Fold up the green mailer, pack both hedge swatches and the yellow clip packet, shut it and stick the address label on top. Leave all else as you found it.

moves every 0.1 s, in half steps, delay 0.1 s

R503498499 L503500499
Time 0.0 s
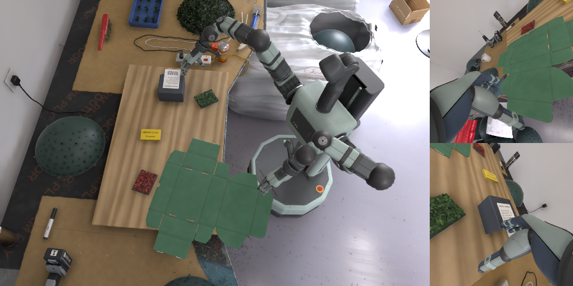C564 R488834516500600500413500451080t513490603i518589604m503590605r489590602e556761495 L566807359500600499587500550081t513510603i518411604m503411605r489410602e649764351

R502494501 L503496499
R502484501e498486499 L503484499e498486499
R503470499e498472499 L502470501e498470499
R503458499e498460499 L502458501e498460499
R503450499e502456501 L504450500e498456504
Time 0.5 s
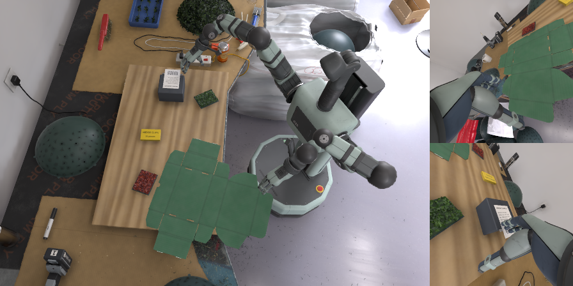C564 R488830516500600500413501451080t513490603i518589604m503590605r489590602e556758495 L565803359500600499587500550081t513510603i518411604m503411605r489410602e649760351

R502446501e502456501 L503446499e500454504
R504452502e500458500 L503452499e499456502
R502458501e498460499 L502460501e498458499
R503458499e498460499 L502460501e498460499
R503458499e498460499 L503460499e498460499
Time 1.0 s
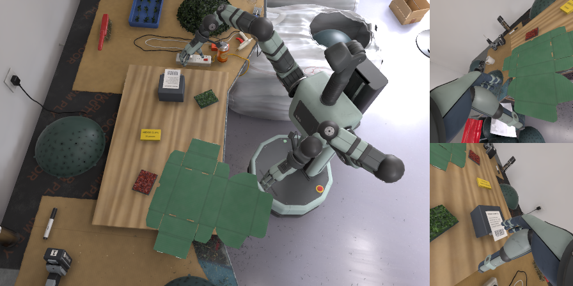C564 R488817516501600500413501451080t513490603i518589604m503590605r489590602e557746495 L565790359500600499587500550081t513510603i518411604m503411605r489410602e649748352

R503456499e500460500 L504458500e498460499
R503458499e498460499 L504460500e498460499
R503458499e498460499 L503458499e498460499
R502458501e498460499 L503458499e498460499
R502460501e498460499 L502462501e498460499
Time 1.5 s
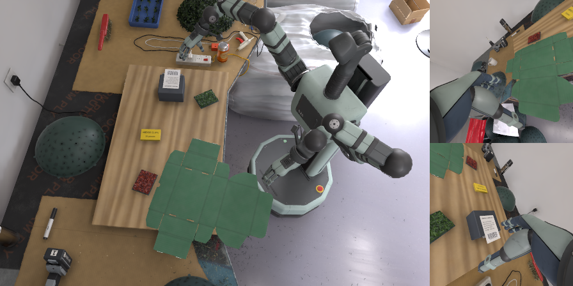C564 R488806516501600500413501451080t513490603i518589604m503590605r489590602e557735495 L566779359500600499587500550081t513510603i518411604m503411605r489410602e649737352

R502470501e494464499 L502472501e498462495
R503484499e494476499 L503484499e498476495
Re496492498 L503494499
R503498499
hold
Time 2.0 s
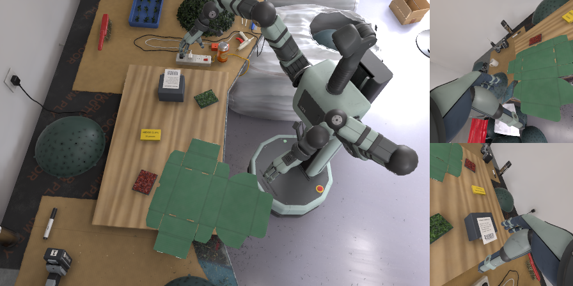C564 R488801516501600500413501451080t513490603i518589604m503590605r489590602e556728495 L565774359500600499587500550081t513510603i518411604m503411605r489410602e649730351

hold
hold
B501500496
B504499486
B509499473
B513498459
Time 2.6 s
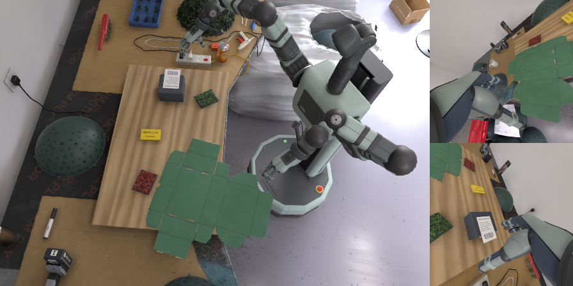C564 R489801518500600500412500452080t513490603i518589604m503590605r489590602e556728496 L564774360500600499588500548081t513510603i518411604m503411605r489410602e647730351

B517498447
B520497438
B522496432
B523495427
B524496425
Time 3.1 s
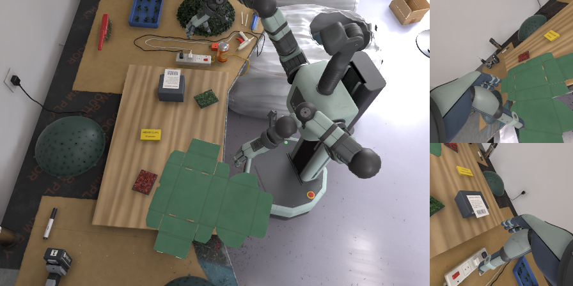C564 R496801544501600500404501471080t513490603i518589604m503590605r489590602e558728509 L537774374500600499595500530081t513510603i518411604m503411605r489410602e617730348

B524496426
B522496429
B520496436
B517497444
B514498455
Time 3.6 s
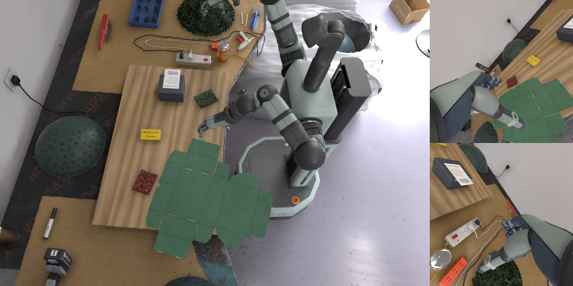C564 R514801576501600500400501498080t513490603i518589604m503590605r489590602e564728525 L509774401500600499600500503081t513510603i518411604m503411605r489410602e579730355

B510499468
B506499481
hold
hold
hold
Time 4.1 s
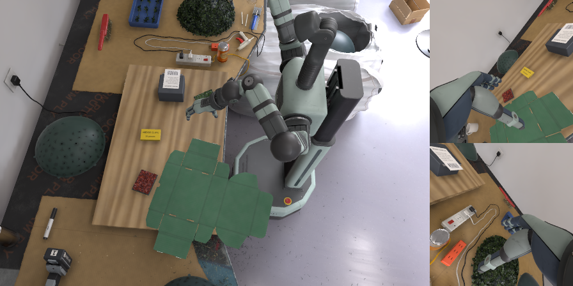C564 R523801587501600500400501508080t513490603i518589604m503590605r489590602e568728531 L500774414500600499600500493081t513510603i518411604m503411605r489410602e564730360

hold
hold
hold
Lt500502500i500497499m500499500
Lt500508496i500491495m500494497r500497499
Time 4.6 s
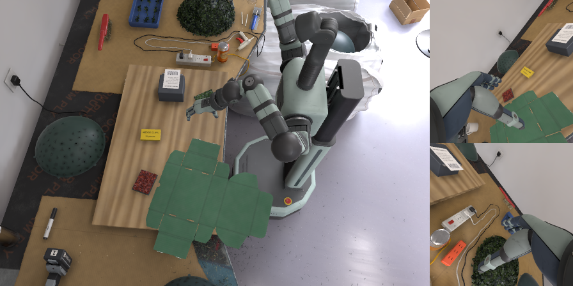C564 R523801586501600500400501508080t513490603i518589604m503590605r489590602e568728531 L500774413500600499600500493081t513510603i518411604m503411605r489410602e565730360

Lt499514492i500486492m500490494r500492496
Lt498517489i500483488m500483489r500484489
Lt500514489m500487491r500483487
Li500491491m500491493r500488490
Lm500494495r500493494
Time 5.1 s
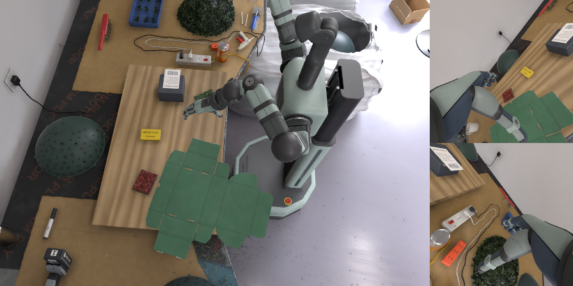C564 R523801586501600500400501508080t513490603i518589604m503590605r489590602e568728531 L500774413500600499600500493081t511528593i518395595m503395596r489396593e565730360

hold
L502500496t501500500i500501501m500501501r500500501
L473524481500504500500t500496504i500505505m500507505r500505504
L438554463500508500500t500493506i500509507m500510507r500508507
L416574453502510501500t500490508i500511508m500511508r500511508
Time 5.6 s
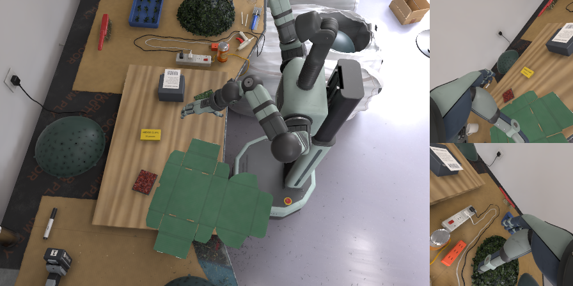C564 R524801587500600500400500508080t513490603i518589604m503590605r489590602e568728531 L498776412500600499600500492081t513530590i518392592m503392594r489391589e563731359

L413576449502510501500t500491507i500507505m500505504r500507506
L417574451502510501500t500493504i500505503m500504503r500505503
L417572451499510502500t500496502i500501500m500501500r500504502
L416572453499512502500t500496501i500509503m500506502
L416574453502512501500t500504497i500501501m500501501
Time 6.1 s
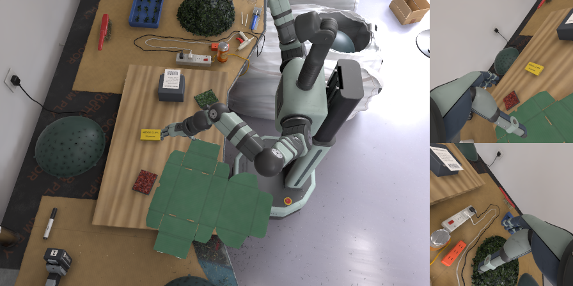C564 R523801586501600500400501508080t513490603i518589604m503590605r489590602e568728531 L475796399500600499598500482081t513519599i518403599m503402601r489402597e552743353

L415574450502510501500t500502499i500500501
L417574451501510503500t500496502i500498499m500500501
L422572455501510503500t500481506i500508502m500506501
L427570458499508502500t500501500i500499500m500500499
L432570462499508502500t500504499i500498500m500498499
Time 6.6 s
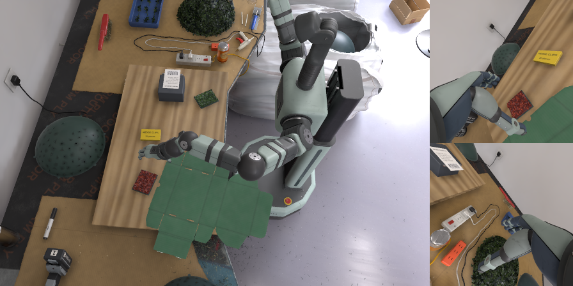C564 R523801586501600500400501508080t513490603i518589604m503590605r489590602e568728531 L452816387500600500596500472081t513514601i518406601m503405602r489403598e540755355

L439570465502508501500
L455574473502506501500
L471578482
L486578492
L497578497499500502500
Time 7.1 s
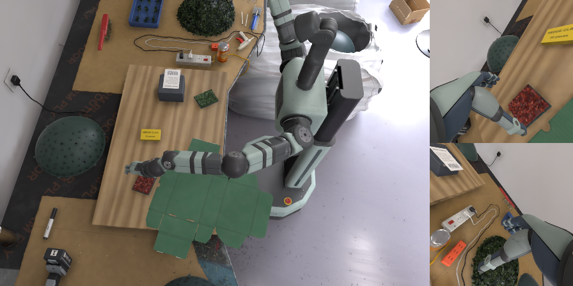C564 R523801586501600500400501508080t513490603i518589604m503590605r489590602e568728531 L438837379501600500594500466081t513517600i518404601m503404602r489403598e528769362

L503552499
L503520499
hold
hold
hold
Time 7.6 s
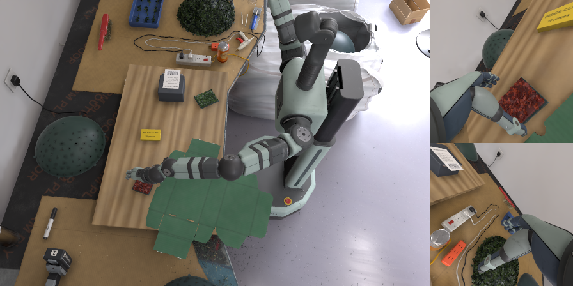C564 R523801586501600500400501508080t513490603i518589604m503590605r489590602e568728531 L437848378500600500594500466081t513518600i518404601m503404602r489403598e527776362

hold
L504498500e498510499
hold
L505498498
hold
hold
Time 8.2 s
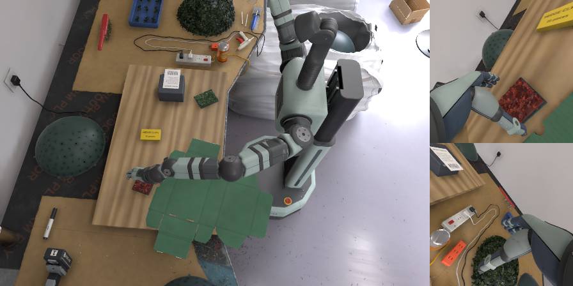C564 R523801586501600500400501508080t513490603i518589604m503590605r489590602e568728531 L437848378500600500594500466081t513518600i518404601m503404602r489403598e527776361

hold
L507516503t500495502i500504502m500503501r500501501
L512534508t500492504i500506504m500505503r500504503
L511540505t500493503
L505532503t500495502i500505502m500504502r500505503
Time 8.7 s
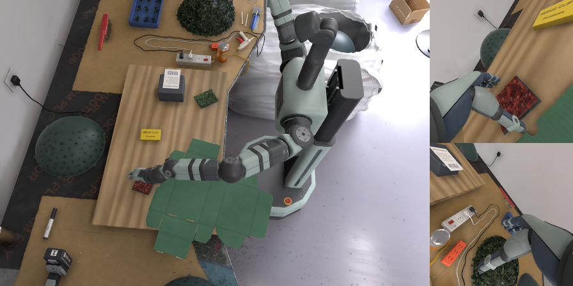C564 R523801586501600500400501508080t513490603i518589604m503590605r489590602e568728531 L439853379500600500594500466081t513513602i518408603m503407603r490405600e527778361

L504518502t500495502i500504502m500505502r500506502
Lm500505501r500506501
Li500502501m500504501r500505500
Lt500497501i500504501m500505500r500505500
Lt500499500i500501500m500505500r500505500
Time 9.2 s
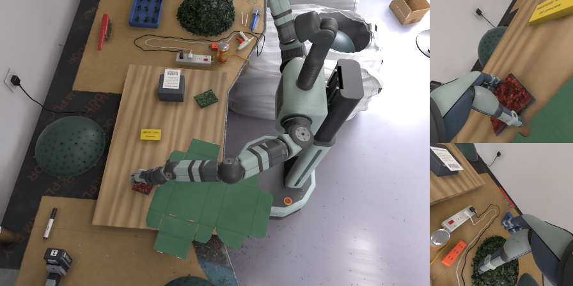C564 R523801586501600500400501508080t513490603i518589604m503590605r489590602e568728531 L439856379500600500594500466081t513508604i518412605m503413605r490414602e527780361

Lm500505500r500505500
Li500499500m500505500r500501500
Li500499500m500505500
L503496499t500496501i500503501m500501500r500501500
L503476499t500490502i500506501m500501500
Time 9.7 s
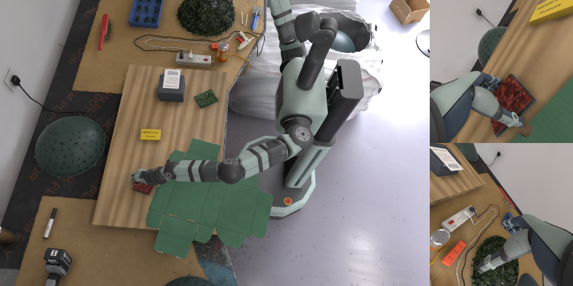C564 R523801586501600500400501508080t513490603i518589604m503590605r489590602e568728531 L439856379500600500594500466081t513508604i518413605m503417605r490417602e527780361

L504454502t500485503i500508502m500502501r500502500
L509438515t500483503i500508502m500504501r500503501
L515434534t500485502m500505500r500504501
L526452563500498500500t499486502m500506500
L537474587500496500500r500503500
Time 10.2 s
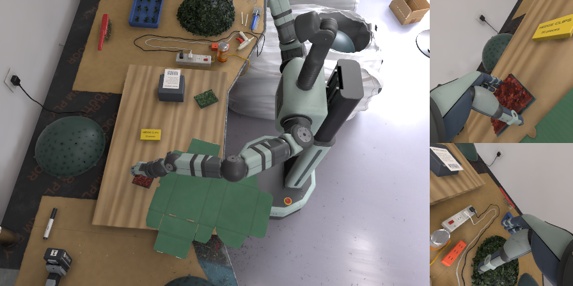C564 R523801586501600500400501508080t513490603i518589604m503590605r489590602e568728531 L441843384500600500594500467077t513505605i518415606m503417605r489417602e529772360

L543486603500494500500
L544492610500494500500e489486528
L547496614501494498500e485488537
L548498617501496498500e479488550
L548498617500496500500e479486561
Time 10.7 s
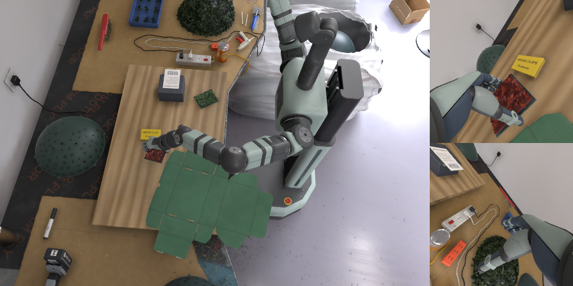C564 R523801586501600500400501508080t513490603i518589604m503590605r489590602e568728531 L452841413500600500596500472077t513506604i518415606m503417605r489417602e528766365

L549500617500494500500e476492571
L547498614500494500500e477496578
L546500611500496500500
L545502604500496500500
L542506596500496500500
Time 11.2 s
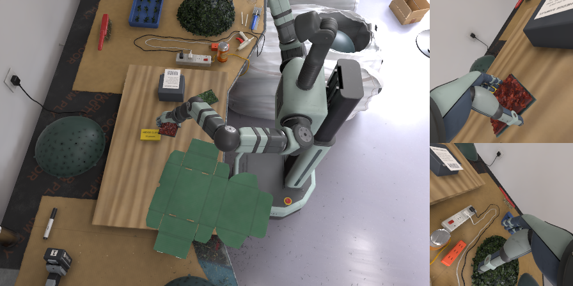C564 R523801587501600500400501508080t513490603i518589604m503590605r489590602e568728531 L464841445500600500597500476077t513506604i518415606m503417605r489417602e523763383

L535514582500496500500
L527524565500496500500
L516542536
L507554510
L502538496t499486502r501504501
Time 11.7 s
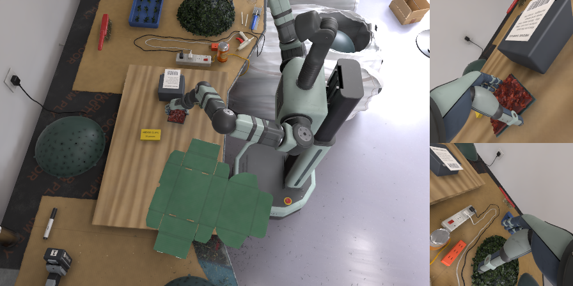C564 R523801587501600500400501508080t513490603i518589604m503590605r489590602e568728531 L471848462500600500598500479077t513506604i518415606m503417605r489417602e521766402

hold
hold
hold
L501506498r500503500
L501516498
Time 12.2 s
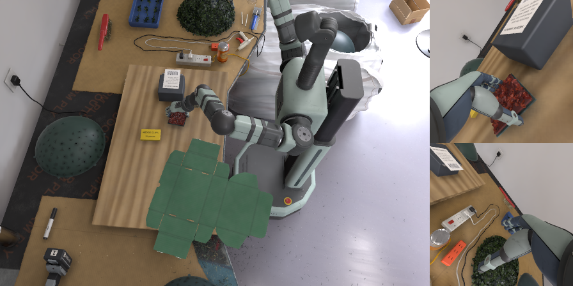C564 R524801587501600500400501508080t513490603i518589604m503590605r489590602e568728531 L471852462499600500598501478077t513506604i518415606m503417605r490417602e520768402

L502520496
L502518496e495520502
hold
L503502499
hold
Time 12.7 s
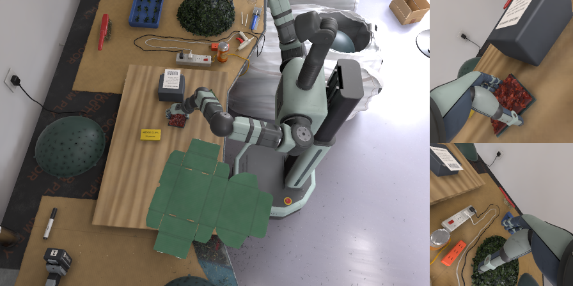C564 R523801587501600500400501508080t513490603i518589604m503590605r489590602e568728531 L471856462499600500598501478077t513506604i518415606m503417605r490417602e519772402

hold
Li500507501m501504500
Lt499490502i500503501m501503501r500503501
Lt499497501i500499500m501499501r500500501
Lt500502499i500496499m500496500r500497501
Lt500504499i500497499m500494500r500494500
hold
Lm500496500r500496499
Lm500497500
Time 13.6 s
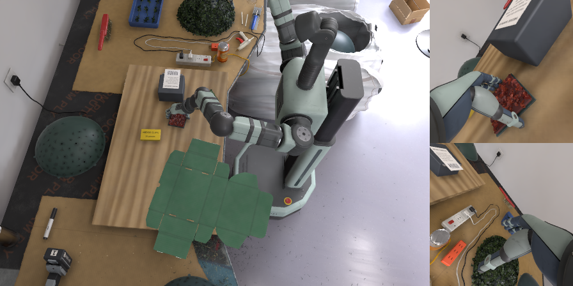C564 R523801587501600500400501508080t513490603i518589604m503590605r489590602e568728531 L471856462499600500598501478081t513510603i518412604m503413605r489412602e519772403

Lm500497500r500499500
R495504472499494502500t500503501i500497501m500497500r500497500 L502494496
R485518423497482505500t500507501i500493501m500493500r500493500 L502480496
R477526386498474508500t500510501i500490501m500490500r500490500 L499466497
R474528374498472510500t500511500i500490500m500489500r500489500 L502460496m500501500
R475528376498472510500t500511500i500490500m500489500r500489500 L503454497
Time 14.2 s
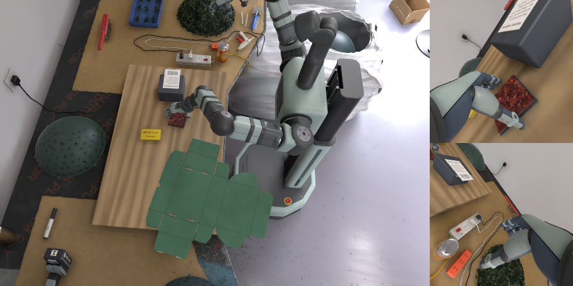C564 R520805573497600499400497497074t513496605i518582606m503583605r490583602e566726524 L471852462499600500598501479081t513511603i518411604m503409606r489410602e519769402

R476530381496472509500t500504500i500498500m500499500r500494500 L503450499
R476530381496472509500t501519499i500489500m500494500r500495500 L503444499
R474530380496472509500t500503500i500499500m500498500r500499500e471510458 L503438495
R475530378496470509500i500497500m500495500r500498500e469514457 L503442479503508503500
R475530378496472509500e472514461 L506454452505518509500
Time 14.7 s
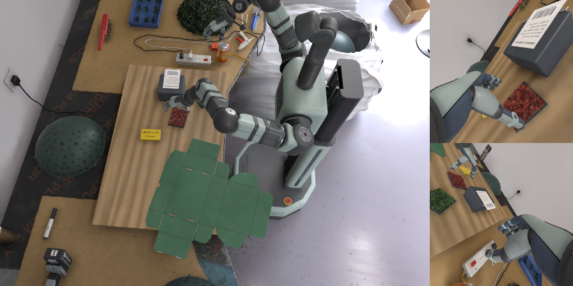C564 R512813541489599494405488472045t513513604i518570606m503573605r490573602e560726511 L471839462499600500598501478081t513511603i518411604m503410605r489410602e522761400

R475528378496472509500e487506472 L509468432507524514500e512492393
R475528378498472510500t500499500r500499500e486508474 L509476423510526518500
R475528378497472512500 L512482422510530518500
R474530380496472509500e477518474 L511484419509530519500
R476530381496472509500e478520477 L511488419509530519500
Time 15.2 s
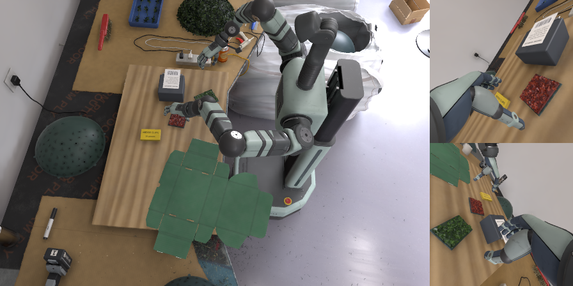C564 R505821508483598487417479448050t513508605i518571606m503571605r490571602e555729501 L472830445488599508590514458081t513511603i518411604m503410605r489410602e528758372

R475530383495472511500e475522478 L512490417509530519500
R480522409497478507500e480518491 L510490436507524514500
R491510456498490504500e490508502 L505494469503512508500
hold
hold
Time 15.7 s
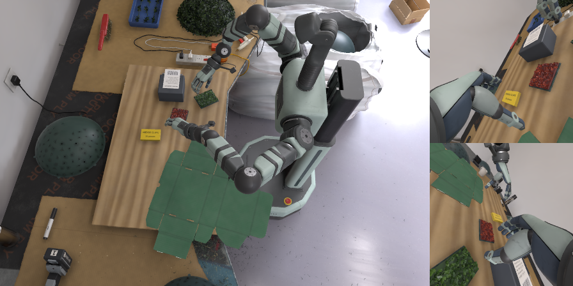C564 R499828482480596481431473433050t513508605i518571606m503571605r490571602e551733497 L474828427477596518576529442081t513511603i518411604m503410605r489410602e540766348

hold
hold
R503498499 L501500498
R504496500 L501500498
hold
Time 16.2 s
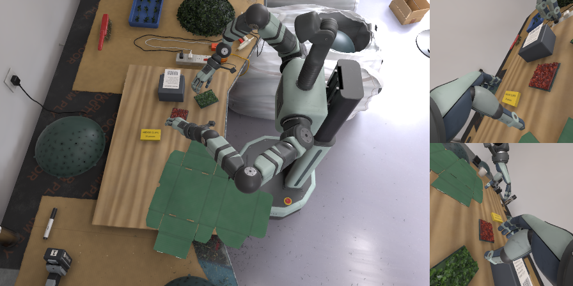C564 R499828483480596481431472433050t513508605i518571606m503571605r490571602e551733497 L474828428477596518576529442081t513511603i518411604m503410605r489410602e540766348

hold
hold
B499502500
B497508500
B493517500
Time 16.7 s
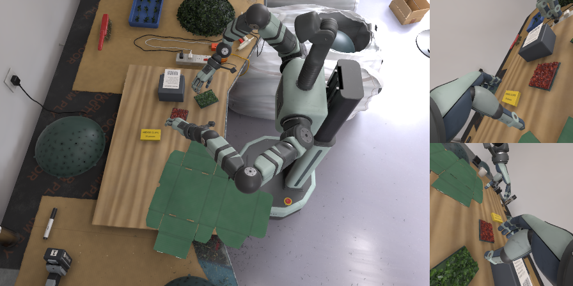C564 R499828482480596481431472434050t513508605i518571606m503571605r490571602e551733497 L474828428477596517576529442081t513511603i518411604m503410605r489410602e540767347

B489527500
B485536501
B482543501
B479549500
B478554500
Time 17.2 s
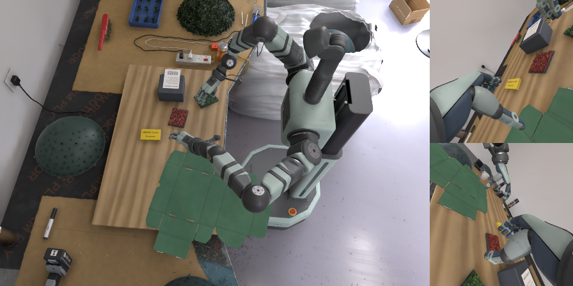C564 R505827464480596481431472433050t513508605i518571606m503571605r490571602e556732481 L480828409477596517576529442081t513511603i518411604m503410605r489410602e545767331

B476559501
L501500498 B475562501
B474563500
B474564500
B474562501
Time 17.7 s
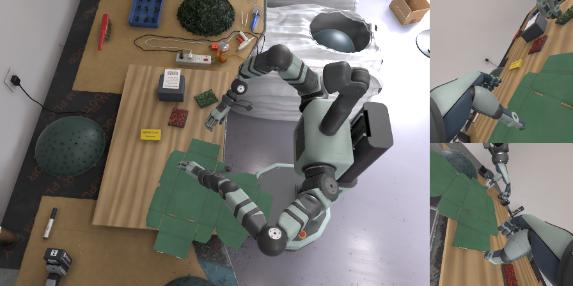C564 R516827430480596481431472433050t513508605i518571606m503571605r490571602e567733448 L491828375477596518576529442081t513511603i518411604m503410605r489410602e556767298

B475560501
B477556501
B479551500
B481545500
B485537500
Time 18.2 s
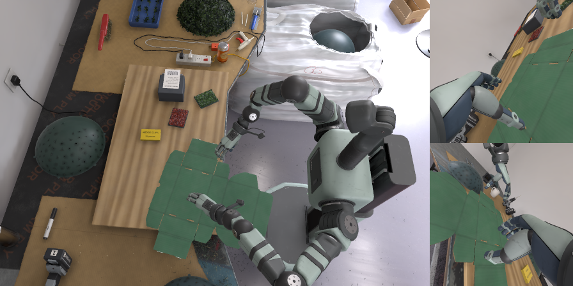C564 R526827398480596481431473433050t513508605i518571606m503571605r490571602e577733416 L501828343477596518576529442081t513511603i518411604m503410605r489410602e567767266

B488529501
B492520500
B495511500
hold
hold
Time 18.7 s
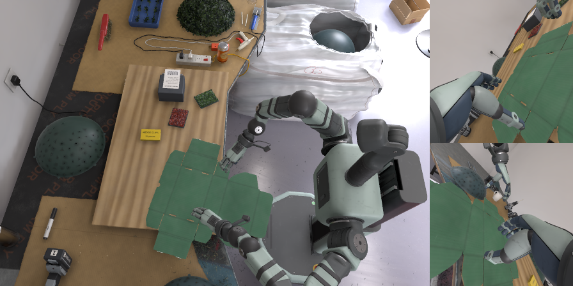C564 R530827386480596481431473433050t513508605i518571606m503571605r490571602e582733402 L505828331477596518576529442081t513511603i518411604m503410605r489410602e571766252

hold
hold
hold
hold
hold
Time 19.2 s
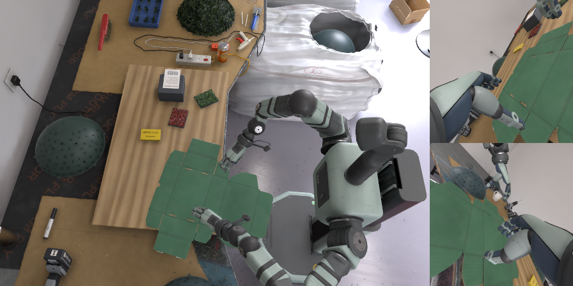C564 R530827386480596481431472433050t513508605i518571606m503571605r490571602e582733401 L505828331477596518576529442081t513511603i518411604m503410605r489410602e572767251

hold
R505524504 L506520505500502500500t500499501i500501501m500502500r500501500
R507548508500498500500 L510540507t500495501i500505501m500505500r500505500
R506558507 L508552506t500492501i500508501m500508500r500508500
R501554503 L503552503t500489501i500510500m500510500r500510500
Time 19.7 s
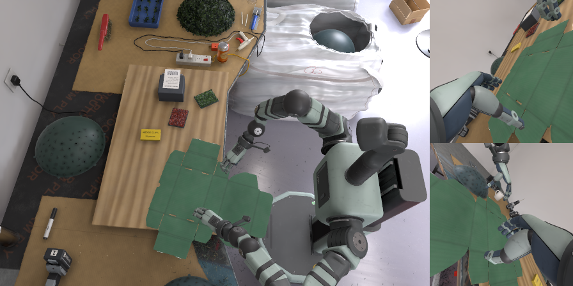C564 R531834387481596481432473432050t513508605i518571606m503571605r490571602e578736403 L506834332477596518576529441081t513509604i518415605m503413605r490413602e571769252

R502552501 L502552501t500490501i500510500m500511500r500511500
R504548500 L503548499i500510500m500511500r500511500
R504530500 L503528499t500496499i500504500m500505500r500505500
R502510501 L502508501t500497498i500504500m500505500r500504500
Lt500503500m500502500
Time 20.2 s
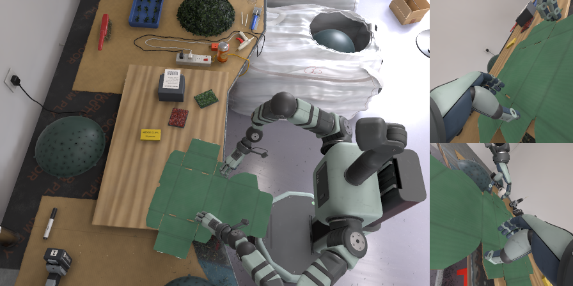C564 R531846387481596481432473432050t513508605i518571606m503571605r490571602e570745408 L506845332477596518576529441056t513496605i518428605m503427605r490427602e568775252

Lt500492500i500508499m500506499
Lt500498500i500501500m500501500
Lt500499499i500499500
L501498503t500500499
R501498503 Li500498500
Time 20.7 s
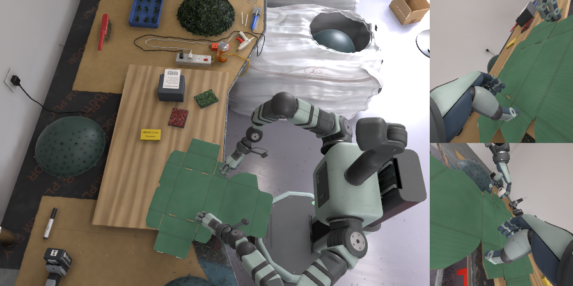C564 R531846387481596481432473432050t513508605i518571606m503571605r490571602e570745408 L506845332477596518576529441051t513494605i518431605m503430605r490428602e568775252

L501498503
hold
hold
hold
R503518499 L501514498
R502534496 L500530496
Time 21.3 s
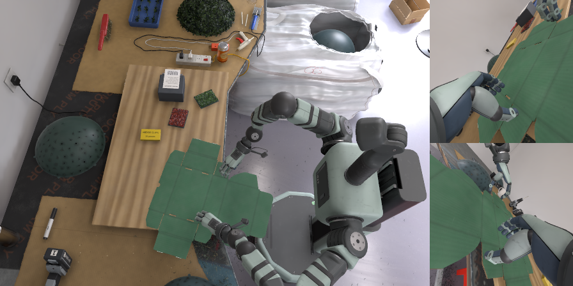C564 R531846387480596481432473432050t513508605i518571606m503571605r490571602e570745408 L506845332477596518576529441050t513492604i518429605m503430605r490428602e568775253

R501536498 L500534496
R503530499 L502528496
R504526500 L501524498
R503524499 L502520501
R502514501 L502512501
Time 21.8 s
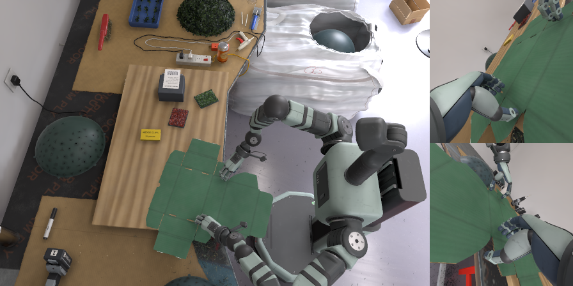C564 R531855387481596481432473432050t513508605i518571606m503571605r490571602e565753410 L505853331477596518576529441050t513493604i518429605m503430605r490429602e566779253

hold
hold
Lt501500501
L503508499
L504498495e507510490
L506488487e515500483
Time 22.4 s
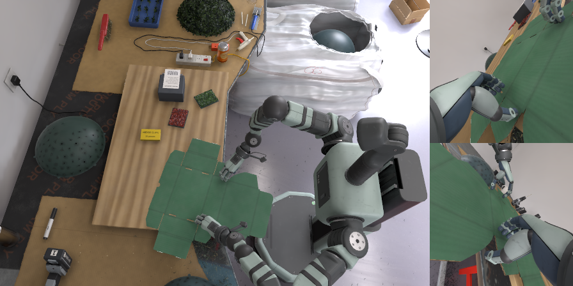C564 R531856387481596481432473432050t513508605i518571606m503571605r490571602e564755410 L506853331477596518576529441050t512492604i518429605m503430605r490429602e566779254

L512484464502496501500e526498472
L520490447500494500500e538502460
L517510457e526512472
R501498498 L509522480
R492500490 L503514508499502502500
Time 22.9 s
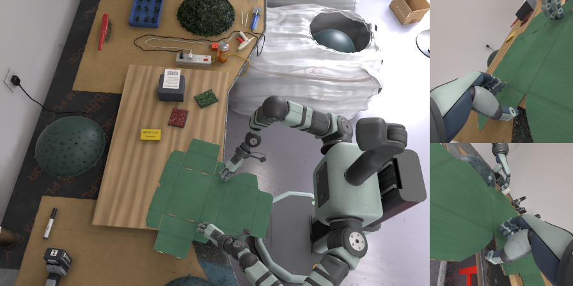C564 R531856386481596481432473432050t513508605i518571606m503571605r490571602e565754410 L509852322477596517577528443050t513492605i518429605m503430605r490429602e573780246

R483500479 L502498529499504502500
R482498472 L502492538500506500500
R487498472 L500494538500506500500
R500498480499498502500 L488498530502502501500t501499500
R512498492499494502500 L476500524502498501500t505495500
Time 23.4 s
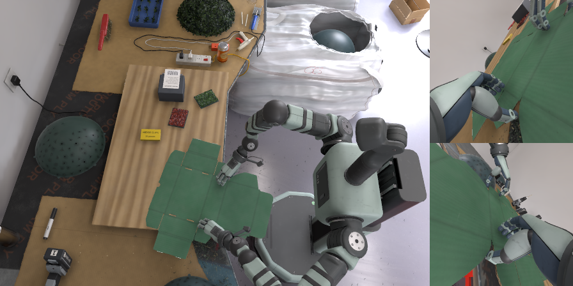C564 R527856381481596481432473432050t513508605i518571606m503571605r490571602e565754405 L509854328477596517575528440054t508496604i518429605m503430605r490429602e569780250

L481498518502496501500t507491501
L492498514t509487501
R501500503 Lt511485501
Lt512482500
Lt513480500
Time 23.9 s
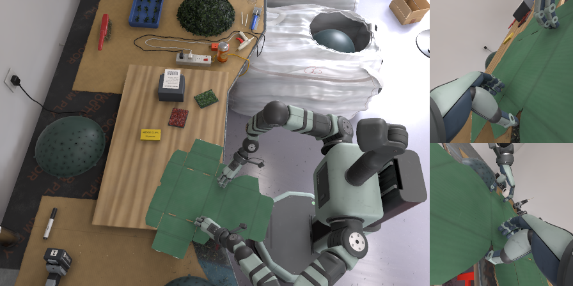C564 R529856379481596480434472430050t513508605i518571606m503571605r490571602e565754405 L505854329477596516576528441060t506502603i518429605m503430605r490429602e567779253

Lt514478499
R502500505 Lt515477499
R501502507 Lt516476498
Lt517475498
Lt517474497
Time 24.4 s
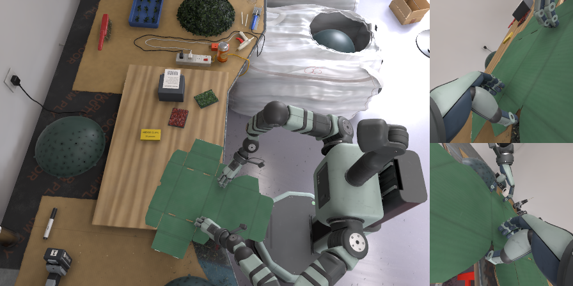C564 R529856380481596480434472430050t513508605i518571606m503571605r490571602e564755405 L505854329478596516576527441057t507499604i518429605m503430605r490429602e567779253

Lt518473496
Lt518472496
R502500505 L499496511505498503500t519471495
R504500506e499502493 L503494499505496503500t519471495
R504500502498498499500 L506492496t518471494
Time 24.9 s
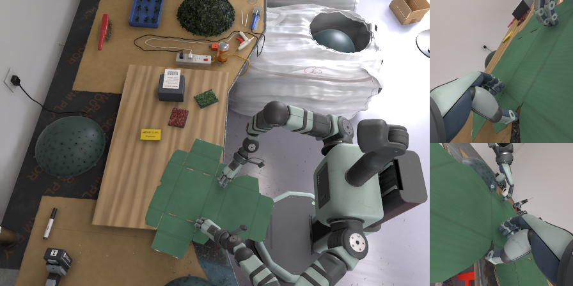C564 R529856380481596480434472430050t513508605i518571606m503571605r490571602e564755405 L506854327478596515576527441053t510495604i518429605m503430605r490429602e567779252

R501500489 L510492507t516474494
R502498486500498500500 L502490519
R510498493500496500500 L487490529t515478495
R513500501500496500500 L480490530t515478496
L487492529505498503500t515477496
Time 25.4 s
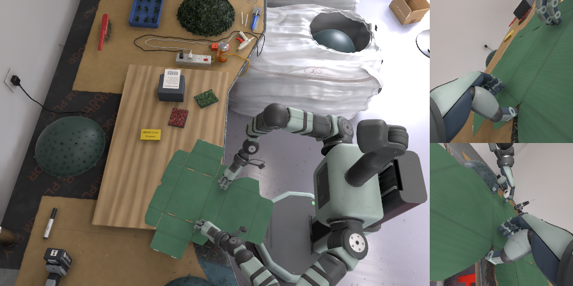C564 R530856377482596480435473429050t513508605i518571606m503571605r490571602e564755403 L505854326477596515577527442051t513493604i518429605m503430605r490429602e568779252

L494492523505496503500
R501500503 L497494521t516473496
hold
L503494512
L509492495504496502500t516473497
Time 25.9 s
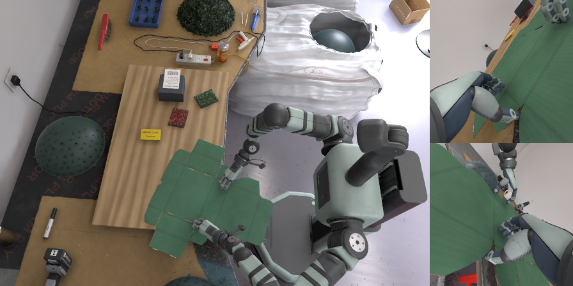C564 R530856377482596480436473429050t513508605i518571606m503571605r490571602e564755403 L504854327477596515577528442055t512497604i518429605m503430605r490429602e567779253

L510492492
L505490503
R504498500500498500500 L497490521t511482496
R507498499500496500500 L485490537t510484496
R510500498499496502500 L478492543t510483497
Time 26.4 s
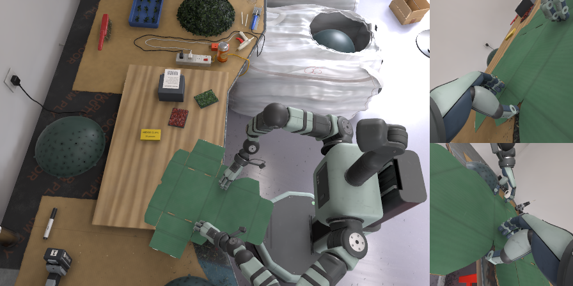C564 R530856377482596480436473428050t513508605i518571606m503571605r490571602e564755403 L504854325477596515578528443049t515491605i518429605m503430605r490429602e568779251

R512500497499496502500 L474494538505498503500
R510500498498496499500 L479494532e482514520
L488494525t515472497
Lt516469497
R500500504500500500500 Lt517467497
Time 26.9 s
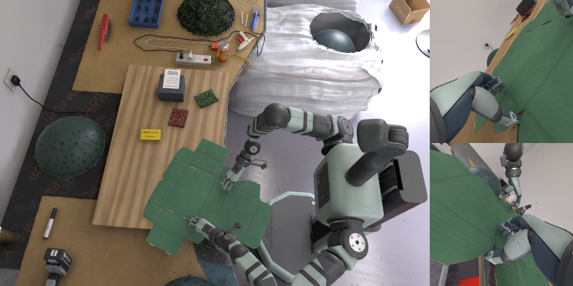C564 R532856375482596479439472426050t513508605i518571606m503571605r490571602e564755403 L500854329477596515578527443060t510502604i518429605m503430605r490429602e564779255

Lt517467496
Lt517466496
Lt517465496
Lt517465495
hold
Lt518464495
Lt518465494
L496494522507496503500t518465494
L501494512t518464494
L507492494505494503500
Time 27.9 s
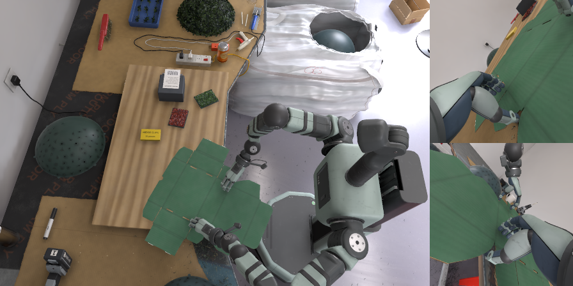C564 R532856376482596479439473426050t513508605i518571606m503571605r490571602e564755403 L500854328477596514578527444057t510499604i518429605m503430605r490429602e564779256

L508492488505494503500t518467493
L508492493
R504500502 L508490502t513477494
Lt511481495
L502498501t494509503
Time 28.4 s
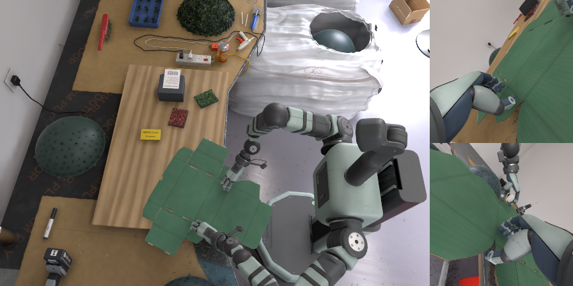C564 R532856376482596479438472426050t513508605i518571606m503571605r490571602e564755403 L501853325475596516579529446028t527470600i518429605m503430605r490429602e567780252

Lt489521505
Lt487522504
Lt491514501
hold
L504498500t498503500
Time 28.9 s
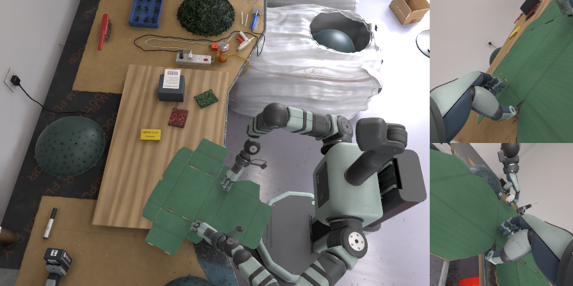C564 R532856376483596479439472426050t513508605i518571606m503571605r490571602e564755403 L501853325475596516579530447048t514490604i518429605m503430605r490429602e568780251

hold
hold
R503498499 L501500507
L499500517500502500500
R503498499 L495498524
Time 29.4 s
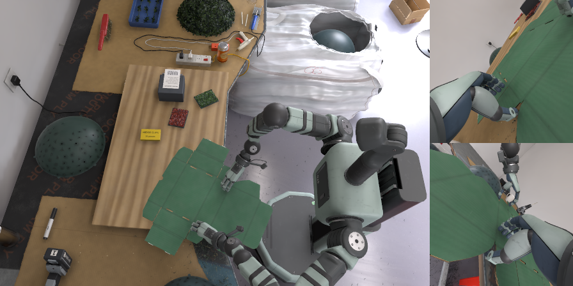C564 R532856376483596479439472426050t513508605i518571606m503571605r490571602e564755403 L501853325475596516579529447050t513492604i518429605m503430605r490429602e568780251

R503498499500498500500 L491498529500502500500
R507500494500496500500 L484498526
R510500492500496500500 L479500521500498500500
L485500513
R503498497499498502500
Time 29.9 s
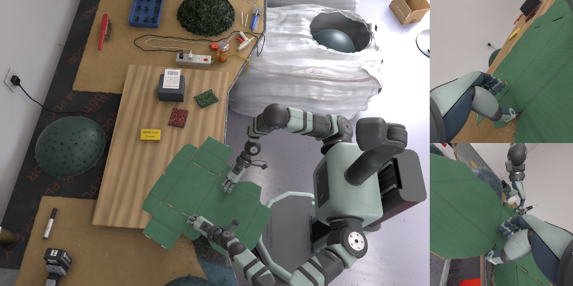C564 R533856374483596478440473425050t513508605i518571606m503571605r490571602e564755402 L497853332475596516579529446050t512492604i518429605m503430605r490429602e563779257

hold
R502498501500500500500 L502500501
Lt501499501
hold
hold
R502500501
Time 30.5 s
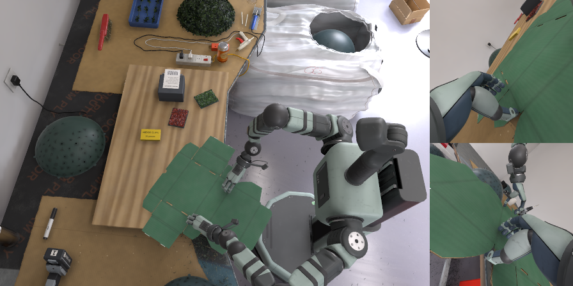C564 R534856374483596478441472424050t513508605i518571606m503571605r490571602e565754402 L497853332476596516579529446050t512492605i518429605m503430605r490429602e563779258

R503500499
Lt501499500
hold
hold
R508500488500496500500 L487504505501498503500
R516500474500490500500e500500496 L469508510501494503500t501500499
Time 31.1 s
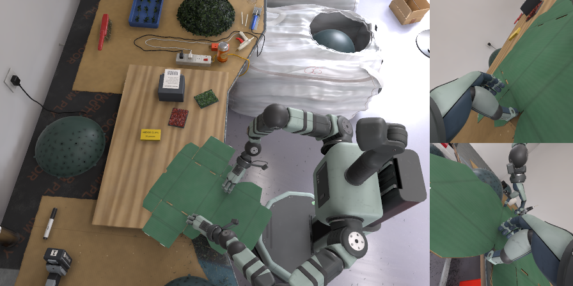C564 R534856374483596478441472424050t513508605i518571606m503571605r490571602e565755402 L497853332475596516579530447050t513492605i518429605m503430605r490429602e563779258

R521500455500484500500e502498496 L450508519502492501500
R519500439500482500500e503496495 L436510528502490501500
R514500427500486500500e503494493 L431508534502490505500t500499500
R506498426500490500500e503496493 L431508539503490508500
R491498428e502500486 L438506544504490511500t500498501
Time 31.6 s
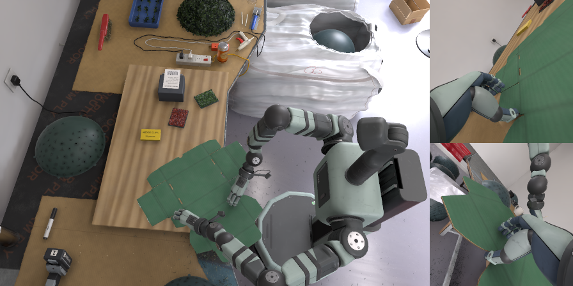C564 R538856358486596476451473417051t513507605i518571606m503571605r490571602e565753400 L482853338472595516582532453051t513493604i518429605m503430605r490429602e556781268

R483498431498500499500t500501500e500504487 L445506547506492511500
R477496441497504501500e497506497 L454504547508494512500
R473496453499508502500e496510500 L463504542506496511500
R474498466499508502500 L472506538505498509500
R479498475 L481506531503498508500
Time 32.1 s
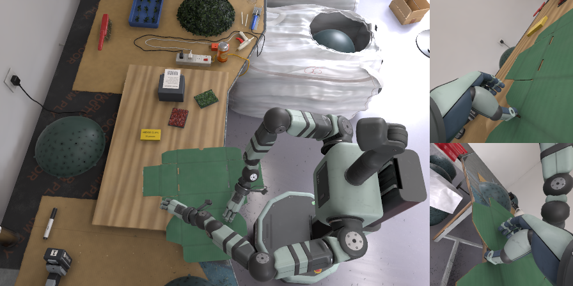C564 R533856342485596476449472418050t513508605i518571606m503571605r490571602e565754398 L468853349463591518582541460048t512490604i518429605m503430605r490429602e551787282

R489498486498502499500 L492506518
L498506508t502502500
hold
Lt503503500
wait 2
R503478499t500503500i500498500m500496500r500497500 L494494499502498501500t502497501i500504500m500504500r500503500
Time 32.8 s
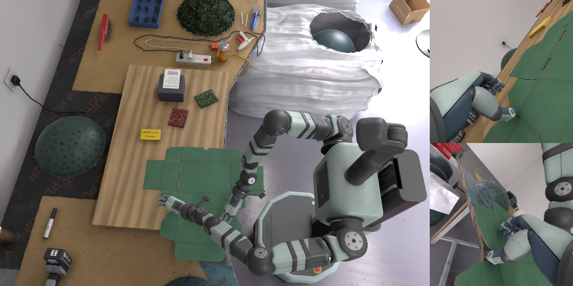C564 R530856339485596476448471419050t513508605i518571606m503571605r490571602e565755396 L466853352461590519581544461048t511491604i518429605m503430605r490429602e550789286

R506454501t500507500i500494500m500493500r500493500 L489482495501496503500t501493500i500507500m500507500r500507500
R506434516492506498500t500510500i500491500m500490500r500490500 L491462496t500489500i500510500m500510500r500510500
R504430539482514496500t500511500i500489500m500489500r500489500 L503448497t500489500i500511500m500511500r500511500e503480488
R502452567468526494500t500511500i500489500m500489500r500489500 L520448505500504500500t500489500i500512500m500511500r500511500
R501482589456534491500t500510500i500489500m500489500r500489500 L535456510498510499500t500490500i500512500m500512500r500511500
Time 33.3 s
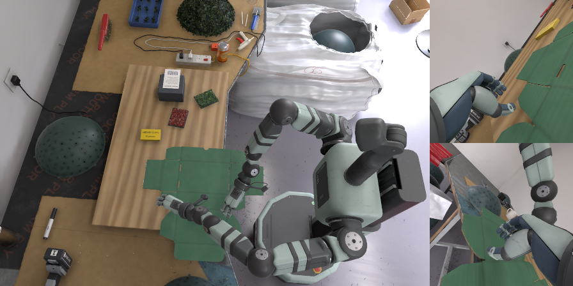C564 R531843344485593468442465427029t513518605i518561606m503560606r490560602e570746402 L465845351459589519581545462027t513480605i518441605m503441606r490440602e550786285

R499500598452538489500t500511500m500494500r500492500 L555472519497516497500t500490500i500506500m500506500r500508500
R500506601450540488500t500504500i500493500m500494500r500494500 L572488524495520496500t500497500i500505500m500506500r500506500
R501506597450538488500t500504500i500495500m500495500r500496500 L583498525494522493500t500496500i500503500r500504500
R502506596452538489500t500503499i500497499m500498499 L586502524494524493500t500495498i500505499m500504499
R503508594452540489500t501512496i500492497m500496498 L583504525496524494500t500499500i500502500m500501500e507494481
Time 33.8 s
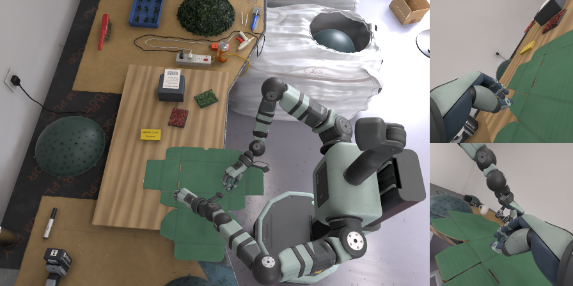C564 R530842369476574437418450472008t513528605i518549606m503549606r490549602e567763436 L482840357466592522575540448007t513471605i518451606m503451606r490451603e553778278

R503508594452540489500t500502500i500499500m500499500e542590596 L583504525496524494500t500499500e506498483
R501508593452538489500t500506498i500496499m500498499e566590601 L583504525496524494500
R501508593452538489500t501510496i499494498m500496499e583588593 L583504525495524496500
R503506594452540489500t500497501i500502500m500501500e588582576 L583504525495524496500
R505506586456538491500i500503501e576562555 L578504523496522494500
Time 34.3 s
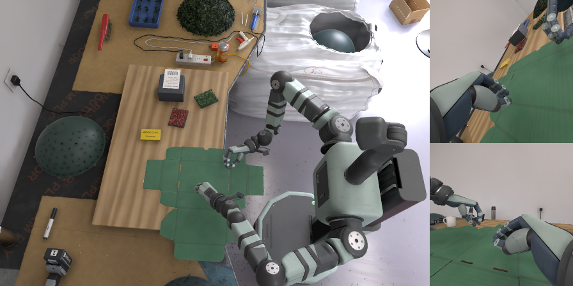C564 R530843394456545422412459525000t513537602i517544604m503545604r490548602e582786463 L504842364476594524563534431004t513469604i518452606m503452606r490451602e555775274

R503504552474524495500e541534525 L549502514498514495500
R501500516490508498500t500497501m500501501 L516502503
R498498499
hold
hold
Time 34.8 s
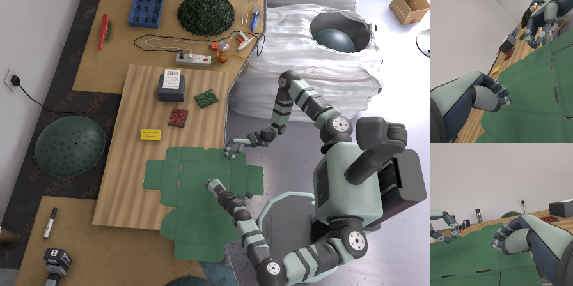C564 R530844404446534423416468544004t513531604i518548605m503548605r490548602e592795470 L513843367481595525558531425004t513469604i518452606m503452606r490451602e555774274

hold
R503498497
R503496495
hold
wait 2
R517502539496500498500 L505518518
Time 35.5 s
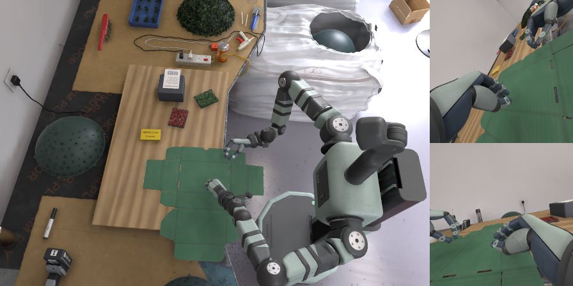C564 R530843403447534423416468544004t513531604i518548605m503548605r490548602e592795470 L513843367481595525558531425004t513469604i518452606m503452606r490451602e555774274

R534504579493498497500 L507538536
R539506597491498496500 L507544536
R538510595491498496500 L506538525
R534524575492500498500 L503532508
R530540554494500499500 L502528501
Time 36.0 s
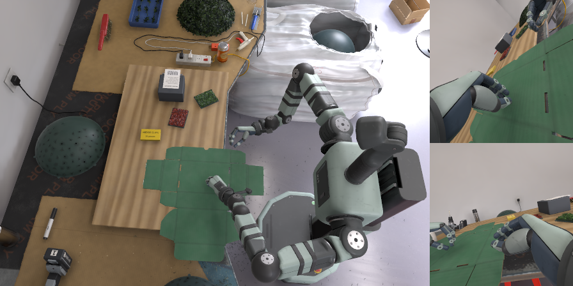C564 R537845422448531420415473545004t513531604i518548605m503548605r490548602e610791478 L514851374481595525558531425004t513469604i518452606m503452606r490451602e552779281

R523556532493500501500 L499528497
R517560516495500502500e471552487 L501526498
R509540504e484538491
Re499516497 L501518498t499505502
Lt499509503
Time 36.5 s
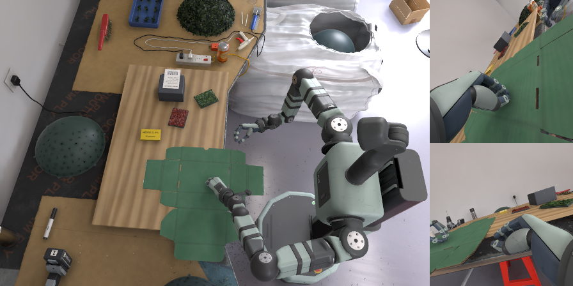C564 R543857430448526419415475546004t513531604i518548605m503548605r490548602e608800477 L514856374480595526558532425000t513463602i518452606m503452606r490451602e551783282

R501498498500500500500 Lt499511503
R497502497497500501500 Lt498512504
R491524487487502500500e480536486 Lt498514504
R482546472477504498500e472570474 L503516497t498515504
R475540458478504499500e478568472 Lt498516504
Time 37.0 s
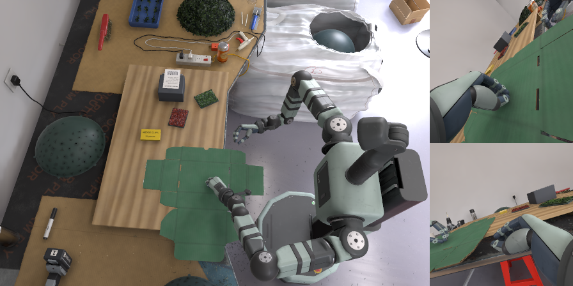C564 R542859429448522418415477548004t513531604i518548605m503548605r490548602e607803476 L514855374480595526558533425000t513463603i518452606m503452606r490451602e551783282

R471520449487502499500e486548478 Lt498517504
R470502446e492524488 Lt498518504
R472492452503500499500e492508494 Lt498519504
R477476469512498497500 Lt499520504
R479464488526496496500 Lt499521504
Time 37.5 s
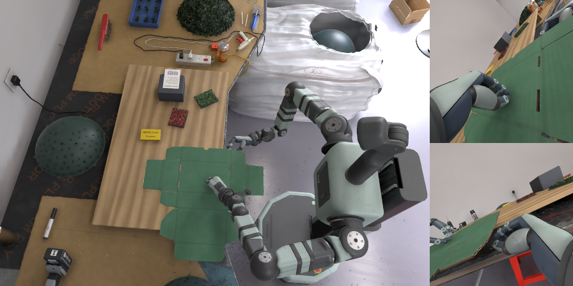C564 R534864417446515417416483551004t513531604i518548605m503548605r490548602e603814471 L514855375480594526558533425000t513464603i518452606m503452606r490451602e551783282

R479456497539490500500 Lt498521503
R475452497548484505500 Lt498522503
R470452493551480508500 L505520494496500498500t499523503
R458448487551476513500i501502500
R452454480550470512500i501503501r499507502 Lt501524504
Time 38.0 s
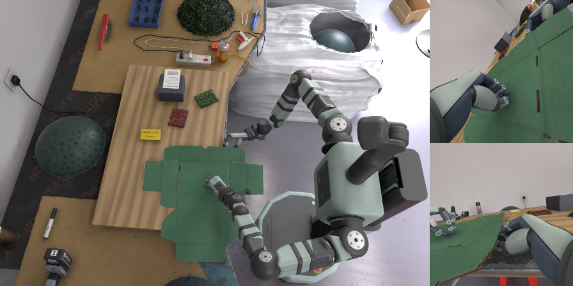C564 R529855416454543422412466533003t513531604i517546605m503547605r490542600e607799476 L514854375480594526558533426000t511465603i518452606m503452606r490451602e551783282

R457460474548466511500i501504501 Lt502525504
R468464465544464514500i501505501r500501500 Lt504525504
R475468460539462516500
R479474455539460516500i501506502 Lt505525503
R481480450537460515500 Lt506525503
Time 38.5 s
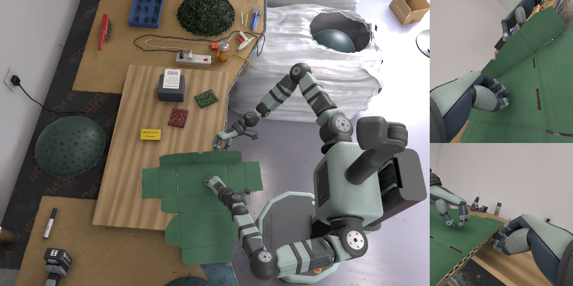C564 R519847410469568434414450489002t513531604i518544604m503548605r490549602e603789476 L513855375479594526558533426002t509467604i518452606m503452606r490451602e551782282

R481490445536460517500i501508503 Lt507525503
R481500445536460517500i500509503 Lt508524503
R486508449530468512500 Lt508524503
R490512456523476506500i500509502 Lt509524503
R495510473514488502500
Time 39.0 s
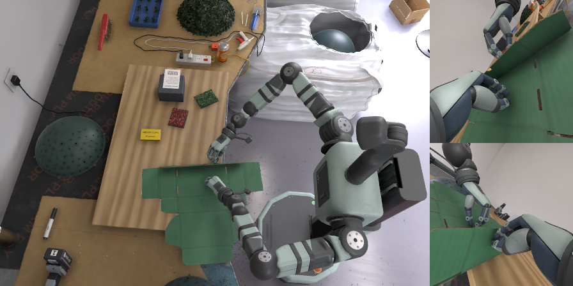C564 R515846398479584450433450445003t513531604i517546605m503548605r490549602e590780468 L513855375479594526558533426003t510468604i518452606m503452606r490451602e551782282

R499506488i501508502 Lt509524503
hold
Ri501505501 Lt509523503
R498500499498498499500 Lt510523503
R493490525486498496500i501503501
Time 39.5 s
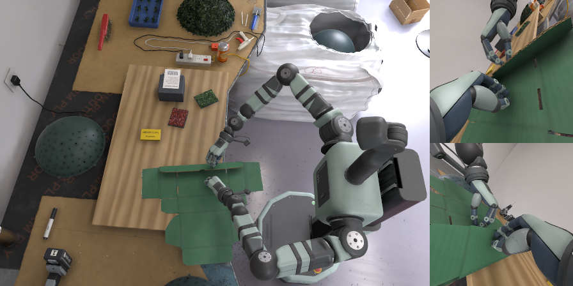C564 R514847395480587454437453439005t513531604i518550606m503548605r490549602e586778466 L513855374479594525558533426004t511468604i518452606m503452606r490451602e551782282

R490480555478498494500
R495484577485498495500i500501501
R502486578496496500500i500499500 L512518499t508522503
R504462553i499498499 L512492497
R505434518505496503500i499496499 L514464493501498498500
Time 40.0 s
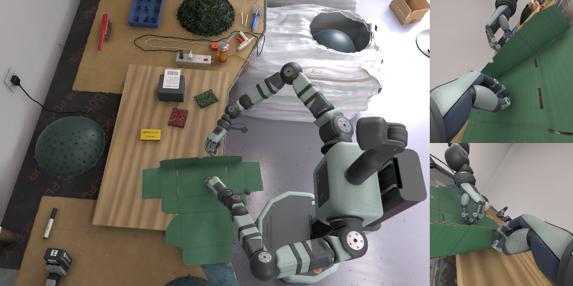C564 R513843409484582445437448442006t513531605i518552607m503548605r490549602e592781470 L513855374479595525558533426004t513469604i518452606m503452606r490451602e551782282

R505432460522488501500 L521454472517484501500t505515501
R503452411539478502500i500497499 L531458451534472502500t496492499e525522421
R502474384549472503500 L541476435543464502500t492483498e533556409
R502496384547472502500 L539488434546462501500t492482498
R504532414537478501500 L541494440544462500500
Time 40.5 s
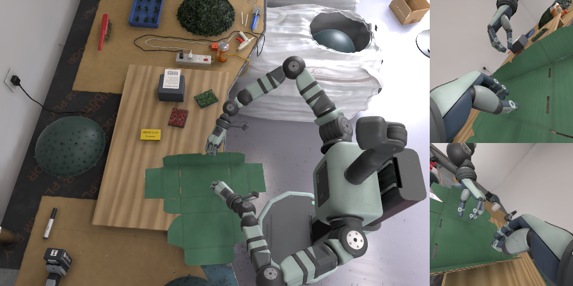C564 R514830398489592464448463423004t513531605i518547605m503548605r490549602e588764463 L519846366474588539570546445016t517481606i518452606m503452606r490451602e556784268

R504566449522486501500 L541494444543462502500e544616452
R503582479511494501500 L538494445542462504500e558644465
R503580495 L536496442540460503500e559640487
R502568501500500500500 L537498440540460503500e558628509
R502554501 L540500441543460502500e569624517
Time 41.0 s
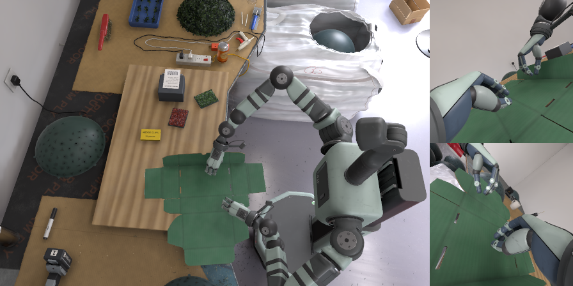C564 R514846386491598482458480412004t513531605i518547605m503548605r490549602e575764450 L529844352456568558581558492005t512470605i518452606m503452606r490451602e569814256

R502542501 L539502448543462502500e593620514
R503532499 L538504456540468505500e611606512
R502524501 L539506463540470505500e615588513
R502524501 L541514468545472503500e615574522
L545524474549474503500e615560528
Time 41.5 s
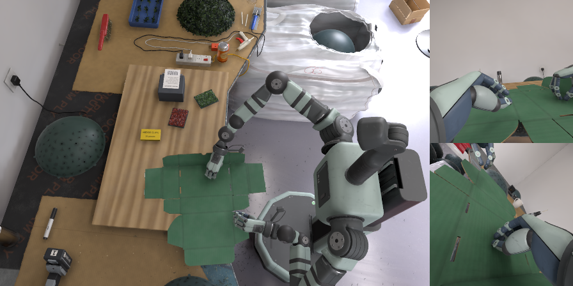C564 R514855386490598481458479412002t513533604i518547605m503548605r490549602e572770449 L539843339436544563575553539005t512470605i518452606m503452606r490451602e594843259

Rt499496501 L549534485553478505500e614550535
R502522496t499496502 L552540497557482506500e612540543
Rt498495502 L554544503557486506500e612532549
L549542503553488505500e602522551
Rt498495502 L530526503532492502500e561510535
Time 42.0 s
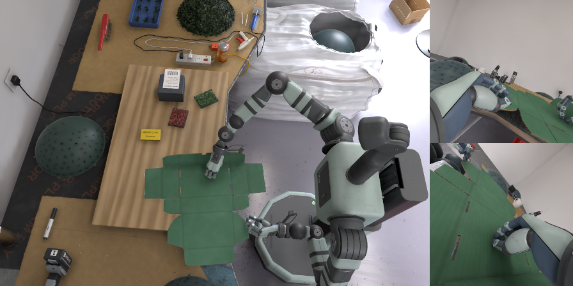C564 R514855386490598481458479412001t514533604i518547605m503548605r490549602e572770449 L552851336422510562562527573005t512470605i518452606m503452606r490451602e625855269

Rt498494502 Le520502514
hold
Rt498493502 L496500498500500500500
L494506499502500501500
L483534508511502501500e512506517
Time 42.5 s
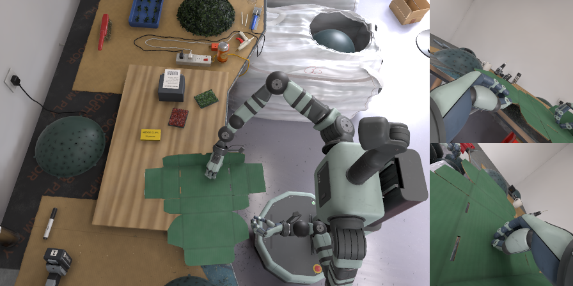C564 R514855386490598481458479412002t513533604i518547605m503548605r490549602e572770449 L556854337420500560559517579005t512470605i518452606m503452606r490451602e633857273

Rt497493501 L468558516517504501500e521510536
Rt497493501 L456558524515504500500e509514548
L445540530511502501500e484516550
Rt498492502 L439518532506500501500
L437504533
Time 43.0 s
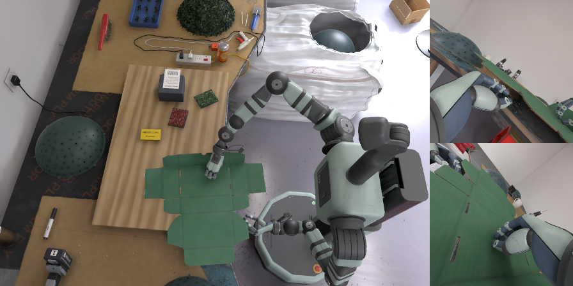C564 R514855386490598481458479412003t513532604i518547605m503548605r490549602e572770449 L547864342421492561560509579005t512470605i518452606m503452606r490451602e633860283

Rt497492502 L439498532
L445492528
L458482520496502500500
L472470513487504500500
Rt497491502 L481456507468508503500
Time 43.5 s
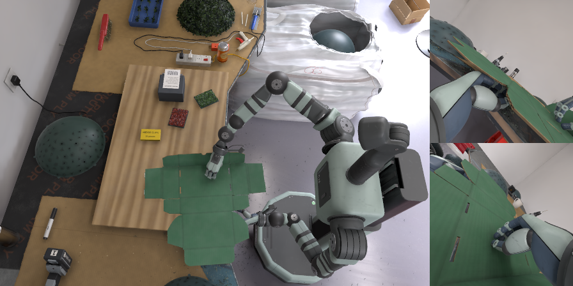C564 R514855386490598481458479412003t513532604i518547605m503548605r490549602e572770449 L533863350421492561561509579005t512470605i518452606m503452606r490451602e622862291

L485448504453512507500
Rt497491502 L486448507447516506500
L484448517445518505500
L482452525444518503500i501496501
Rt498491502 L479458532445520501500i501494501e448482474
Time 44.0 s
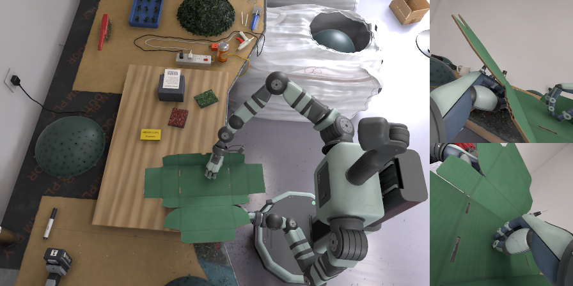C564 R514855386490598481458479412003t512532604i518547605m503548605r490549602e572770449 L529852352429516569568541561003t512470605i517456604m503452606r490451602e612859279

L473466540446520497500i501493502e443482489
L469474548446520493500i501492502e437482504
Rt499490502 L471486557445520490500i501492503e434484520
L476498562450518490500
Rt500490502 L481510555460514491500t503500500i500498501
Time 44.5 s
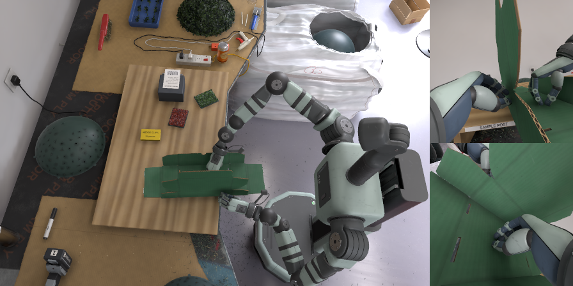C564 R514855385490598481458479412003t511531604i518547605m503548605r490549602e572770449 L523845362443553563578560520005t510469605i518451605m503452606r490451602e596854277

L486516544473508492500i500503499
L493514525487504494500t505500500i499504499
L497510512t506502500
Rt500489502 Lt508503501
Lt509504502
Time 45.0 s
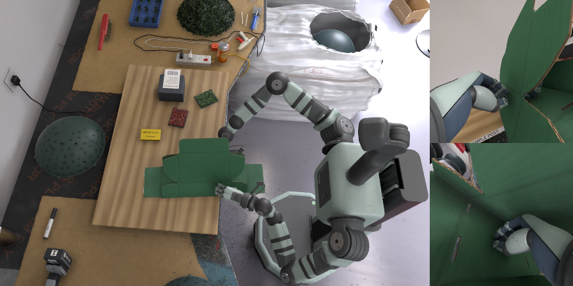C564 R514855386490598481458479412003t512532604i518547605m503548605r490549602e572770449 L521846370450568554581558502002t508466603i518451606m503452606r490451602e588852283

Rt501486502i500503500m500503500r500502500 L499506502506500501500t510504502i500501500
Rt501482502i500508500m500506500r500506500 L506502478524494505500t510505502
Rt501477502i500512500m500509500r500509500 L513500453545488507500t510505502e553514465
Rt501471501i500513500m500511500r500510500 L520506437555484510500t506505502e569516461
Rt501469501i500508500r500508500 L526516435555484510500t502504501e568512467
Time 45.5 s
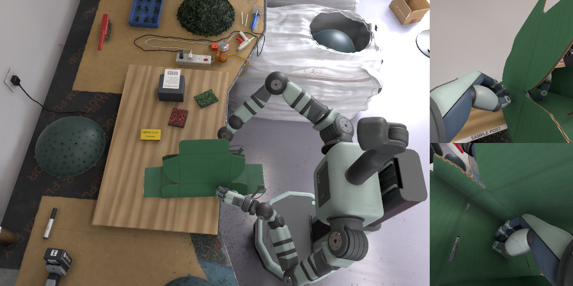C564 R513855385490598481459478412011t513530603i518554605m503553605r490554602e572770449 L522846365446557562579559515003t517468604i517452606m503452606r490451602e594853278

Rt501469501i500503500 L529526436554484507500t500503501e566510475
R509516509t501469501 L531530433546484506500t497501500e563506474
R511492509t501470501 L534520421527488504500t495498500e552490454
R509462509t501472500 L534506408505492503500t494497499e542470429
R507432503 L533494399493494501500e534450412
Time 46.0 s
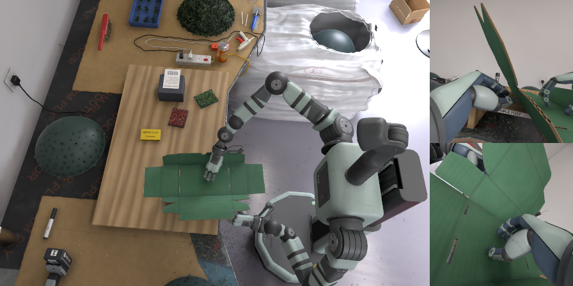C564 R514854385491598481458479411038t513511604i518561605m503561605r490562602e572769449 L529850347434525570571551549007t517472605i517453606m503452606r490451602e610854268

R506412501t499510501e531458514 L530486393483498499500e524430401
R504412511497494501500t499521501 L516474397470506497500e503398387
R496424527493484501500t499521501 L501464408458516496500e484360382
R480456548488470501500t499513499 L487460423452524495500
R466488564486458502500 L480460438450526494500
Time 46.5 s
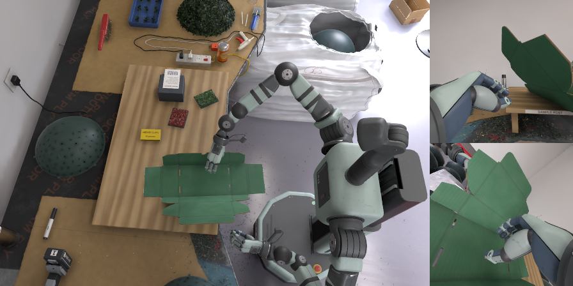C564 R514834388492597479463477410037t513511605i518561605m503561605r490562602e580759453 L534846319436540566573559535004t513469605i517453606m503452606r490451602e614831240

R462504568488454503500 L475460449452528495500
R465506566488454503500t500501500 L476462452452528495500
R471506557490460502500 L481466454456524495500
R475506550491466500500 L485470460462520496500
R482502540493472501500 L484472464464520497500e521456497
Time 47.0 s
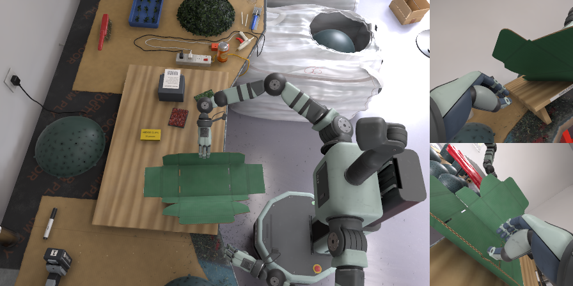C564 R505833404501594466500466406031t513517604i518561605m503561605r490562602e571776449 L528837304454570555579561489004t513469604i517453606m503452606r490451602e612790227

R492502523496486500500 L480468458458524496500e520478500
R500500509 L482466457459524494500e511492501
R504498502500500500500 L493480472476512495500
L499494493492504498500
L502500501
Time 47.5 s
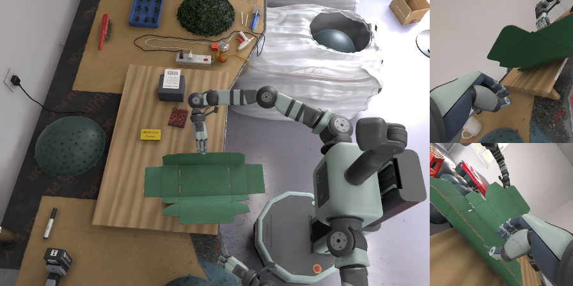C564 R502834410505593463512462408031t513517604i518561605m503561605r490562602e566786443 L524830294465586537576549458004t513469604i517453606m503452606r490451602e617782227

hold
hold
hold
R505498504 L503500503
L502500505
hold
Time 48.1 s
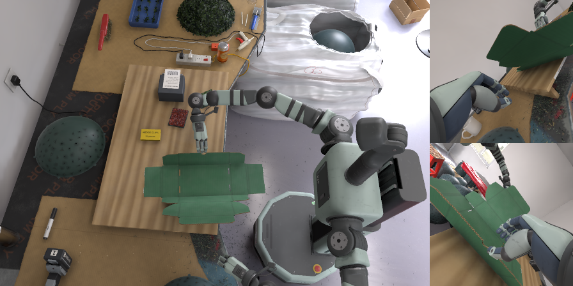C564 R502834410506593463512462408031t513517604i518561605m503561605r490562602e566786443 L524830294465586537576549457004t513469604i517453606m503452606r490451602e616782227

hold
R504520491m500499500r500499500
R506542483t500504500i500496500m500496500r500496500
R506552478t500505500m500495500r500495500
R504550478i500496500m500495500r500495500 L502500501
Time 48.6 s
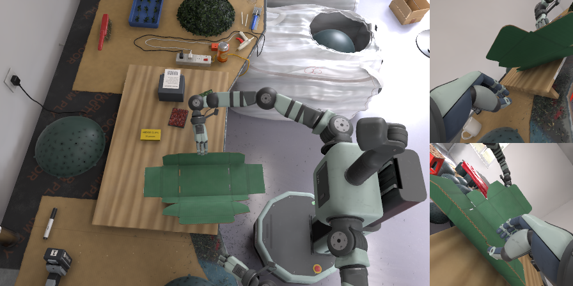C564 R502838408506593463512462408030t513518604i518561605m503560605r490560602e565788443 L524830294465586537576549457004t513469604i517453606m503452606r490451602e616783227

R506552478t500504500i500496500m500495500r500495500
R507546481t500504500i500496500m500495500r500495500
R505528489t500504500i500496500m500495500r500495500
Rt500504500i500496500m500495500r500495500
Rt500504500i500496500m500495500r500495500
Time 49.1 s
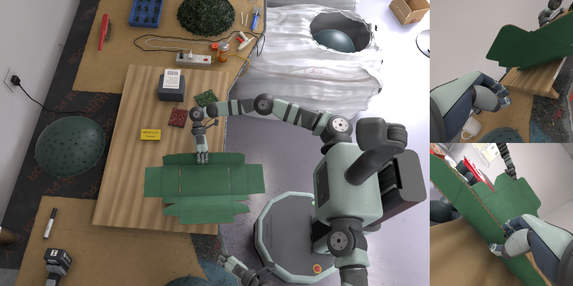C564 R503850403506593463512462408016t513525604i518554605m503552605r490553602e564794440 L524830294466586537576549457004t513469604i517453606m503452606r490451602e616783227

Rt500504500i500495500m500495500r500495500
Rt500504500i500495500m500494500r500495500
R503498499500502500500t500504500i500495500m500494500r500495500 L504498502
R510498498502510501500t500504500i500495500r500495500 L507496508497508501500
R520498496504518502500t500501500i500495500 L513494515496518500500
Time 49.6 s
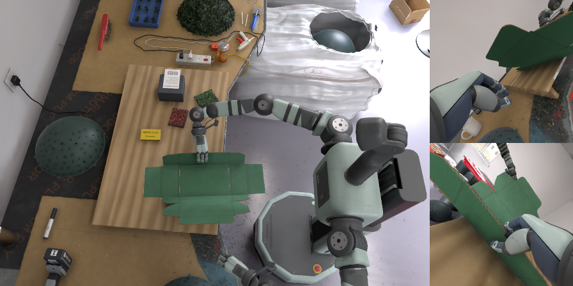C564 R503850403505593463512462408003t513530604i518547605m503544606r490545602e564794440 L524830294466586537576549457004t513469604i517453606m503452606r490451602e616783227

R528498493504524500500t500505498i500498499m500498498r500497500 L516492518495522502500
R531498490504528500500t502515494i499493497m500495497r500496500e532446545 L517494516495522502500
R533498486506532501500t503525489i499489494m501492496r501496498e537446544 L517494516495520502500
R536498484509536500500t503527487i499488494m501491496r501494497e539450540 L516494518496520500500
R541498477510542498500m501491495r501493497 L516494518496522500500
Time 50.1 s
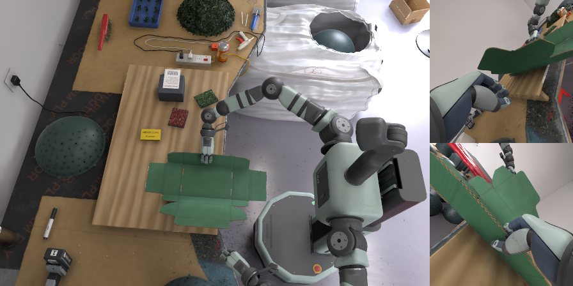C564 R509850401497594467491467406000t513532604i517542604m503543605r489542603e572780452 L527829298471588539566547442004t513469604i517453606m503452606r490451602e615784227

R546500473508548497500r501495497 L516494518496522500500
R549498465508552497500r501496498 L515494516495520502500
R550498459506556496500t503527487m500492496r501496498 L517494516493520501500
R548500454503560497500r501498499 L516494518494522499500
R545500450501560498500 L514494517496522500500
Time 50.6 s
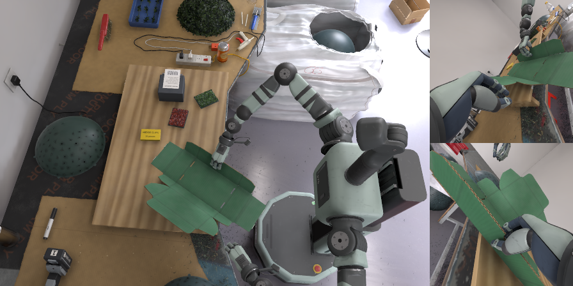C564 R519850394488597477454474415000t514532604i519542604m504541605r490540602e583769460 L531828303478589539554545429004t513469604i517453606m503452606r490451602e612787227

R540500446501560498500 L514496517496522500500
R536500446501558498500 L514494517495520502500
R530500450500552500500e443476423 L515494516495520502500e478506505
R524500454500546500500e439476404 L515494516496518500500e478500505
R519500458500542500500e438476381 L512494517496518500500
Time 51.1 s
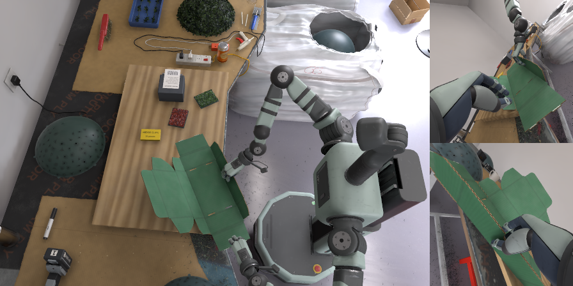C564 R530850379479597489414477455000t514532604i519543604m502541605r490540602e575764450 L535826308486591539537541417004t513469604i517453606m503452606r490451602e606790228

R515500463500538500500 L515496516496518500500
R510500465499534502500 L515494516496520500500
R509500467499532502500 L516494518495520502500
R507500470498530499500 L515494520495520502500
R505500476498528499500 L515494520496520500500
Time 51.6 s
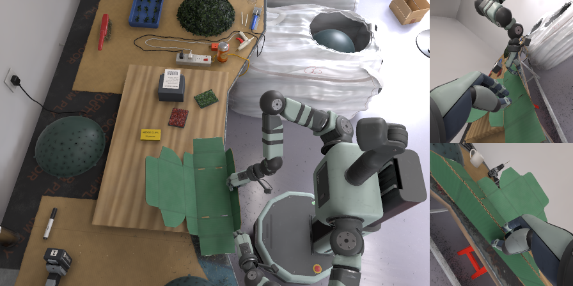C564 R534850369476597496404475484000t514532604i519542604m502541605r490540602e563758415 L538825312492593537521538410004t513469604i517453606m503452606r490451602e600792230

R503498484500522500500e506492424 L512494517496518500500
Rt502527486i498488494m503491495 L508496510
hold
R503500503
hold
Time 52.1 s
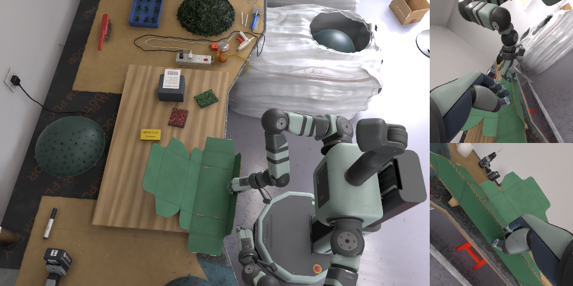C564 R534850365476597500403476498000t513533604i514543604m503541605r490540602e564757399 L541824315496594535510535407004t513469604i517453606m503452606r490451602e595793232

Rt501515494i502492497m500495498r500499500
Rt500501500i500499500m500499500r500501500e503494495
Rt500499500i499500500m500501500
Ri499500500r500502500
Rt500500499i500501499m500501499
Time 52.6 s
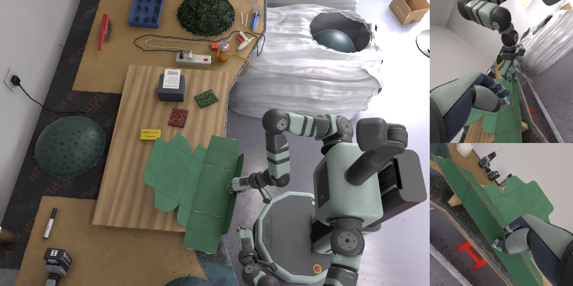C564 R534850365476597500403476498000t514531605i514544605m503542606r490539601e564756398 L541824315496594535510535407004t513469604i517453606m503452606r490451602e595792232

Rt500500499m500502500r500502500
Rt500496499i499505499m500505500r500505500
Rt499492500i500511500m500510500r500512501
Rt499489500i501514501m500514501r500515501
Rt499490501i501513502m500510500r500511500
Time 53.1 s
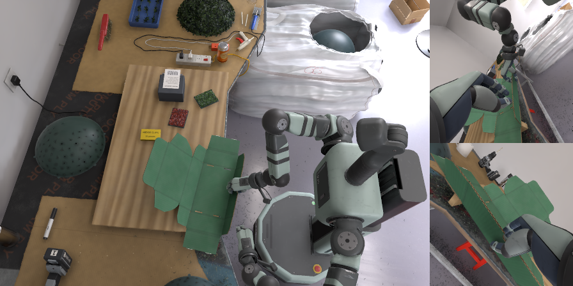C564 R534850365476597500403476498008t513527604i514548604m503547605r490545602e564756398 L541824315496594535510535407004t513469604i517453606m503452606r490451602e595792232

Rt500495500i503507501m500508500r499510500
hold
hold
hold
R504496500e504492495
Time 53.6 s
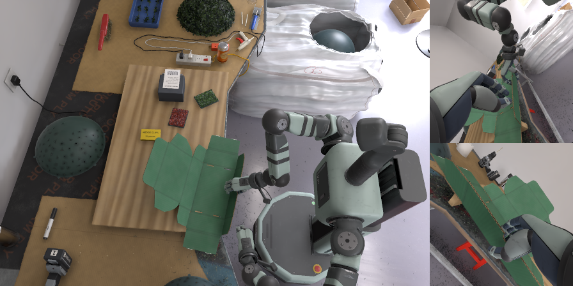C564 R534850365476597500403476498028t513519604i517560605m503560605r489560602e564756398 L541824315496594535510535407004t513469604i517453606m503452606r490451602e595792232

R506490501e510482492
R513478501499500497500e515472500
R518462499500500491500
R521448503500496485500
R517438510501486478500
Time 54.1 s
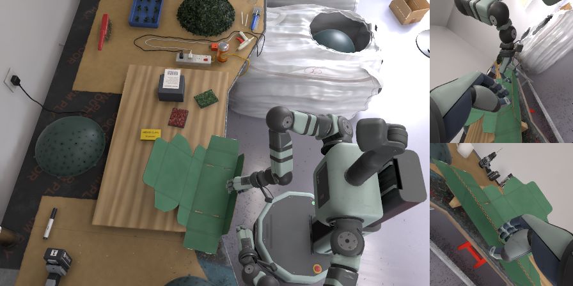C564 R536846365479598500402479499029t513518604i517560605m503560605r489561602e567750399 L541824315496594535510535407004t513469604i517453606m503452606r490451602e595792232

R513440519501470478500
R505450533500456487500
R500466544497446497500
R498480552494444504500e547564676
R498486556491444509500
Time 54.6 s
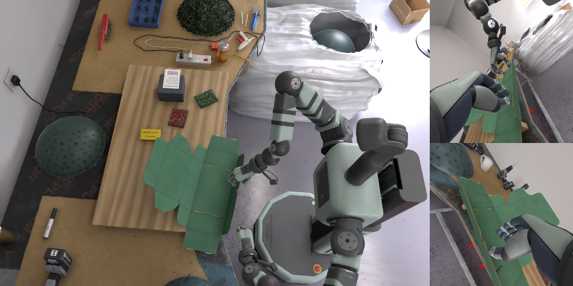C564 R539833371493600496405492469029t513518604i517560605m503560605r489561602e577745434 L541824315496594535510535407004t513469604i517453606m503452606r490451602e595792232

R497488558491446511500
R498488556490446513500
R498490556490444513500
R497490558490444513500
R498492561490446513500
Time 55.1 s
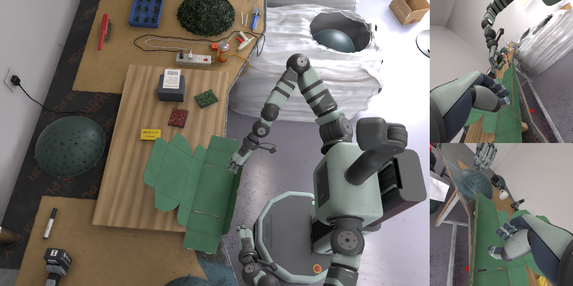C564 R538829385490598481434479428029t513518604i517560605m503560605r489561602e595765468 L541824315496594535510535407004t513469604i517453606m503452606r490451602e595793232

R504494572490448513500
R510494588491450511500
R516494600492460507500
R522498605497478503500
R528502607499492502500
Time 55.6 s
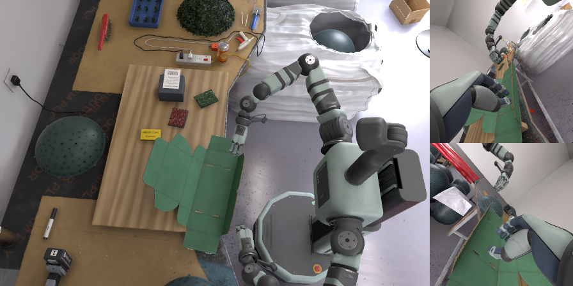C564 R539828406491594467474466410029t513518604i517560605m503560605r489561602e608774476 L541824315496594535510535407004t513469604i517453606m503452606r490451602e595793232

R529504610
R525502589
R515500544
hold
hold
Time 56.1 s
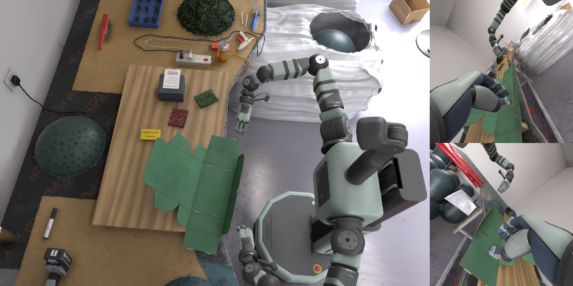C564 R544828429491593466477464409029t513518604i517560605m503560605r489561602e619779479 L541824315496594535510535407004t513469604i517453606m503452606r490451602e595793232

hold
hold
hold
B506501497
B516502492
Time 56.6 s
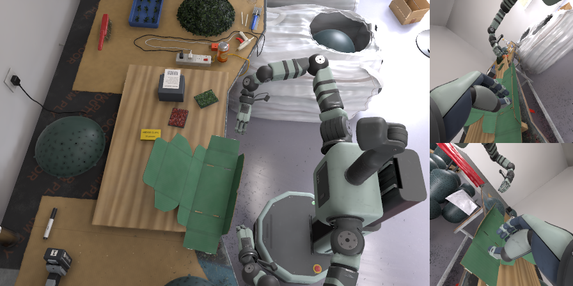C564 R544828429491594466477465409029t513518604i517560605m503560605r489561602e619779479 L541824315496594535510535407004t513469604i517453606m503452606r490451602e595793232

B529503487
B539504482
B547504478
B552505476
B552505475
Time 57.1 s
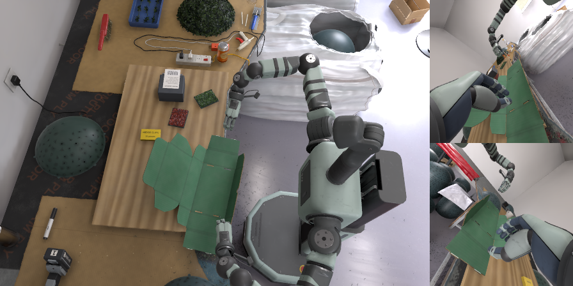C564 R530828435489594467471465411029t513518604i517560605m503560605r489561602e609778480 L519824321498594535505535406004t513469604i517453606m503452606r490451602e572793235

B550505476
B545504479
B537504483
B526503487
B514501493
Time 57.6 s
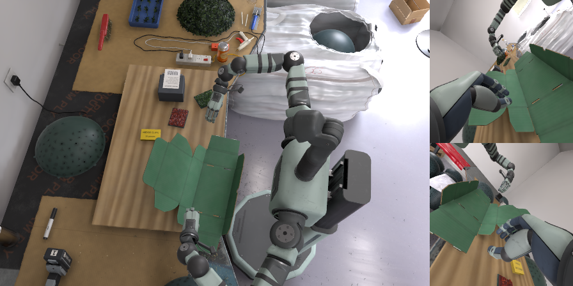C564 R512829443487594468464465413029t513518604i517560605m503560605r489561602e594779483 L493824331501594535497535406004t513469604i517453606m503452606r490451602e537792241

hold
hold
hold
hold
hold
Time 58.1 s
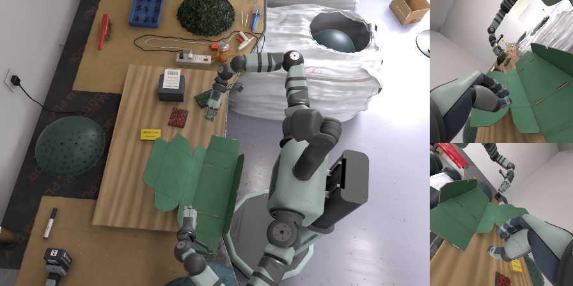C564 R512828444486594468464465413029t513518604i517560605m503560605r489561602e593779483 L492824332501594535496535406004t513469604i517453606m503452606r490451602e533792242

hold
hold
hold
R498506486485506484500t500502501i501498501m500496500r500497500 L531504534488498501500t500497500i500504500m500505500r500504500
R489514471471510467500t500504501i501496501m500495500r500495500 L558512571476494500500t500495500i500506500m500506500r500506500
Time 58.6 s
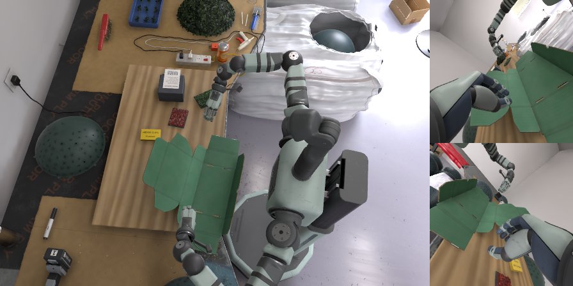C564 R511828444487594468464465413029t513518604i517560605m503560605r489561602e592779483 L491824332501594535497535406004t513469604i517453606m503452606r490451602e532793242

R486518467467512461500i500496500m500495500r500495500 L567516588471492500500
R488518468467514463500t500505500i500493500m500495500r500495500 L567514588471492500500t500497499m500502499
R491518467465514462500t500505500i500493500m500495500r500495500 L568516582474494499500t501488496i500508497m500504498e406500595
R492518465465514462500t500505500i500494500m500495500r500495500 L565522578476494500500t503479490i499514494m500507496
R490518465467514463500t500505500i500493500m500495500r500495500 L551538572480496500500t502486495i499509496m500504498r500501500
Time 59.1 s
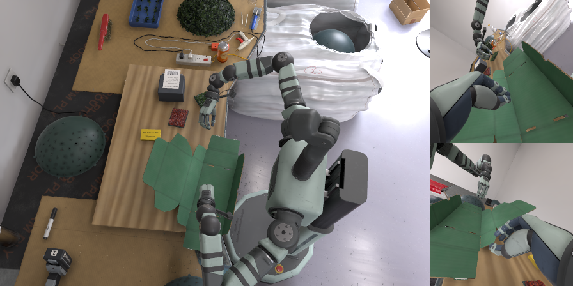C564 R509833434514578440439459432015t513525605i518552606m503552605r489553602e584781483 L509829355500600509502509400000t512464604i518458606m503458605r490457602e513793258

R492518465468512463500t500506500i500493500m500495500r500495500 L538554561487496500500t501497499i500504499m500501500e449498591
R495510478480508477500t500506500i500493500m500494500r500495500 L527568547494498499500t501499499i501503499m501500500
R501502489t500506500i500494499m500494500r500495500 L515572535
Rt499506500m500495500r500495500 L509566524i500503499
R503498497500500500500t500503499i500497499m500499499r500496500 L507556514
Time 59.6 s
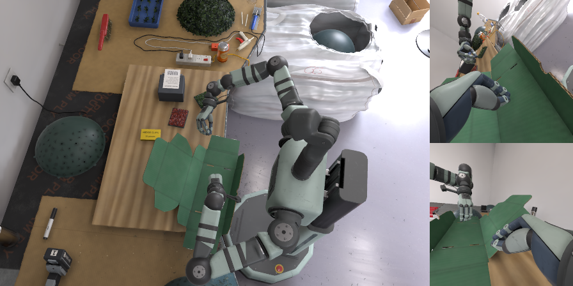C564 R507836428524562425426461445000t513532605i518543606m503544606r489546602e579787483 L517845369500600500504500400000t512464604i518457606m503459605r490458602e501796280

Rt501512495i499493497m500496498 L504544506t501497499
Rt502521491i498488495m501494497 L501536503
Rt503523489i498486494m501493497 L500532500
Rt502513495i500491497m500497499 L501528498
Rt502502499i503495499m499500500 L501522494t501492497i499504498m500502499
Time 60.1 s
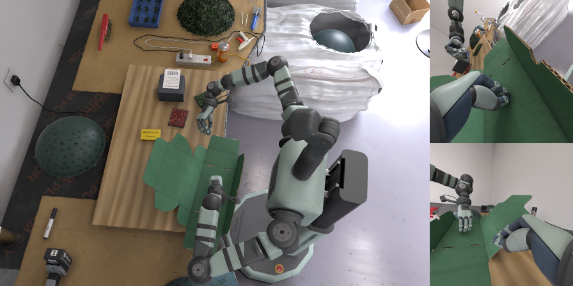C564 R508835428524562425426461445000t512538603i517543606m504541605r489543602e579787483 L517855371500600501504501400000t512465604i518459605m504459605r490458602e501804281

Rt501500499i500498499 L501524494t502482493i499510496m500505498
Rt501500499 Lt504473487i498516492m501507496e506522496
Rm501500500
Lt504481491i497510495m500504498
Lt504478488i498513493m499506497
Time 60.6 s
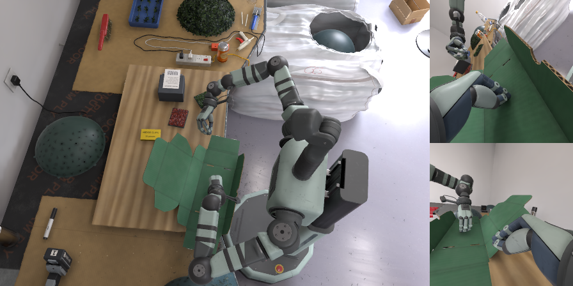C564 R508836428524562425426461445000t512534604i518540605m503541605r489543602e579787483 L517855372500600502505502400000t512460603i518461604m505460604r490458602e502806281

hold
R497498497
R495498496i500501500
hold
hold
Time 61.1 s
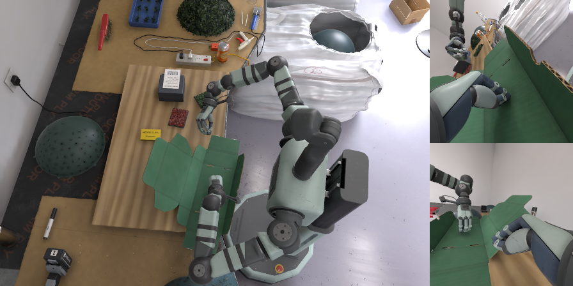C564 R507836428524562425426461445000t512534604i518540605m504541605r489543602e578787482 L517855372500600502505502400000t511459602i517462604m503460604r490458602e502806281

Rt500503499i501501500
hold
R493504497
R469524495
R448542494
R441550490
R446546484
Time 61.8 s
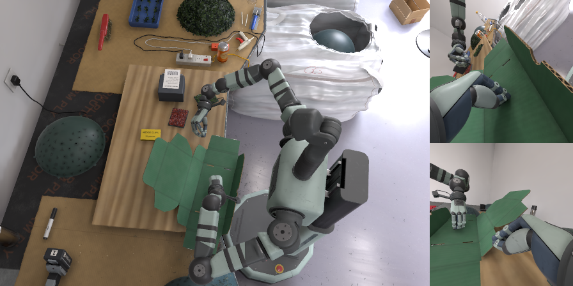C564 R500842427524562425426461444000t511534604i518540605m504541605r489543602e571789481 L517855372500600502505502400000t511459602i517462604m503460604r490458602e502806281

R459534464
R479520446
R509502447
R536488455
R555480466
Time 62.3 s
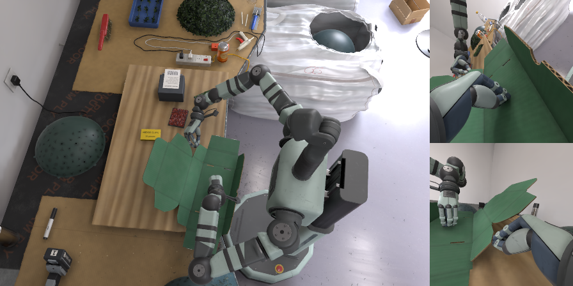C564 R495848417524562425426461444000t511534604i518540605m504541605r489543602e561794477 L517855372500600502505502400000t511459602i517462604m503460604r490458602e502806281

R563480467e552484522
R559484457e542492515
R546492442e526498510
R527500431
R509508427
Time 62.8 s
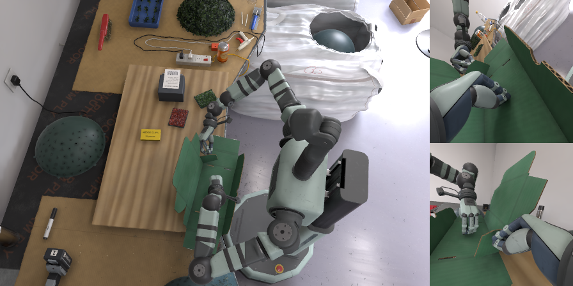C564 R509844405524562425426461445000t511534604i518540605m504541605r489543602e571791481 L517855372500600502505502400000t511459602i517462604m503460604r490458602e502806281

R484512429
R467516437
R456520453
R456520471i500501500
R474512486
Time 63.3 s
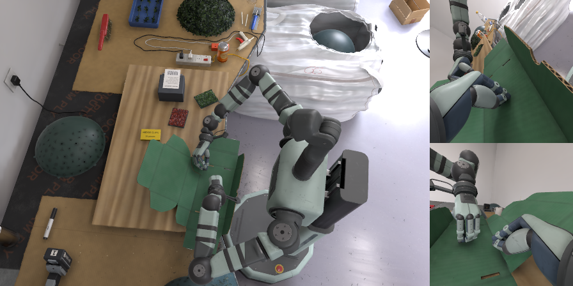C564 R503848390524562425426461444000t511534604i519540605m504541605r489541602e560793476 L517855372500600502505502400000t511459602i517462604m503460604r490458602e502806281

R497498501
R521480527
R534472551
R528480568
R523492574502500505500
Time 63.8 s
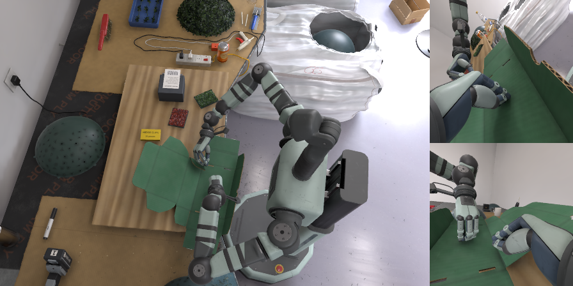C564 R505845397524562425426461445000t511534604i518540605m504541605r489542602e563792477 L517855372500600502505502400000t511459602i517462604m503460604r490458602e502806281

R532500570506498520500
R547502557509496537500
R557500539511494549500
R561498526513494554500
R562496518512494556500
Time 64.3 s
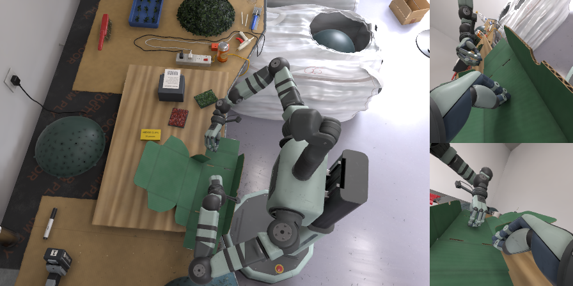C564 R516845413505571430442445440000t511534604i518540605m504541605r489542602e581789483 L517855372500600502505502400000t511459602i517462604m503460604r490458602e502806281

R565498517513496557500
R568500516513496557500
R571500513513494554500e603520488
R582506509512494552500
R593514503510496544500
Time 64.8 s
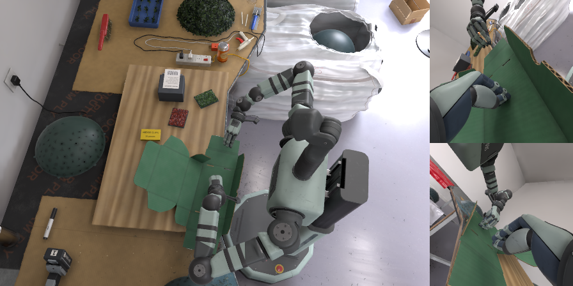C564 R533845418470572437477431431000t511534604i518540605m504541605r489542602e608794482 L517855372500600502505502400000t511459602i517462604m503460604r490458602e502806281

R599520490507496528500
R590524476
R568524457
R540520441
R504512438
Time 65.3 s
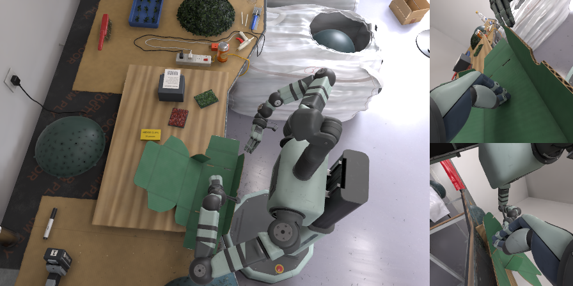C564 R555850412459568439490431429000t511534604i518540605m504541605r489542602e630794474 L517855372500600502505502400000t511459602i517462604m503460604r490458602e502806281

R472502450
R446488479500500500500t501504499
R429478501
R424478494
R428482474
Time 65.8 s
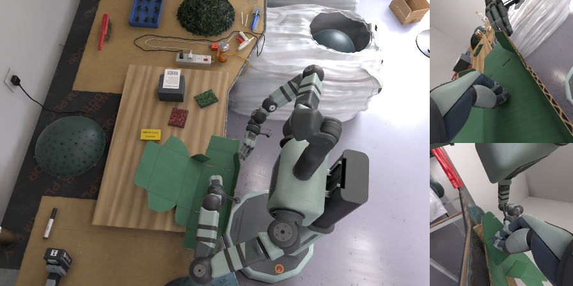C564 R544848404459568439490431429000t511534604i518541605m504542605r489542602e618796479 L517855372500600502505502400000t511459602i517462604m503460604r490458602e502806281

R439488455
R455492440m500499500
R479500426
R499506425
R519514434t501503499e441520495
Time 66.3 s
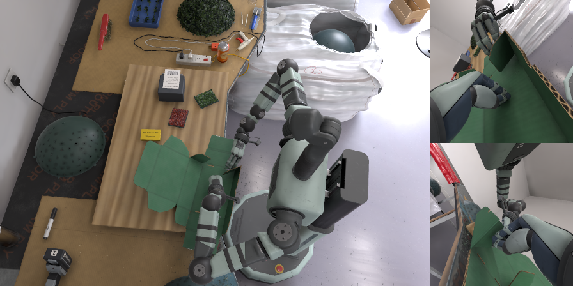C564 R533847390459568439490431428000t511534604i518540605m504541605r489542602e590792484 L517855372500600502505502400000t511459602i517462604m503460604r490458602e502806281

R529516452
R521510474
R503500499
R483490532
R471480559
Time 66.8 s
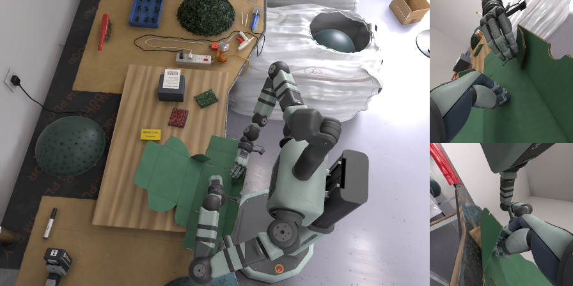C564 R537848383459568440490431428000t512534604i518541605m504541605r489542602e582796483 L517855372500600502505502400000t511459602i517462604m503460604r490458602e502806281

R474472572
R481468575
R493466578
R501470571
R501482540
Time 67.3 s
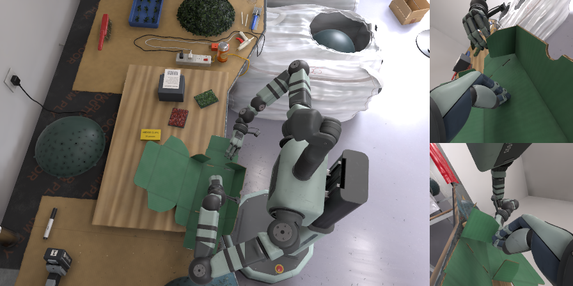C564 R532841404459568439490431429000t512534604i518541605m504541605r489542602e603793483 L517855372500600502505502400000t511459602i517462604m503460604r490458602e502806281

R500494509
hold
hold
Rt501503499
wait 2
R499502497
hold
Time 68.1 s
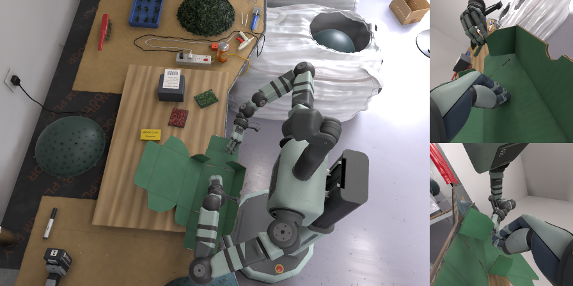C564 R532839407459568439490431429000t512534604i519541605m504541605r489542602e609795482 L517855372500600502505502400000t511459602i517462604m503460604r490458602e502806281

Rt501503499
hold
L501520489
R495484496512500488500 L501498489
R491462491527500470500 L501466489
R489450486536500459500 L499432484
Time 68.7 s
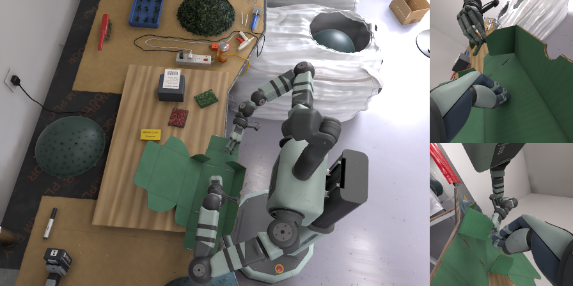C564 R531838407464574444486436425000t512534604i519541605m504541605r489542602e609795482 L517855371500600500504500400000t511459602i517461604m503460604r490458602e502805281

R489450482539502458500 L498412471e499438478
R482460459541506464500i499499499 L492412450e514444449
R472474428540512470500t501504499 L485416432502500501500e532452426
R466486405538516475500e331394464 L478434415509502500500
R464496396533516482500t501504499e328404434 L469456404518506499500
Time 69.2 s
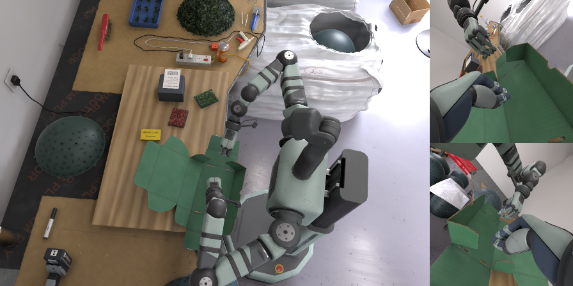C564 R526829397491597477466475409000t511534604i518540605m504541605r489542602e586778483 L514832359499600502504502400000t511459602i517461604m503459604r490458602e504791271

R469510395528516487500t501504499e338418408 L464474397527508499500t503487493i500508497m501504498
R473528402522514490500 L460484391530508501500t502496497i501503499m500502499
R479550416516510494500 L453494392534504494500t500505501i501497501m500499501
R486570439508504497500i501501500 L442504401533500480500t499504501
R492578461 L435516422530494468500t499501500i499498501
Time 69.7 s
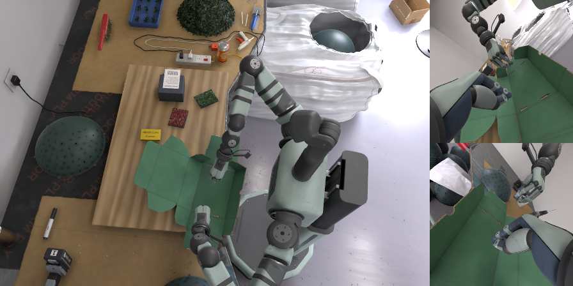C564 R518836373499600500454499411000t511534604i518540605m504541605r489542602e547759459 L503827332504596528500528404000t511461602i520461605m503459605r490458602e535790240

R493572477 L438526454525490456500
R497560488t501503498 L443530476520488447500t500501500i500499500
R501546494 L446532484517486444500
R503538497500500500500 L449534487514486445500t499501500i501499500
R504534500t501503499e489536499 L450536490514486445500
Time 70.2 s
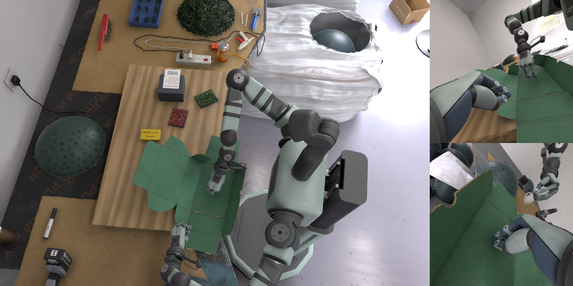C564 R517853367500600500454500411000t511534603i518540605m504541605r489542602e534769451 L487835322539577550527542413000t511461602i519459605m503459605r490458602e534794241

R504528502 L459528492512488455500
Rt501507499i500499500 L479514497
Rt503517494i499493497m500497499 L496504500500498496500t499502500
R503518503t504526487i498487493m500494496
Rt504527487
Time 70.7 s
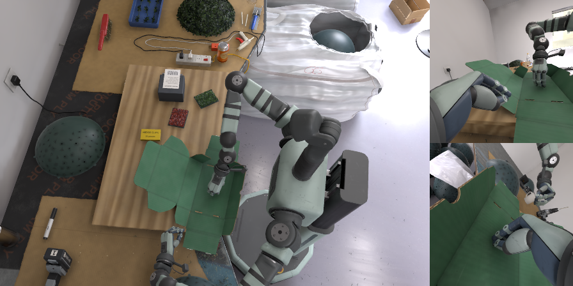C564 R517855367499600499454499411000t511536603i519539605m504540604r489542602e533773451 L481839320553562557543539418000t511461602i520459605m503459605r490458602e526800247

Rt505524488 Lm499499500
hold
Ri499489494m502495498 L498498504
Lm500499501
L499498502
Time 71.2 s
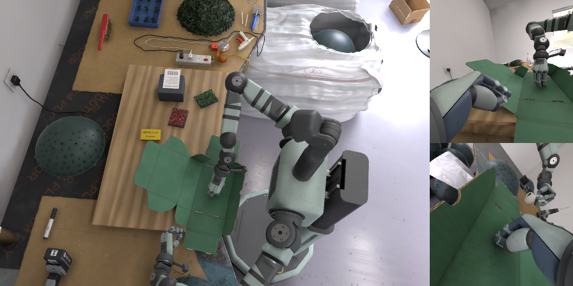C564 R517856366500600499454499411000t510541602i517538603m502540603r489542602e533773451 L481839320553562557543539418000t511461601i520459605m502459605r490458602e526800247

hold
hold
L479522512
L458544525
L450554532
L455552536500498500500t500501500m500501500
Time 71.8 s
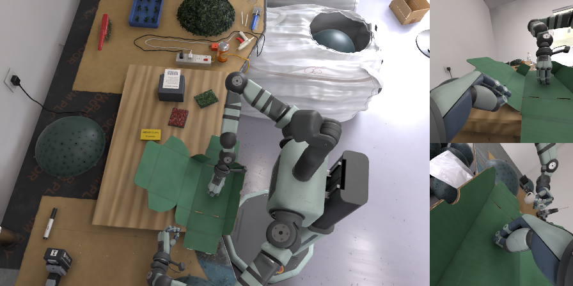C564 R517856366499600499454499411000t511541602i518537603m504541604r489542602e533774451 L476843323553562557543539418000t511461601i520459605m502458605r490458602e521802252

L477538549
L504522559e487532523
L530494545
L552476522
L563464502500500500500
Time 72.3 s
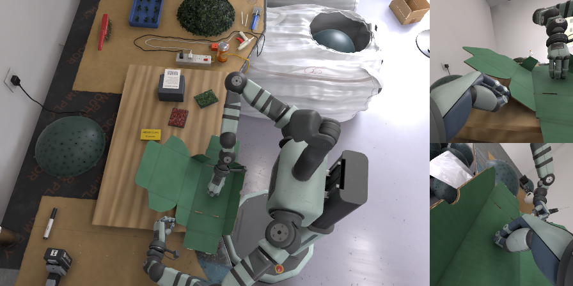C564 R517856367499600499454499411000t511541602i518537603m504541604r489542602e533773451 L473851335553562558543539418000t511462601i520459605m502459605r490458602e516808259

L570464497i499500500
L573474509t500500501m501500500
L572486524
L564498543
L548506557
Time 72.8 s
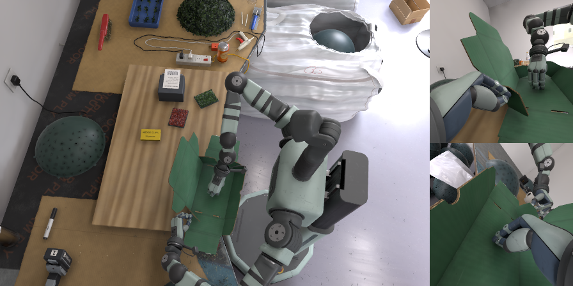C564 R517856367499600499454499411000t511541602i518537603m504541604r489542602e533773451 L491844337553562558543539419000t511462602i519459605m503459606r490458602e528806247

L526512569e483530523
L504516572i500501500e470538537
L485520566e464536545
L472520551t499501500i500501500e465528543
L480514528
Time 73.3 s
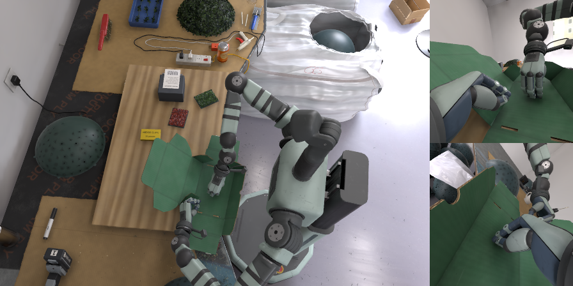C564 R517856367499600499454499411000t511541602i518537603m504541604r489542602e533773451 L496847353553562558543539419000t511461602i520458605m503458606r490459602e524813253

L494502504
L506484472
L510470445
L499476429
L488490422501500503500
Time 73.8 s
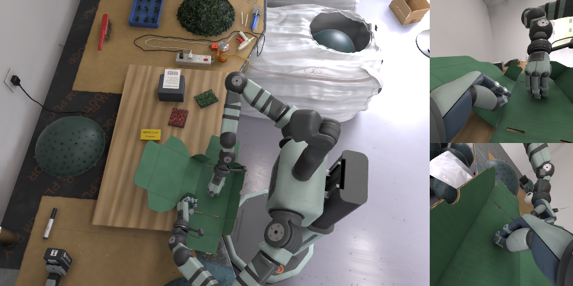C564 R517856367499600499454499411000t511541602i518537603m504541604r489542602e533774451 L494846351553562558543539419000t511462602i520458605m503458606r490459602e524812252

L498500422503502517500
L516502426507504536500
L538500436511506549500
L551498446513504554500
L558496454514504555500
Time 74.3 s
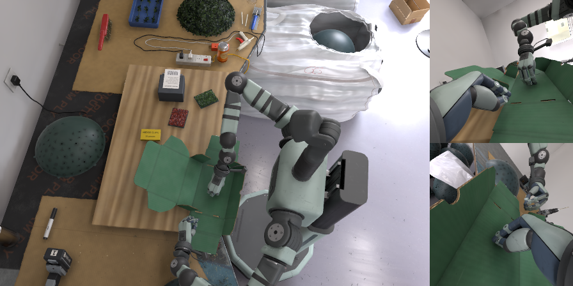C564 R517856367499600499454499411000t511541602i518537603m504541604r489542602e533774451 L496845331539570560531552420000t511462602i520458605m503458606r490458602e536802241

L558496456514506555500
L559498457514506555500
L562500456514504555500e552438487
L574506455513504552500e545434492
L584512455511504547500
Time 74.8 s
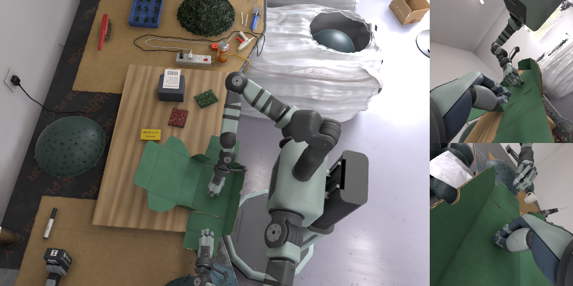C564 R517856367499600499454499411000t511541602i518537603m504541604r489542602e533774451 L511845318504572569496569428000t511462602i520458605m503458606r490458602e553786234

L591518465506504529500
L592524481503502512500
L581526511
L559520538
L524510553
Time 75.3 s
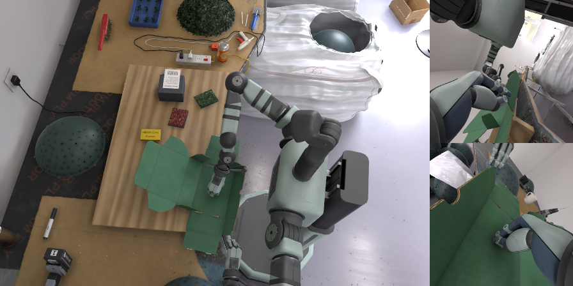C564 R517856367499600499454499411000t511541602i518537603m504541604r489542602e533774451 L534850312488568573478570432000t511462602i520458605m503458606r490458602e560775234

L490500555
L457490542
L438482529
L436480534
L443480548
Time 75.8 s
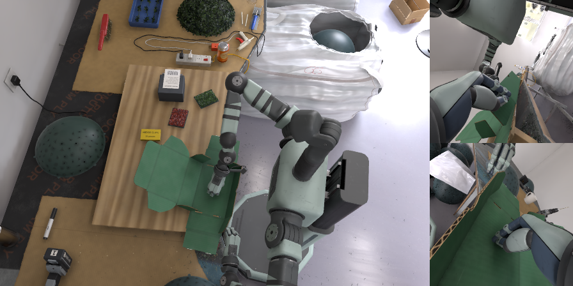C564 R517856367499600499454499411000t511541602i518537603m504541604r489542602e533774451 L529849323489568573478570432000t511462602i520458605m503458606r490459602e556782233

L460486563
L482492573
L507498576
L527504570m499500500
L546514554t500500499
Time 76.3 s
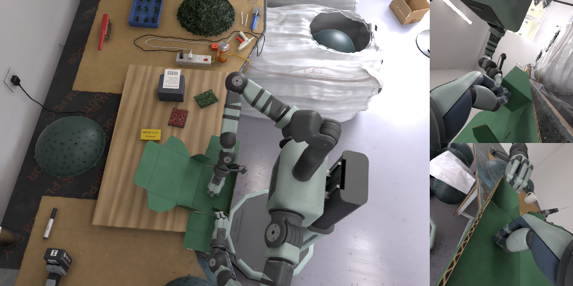C564 R517856367499600499454499411000t511541602i518537603m504541604r489542602e533774451 L521846340489568573478570432000t511462602i519460605m503459606r490458602e547795235

L550518534
L532512517
L507502503
L477492483
L453480463m501500499
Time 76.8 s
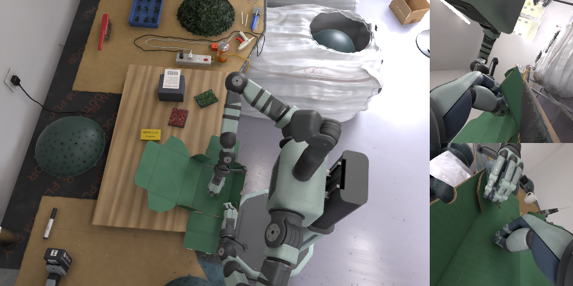C564 R517856367499600499454499411000t511541602i518537603m504541604r489542602e533774451 L529849348489568573478570432000t511463601i520459605m502459606r490458602e545800237

L451472449
L462470439
Re497512501 L478468428i500501500m500501500e538436489
L491468430
L499480455
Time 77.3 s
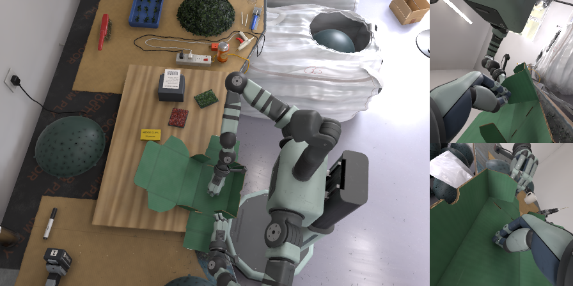C564 R517856367499600499454499411000t511541602i518537603m504541604r489542602e533774451 L519842333489568573478570432000t511462601i520459605m503458605r490458602e552788234

hold
Lt500499501i499501500
L501500503
hold
Lm501501499
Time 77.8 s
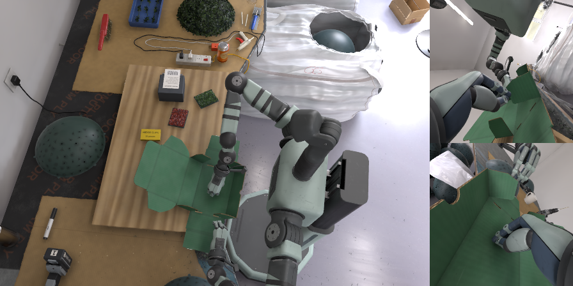C564 R517856367499600499454499411000t511541602i518537603m504541604r489542602e533774451 L518839327489568573478570432000t511462602i519459605m503458606r490458602e555783234

hold
L502500501
hold
Lt500500499
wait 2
L502490472497488488500t500503500i500498500m500498500r500497500
L502482439494478475500t500515503i502487503m499486502r499488501
L502484424494472471500t500529502i502471503m499471502r499473501
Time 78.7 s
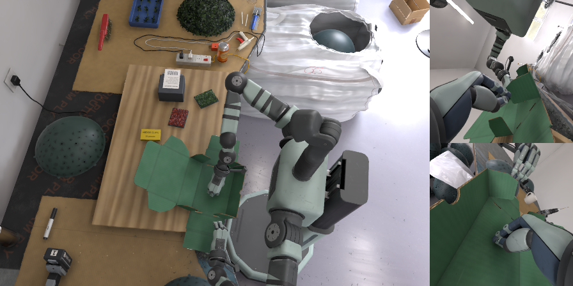C564 R517856367499600499454499411000t511541602i518537603m504541604r489542602e533774451 L518839324489569572483570431000t511463602i519459605m503458605r490458602e557780233

L500496423495468473500t501531501i501470501m500471499r500472500e544442509
L495524429496464480500i499477499
L493552439496460489500i498486497r501489498
L489568453498462495500t501504500i498493498m500497500
L488570468498468499500i499497499
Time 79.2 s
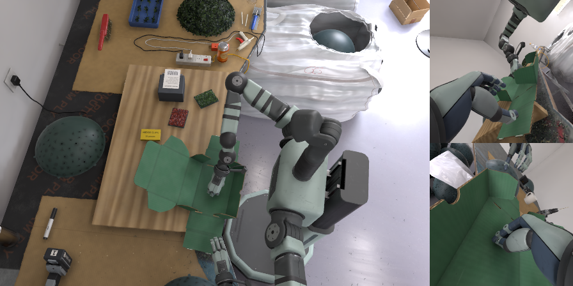C564 R517856367499600499454499411000t511541602i518537603m504541604r489542602e533774451 L518843304482574564520567428055t511495603i519428607m503427605r489427603e567769235

L484558497499480502500
L481540527t501499501i499501500
L484520543498498499500
L492502547498500499500
L499484537500502500500
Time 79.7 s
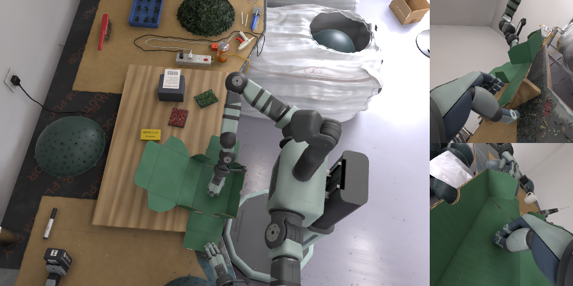C564 R517856367499600499454499411000t511541602i518537603m504541604r489542602e533774451 L513856305472575560531566432058t513496604i518426606m503426606r490425602e561780233

L502470525500506500500
L502456519498512499500
L503446521496518500500e514462504
L504436530492526498500e515464505
L505434542490530498500t499497500e511478505
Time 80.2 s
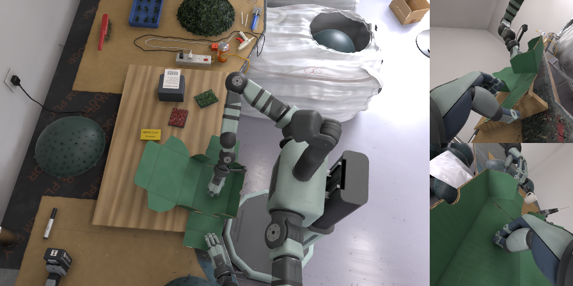C564 R517856367499600499454499411000t511541602i518537603m504541604r489542602e533774451 L513847312478576561526565429059t514498604i517426606m503426606r490425602e563776233

L506436553486530496500t498496500e504492502
L507444561484530497500e484506501
L508454565481528498500t497496500
L508462565481524498500
L508470563483520499500t499497500
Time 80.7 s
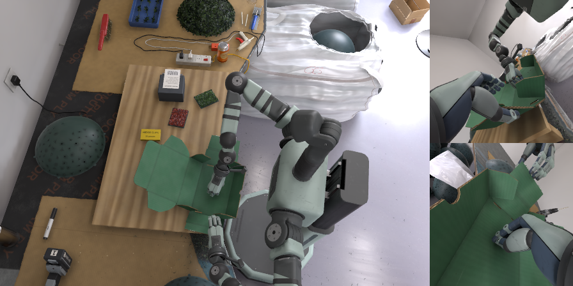C564 R517856367499600499454499411000t511541602i518537603m504541604r489542602e533774451 L515832325496584554507554416058t512496604i517426606m503426606r490425602e561775234

L509480561487518500500
L507486561487518500500
Re498512499 L505488551488516501500t500497501e420558525
L500478509493512501500t501497501
L493468464496508500500
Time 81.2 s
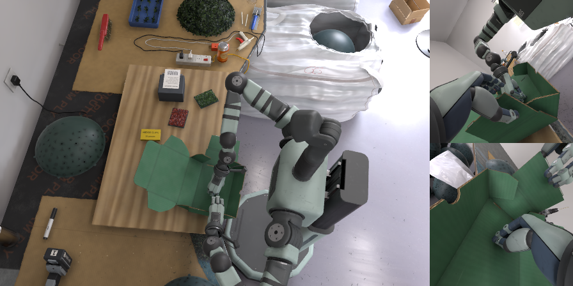C564 R517856367499600499454499411000t511541602i518537603m504541604r489542602e533774451 L517827341504590543492543410057t511495604i517426606m503426606r490425602e543791237

L490464440497506501500t501498500
L485464438497506501500
L479466440490506502500
L474466442483508503500t501500500
L469466442481508502500t500502500
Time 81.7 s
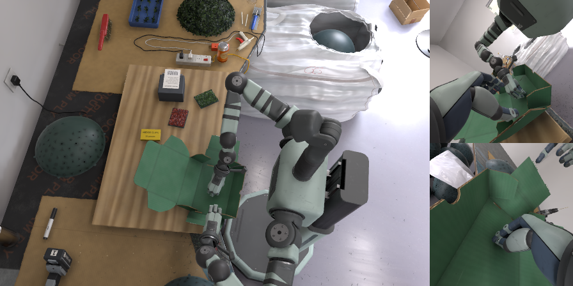C564 R517856367499600499454499411000t511541602i518537603m504541604r489542602e533774451 L513818327505592538485538409055t512493605i517426606m503426606r490425602e550785235

L470470445481508502500
L485480466
L495492491
hold
hold
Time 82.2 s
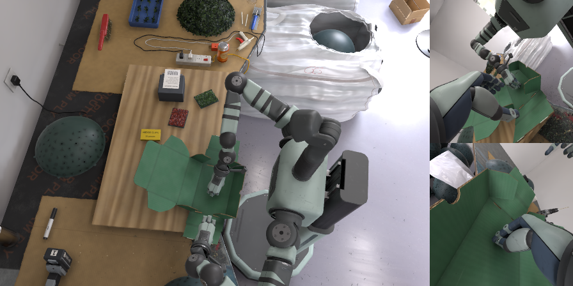C564 R517856367499600499454499411000t511541602i518537603m504541604r489542602e533774451 L508812315505596527480527406056t513495605i517426606m503426606r490425602e545786236

R503484508 L532494535483508485500t500504500i500497500m500497500r500497500
R500452509 L565488565466514469500t500507500i500493500m500494500r500494500e393504550
R477434516500498500500 L576486579459514466500t500510500i500490500m500491500r500491500e386482566
R457438526500496500500i498488494 L580488581460512468500t500511499i500491500m500489500r500492500e400464573
R438448533500492500500 L575498585470510475500t500509498i500492498m501490499r500491500e418464572
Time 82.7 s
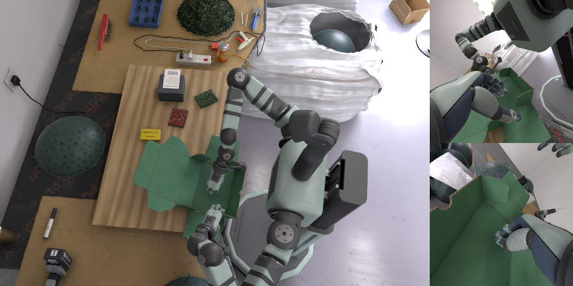C564 R515848369500600500454500411000t511541602i518538604m504542605r489542602e536767452 L518810325524597506476512404069t512501605i518419606m503420606r490419602e527786245

R426456536500490500500 L564508591482506483500r500493500
R418462539499490502500 L557518597
R415466542500492500500 L550522593499500497500m500499500
R415466542500492500500t504513494i498492496m500495498 L532514559
R417464541500490500500t502505498i500497499m500498499 L512506521
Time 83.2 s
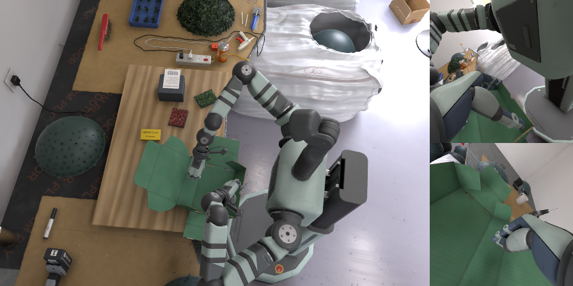C564 R494836378500600500461500408000t511541602i518538604m504542605r489542602e540763455 L535813349536593489471500404081t512510603i517415605m504410605r489410602e508781266

R419466538499490502500t500496501i500502501m499500501e482498476
R422470537501492503500i499503501e478502472
R427480535500492500500
R435494532500494500500t500499500
R446522521
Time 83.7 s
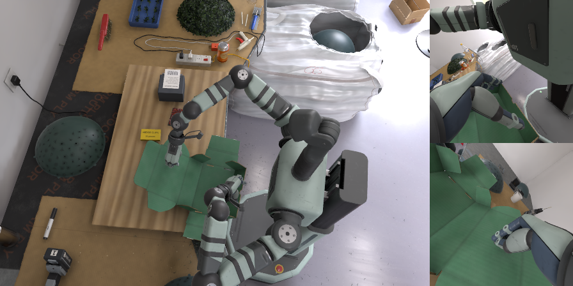C564 R472829389500600499469499405000t511539602i519540605m502542606r489542602e535762448 L537813352536593490472500404081t512510603i517414605m504410605r489410602e506781268

R457552513
R463570509
R465576508
R475572506
R487560505i501502501
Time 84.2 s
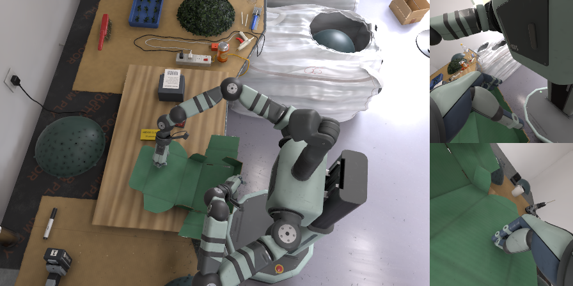C564 R459842393500600499470500404000t511538602i519539605m502542606r489542602e528771440 L537813352536593490472500404081t512510603i517414605m504410605r489410602e506781268

R494546504
R497536501
R500530500t499499499
R502526501
R502514501500500500500
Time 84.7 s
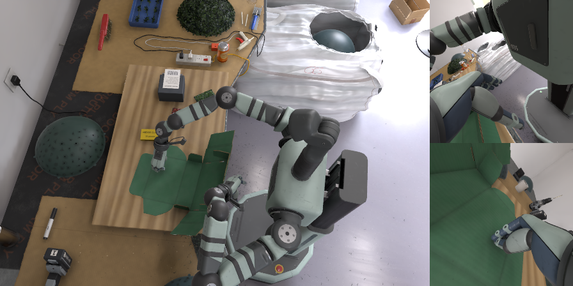C564 R457855393500600500470500404000t511539602i520541605m502542606r489542602e525779437 L537813352536593490472500404081t512510603i517414605m504410605r489410602e506781268

R503510503
Rt500499500
hold
hold
hold
Rm500502501
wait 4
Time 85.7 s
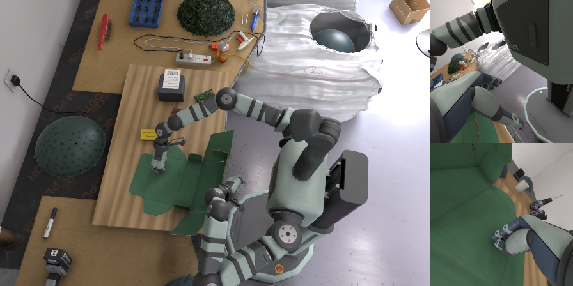C564 R456856393499600499471499404000t511537601i519540605m503541605r489542602e524780436 L537813352536593490472501404081t512510603i517413605m504410605r489410602e506781268

hold
hold
hold
hold
hold
Ri499500500
hold
hold
hold
Rm499502501
Ri501500500
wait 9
Ri499500500
hold
hold
hold
Rm500501501
hold
hold
hold
hold
hold
hold
Rt500498500i500501500m500503501r500501500 L480516506505500513500
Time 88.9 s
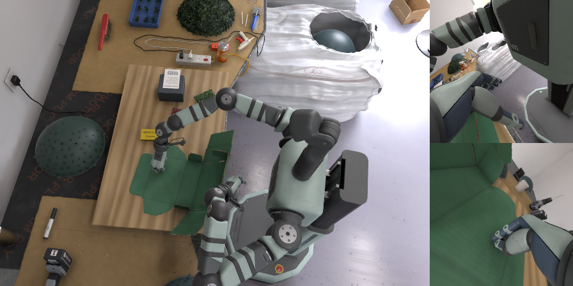C564 R456856393499600499471499404000t511537601i519540605m502541604r489542602e524780436 L537813352536593490472501404081t512510603i517413605m504410605r489410602e506781268

Rt499488502i501510503m499511503r500510501 L459532512509500528500
Rt499475502i502523503m498523503r500519501 L449526514509500533500e496502505
Rt500471501i502528502m498526502r500526500 L447508515510500531500
Rt501479500i500531499m499526500 L442492515508500526500
Rt501489500i499530497m502519499 L441482513506498520500
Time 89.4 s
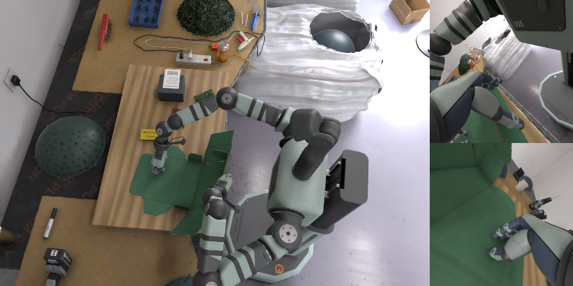C564 R457855394499600499470499404029t510513604i519550607m501561606r489564603e524780437 L524818355513599497471501404081t512510603i517413605m504410605r490410602e506781269

Rt501496500i498528495m503514498r500505499 L441478513505500518500
Rt501499501i498521496m503510499 L440478512504500515500
Rt502501501i499503500m502506499 L438482515504500511500
Rt502504501i500493503m500502500 L437488517
Rt502513500i500485503m499495501 L437492517
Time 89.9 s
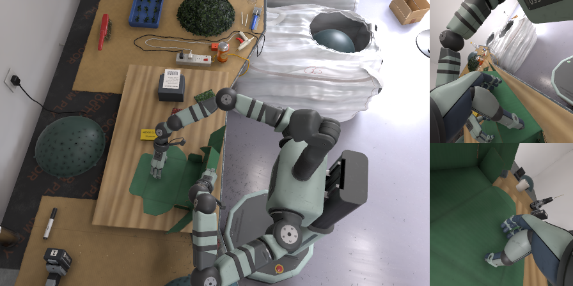C564 R456856393499600500471500404061t511506604i517580603m504578604r489571602e524780436 L507813359501600501471501404081t512510603i517413605m504410605r490409602e505776271

Rt503524498i500482501m499491501 L437498517
Rt504532494i500481499m500489500 L435506516r500501500
R504504502t503525496i500486499m500491500 L438514515
R503474517t501506499i500496500 L451524511
R504436535t499479504i500508501m500500501r500497500 L467532509r499501501
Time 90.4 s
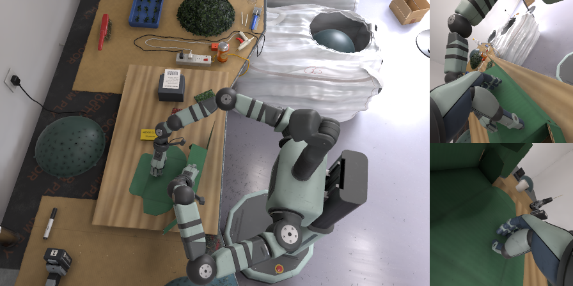C564 R456855394500600500471500404017t514533600i517559604m504567605r489572602e524780436 L490815363501600501471501404081t512510603i517413605m504410605r490409602e502774279

R512412545t499475504i500513501m500504501r501500500 L484534506
R524410553t499480502e528452535 L497530501
R537412563500498500500m500503500r500501500e538452546 L504522500
R547414570e546448548
R552418574e553448547 Lt502500500m501499501
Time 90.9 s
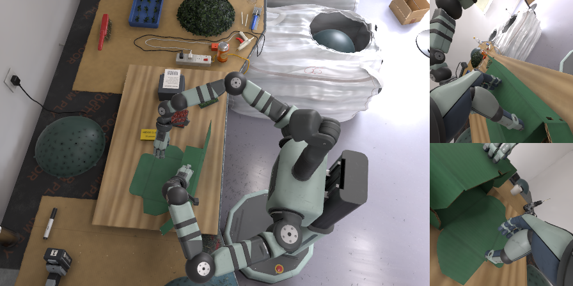C564 R462833408499600500471499404049t513509604i517570605m504570606r490571602e532767446 L486819364499600502472502404081t511511603i517413605m503411604r489410603e501776280

R556420574501498498500e559452545 L505520498496500498500i500498499
R569426569500498500500 Lt502499501i500497499m501498502
R585438563498498499500 Lt503498501
R600456550496498500500 Li501496499m502497502
R613476537496498500500 Li500499500
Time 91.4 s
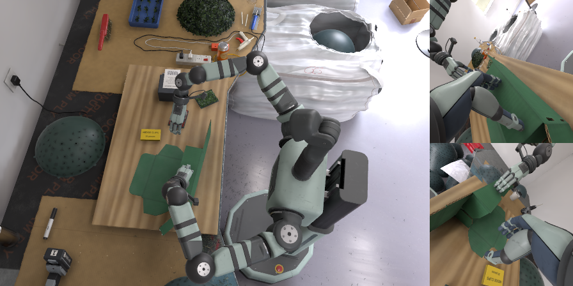C564 R480814426499600499472498404050t513508604i517571605m504571605r489571602e551755460 L485819364499600503472503404081t511511603i517411604m502412605r489410603e501776280

R620488526496498500500 Lt504498500
R622496523496498500500
R622498521496498500500e605540548 Lm502496500
R615498518496498500500 Lt504497501
R570500510 Lt504496501
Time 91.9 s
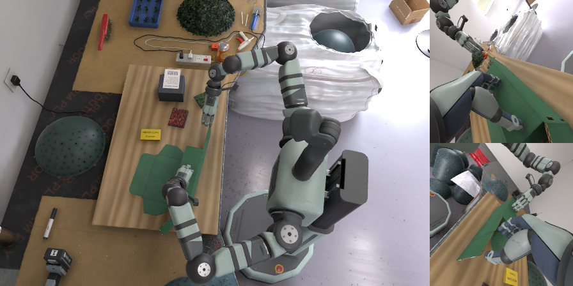C564 R513811432498600494474493404050t513508604i517571605m504571605r489571602e580759476 L485819364499600504472503404081t512511602i517410604m503411606r489410603e501776279

R522500504 Lt504495501
Lt504493501m501495500
R497500501
hold
Lt503496501
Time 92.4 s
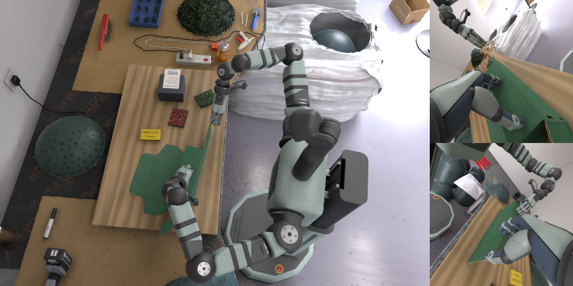C564 R518811433498600493474493404050t513508604i517571605m504571605r489571602e588763479 L485819364499600502472502404081t513510602i517410604m504410605r489410603e501776280

hold
Lm500497501
hold
hold
Lt502496501
hold
Lm500496500
hold
hold
Lm500496500
hold
hold
Lt503496501
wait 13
Lm500496500
hold
hold
hold
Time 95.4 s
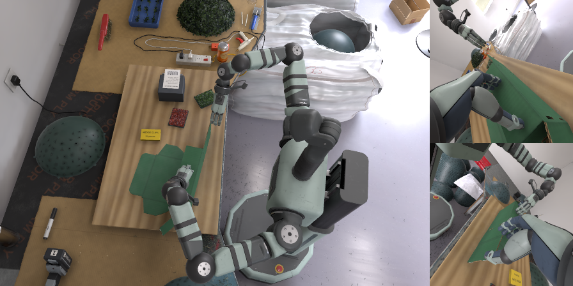C564 R519811433498600493474493404050t513508604i517571605m504571605r489571602e588763479 L485819364499600503472502404081t513510602i517410604m503410605r489410603e501776280

hold
hold
hold
hold
Lt504496501
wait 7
Lm501496499
hold
hold
Lm501498500
Lm500500501
hold
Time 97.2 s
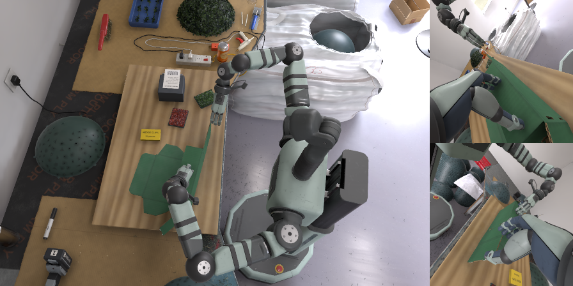C564 R519811434498600493474493404050t513508604i517571605m504571605r489571602e588763479 L486819364499600502472501404081t513511602i517410604m504407604r489410603e501775280

R504500500 L510520498i500501500m500502502 B501500500
R512500499 L515520496 B504501500
R516500499 L521520497m500503502 B508501500
R519500498 L526520496 B510501500
R519500498 L526520496m500504502 B511502500
R521500498 L526520496 B510502500
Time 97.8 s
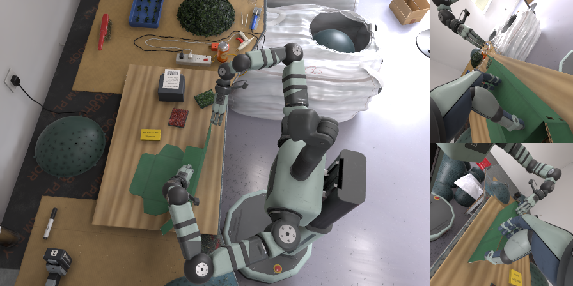C564 R519811434498600493474493404050t513508604i517571605m504571605r489571602e588765480 L486819364499600502471502404081t513511602i517411604m504407605r489410603e499776279

R516500499 L522520495m500505502 B508501500
R510500498 L515520496 B504500500
Lm500506502
R503498499 L508520497m500507502
hold
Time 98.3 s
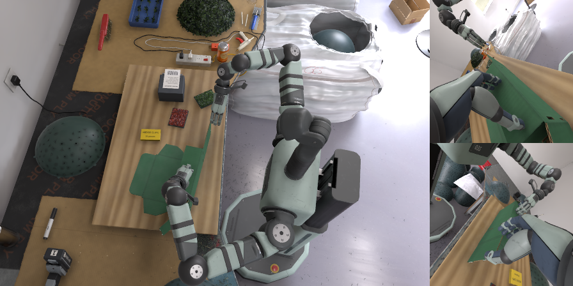C564 R518812434498600493474493404050t513508604i517571605m504571605r489571602e587767481 L485819364499600502471502404081t513511602i517411604m504408605r489410603e496776278

Lm500507502
Lm500507502
Lm500508502
hold
hold
L501500498500500500500m501509502
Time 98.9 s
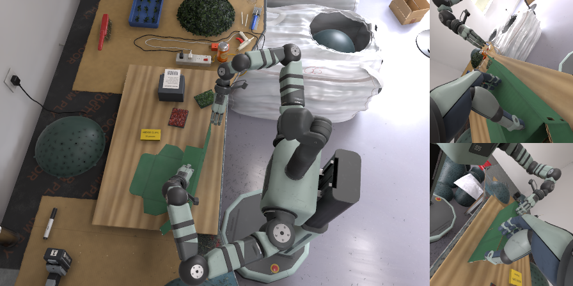C564 R519811434498600493474493404050t513508604i517571605m504571605r489571602e587767481 L486819364499600503471502404081t513511602i517411604m503408605r489410603e496776278

hold
hold
L505512494496500498500
R503498499 L506522492494500499500t500498500m500504501
L506522492t500498500m500503501
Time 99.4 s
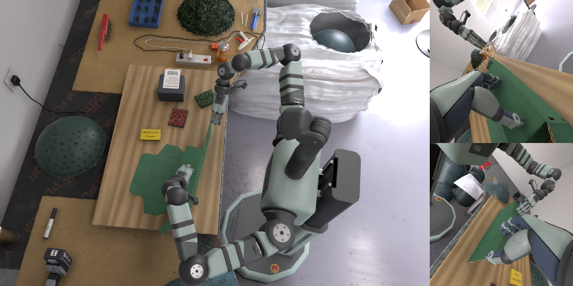C564 R519811434498600493474493404050t513508604i517571605m504571605r489571602e587767481 L486819364499600503471502404081t515508603i517411604m503413606r489410603e496776278

L504522491495500497500t500498500
Lt500498500m501503501
hold
L505522494t500499500m502503501
Lm502503501
R502518496 L505524494t499499500
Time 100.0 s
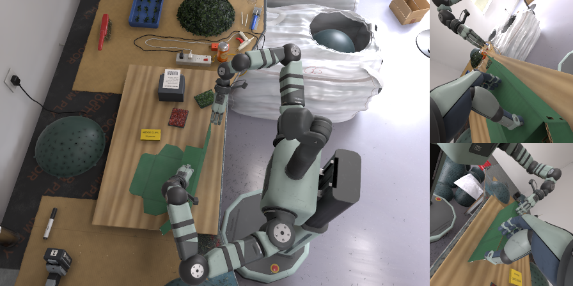C564 R519811434498600493474493404050t513508604i517571605m504571605r489571602e587767481 L486819364499600502471502404081t514507603i517411604m502411605r489410603e496776278

R507550494 L505526494m502502501
R502570496 L505528494
R487572499501502498500
R464556501501506498500 Lm503502502
R440530501500512500500 Lm503501502
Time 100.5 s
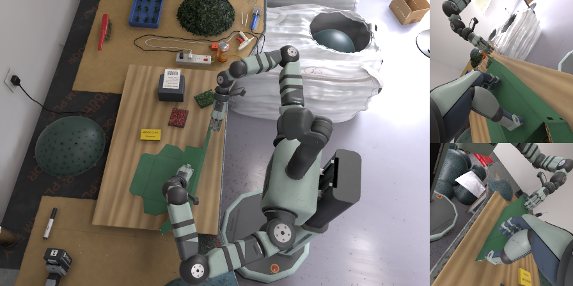C564 R518826434499600493473493404050t513508604i517571605m504571605r489571602e586771482 L486819364499600502471501404081t514507602i517411604m502412605r489410603e496776278

R428512500500516500500
R424504494500518500500 Lm503501502
R424500483498520499500
R425498472498524499500 Lm503501502
R432498462501526498500 Lm503501502
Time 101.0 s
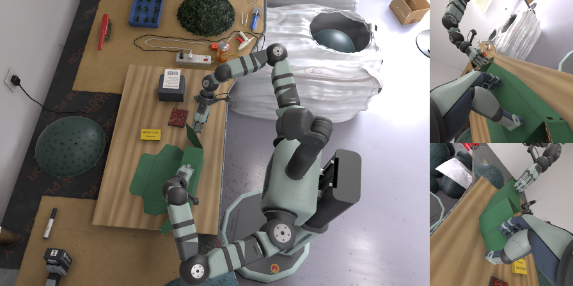C564 R498829432499600493458493409050t513508604i517571605m504571605r490571602e572765479 L486819364499600502471502404081t514507602i517411604m503411605r489410603e496776278

R438498454501526498500 Lm503501502
R443498447500524500500
R447498443498524499500e449496477
R458498439499524497500m499502500e452496476
R471500438500524496500
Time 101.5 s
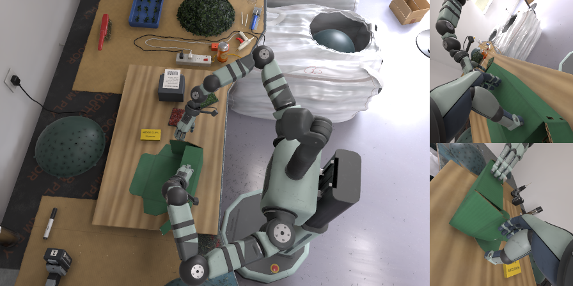C564 R483828419499600493438494422049t513508604i517570606m504570605r489571602e558761473 L485819364499600502472502404081t514507602i517411604m504411606r489410603e496776278

R486498439498520490500 Lm502501501
R501498441497516479500 Lt498498500
R510500445494508466500i501503500
R515500454491500458500 Lm501500501
R515504467485490456500i502503500
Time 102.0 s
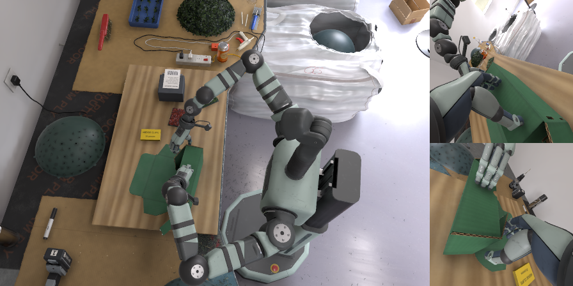C564 R481828404517598489427505432049t513508604i516569605m503571605r489571602e547758465 L485819364499600502472502404081t514507602i517411604m504410605r489410603e496776278

R514508480483482455500
R514512489480478458500
R516514490477474463500i502500500
R521520492474470466500t503503501
R526526492470470469500t503504501
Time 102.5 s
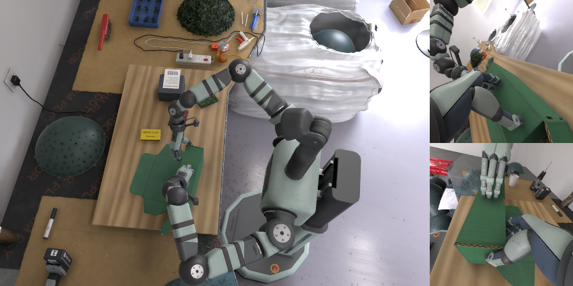C564 R486830399554582480445516418054t511505604i517573605m503571605r489571602e535762457 L486819364499600502471502404081t514506602i517411604m504410605r489410603e496776278

R527530495469470472500t503505501i502498500 Lm500502501
R528534495467470476500i501497500
R528544497470470484500t501506500
R520544500477472494500t501506500i500496500
R513534501485478500500
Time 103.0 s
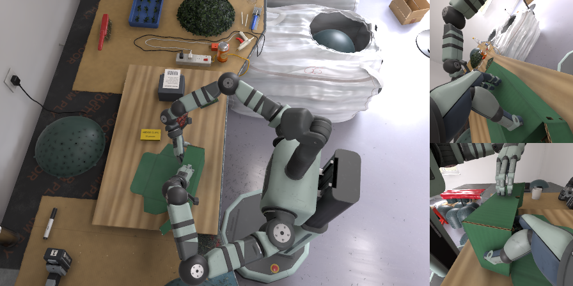C564 R492837399574563477470500405052t514507605i519573605m503571605r489571602e526775451 L486819364499600502471501404081t513507602i517411604m505410605r489410603e496776278

R508518502t500504500i499496500 Lm498502502
R505508503498496499500i499496500
R504504502500498500500t499503500 Lm498503502
Rt499502500i499496500 Lm498503502
Lm498503502
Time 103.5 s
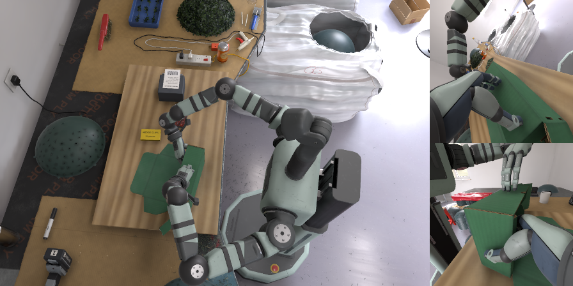C564 R493840399576561479477495403049t514509605i518572605m503571605r489571602e524779448 L486819364499600502471502404081t513506602i517411604m504409605r489410603e496776278

Rt498502500
Rt498501500i500496501
Lm497503501
hold
Ri500496500 Lm497504501
Lt500499501
Rt499500500 Lt501499501
R504504502 L500528496m498504502
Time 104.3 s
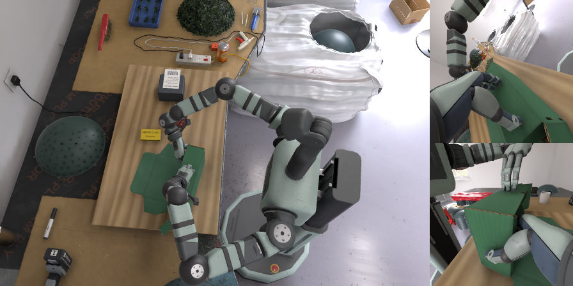C564 R493840399576562479477495403049t513509605i518570606m503571605r489571602e524779448 L486819364499600502470501405081t512507602i517411604m504410605r489410603e496776278

Rt499500499i500497499
hold
Lm497503502
Lt501499500
Ri500498500
Rt500500501 Lm497503502
Rt501500501
Lt502499500
hold
Ri500498500
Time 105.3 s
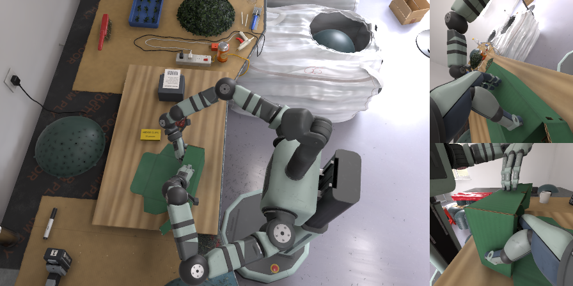C564 R493841399576562479477495403050t512507605i518570605m503571605r489571602e524779448 L486819364499600502470502405081t513507602i517411604m504410605r489410603e496776278

Lm497504502
hold
Rt501501500
Ri500499501
hold
Rt500501500
Lt502499501
Rt500501500 Lm496504502
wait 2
Lt503499500
Ri500498499
hold
Lm496504501
hold
Lm496504501
hold
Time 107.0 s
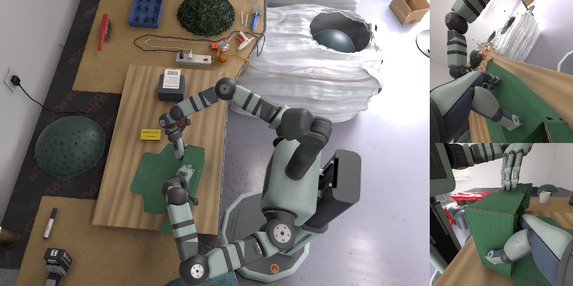C564 R493841399576562479477495403050t513508604i518571605m503571605r489571602e524780448 L486819364499600502469502405081t513507602i517411604m503410605r489410603e496776278

hold
Ri500497500
hold
hold
Ri500497501
hold
hold
hold
Rt499500500
hold
hold
Ri500498499 Lm496504502
hold
hold
Rt501500500
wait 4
Ri500498501
Rt500501501
hold
hold
hold
Rt501502500
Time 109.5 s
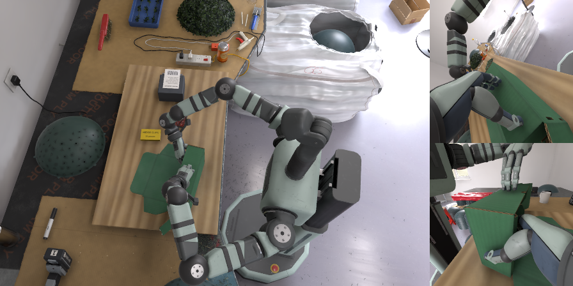C564 R493841399576561479477495403050t513508605i517571606m503571605r489571602e524780448 L486819364499600502469502405081t513507602i517411604m503410605r489410603e496776278

hold
Rt501502499i500498499
Rt500501499
hold
Ri501498500
hold
hold
Rt500499500
Rt500499500i500498500
hold
hold
Rt500501500
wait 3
Ri499498501
Rt500500501
hold
Ri500498500e504498506 Lm495504501
Rt500501500
hold
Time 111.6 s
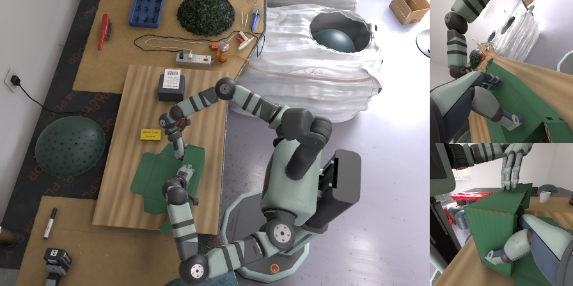C564 R493841399576562479477495403051t512507605i517571606m503571605r489571602e524779448 L486819364499600502469502405081t513507602i517411604m503410605r489410603e496776278

Lm495504502
R504502500500500496500t500501500 Lm497504502
R510504502497502488500e503518508
R514506502494502480500i501498499e503532512
R517506501496502476500e502534510 Lm499504502
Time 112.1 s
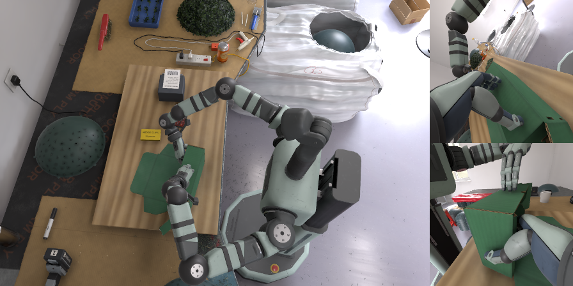C564 R493841399578558478476495403050t512508605i517570606m503571605r489571602e524781449 L486819364499600502470502405081t514507602i517411604m500410605r489410603e496776278

R514504502498502481500t500501500
Lm500503502
R506502501499500497500
R505502503i500500501 Lm501503502
R505502504
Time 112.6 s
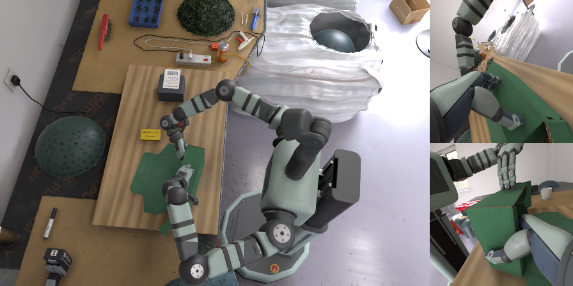C564 R496841399585547475474496404049t513508605i518570605m503571605r489571602e525786450 L486819364499600502470502405081t514507602i517411604m501410605r489410603e496776278

R504500506 Lm501503502
R503500508 Lm502504501
R503500508i500497500
R501500507
R501500507t500499500i500496500 Lm502504502
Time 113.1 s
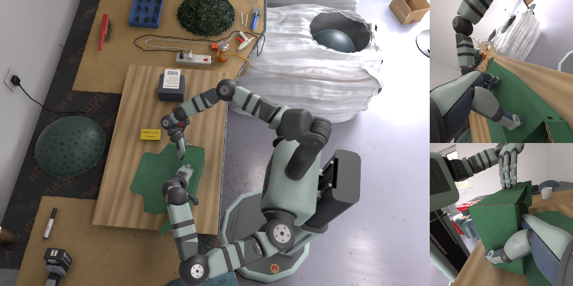C564 R496841400585547475474496403050t513509605i518573606m503571605r489571602e525786451 L486819364499600502471502404081t515507602i517411604m502410605r489410603e496776278

Lm502504502
R502500505i500495500 Lm503504502
R502500505
R502500505i500495499
R502500505
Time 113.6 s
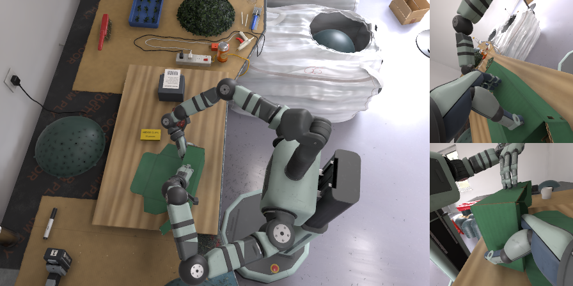C564 R497841401585547475474496404051t513508605i518572606m503571605r489571602e525785452 L485819364499600502471501404081t515507602i517411604m503410605r489410603e496776278

R500500500 L500500500500500500500t500499500
hold
Lt499501501
Lt498503501
Lt498504501
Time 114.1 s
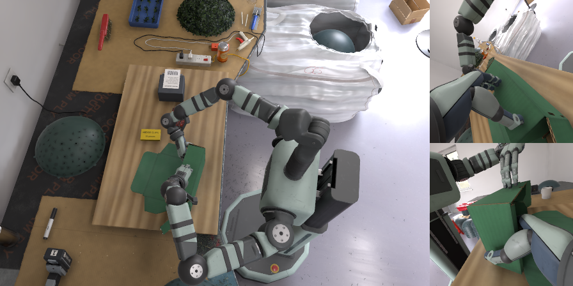C564 R496841401585547475474496403049t513508605i518569605m503571605r489571602e526785452 L485819364499600503471502404081t515506603i517411604m505411606r489410603e496776278

Ri499499501 Lt498503500
Lt498503499
Lm499502500
Ri500499500
hold
Lt500499500
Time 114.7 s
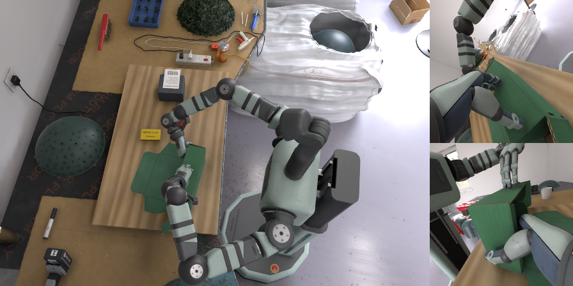C564 R496841402585547475474496404050t513508605i517570605m503571605r489571602e526785452 L485819364499600503471502404081t512511603i517411604m504411606r489410603e496776278

hold
Ri501500500 Lm499501500
hold
hold
Lm499501500
Lt501500500
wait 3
Lt501500500
Lt501499500m500501500
hold
Lt501498501
Ri499500500 Lt501497501
Lt501496501m500500501
hold
Lt500496501
Lt500496501
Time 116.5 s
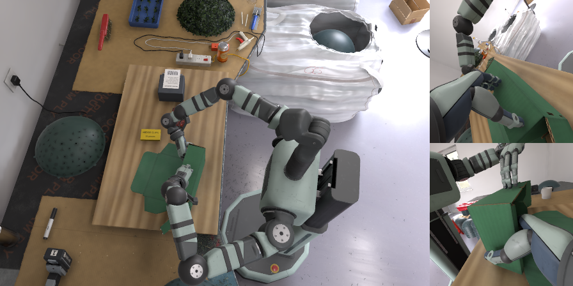C564 R496841401585547475474496404050t513508605i517571605m503571605r489571602e526785452 L485819364499600502471502404081t514508603i517411604m503410605r489410603e496776278

Ri501499500 Lt500498500
Lt500499500
hold
Lt500499500
Lt500498500
hold
Ri500498500 Lt500499500m499500499
hold
Lt499499500
hold
Lm501500500
Lm501500501
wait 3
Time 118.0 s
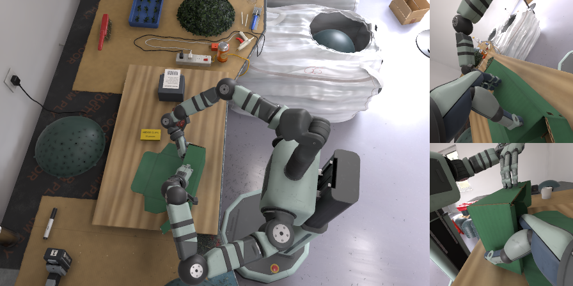C564 R496841401585547475474496404050t513508605i518571605m503571605r489571602e526785452 L485819364499600502471501404081t513507603i517411604m503410605r489410603e496775278

hold
hold
Ri500498500
hold
hold
hold
hold
hold
hold
hold
Lm500501500
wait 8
Ri500497500
hold
hold
hold
hold
hold
Ri500498500
hold
hold
hold
hold
hold
hold
Ri501499500
hold
hold
Lm501501501
hold
Ri500498500
hold
Ri499498500 Lm500501500
hold
Ri499499500
hold
hold
hold
hold
hold
Ri501498500 Lt500499500
hold
hold
hold
hold
hold
Lm500501500
hold
hold
hold
hold
hold
hold
Ri500499500 Lt501499500
Re497514501
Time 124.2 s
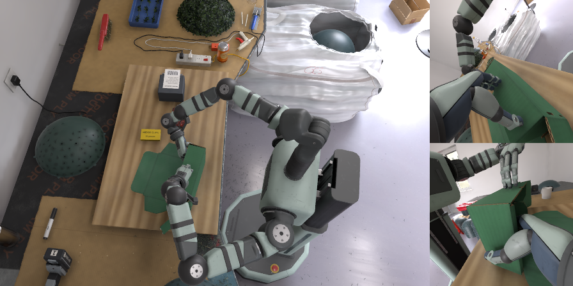C564 R496841401585547475474496404050t513508605i518571605m503571605r489571602e526785452 L485819364499600502471501404081t513507603i517411604m503410605r489410603e496775278

hold
Ri499499500e498518499 Lm500502501
Ri499498500
Re500520496
hold
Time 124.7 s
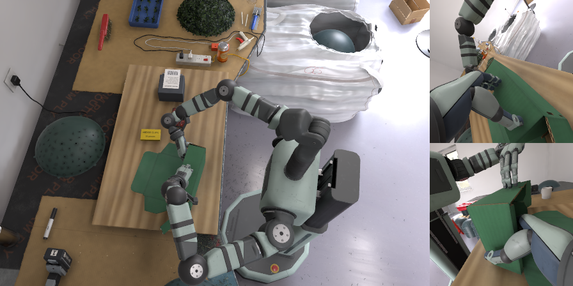C564 R496841401585547475474496404050t513508605i517571605m503571605r489571602e526788452 L485819364499600502471502404081t513507603i517411604m504410605r489410603e496775278

hold
Lm499501500
Ri501498501
hold
Ri501498500
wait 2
L504508500
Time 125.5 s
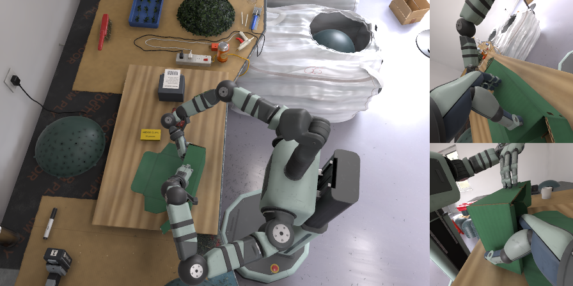C564 R496841401585547475474496404050t513508605i518570606m503571605r489571602e525789452 L485819364499600502471502404081t513506603i517411604m503410605r489410603e496775278

L504514500
L503520499
L503526497
L503528497t501499501m501500501
hold
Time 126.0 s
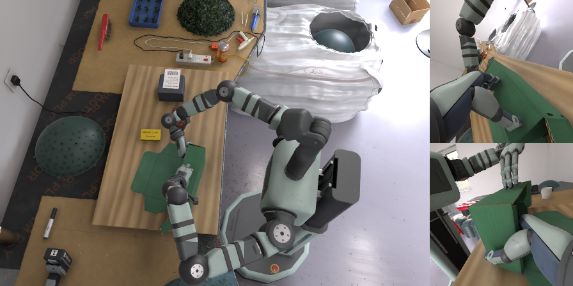C564 R497841401585547475474496404050t513508605i518570605m503571605r489571602e525789452 L485819365498600502471502404081t512508602i517411604m502411605r489410603e496776278

Lt502498501
Lm502498501
Ri500499500
hold
Lm501497500
hold
R503498497
R506496496 Lm501496501
hold
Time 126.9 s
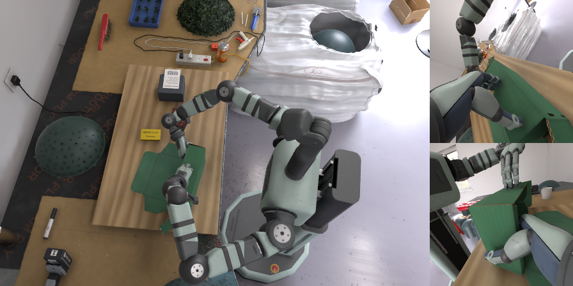C564 R497841401585547475474495404050t513508605i518570605m503571605r489571602e525789452 L485819365497600502471501404081t513508603i517411604m503412605r489410603e496775279

hold
Lm501496501
R501500503
Lm501495500
R502500505i500499500
hold
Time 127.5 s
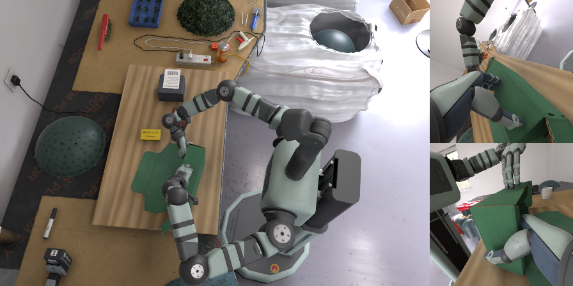C564 R497841401585547475474496404050t513508605i518571605m503571605r489571602e526788452 L485819365498600503471502404081t513507603i517411604m504412606r489410603e496776278

R502500505 Lt502499500m501495500
hold
R500500504
R500500504 Lm501494499
R502500505
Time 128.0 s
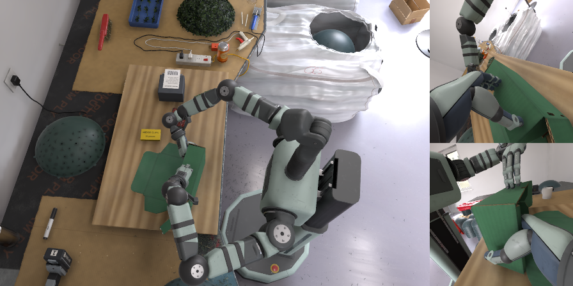C564 R497841402585547475474496403051t513508605i518572605m503571605r489571602e526788452 L485819364498600503471502404081t513507603i517411604m504411606r489410603e496776278

Ri500496499
R501500503 Lm500497500
R501500503 Lm500498500
Ri499495500
Lm500499501
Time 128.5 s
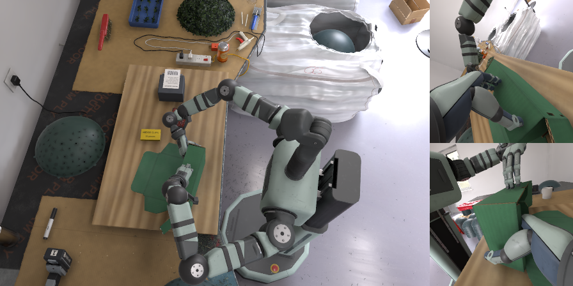C564 R498841403585547475474496404051t513508605i518572605m503571605r489571602e526788453 L485819365497600502471501404081t513507602i517411604m504408605r489410603e496775279

Lm500500501
hold
Lm500501501
Ri501495501
hold
Lm500502501
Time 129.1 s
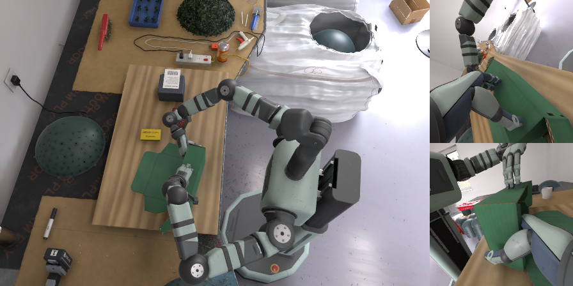C564 R498841403585547475474495404050t513508605i517571605m503571605r489571602e526788453 L485819365498600502471501404081t513508602i517411604m504408605r489410603e496775279

hold
Lt503499500m499503501
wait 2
Lt503498501m500503502
Ri499497500 Lm500504502
Rt500501500i500499500m500498500r500498500
Rt500504500i500500499m500495500r500495500
Rt500508500i500501500m500492500r500492500 Lm500504501
Rt500510500i500501500m500490500r500490500
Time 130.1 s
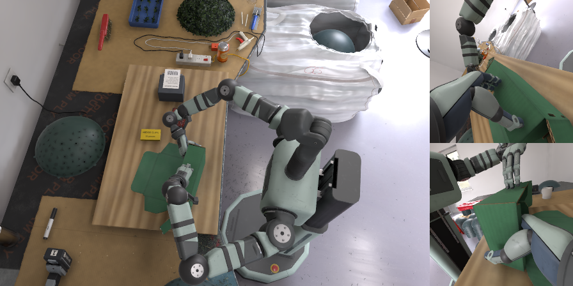C564 R498841403585547475474495404049t513509605i518571606m503569605r489569602e526788453 L485819365498600503471502404081t513509602i517411604m503409605r489410603e496776279

Rt500511500m501500500r500489500
Rt500511500r500488500 Lm500505501
Rt500511500r500501500 Lt504498500
Rt500506499i500499500m500497499r501503499
Rt501512495i500490499m500492498r501503499
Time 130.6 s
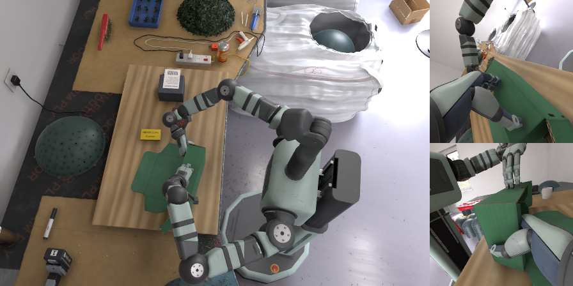C564 R498841403585547475474495403033t513524605i518572606m504567606r489559603e526788453 L485819365498600502471501404081t513509602i517411604m503409605r489410603e496775279

Rt503524488i499481497m500486497r501495499 Lm499506502
Rt504530484i499478495m500485496r500495499
Rt504529484i500484496m500489497r500495499
Rt504528483i500490497m500494498
R495496491i500496500m500498500
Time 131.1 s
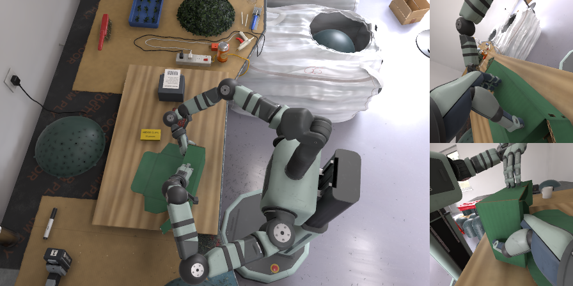C564 R498841404585547475474496403006t513534601i517553602m504553602r490557601e527788453 L485819365498600503471502404081t513510602i517411604m503410605r489410603e496776278

Rt505531481i500492498m500494499r500496500 Lt503497501m500505502
Rt505531481m500493499
Rt505532481i500490497m500492499 Lm500505503
Rt505532480r500496499
Rt505532479m500492497 Lt503496501
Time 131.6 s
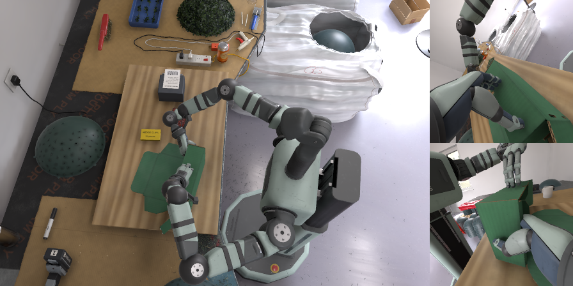C564 R498841404585546476475496403003t513535602i518552603m503551604r490553601e526788453 L485819365498600503471502404081t513510602i517411604m503411605r489410603e496776278

hold
Rr500498500
R497498492m501493497
R498498495r500498500 Lm499504501
Rr500497499
R500498496 Lt502497500
hold
Rr501496499
Lm500505501
hold
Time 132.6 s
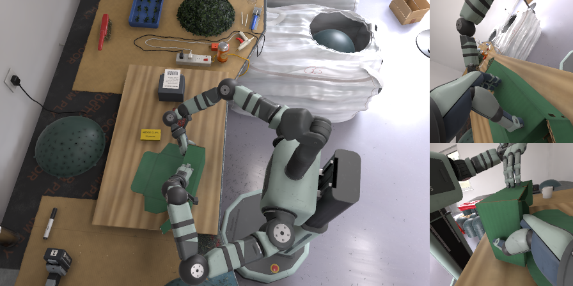C564 R498841404585547476475496403003t513536602i518552604m504551604r490551601e527788453 L485819365498600503471502404081t513509602i517411604m503410605r489410603e496776278

hold
Rt505531479
Lt502497501m500506502
hold
hold
Lt502496501
Rt505531480r500495498
hold
Lt502497501
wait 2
Lm500506502
hold
Rr501495498 Lt502497500m500506502
hold
R499498497499502502500
Ri499491496
hold
Rt504527483i500493497m500493497 Lm500507502
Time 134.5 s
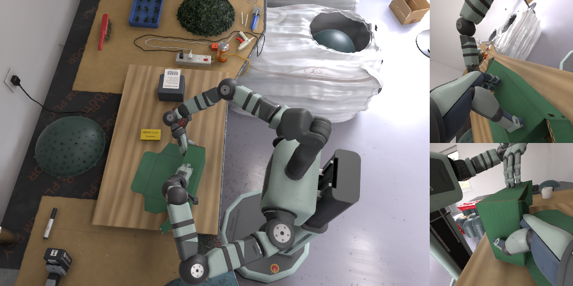C564 R498841405585547475474495403003t513536602i517552603m504552604r490551601e527788454 L485819365498600503471502404081t513509602i517411604m503410605r489410603e496776278

Rt505530481i500491497m500492497r500494497 Lt502497501
hold
hold
Lm500507502
hold
Rt504530481
hold
Lt503497500
hold
hold
hold
Rm500492496 Lt503497501
Lm499508502
hold
Lt503496501
hold
Lm500508502
hold
Rr500493497
hold
Rt504530482
hold
Ri500492497 Lt503497501
Rt504530481
hold
Rr501493496
hold
hold
hold
Rr501494497
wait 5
Rt504529482 L509494484t502492503i500503501m500506501
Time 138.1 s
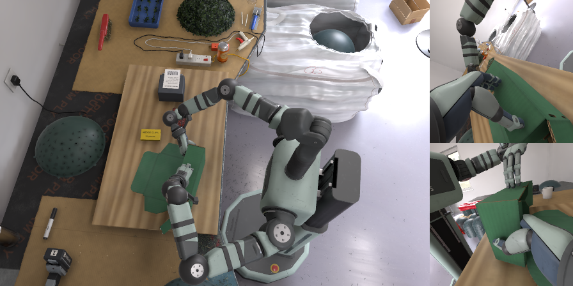C564 R498841404585546475475495403003t512536603i517552604m503551604r489551600e527789453 L485819365498600503471502404081t513510602i517411604m503410605r489410603e496776278

R497498497501502503500 L517464473498498499500t500487503i500509501m500506500r501504500
R493494497503500512500t504531481i500489496m501489496 L515446452507496510500i500512501m501507499r501508500
R491492496506498520500i500487496r501494497 L517448431512494521500t498489500i500513500m500506499r500510499e543500421
R487492494506498525500t503530482 L510468410519492531500i500505500m500508500r500510499e565524393
R485494495507498528500 L503486398523490537500t499499499i500505500m500510500r500510500
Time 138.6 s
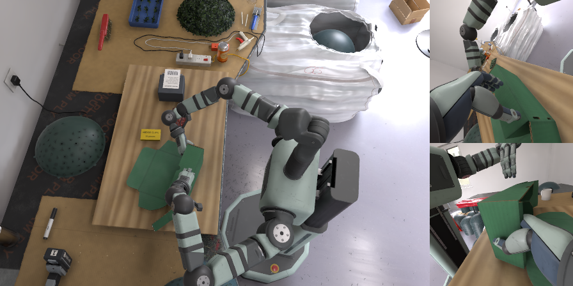C564 R496840404581553477476495403003t513537602i518553604m503552604r490551600e526785452 L487810356491599506473504404063t513497605i517423605m503419605r490418603e502774268

R482494496508498530500 L496496393524488539500t500498499i500504500m500505500r500505500
R479494497507496532500 L496500393524488539500t500499500m500505500r500505500
R479496497508496535500 L498502394525488540500t500489500i500506500m500502500
R478498499509496537500 L498500394525488540500t500499500i500501500m500501500r500501500
R478500499508496539500 L496500393525488542500i500499500m500501500r500501500
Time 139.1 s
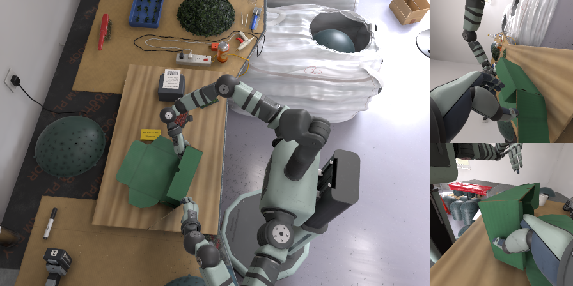C564 R490840403564575483480495402003t513537603i518553604m503552604r490550599e525773447 L485808328455586525479517404049t513491604i517430605m503428605r490428602e536785238

R476502500508496541500t501528483i499488496r500496498 L496502399522490539500
R473506501507496543500t500524486i500491497m501491496 L498502437513492524500e592512496
R473508501507494543500t499520490i500493498m501492497r500498499 L498500479505496509500e530500503
R470510504509494544500 L500500500e503498499
R470512504508496545500 Le499498497
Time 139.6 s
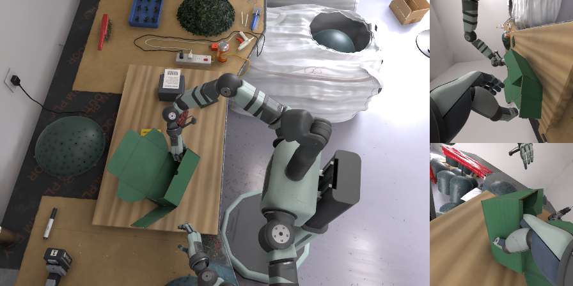C564 R482841403532594491486496401003t514537603i518554604m504551604r490549598e525760438 L484808308433567532481527405050t513492604i517429605m503429605r490429602e567790232

R472512503506496545500t498521489
R473514501504494544500t498522489i500491498m500491497
R471516502503494541500
R472518505503496537500t499524487i500490497
R473518505504496535500t500528484i499488496m500489495
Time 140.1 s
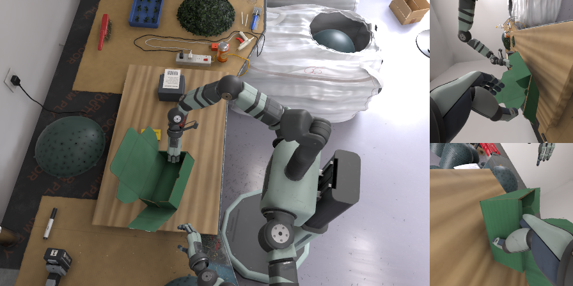C564 R472846404493600498492497400003t514536603i518554605m504551605r490549598e525754431 L484808308433567532481527405050t513492604i517429605m503429605r490429602e567790232

R474516504504496535500t501531480i499486494m500488494r500497499
R477516503501498531500t501532479i499485494m500487494
R477516503500498529500t501533479i500484494
R478516505501498527500m500486494
R480514506503498523500
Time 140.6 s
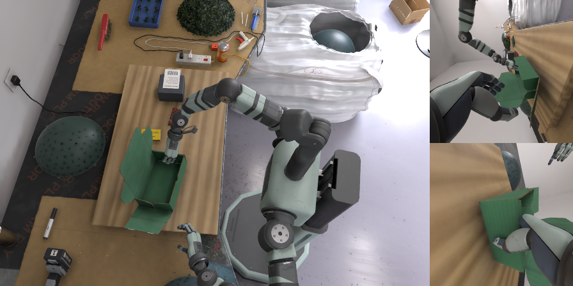C564 R463850405464593500496498400003t514537603i517553605m503551605r489549599e524755429 L484808308433567532481527405050t513492604i517429605m503429605r490429602e567790233

R488508503502498514500
R497500501499498506500
hold
hold
hold
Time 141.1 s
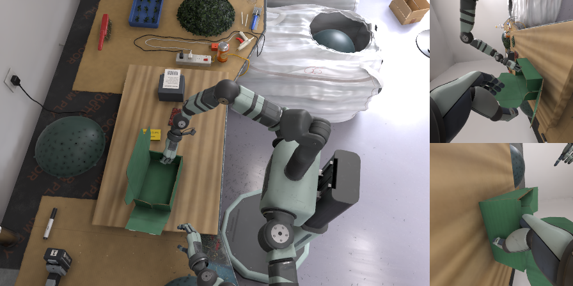C564 R460852405453588500498499400002t513537603i518553605m501551605r489549599e523757429 L484808308433567532481527405050t513492604i517429605m503429605r490429602e567790233

Rm503486493r501497499
R503498503
R505498504
hold
hold
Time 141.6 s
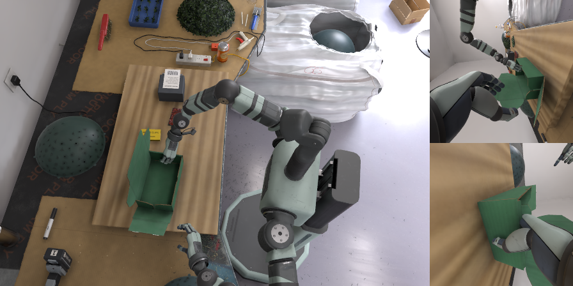C564 R460852405453588500498499400003t514536604i518553605m505551605r490550599e523757429 L484808308433567532481527405050t513492604i517429605m503429605r490429602e567790233

hold
R503498497514510508500t499530482i499487495m499487493r500498499 L491528500500504500500
R504500495527518517500t497523488i499492497m499489495r500499500 L481558498500506500500
R504508495526514525500t496518492i499495499m498491496 L477572492500508500500
R505518498515506529500t497515493i500497499m499491496r500499500 L477570492500508500500
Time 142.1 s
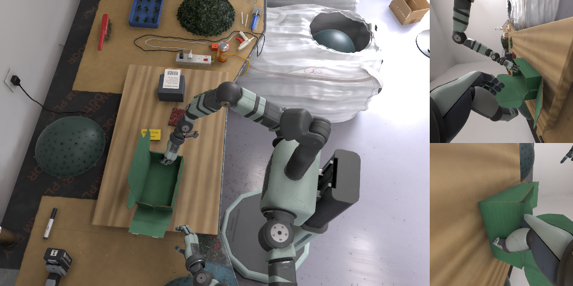C564 R460852405447583515490511401003t513536604i518553605m505551605r490551599e524753422 L481816308434567534478527406050t513492604i517429605m503429605r490429602e565790232

R505522503507502523500t498513495i500499500m499492497r500500501 L476570495500506500500
R504526506504502515500t499512495i501500500 L478566499499506502500
R504532506t502514494i499495498m500494498r500503502 L487540500
R502538505t502513495i499495499r500502501
R502542505i499496499m501494498 L499500502
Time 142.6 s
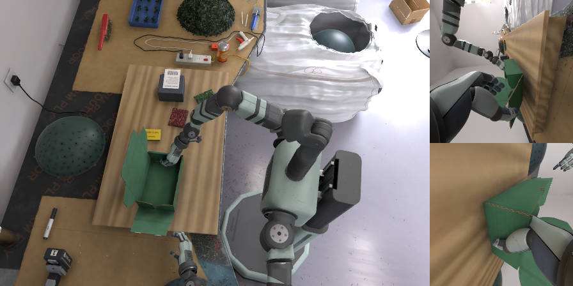C564 R460853405437575520485514402005t512535604i518553604m503551606r490552601e523752419 L476831306435567538473526407050t513492604i517429605m503429605r490429602e558790233

R504546506t502512495m500495498 L498500504
Ri500497499
Rt503512496m500495498
R501538507
R501528507i500498499
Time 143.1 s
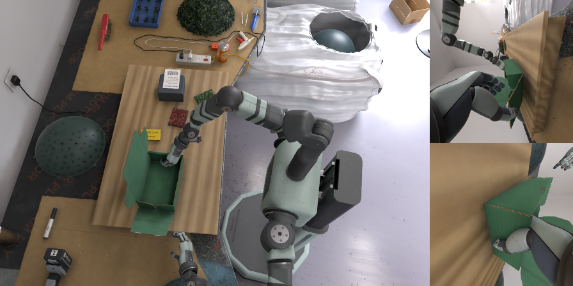C564 R460854405438576520485514402005t511534604i517553605m503551605r490553601e523753419 L477831306435566537473526407050t513492604i517429605m503429605r490429602e558790233

R501522507t503511496
R501516507
R502514505
hold
hold
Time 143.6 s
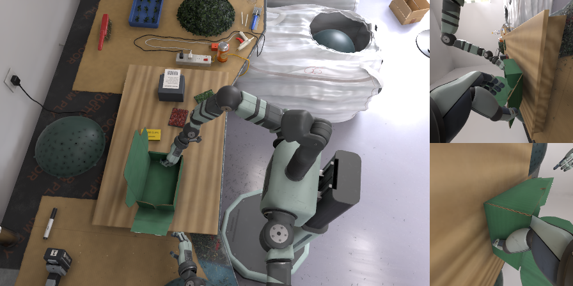C564 R460853405438575520485514402005t512535604i517554604m503552606r490553601e523752419 L476831306436567537473526407050t513492604i517429605m503429605r490429602e558790233

hold
hold
L499498502
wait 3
R502506505t503520491i500492498m501492497r500499500
R502498505500498504500t505532482i500484494m501488495r500497499
R502496505499494506500t506536476i499481492m501486493r500496499 L501498503
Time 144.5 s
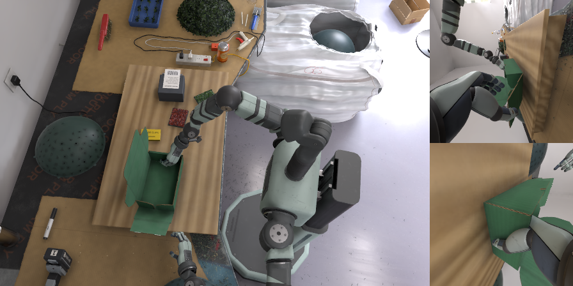C564 R460853405438575521485515402005t512535604i518554604m504552606r490552601e523752419 L476831306436567537473526407050t513492604i517429605m503429605r490429602e558790233

R502498505499492506500m500485493
R501500507500490504500
R499502506499490502500r500497499
Rt507535476
hold
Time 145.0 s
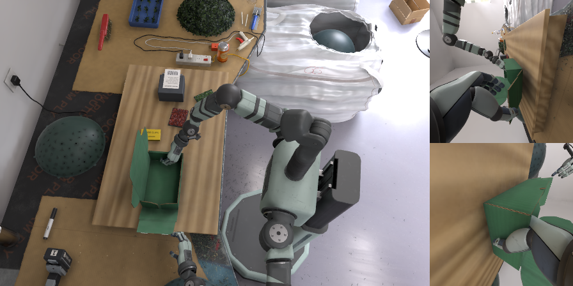C564 R460853406435574516492514401003t512536604i515552604m502552605r490551601e523753421 L476831306435567537473526407050t513492604i517429605m503429605r490429602e558790233

hold
hold
Le497490501
Le496480500
Le495480502
Le496480500
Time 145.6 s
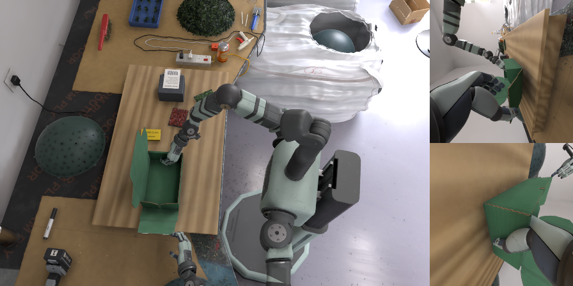C564 R460853406435575516492514401003t512536604i515552604m502552605r490551601e523753421 L476831306436567537474526407050t513492604i517429605m503429605r490429602e558788233

Le496482500
Le492478503
hold
Le492480503
hold
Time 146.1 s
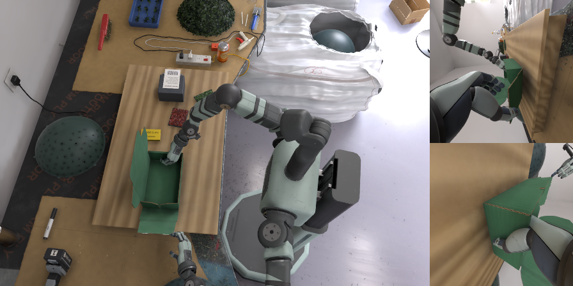C564 R460853406435575516492514401003t512536604i515552604m502552605r490551601e523753421 L476831306436567537474526407050t513492604i517429605m503429605r490429602e557783233

Le489478506
R501506503 L507514503499500502500
R501512503 L517542506497498503500
R502518501 L523560506495496506500
R502522501 L526568505496494509500
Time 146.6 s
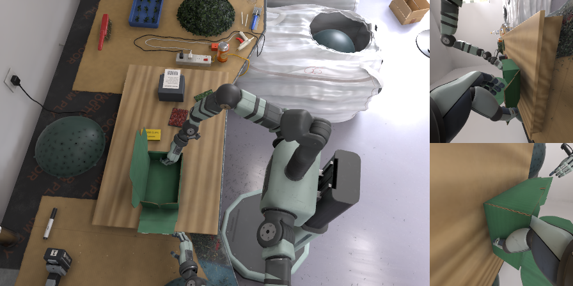C564 R460853406435575516492514401003t512536604i515552604m502552605r490551601e523753421 L477835307435566536474525407050t513492604i517429605m503429605r490429602e555779234

R501524503 L526570505496494509500
R503524503 L523570506495494506500e479514502
L517554506496496505500e479510502
L509526504
hold
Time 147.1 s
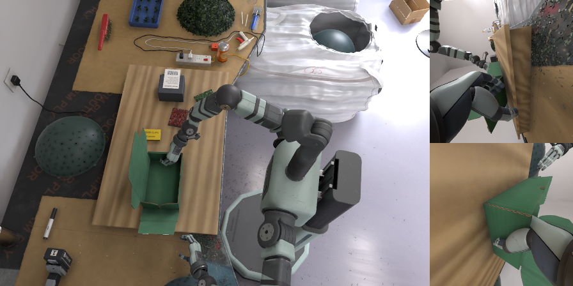C564 R460853406437576516493514401003t512536604i515552604m502552605r490551601e523754421 L484853307429563531477520405050t513492604i517429605m503429605r490429602e552782234

hold
hold
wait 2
L497498501
hold
hold
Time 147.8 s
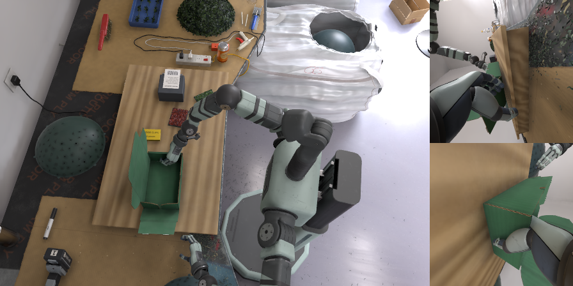C564 R460853406437576516493514401003t512536604i515552604m502552605r490551601e522754421 L484853307429563530477520405050t513492604i517429605m503429605r490429602e551782234

hold
R503522503506500507500 L469498510498496504500
R503524503507500508500 L441494519497492505500
R502524501507500508500 L444478531500488504500
R503524503508498506500 L464460545504484502500
R503524503 L487448553507482499500
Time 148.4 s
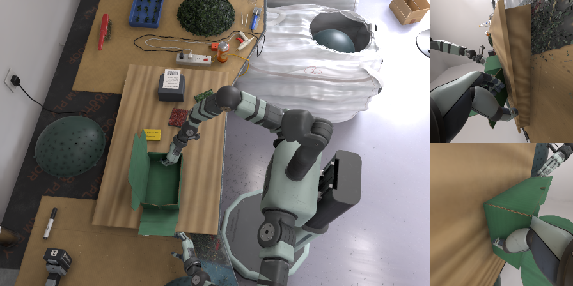C564 R460853406437575519492518402003t512536604i515552604m502551605r490551601e523753419 L474851311425561526481518403050t513492604i517429605m503429605r490429602e547787234

L496444556511482496500
L501446560511482496500
L499450564509482495500
L499460570508482493500
L497468573508482493500
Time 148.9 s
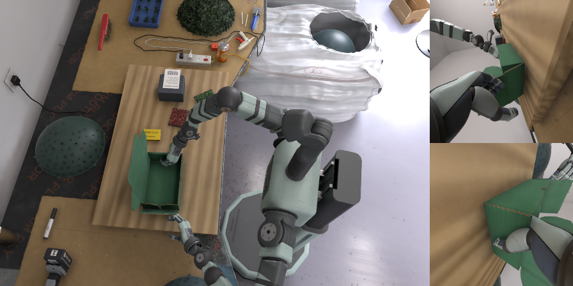C564 R460853406437575519493520402003t512536604i515552604m502551605r490551601e523753418 L472838325423562518498527404050t513492604i517429605m503429605r490429602e542790235

L497480573508480493500e434554533
L493492572509478491500e428560542
L490508566510480487500e434562549
R503524503501500507500 L486520560510484487500e444558549
L482532549506490487500e457548546
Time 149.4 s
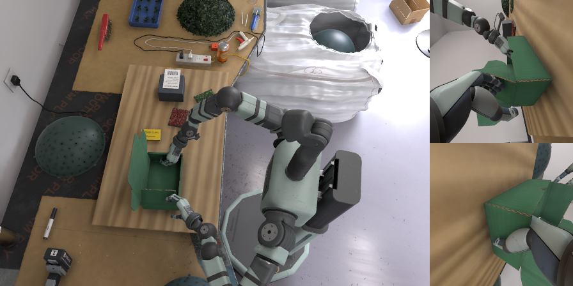C564 R460853406437575519493520402003t512536604i515552604m502551605r490550601e523753418 L471834343426567510518534408047t513492604i517434605m503429605r490429602e525804245

L479538541501498489500i502493501e465530537
L474540528490510493500i502493501
L470538517481520493500
L470536508477524494500
L474532504476526489500i501500500
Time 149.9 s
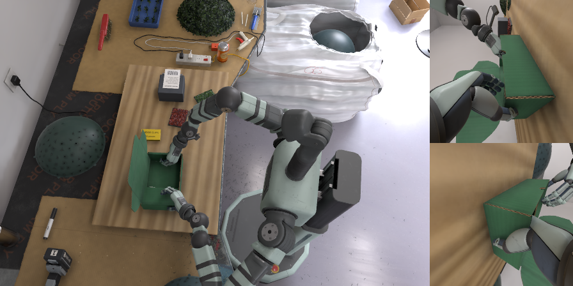C564 R460853406437575520493520402003t512536604i515552604m502551605r490550601e523752417 L465843352432573509518529406052t513492604i518426606m503429605r490429602e516810254

L479530503478526477500i501502500
L479526502480524462500
L480524500482520457500i500504500e458482543
L479522497483518455500e458484549
L478522496486516454500i499504500e456484557
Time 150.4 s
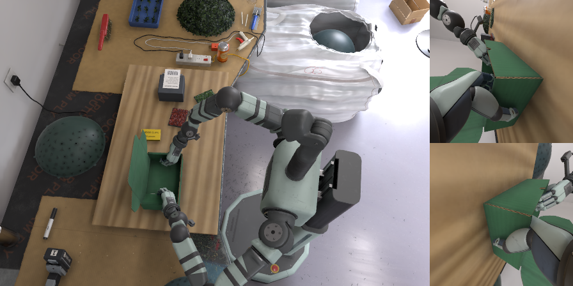C564 R460853406437575520493520402003t512536604i515552604m502551605r490550601e523752417 L460850353454588509500510400052t513492604i519426605m503429605r490429602e507805262

L477518498487514457500i500504500e458484562
L487512500491510472500i499504500e473488545
Li500504499
hold
Li500504500
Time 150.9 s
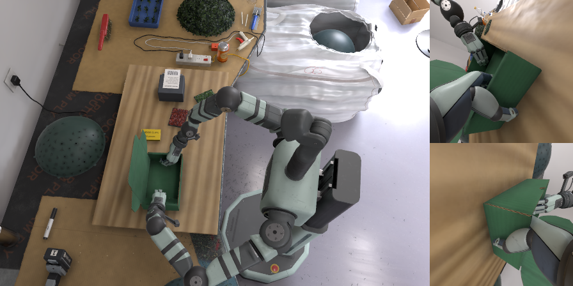C564 R460853406437575520493520402003t512536604i515552604m502551605r490550601e523752417 L457854352483598504491502400051t513492604i518429605m503429605r490429602e498802273

Lt500497500i500503500r500502500
L498500499t500494500i499501500r500505500
L499498497
Lt500495500r500505500
L501498498t500496500r500505500
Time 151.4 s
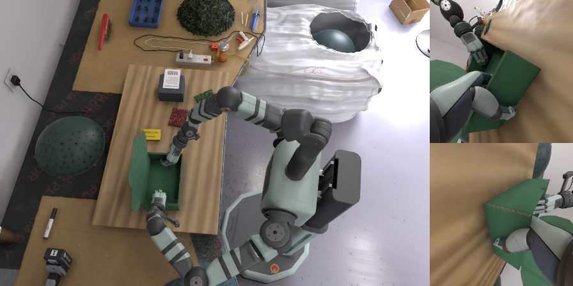C564 R460853406437575520493520402003t512536604i515552604m502551605r490550601e523752417 L457854351483598504491502400047t513488604i518428605m503428605r490432602e499802273

Lt500496500r500499500
Lr500499500
L500500500t500497500i500501501
L499500497t500497500
L499500497
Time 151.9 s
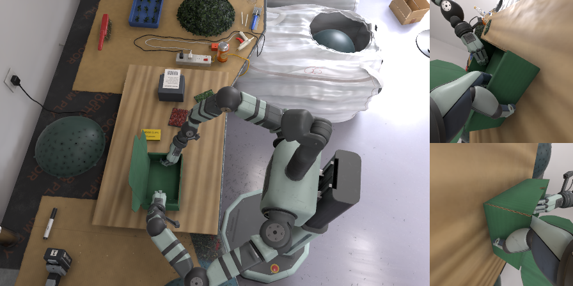C564 R460853406437575520493520402003t512536604i515552604m502551605r490550601e523752417 L457854351482598504491502400043t513483604i517427605m503429605r490433602e499802272

L499500497t500497500i501500500
L500500496i500499500
Lt500497500
L500502496
Lt500498500i500499500
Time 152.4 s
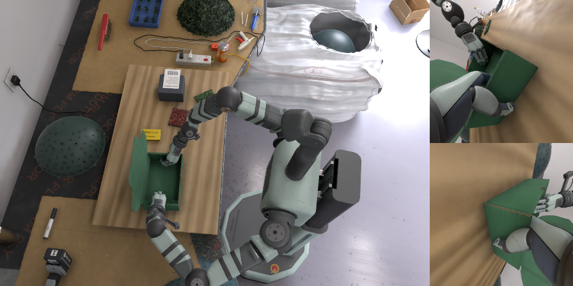C564 R460853406437575520493520402003t512536604i515552604m502551605r490550601e523752417 L457854350482598504491502400040t513480604i518425605m503428605r489432602e499801271

L500500496t499498500m500501500r500501500
Lr500501500
L499500497t500498500m500501500r500501500
L499500497t500498500m500501500r500501500
L500500496t500498500r500501500
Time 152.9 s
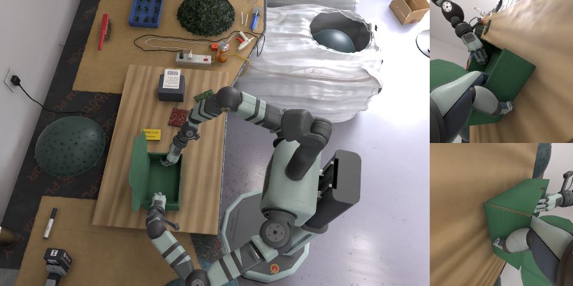C564 R460853406437575520493520402003t512536604i515552604m502551605r490550601e523752417 L457854348482598504491502400038t512477604i517425605m503427605r489431602e500801271

Lt500498500m500501500r500501500
Lr500501500
hold
Lt500499500m500501500r500501500
hold
Lt500499500
hold
Lt500499500r500501500
hold
Lt501489496i500508500m500505499r500502499
Lt503475488i500518499m500510498r500505499
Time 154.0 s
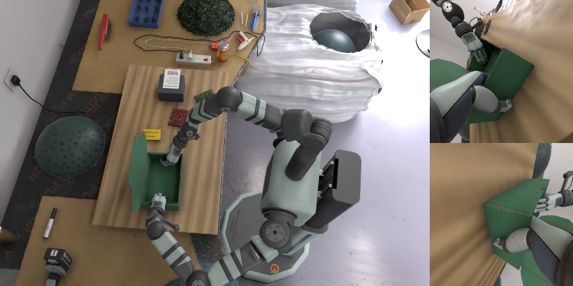C564 R460853406437575520493520402003t512536604i515552604m502551605r490550601e523752418 L457854348482598504491502400035t513473604i517424605m503427606r489430603e500801270

Lt505466479i500525497m500514497r500506499
Lt504471482r500502500
Lt504470482i499522496m500512498r501506500
Lt504470482i499522495m500512498
Lt505470482m500511498r500506499
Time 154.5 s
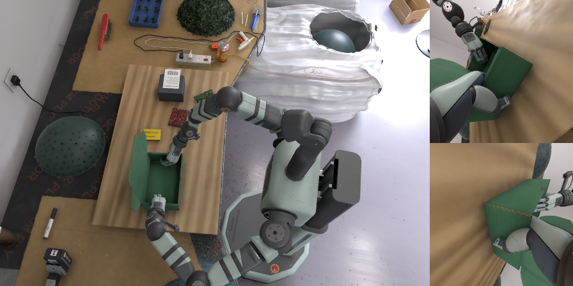C564 R460853406437575520493520402003t512536604i515552604m502551605r490550601e523752418 L457854347483598504492502400018t513465601i518434605m503435604r489435602e500801270

Lt506469481i500518495m501510498r500505499
Lt506469480i500516495r500505499
Lt506469480m500507498
Lt506470480i499513496m500507498r500503500
Lm500506498r500503500
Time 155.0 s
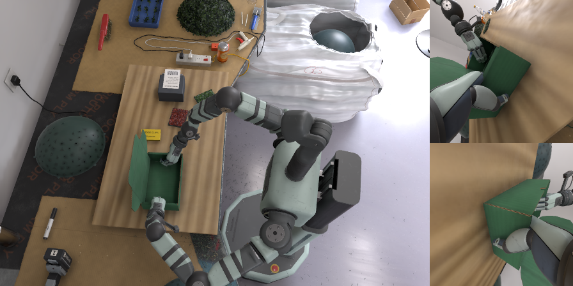C564 R460853406437575520493520402003t512536604i515552604m502551605r490550601e523752418 L457854346483598503492501400004t513460601i518444604m504443603r490443601e500801270

hold
Lm500506498r500503500
Li500512496r500502500
hold
Lr500501500
Lr500500499
L504498515501502503500t505473483i500510497m500505498
L506496516495502520500t504479489i500506499m500503499r500501500
L509496515490502537500t503484493i500502500m500501500
L510498516485502546500t503487495i500500499
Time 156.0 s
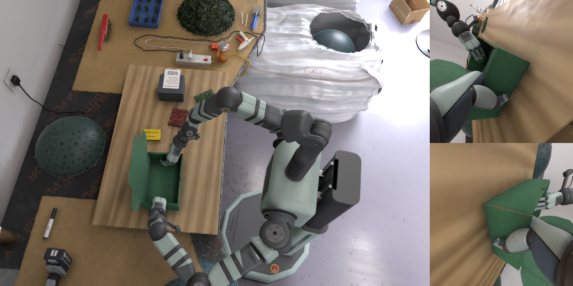C564 R460853406437575520493520402003t512536604i515552604m502551605r490550601e523752418 L456854346474596500492498400004t513461602i517444604m503444604r490444601e501801269

L509500513485500548500t502489495i500498500m500499500r500499500
L508506512489500548500t501489495r500498500e515520483
L508514512495502544500t500491496i500500501m500498500
L507522508498502532500t500489495
L507530503500502520500t499488495i500500499r500501500
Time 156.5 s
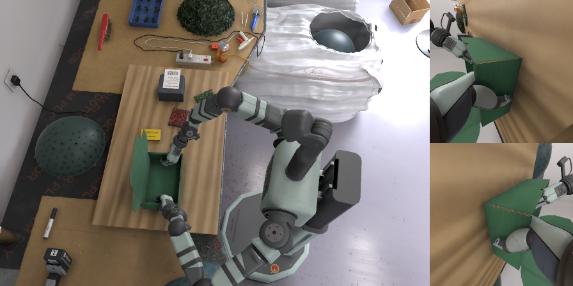C564 R460853406437575520493520402003t512536604i515552604m502551605r490550601e523752418 L457853348438578491496486401011t516466604i517442605m503443604r490443602e504803264

L504538500499502513500i500499500r500501500
L504544500t498487495
L503550497
L503554497m500499500r500499500
Lm500499501
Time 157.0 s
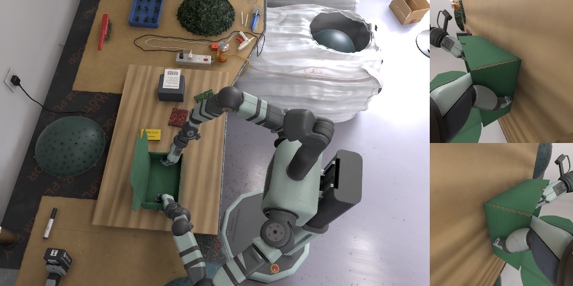C564 R460853406437575520492520402003t512536604i515552604m502551605r490550601e523753417 L457854348436576490499486401014t514468605i517441605m503442604r490443601e505805264

hold
L502540496
L502528496
L501516498t501487496
L501506498
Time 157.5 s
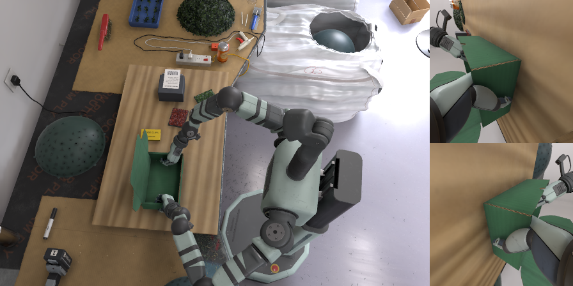C564 R460853406437575520492520402003t512536604i515552604m502551605r490550601e523753417 L457854348437577489499485401014t513467604i517441605m503441605r490442602e504804265

L503506499
hold
hold
L503508499502506505500
hold
hold
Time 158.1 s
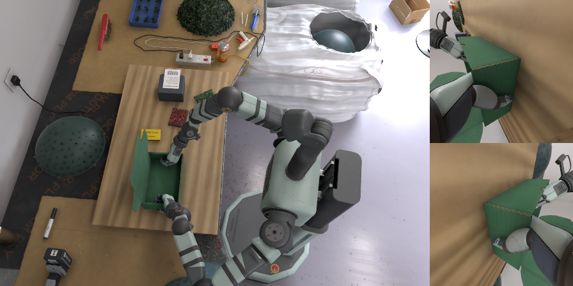C564 R460853406437575520493520402003t512536604i515552604m502551605r490550601e523752417 L457853348435575489498484401013t515467605i517441605m503441605r490442602e504803264

hold
hold
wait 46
Rt503522489i501490497m501492497 L501508503t498490496i500499500m500499500r500499500
Rt500502499i500499500m500499500r500499500 L501506503t497503499i500495500m500495500r500495501
Rt500499500i500501500m500501500r500501500 L501504503t497518500i500490500m500490500r500489501
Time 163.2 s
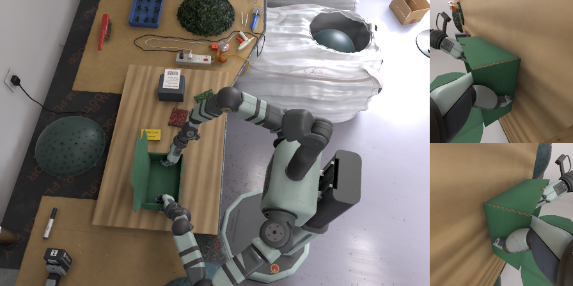C564 R460853406437575520493520402004t511535604i515552604m502551605r490550601e523752417 L457853347435575489498484401014t516467605i517441605m503441605r490442602e505803264

L502498501t497524500i500489501m500490501r500488500
R499518506t500500499i500501500m500501500r500502500 L503468499502504501500t498524499m500493500r500491500e503492493
R499512506i500501500m500501500r500502500 L500434500501502498500e494474499
R499494506t500497500i499504500m500505500r500505500 L499414502501502494500t500505500i500499500e487456505
R499472506t501488500i500510500m500508499r500509501 L504412500501502494500e489450504
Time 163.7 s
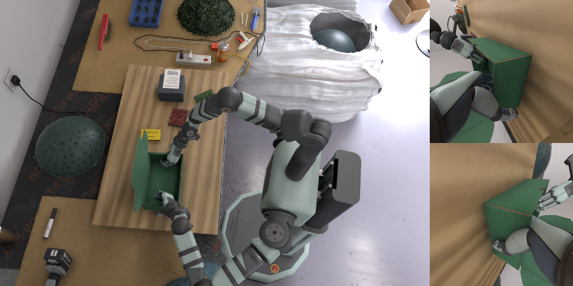C564 R460853406437575520493520402009t511532604i515554604m502554606r490552601e523752417 L457844347435576491496485401051t512494604i517429606m503430605r490429602e504801263

R501440503t501481500i501513501m501510499r500512501 L517418477507500499500t500498500e514464478
R504416495499500502500t501480500i502515501m501510500r500513501 L533428451515498505500
R509414480494508493500t501485500i502514501m501510500r500513500 L543444430526494505500t500499500
R509426462487516481500t500489500i502513500m500511500r500512500 L540458422537488501500
R509454442478526466500t500490501i501512500m500511500r500512500 L519476439542480486500
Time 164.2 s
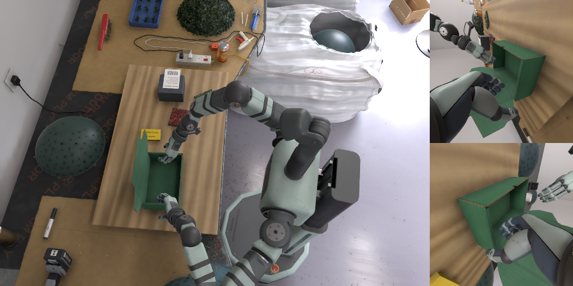C564 R460836404439577520489517402047t513511604i517574605m503568605r489570602e531741415 L463825337435576501499500400050t512492604i517429606m503430605r490429602e513792252

R507478426473534454500t500490500i501509500m500511500r500511500 L497486463543474469500
R507490422470538451500t500489500i500509499m500511500r500512500 L483494479543472460500
R509494423468538450500t500489500i500506499m500512500r500511500 L479498484542472457500
R508504420470536451500t500489499m500510500 L480498486540472457500
R503522422476528456500 L482500487539472458500
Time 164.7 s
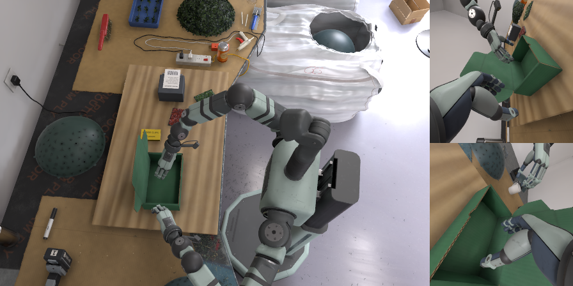C564 R464831383482598510463502407080t512494604i517589604m503585605r489588602e533738411 L462823328459589520529534411050t512492605i517429606m503430605r490429602e529791241

R494550442487508470500 L479502488539472458500
R484570464500490485500 L476502489538472456500
R477570474505482494500 L477502492538474456500
R475560478507482499500 L480502491540474457500
R479548479507484499500 L481502489540472457500
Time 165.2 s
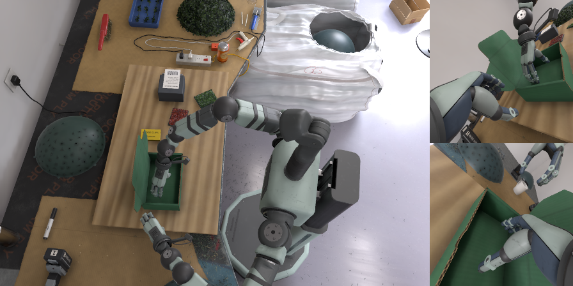C564 R460846370503600506464507407080t512489603i517589604m503590605r489590602e521754408 L456823326487588546565543438050t512492605i517429606m503430605r490429602e530792240

R483540484507488499500 L481504489538472456500e501516503
R490534489 L481504489538472456500
R494530493 L480504491540472457500
R500520500500500500500m500501500 L482504492539472458500
L480508491538472456500
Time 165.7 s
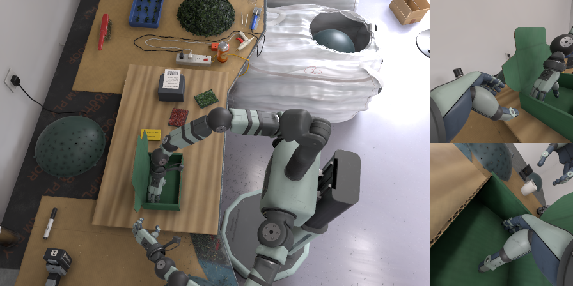C564 R456854366502600509471509405080t512489603i517589604m504586605r489590602e516767405 L451824323503567574592527472050t512492605i517429606m503430605r490429602e531794240

Rm499504501 L478508490538472456500
Rm499504501 L480508491536474459500
Rm498505501 L487504494525484474500
Rm497506501 L496500500509494491500
Rm497507501
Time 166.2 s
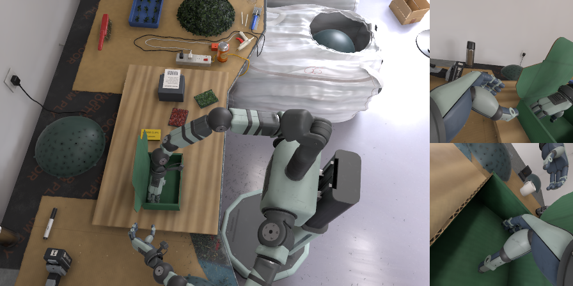C564 R456855366501600508471508405080t512489603i517589604m505586604r489590602e516768406 L447825321504542591600500496050t512492605i517429606m503430605r490429602e531796240

hold
R504516502m497508501 L500500500500500500500
Rm497508501
Rm496509501 L479498503
Rm496510500 L441494508
Rm496511500 L416492514500498500500
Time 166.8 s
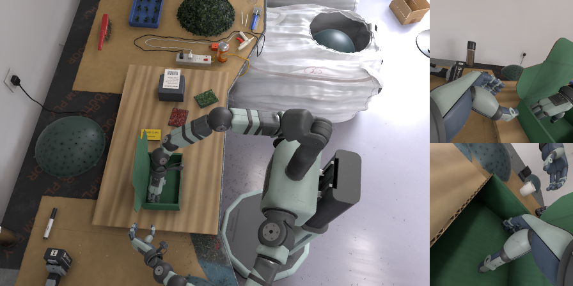C564 R456854366501600508471508405080t512489603i517589604m504587606r489590602e516768406 L446824322503542591600500496050t512492605i517429606m503430605r490429602e530796241

Rm496511499 L410492518e433524551
Rm496511499 L431494530
L466496550
Rm500498501 L498496561
Rm501493502 L522498557
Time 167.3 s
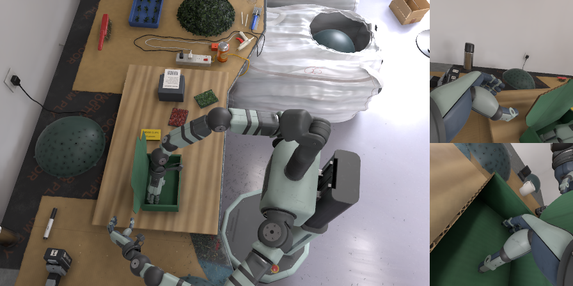C564 R455855366501600507471507405080t512489603i517589604m500602603r489590602e516768406 L427823329503542591600500497050t512492605i517429606m503430605r490429602e514801252

Rm502489503 L539500540
Rm502487503 L551502519
Ri501500500m503485504 L556504508
Rm503483504 L556508512
Rm504481504 L551508523
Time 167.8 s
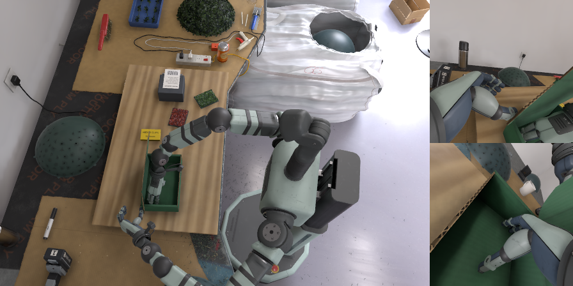C564 R455855366501600507471507405080t512489603i517589604m500601602r489590602e516768405 L437823337502542591600500497047t512489605i517429606m503430605r490429602e517801250

Rm504480504 L542504537t501505500e504512500
Rm503481504 L528498548t501507500
Rm501484503 L510490555t502508500
L501488547t502508500
Rm499490502 Lt503507500
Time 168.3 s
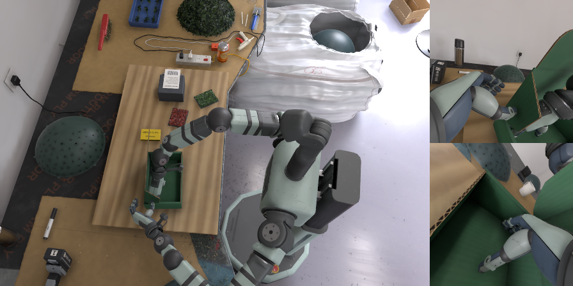C564 R456855366501600507471507405080t512489603i518588605m505587605r489590602e516767406 L445823346502542591600500497048t511490604i517429606m503430605r490429602e517803250

Rm499493502 L500498509
Rm499496502
Rm499499502 Lt502501500
Rm499501502 Lt502499500
Rm499503502 Lt502498500
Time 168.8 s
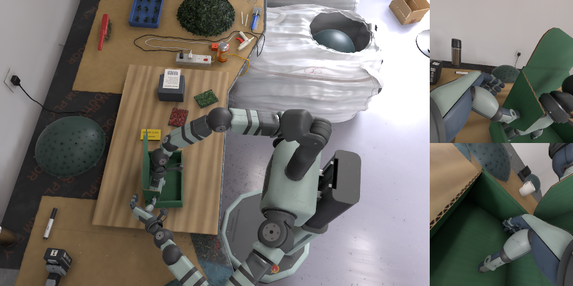C564 R456854366501600507471507405080t513489603i518588605m504581605r489590602e516767405 L445823349503542591600500497054t513496604i517429606m503430605r490429602e515803252

Rm499504502
Rm499506502 Lt502497500
Rm499507501 L499500502
Rm499509501 Lt501497500
Rm498510500 Lt501497500
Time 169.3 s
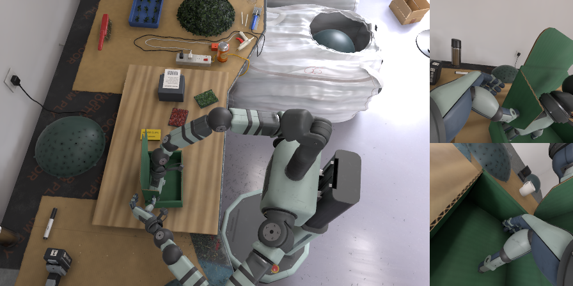C564 R456854366501600507471507405080t513489603i518588605m504582606r489590602e516767405 L445823349503542591600500497052t513494604i517429606m503430605r490429602e515803252

Rm498511500 L502500505500498500500t500497500i500501500m500502500r500502500
Rm498512499 L511500523500490500500t499494500i500504499m500505500r500505500
Rm498513499 L517500539500486500500t499491500i500508499m500509500r500509500
Rm498514499 L512500541500490500500t500489500i500510500m500511500r500511500
Rm498515498 L500498533t501489500i500511500m500511500r500511500
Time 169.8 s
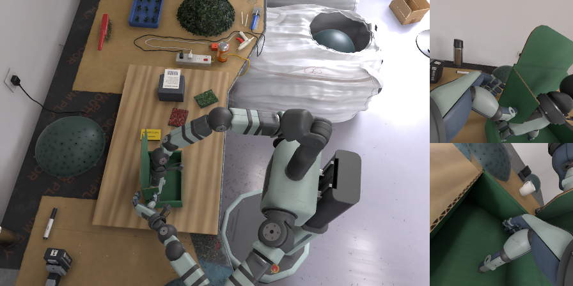C564 R456854366501600508471508405080t513489603i518588605m504584606r489590602e516767406 L447822353498542591600500502042t512488604i517433605m503434605r490433602e514804253

Rm497516498 L495500524t501496500i500511500m500511500r500511500
Rm497517497 L493500521t501504500i500511500m500498500r500499500
L492500516t502497500i500499500m500499500r500502499
Rm497515497 L493500515t503488498i500499499m500500499r500503499
Rm498512498 L494500513t503480495i500501498m500505498r500503499
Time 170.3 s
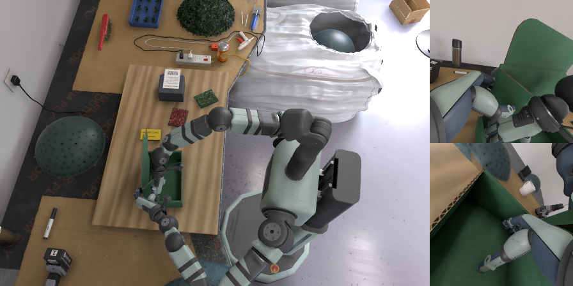C564 R456854367501600508471508405080t512489603i518588605m503589605r489590602e516767406 L446822359496542591600500504028t511484604i517446606m503442605r489443603e511805257

Rm499508499 L495500511t502484496i500506498
Rm501502500 L496500509i500509498m500506499r500503499
Ri499500500m502497502 L497500507t500495499i500509498m501506499r500502500
Rm502494502 L497498507t500497500i500508498
Rm503492503 L499498506t500496500i500507499m500503500
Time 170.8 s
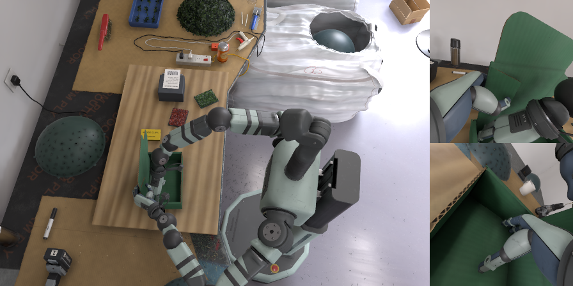C564 R456855366501600507470508405080t512489603i518589604m500603603r489590602e516768406 L444822362496542591600500504007t513468601i518450603m503448604r489446601e509806259

Rm503489503 L502500505t501494499r500501500
Rm504487503 L504500506t501492498m500502500
Rm504485503 Lt501491497i499507498m500504499r500501500
Rm504483503 Lr500501500
Rm504484503
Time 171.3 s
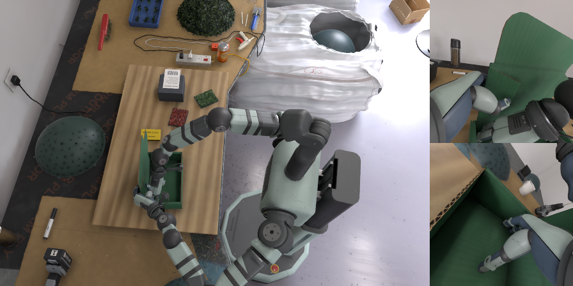C564 R455855366501600507470507405080t512489603i517589604m502597603r489590602e516767406 L444822362496542591600500504005t512469602i517451604m503450604r489447602e509806260

Rm503484503 Lm500504499r500501500
Rm502487503 Li500508498r500501500
Rm501489503 L503502503t502491497
Rm500491503
Lt502489497i500508497m501505498r500501500
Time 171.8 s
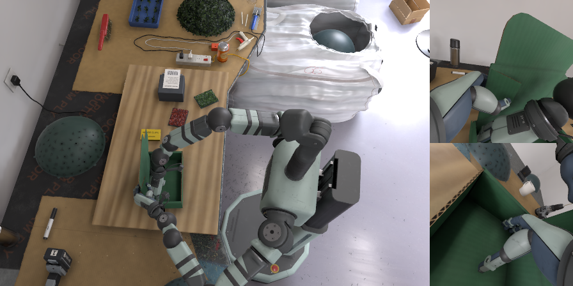C564 R456855366501600507471507405080t512489603i517589604m506586605r489590602e516767405 L444822362496542591600500504005t512469603i517452605m503451604r489449602e508806260

Rm499495502
Rm499496502
Rm498498502
Rm498499502
Rm498500502 Lt501488496i499508497m500506498r500501500
Rm498501502
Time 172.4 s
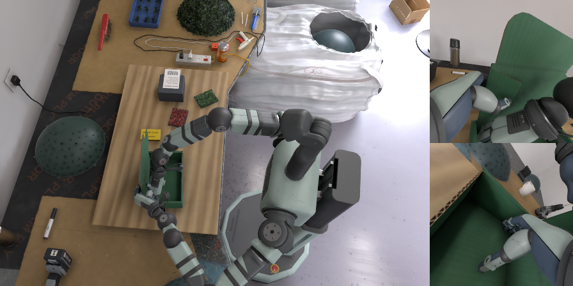C564 R456854366501600507471507405080t512489603i517589604m504585606r489590602e516767405 L444822362496542591600500504005t512469603i518452605m504451605r489450602e508806260

Rm498502502
Rm498503501
Rt500501500i500499500m498500500r500499500 Lt501490496r500501500
Rt500504501i500496501m499497499r500496500 Lt500495499i500503499m500503499
Rt500507501i500493501m499494500r500493500 L500500500t500501500i500499500m500499500r500499500
Rt500510501i500491501m499490501r500490500 L502500496
Rt500511500i500490500m499487501r500489500 L504502491i500499500m500499500r500498500
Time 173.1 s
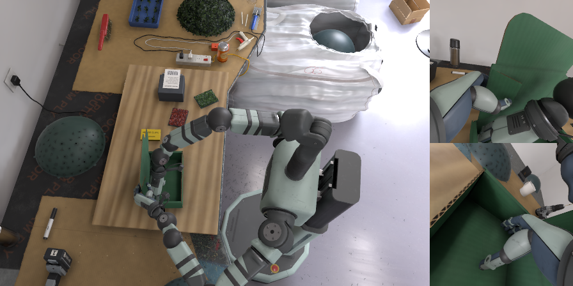C564 R456855366501600507471507405080t513493604i517585605m504586604r489586602e516768405 L444822362496542591600500504006t512470604i517452605m504451605r489450602e508806260

Rt500511500i500489500m499486501r500489500 L505500485t500501500i500499500m500499500
Rt500505500i500495500m500487501r500495500 L504500482t500501500i500499500m500499500r500498500e513506486
Rt500505500i500494500m500494501r500495500 L506498478t500505500i500494500m500494500r500495500
Ri500494500m500495500 L507498475t501510500i500489500m500489499r500491500
R514502517505500498500m500495500 L511496467t501515500i500485499m500485499r500490500
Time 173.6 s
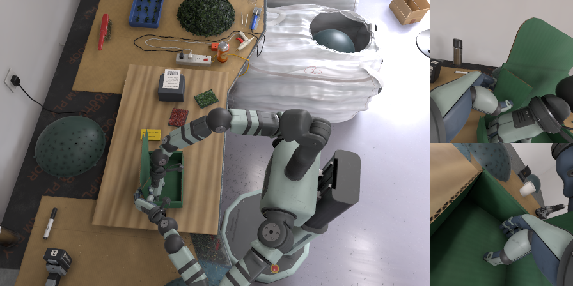C564 R456855365501600507471507405058t513506604i517577605m503577605r489573602e516768405 L446823357496542591600500504018t512476604i517446605m504445606r489445602e511806257

R524484529503498497500 L510498458t501518499i500485499m500487499r500489500
R532462535498502499500t500503500i500497501m500500501 L511494448t501515500i500489500m500490500r500488500
R537442535494510504500t500509500i500495501m500499501 L514488436t500511500i500491500m500491500r500488500
R536428532492516503500t500500501i500499500m500498500 L515480423t500508501i500491501m500490501r500488500
R530418529492518503500t500498500m500497500 L517472420t500509500i500490500m500489500r500488500
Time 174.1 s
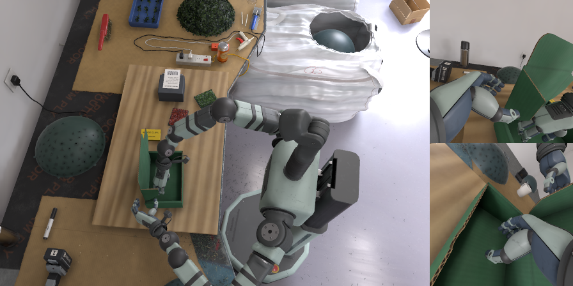C564 R462846373501600505467505406047t513512604i517570606m503573605r489571602e520757409 L448821343496542591600500504057t513497604i517427605m504427605r489427602e520801248

R525420540492520503500 L543478440482508501500t500510500i500490500m500489500r500488500
R525428556495522502500 L584496475457516502500t500510499i500492500m500489500r500489500
R528444579496526500500 L601508505443524505500i500493499m500492500r500492500
R528462597496532498500e546460554 L593512518442528506500i500495499
R520474604487538490500 L566510533444532512500e447502529
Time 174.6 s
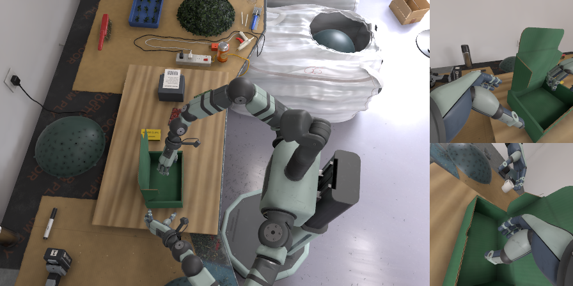C564 R469828387500600499447499415049t513508604i517570605m503571605r489571602e533738417 L466820333506568573600502491081t513510604i517413605m504412605r489411602e531792240

R511480600475542482500 L537510548449536516500
R501486593467546476500 L515510562453540520500
R498490585463544474500 L504508572457544522500
R499490579461544475500e508522550 L502508576457544522500e414462591
R499490574461544475500e520540582 L502508578458544520500e426438594
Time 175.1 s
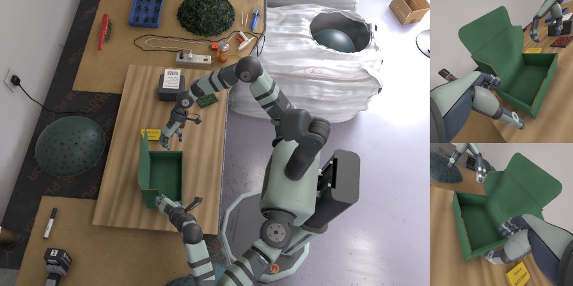C564 R471823411513595470417494444050t513508604i517570605m503571605r489571602e541739440 L473823347511594534588506454081t513510603i517411604m504411605r489410602e511791254

R492490569458542476500 L497510582460546521500m500499500e436440601
R484494572455540477500 L492514593464548521500e446446612
R463502562452536480500 L482520602475544515500
R436510548448532483500 L470526603488538508500
R420514536447526487500 L468538589497532503500
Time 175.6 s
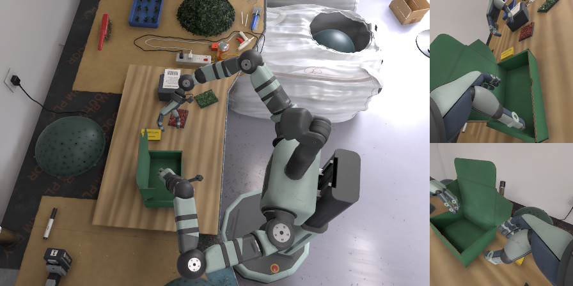C564 R464822428513570430402498480050t513508604i517570605m503571605r489571602e545754460 L469828370501600500561499421081t513510603i517411604m504410605r489410602e495777282

R413516526449522492500 L471548564498528499500
R432514519458520496500 L476558542496524498500
R467508509478512499500 L479566528496522498500e491538544
L479566521495520497500e493538539
L478556519495518497500
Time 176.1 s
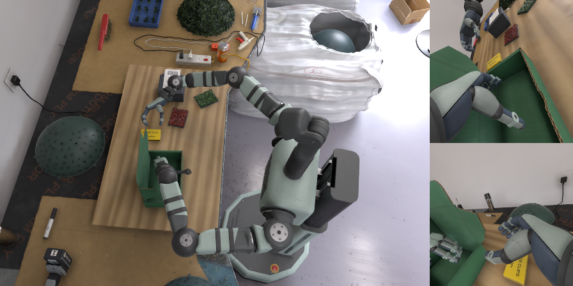C564 R447825433504542410400500496050t513508604i517570605m503571605r489571602e537783465 L461843385502600495540494409081t513510603i517411604m504410605r489410602e490783299

R503498497500500500500 L476546518495514497500
L479538517495510497500
R502500496 L485534513496506500500
L494530508
L499522502500502500500
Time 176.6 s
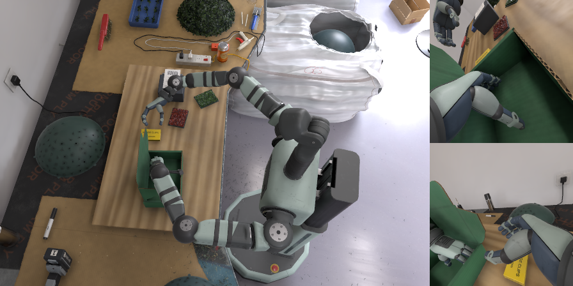C564 R448825433504542409400500496050t513508604i517570605m503571605r489571602e537784465 L456854390503599490530490405081t513510603i517411604m504412605r489410602e489788311

Lm499497500
hold
Lm499496501
Lm499495501
L503516495495498497500m499493501
hold
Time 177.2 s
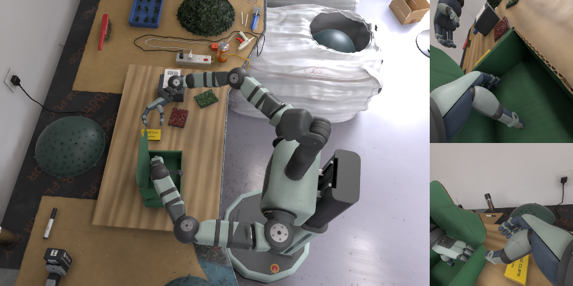C564 R448825432504542409400500496050t513508604i517570605m503571605r489571602e537784464 L456855390502600492529492405081t513510603i517411604m504414605r489410602e489789311

R499498497 Lm499492501
Lm498491500
L503518495m498490500
Lm498489500
Lm498488499
R496500500 Lm498488499
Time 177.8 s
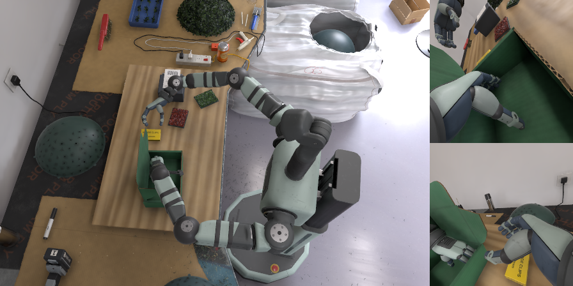C564 R448824432504542410400500496050t513508604i517570605m503571605r489571602e536784464 L456854390502600493530493405081t513510603i517411604m504414606r489410602e489789311

R465498499500502500500 Lm498487499
R431496497500504500500 Lm498487498
R432498495 Lm498486498
R453500496e463544446 L503518495
R469496497500504500500e471526454 Lm499498500
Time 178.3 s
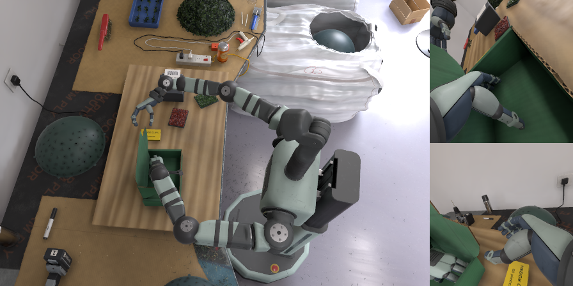C564 R435824431503543410400500497050t513508604i517570605m503571605r489571602e528794455 L455855390502600493530493405081t513510603i517411604m503400603r489410602e489789311

R470494497502506501500e467520443 Lm499504502
R474496490500504500500e468506441 Lm500508503
R485498466 Lm501511504
R497498444 Lm502513504
R515498443 Li501501500m502516504
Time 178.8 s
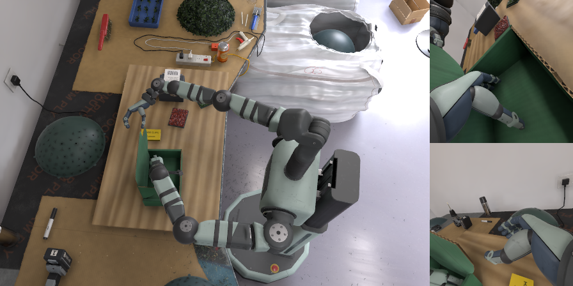C564 R428823427501542409400500499050t513508604i517570605m503571605r489571602e522797445 L455855390502600493530493405081t513510603i517410604m502397602r489410602e489789311

R533498451 Lm502519504
R545502470 Li501501500m502520504
R551504484 Lm502520504
R554506487500498500500 Li500499500m501517503
R552508482 Lm501515503
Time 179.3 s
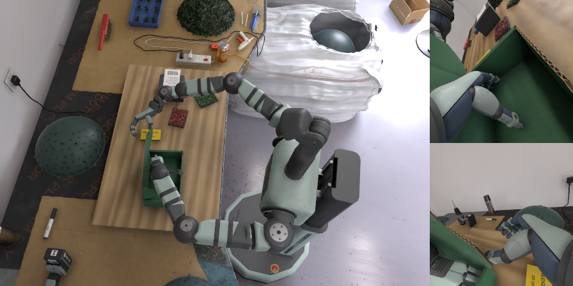C564 R438824419500542409400500500048t513509604i517570605m503571605r489571602e532787461 L455855391502600493530493405081t513510603i518412604m504410604r489410602e489789311

R545506470t500498500
R534502459t500496500 Lm499509502
R517496448t500495500 Lm499508502
R503490446t501495500 Lm499507502
R497490459t502495500 Lm499506502
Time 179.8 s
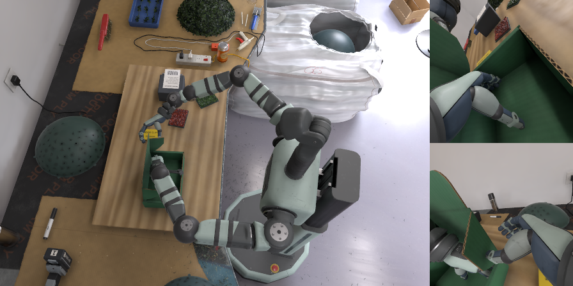C564 R447824410500542409400500499048t511510604i517570605m503571605r489571602e539783467 L456855391501600493530493405081t513510603i518410604m504414605r489410602e489789311

R498494479t503496501
Lm498505502
Lm498505502
Rt503499500 Lm498504502
Rt503500500 Lm498503502
Rt503501500
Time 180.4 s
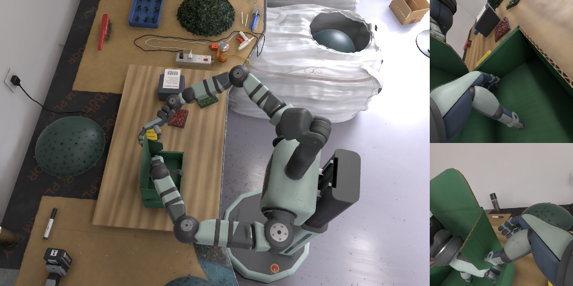C564 R446823407501542409400500499052t512505605i517570605m503571605r489571602e538782465 L456855391502600493530493405081t513510603i518411604m504413605r489410602e489789311

Lm498502502
Rt502501500
Rt502501500 Lm498501502
Rt501500500i500499500m500499500
R502500486500504500500t500503500i500496500m500496500r500496500 Lm498500502
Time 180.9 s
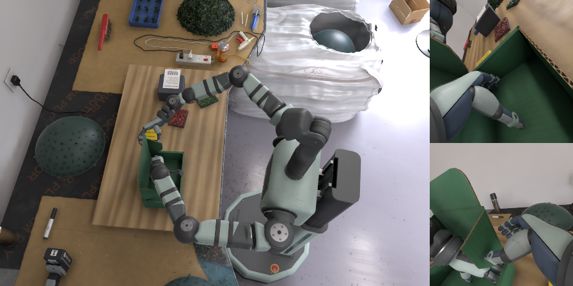C564 R446823407501542409400500499051t513507605i517570605m503571605r489571602e538782465 L456854391502600493529493405081t513510603i518410604m504413606r489410602e489789311

R506498472500508500500t500506500i500492500m500492500r500492500 Lm498500501
R506498468500508500500t500510500i500490500m500490500r500490500 Lm498499501
R499500469t501511500i500489500m500489500r500489500
R493500472t501511500i500489500m500489500r500489500 Lm498499501
R491500476t501498500i500489500m500494500r500488500 Lm498498500
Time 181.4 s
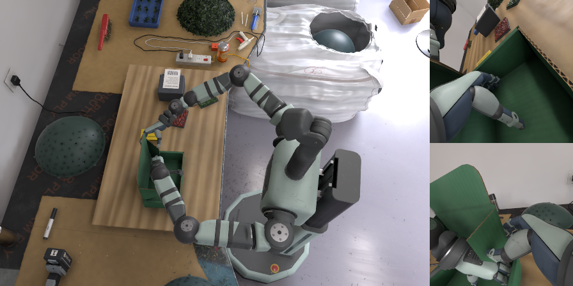C564 R447823401497542409400500503033t512515605i517560605m503561605r489561602e538781465 L456854391501600493529493405081t513510603i518411604m504412606r489410602e489789311

R494500480t501503499i500500499m500500499r500499500
R495502482t501507498i500501499r500499499
R494500484t502511498m500502499r500502500 Lm497497501
R492500488t501512498i500494499m500496499r500497499 Lm497497501
R493500490t501510498i500493499m500495499r500498499
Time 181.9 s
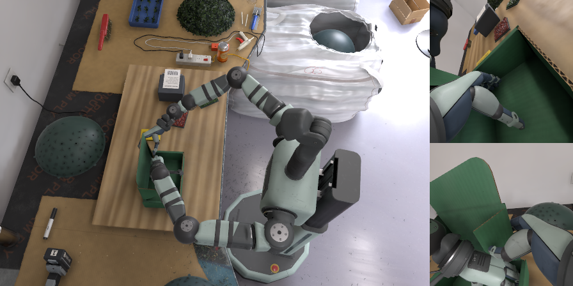C564 R445823397497542409400500503023t512521604i517556605m503557605r489556602e535781463 L456855391502600493529493405081t513510603i518410604m504412605r489410602e489789311

R493500492t501508498i500493498m500495499r500497499 Lm497497501
R494500493t501508498i500493498m500496500
R496500494t501508498i500494499m500496500 Lm497496500
Rt501505499m500498500
R502500496t501500501i500498500m500499500
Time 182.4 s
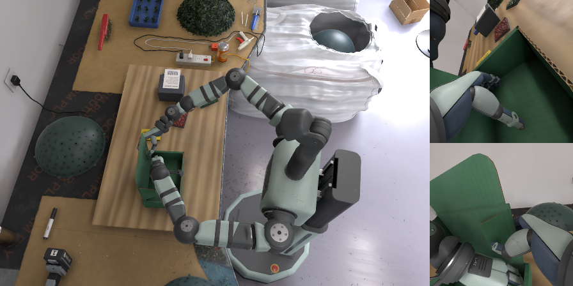C564 R444823395497542409400500503007t512530602i517549604m503551604r489553601e534782462 L456855390502600493529493405081t513510603i518410604m504412605r489410602e489789311

Rm500499500
Rt501501500i500498499 Lm497496501
Rt501501500i500499500 Lm497495501
Rt501503499i500498500
Rt501505499i500497500m500499500
Ri500496499m500498500 Lm497495500
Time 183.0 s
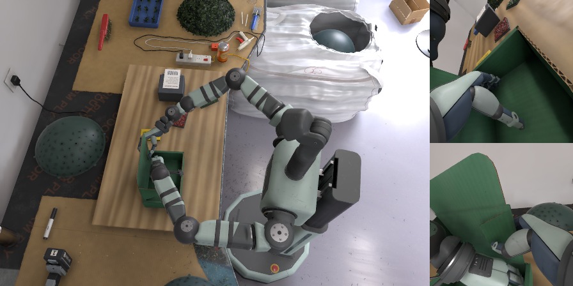C564 R444823395497542409400500503008t513529603i518549604m503550604r489553601e534782462 L456854390502600493529493405081t513510603i518411604m504411606r489410602e489789311

Rt501506498i500495498m500497499
Rm500497499 Lm497494500
R500500500t500502500i500498500m500499500
Rt500499500i500501500m500501500 Lm497494499
R502500505i500501500r500501500
R502500510t500499500i500501500m500502500
R501500516t500499500i500501500r500502500 Lm496494500
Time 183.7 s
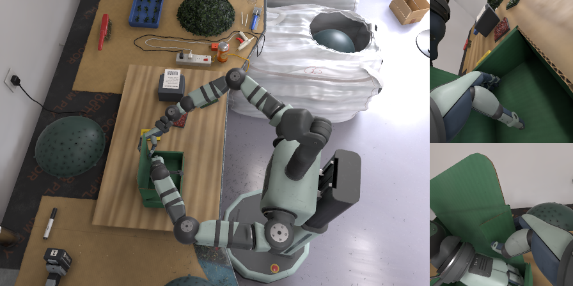C564 R444823395497542409400500503009t513528603i518550605m503550605r489553601e534782462 L456855390502600493529493405081t513510603i518411604m504411605r489410602e489789311

R503500521t500499500i500502500m500502500r500503500
R508500526t500495500i500506500m500507500r500506500 Lm499500501
R509500528t500489500i499512499m500512499r500509500 Lm500504502
R508500535t501483500i499516499m501516499r500512501 L513500486495500497500m501507502
R509500544t501480500i499519499m500513500r500512501 L525480479495502497500m501509503
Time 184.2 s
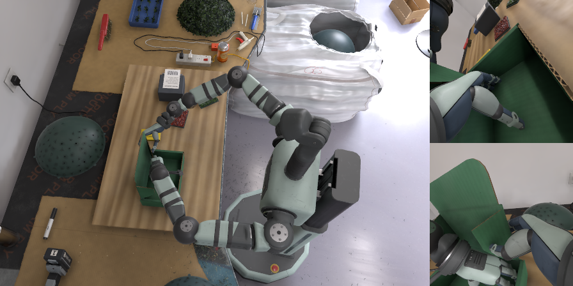C564 R446823400497542409400500503024t512521604i518558605m503558605r489559602e537781464 L455855390502600493530493405081t513510603i518410604m500402603r489410602e489789311

R511496553i500510501r500509500 L532456473501496498500m502511503e499490460
R515488564t500495501i500502501r500504500 L538436469508486502500m503505501
R515478573t499503501 L537426467509482504500m502501500
R514470579502500501500 L529416470507482503500m502499499
R524474564520492505500 L524420458506480501500
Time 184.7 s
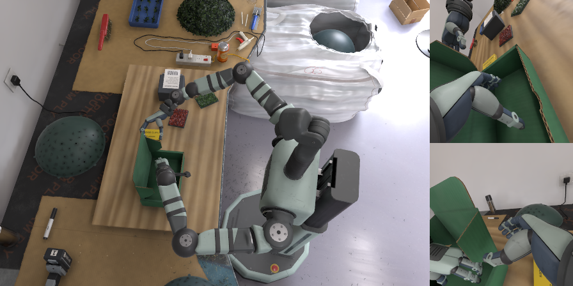C564 R448821417497542409400500503054t513504605i517572605m503571605r489571602e543781470 L463843384501600496537496407081t513510603i518410604m503411606r489410602e490785298

R538486537542480510500 L527432437504476500500
R551490514557472515500 L529450414502474501500e522482424
R553490509561470517500 L530466397500474500500e528490420
R552492511561470517500e523434489 L526474391498478499500e535494415
R554494512561472517500 L523476392498484499500
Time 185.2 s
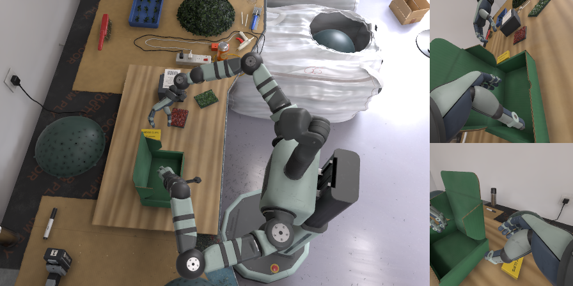C564 R458818428505572431402492484051t512508605i517571605m503571605r489571602e550766470 L470827366500600500557500418081t513510603i518410604m503410605r489410602e495778280

R554496512561472517500 L521478393500490500500
R554496512560470514500 L520478390500494500500
R556496512560470514500 L518480389498494499500
R554496512559472516500 L517480391498494499500
R540498509543480511500 L517478391500496500500
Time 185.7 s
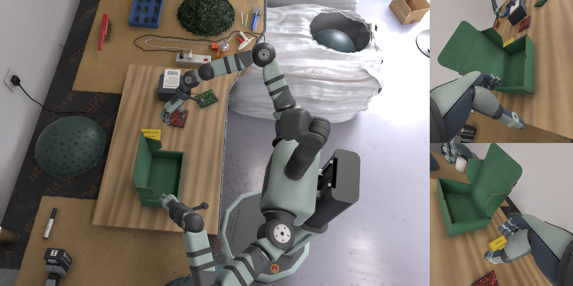C564 R472818433504598481412495454051t512508605i517571605m503571605r489571602e559748465 L475821336500600500565500424081t513510603i518410604m504410605r489410602e511777255

R518500504 L517478391500496500500
L516480393500496500500
R500500500500500500500 L515480395500496500500
L513484424
L508492468
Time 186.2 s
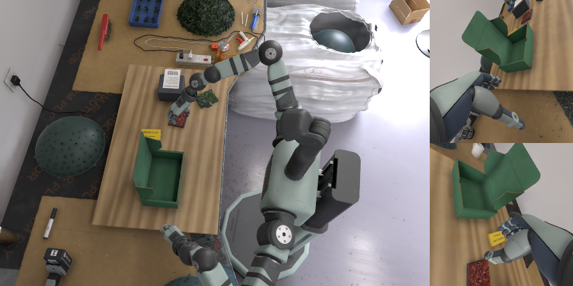C564 R477818435500600500416500445051t512508605i517571605m503571605r489571602e562743462 L479816307500600500568500427081t513510603i518410604m504410605r489410602e534782239

hold
R501502503
hold
hold
hold
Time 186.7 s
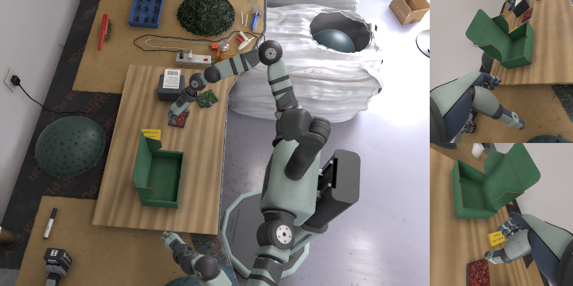C564 R477818435500600500416500445051t512508605i517571605m503571605r489571602e562743462 L480815303500600500568500427081t513510603i518410604m504410605r489410602e536783238

R504498500 L505498498
hold
L503500499
hold
hold
hold
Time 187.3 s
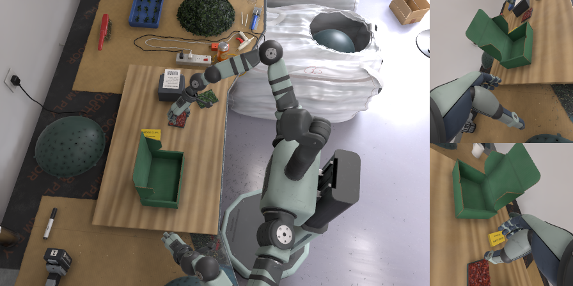C564 R477818435500600500416500445051t512508605i517571605m503571605r489571602e562742462 L480815303500600500568500427081t513510603i518410604m504410605r489410602e537783238

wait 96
Ri500501500
Rt500492500i501510498m500505500r500502500
Rt500478497i501524494m500517498r500511499
Rt500468490i500531488m500529492r500523495
Rt500469484i500529486m500529489r500532489
Ri500518489m500524488r500529487
Rt501491492
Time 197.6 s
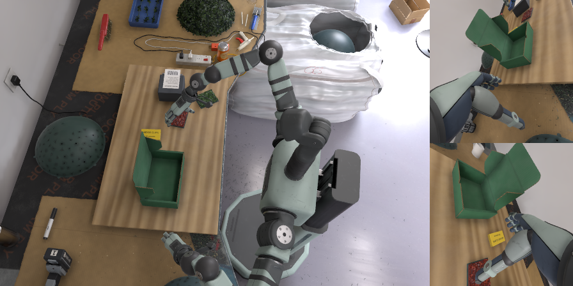C564 R477818435500600500416500445080t512474595i518605593m503601597r489598596e562742462 L480815303500600500568500427081t513510603i518410604m504410605r489410602e537783238

Rt500497497r500509494
hold
Rt500499499
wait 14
R496512529500526500500t500501501i500499501m501499501r501498501
R488526556500550500500t500504504i500496504m501495504r501495504
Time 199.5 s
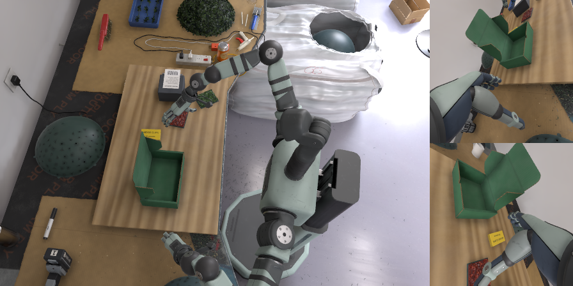C564 R477818435500600500416500445080t513469589i518610590m503610591r489611588e562742462 L480815303500600500568500427081t513510603i518410604m504410605r489410602e537783238

R484534568499560502500t500508507i500492507m500492507r500492507
R483534567499562502500t500510508i500490508m500490508r500490508
R483540567500562500500t500505504i500499500m500500499r500495504
R484548563500558500500t500504502i500498501m500499500r500496503e467522500
R488562545500542500500t500495496i500497502m500497502r500498501e464532506
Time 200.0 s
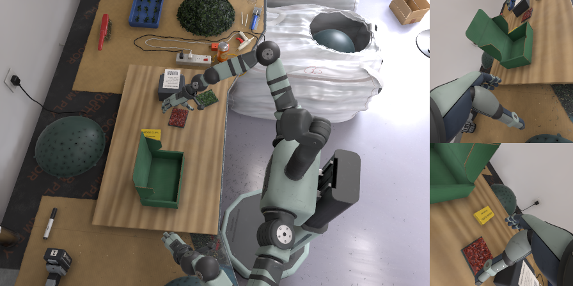C564 R473827452500600500400500495080t513478597i518601597m503602598r490601596e559745463 L480815303500600500568500427081t513510603i518410604m504410605r489410602e537783238

R495574526500524500500t500499498i500496503m500496503
R499582511500512500500t500501501i500496503m500496503
R501576503t500503502i500498501
R502548501t500501501
Rt500501501
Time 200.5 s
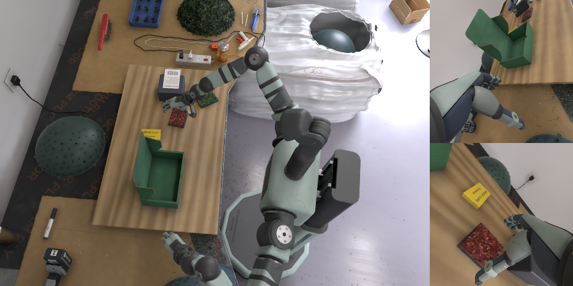C564 R471846459501600500402501518080t513478597i518598599m503599600r490599597e551754465 L480815303500600500568500427081t513510603i518410604m504410605r489410602e537783238

Rt500502501
Rt500504502i500497502m500498501
Rt500499500i500501500m499500500
Rt500500501i500501500m500501500
R500500500m500501499
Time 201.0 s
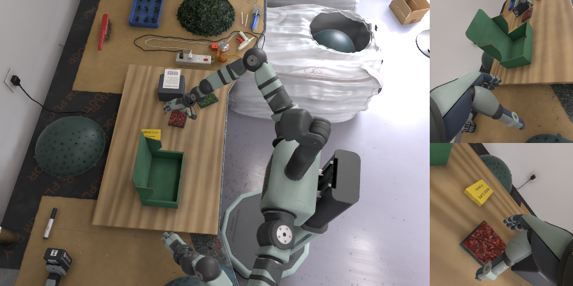C564 R471848459500600500402500518080t513481598i518596600m503598601r490599597e550756465 L480815302500600500568500427081t513510603i518410604m504410605r489410602e537783238

Rt500501500
R500498500
hold
hold
hold
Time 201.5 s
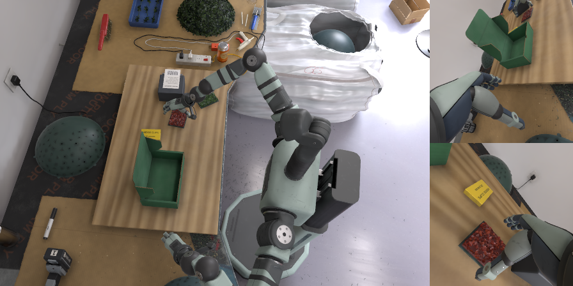C564 R471848459500600500402500518080t513481598i518598599m503599600r490599597e550756465 L480815303500600500568500427081t513510603i518410604m504410605r489410602e537783238

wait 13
R504518502t500503502i500495503m500498502r500497502
R506534501500504500500t500504503i500493504m500496503r500495503
R505538503t500504502i500493504m500496503
R503530499t500503501i500492503m500495503r500495503
R502518501t500506503m500495503r500496503
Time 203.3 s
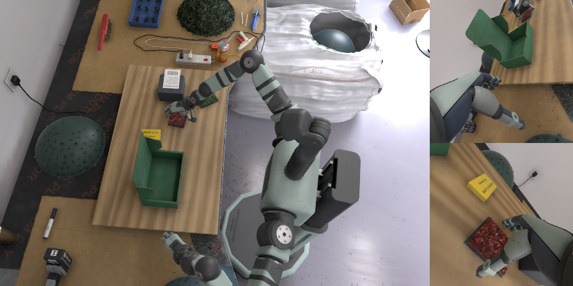C564 R471855459501600500402501519080t513484601i518592603m503595603r490595599e548758465 L480815303500600500568500427081t513510603i518410604m504410605r489410602e537783238

Rt500503502i500495502m500494502r500495502
Rt500502501m500494501r500494501
Rt500504502i500495501m500494501r500494501
Rt500505501r500495500
Rt500504502i500496500m500494501r500494500
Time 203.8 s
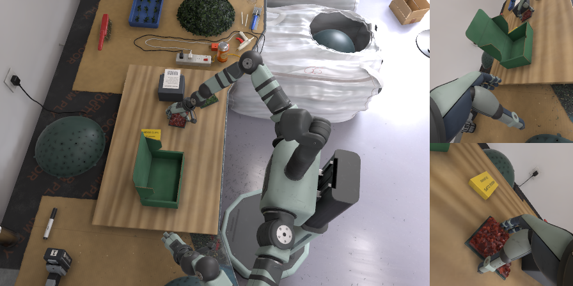C564 R471856459500600500402500519080t513489603i518584606m503588605r490587602e547760465 L480815303500600500568500427081t513510603i518410604m504410605r489410602e537783238

Rt500499500i500502500m500495500
Rr500495500
Ri500501500m500496500r500499500
Ri500501500m500495500
Rt500501500i500502499m500495500
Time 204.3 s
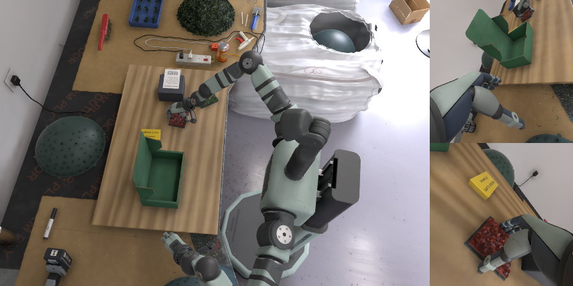C564 R471856459500600500402500519080t513488603i518585606m503583605r490581602e547760465 L480815303500600500568500427081t513510603i518410604m504410605r489410602e537783238

Rm500495500
Ri500499500m500499500r500499500
Rt500507502i500497501m500498500
Rt500512503i500494502m500497500r500498500
Rt500514504i500493502m500496501r500497500
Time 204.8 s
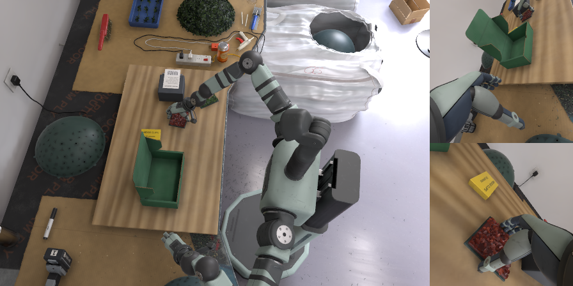C564 R471856459500600500402500519080t513490603i518585606m503581605r490581602e547760465 L480815303500600500568500427081t513510603i518410604m504410605r489410602e537783238

Rm500495500
Rt499514503i500492501m500491500r500496501
hold
hold
R503476499
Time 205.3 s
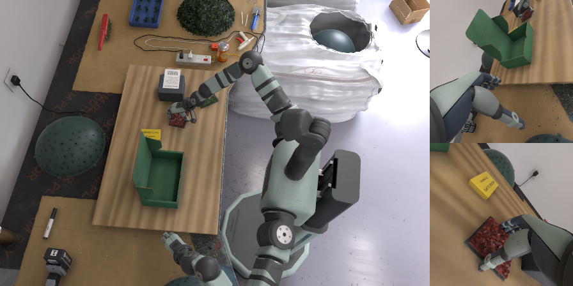C564 R471856459501600500402501519077t513491604i518581606m503580605r490580602e547760465 L480815303500600500568500427081t513510603i518410604m504410605r489410602e537783238

R503450499i500495500r500498500
R502420501501500503500
R505404494501496503500
R511410467500478500500
R518430436500456500500e535472501
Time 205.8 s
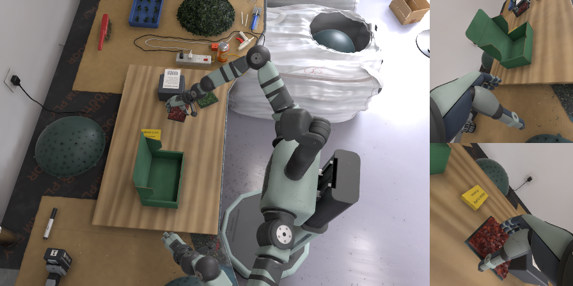C564 R472839457499600500401499516077t513491604i518581606m503580605r490580602e553751464 L480815303500600500568500427081t513510603i518410604m504410605r489410602e537783238

R522458418500444500500
R526478411500438500500
R526490406500436500500
R525494403500436500500
R522498395500436500500
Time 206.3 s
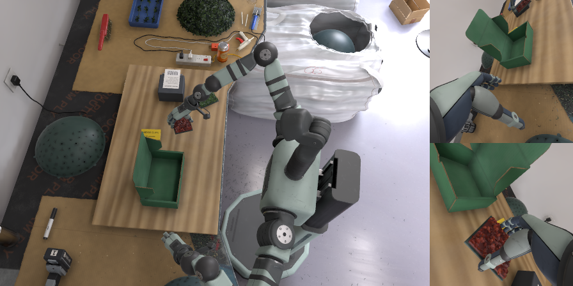C564 R477831434500600500407500463077t513491604i518581606m503580605r490580602e558746464 L480815303500600500568500427081t513510603i518410604m504410605r489410602e537783238

R514500388500436500500t498515503
R501500379500442500500
R486500377500450500500
R470502378498464499500e425510439
R457502383498478499500e425518433
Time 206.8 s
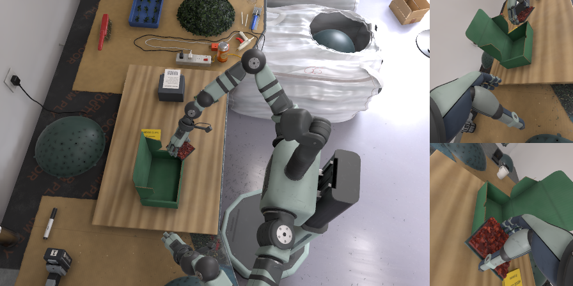C564 R477831403500600501439500421077t513491604i518581606m503580605r490580602e546745454 L480815303500600500568500427081t513510603i518410604m504410605r489410602e537783238

R449504395500488500500
R448508408499494502500
R450520431497496501500
R456528458
R473520481
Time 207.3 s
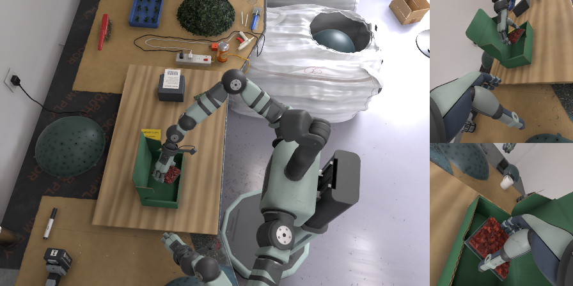C564 R463835379500600500446500416077t513491604i518581606m503580605r490580602e529750435 L480815302500600500568500427081t513510603i518410604m504410605r489410602e537783238

R493506497
hold
hold
hold
hold
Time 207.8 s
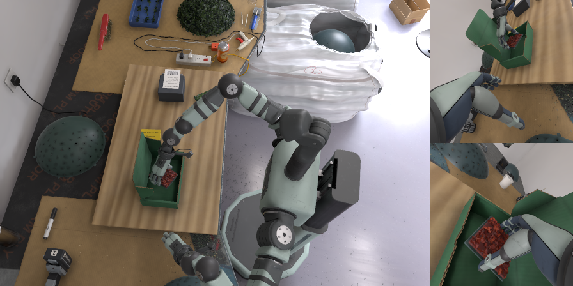C564 R461836377500600500446500416077t513491604i518581606m503580605r490580602e526753432 L480815302500600500568500427081t513510603i518410604m504410605r489410602e537783238

hold
R503498503
R503498503
hold
Rt498514503i499495501
hold
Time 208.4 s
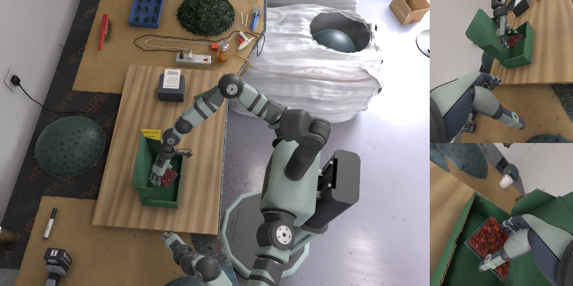C564 R461836378500600500446500416077t513491604i518581606m503580605r490580602e526753433 L480815302500600500568500427081t513510603i518410604m504410605r489410602e537783238

hold
hold
hold
hold
Rt500514503
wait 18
R502520501
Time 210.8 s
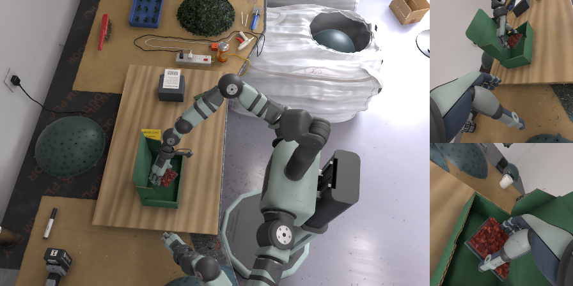C564 R461836378500600500446500416077t512491604i517581606m503580605r489580602e526753433 L480815302500600500568500427081t513510603i518410604m504410605r489410602e537783238

R502542501
R502556501
R500556500
R502550501
R502542501t499512503i500494501
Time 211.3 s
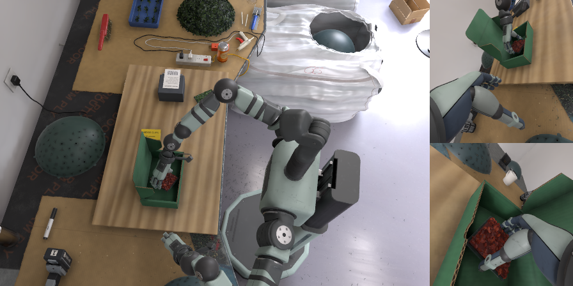C564 R461849377500600500446500416077t512491604i517581606m503580605r489580602e522760432 L480815302500600500568500427081t513510603i518410604m504410605r489410602e537783238

R502534501
R502524501
R504512502
hold
hold
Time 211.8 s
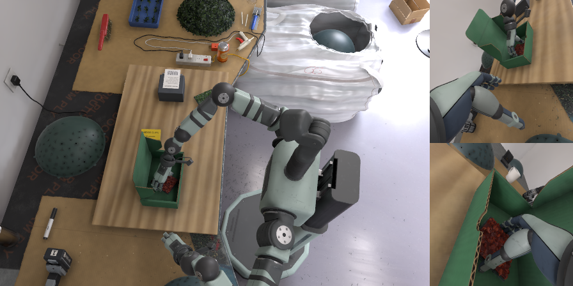C564 R461855377500600500446500416077t512490603i517580606m503580605r489580602e520765431 L480815302500600500568500427081t513510603i518410604m504410605r489410602e537783238

hold
R501502503
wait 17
Rt501513503i500496500
hold
hold
hold
hold
hold
hold
hold
hold
hold
hold
hold
Rt499513503i500495501
hold
hold
hold
hold
R504500502t500511503i500496501m500495501
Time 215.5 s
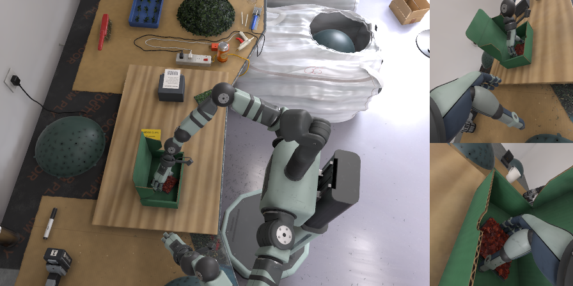C564 R461855377500600500446500416077t513490603i518580606m503580605r490580602e520765431 L480815302500600500568500427081t513510603i518410604m504410605r489410602e537783238

Rt500504501i500499500m500498500r500499500
R502498501t500499500i500501500m500501500r500501500
hold
R502494501t500499500i500501500m500501500r500501500
R503486503i500501500m500501500r500502500
R502462505t500497498i500503500m500503500r500503500
R502434510t500493496i500508498m500508500r500508500
R507414510t500491495i500512495m500514497r500514496e525454514
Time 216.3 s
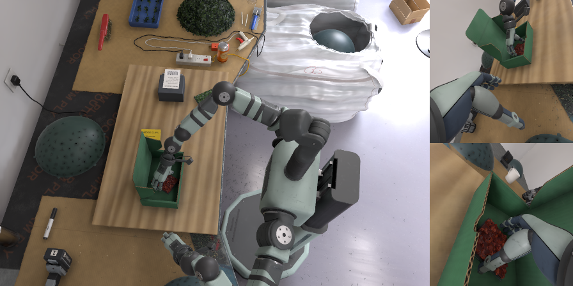C564 R461852378500600500446500416080t513488603i518583606m503582605r489582602e521762431 L480815302500600500568500427081t513510603i518410604m504410605r489410602e537783238

R514408513t499491494i500512494m500514495r500514495e532450517
R535424545500504500500t499495496i500509495e546450539
R555448576502510501500t500498499e562454562
R567470599500516500500t501501501r500502499
R570486607500520500500t502502502
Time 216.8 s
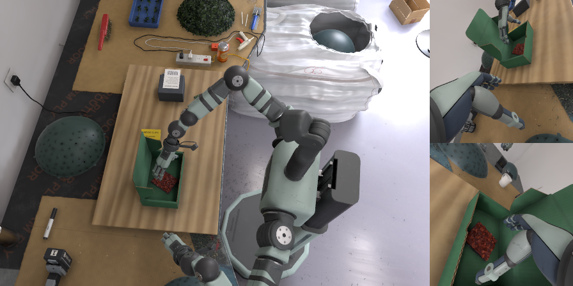C564 R467832387499600500443500418080t512478596i518597599m503598601r489598598e533748441 L480815302500600500568500427081t513510603i518410604m504410605r489410602e537783238

R564494611500532500500
R555496611501544498500t500502501
R548496612501554498500
R542498610500560500500
R538498608500562500500
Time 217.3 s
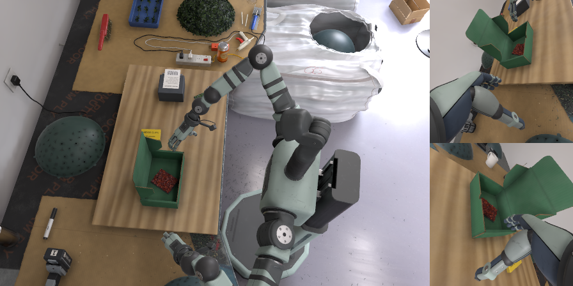C564 R482830416500600500419500441080t513480598i518598599m503598600r489599597e555744460 L480815302500600500568500427081t513510603i518410604m504410605r489410602e537783238

R535498602500562500500
R530498597500564500500e549504523
R527500594501564498500e539504516
R526500591501562498500e530498507
R526500591500562500500
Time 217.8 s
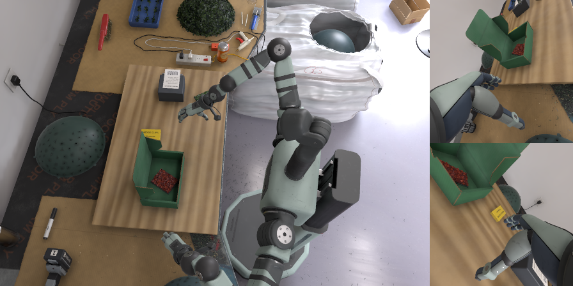C564 R491830443500600500400500497080t513481598i518598599m503598600r489599597e572745468 L480815303500600500568500427081t513510603i518410604m504410605r489410602e537783238

R524498590500562500500
R525500589500564500500
R525500589502564501500
R525504589500562500500
R523508588500562500500
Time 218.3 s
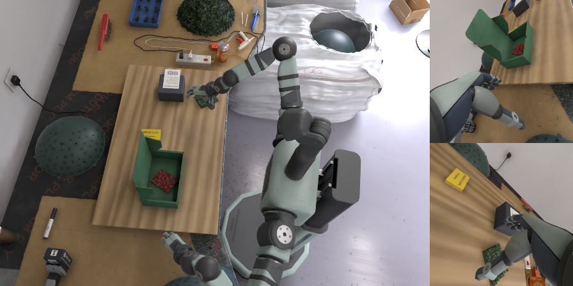C564 R498830468500600500415500553080t513481599i518598599m503598600r489599597e575743467 L480815303500600500568500427081t513510603i518410604m504410605r489410602e537783238

R522518585500560500500
R519536568500548500500
R515558549500534500500e459532512
R508574526500518500500e458540516
R503574508e461540513
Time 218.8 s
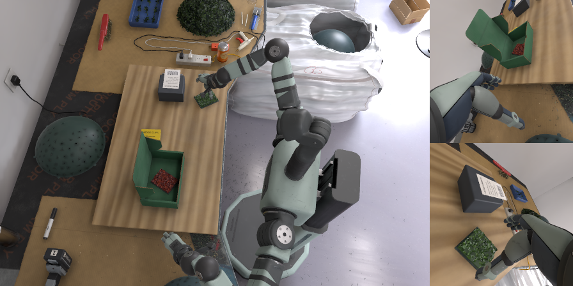C564 R503838487500600500449500586080t513481599i518598599m503598600r489599597e568746467 L480815303500600500568500427081t513510603i518410604m504410605r489410602e537783238

R503548499e474526508
R501514498502500501500e490510502
hold
R503498497
hold
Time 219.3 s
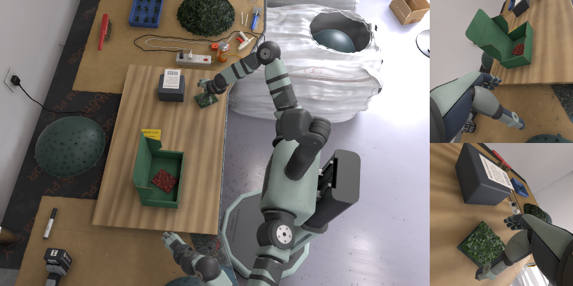C564 R503848488500600500451500587080t513481599i518598599m503598600r489599597e563751469 L480815303500600500568500427081t513510603i518410604m504410605r489410602e537783238

L502498501
hold
hold
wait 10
R502516496i500499501m500498501r500498501
R502534492t500504502i500495503m500495503r500495503
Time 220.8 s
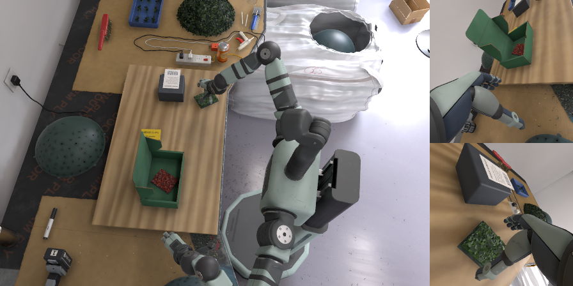C564 R503848488500600500451500587080t513481599i518598599m503598600r489599597e563751469 L480815303500600500568500427081t513510603i518410604m504410605r489410602e536783238

R503538493
R502530496t500504502i500494503m500495503r500495503
R503518499i500495503m500495503r500495503
R502506501500498500500t500502501i500495502m500495502r500495502
Rt500502501i500495502m500495501r500495501
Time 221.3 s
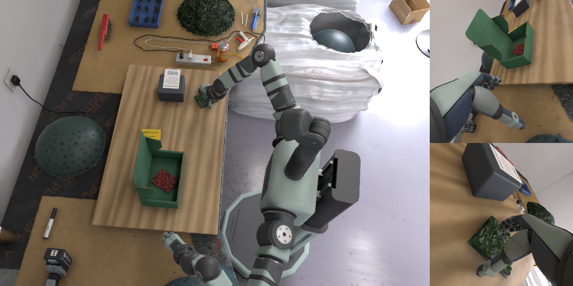C564 R503856487500600500451500587080t513485601i518592603m503592604r489593601e558755469 L480815303500600500568500427081t513510603i518410604m504410605r489410602e536783238

Rt500504502i500496501m500494500r500495500
R503500499r500495500
Rt500504502i500497501r500495500
Ri500494501m500495501r500494500
Rt500503501i500493500m500493501r500494500
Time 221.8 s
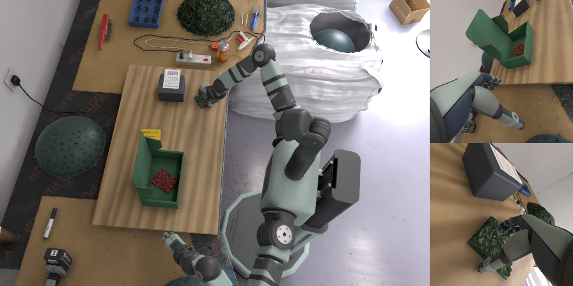C564 R503856487500600501451499587080t513489603i518586605m503588604r490585602e558755470 L480815303500600500568500427081t513510603i518410604m504410605r489410602e536783238

Rt500503501i500495500r500494500
Rt500499500i500502500m500494501r500500501
Rm500494501r500501500
Ri500502500
hold
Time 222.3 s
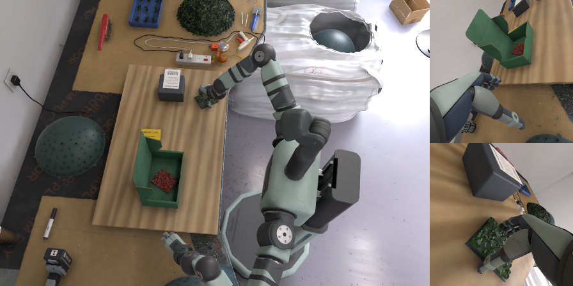C564 R503856487500600501451499587080t513488603i518583605m503584605r489581602e558755470 L480815303500600500568500427081t513510603i518410604m504410605r489410602e536783238

Rm501495500
R503488499
R503466499m500495500
R502438501t500504501i500498500m500501500r500499500
R503414499t500509503i500494501m500499500r500498501
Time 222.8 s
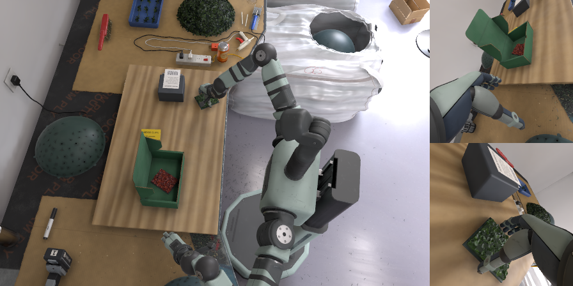C564 R503853487500600500451500587080t513488603i518584605m504579605r489581602e560753469 L480815303500600500568500427081t513510603i518410604m504410605r489410602e536783238

R499412484500488500500t500514503i500492501m500498500r500497501
R492424459500470500500t500504501i500499500m500498500r500498500e545468492
R485448436500452500500t500503499i500498499m500496500r500496500
R481470425500444500500t500500499i500498499m500495500r500496500
R479484420501440498500t500502499i500496500m500495500r500495500
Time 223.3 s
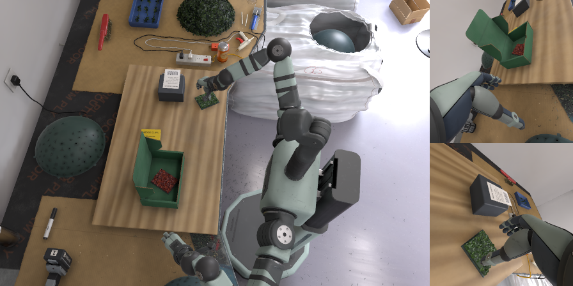C564 R501834479500600500434500575067t513498605i518578606m503577605r489578602e572744467 L480815303500600500568500427081t513510603i518410604m504410605r489410602e537783238

R480490418500438500500t500504500i500494500m500495500r500495500
R480494418500438500500t500505500i500494500m500495500r500495500
R480494418500438500500t500505500i500495500m500495500r500495500
R481496416500438500500t500505500i500495500m500495500r500495500e493514510
R480498418500438500500t500505500i500495500m500495500r500495500e486514507
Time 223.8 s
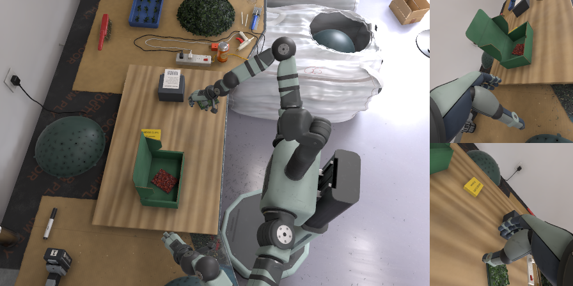C564 R495831457500600501404500527053t513503605i517570605m503569605r490571602e575744468 L480815303500600500568500427081t513510603i518410604m504410605r489410602e536783238

R480500418500438500500t500505500i500495500m500495500r500495500
R479498416500438500500t500505500i500495500m500495500r500495500
R477498412500440500500t500505500i500495500m500495500r500495500
R474498409500440500500t500505500i500495500m500495500r500495500
R472498403498438499500t500505500i500495500m500495500r500495500
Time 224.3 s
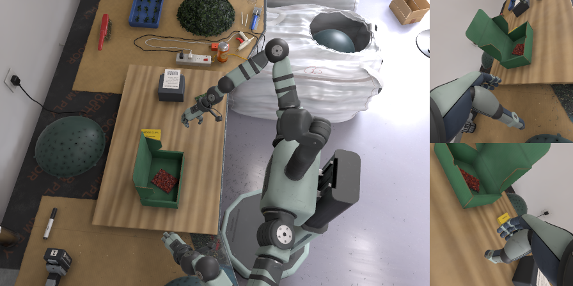C564 R489831434500600501405500470039t513510605i517563605m504562605r490563602e567745466 L480815303500600500568500427081t513510603i518410604m504410605r489410602e536783238

R470500398497438501500t500505500i500495500m500495500r500495500
R463500393499444502500t500505500i500495500m500495500r500495500
R459500389500450500500t500505500i500495500m500495500r500494500
R454500389500460500500t499505500i500495500m500495500r500494500
R451502392497474501500t499505500i500495500m500495500r500494500e422520435
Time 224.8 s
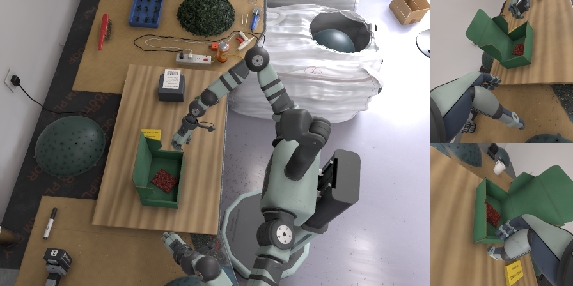C564 R479831406500600501433501425025t513517605i517555605m504554605r490556602e547744454 L480815303500600500568500427081t513510603i518410604m504410605r489410602e536783238

R449504400497484501500t500505500i500495500m500495500r500494500e429524434
R450506409500492500500t500506500i500495500m500495500r500494500e435526431
R449514428500496500500t500506500i500495500m500495500r500494500e444530439
R454526452499498502500t500506500i500495500m500495500r500494500
R468524474t500506500i500494500m500495500
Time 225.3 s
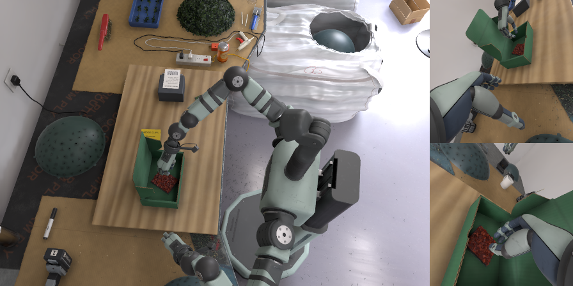C564 R465833380501600501446501416010t513525605i517548606m504547606r490546603e529750436 L480815302500600500568500427081t513510603i518410604m504410605r489410602e537783238

R486512492499500502500t500506500i500495500
Rt500506500
Rt500506500
Rt500503499i500498499
Rt501507498i500495499m500498499
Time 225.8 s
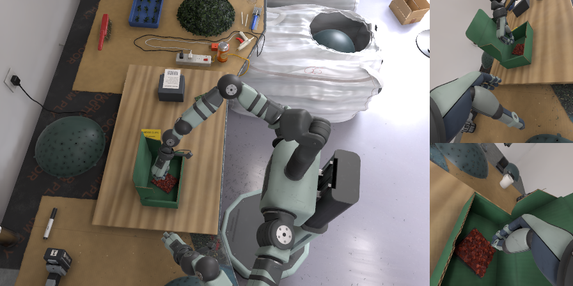C564 R461837377500600500446500416000t513533605i517543606m504542606r490542603e525754432 L480815303500600500568500427081t513510603i518410604m504410605r489410602e537783238

Rt501509497i500494498
Rt500505498i500497499m500499499
Rt500503499
hold
Rt501504499
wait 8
Rm500499500
hold
hold
Rt500503498i500499499
hold
hold
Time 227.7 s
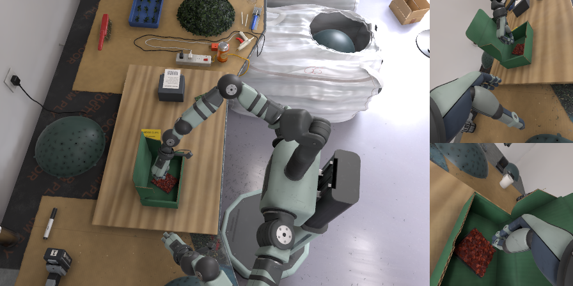C564 R460837377500600500446500416000t512534604i518541605m503541605r490542603e525754432 L480815302500600500568500427081t513510603i518410604m504410605r489410602e537783238

Rt501504499
hold
hold
hold
hold
hold
hold
hold
hold
hold
hold
hold
Ri500501500
Rt500504498
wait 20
R528478539500504500500t500498500i501506501m500505501r499505501
R554460578500508500500t499477503i502527504m499527504r498526503
R569464600500512500500t499458499i504549499m499545500r498546499
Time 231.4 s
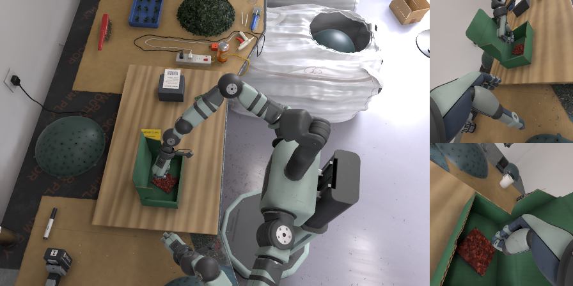C564 R462835380500600500445500416000t512533604i518541605m503541605r489543603e527752435 L480815302500600500568500427081t513510603i518410604m504410605r489410602e537783238

R572482608500516500500t500453495i500551494m500549494r499546495
R565492613500530500500t501466492i498533492r502530493
R558496613500544500500t501481493i497517493m501518493
R551498614500554500500i499512494r502508496e585498563
R546498611500560500500i500509495m500503499e581502555
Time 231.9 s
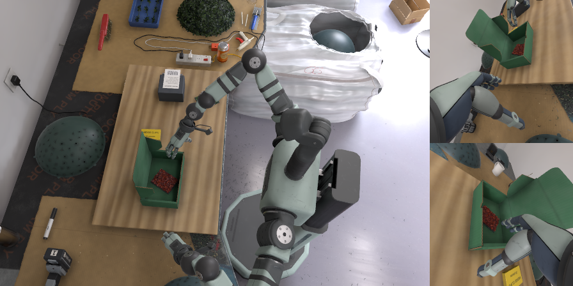C564 R479830408499600500427499432080t512483600i518592603m503596601r489594599e549744456 L480815303500600500568500427081t513510603i518410604m504410605r489410602e537783238

R541498607501564498500t501499500e572502540
R535498600501564498500t501501500i500503497e560500528
R531498596500564500500i500503498e551498519
R529498595500564500500e541496512
R528498592500564500500e531494503
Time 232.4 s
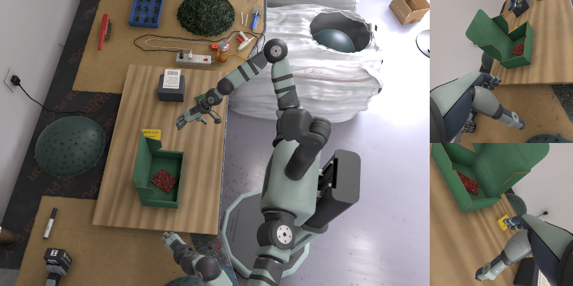C564 R490830436500600500401500484080t513481599i518597601m503599600r490599597e569744467 L480815303500600500568500427081t513510603i518410604m504410605r489410602e537783238

R527500589500564500500e521494498
R526500587500564500500e511492496
R526500587501564498500e502490492
R525500589501564498500
R525502589500564500500
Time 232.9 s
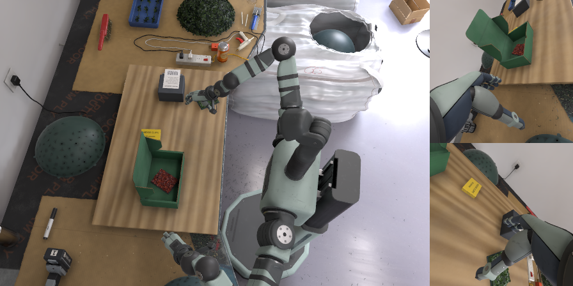C564 R497830460500600500409500542080t513481598i518597601m503599600r490599597e575743467 L480815303500600500568500427081t513510603i518410604m504410605r489410602e536783238

R526508587500564500500
R525516584500562500500
R519536568502552501500
R516558551502538501500
R508574526500520500500
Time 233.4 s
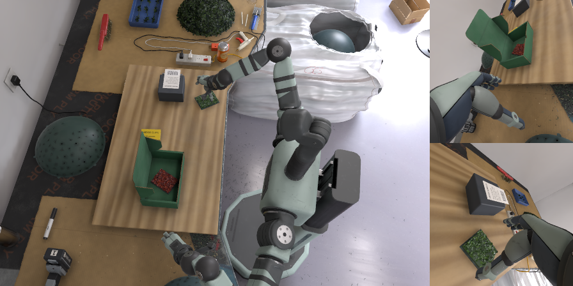C564 R503834483500600500446500584080t513481598i518597601m503599600r490599597e569743465 L480815303500600500568500427081t513510603i518410604m504410605r489410602e536783238

R503576508
R502550501
hold
hold
hold
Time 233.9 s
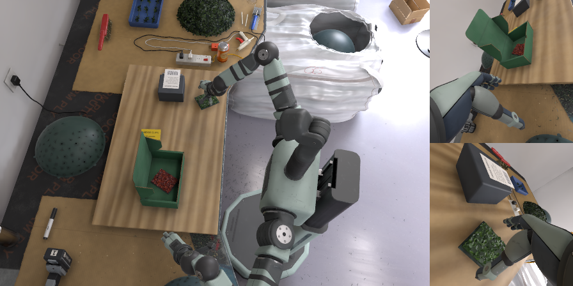C564 R503849486500600500454500589080t513481598i518597601m503599600r490599597e561750467 L480815303500600500568500427081t513510603i518410604m504410605r489410602e537783238

hold
hold
R501500498
R502498496
hold
hold
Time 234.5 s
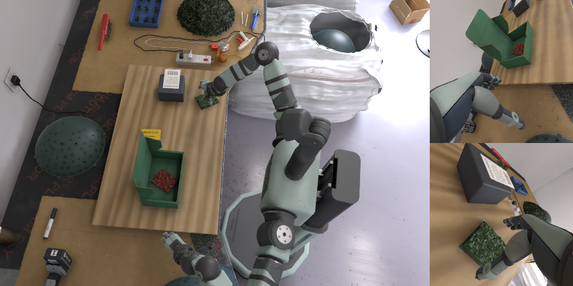C564 R503849486500600500454500589080t513481598i518597601m503599600r490599597e560750467 L480815303500600500568500427081t513510603i518410604m504410605r489410602e536783238

hold
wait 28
R502502501i500500499e499508506
R503520499t500503502i500494503m500496503r500496502
R503538497t500504502m500495503r500495503
R502542496500498500500t500504502m500495503
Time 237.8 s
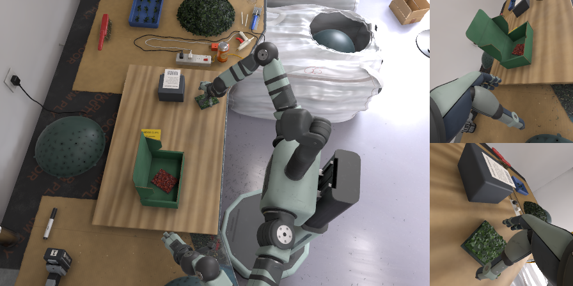C564 R504850486500600500454500589080t513481599i518594602m503598601r490599597e560751468 L480815303500600500568500427081t513510603i518410604m504410605r489410602e537783238

R501532498t500503502m500496502r500496503
R502518501
Rt500502502
Rt500502500i500499500
Rt500502501i500500499m500498501
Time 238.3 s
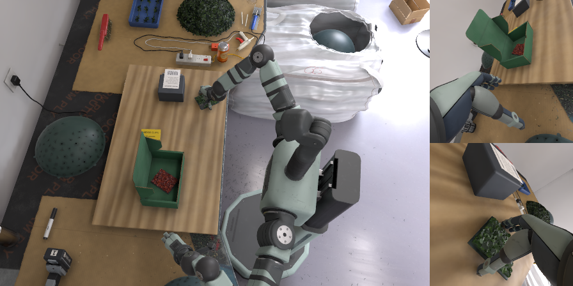C564 R504857485500600501453499588080t513486602i518591603m503593604r490592601e557755469 L480815302500600500568500427081t513510603i518410604m504410605r489410602e537783238

Ri500501500
hold
Rt500503501i500498501m500496501r500495501
R503502499t500506502i500494502m500495501r500494501
R503500499
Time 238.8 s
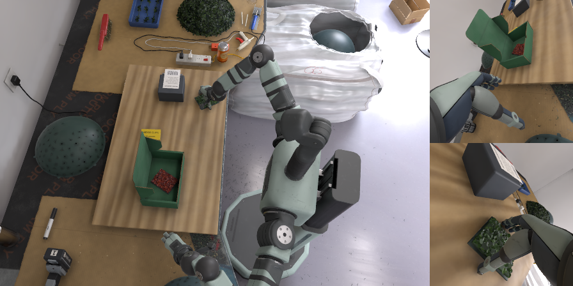C564 R503857486500600501453499588080t513488603i518590604m503593604r490590602e557755469 L480815302500600500568500427081t513510603i518410604m504410605r489410602e537783238

Rr500495500
Ri500497501r500495500
Ri500494501
Rt500498499i500494500r500495500
Ri500499500m500497501r500501500
Rr500501500
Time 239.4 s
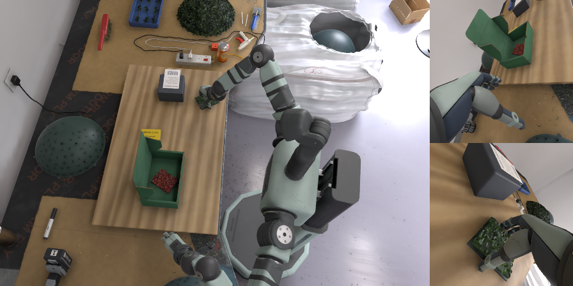C564 R503856485500600501453499588080t513490603i518583605m503590604r490582602e557755469 L480815303500600500568500427081t513510603i518410604m504410605r489410602e537783238

Ri500502500m500497501
hold
Rm500496501
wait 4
Rt500511503i500497501m500500501r500499500
Rt500517503i500493501m500498500
Rt500521503i500491502m500496501r500498500
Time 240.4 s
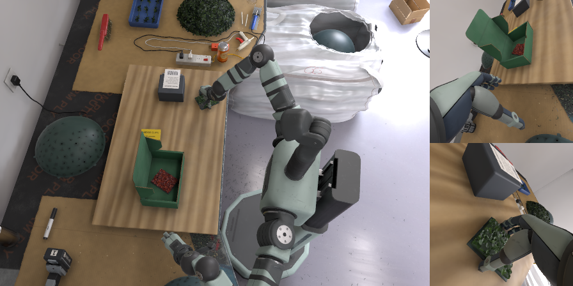C564 R503856485500600501453499588080t513492604i518584605m503590605r490583602e557755469 L480815303500600500568500427081t513510603i518410604m504410605r489410602e537783238

Rt500517502i500490501r500497500
Rm500495501r500496501
Rt500514502i499488502r500495501
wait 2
R504500500
R504498500
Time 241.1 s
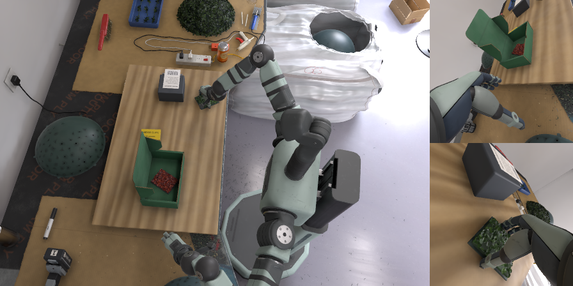C564 R503856486500600501453499588078t513495604i517584605m503588605r490583602e557755469 L480815303500600500568500427081t513510603i518410604m504410605r489410602e537783238

Ri500489502m500498500r500497500
hold
hold
Rm500501500r500496501
hold
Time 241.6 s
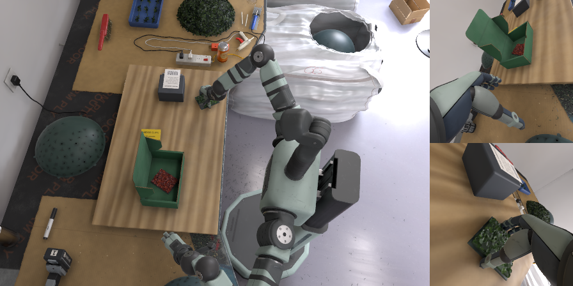C564 R504856486500600500453500588077t513495604i517584605m503586605r489583602e557754469 L480815303500600500568500427081t513510603i518410604m504410605r489410602e537783238

hold
R503500499
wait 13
R502496501
R502494501t499514502m500499501r501497500
R502490501
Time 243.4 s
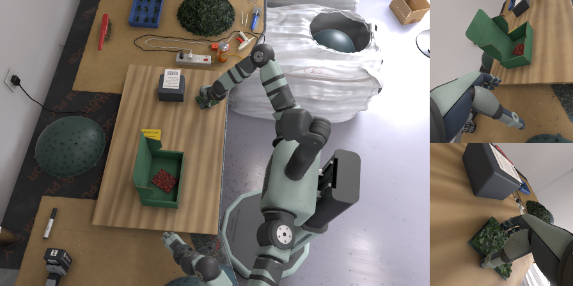C564 R504856485500600500453500588078t513495604i517584605m503587605r489583602e557754469 L480815303500600500568500427081t513510603i518410604m504410605r489410602e537783238

R503486499
R503478499
R503474499
R502482501
hold
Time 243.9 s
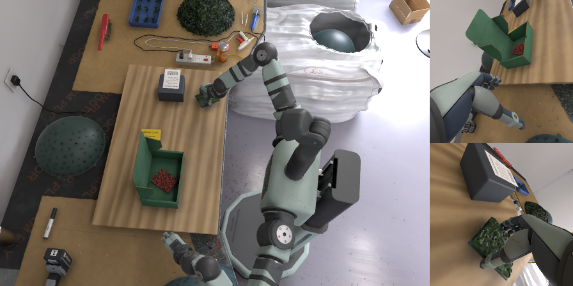C564 R504851485500600500453500588078t512495604i518584605m503586606r490583602e559752468 L480815303500600500568500427081t513510603i518410604m504410605r489410602e537783238

Rr500496501
hold
hold
hold
hold
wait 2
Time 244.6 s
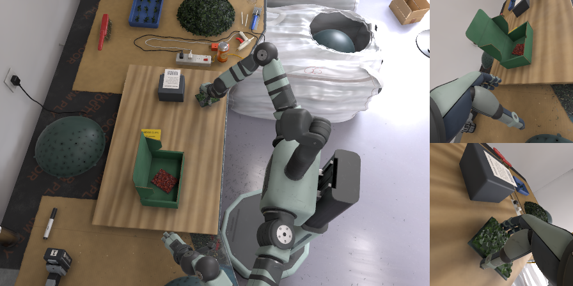C564 R504851485500600500453500588078t512495604i518584605m503586606r490583602e560751468 L480815303500600500568500427081t513510603i518410604m504410605r489410602e537783238

R503462499
R502426496500498500500t501514502
R497414477500482500500
R491426452500464500500
R485450436500452500500e540484499
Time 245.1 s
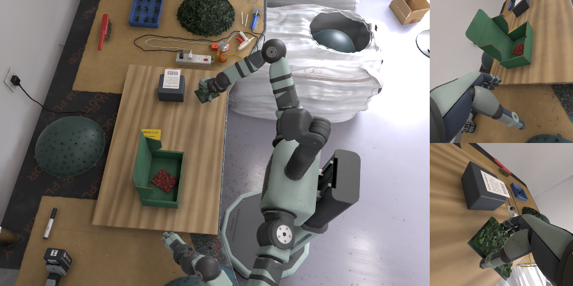C564 R503837482500600500445500584078t513495604i518584605m503586606r490583602e566745466 L480815303500600500568500427081t513510603i518410604m504410605r489410602e537783238

R480472425500442500500e532498508
R479488420500438500500e522504510
R479492420500436500500e516506509
R481494421500438500500e509510509
R480494418500438500500e500512509
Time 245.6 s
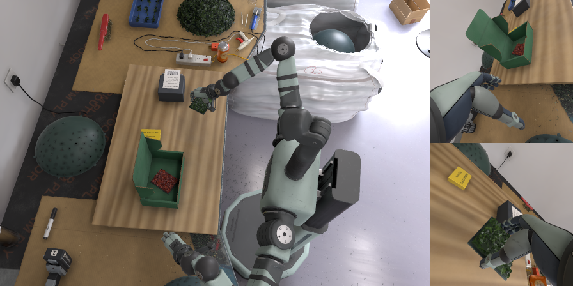C564 R497832462500600500410500543078t513495604i518584605m503586606r490583602e574743467 L480815303500600500568500427081t513510603i518410604m504410605r489410602e537783238

R480496418500436500500
R479498420500436500500
R479498417500438500500
R478496415500438500500
R475498411500438500500
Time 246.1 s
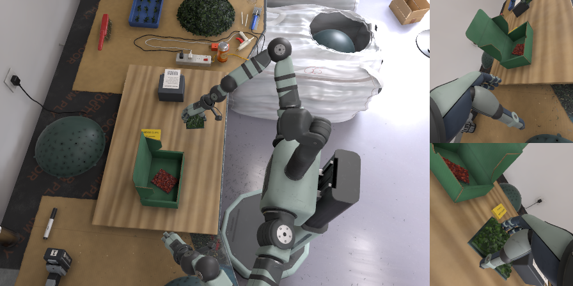C564 R491831439500600501401500486078t513495604i518584605m503586606r490583602e571745468 L480815303500600500568500427081t513510603i518410604m504410605r489410602e537783238

R474498409499438502500
R472498403499438502500
R468498397500438500500
R460500391500442500500
R455500387498450499500
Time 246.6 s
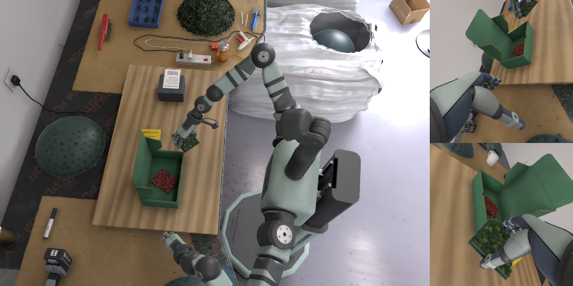C564 R483831413500600501425500433078t513495604i518584605m503586606r490583602e555744460 L480815303500600500568500427081t513510603i518410604m504410605r489410602e537783238

R452502388498464499500e416516435
R448502393499476502500e422522431
R447504401499488502500
R448508412499494502500
R450520435
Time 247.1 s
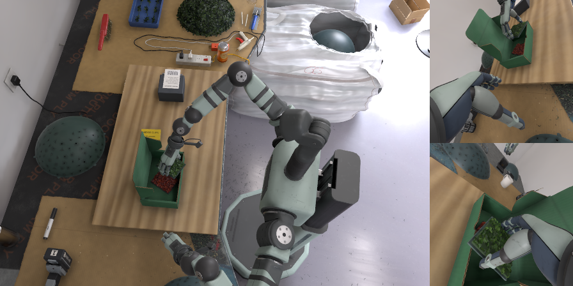C564 R468832384500600500445500417078t513495604i518584605m503586606r490583602e534748442 L480815302500600500568500427081t513510603i518410604m504410605r489410602e537783238

R457528460498498499500
R475520482
R493506497499500502500
hold
hold
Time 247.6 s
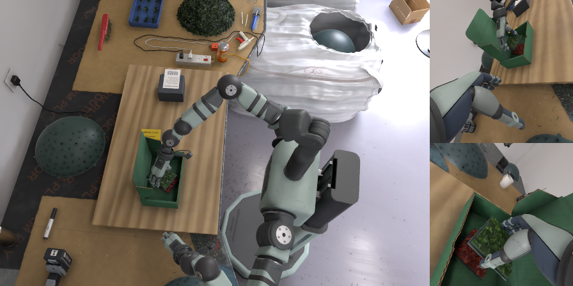C564 R460837376500600500446500416078t513495604i518584605m503586606r490583602e525754432 L480815303500600500568500427081t513510603i518410604m504410605r489410602e536783238

hold
hold
R501498503
R502498505
hold
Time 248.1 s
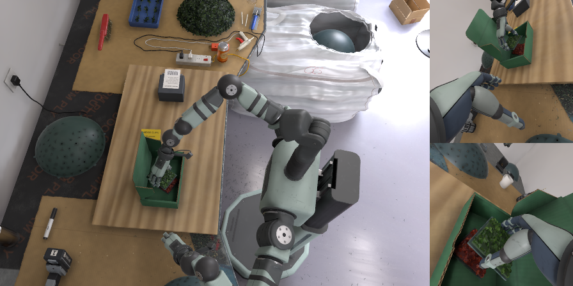C564 R460837377500600500446500416078t513495604i518584605m503586606r490583602e525754432 L480815302500600500568500427081t513510603i518410604m504410605r489410602e537783238

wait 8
Rt500513502i500488502r499496501
hold
hold
Rr500497500
hold
hold
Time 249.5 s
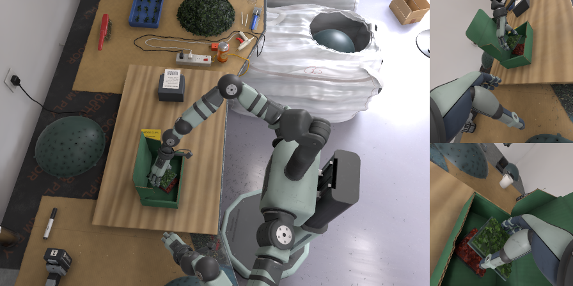C564 R460837377500600500446500416078t513494604i518583606m503586606r489583603e526754432 L480815302500600500568500427081t513510603i518410604m504410605r489410602e537783238

hold
hold
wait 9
R502524501
R502548501
R502558501
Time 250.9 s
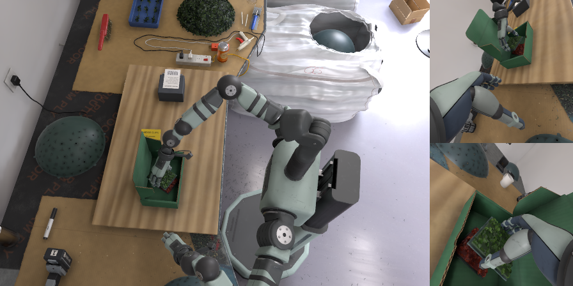C564 R461840377500600500446500416078t513494604i518583606m503586606r489583602e525755432 L480815302500600500568500427081t513510603i518410604m504410605r489410602e537783238

R501554503
R504544502
R504530500
R504516502
hold
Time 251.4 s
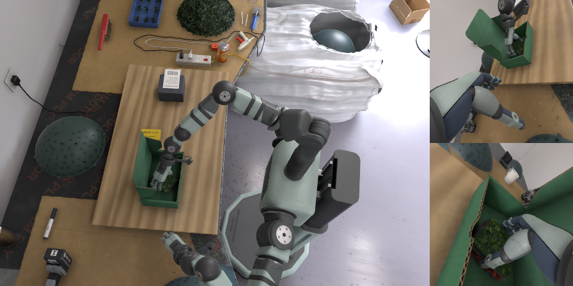C564 R461852377500600500446500416078t513494604i518583606m503586606r489583602e521762431 L480815302500600500568500427081t513510603i518410604m504410605r489410602e537783238

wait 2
Rr501496501
hold
R502498501
hold
Rr500497500
hold
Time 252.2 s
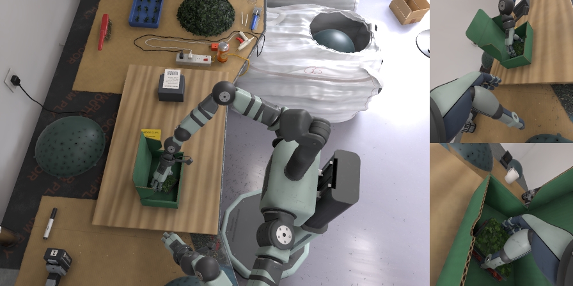C564 R461852377500600500446500416078t513494604i518583606m503586606r490583603e521763431 L480815302500600500568500427081t513510603i518410604m504410605r489410602e537783238

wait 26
R502500501t500511502i499491502
R502502501t500504501i500497501r500499500
Rt500499500i500501500r500501500
Rm500501500
R503496503m500502500r500501500
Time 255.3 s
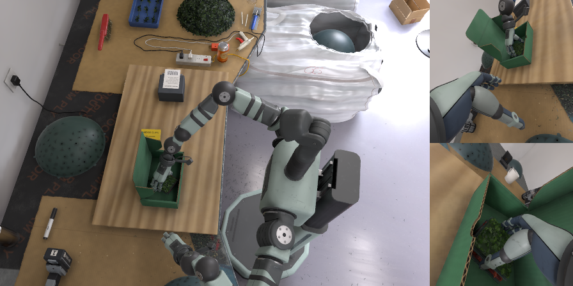C564 R460852377500600500446500416080t512492604i518584606m503586606r490583602e521763431 L480815302500600500568500427081t513510603i518410604m504410605r489410602e537783238

R503486503t500501500i500501500r500502500
R501460507t500498500i500502500m500504499r500503500
R504434511t500493497i500507497m500507496r500509498
R515414520m500507496e532452521
R529410533500502500500t500496498i500506497m500504498r500506498e544446533
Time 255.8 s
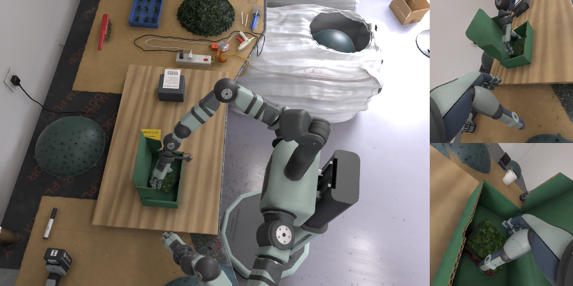C564 R460845378500600500446500416080t512489603i518587605m503591605r490588602e523758432 L480815302500600500568500427081t513510603i518410604m504410605r489410602e537783238

R549434562500508500500t500498499m500501500e556450555
R566464590500510500500i500504498m500499501e568462573
R576484603500512500500
R581492597500512500500t500501500
R594494569501508498500
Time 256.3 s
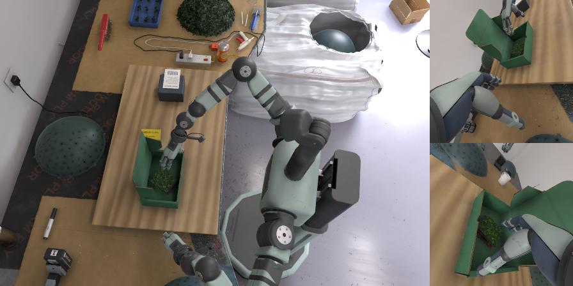C564 R474830396499600500440499420080t512485601i518589604m503594603r490594600e540746449 L480815303500600500568500427081t513510603i518410604m504410605r489410602e537783238

R599496539501506498500
R566498515
R524500505
hold
hold
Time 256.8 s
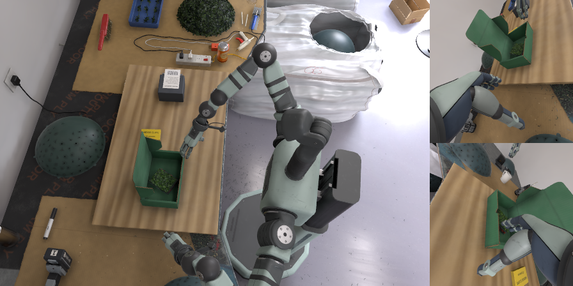C564 R492830406499600500436500423080t512486601i518590604m503594603r490594600e556743459 L480815302500600500568500427081t513510603i518410604m504410605r489410602e537783238

hold
R504498500
hold
B501499503
B508496514
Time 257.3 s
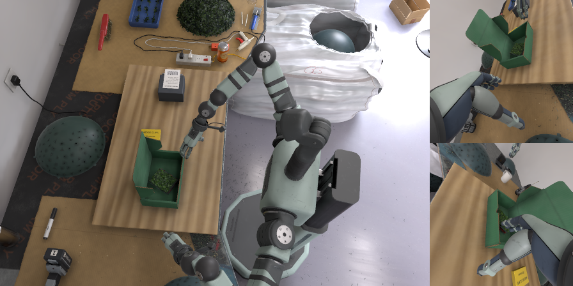C564 R492830406500600500436500423080t512486601i518590604m503594603r490594600e556743459 L480815302500600500568500427081t513510603i518410604m504410605r489410602e537783238

B519492531
B527488545
Ri500503498 B529488548
B523490538
B512495519
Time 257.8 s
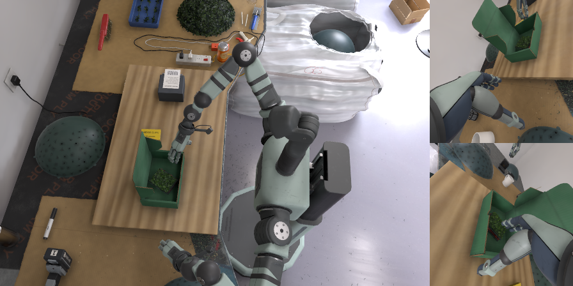C564 R477830400500600500446500416080t512486601i518590604m503594603r490594600e535743460 L478815296500600500576500435081t513510603i518410604m504410605r489410602e542783238

hold
hold
hold
hold
hold
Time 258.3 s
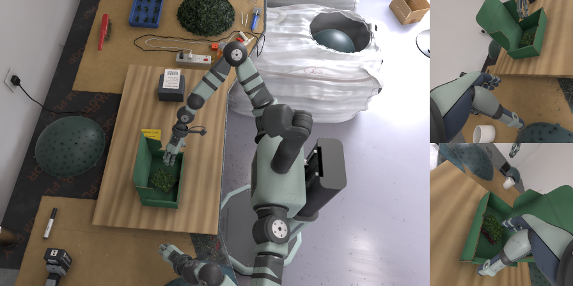C564 R474829398500600500449500414080t512486601i517590604m503594603r490594600e529743460 L479814294499600500578501438081t513510603i518410604m504410605r489410602e544783238

hold
hold
L506498501500498500500
hold
L502498501500500500500
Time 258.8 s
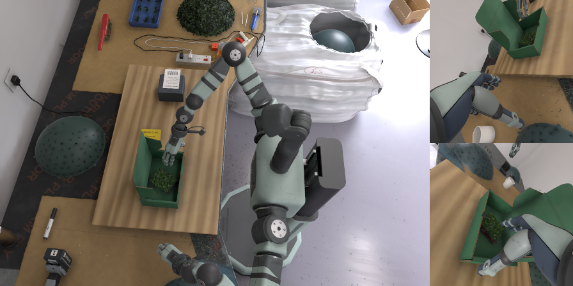C564 R474830398500600500449500414080t512486601i517590604m503594603r490594600e529743460 L478815294500600500579500438081t513510603i518410604m504410605r489410602e543783238

hold
hold
hold
hold
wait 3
R526494549500516500500t500501501i500497501m500498501r500498501
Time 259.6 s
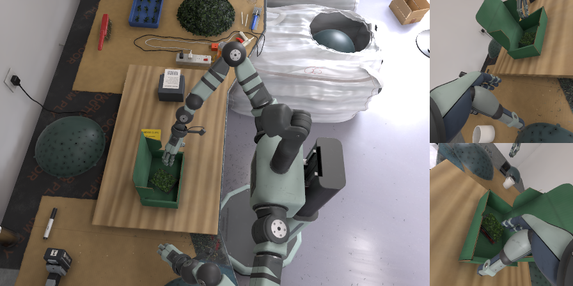C564 R473830398500600500449500414080t512486601i517590604m503594603r490594600e529743460 L478815294500600500579500438081t513510603i518410604m504410605r489410602e543783238

R548490597500528500500t500504502m500495502r500495502
R548488617499526502500m500495502
R524490615500514500500t500503501m500499500
R469496596501486498500t500506502i500499501m500499500 L499500502
R417500574501460498500t500501501i500503499m500499500
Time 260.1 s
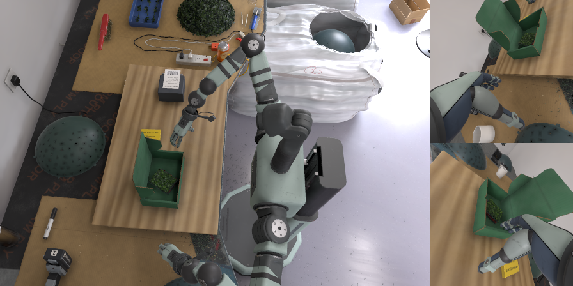C564 R481828420500600499435499424080t512489603i517585606m503589605r490589602e548746474 L478814294500600500579500438081t513510603i518410604m504410605r489410602e543783238

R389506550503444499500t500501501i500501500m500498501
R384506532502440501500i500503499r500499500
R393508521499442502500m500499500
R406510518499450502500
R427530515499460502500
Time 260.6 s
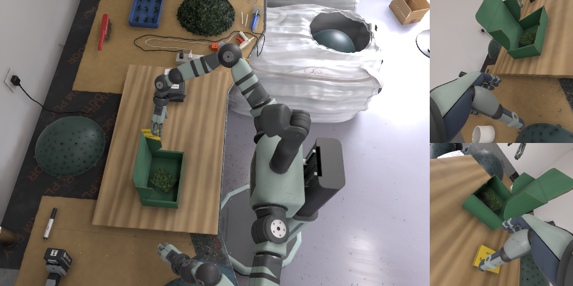C564 R454830433501600500477500403080t512491604i517586605m503588606r490588602e523752464 L477815294500600500579500438081t513510603i518410604m504410605r489410602e543783238

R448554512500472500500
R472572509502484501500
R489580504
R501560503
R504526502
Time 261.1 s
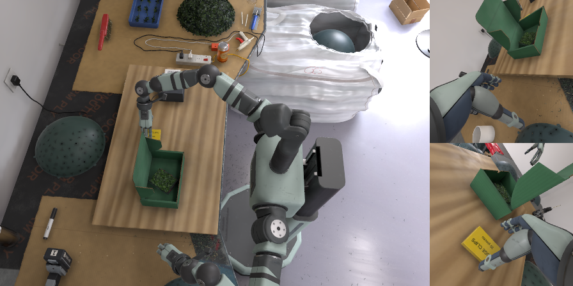C564 R442845436501600500501500400080t512491604i517586605m503587605r490588602e506770455 L477815294500600500579500438081t513510603i518410604m504410605r489410602e543783238

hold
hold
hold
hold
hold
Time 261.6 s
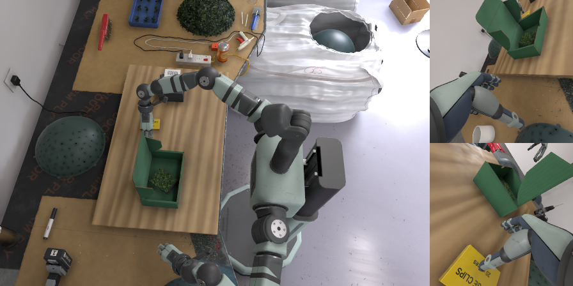C564 R442848436500600500500500400080t512491604i517586605m503587605r490588602e506772455 L477815294500600500579500438081t513510603i518410604m504410605r489410602e543783238

hold
hold
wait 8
B500495500
B500482500
B500467501
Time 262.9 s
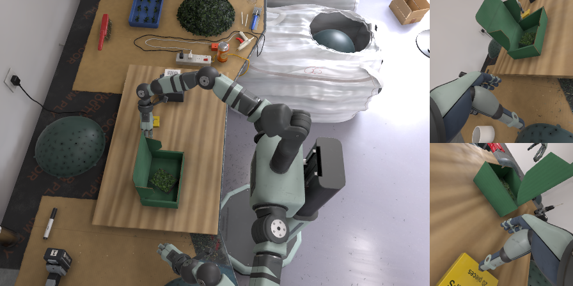C564 R442848436500600501500501400080t512491604i517586605m503587605r490588602e506772456 L477815295500600501579500438081t513510603i518410604m504410605r489410602e543783239

R504502511 B499458501
B499460500
B500472500
hold
hold
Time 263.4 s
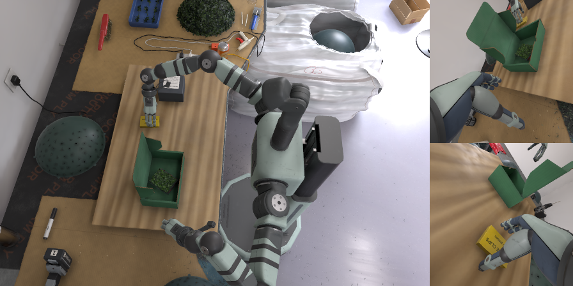C564 R444849457500600499500499400080t512491604i517586605m503587605r490588602e507772474 L479814316500600499579499438081t513510603i518410604m504410605r489410602e545783257

hold
hold
hold
hold
hold
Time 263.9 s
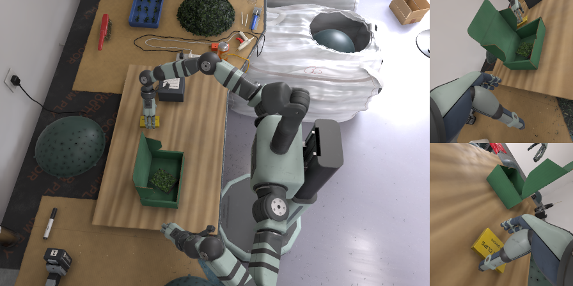C564 R443848454500600500500500400080t512491604i517586605m503587605r490588602e507772473 L479815313500600500579500438081t513510603i518410604m504410605r489410602e545783257

hold
hold
hold
hold
hold
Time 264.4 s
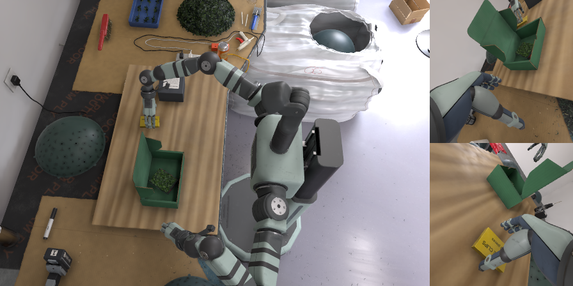C564 R443848454500600500500500400080t512491604i517586605m503587605r490588602e507772473 L479815313500600500579500438081t513510603i518410604m504410605r489410602e545783257

hold
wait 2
R487500499
R475500497500498500500
R480502495
hold
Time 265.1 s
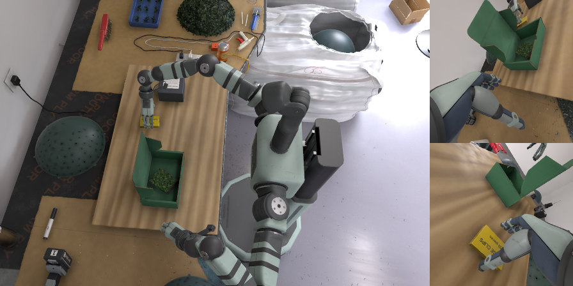C564 R440848454500600500501500400080t512491604i517586605m503587605r490588602e505775471 L479815313500600500579500439081t513510603i518410604m504410605r489410602e545783257

hold
hold
hold
hold
hold
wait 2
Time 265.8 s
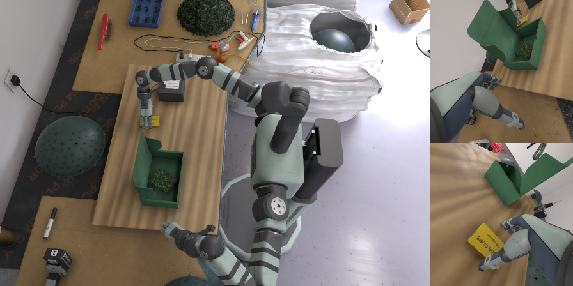C564 R439848453500600501501501400080t512491604i517586605m503587605r490588602e504776471 L479815313500600500579500438081t513510603i518410604m504410605r489410602e545783257

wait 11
R504514502500498500500t500506501i500498500m500496500r500496500
R503530503t500507501i500497500m500495500r500495500
R503534503500498500500t500507500i500498500m500495500r500495500
R502528501t500504500m500495500r500495500
R502514501t500504500m500495500r500495500
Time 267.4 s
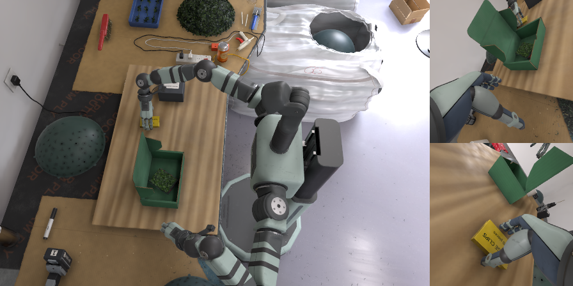C564 R439854454501600501503501400070t513499605i517580607m503583605r490583602e503780470 L479815313500600500579500438081t513510603i518410604m504410605r489410602e545783257

Rt500505500i501503498m500495500r500495500
Rt500505500i501508498m500495500r500495500
Rt500504500m500495500r500495500
Rt500505500m500495500r499495500
Rm500495500r499495500
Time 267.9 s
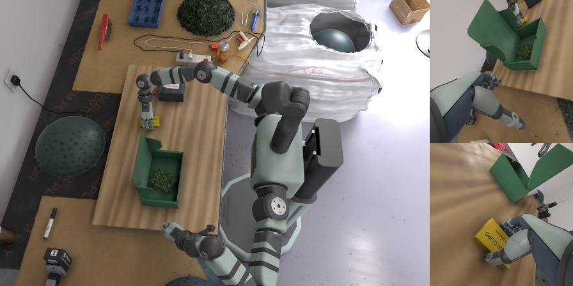C564 R439856454500600501503501400063t513504605i518584606m503576605r490576602e503781470 L479815313500600500579500438081t513510603i518410604m504410605r489410602e545783257

Rt500504500m500495500r500495500
Rt500501500m500495500r500495500
Rt500503500i500498501m500499500r500503500
Rt500509500i500495502
Rt500515499i499493502m500499500
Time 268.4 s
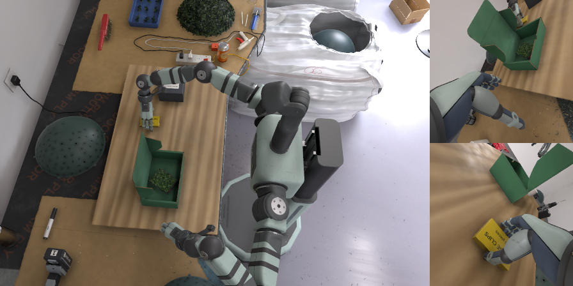C564 R439856454500600501503501400060t513506605i518586605m503571605r489572602e503781470 L479815313500600500579500438081t513510603i518410604m504410605r489410602e545783257

Rt500513499m500497499r500501500
Ri500496501m500493499r500498500
Ri500497500m500490499
Rt499508499
Rm501490499r501497500
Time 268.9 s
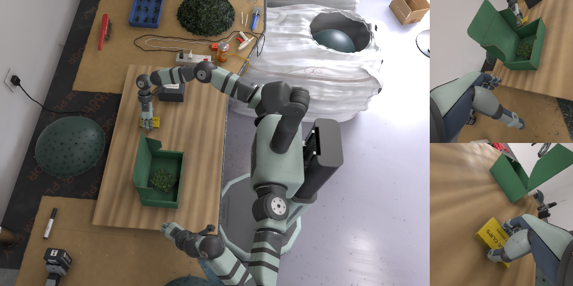C564 R439856454500600501503501400051t514512605i517578607m503574605r489574602e503781470 L479815313500600500579500438081t513510603i518410604m504410605r489410602e545783257

Rt499510499i500499500m501490499
hold
hold
hold
R503476499
R503448499
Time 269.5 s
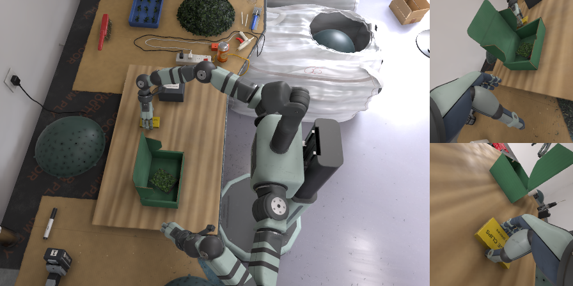C564 R439855454500600501503501400051t514511605i517576607m503573605r490573602e503781470 L479815313500600500579500438081t513510603i518410604m504410605r489410602e545783257

R504418502
R507406499500502500500
R525418485500516500500t498511499r500498500
R545438468500534500500
R561456458500546500500
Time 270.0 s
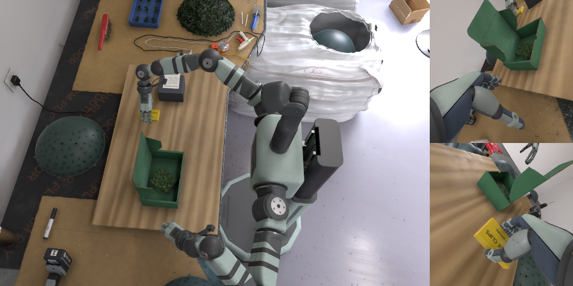C564 R441837452500600501498501400051t514511605i517576607m503573605r490573602e508766472 L479815313500600500579500438081t513510603i518410604m504410605r489410602e545783257

R572472449500554500500e578434545
R580486442498558499500e580452546
R582492436498560499500e574462536
R585494429500556500500e559466520
R590496420500546500500
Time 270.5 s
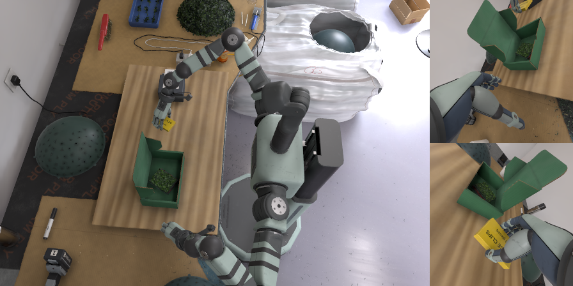C564 R461830437500600500445500416051t513511605i517576607m503573605r490573602e529749483 L479815313500600500579500438081t513510603i518410604m504410605r489410602e545783257

R585500411500526500500
R571504403500502500500
R545506393498486499500
R511508384498480499500
R483506384500482500500
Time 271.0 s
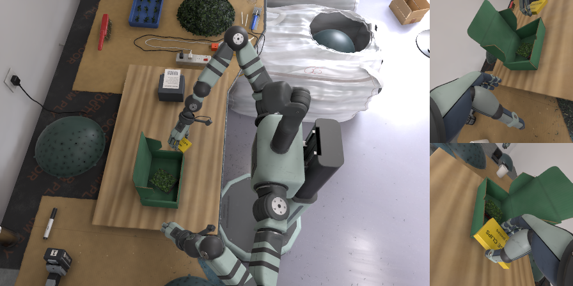C564 R478830411500600500437500422051t513511605i517576607m503573605r490573602e531741477 L479815313500600500579500438081t513510603i518410604m504410605r489410602e545783257

R461504389500488500500
R452504399498492499500
R449506406498494499500e444526421
R450514426497494501500
R453524450
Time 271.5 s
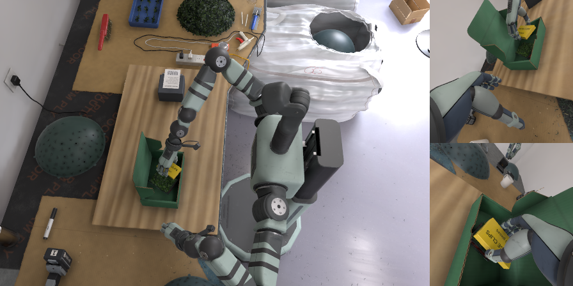C564 R466832383501600501445501416051t513511605i517576607m503573605r490573602e514742453 L479815312500600500579500439081t513510603i518410604m504410605r489410602e545783257

R465524475499498502500
R484512491
hold
hold
R503498503
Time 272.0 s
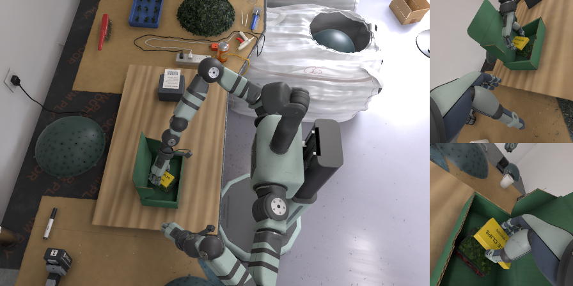C564 R460836377500600500446500416051t513511605i517576607m503573605r490573602e508748446 L479815313500600500579500438081t513510603i518410604m504410605r489410602e545783257

hold
hold
R500500504
hold
hold
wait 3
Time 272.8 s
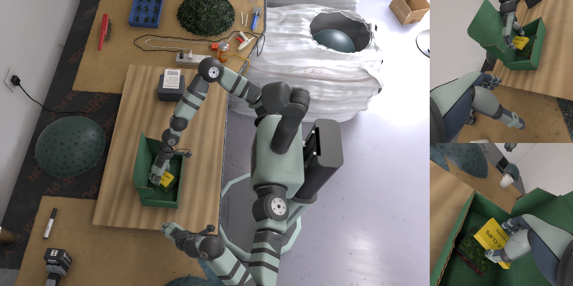C564 R460837378500600500446500416051t513511605i517576607m503573605r490573602e508748446 L479815312500600500579500438081t513510603i518410604m504410605r489410602e545783257

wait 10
Rt497511499m502491499r499498500
hold
hold
hold
Rt500512499m500491499
hold
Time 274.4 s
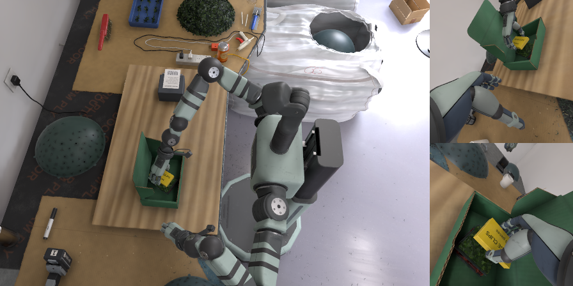C564 R460837378500600500446500416051t511510605i517576607m505573605r489573602e508748446 L479815312500600500579500438081t513510603i518410604m504410605r489410602e545783257

hold
hold
hold
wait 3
R504518502
R501538503
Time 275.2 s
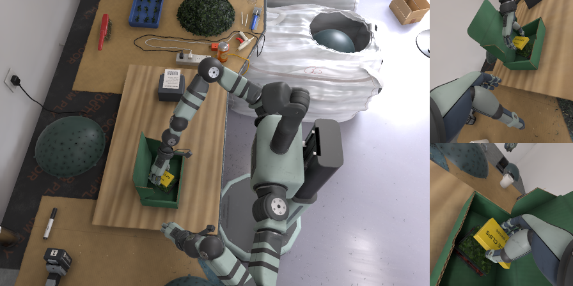C564 R460837378500600500446500416051t512511605i517576607m504573605r489573602e508748446 L479815312500600500579500438081t513510603i518410604m504410605r489410602e545783257

R501544503
R502538501
R502530501
R504522502
R502512501
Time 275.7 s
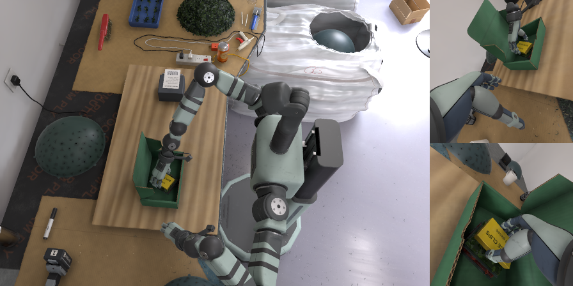C564 R460847378500600500446500416051t512511605i517576607m504573605r489573602e504754445 L479815312500600500579500438081t513510603i518410604m504410605r489410602e545783257

Rt501511499m500491499r501498500
hold
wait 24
R503502503t500506499m500495499r500499500
Rt500501500m500499500r500499500
Rt500499500i500501500m500501500r500501500
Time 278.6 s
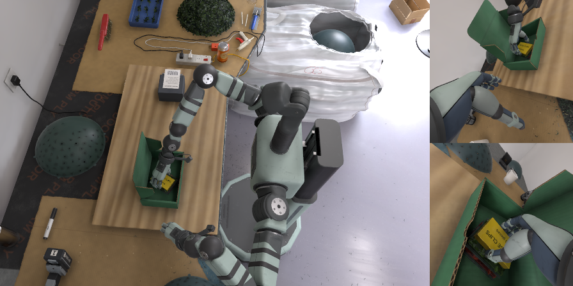C564 R460848378500600500446500416052t513510605i517576607m504573605r489573602e503755444 L479815312500600500579500438081t513510603i518410604m504410605r489410602e545783257

hold
R502496501t500499500i500502500m500501500r500502500
R501486503t500499500i500502500m500501500
R501462507t500495500i500505499m500505500r500505500
R503438512500502500500t500489500i500510497m500508500r500508500
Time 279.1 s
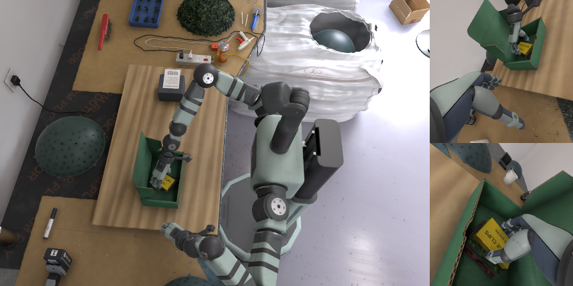C564 R460847378500600500447500416056t513508605i517579607m504575605r489575602e504754445 L479815312500600500579500438081t513510603i518410604m504410605r489410602e545783257

R514416517495510496500t500489500i500510497
R527406519490520493500
R537414526483534488500e546460554
R542428533480544482500i501500500
R545440536476548480500t500499500i500499501
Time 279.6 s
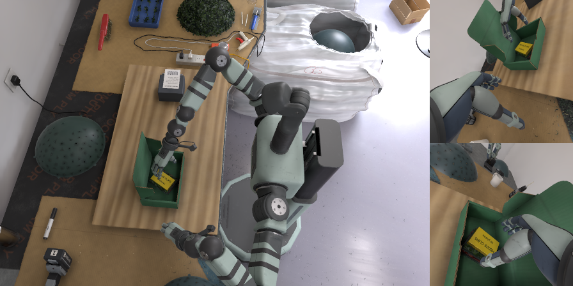C564 R466825383506599491431498428077t513497605i517589604m504583605r489583602e514742454 L479815312500600500579500438081t513510603i518410604m504410605r489410602e545783257

R545446536476548480500i500498501
R545448536478548481500
R542452533479546484500i500498501
R527470519485528489500i500498501
R510490507495510496500i500497501
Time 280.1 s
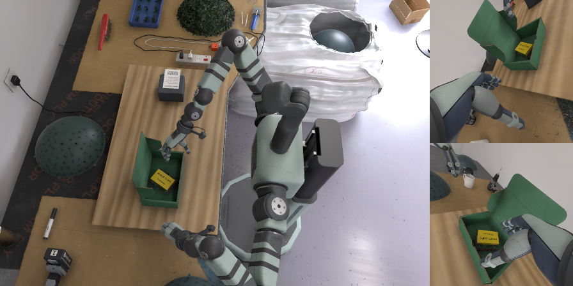C564 R477811391513593466407499464076t513496605i518587605m504583605r489583602e528736469 L479815313500600500579500438081t513510603i518410604m504410605r489410602e545783257

Ri500497500
Ri500497500
hold
hold
R505498503
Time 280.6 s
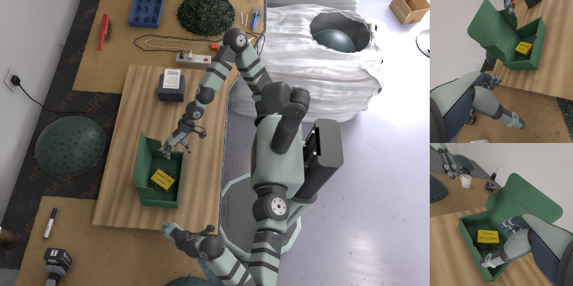C564 R477811391513593465406500465074t513496605i517582606m504583605r489583602e530736470 L479815312500600500579500438081t513510603i518410604m504410605r489410602e545783257

hold
R504498502
hold
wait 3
B500507500
B501520499
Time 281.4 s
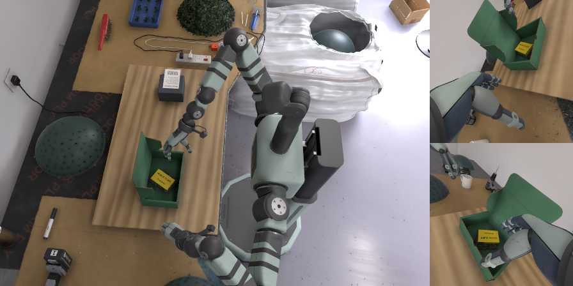C564 R478811391513593465406500465074t513496605i517582606m504583605r489583602e530736470 L479815312500600500579500438081t513510603i518410604m504410605r489410602e545783257

B502531499
B502535499
B501529499
B500515499
hold
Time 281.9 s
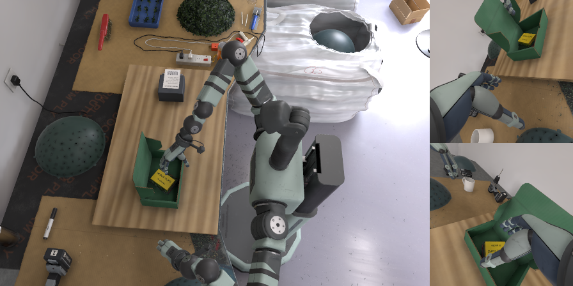C564 R476811374513593466406501465074t513496605i518582606m504583605r489583602e529736456 L477816296500600501579500438081t513510603i518410604m504410605r489410602e543783243

hold
R502498510498500499500
hold
hold
hold
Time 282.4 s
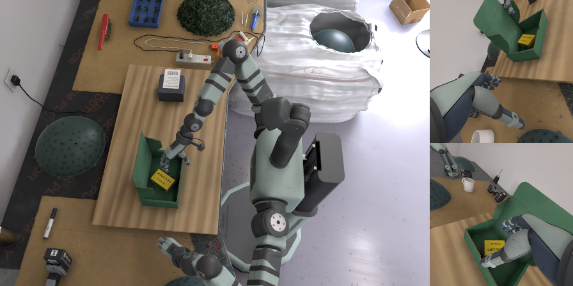C564 R476811377514593465406501465074t513496605i518582606m504583605r489583602e529736456 L477815299500600500579500438081t513510603i518410604m504410605r489410602e542783243

R503500503
hold
hold
hold
hold
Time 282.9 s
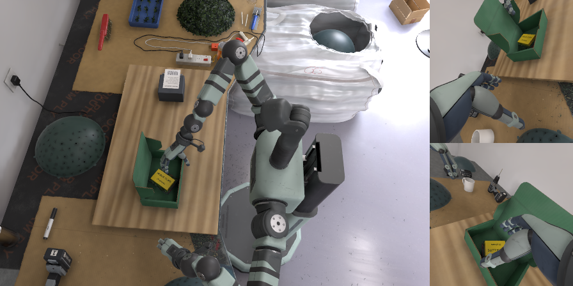C564 R476811377514593465406501465074t513496605i518582606m504583605r489583602e529736456 L477815299500600500579500438081t513510603i518410604m504410605r489410602e543783243

hold
hold
hold
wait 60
R502496505t500499500 L497500507500504500500
R497478516498506499500t500503500i500497500m500497500r500496500 L472506533500522500500
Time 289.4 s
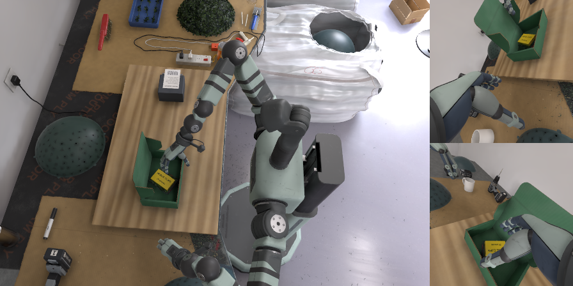C564 R476811376514593465406501465074t513496605i518582606m504583605r489583602e529736456 L477815298500600500579500438081t513510603i518410604m504410605r489410602e543783243

R490458531494514499500t500507500i500494500m500493500r500493500 L442510564500544500500
R487450538494516499500t500510500i500491500m500490500r500490500 L427514578500554500500
R488450541494516499500t500510500i500490500m500489500r500489500 L424516579499554502500
R490450537494516499500t500509500i500491500m500495500r500495500 L426520576501552503500
R492448536494516499500t500503500i500496500m500495500r500495500 L426526570500552504500
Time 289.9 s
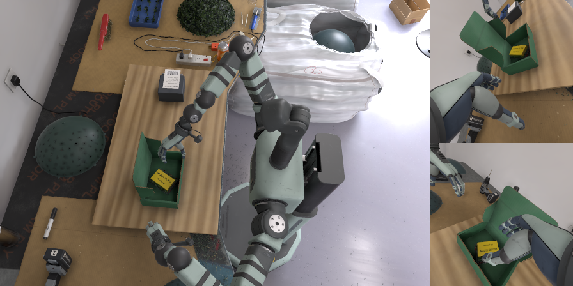C564 R473801383510591460403500476056t513505605i517573606m504573605r489573602e536735461 L462818313501600500551500414081t513510603i518410604m504410605r489410602e523778251

R490450535492516498500t500502500i500498500 L423538557499548506500
R488452536492516498500t500498500m499500500 L422550546498542508500e417504585
R484452535494516499500t500503500i500497500m500499500e515506516 L422562537498538508500
R483454532492516498500t500499500i500499500m500499500e504514520 L424568531500536509500
R477464527489514499500t500503500e495516515 L433564540499530506500
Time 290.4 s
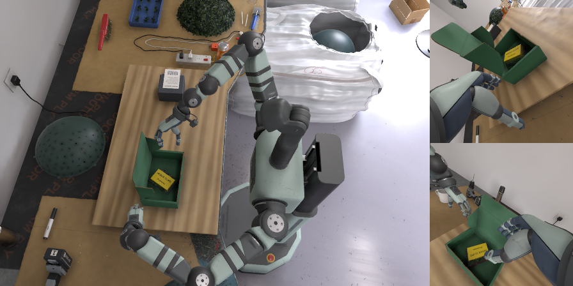C564 R469788393504588453400500491048t513508605i517568606m503570605r489568602e543735466 L441831328497600500510500401081t513510603i518410604m504410605r489410602e499777272

R468472523487512500500t500503499i500498499m500497499 L445556556499524502500
R462478520487510500500t500500499i500501500m500499500 L472538580499514493500
R460484515487510500500t500501500i501500500 L497520593498504486500
R461490508487508500500i500502500 L509512590498500479500
R459496503487506500500 L514510579498500475500
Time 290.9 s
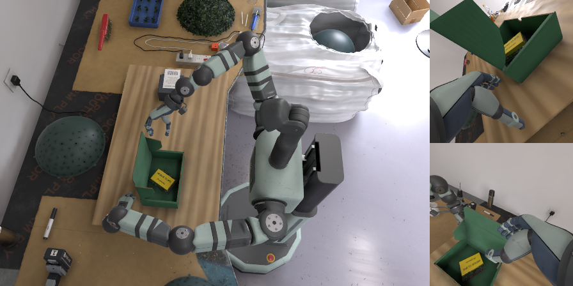C564 R459781398499582443400500502044t513511604i518567605m504567605r489568602e541738469 L430844346501600500491500400081t513510603i518410604m504410605r489410602e486780304

R455500501485504500500 L517506569498500481500
R453502502484504501500 L517504559499500488500e504518559
R454500499486506502500 L519502550500500491500e503516546
R459500499487506500500 L519502544e506512536
R477500498491502500500 L512500526
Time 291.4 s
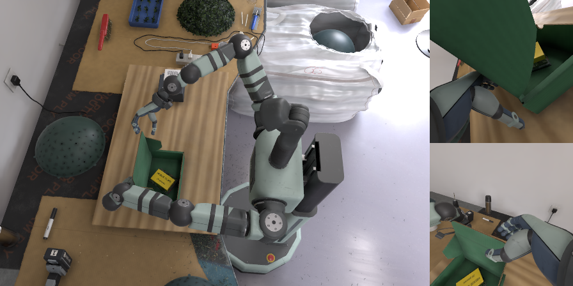C564 R447781399496574432400501507044t513511605i517568605m504568605r489568602e534742468 L433845364517599498491500400081t513510603i518410604m504410605r489410602e486784325

R494500499 L507498508500498500500
L506498496
hold
R503498497
hold
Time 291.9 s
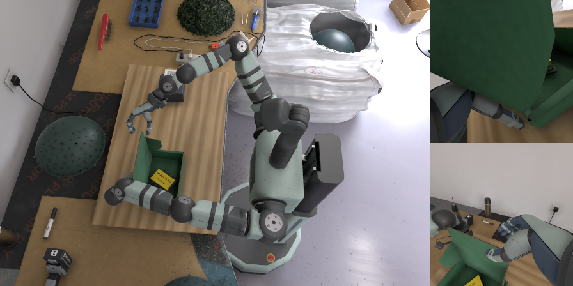C564 R443781399495571429400501508044t513511605i517568605m504568605r489568602e532744468 L435846368517598498492500400081t513510603i518410604m504410605r489410602e486784327

R502498496
R502498492 L504498495
hold
hold
hold
hold
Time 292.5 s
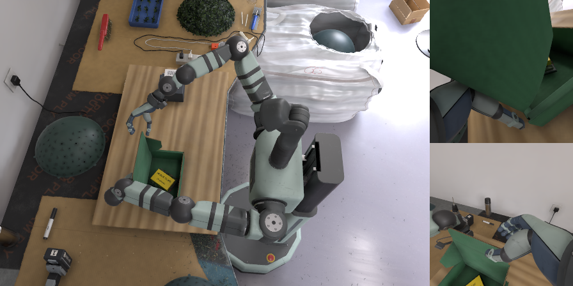C564 R443781398495571430400501508044t513511605i517568605m504568605r489568602e532744468 L434846367517598498492500400081t513510603i518410604m504410605r489410602e486784327

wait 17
R501512483t499501500i500499500m500499500r500499500 L511500496
R497528468t499504500i500496500m500495500r500496500 L519500493
R496534461t500505500i500495500r500495500
R496534461t500505500i500495500m500495500r500495500 L509498495
R498534462t500505500i500495500m500495500r500495500
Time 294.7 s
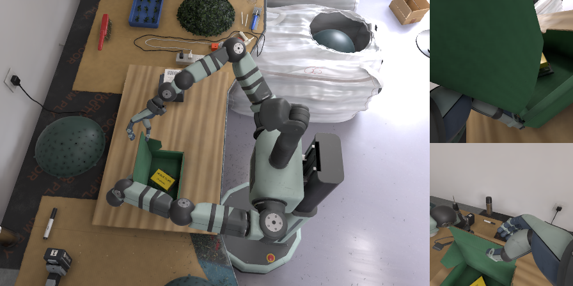C564 R442786393495571430400501508038t512514605i517565605m504564605r489565602e529744465 L436846366517598498492500400081t513510603i518410604m504410605r489410602e486783324

R498532466t500505500i500495500m500495500r500495500
R501518478t500505500i500495500m500495500r500495500
Rt500505500i500495500m500494500r500495500
R503498499t500506500i500495500m500494500r500495500
Rt500505500i500495500m500494500r500495500
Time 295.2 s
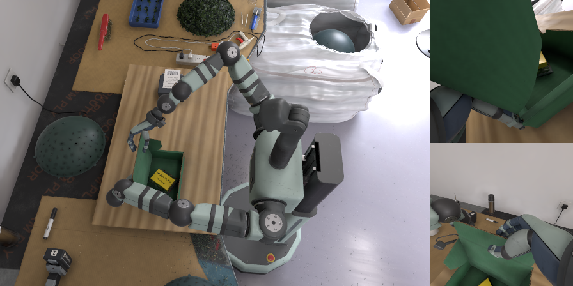C564 R442792386495571430400501508023t513521605i517558605m504557606r489558602e524745462 L436846366518598498492500400081t513510603i518411604m504410605r489410602e486783324

Rt500506500i500495500m500494500r500495500
Rt500506500i500495500m500494500r500495500
Rt500506500i500495500m500494500r500495500
Rt500506499i500495500m500494499r500495500
Rt500506499i500495500m500494499r500495500
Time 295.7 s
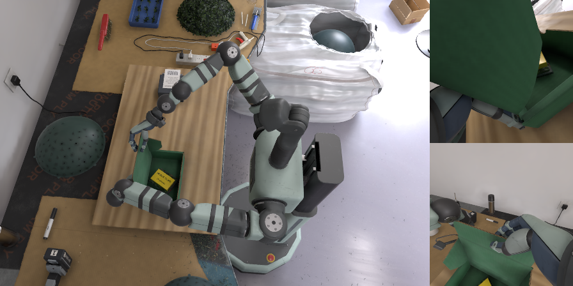C564 R442792387495571430400501508007t513529605i517550605m504548606r489550602e524745462 L436846366517598498492500400081t513510603i518411604m504410605r489410602e486783324

Rt500506500i500495500r500495500 Li500501500
Rt499500500i500495500m500500499r500495500
R503498499500500504500t500504498i500498499m500498499r500494500
R505500498502500521500t501511495i500496497m500496498r500498499
R508502497504500539500t502518492i500494496m500495498r501497498
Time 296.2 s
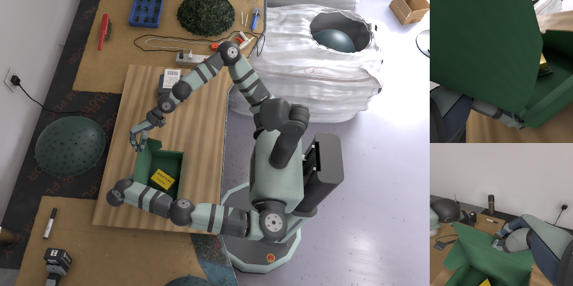C564 R441792387494571430400500508001t512531605i517544606m504545605r489544603e524745462 L436846367517598498492500400081t513510603i517412604m504410605r489410602e486783324

R512506499504502548500t502518493i500493497r501496498 Li500499500
R516510499503500550500i499492497m500495498r501498499
R521514498503500550500t501515494i499490496e493546534
R521520497504500548500i499488495e486558531
R522526495504500548500t499512495m501495497 Li501500500
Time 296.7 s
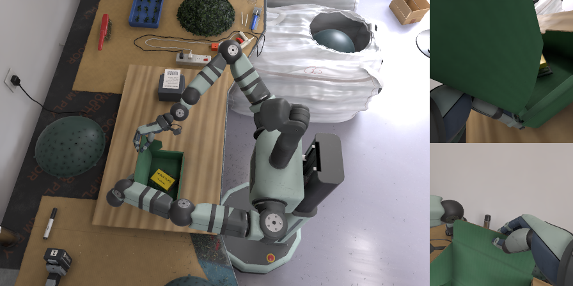C564 R444793386465564432409459507000t515536604i518547606m503544605r490542602e526752470 L437846366517598498492500400081t513510603i517411604m504410605r489410602e486783324

R522530495504498548500
R520536494506498549500t496510496
R516542494506500549500t494508496i497487495
R513548495507502547500t497510495
R511550496506502549500 Li502499500
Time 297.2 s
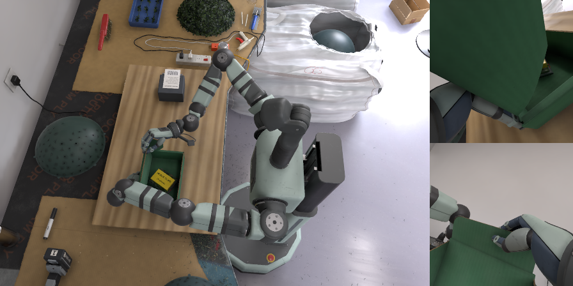C564 R449796386440544433437422505000t518539602i519550606m504545605r490542602e519771475 L437845367517598498492500400081t513510603i517411604m504410605r489410602e486783324

R510550498506502549500e461610475
R507552499506502549500e474612475 Li502500500
R505554498504500548500e489614477
R505552498504500544500e498602479 Li502501500
R505536498504500526500e500560485
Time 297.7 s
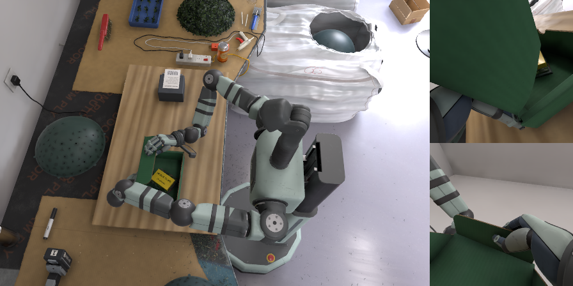C564 R451804386426515435479402502000t518540602i516550606m504550607r489549604e511798469 L437846366517598498492500400081t513510603i517410604m504410605r489410602e486784324

R503520499502500510500t498512495i501490496m500490496e501524494
hold
Rt500514494i500491497r501491496
Rt500511496i499494498m500492497r501493497 Li502502501
Rt500504498i499498499m500497499r500498499 Li501504501
Rt500499500i500500499m501500500r500500501e505510503 Li501505501
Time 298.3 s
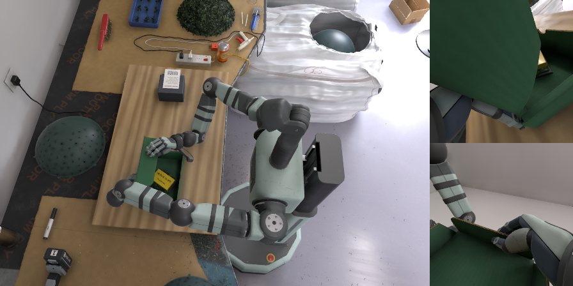C564 R452807386424505435492400501000t516537603i518548606m503550607r489551604e512805468 L437846366517598498492500400081t513510603i518411604m504410605r489410602e486783324

R501508498i500500499m501500500r501500500 Li501506501
Rt500498500i500499500m500500499r500500499 Li501505501
Rt500498500i500499500 Li501506502
Rt500496500i500501500m500501499r500501499 Li501507502
Rt499492501i500504499m500504498r501505499
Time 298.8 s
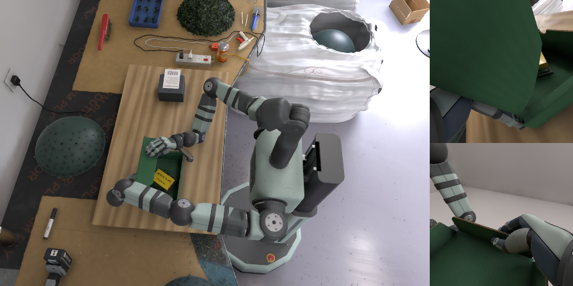C564 R452807386424506435492400501005t516535603i518552606m503554608r489555605e512806468 L436846367517598498492500400081t513510603i518417605m504410605r489410602e486783324

Rt498487501i500508498m501507497r501506498 Li500504501
Rt497485501i500511498m501509496r501507498
Rt498485501i500512498m501511497r500508497
Rt498486500i499514498m500513497r500508498 Li500501500
Rt499487500i500510500m500509500r500511499
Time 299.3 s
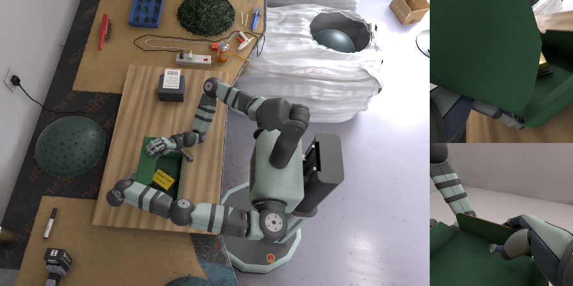C564 R452808386424506435491400501032t514520604i518565604m504564604r490564602e512806468 L436846367518598498492500400081t513510603i518421607m504410605r489410602e486783324

Rt500488500i500507501m499507501r500514499 Li501499500
Rt500492500i500502502m499503502r500512499
Ri500500501r500509499
Rm500500501r499504500 Li500499500
Rr499501501
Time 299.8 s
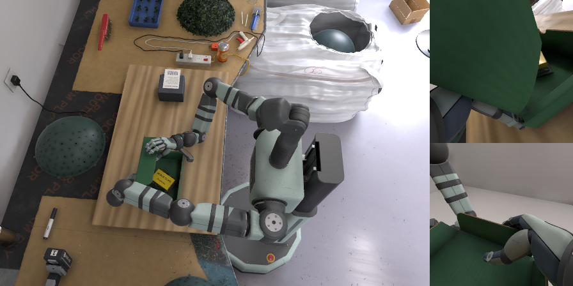C564 R452808386424506435491400501058t513504604i517575605m503575605r490581600e512806468 L436846367517598498492500400081t513510603i518421607m504410605r489410602e486783324

R503498499501500498500r499498501 Li500498499
R512492503499500493500r500496501e513500515
R522488510499498488500r500495501e527500528 Li500497499
R536484519494492480500r500495501e538486542 Li500498500
R544484525491486467500 Li501500500
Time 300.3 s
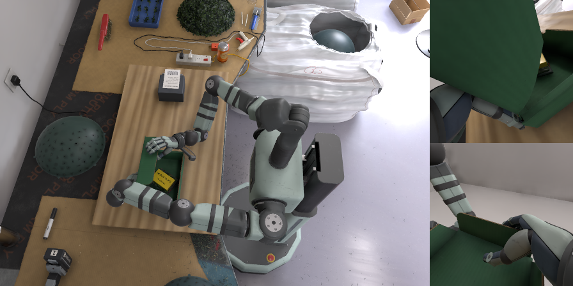C564 R454807387425510435486401501058t513504604i517575605m503575605r489579602e515806472 L436846366518598498492500400081t513510603i517419606m504410605r489410602e486783324

R551490528487480457500r500497500 Li501500500
R555494530485474451500
R551490528485474447500
R540480527487478443500 Li500501500
R519458522493488444500 Li500495499
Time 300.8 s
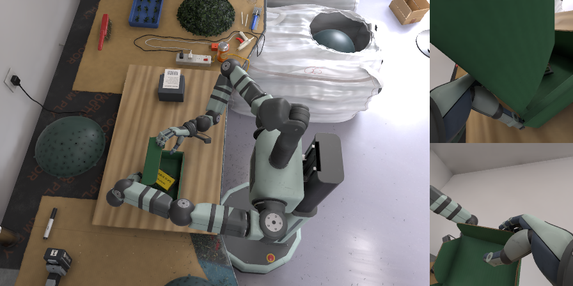C564 R467804394446528421448415506058t513504604i517575605m503575605r489576602e533794487 L436846367518598498492500400081t513510603i518418606m504410605r489410602e486783324

R499440517499498445500r501499500 Li500493499
R487434509506504448500
R479436503514508451500 Li500497499
R472442498522512453500
R465454486532514453500e450384451
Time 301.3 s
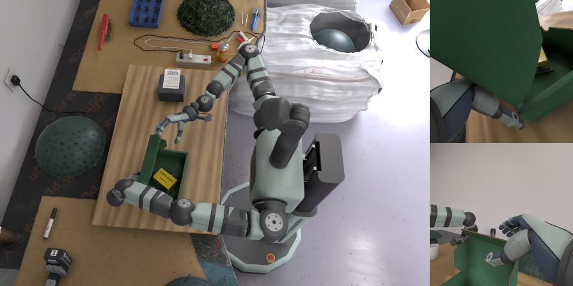C564 R467791398467550420414449504058t513504604i517575605m503575605r490575602e548777491 L437846367517598498492500400081t513510603i518412604m504410605r489410602e486783324

R462466472542514456500e434372423
R462476463548514458500
R461484460549514461500
R461488460551514462500
R467490463547512464500
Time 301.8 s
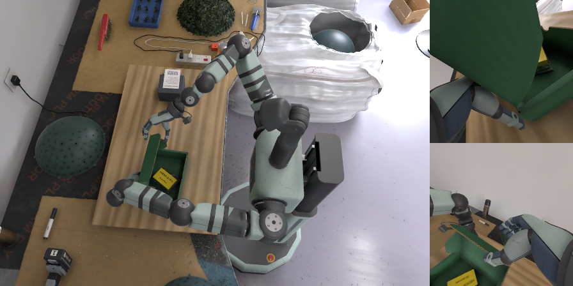C564 R457784393485585449401485504058t513504604i517575605m503575605r490575602e533745469 L436846366518598498492500400081t513510603i518411604m504410605r489410602e486783324

R481492474527508479500
R496498489510502493500
R503500503
hold
hold
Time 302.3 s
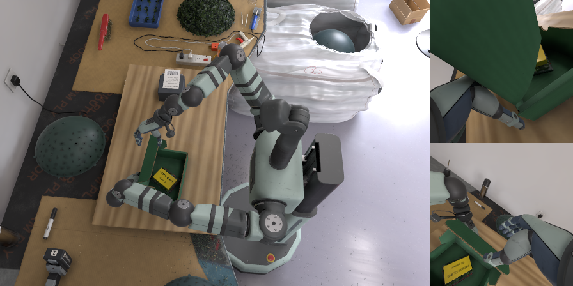C564 R452782389498595470400501508058t513504604i517575605m503575605r490575602e527734449 L436846366517598498492500400081t513510603i518411604m504410605r489410602e486783324

hold
hold
R501500498
hold
R503500499
hold
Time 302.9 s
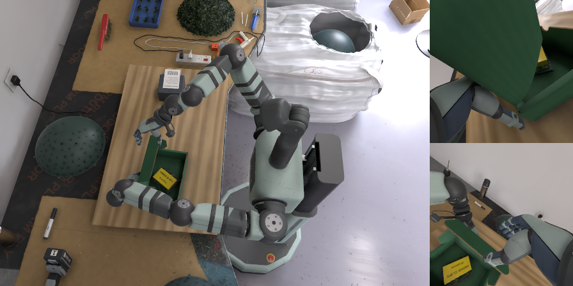C564 R452783389498595469400501508058t513504604i517575605m503575605r490575602e527734449 L436846366517598498492500400081t513510603i518411604m504410605r489410602e486783324

hold
R488508492503502488500 L505498503500502500500
R468524479507504470500 L510498507500506500500
R455538468509506460500 L511500509500508500500
R456546467510506458500 L509502509500510500500
R474544475509504471500 L508498506
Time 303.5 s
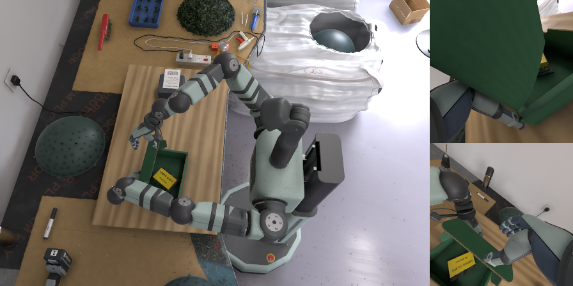C564 R447787385515595473402518511058t513504604i517575605m503575605r490575602e519735436 L437846368517598497488499401081t513510603i518411604m504410605r489410602e486783326

R498542486504502486500 L509496504
R521536497
R540532499 L508498502500500500500
R548528496
R552528493 Li500499500
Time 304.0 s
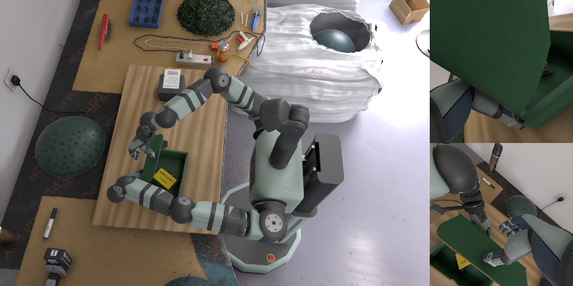C564 R447799382528593477406531514058t513504604i517575605m503575605r490575602e513738429 L438845369517598497485500401081t513510603i518411604m504410605r489410602e486783326

R550532492
R548538491
R541544492500500504500e491516524 L504498500
R533550495503500512500e490518522
R523556497506500520500
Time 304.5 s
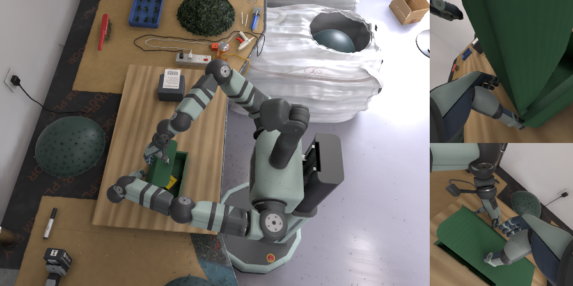C564 R459808380526594477406530514059t513503604i517575605m503575605r490575602e514739437 L438846369518598497485500401081t513510603i518410604m504410605r489410602e486783327

R517558497511500529500
R520554496519500535500t499503501
R526546492524500539500t499505501
R520530494519500531500t499507501
R510512498509500515500t499509501
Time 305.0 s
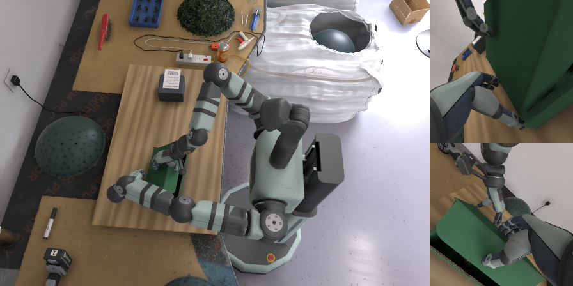C564 R465822379501599489401502515064t513499604i517575605m503575605r490575602e513740432 L438846369518598497485500401081t513510603i518410604m504410605r489410602e486783327

Rt500509501
R498502504t501509501 Li501501500
Rt501509500
Rt500509500
Rt500509500
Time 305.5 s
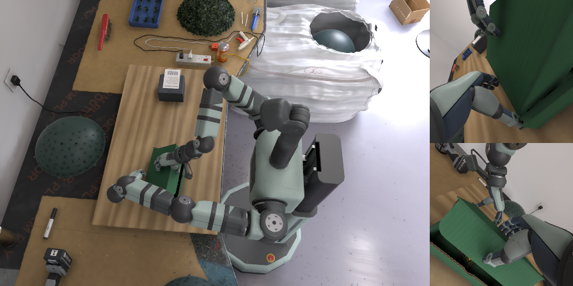C564 R466823379495600492401496515060t512502605i517575605m503575605r490575602e513739428 L438846369518598497485500401081t513510603i517411604m504410605r489410602e486783327

hold
hold
hold
R505514498510500516500t500505500i500499500m500499500
R515530496519502531500e498498409 Li502501500
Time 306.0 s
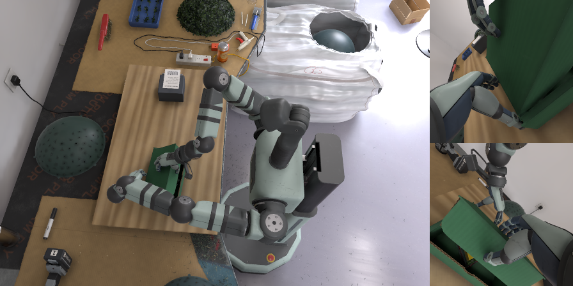C564 R466824378495600492401496515058t512505605i517575605m503575605r490575602e513739428 L438846369518598497485500401081t513510603i517411604m504410605r489410602e486783327

R519538493518502537500t500504500e507500375
R518538495514502537500
R519532498508500526500 Li502502501
R519524498502500510500t501505500m500499500 Li502505502
R518512499499502488500 Li502506502
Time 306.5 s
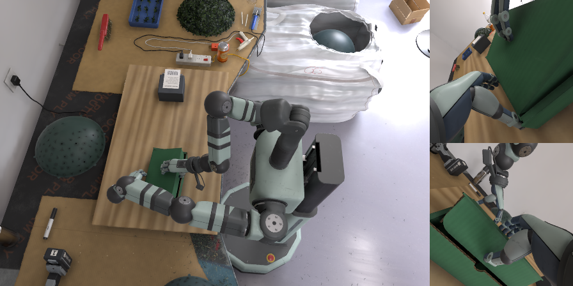C564 R470832378468595505406468513058t512504604i517575605m503575605r490575602e514740402 L438846369518598497486500401081t513510603i517411603m504410605r489410602e486783327

R518504499496502470500 Li501507502
R513502500494500460500t501505500i500496500m500498499r499497500 Li500506501
R509504500493498457500t500507500i500495500m500497500r499496500 Li499497500
R504508500494500460500i500495500 Li499494499
R503512499495500463500t500506500i500495500m500495500r500496500 Li499493498
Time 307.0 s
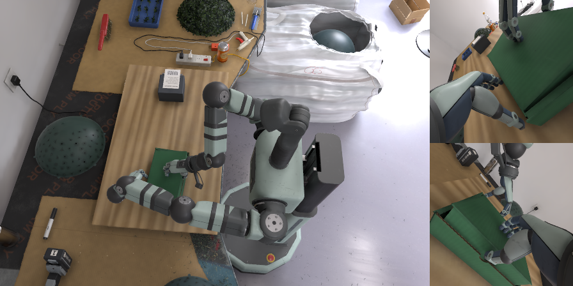C564 R474834377489599502402488515055t513508604i518574605m503578605r490574602e512739414 L438846369518598497485500401081t513510603i519419606m504410605r489410602e486783327

R503518499495500472500t500504500r500496500
R502518501497500483500t500497500i500501500r500503500
R504512502499500493500t500492500i500504500
Rt500492500m500499501
R504504502i500504500
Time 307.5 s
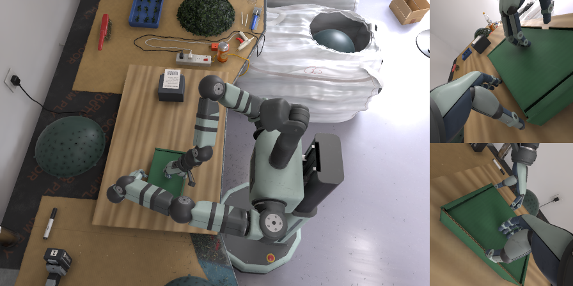C564 R475837377514599498402514514049t513510604i517570605m503574604r489572602e509742422 L438846369518598497485500401081t513511603i517414605m504410605r489410602e486783327

Ri500504500
hold
R502500501500500500500i500503500
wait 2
Ri500500501
Rm500500501
R502502501i500499500
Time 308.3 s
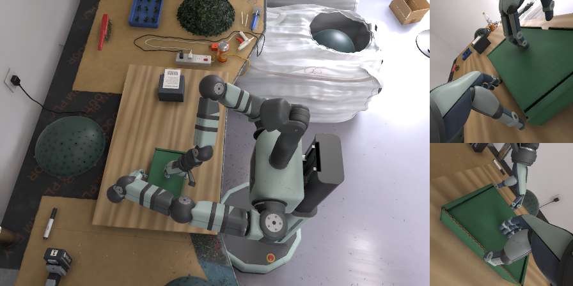C564 R475837377513599498402514514057t513505604i518575606m503574605r489574602e509742422 L438846369518598497485500401081t513511603i517414605m504410605r489410602e486783327

R502506501 L504498502
R501508503
Ri500499500
hold
Rm500502500
R504506502
hold
Rm500503501
L504498502
Rm499503501
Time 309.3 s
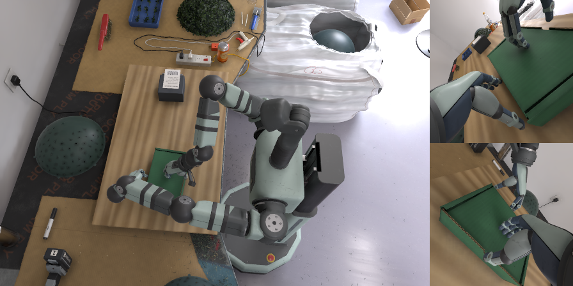C564 R475837377513599498402513514056t513505604i518574605m504573605r489574602e509742422 L438845369518598497485500401081t513511603i517414605m504410605r489410602e486783327

hold
hold
R504478502m499504500 L495472496502500510500
R502450505501498498500 L491442487504498520500
R500432524500488504500m500501500 L496420461503498521500
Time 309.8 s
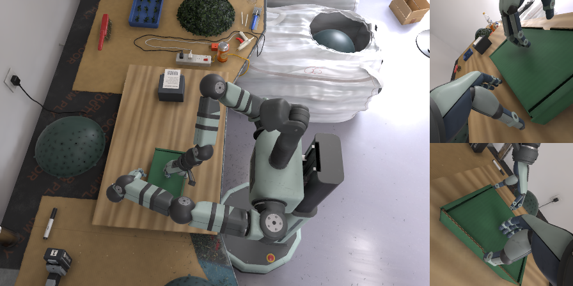C564 R475834377514599498402514514057t513505604i517574605m503576606r489574602e510741422 L436842369513599498485500401081t513511603i517414605m504410605r489410602e486782326

R498432547499476511500m501498500 L507414437502498519500
R496442575500464515500 L519424416501490512500e516462369
R498454596499456517500 L532442402499478506500e530486349
R510466603500454513500 L540458395500468504500
R524476606500458509500 L544468390499464502500
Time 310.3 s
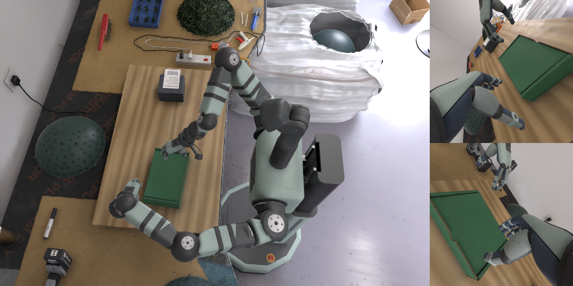C564 R474819395503600500401503484056t513505604i517574605m503574605r489574602e522736447 L439823348500600500498500400081t513511603i517414605m504410605r489410602e490771295

R536482604500464504500e587568641 L548474390500462500500e569502378
R543488603501466503500e593584624 L550476391501460498500
R546492605502466501500e596592603 L551478389501458498500
R543492597501470498500e589592580 L549480388500458500500
R526496558501482498500 L546482389500460500500
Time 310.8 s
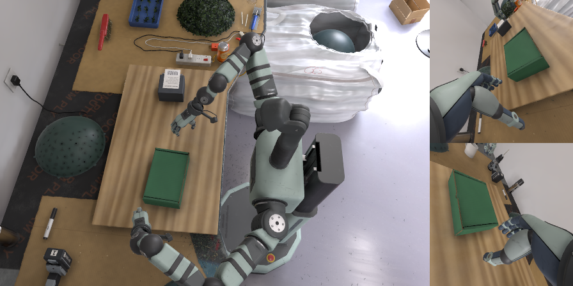C564 R484816422500600500412500453056t513505604i517574605m504574605r489574602e547755483 L452816319499600500535500406081t513511603i517414605m504410605r489410602e510774261

R509498519 L546482389499460497500
R500498500502498501500 L545482388501458498500e585508453
L545480388500458500500e584508461
R503498499500500500500 L548478390500458500500
L546480400500462500500
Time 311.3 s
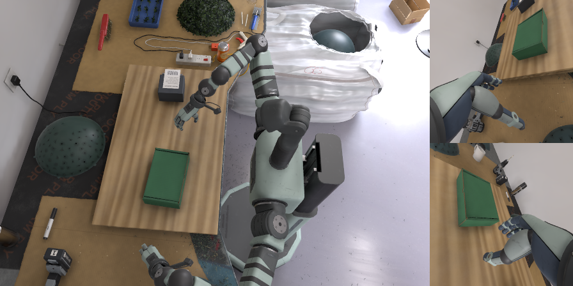C564 R485815427500600500415500447056t513505604i517573605m504574606r489574602e554763489 L464811288499600500568500427081t513511603i517414605m504410605r489410602e534777246

L528488438498476499500
L510496478
hold
hold
hold
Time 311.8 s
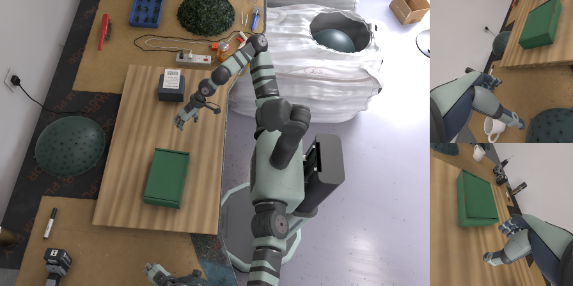C564 R485815427500600500415500448056t513505604i517573605m504574606r489574602e554762489 L468809277500600500578500437081t513511603i517414605m504410605r489410602e542781243

hold
R504498502 L502496501
R505498504
hold
hold
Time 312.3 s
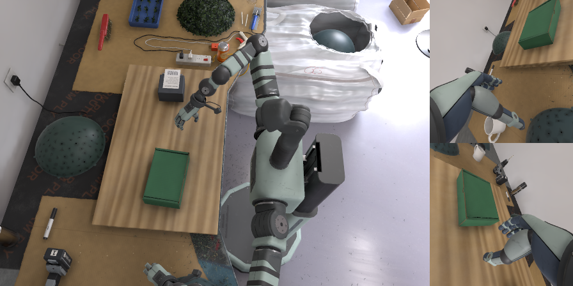C564 R486815427500600500415500448056t513505604i517573605m504574605r489574602e554762489 L468809277500600499578500437081t513511603i517414605m504410605r489410602e542781243

R502500501 L502498501
hold
B499498502
B497491507
B494479516
B490467525
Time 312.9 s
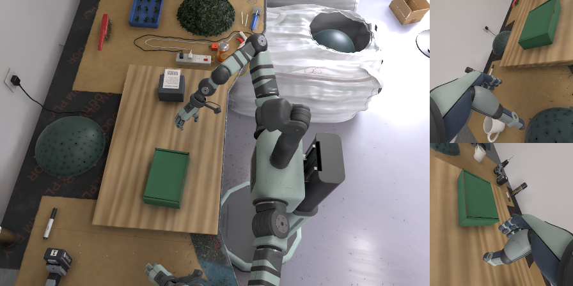C564 R486815428500600500416500446056t513505604i517573605m504574605r489574602e554763490 L470809277500600500579500438081t513511603i517414605m504410605r489410602e544781244

B487457533
L505494509500500500500 B485449539
B484442544
B483439547
B483437548
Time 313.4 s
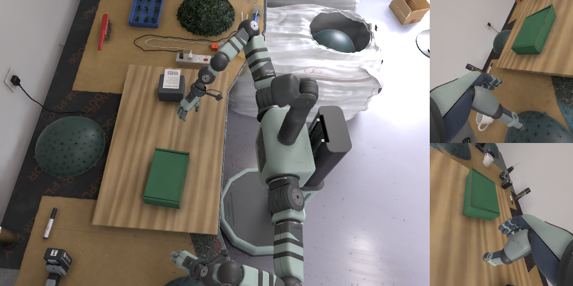C564 R487815441500600500424500435056t513505604i517573605m504574605r489574602e546763509 L493809290500600500587500450081t513511603i517414605m504410605r489410602e567780264

B484438548
B484441545
B485447541
B487454536
B490464529
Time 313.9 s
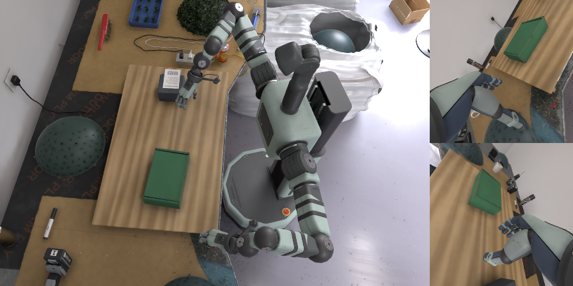C564 R485815456500600500436500423056t513505604i517573605m504574605r489574602e532763533 L516809308500600500594500465081t513511603i517414605m504410605r489410602e595780295

B492474520
B495486511
hold
hold
hold
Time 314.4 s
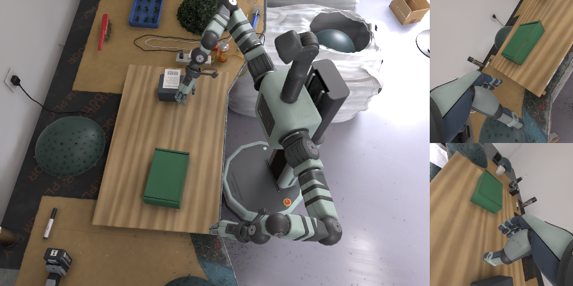C564 R484815460500600500440500420056t513505604i517573605m504574606r489574602e525762541 L523809314500600500595500470081t513511603i517414605m504410605r489410602e604780308

hold
hold
hold
hold
hold
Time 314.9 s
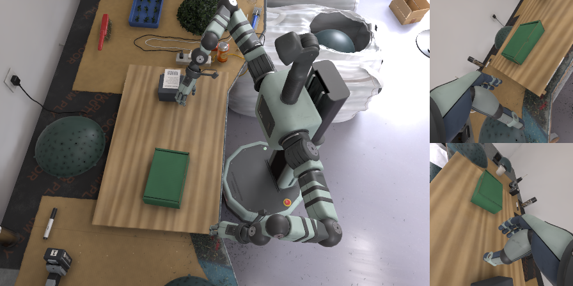C564 R484815459500600500440500420056t513505604i517573605m504574605r489574602e525763541 L523809313500600500595500470081t513511603i517414605m504410605r489410602e604780308

R487502542487490505500t500502500i500499500m500499500r500498500
R474506585473480510500t500505500i500496500m500495500r500495500
R470510609466474513500t500505500
R470512614466472513500t500505500i500495500m500495500r500496500e559634529
R468512613465472515500t500506500m500498500e553588513
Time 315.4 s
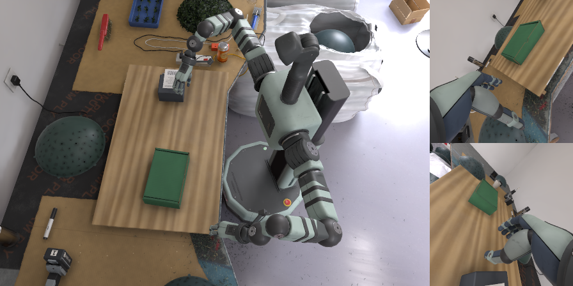C564 R479816476495598479453479414048t513509604i517570605m504570606r489569602e535787551 L523809314500600500595500470081t513511603i517414605m504410605r489410602e604780308

R466512612465472515500t499500500i501500500
R465510609465472515500t500499500i501500500
R465514609466472513500t500499500i500499500m500499500
R467512600467474514500i500499500
R470512585470478513500
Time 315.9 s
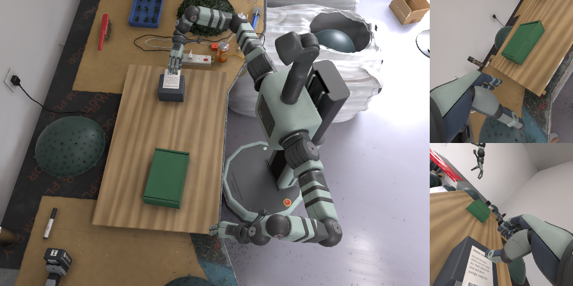C564 R469820504494584446479446418045t513511604i518568605m504568606r489568602e540796553 L523809313500600500595500470081t513511603i517414605m504410605r489410602e604780308

R474510572475482511500e420426463
R478510558481486509500e434454465
R482510549485488509500
R491520538489488506500
R498536519492492503500e479532488
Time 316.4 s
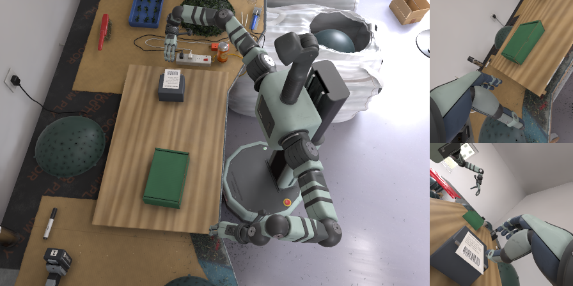C564 R463823521496571430495430429044t513511604i518568605m504568606r489568602e524783546 L523809313500600500595500470081t513511603i517414605m504410605r489410602e604781308

R499542502e492534498
R501526498
R503508499
hold
hold
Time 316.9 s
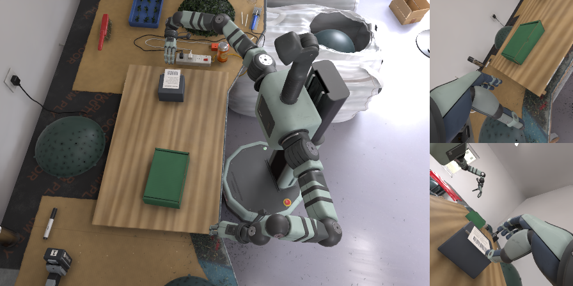C564 R462830522497569428498428431044t513511604i518568605m504568606r489568602e521789544 L523809313500600500595500470081t513511603i517414605m504410605r489410602e604781308

R503498499
hold
R504508495
R506520487
R506528483e504516502
R506528483e504516502
R508528484e504516502
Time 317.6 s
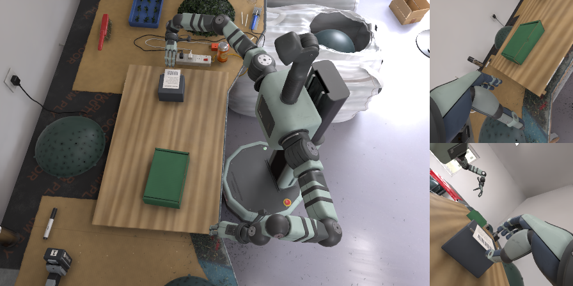C564 R463834520497569428498428431044t513511604i518568605m504568606r489568602e521791545 L523809313500600500595500470081t513511603i517414605m504410605r489410602e604780308

R508528484
R505520489
R503508495
hold
hold
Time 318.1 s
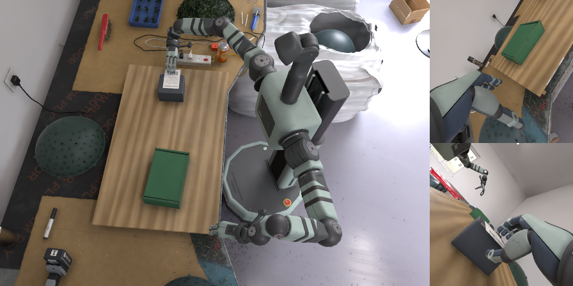C564 R464840517497569428498428431044t513511604i518568605m504568606r489568602e522794545 L523809313500600500595500470081t513511603i517414605m504410605r489410602e604781308

hold
hold
R501498498
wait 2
Ri500499500m500499500r500499500
R502496501t500504500i500496500m500495500r500496500
Rt500505500i500495500m500494500r500495500
R502496501i500495500m500494500r500495500
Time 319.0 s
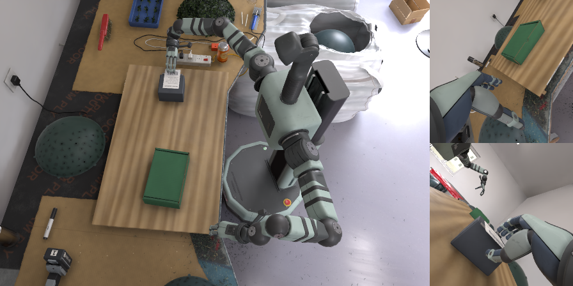C564 R463839517497569428498428431040t513512604i518566605m504565606r489566602e522793544 L523809313500600500595500470081t513511603i517414605m504410605r489410602e604781308

R501496498t500504500i500495500m500494500r500495500
R501494498t500504500i500494500m500494500r500495500
Rt500504500i500494500m500494500r500495500
R502496501t500504500i500494500m500494500r500495500
R504496502t500504500i500494500m500494500r500495500
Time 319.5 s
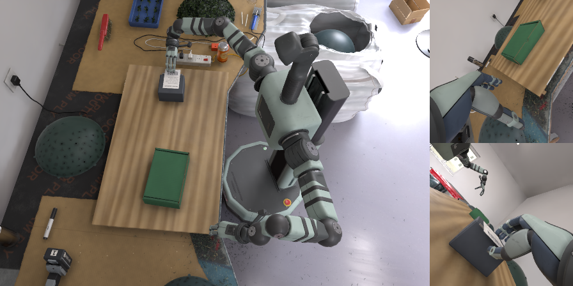C564 R463839516497569428498428431026t513518605i518557606m504556606r489558602e522793545 L523809313500600500595500470081t513511603i517414605m504410605r489410602e604781308

Rt500504500i500494500m500494500r500495500
R503496499t500505500i500494500m500494500r500495500
Rt500505500i500494500m500494500r500495500
R502496501t500505500i500494500m500494500r500495500
R502496501t500505500i500494500m500494500r500495500
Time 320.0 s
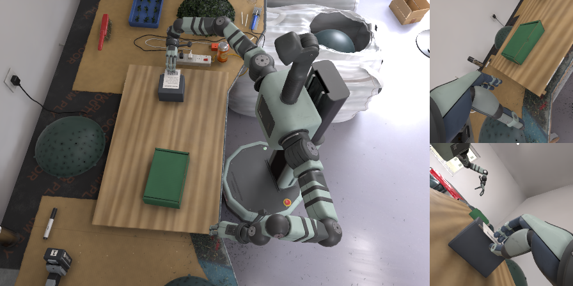C564 R463838516497569428498428431010t513525605i518549606m504547606r489551602e522793545 L523809313500600500595500470081t513511603i517414605m504410605r489410602e604781308

R502496501t500505500i500494500r500495500
Rt500505500m500497499r500495500
Rt500506500m500499499r500495500
Rt500506498i499496498m500496498r500495500
R502498496t501514495i499493497m500495497r500494500
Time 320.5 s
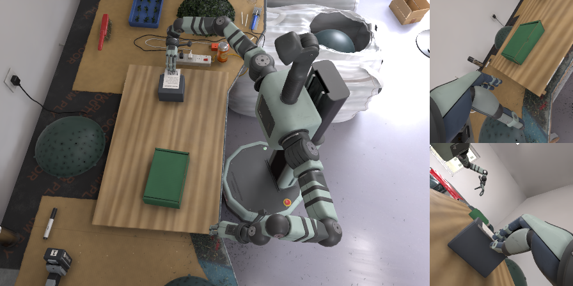C564 R463838517497569428498428431003t513528606i518543606m504544606r489544602e522793545 L523809313500600500595500470081t513511603i517414605m504410605r489410602e604781308

R503488493t502521491i498489495m500492496
R503478488t503523490i499489495
R503470479t503521491r501495498
R501466474i501490496r502495497
R501462470m501496499
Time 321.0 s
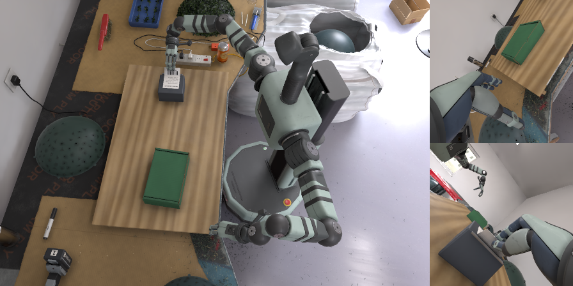C564 R463833514497569428498428431000t512532604i515539604m503540604r489539603e525791546 L523809314500600500595500470081t513511603i517414605m504410605r489410602e604781308

R502458468t503519492
R501456465m501495498r500499500
R501458465
R501460465e516504508
R501460465e525504512
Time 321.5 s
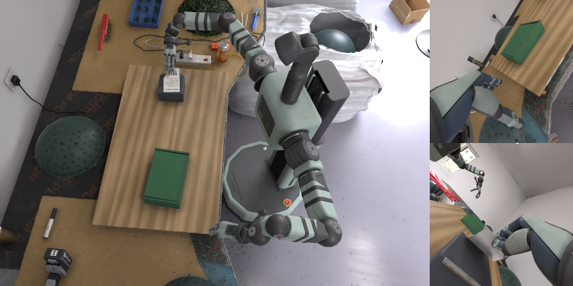C564 R463822504497569428498428431000t513533603i518540605m503541606r490536601e528790548 L523809313500600500595500470081t513511603i517414605m504410605r489410602e604781308

R501452463e525498512
R501446463e516492508
R502438468
R500436476
R501456487
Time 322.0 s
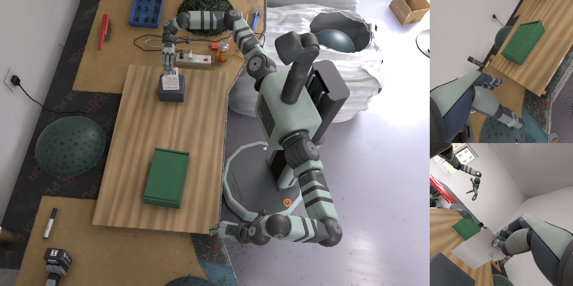C564 R463809495497570428498428430000t513533603i518540605m503541606r490536601e533789551 L523809313500600500595500470081t513511603i517414605m504410605r489410602e604780308

R502482496
hold
hold
hold
hold
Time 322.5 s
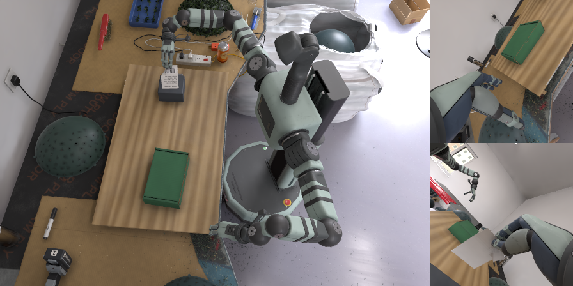C564 R463805494497569428498428431000t513533603i518540605m503541606r490536601e533789551 L523809313500600500595500470081t513511603i517414605m504410605r489410602e604780308

hold
Rt501517493m501493496
hold
hold
R504500500m499506502r500504500
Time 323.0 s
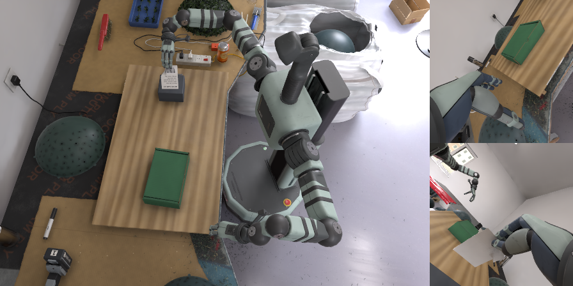C564 R463805494497569428498428431000t513533603i518540605m504541605r490536601e533789551 L523809313500600500595500470081t513511603i517414605m504410605r489410602e604780308

hold
Rm498506502r500504500
Rt503516493m498506501r500504500
Rt504515494m499503500r501504500
Rm501499499r500504500
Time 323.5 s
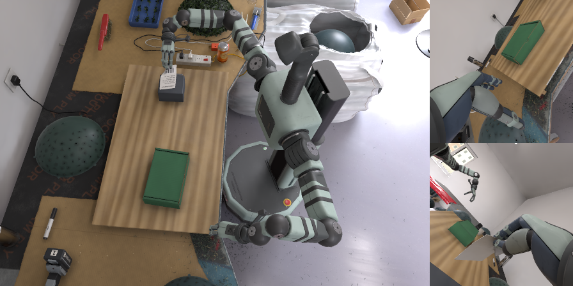C564 R463805494497569428498428431000t511535603i518540605m501551608r490542601e533789551 L523809313500600500595500470081t513511603i517414605m504410605r489410602e604780308

Rt505513495m502493498r500504500
hold
hold
Rm499504500r500504500
Rr501505501
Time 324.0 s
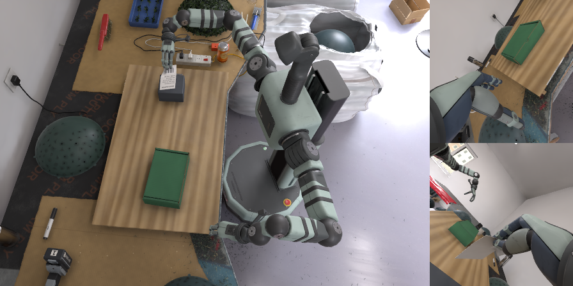C564 R463805494497569428498428431000t511535603i518539605m503549608r490546601e533789551 L523809313500600500595500470081t513511603i517414605m504410605r489410602e604780308

Rm499504500r501506501
Rm499504500r500507501
Rm499504499r500506501
Rm500504499r500507501
Rm500503499r500507501
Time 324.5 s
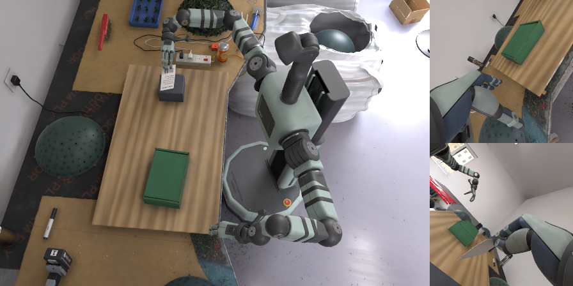C564 R463805494497569428498428431000t511536603i518539605m501558608r490555603e533789551 L523809313500600500595500470081t513511603i517414605m504410605r489410602e604780308

Rm501500500r500506500
hold
hold
Rm501492498r500507500
hold
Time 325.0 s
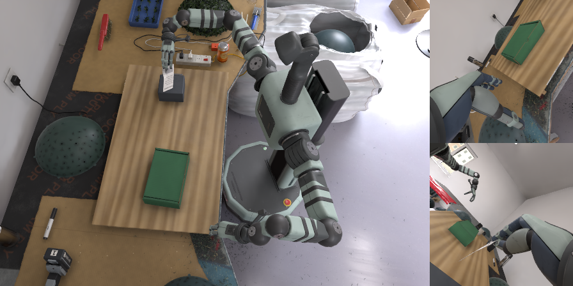C564 R463805494497569428498428431000t510537602i518538604m502560608r490562603e533789551 L523809313500600500595500470081t513511603i517414605m504410605r489410602e604780308

Rm501493498r499507500
Rr499507500
Rm500495499r499507499
hold
Ri499493497
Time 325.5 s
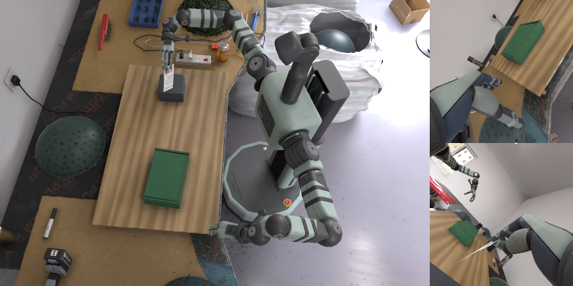C564 R463805494497569428498428431000t510537602i518538604m503558608r489573602e533789551 L523809313500600500595500470081t513511603i517414605m504410605r489410602e604780308

hold
hold
Ri501504501
hold
hold
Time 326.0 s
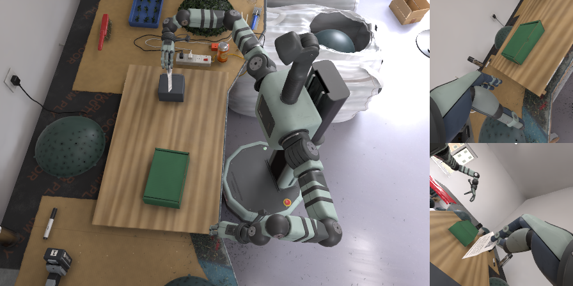C564 R463805494497569428498428431000t511542601i520537604m503554607r489575602e533789551 L523809313500600500595500470081t513511603i517414605m504410605r489410602e604780308

Ri500504501
Ri500504501
Rm500499500
hold
hold
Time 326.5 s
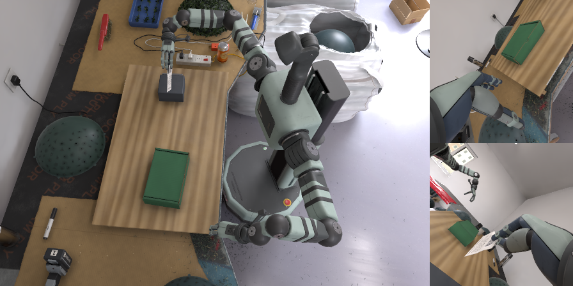C564 R463805494497569428498428431000t510543600i520540605m503554607r489575602e533789551 L523809313500600500595500470081t513511603i517414605m504410605r489410602e604780308

hold
Rt498492503i500504501m501493498
Rt498487505
Rt498484505
Rt499487504i500504502
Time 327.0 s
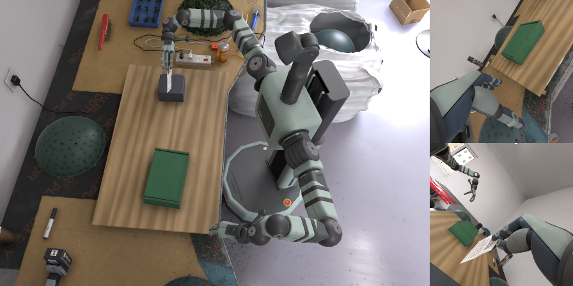C564 R463805494497569428498428431000t509535603i519540605m503549606r489575602e533789551 L523809313500600500595500470081t513511603i517414605m504410605r489410602e604780308

Rt500495501i499504501m500499500
Rt502505499i500504501m500499500
Rt502506499i500501500
Rt501504499
hold
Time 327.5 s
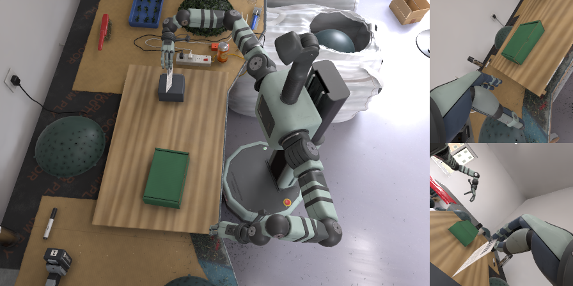C564 R463805494497569428498428431002t509531605i519544606m503547606r489575602e533789551 L523809313500600500595500470081t513511603i517414605m504410605r489410602e604780308

Ri501498500m500498500
Rt500502499i500496499m500498499
Rt500502500i500497499m500497499
R503500499i500499500 Lt500499500i501500500m500502500r500502500
R498504495501504498500i500502501 L499500502500502500500t500496501i500503500m500505500r500505500
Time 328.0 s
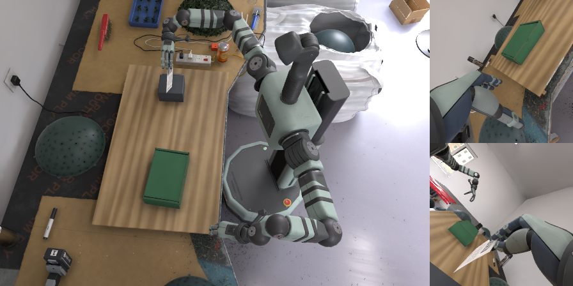C564 R463805494497569428498428431000t510532605i519541605m503546605r489575602e533789551 L523809313500600500595500470081t513510603i517414605m504410605r489410602e604780308

R500502485501506498500i500503501 L494500504t500495501i500503500m500505500
R506496477499506497500t501502499i500504501e525478507 L493500506501504503500t500493501i500501499m500505500r500504500
R508494477500508496500i500504501 L493500506501504503500t500493500m500505500r500504500
R506496477500508496500 L493502506502504501500i500497498m500505500r500504500
R504496478499508497500 L493502506502504501500t500495500i500493498m500505500r500504500
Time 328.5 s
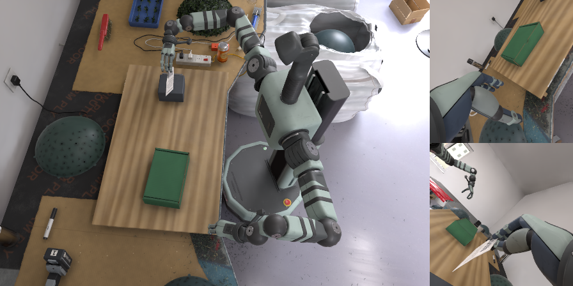C564 R463805490495570429491429431000t510533604i519545606m503545605r489575602e536785552 L521809315499600500595501467070t513502604i517421607m504418605r489417603e603780308

R501500478499508497500 L493500506501504503500t500494500i500492498m500505500r500504500
R503500479499508497500 L493500506t500494500m500505500r500504500
R504498471500510496500 L488502508502506501500t500494500m500505500r500504500
R504496444500520491500e509500504 L475504515503510503500t500494500m500505500r500504500
R504498418500530487500e510508507 L465506519505514504500t500495500m500505500r500504500
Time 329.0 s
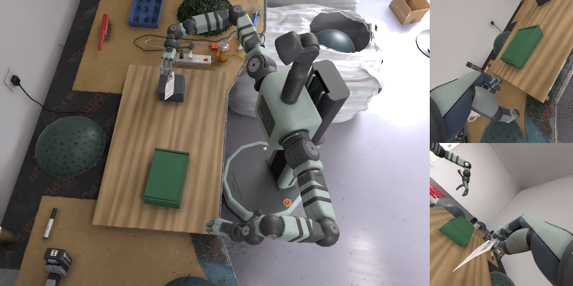C564 R463805482492570429482429432000t511533604i519546607m503545605r489575602e538783552 L517810316498600502593502463062t513494604i517413605m504425605r489423602e601779308

R507498408498534486500 L461506522504516506500t500495500m500505500r500504500
R505496408498534486500 L461506524504516506500t500496500m500505500r500504500
R505498408499536484500 L461506524504516506500t500496500m500505500r500504500
R504496409499536484500 L459508523504516506500m500505500r500505500
R504498409500536485500 L459508523505516504500t500497500m500505500r500505500
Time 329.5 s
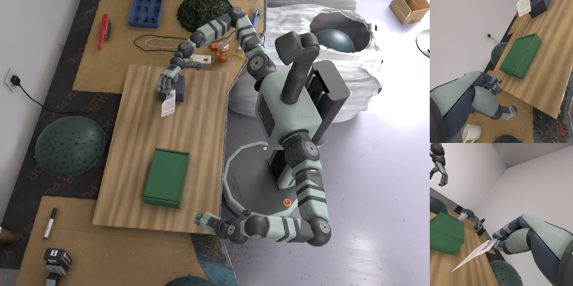C564 R464805458480571433452433443000t511533604i519546607m503545605r489575602e537786552 L506812323494600506586508450052t513488604i517413605m504433605r489429602e594777308

R503498407500534487500 L461506524505516504500t499497500m500505500r500505500
R503498407498534486500e411532450 L461506524504516506500m500505500r500505500
R504498409499536484500 L461506524504516506500t500497500m500505500r500505500
R504496409500536485500 L461506522504516506500t500497500m500505500r500505500
R504498409499534484500 L460506521506516507500m500505500r500506500
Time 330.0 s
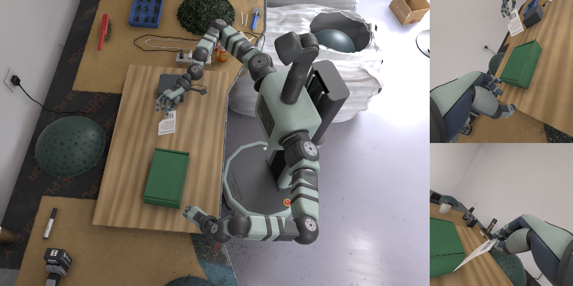C564 R465805433471575440428442463000t511533604i519546607m503545605r489575602e517794541 L495814329491599511577514438045t513484604i517413605m504440605r489437603e584775309

R504498409499534484500 L459506523506516507500t500497500m500505500r500506500
R505498412500532487500 L461506524504516506500t500497500m500505500r500506500
R506496415499530488500e435408331 L463506523505516504500m500505500r500506500
R506498419500528487500e472370340 L463506523505514504500t500497500m500505500r500506500
R506498424500528487500e509354346 L462506525504514506500t500497500m500505500r500506500
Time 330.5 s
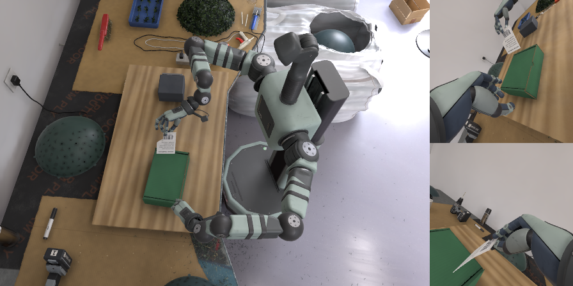C564 R465805409465578449414452486000t511533604i519546607m503545605r489575602e491782503 L483816335489598518566521428037t513480604i517413605m504448605r489446603e572774312

R504498429497528488500e534374359 L462506525504516506500t500497500m500505500r500506500
R502500433496526489500e542414374 L460504525504516506500t500497500m500505500r500506500
R501504435496522489500e542450389 L458504525504516506500t500497500m500505500r500506500
R501512441494516493500e536472411 L460506525502516505500t500497500m500505500r500506499
R500518447491510496500e531484428 L459506527503516503500t500497500
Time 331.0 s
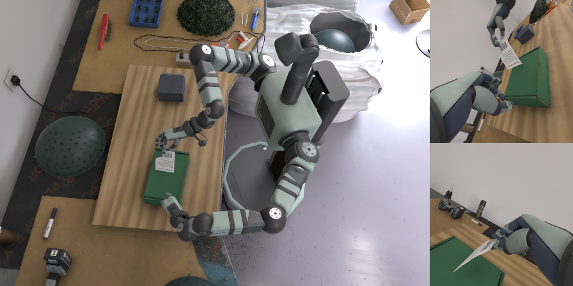C564 R465806390462581456408461507000t511533604i519546607m503545605r489575602e499754468 L472818341487596523554527420029t513476604i517413605m504455605r489454603e558774318

R498522453487504499500e523496445 L459506527505516504500t500497500
R497524459487502500500e516504457 L462506525504514506500t500496500r500501500
R499514478 L480504515t500496500
R503504495 Lt500496500
L504496502500500500500t500496500
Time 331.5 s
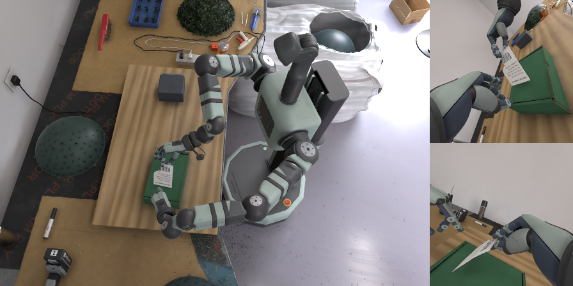C564 R464811380460577451408462514000t511533604i519546607m503545605r489575602e505752454 L463820346486595527544531415023t513471604i517413605m504458605r489458602e545774327

Lt500496500
Lt500496500
Lt500496500
Lt500496500
R501498503 L503500503t500497499i500502501m500502500r500483500
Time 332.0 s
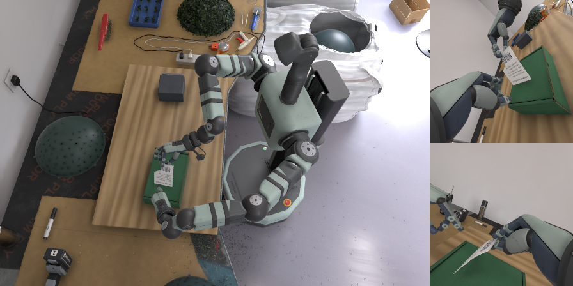C564 R464811380461577451408462514000t511533604i519546607m503545605r489575602e504752454 L463820346486595527544531415018t513466605i517413605m504458605r489458602e545774327

R500498504 Lt500492497i500506502m500503499r500484500
Lt499498500i500503500m500501500r500503500
Li500503500r500505500
Lt499501501i500501499
Li500503499r501503499
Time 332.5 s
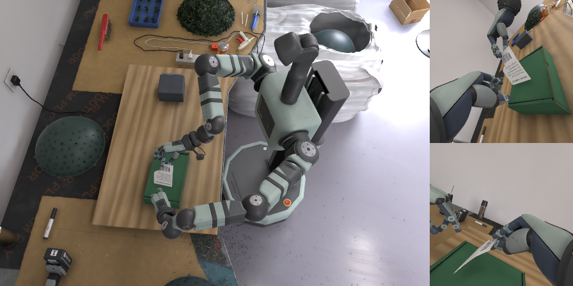C564 R464811380461577451408462514000t511533604i519546607m503545605r489575602e504752454 L463820346486595527544531415013t513463605i517418606m504458606r489453603e545774327

Li500504500r500506500
Li500505500r500505500
Li500506500
hold
Li500505500
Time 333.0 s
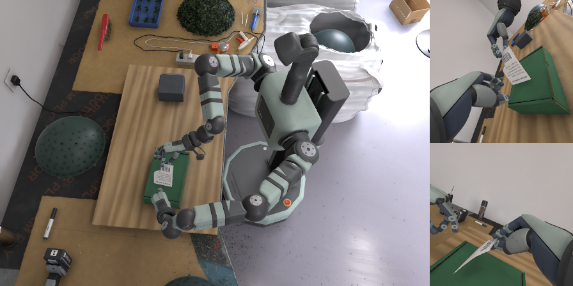C564 R464811380461577451408462514000t511533604i519546607m503545605r489575602e504752454 L463820346486595527544531415009t513463605i517425605m504458606r489457602e545774327

Li500505500
Li500505500
Li500505500
Li500505500
R501502503499498502500 L503500508i500505500
R501514503499496502500e503496499 L502506519i500505500
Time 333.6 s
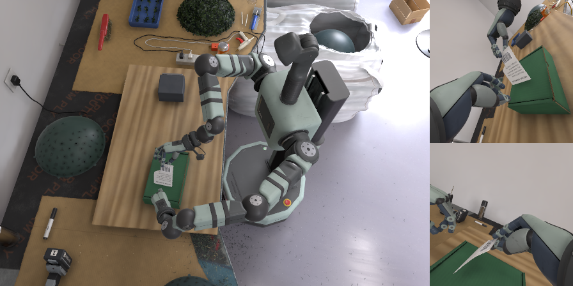C564 R464811380461577451408462514000t511533604i519546607m503545605r489575602e504752454 L463820346486595527544531415005t513463605i517433605m504458606r489457602e545774327

R499524506500494500500e504494500 L501510527i500505500
R498526508500494500500 L500510529i500505500
R500526513500496500500 L500510529i500505500
R502524521 L499510530i500505500
R503522523 L502510529i500505500
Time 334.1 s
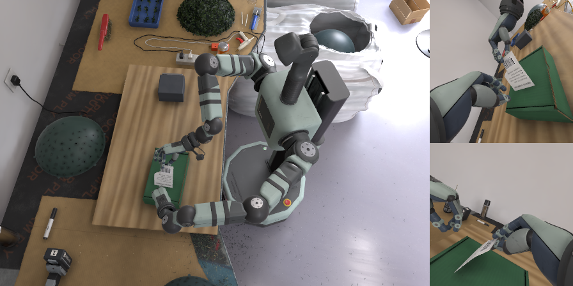C564 R463817381462577449408462510000t511533604i519546607m503545605r489575602e504752455 L463823351486595527544531415001t513463605i517440605m504458606r489457602e546776326

R504522524 L502512529i500505500
R505524522 L500510529i500505500
R504524520 L500510529i500505500
R501524516 L500510529i500505500
R502526514 L500512529i500505500
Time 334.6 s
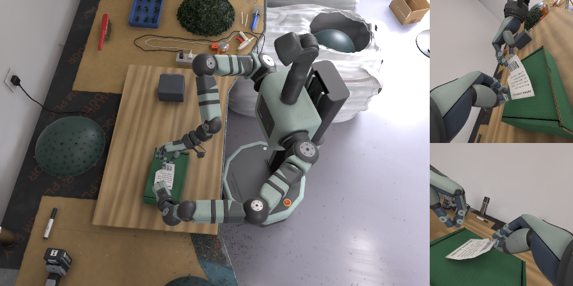C564 R464823386463577449408462509000t511533604i519546607m503545605r489575602e502754456 L462826359486595527543531415000t513463605i517448605m504458606r489457602e546779325

R503520512 L500510524i500505500
R503510508 L502504514i500506500
Li500506500
Lt500497499i500502499m500501499
L501498503i500502499
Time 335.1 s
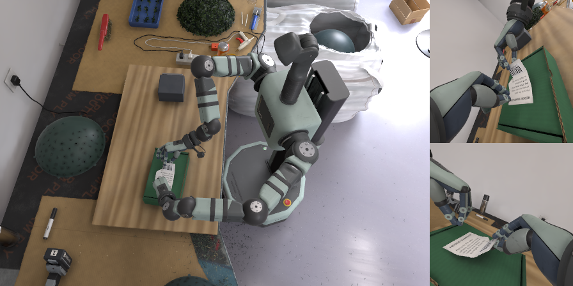C564 R464828389463577449408462510000t511533604i519546607m503545605r489575602e501757456 L462828363486595527544531415000t513464605i517454606m504458606r489457602e546780325

Lt500497499i500501499
Lt500498499i500500499
L501498503i500499499
Li500499499
Lt500496499i500499499
Li500500499
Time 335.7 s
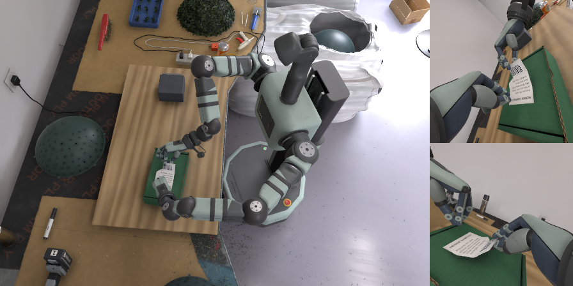C564 R464828388463577449408462509000t511533604i519546607m503545605r489575602e501757456 L462828363486595527544531415000t513465605i517457606m504459605r489457602e545780325

Li500500499
Li500499499
Lt500497499i500499499
hold
hold
Li500499499
Lt500496499i500499499
Li500499499
Li500499499
Lt500497499
Li501498500
Li501498500
Li501498500
Li500499500
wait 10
Li500499500
hold
Lt500496499i500499499
Li500499499
Lt500497499
Li500499500
hold
hold
hold
hold
Li500499500
L503502508498500499500
L502514521489500495500
L502526534482500492500
L500528533482500492500
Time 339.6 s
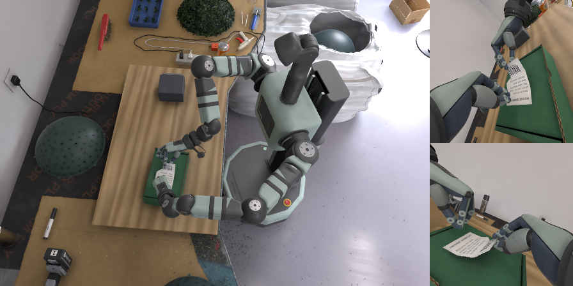C564 R464828388463577449408462509000t511533604i519546607m503545605r489575602e501757456 L462830365489597523544525414000t512465605i517457606m504459605r489457602e545780326

L503526523485500493500
L502522514491500496500
L503520508495500497500i500499500
L502518505
L501514503498500499500
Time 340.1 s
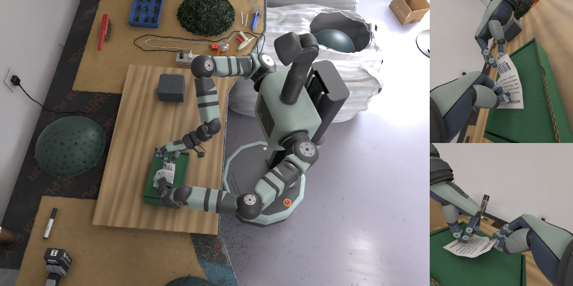C564 R464828388463577449408462509000t511533604i519546607m503545605r489575602e501757456 L462837369493599513545515412000t512465605i517457606m504459605r489457602e541779330

L503508503
L503506503498500499500t500495498i500500499
Lt500492497i500502498m500502499
Lt501490497i500503498
Lt501489496i500503498m500503499
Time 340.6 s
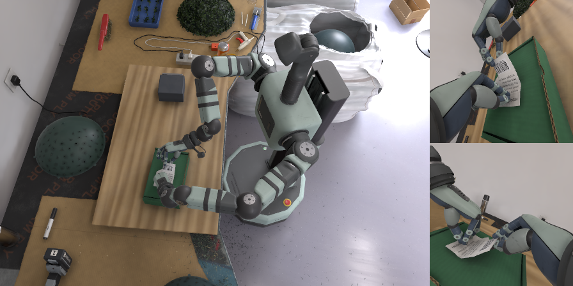C564 R464828388463577449408462509000t511533604i519546607m503545605r489575602e501757456 L462838369494599512545514412000t512464604i517457606m504459605r489457602e541779330

Rt500499500i500504501m500504500r500505500 Lt501490496i500502498
Rt500498500i500505501r501507500 Lt500494497i500500499m500502499
Rt500497500i500508502m500504500 Li500500499
Rt500496500i500509501m500508502r500505500 Lt501491496i500502498
Rt500495501i499506501m500508503r500504500 Lt501487494i500504497m500503498
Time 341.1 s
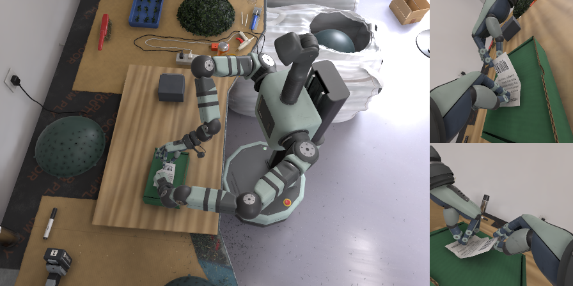C564 R464828388463577449408462510006t511531604i519552608m503549605r490581602e501757456 L462838369494599512545514412000t512464604i518457606m503459605r489457602e540779330

Ri499508501m500508503 Lt501485494i500505497m500504498
Rt500499500i500510500m500507501r500503500 Lt502484494i499507496
Rt501502500i500507500m500506500r500503500
Rt502506499i500505500m500506500r500503500
Rt502509498m500507500 Lt502487494
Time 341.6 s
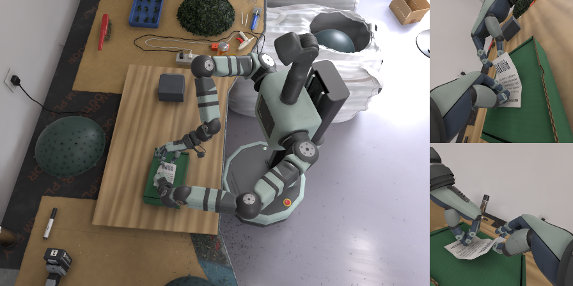C564 R464828389463577449408462510019t511529604i518561609m503561608r490586602e501757456 L462838370494599512545514412000t512459603i518455605m503460604r489457602e540780330

Rt503512497m500507500
Rt502512496i501504500m500507500 Lt502487494i498510496m501503498
Rt501509497i501504500m500507500
Rt500503499i501504500m500507500 Lt502488494i499509496
Rt498497500i500505500m500507500 Lt501496498i501505498m500502500
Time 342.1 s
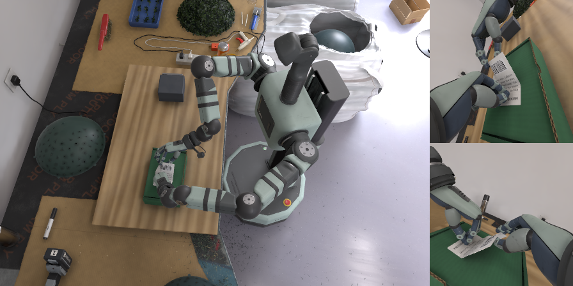C564 R464828388463577449408462509016t514539602i519565609m503571608r490588602e501757456 L462838369493599512545514412000t512459603i517454606m503459604r489457602e540780330

Rt497492501i498504500m500504498r500503500 Lt500501500i501502499m500500501
R503498503i498506499m500507499r499506498
Rt499492500i499506499m500510499r499506498
Rt499496501r499506498
Rt500500501m500510499r500503499
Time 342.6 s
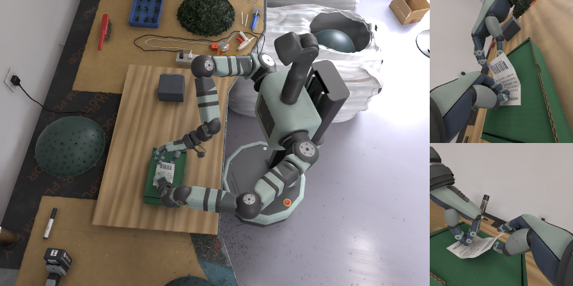C564 R464828389463577449408462510033t511531603i517570608m503583607r489593601e501757456 L462838369493599512545514412000t513461603i518454606m503460605r489457602e541780330

Rt500502501m500510499r500502500
Rm500509498
Rt500501500i500505499m500507497
Rm500504498
Lt500500499
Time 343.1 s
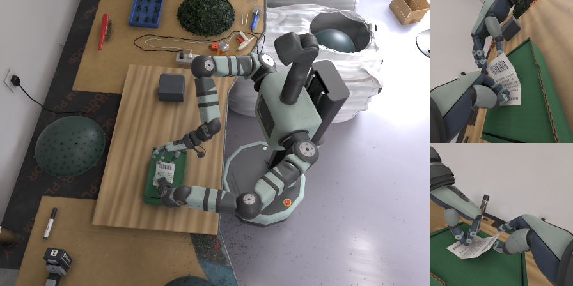C564 R464828389463577449408462510039t511532604i517571608m503595605r489596600e501757456 L462838369493599512545514412000t513461603i518454606m503460605r489457602e540780330

hold
Ri500505499
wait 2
R502502505 L503504499
R504506511i500505499 L503506499
R503508517
R502508519
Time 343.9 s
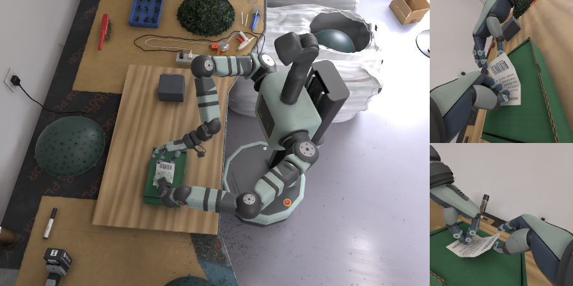C564 R464828389463577449408462510040t511532604i517572608m503597604r489596600e500757456 L462838369493599512545514412000t513462603i518454605m503460605r489457602e540780330

R502510519 Lt499499500
R503510521i500505499 Lm500499500
R502508525
R503506528
R505502531i500505499 L502506501t500495499i499505499m500501500
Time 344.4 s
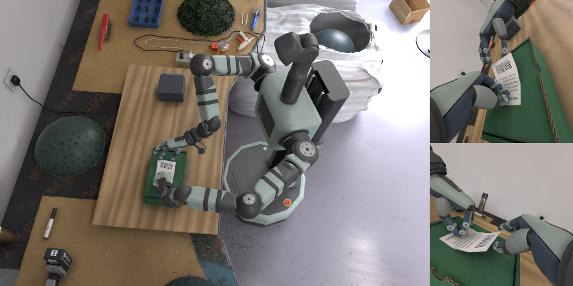C564 R464831395463577449408462509041t511532604i517574608m503597604r489596600e499757459 L462838369493599512545514412000t513461603i518454605m503459604r489457602e540780330

R507496538 Lt501489496i499508497m500503499
R505492542 Lt501486494i499510496m500504499
R505490542i500505499
R504492530
R503496512i501505499 Lt502487495i498509496
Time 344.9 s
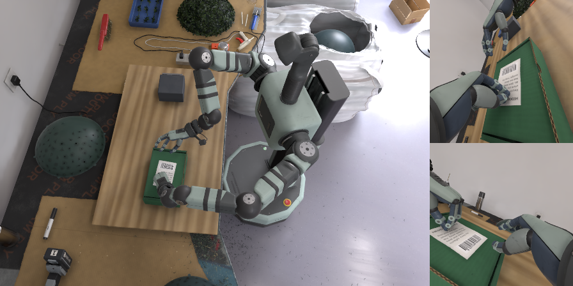C564 R465830405463577449408462510042t511532604i517576608m503597604r489596600e498755466 L462838370493599512545514412000t512459602i519455605m503461604r489457602e540780330

Ri501505499 Lm501502499
Ri501505499
Ri500506498
Ri500506498 L504506500t502489495
Ri500506498 Lt501498498i500504498m500501500
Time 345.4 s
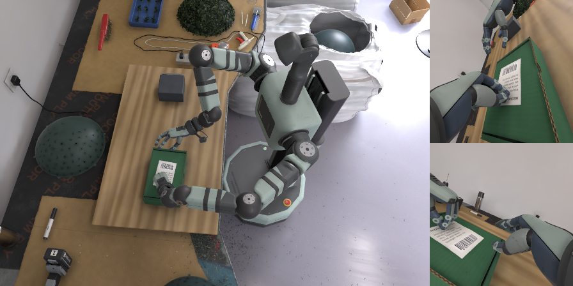C564 R466830406463577449408462510045t511532604i518583606m503597604r489596600e498754467 L462838369493599512545514412000t512458603i518454606m504460604r489457602e540780330

Ri500505498 Lt500502500i500502500m500499501
R502498501503496499500t502498501i500501500m500491501r501492502 L505498498t500503500i500501500m499498501r500499500
R499496493508482497500t502500501i500497500m500488501r501490502 L508474493t499517503i500487503m499483505r499487503e500496500
R498492486513468495500 L515452483498496499500t499539503i502470502m498466505r498467503
R498486481516462494500t501503500i500497500r500496500 L535446468499486497500t499549499i500462498m500459501r499458500
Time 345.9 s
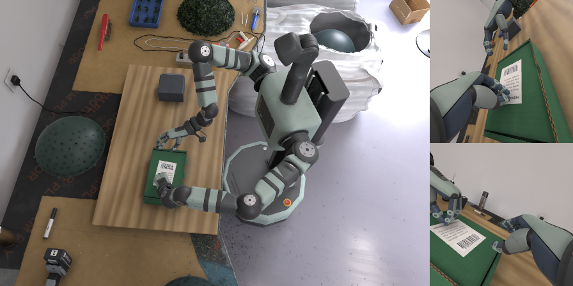C564 R465830405467579449407463504044t512531605i518585606m503590605r490590602e498754472 L462837368494599512545514412000t513463603i519452607m503456606r489455603e541779330

R500484480518462495500t500504500i500496500m500496501r500495500e500496566 L559456452497478497500t500538497i499468496m501465497r501468498
R500484476518462495500i500496500m500495500r500495500 L575464438497474497500r502484497
R500488476516462494500t500504500i500496500m500495500r500495500 L580468431497472497500t500507498r502492498
R497488479516462494500i500497500m500496500r500495500 L581470429497472497500
R496490480518462495500i500497500m500495500r500495500 L583470430496470494500t501500500i499500500m500499499
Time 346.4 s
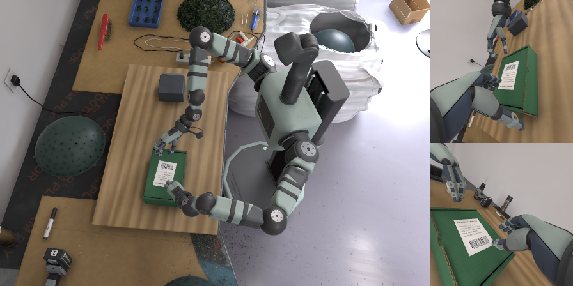C564 R465827399490589455411472463031t512535605i518578606m503580605r490581602e498752487 L479825352494599508564510424081t512511603i518410604m503411606r489412603e560776316

R498492481518462495500i500496500m500495500r500495500 L585470431496470494500
R499496478518462495500m500495500r500495500 L587470430495470496500
R499498478517462497500i500496500m500495500r500495500 L588470428495468496500
R499502478515462500500i500497500m500495500r500495500 L586470427496468494500
R498504475514462502500i500496500m500495500r500495500 L585470429498470495500
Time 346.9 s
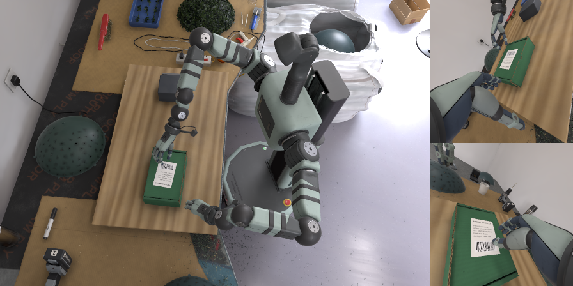C564 R465826393507595470430484431023t513537605i517573606m503573605r490573602e498751485 L502817333496600503584505445081t513511603i517411604m503410605r490410602e586776308

R498506475516464503500i500496500m500495500r500495500 L585470431498470495500
R500510476515464505500i500496500m500495500r500495500 L584470428495468496500
R500512476515462507500i500496500m500495500r500495500 L575474438495472496500
R500514476514462508500i500495500m500495500r500495500 L544484467
R500514476512464508500i500495500m500495500r500495500 L512494492499496497500
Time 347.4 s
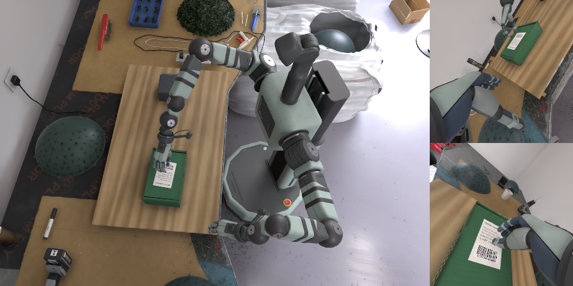C564 R464829386510599488459493409017t513537605i517567606m503566605r490566602e498753474 L523810314499600501595501470081t513511603i517411604m503410605r490410602e605781308

R498516479511470505500i500495500m500495500r500495500
R499516484509476504500i500494500m500495500r500495500
R502516490506482505500i500494500m500495500r500495500
R503516493503488503500i500494500m500495500r500495500
R503514499i500494500m500495500r500495500
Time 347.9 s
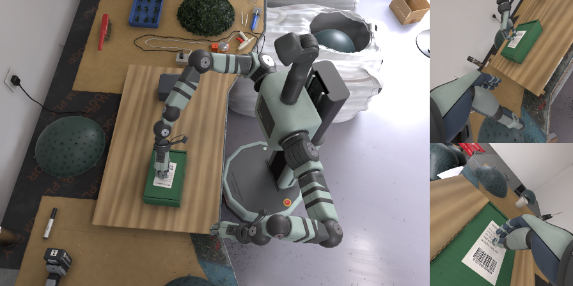C564 R464834381507600498483500402009t513537605i517559606m503558605r490559602e498757464 L524810314500600500595500470081t513511603i517411604m503410605r490410602e605781308

R501516503i500494500m500495500r500495500
R500516504i500493500m500495500r500495500
R501516503i500493500m500495500r500495500
R502514501i500493500m500495500r500495500
R502510501i500493500m500494500r500495500
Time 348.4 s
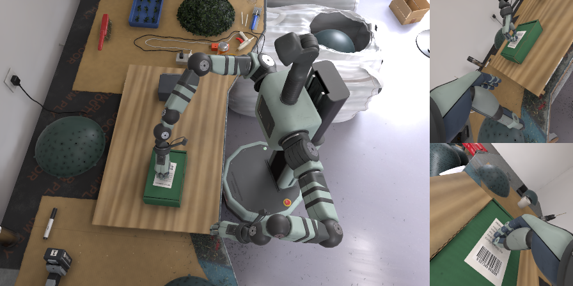C564 R464838381507600498483499401000t513537605i517549606m503551605r490551602e497760462 L524810314500600500595500470081t513511603i517411604m503410605r490410602e605781308

R502510505i500493499r500495500
Ri500495499m500496500r500495500
R501510507503500499500m500496501r500495500
Rt500501499m500498500
Rt501510496i499492497
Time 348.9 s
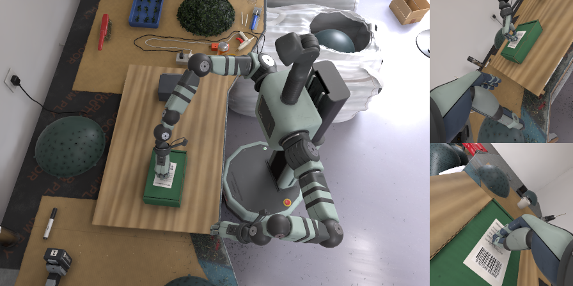C564 R464838380506600498484499401000t513536605i518545606m503544605r490544602e497760462 L524810314500600500595500470081t513511603i517411604m503410605r490410602e605781308

Rt502516494i499489496m500498499
Rt503522490i499485494m500496498
Rt503521490
Rt503516493i500487495m501498499
Rt504517492m501497499
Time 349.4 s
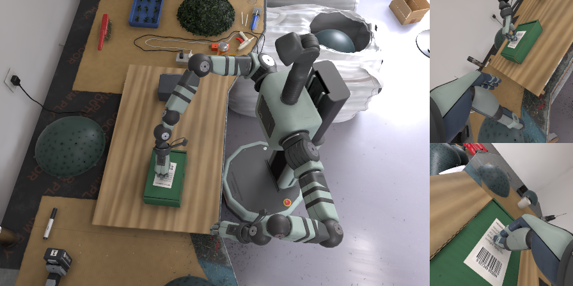C564 R464838381507600498484499401000t510539604i515544606m503543604r490542602e497760461 L524810314500600500595500470081t513511603i517411604m503410605r490410602e605781308

Rt504516493m501498499
Rt502509496i497495498m500498500
Rt502509496
Rm500498500
Rt503510496i498495498
R502506505
Rt503509496
hold
Rt502504498i500498499m500500501
Rt501498500i501502500m500502501
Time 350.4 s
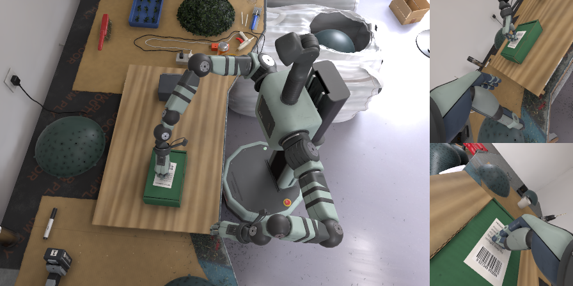C564 R464838381506600499484500401000t511541603i518539604m503544604r490542602e497760461 L524810314500600500595500470081t513511603i517411604m503410605r490410602e605781308

Rm499502502
Rt501500500
Rt501499500i502504501m499504502r499502501
Rt499481503i503523504m498525504r498522503
Rt500447497i503548501m496552498r497552497
Rt499437490i502566489m497564489r498562489
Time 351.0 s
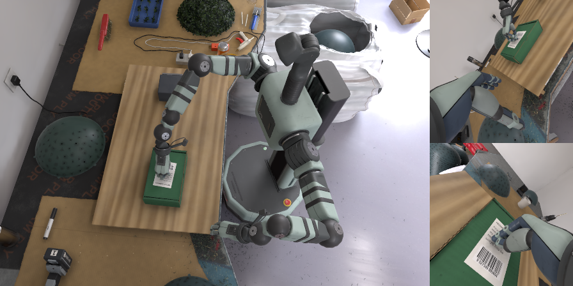C564 R464838381506600499484500401000t510537603i519541605m502546604r489544602e497760462 L524809314500600500595500470081t513511603i517411604m503410605r490410602e605781308

Rt502444481i499553484m501552486r500554481
Rt504468482i498530484m502531484r503527484
Rt503488490i497512490m504509493r502509493
Rt502497497m502502497r501502498
Rt500500499i499505495m501499500
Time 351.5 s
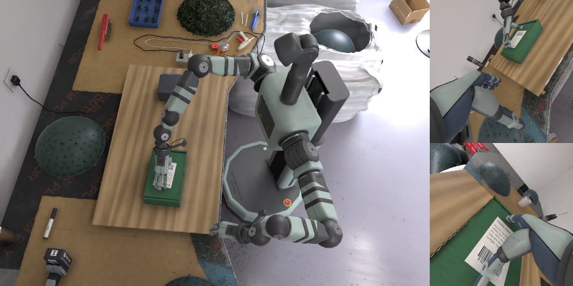C564 R464840381507600499484500401080t513468589i520606595m502612591r489611587e497761461 L523810314500600500595500470081t513511603i517411604m503410605r490410602e605781308

Rt501500500
Rt500501500i499503496m500499501
Ri499503496m500499500
Rt499500500i500502496
hold
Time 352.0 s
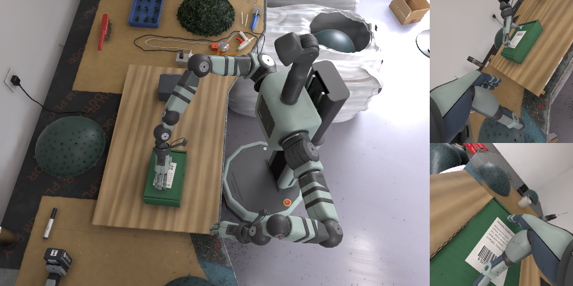C564 R464839381507600499484500401080t513469589i518609593m503611591r489611587e497760462 L524810314500600500595500470081t513511603i517411604m503410605r490410602e605781308

Ri500499499
Ri500500498
hold
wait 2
R503492503
R503466503
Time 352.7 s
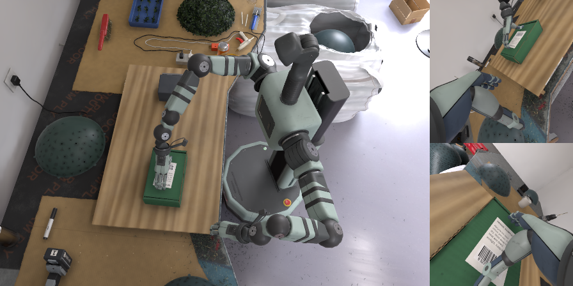C564 R464839381507600499484500401080t512468589i518610589m503611591r489611587e497760462 L524810314500600500595500470081t513511603i517411604m503410605r490410602e605781308

R505440509500502500500
R515436534499512502500
R526446563501522503500e516444565
R536456585501528503500
R540464595501532503500
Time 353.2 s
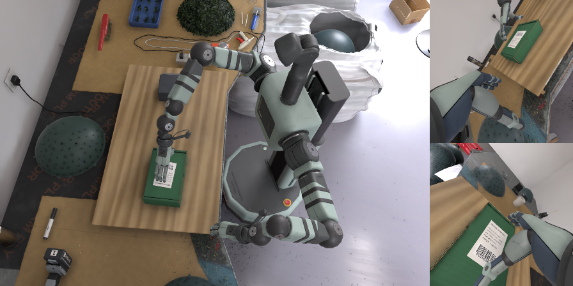C564 R467827387506600499475500403080t512468589i518610589m503611591r489611587e500750470 L524810314500600500595500470081t513511603i517411604m503410605r490410602e605781308

R542468601503534503500
R544470601503534503500
R544472601503536503500
R544472601504536502500
R545472604504536502500
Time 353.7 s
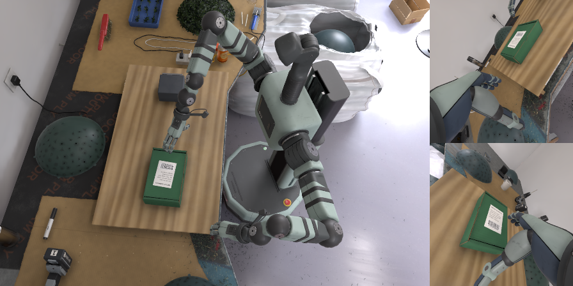C564 R477818413502600498446500416080t512468589i518610589m503611591r489611587e512736494 L524810314500600500595500470081t513511603i517411604m503410605r490410602e605781308

R542472596503532503500
R525482560501520503500
R510494522
hold
hold
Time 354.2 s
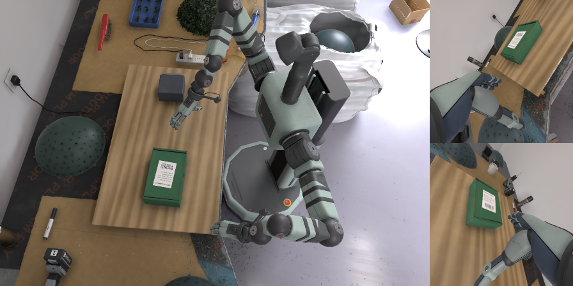C564 R485813432499600499429499430080t512468589i518610589m503611591r489611587e524731508 L524809314500600500595500470081t513511603i517411604m503410605r490410602e605781308

hold
hold
hold
R503498503
hold
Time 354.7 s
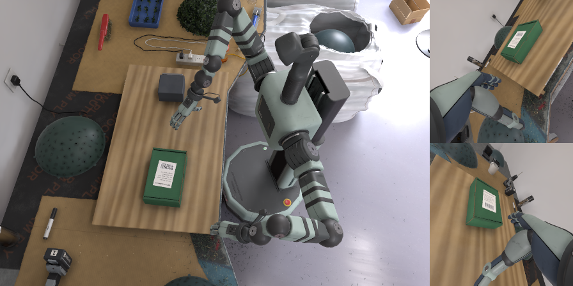C564 R485813432500600500429500430080t512468589i518610589m503611591r489611587e524731508 L524810314500600500595500470081t513511603i517411604m503410605r490410602e605781308

hold
hold
hold
hold
hold
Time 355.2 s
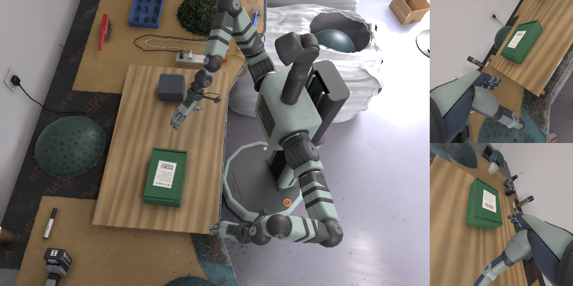C564 R485813432500600500429500430080t512468589i518610589m503611591r489611587e524731508 L524810314500600500595500470081t513511603i517411604m503410605r490410602e605781308

hold
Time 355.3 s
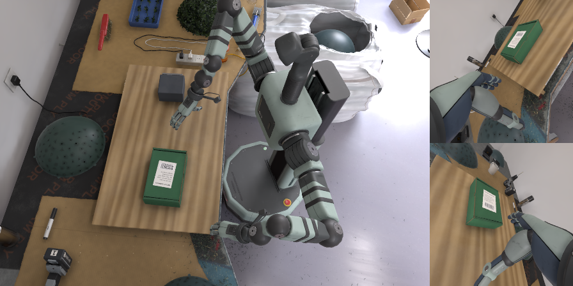C564 R485813432500600500429500430080t512468589i518610589m503611591r489611587e524731508 L524810314500600500595500470081t513511603i517411604m503410605r490410602e605781308

hold
hold
hold
hold
hold
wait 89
done
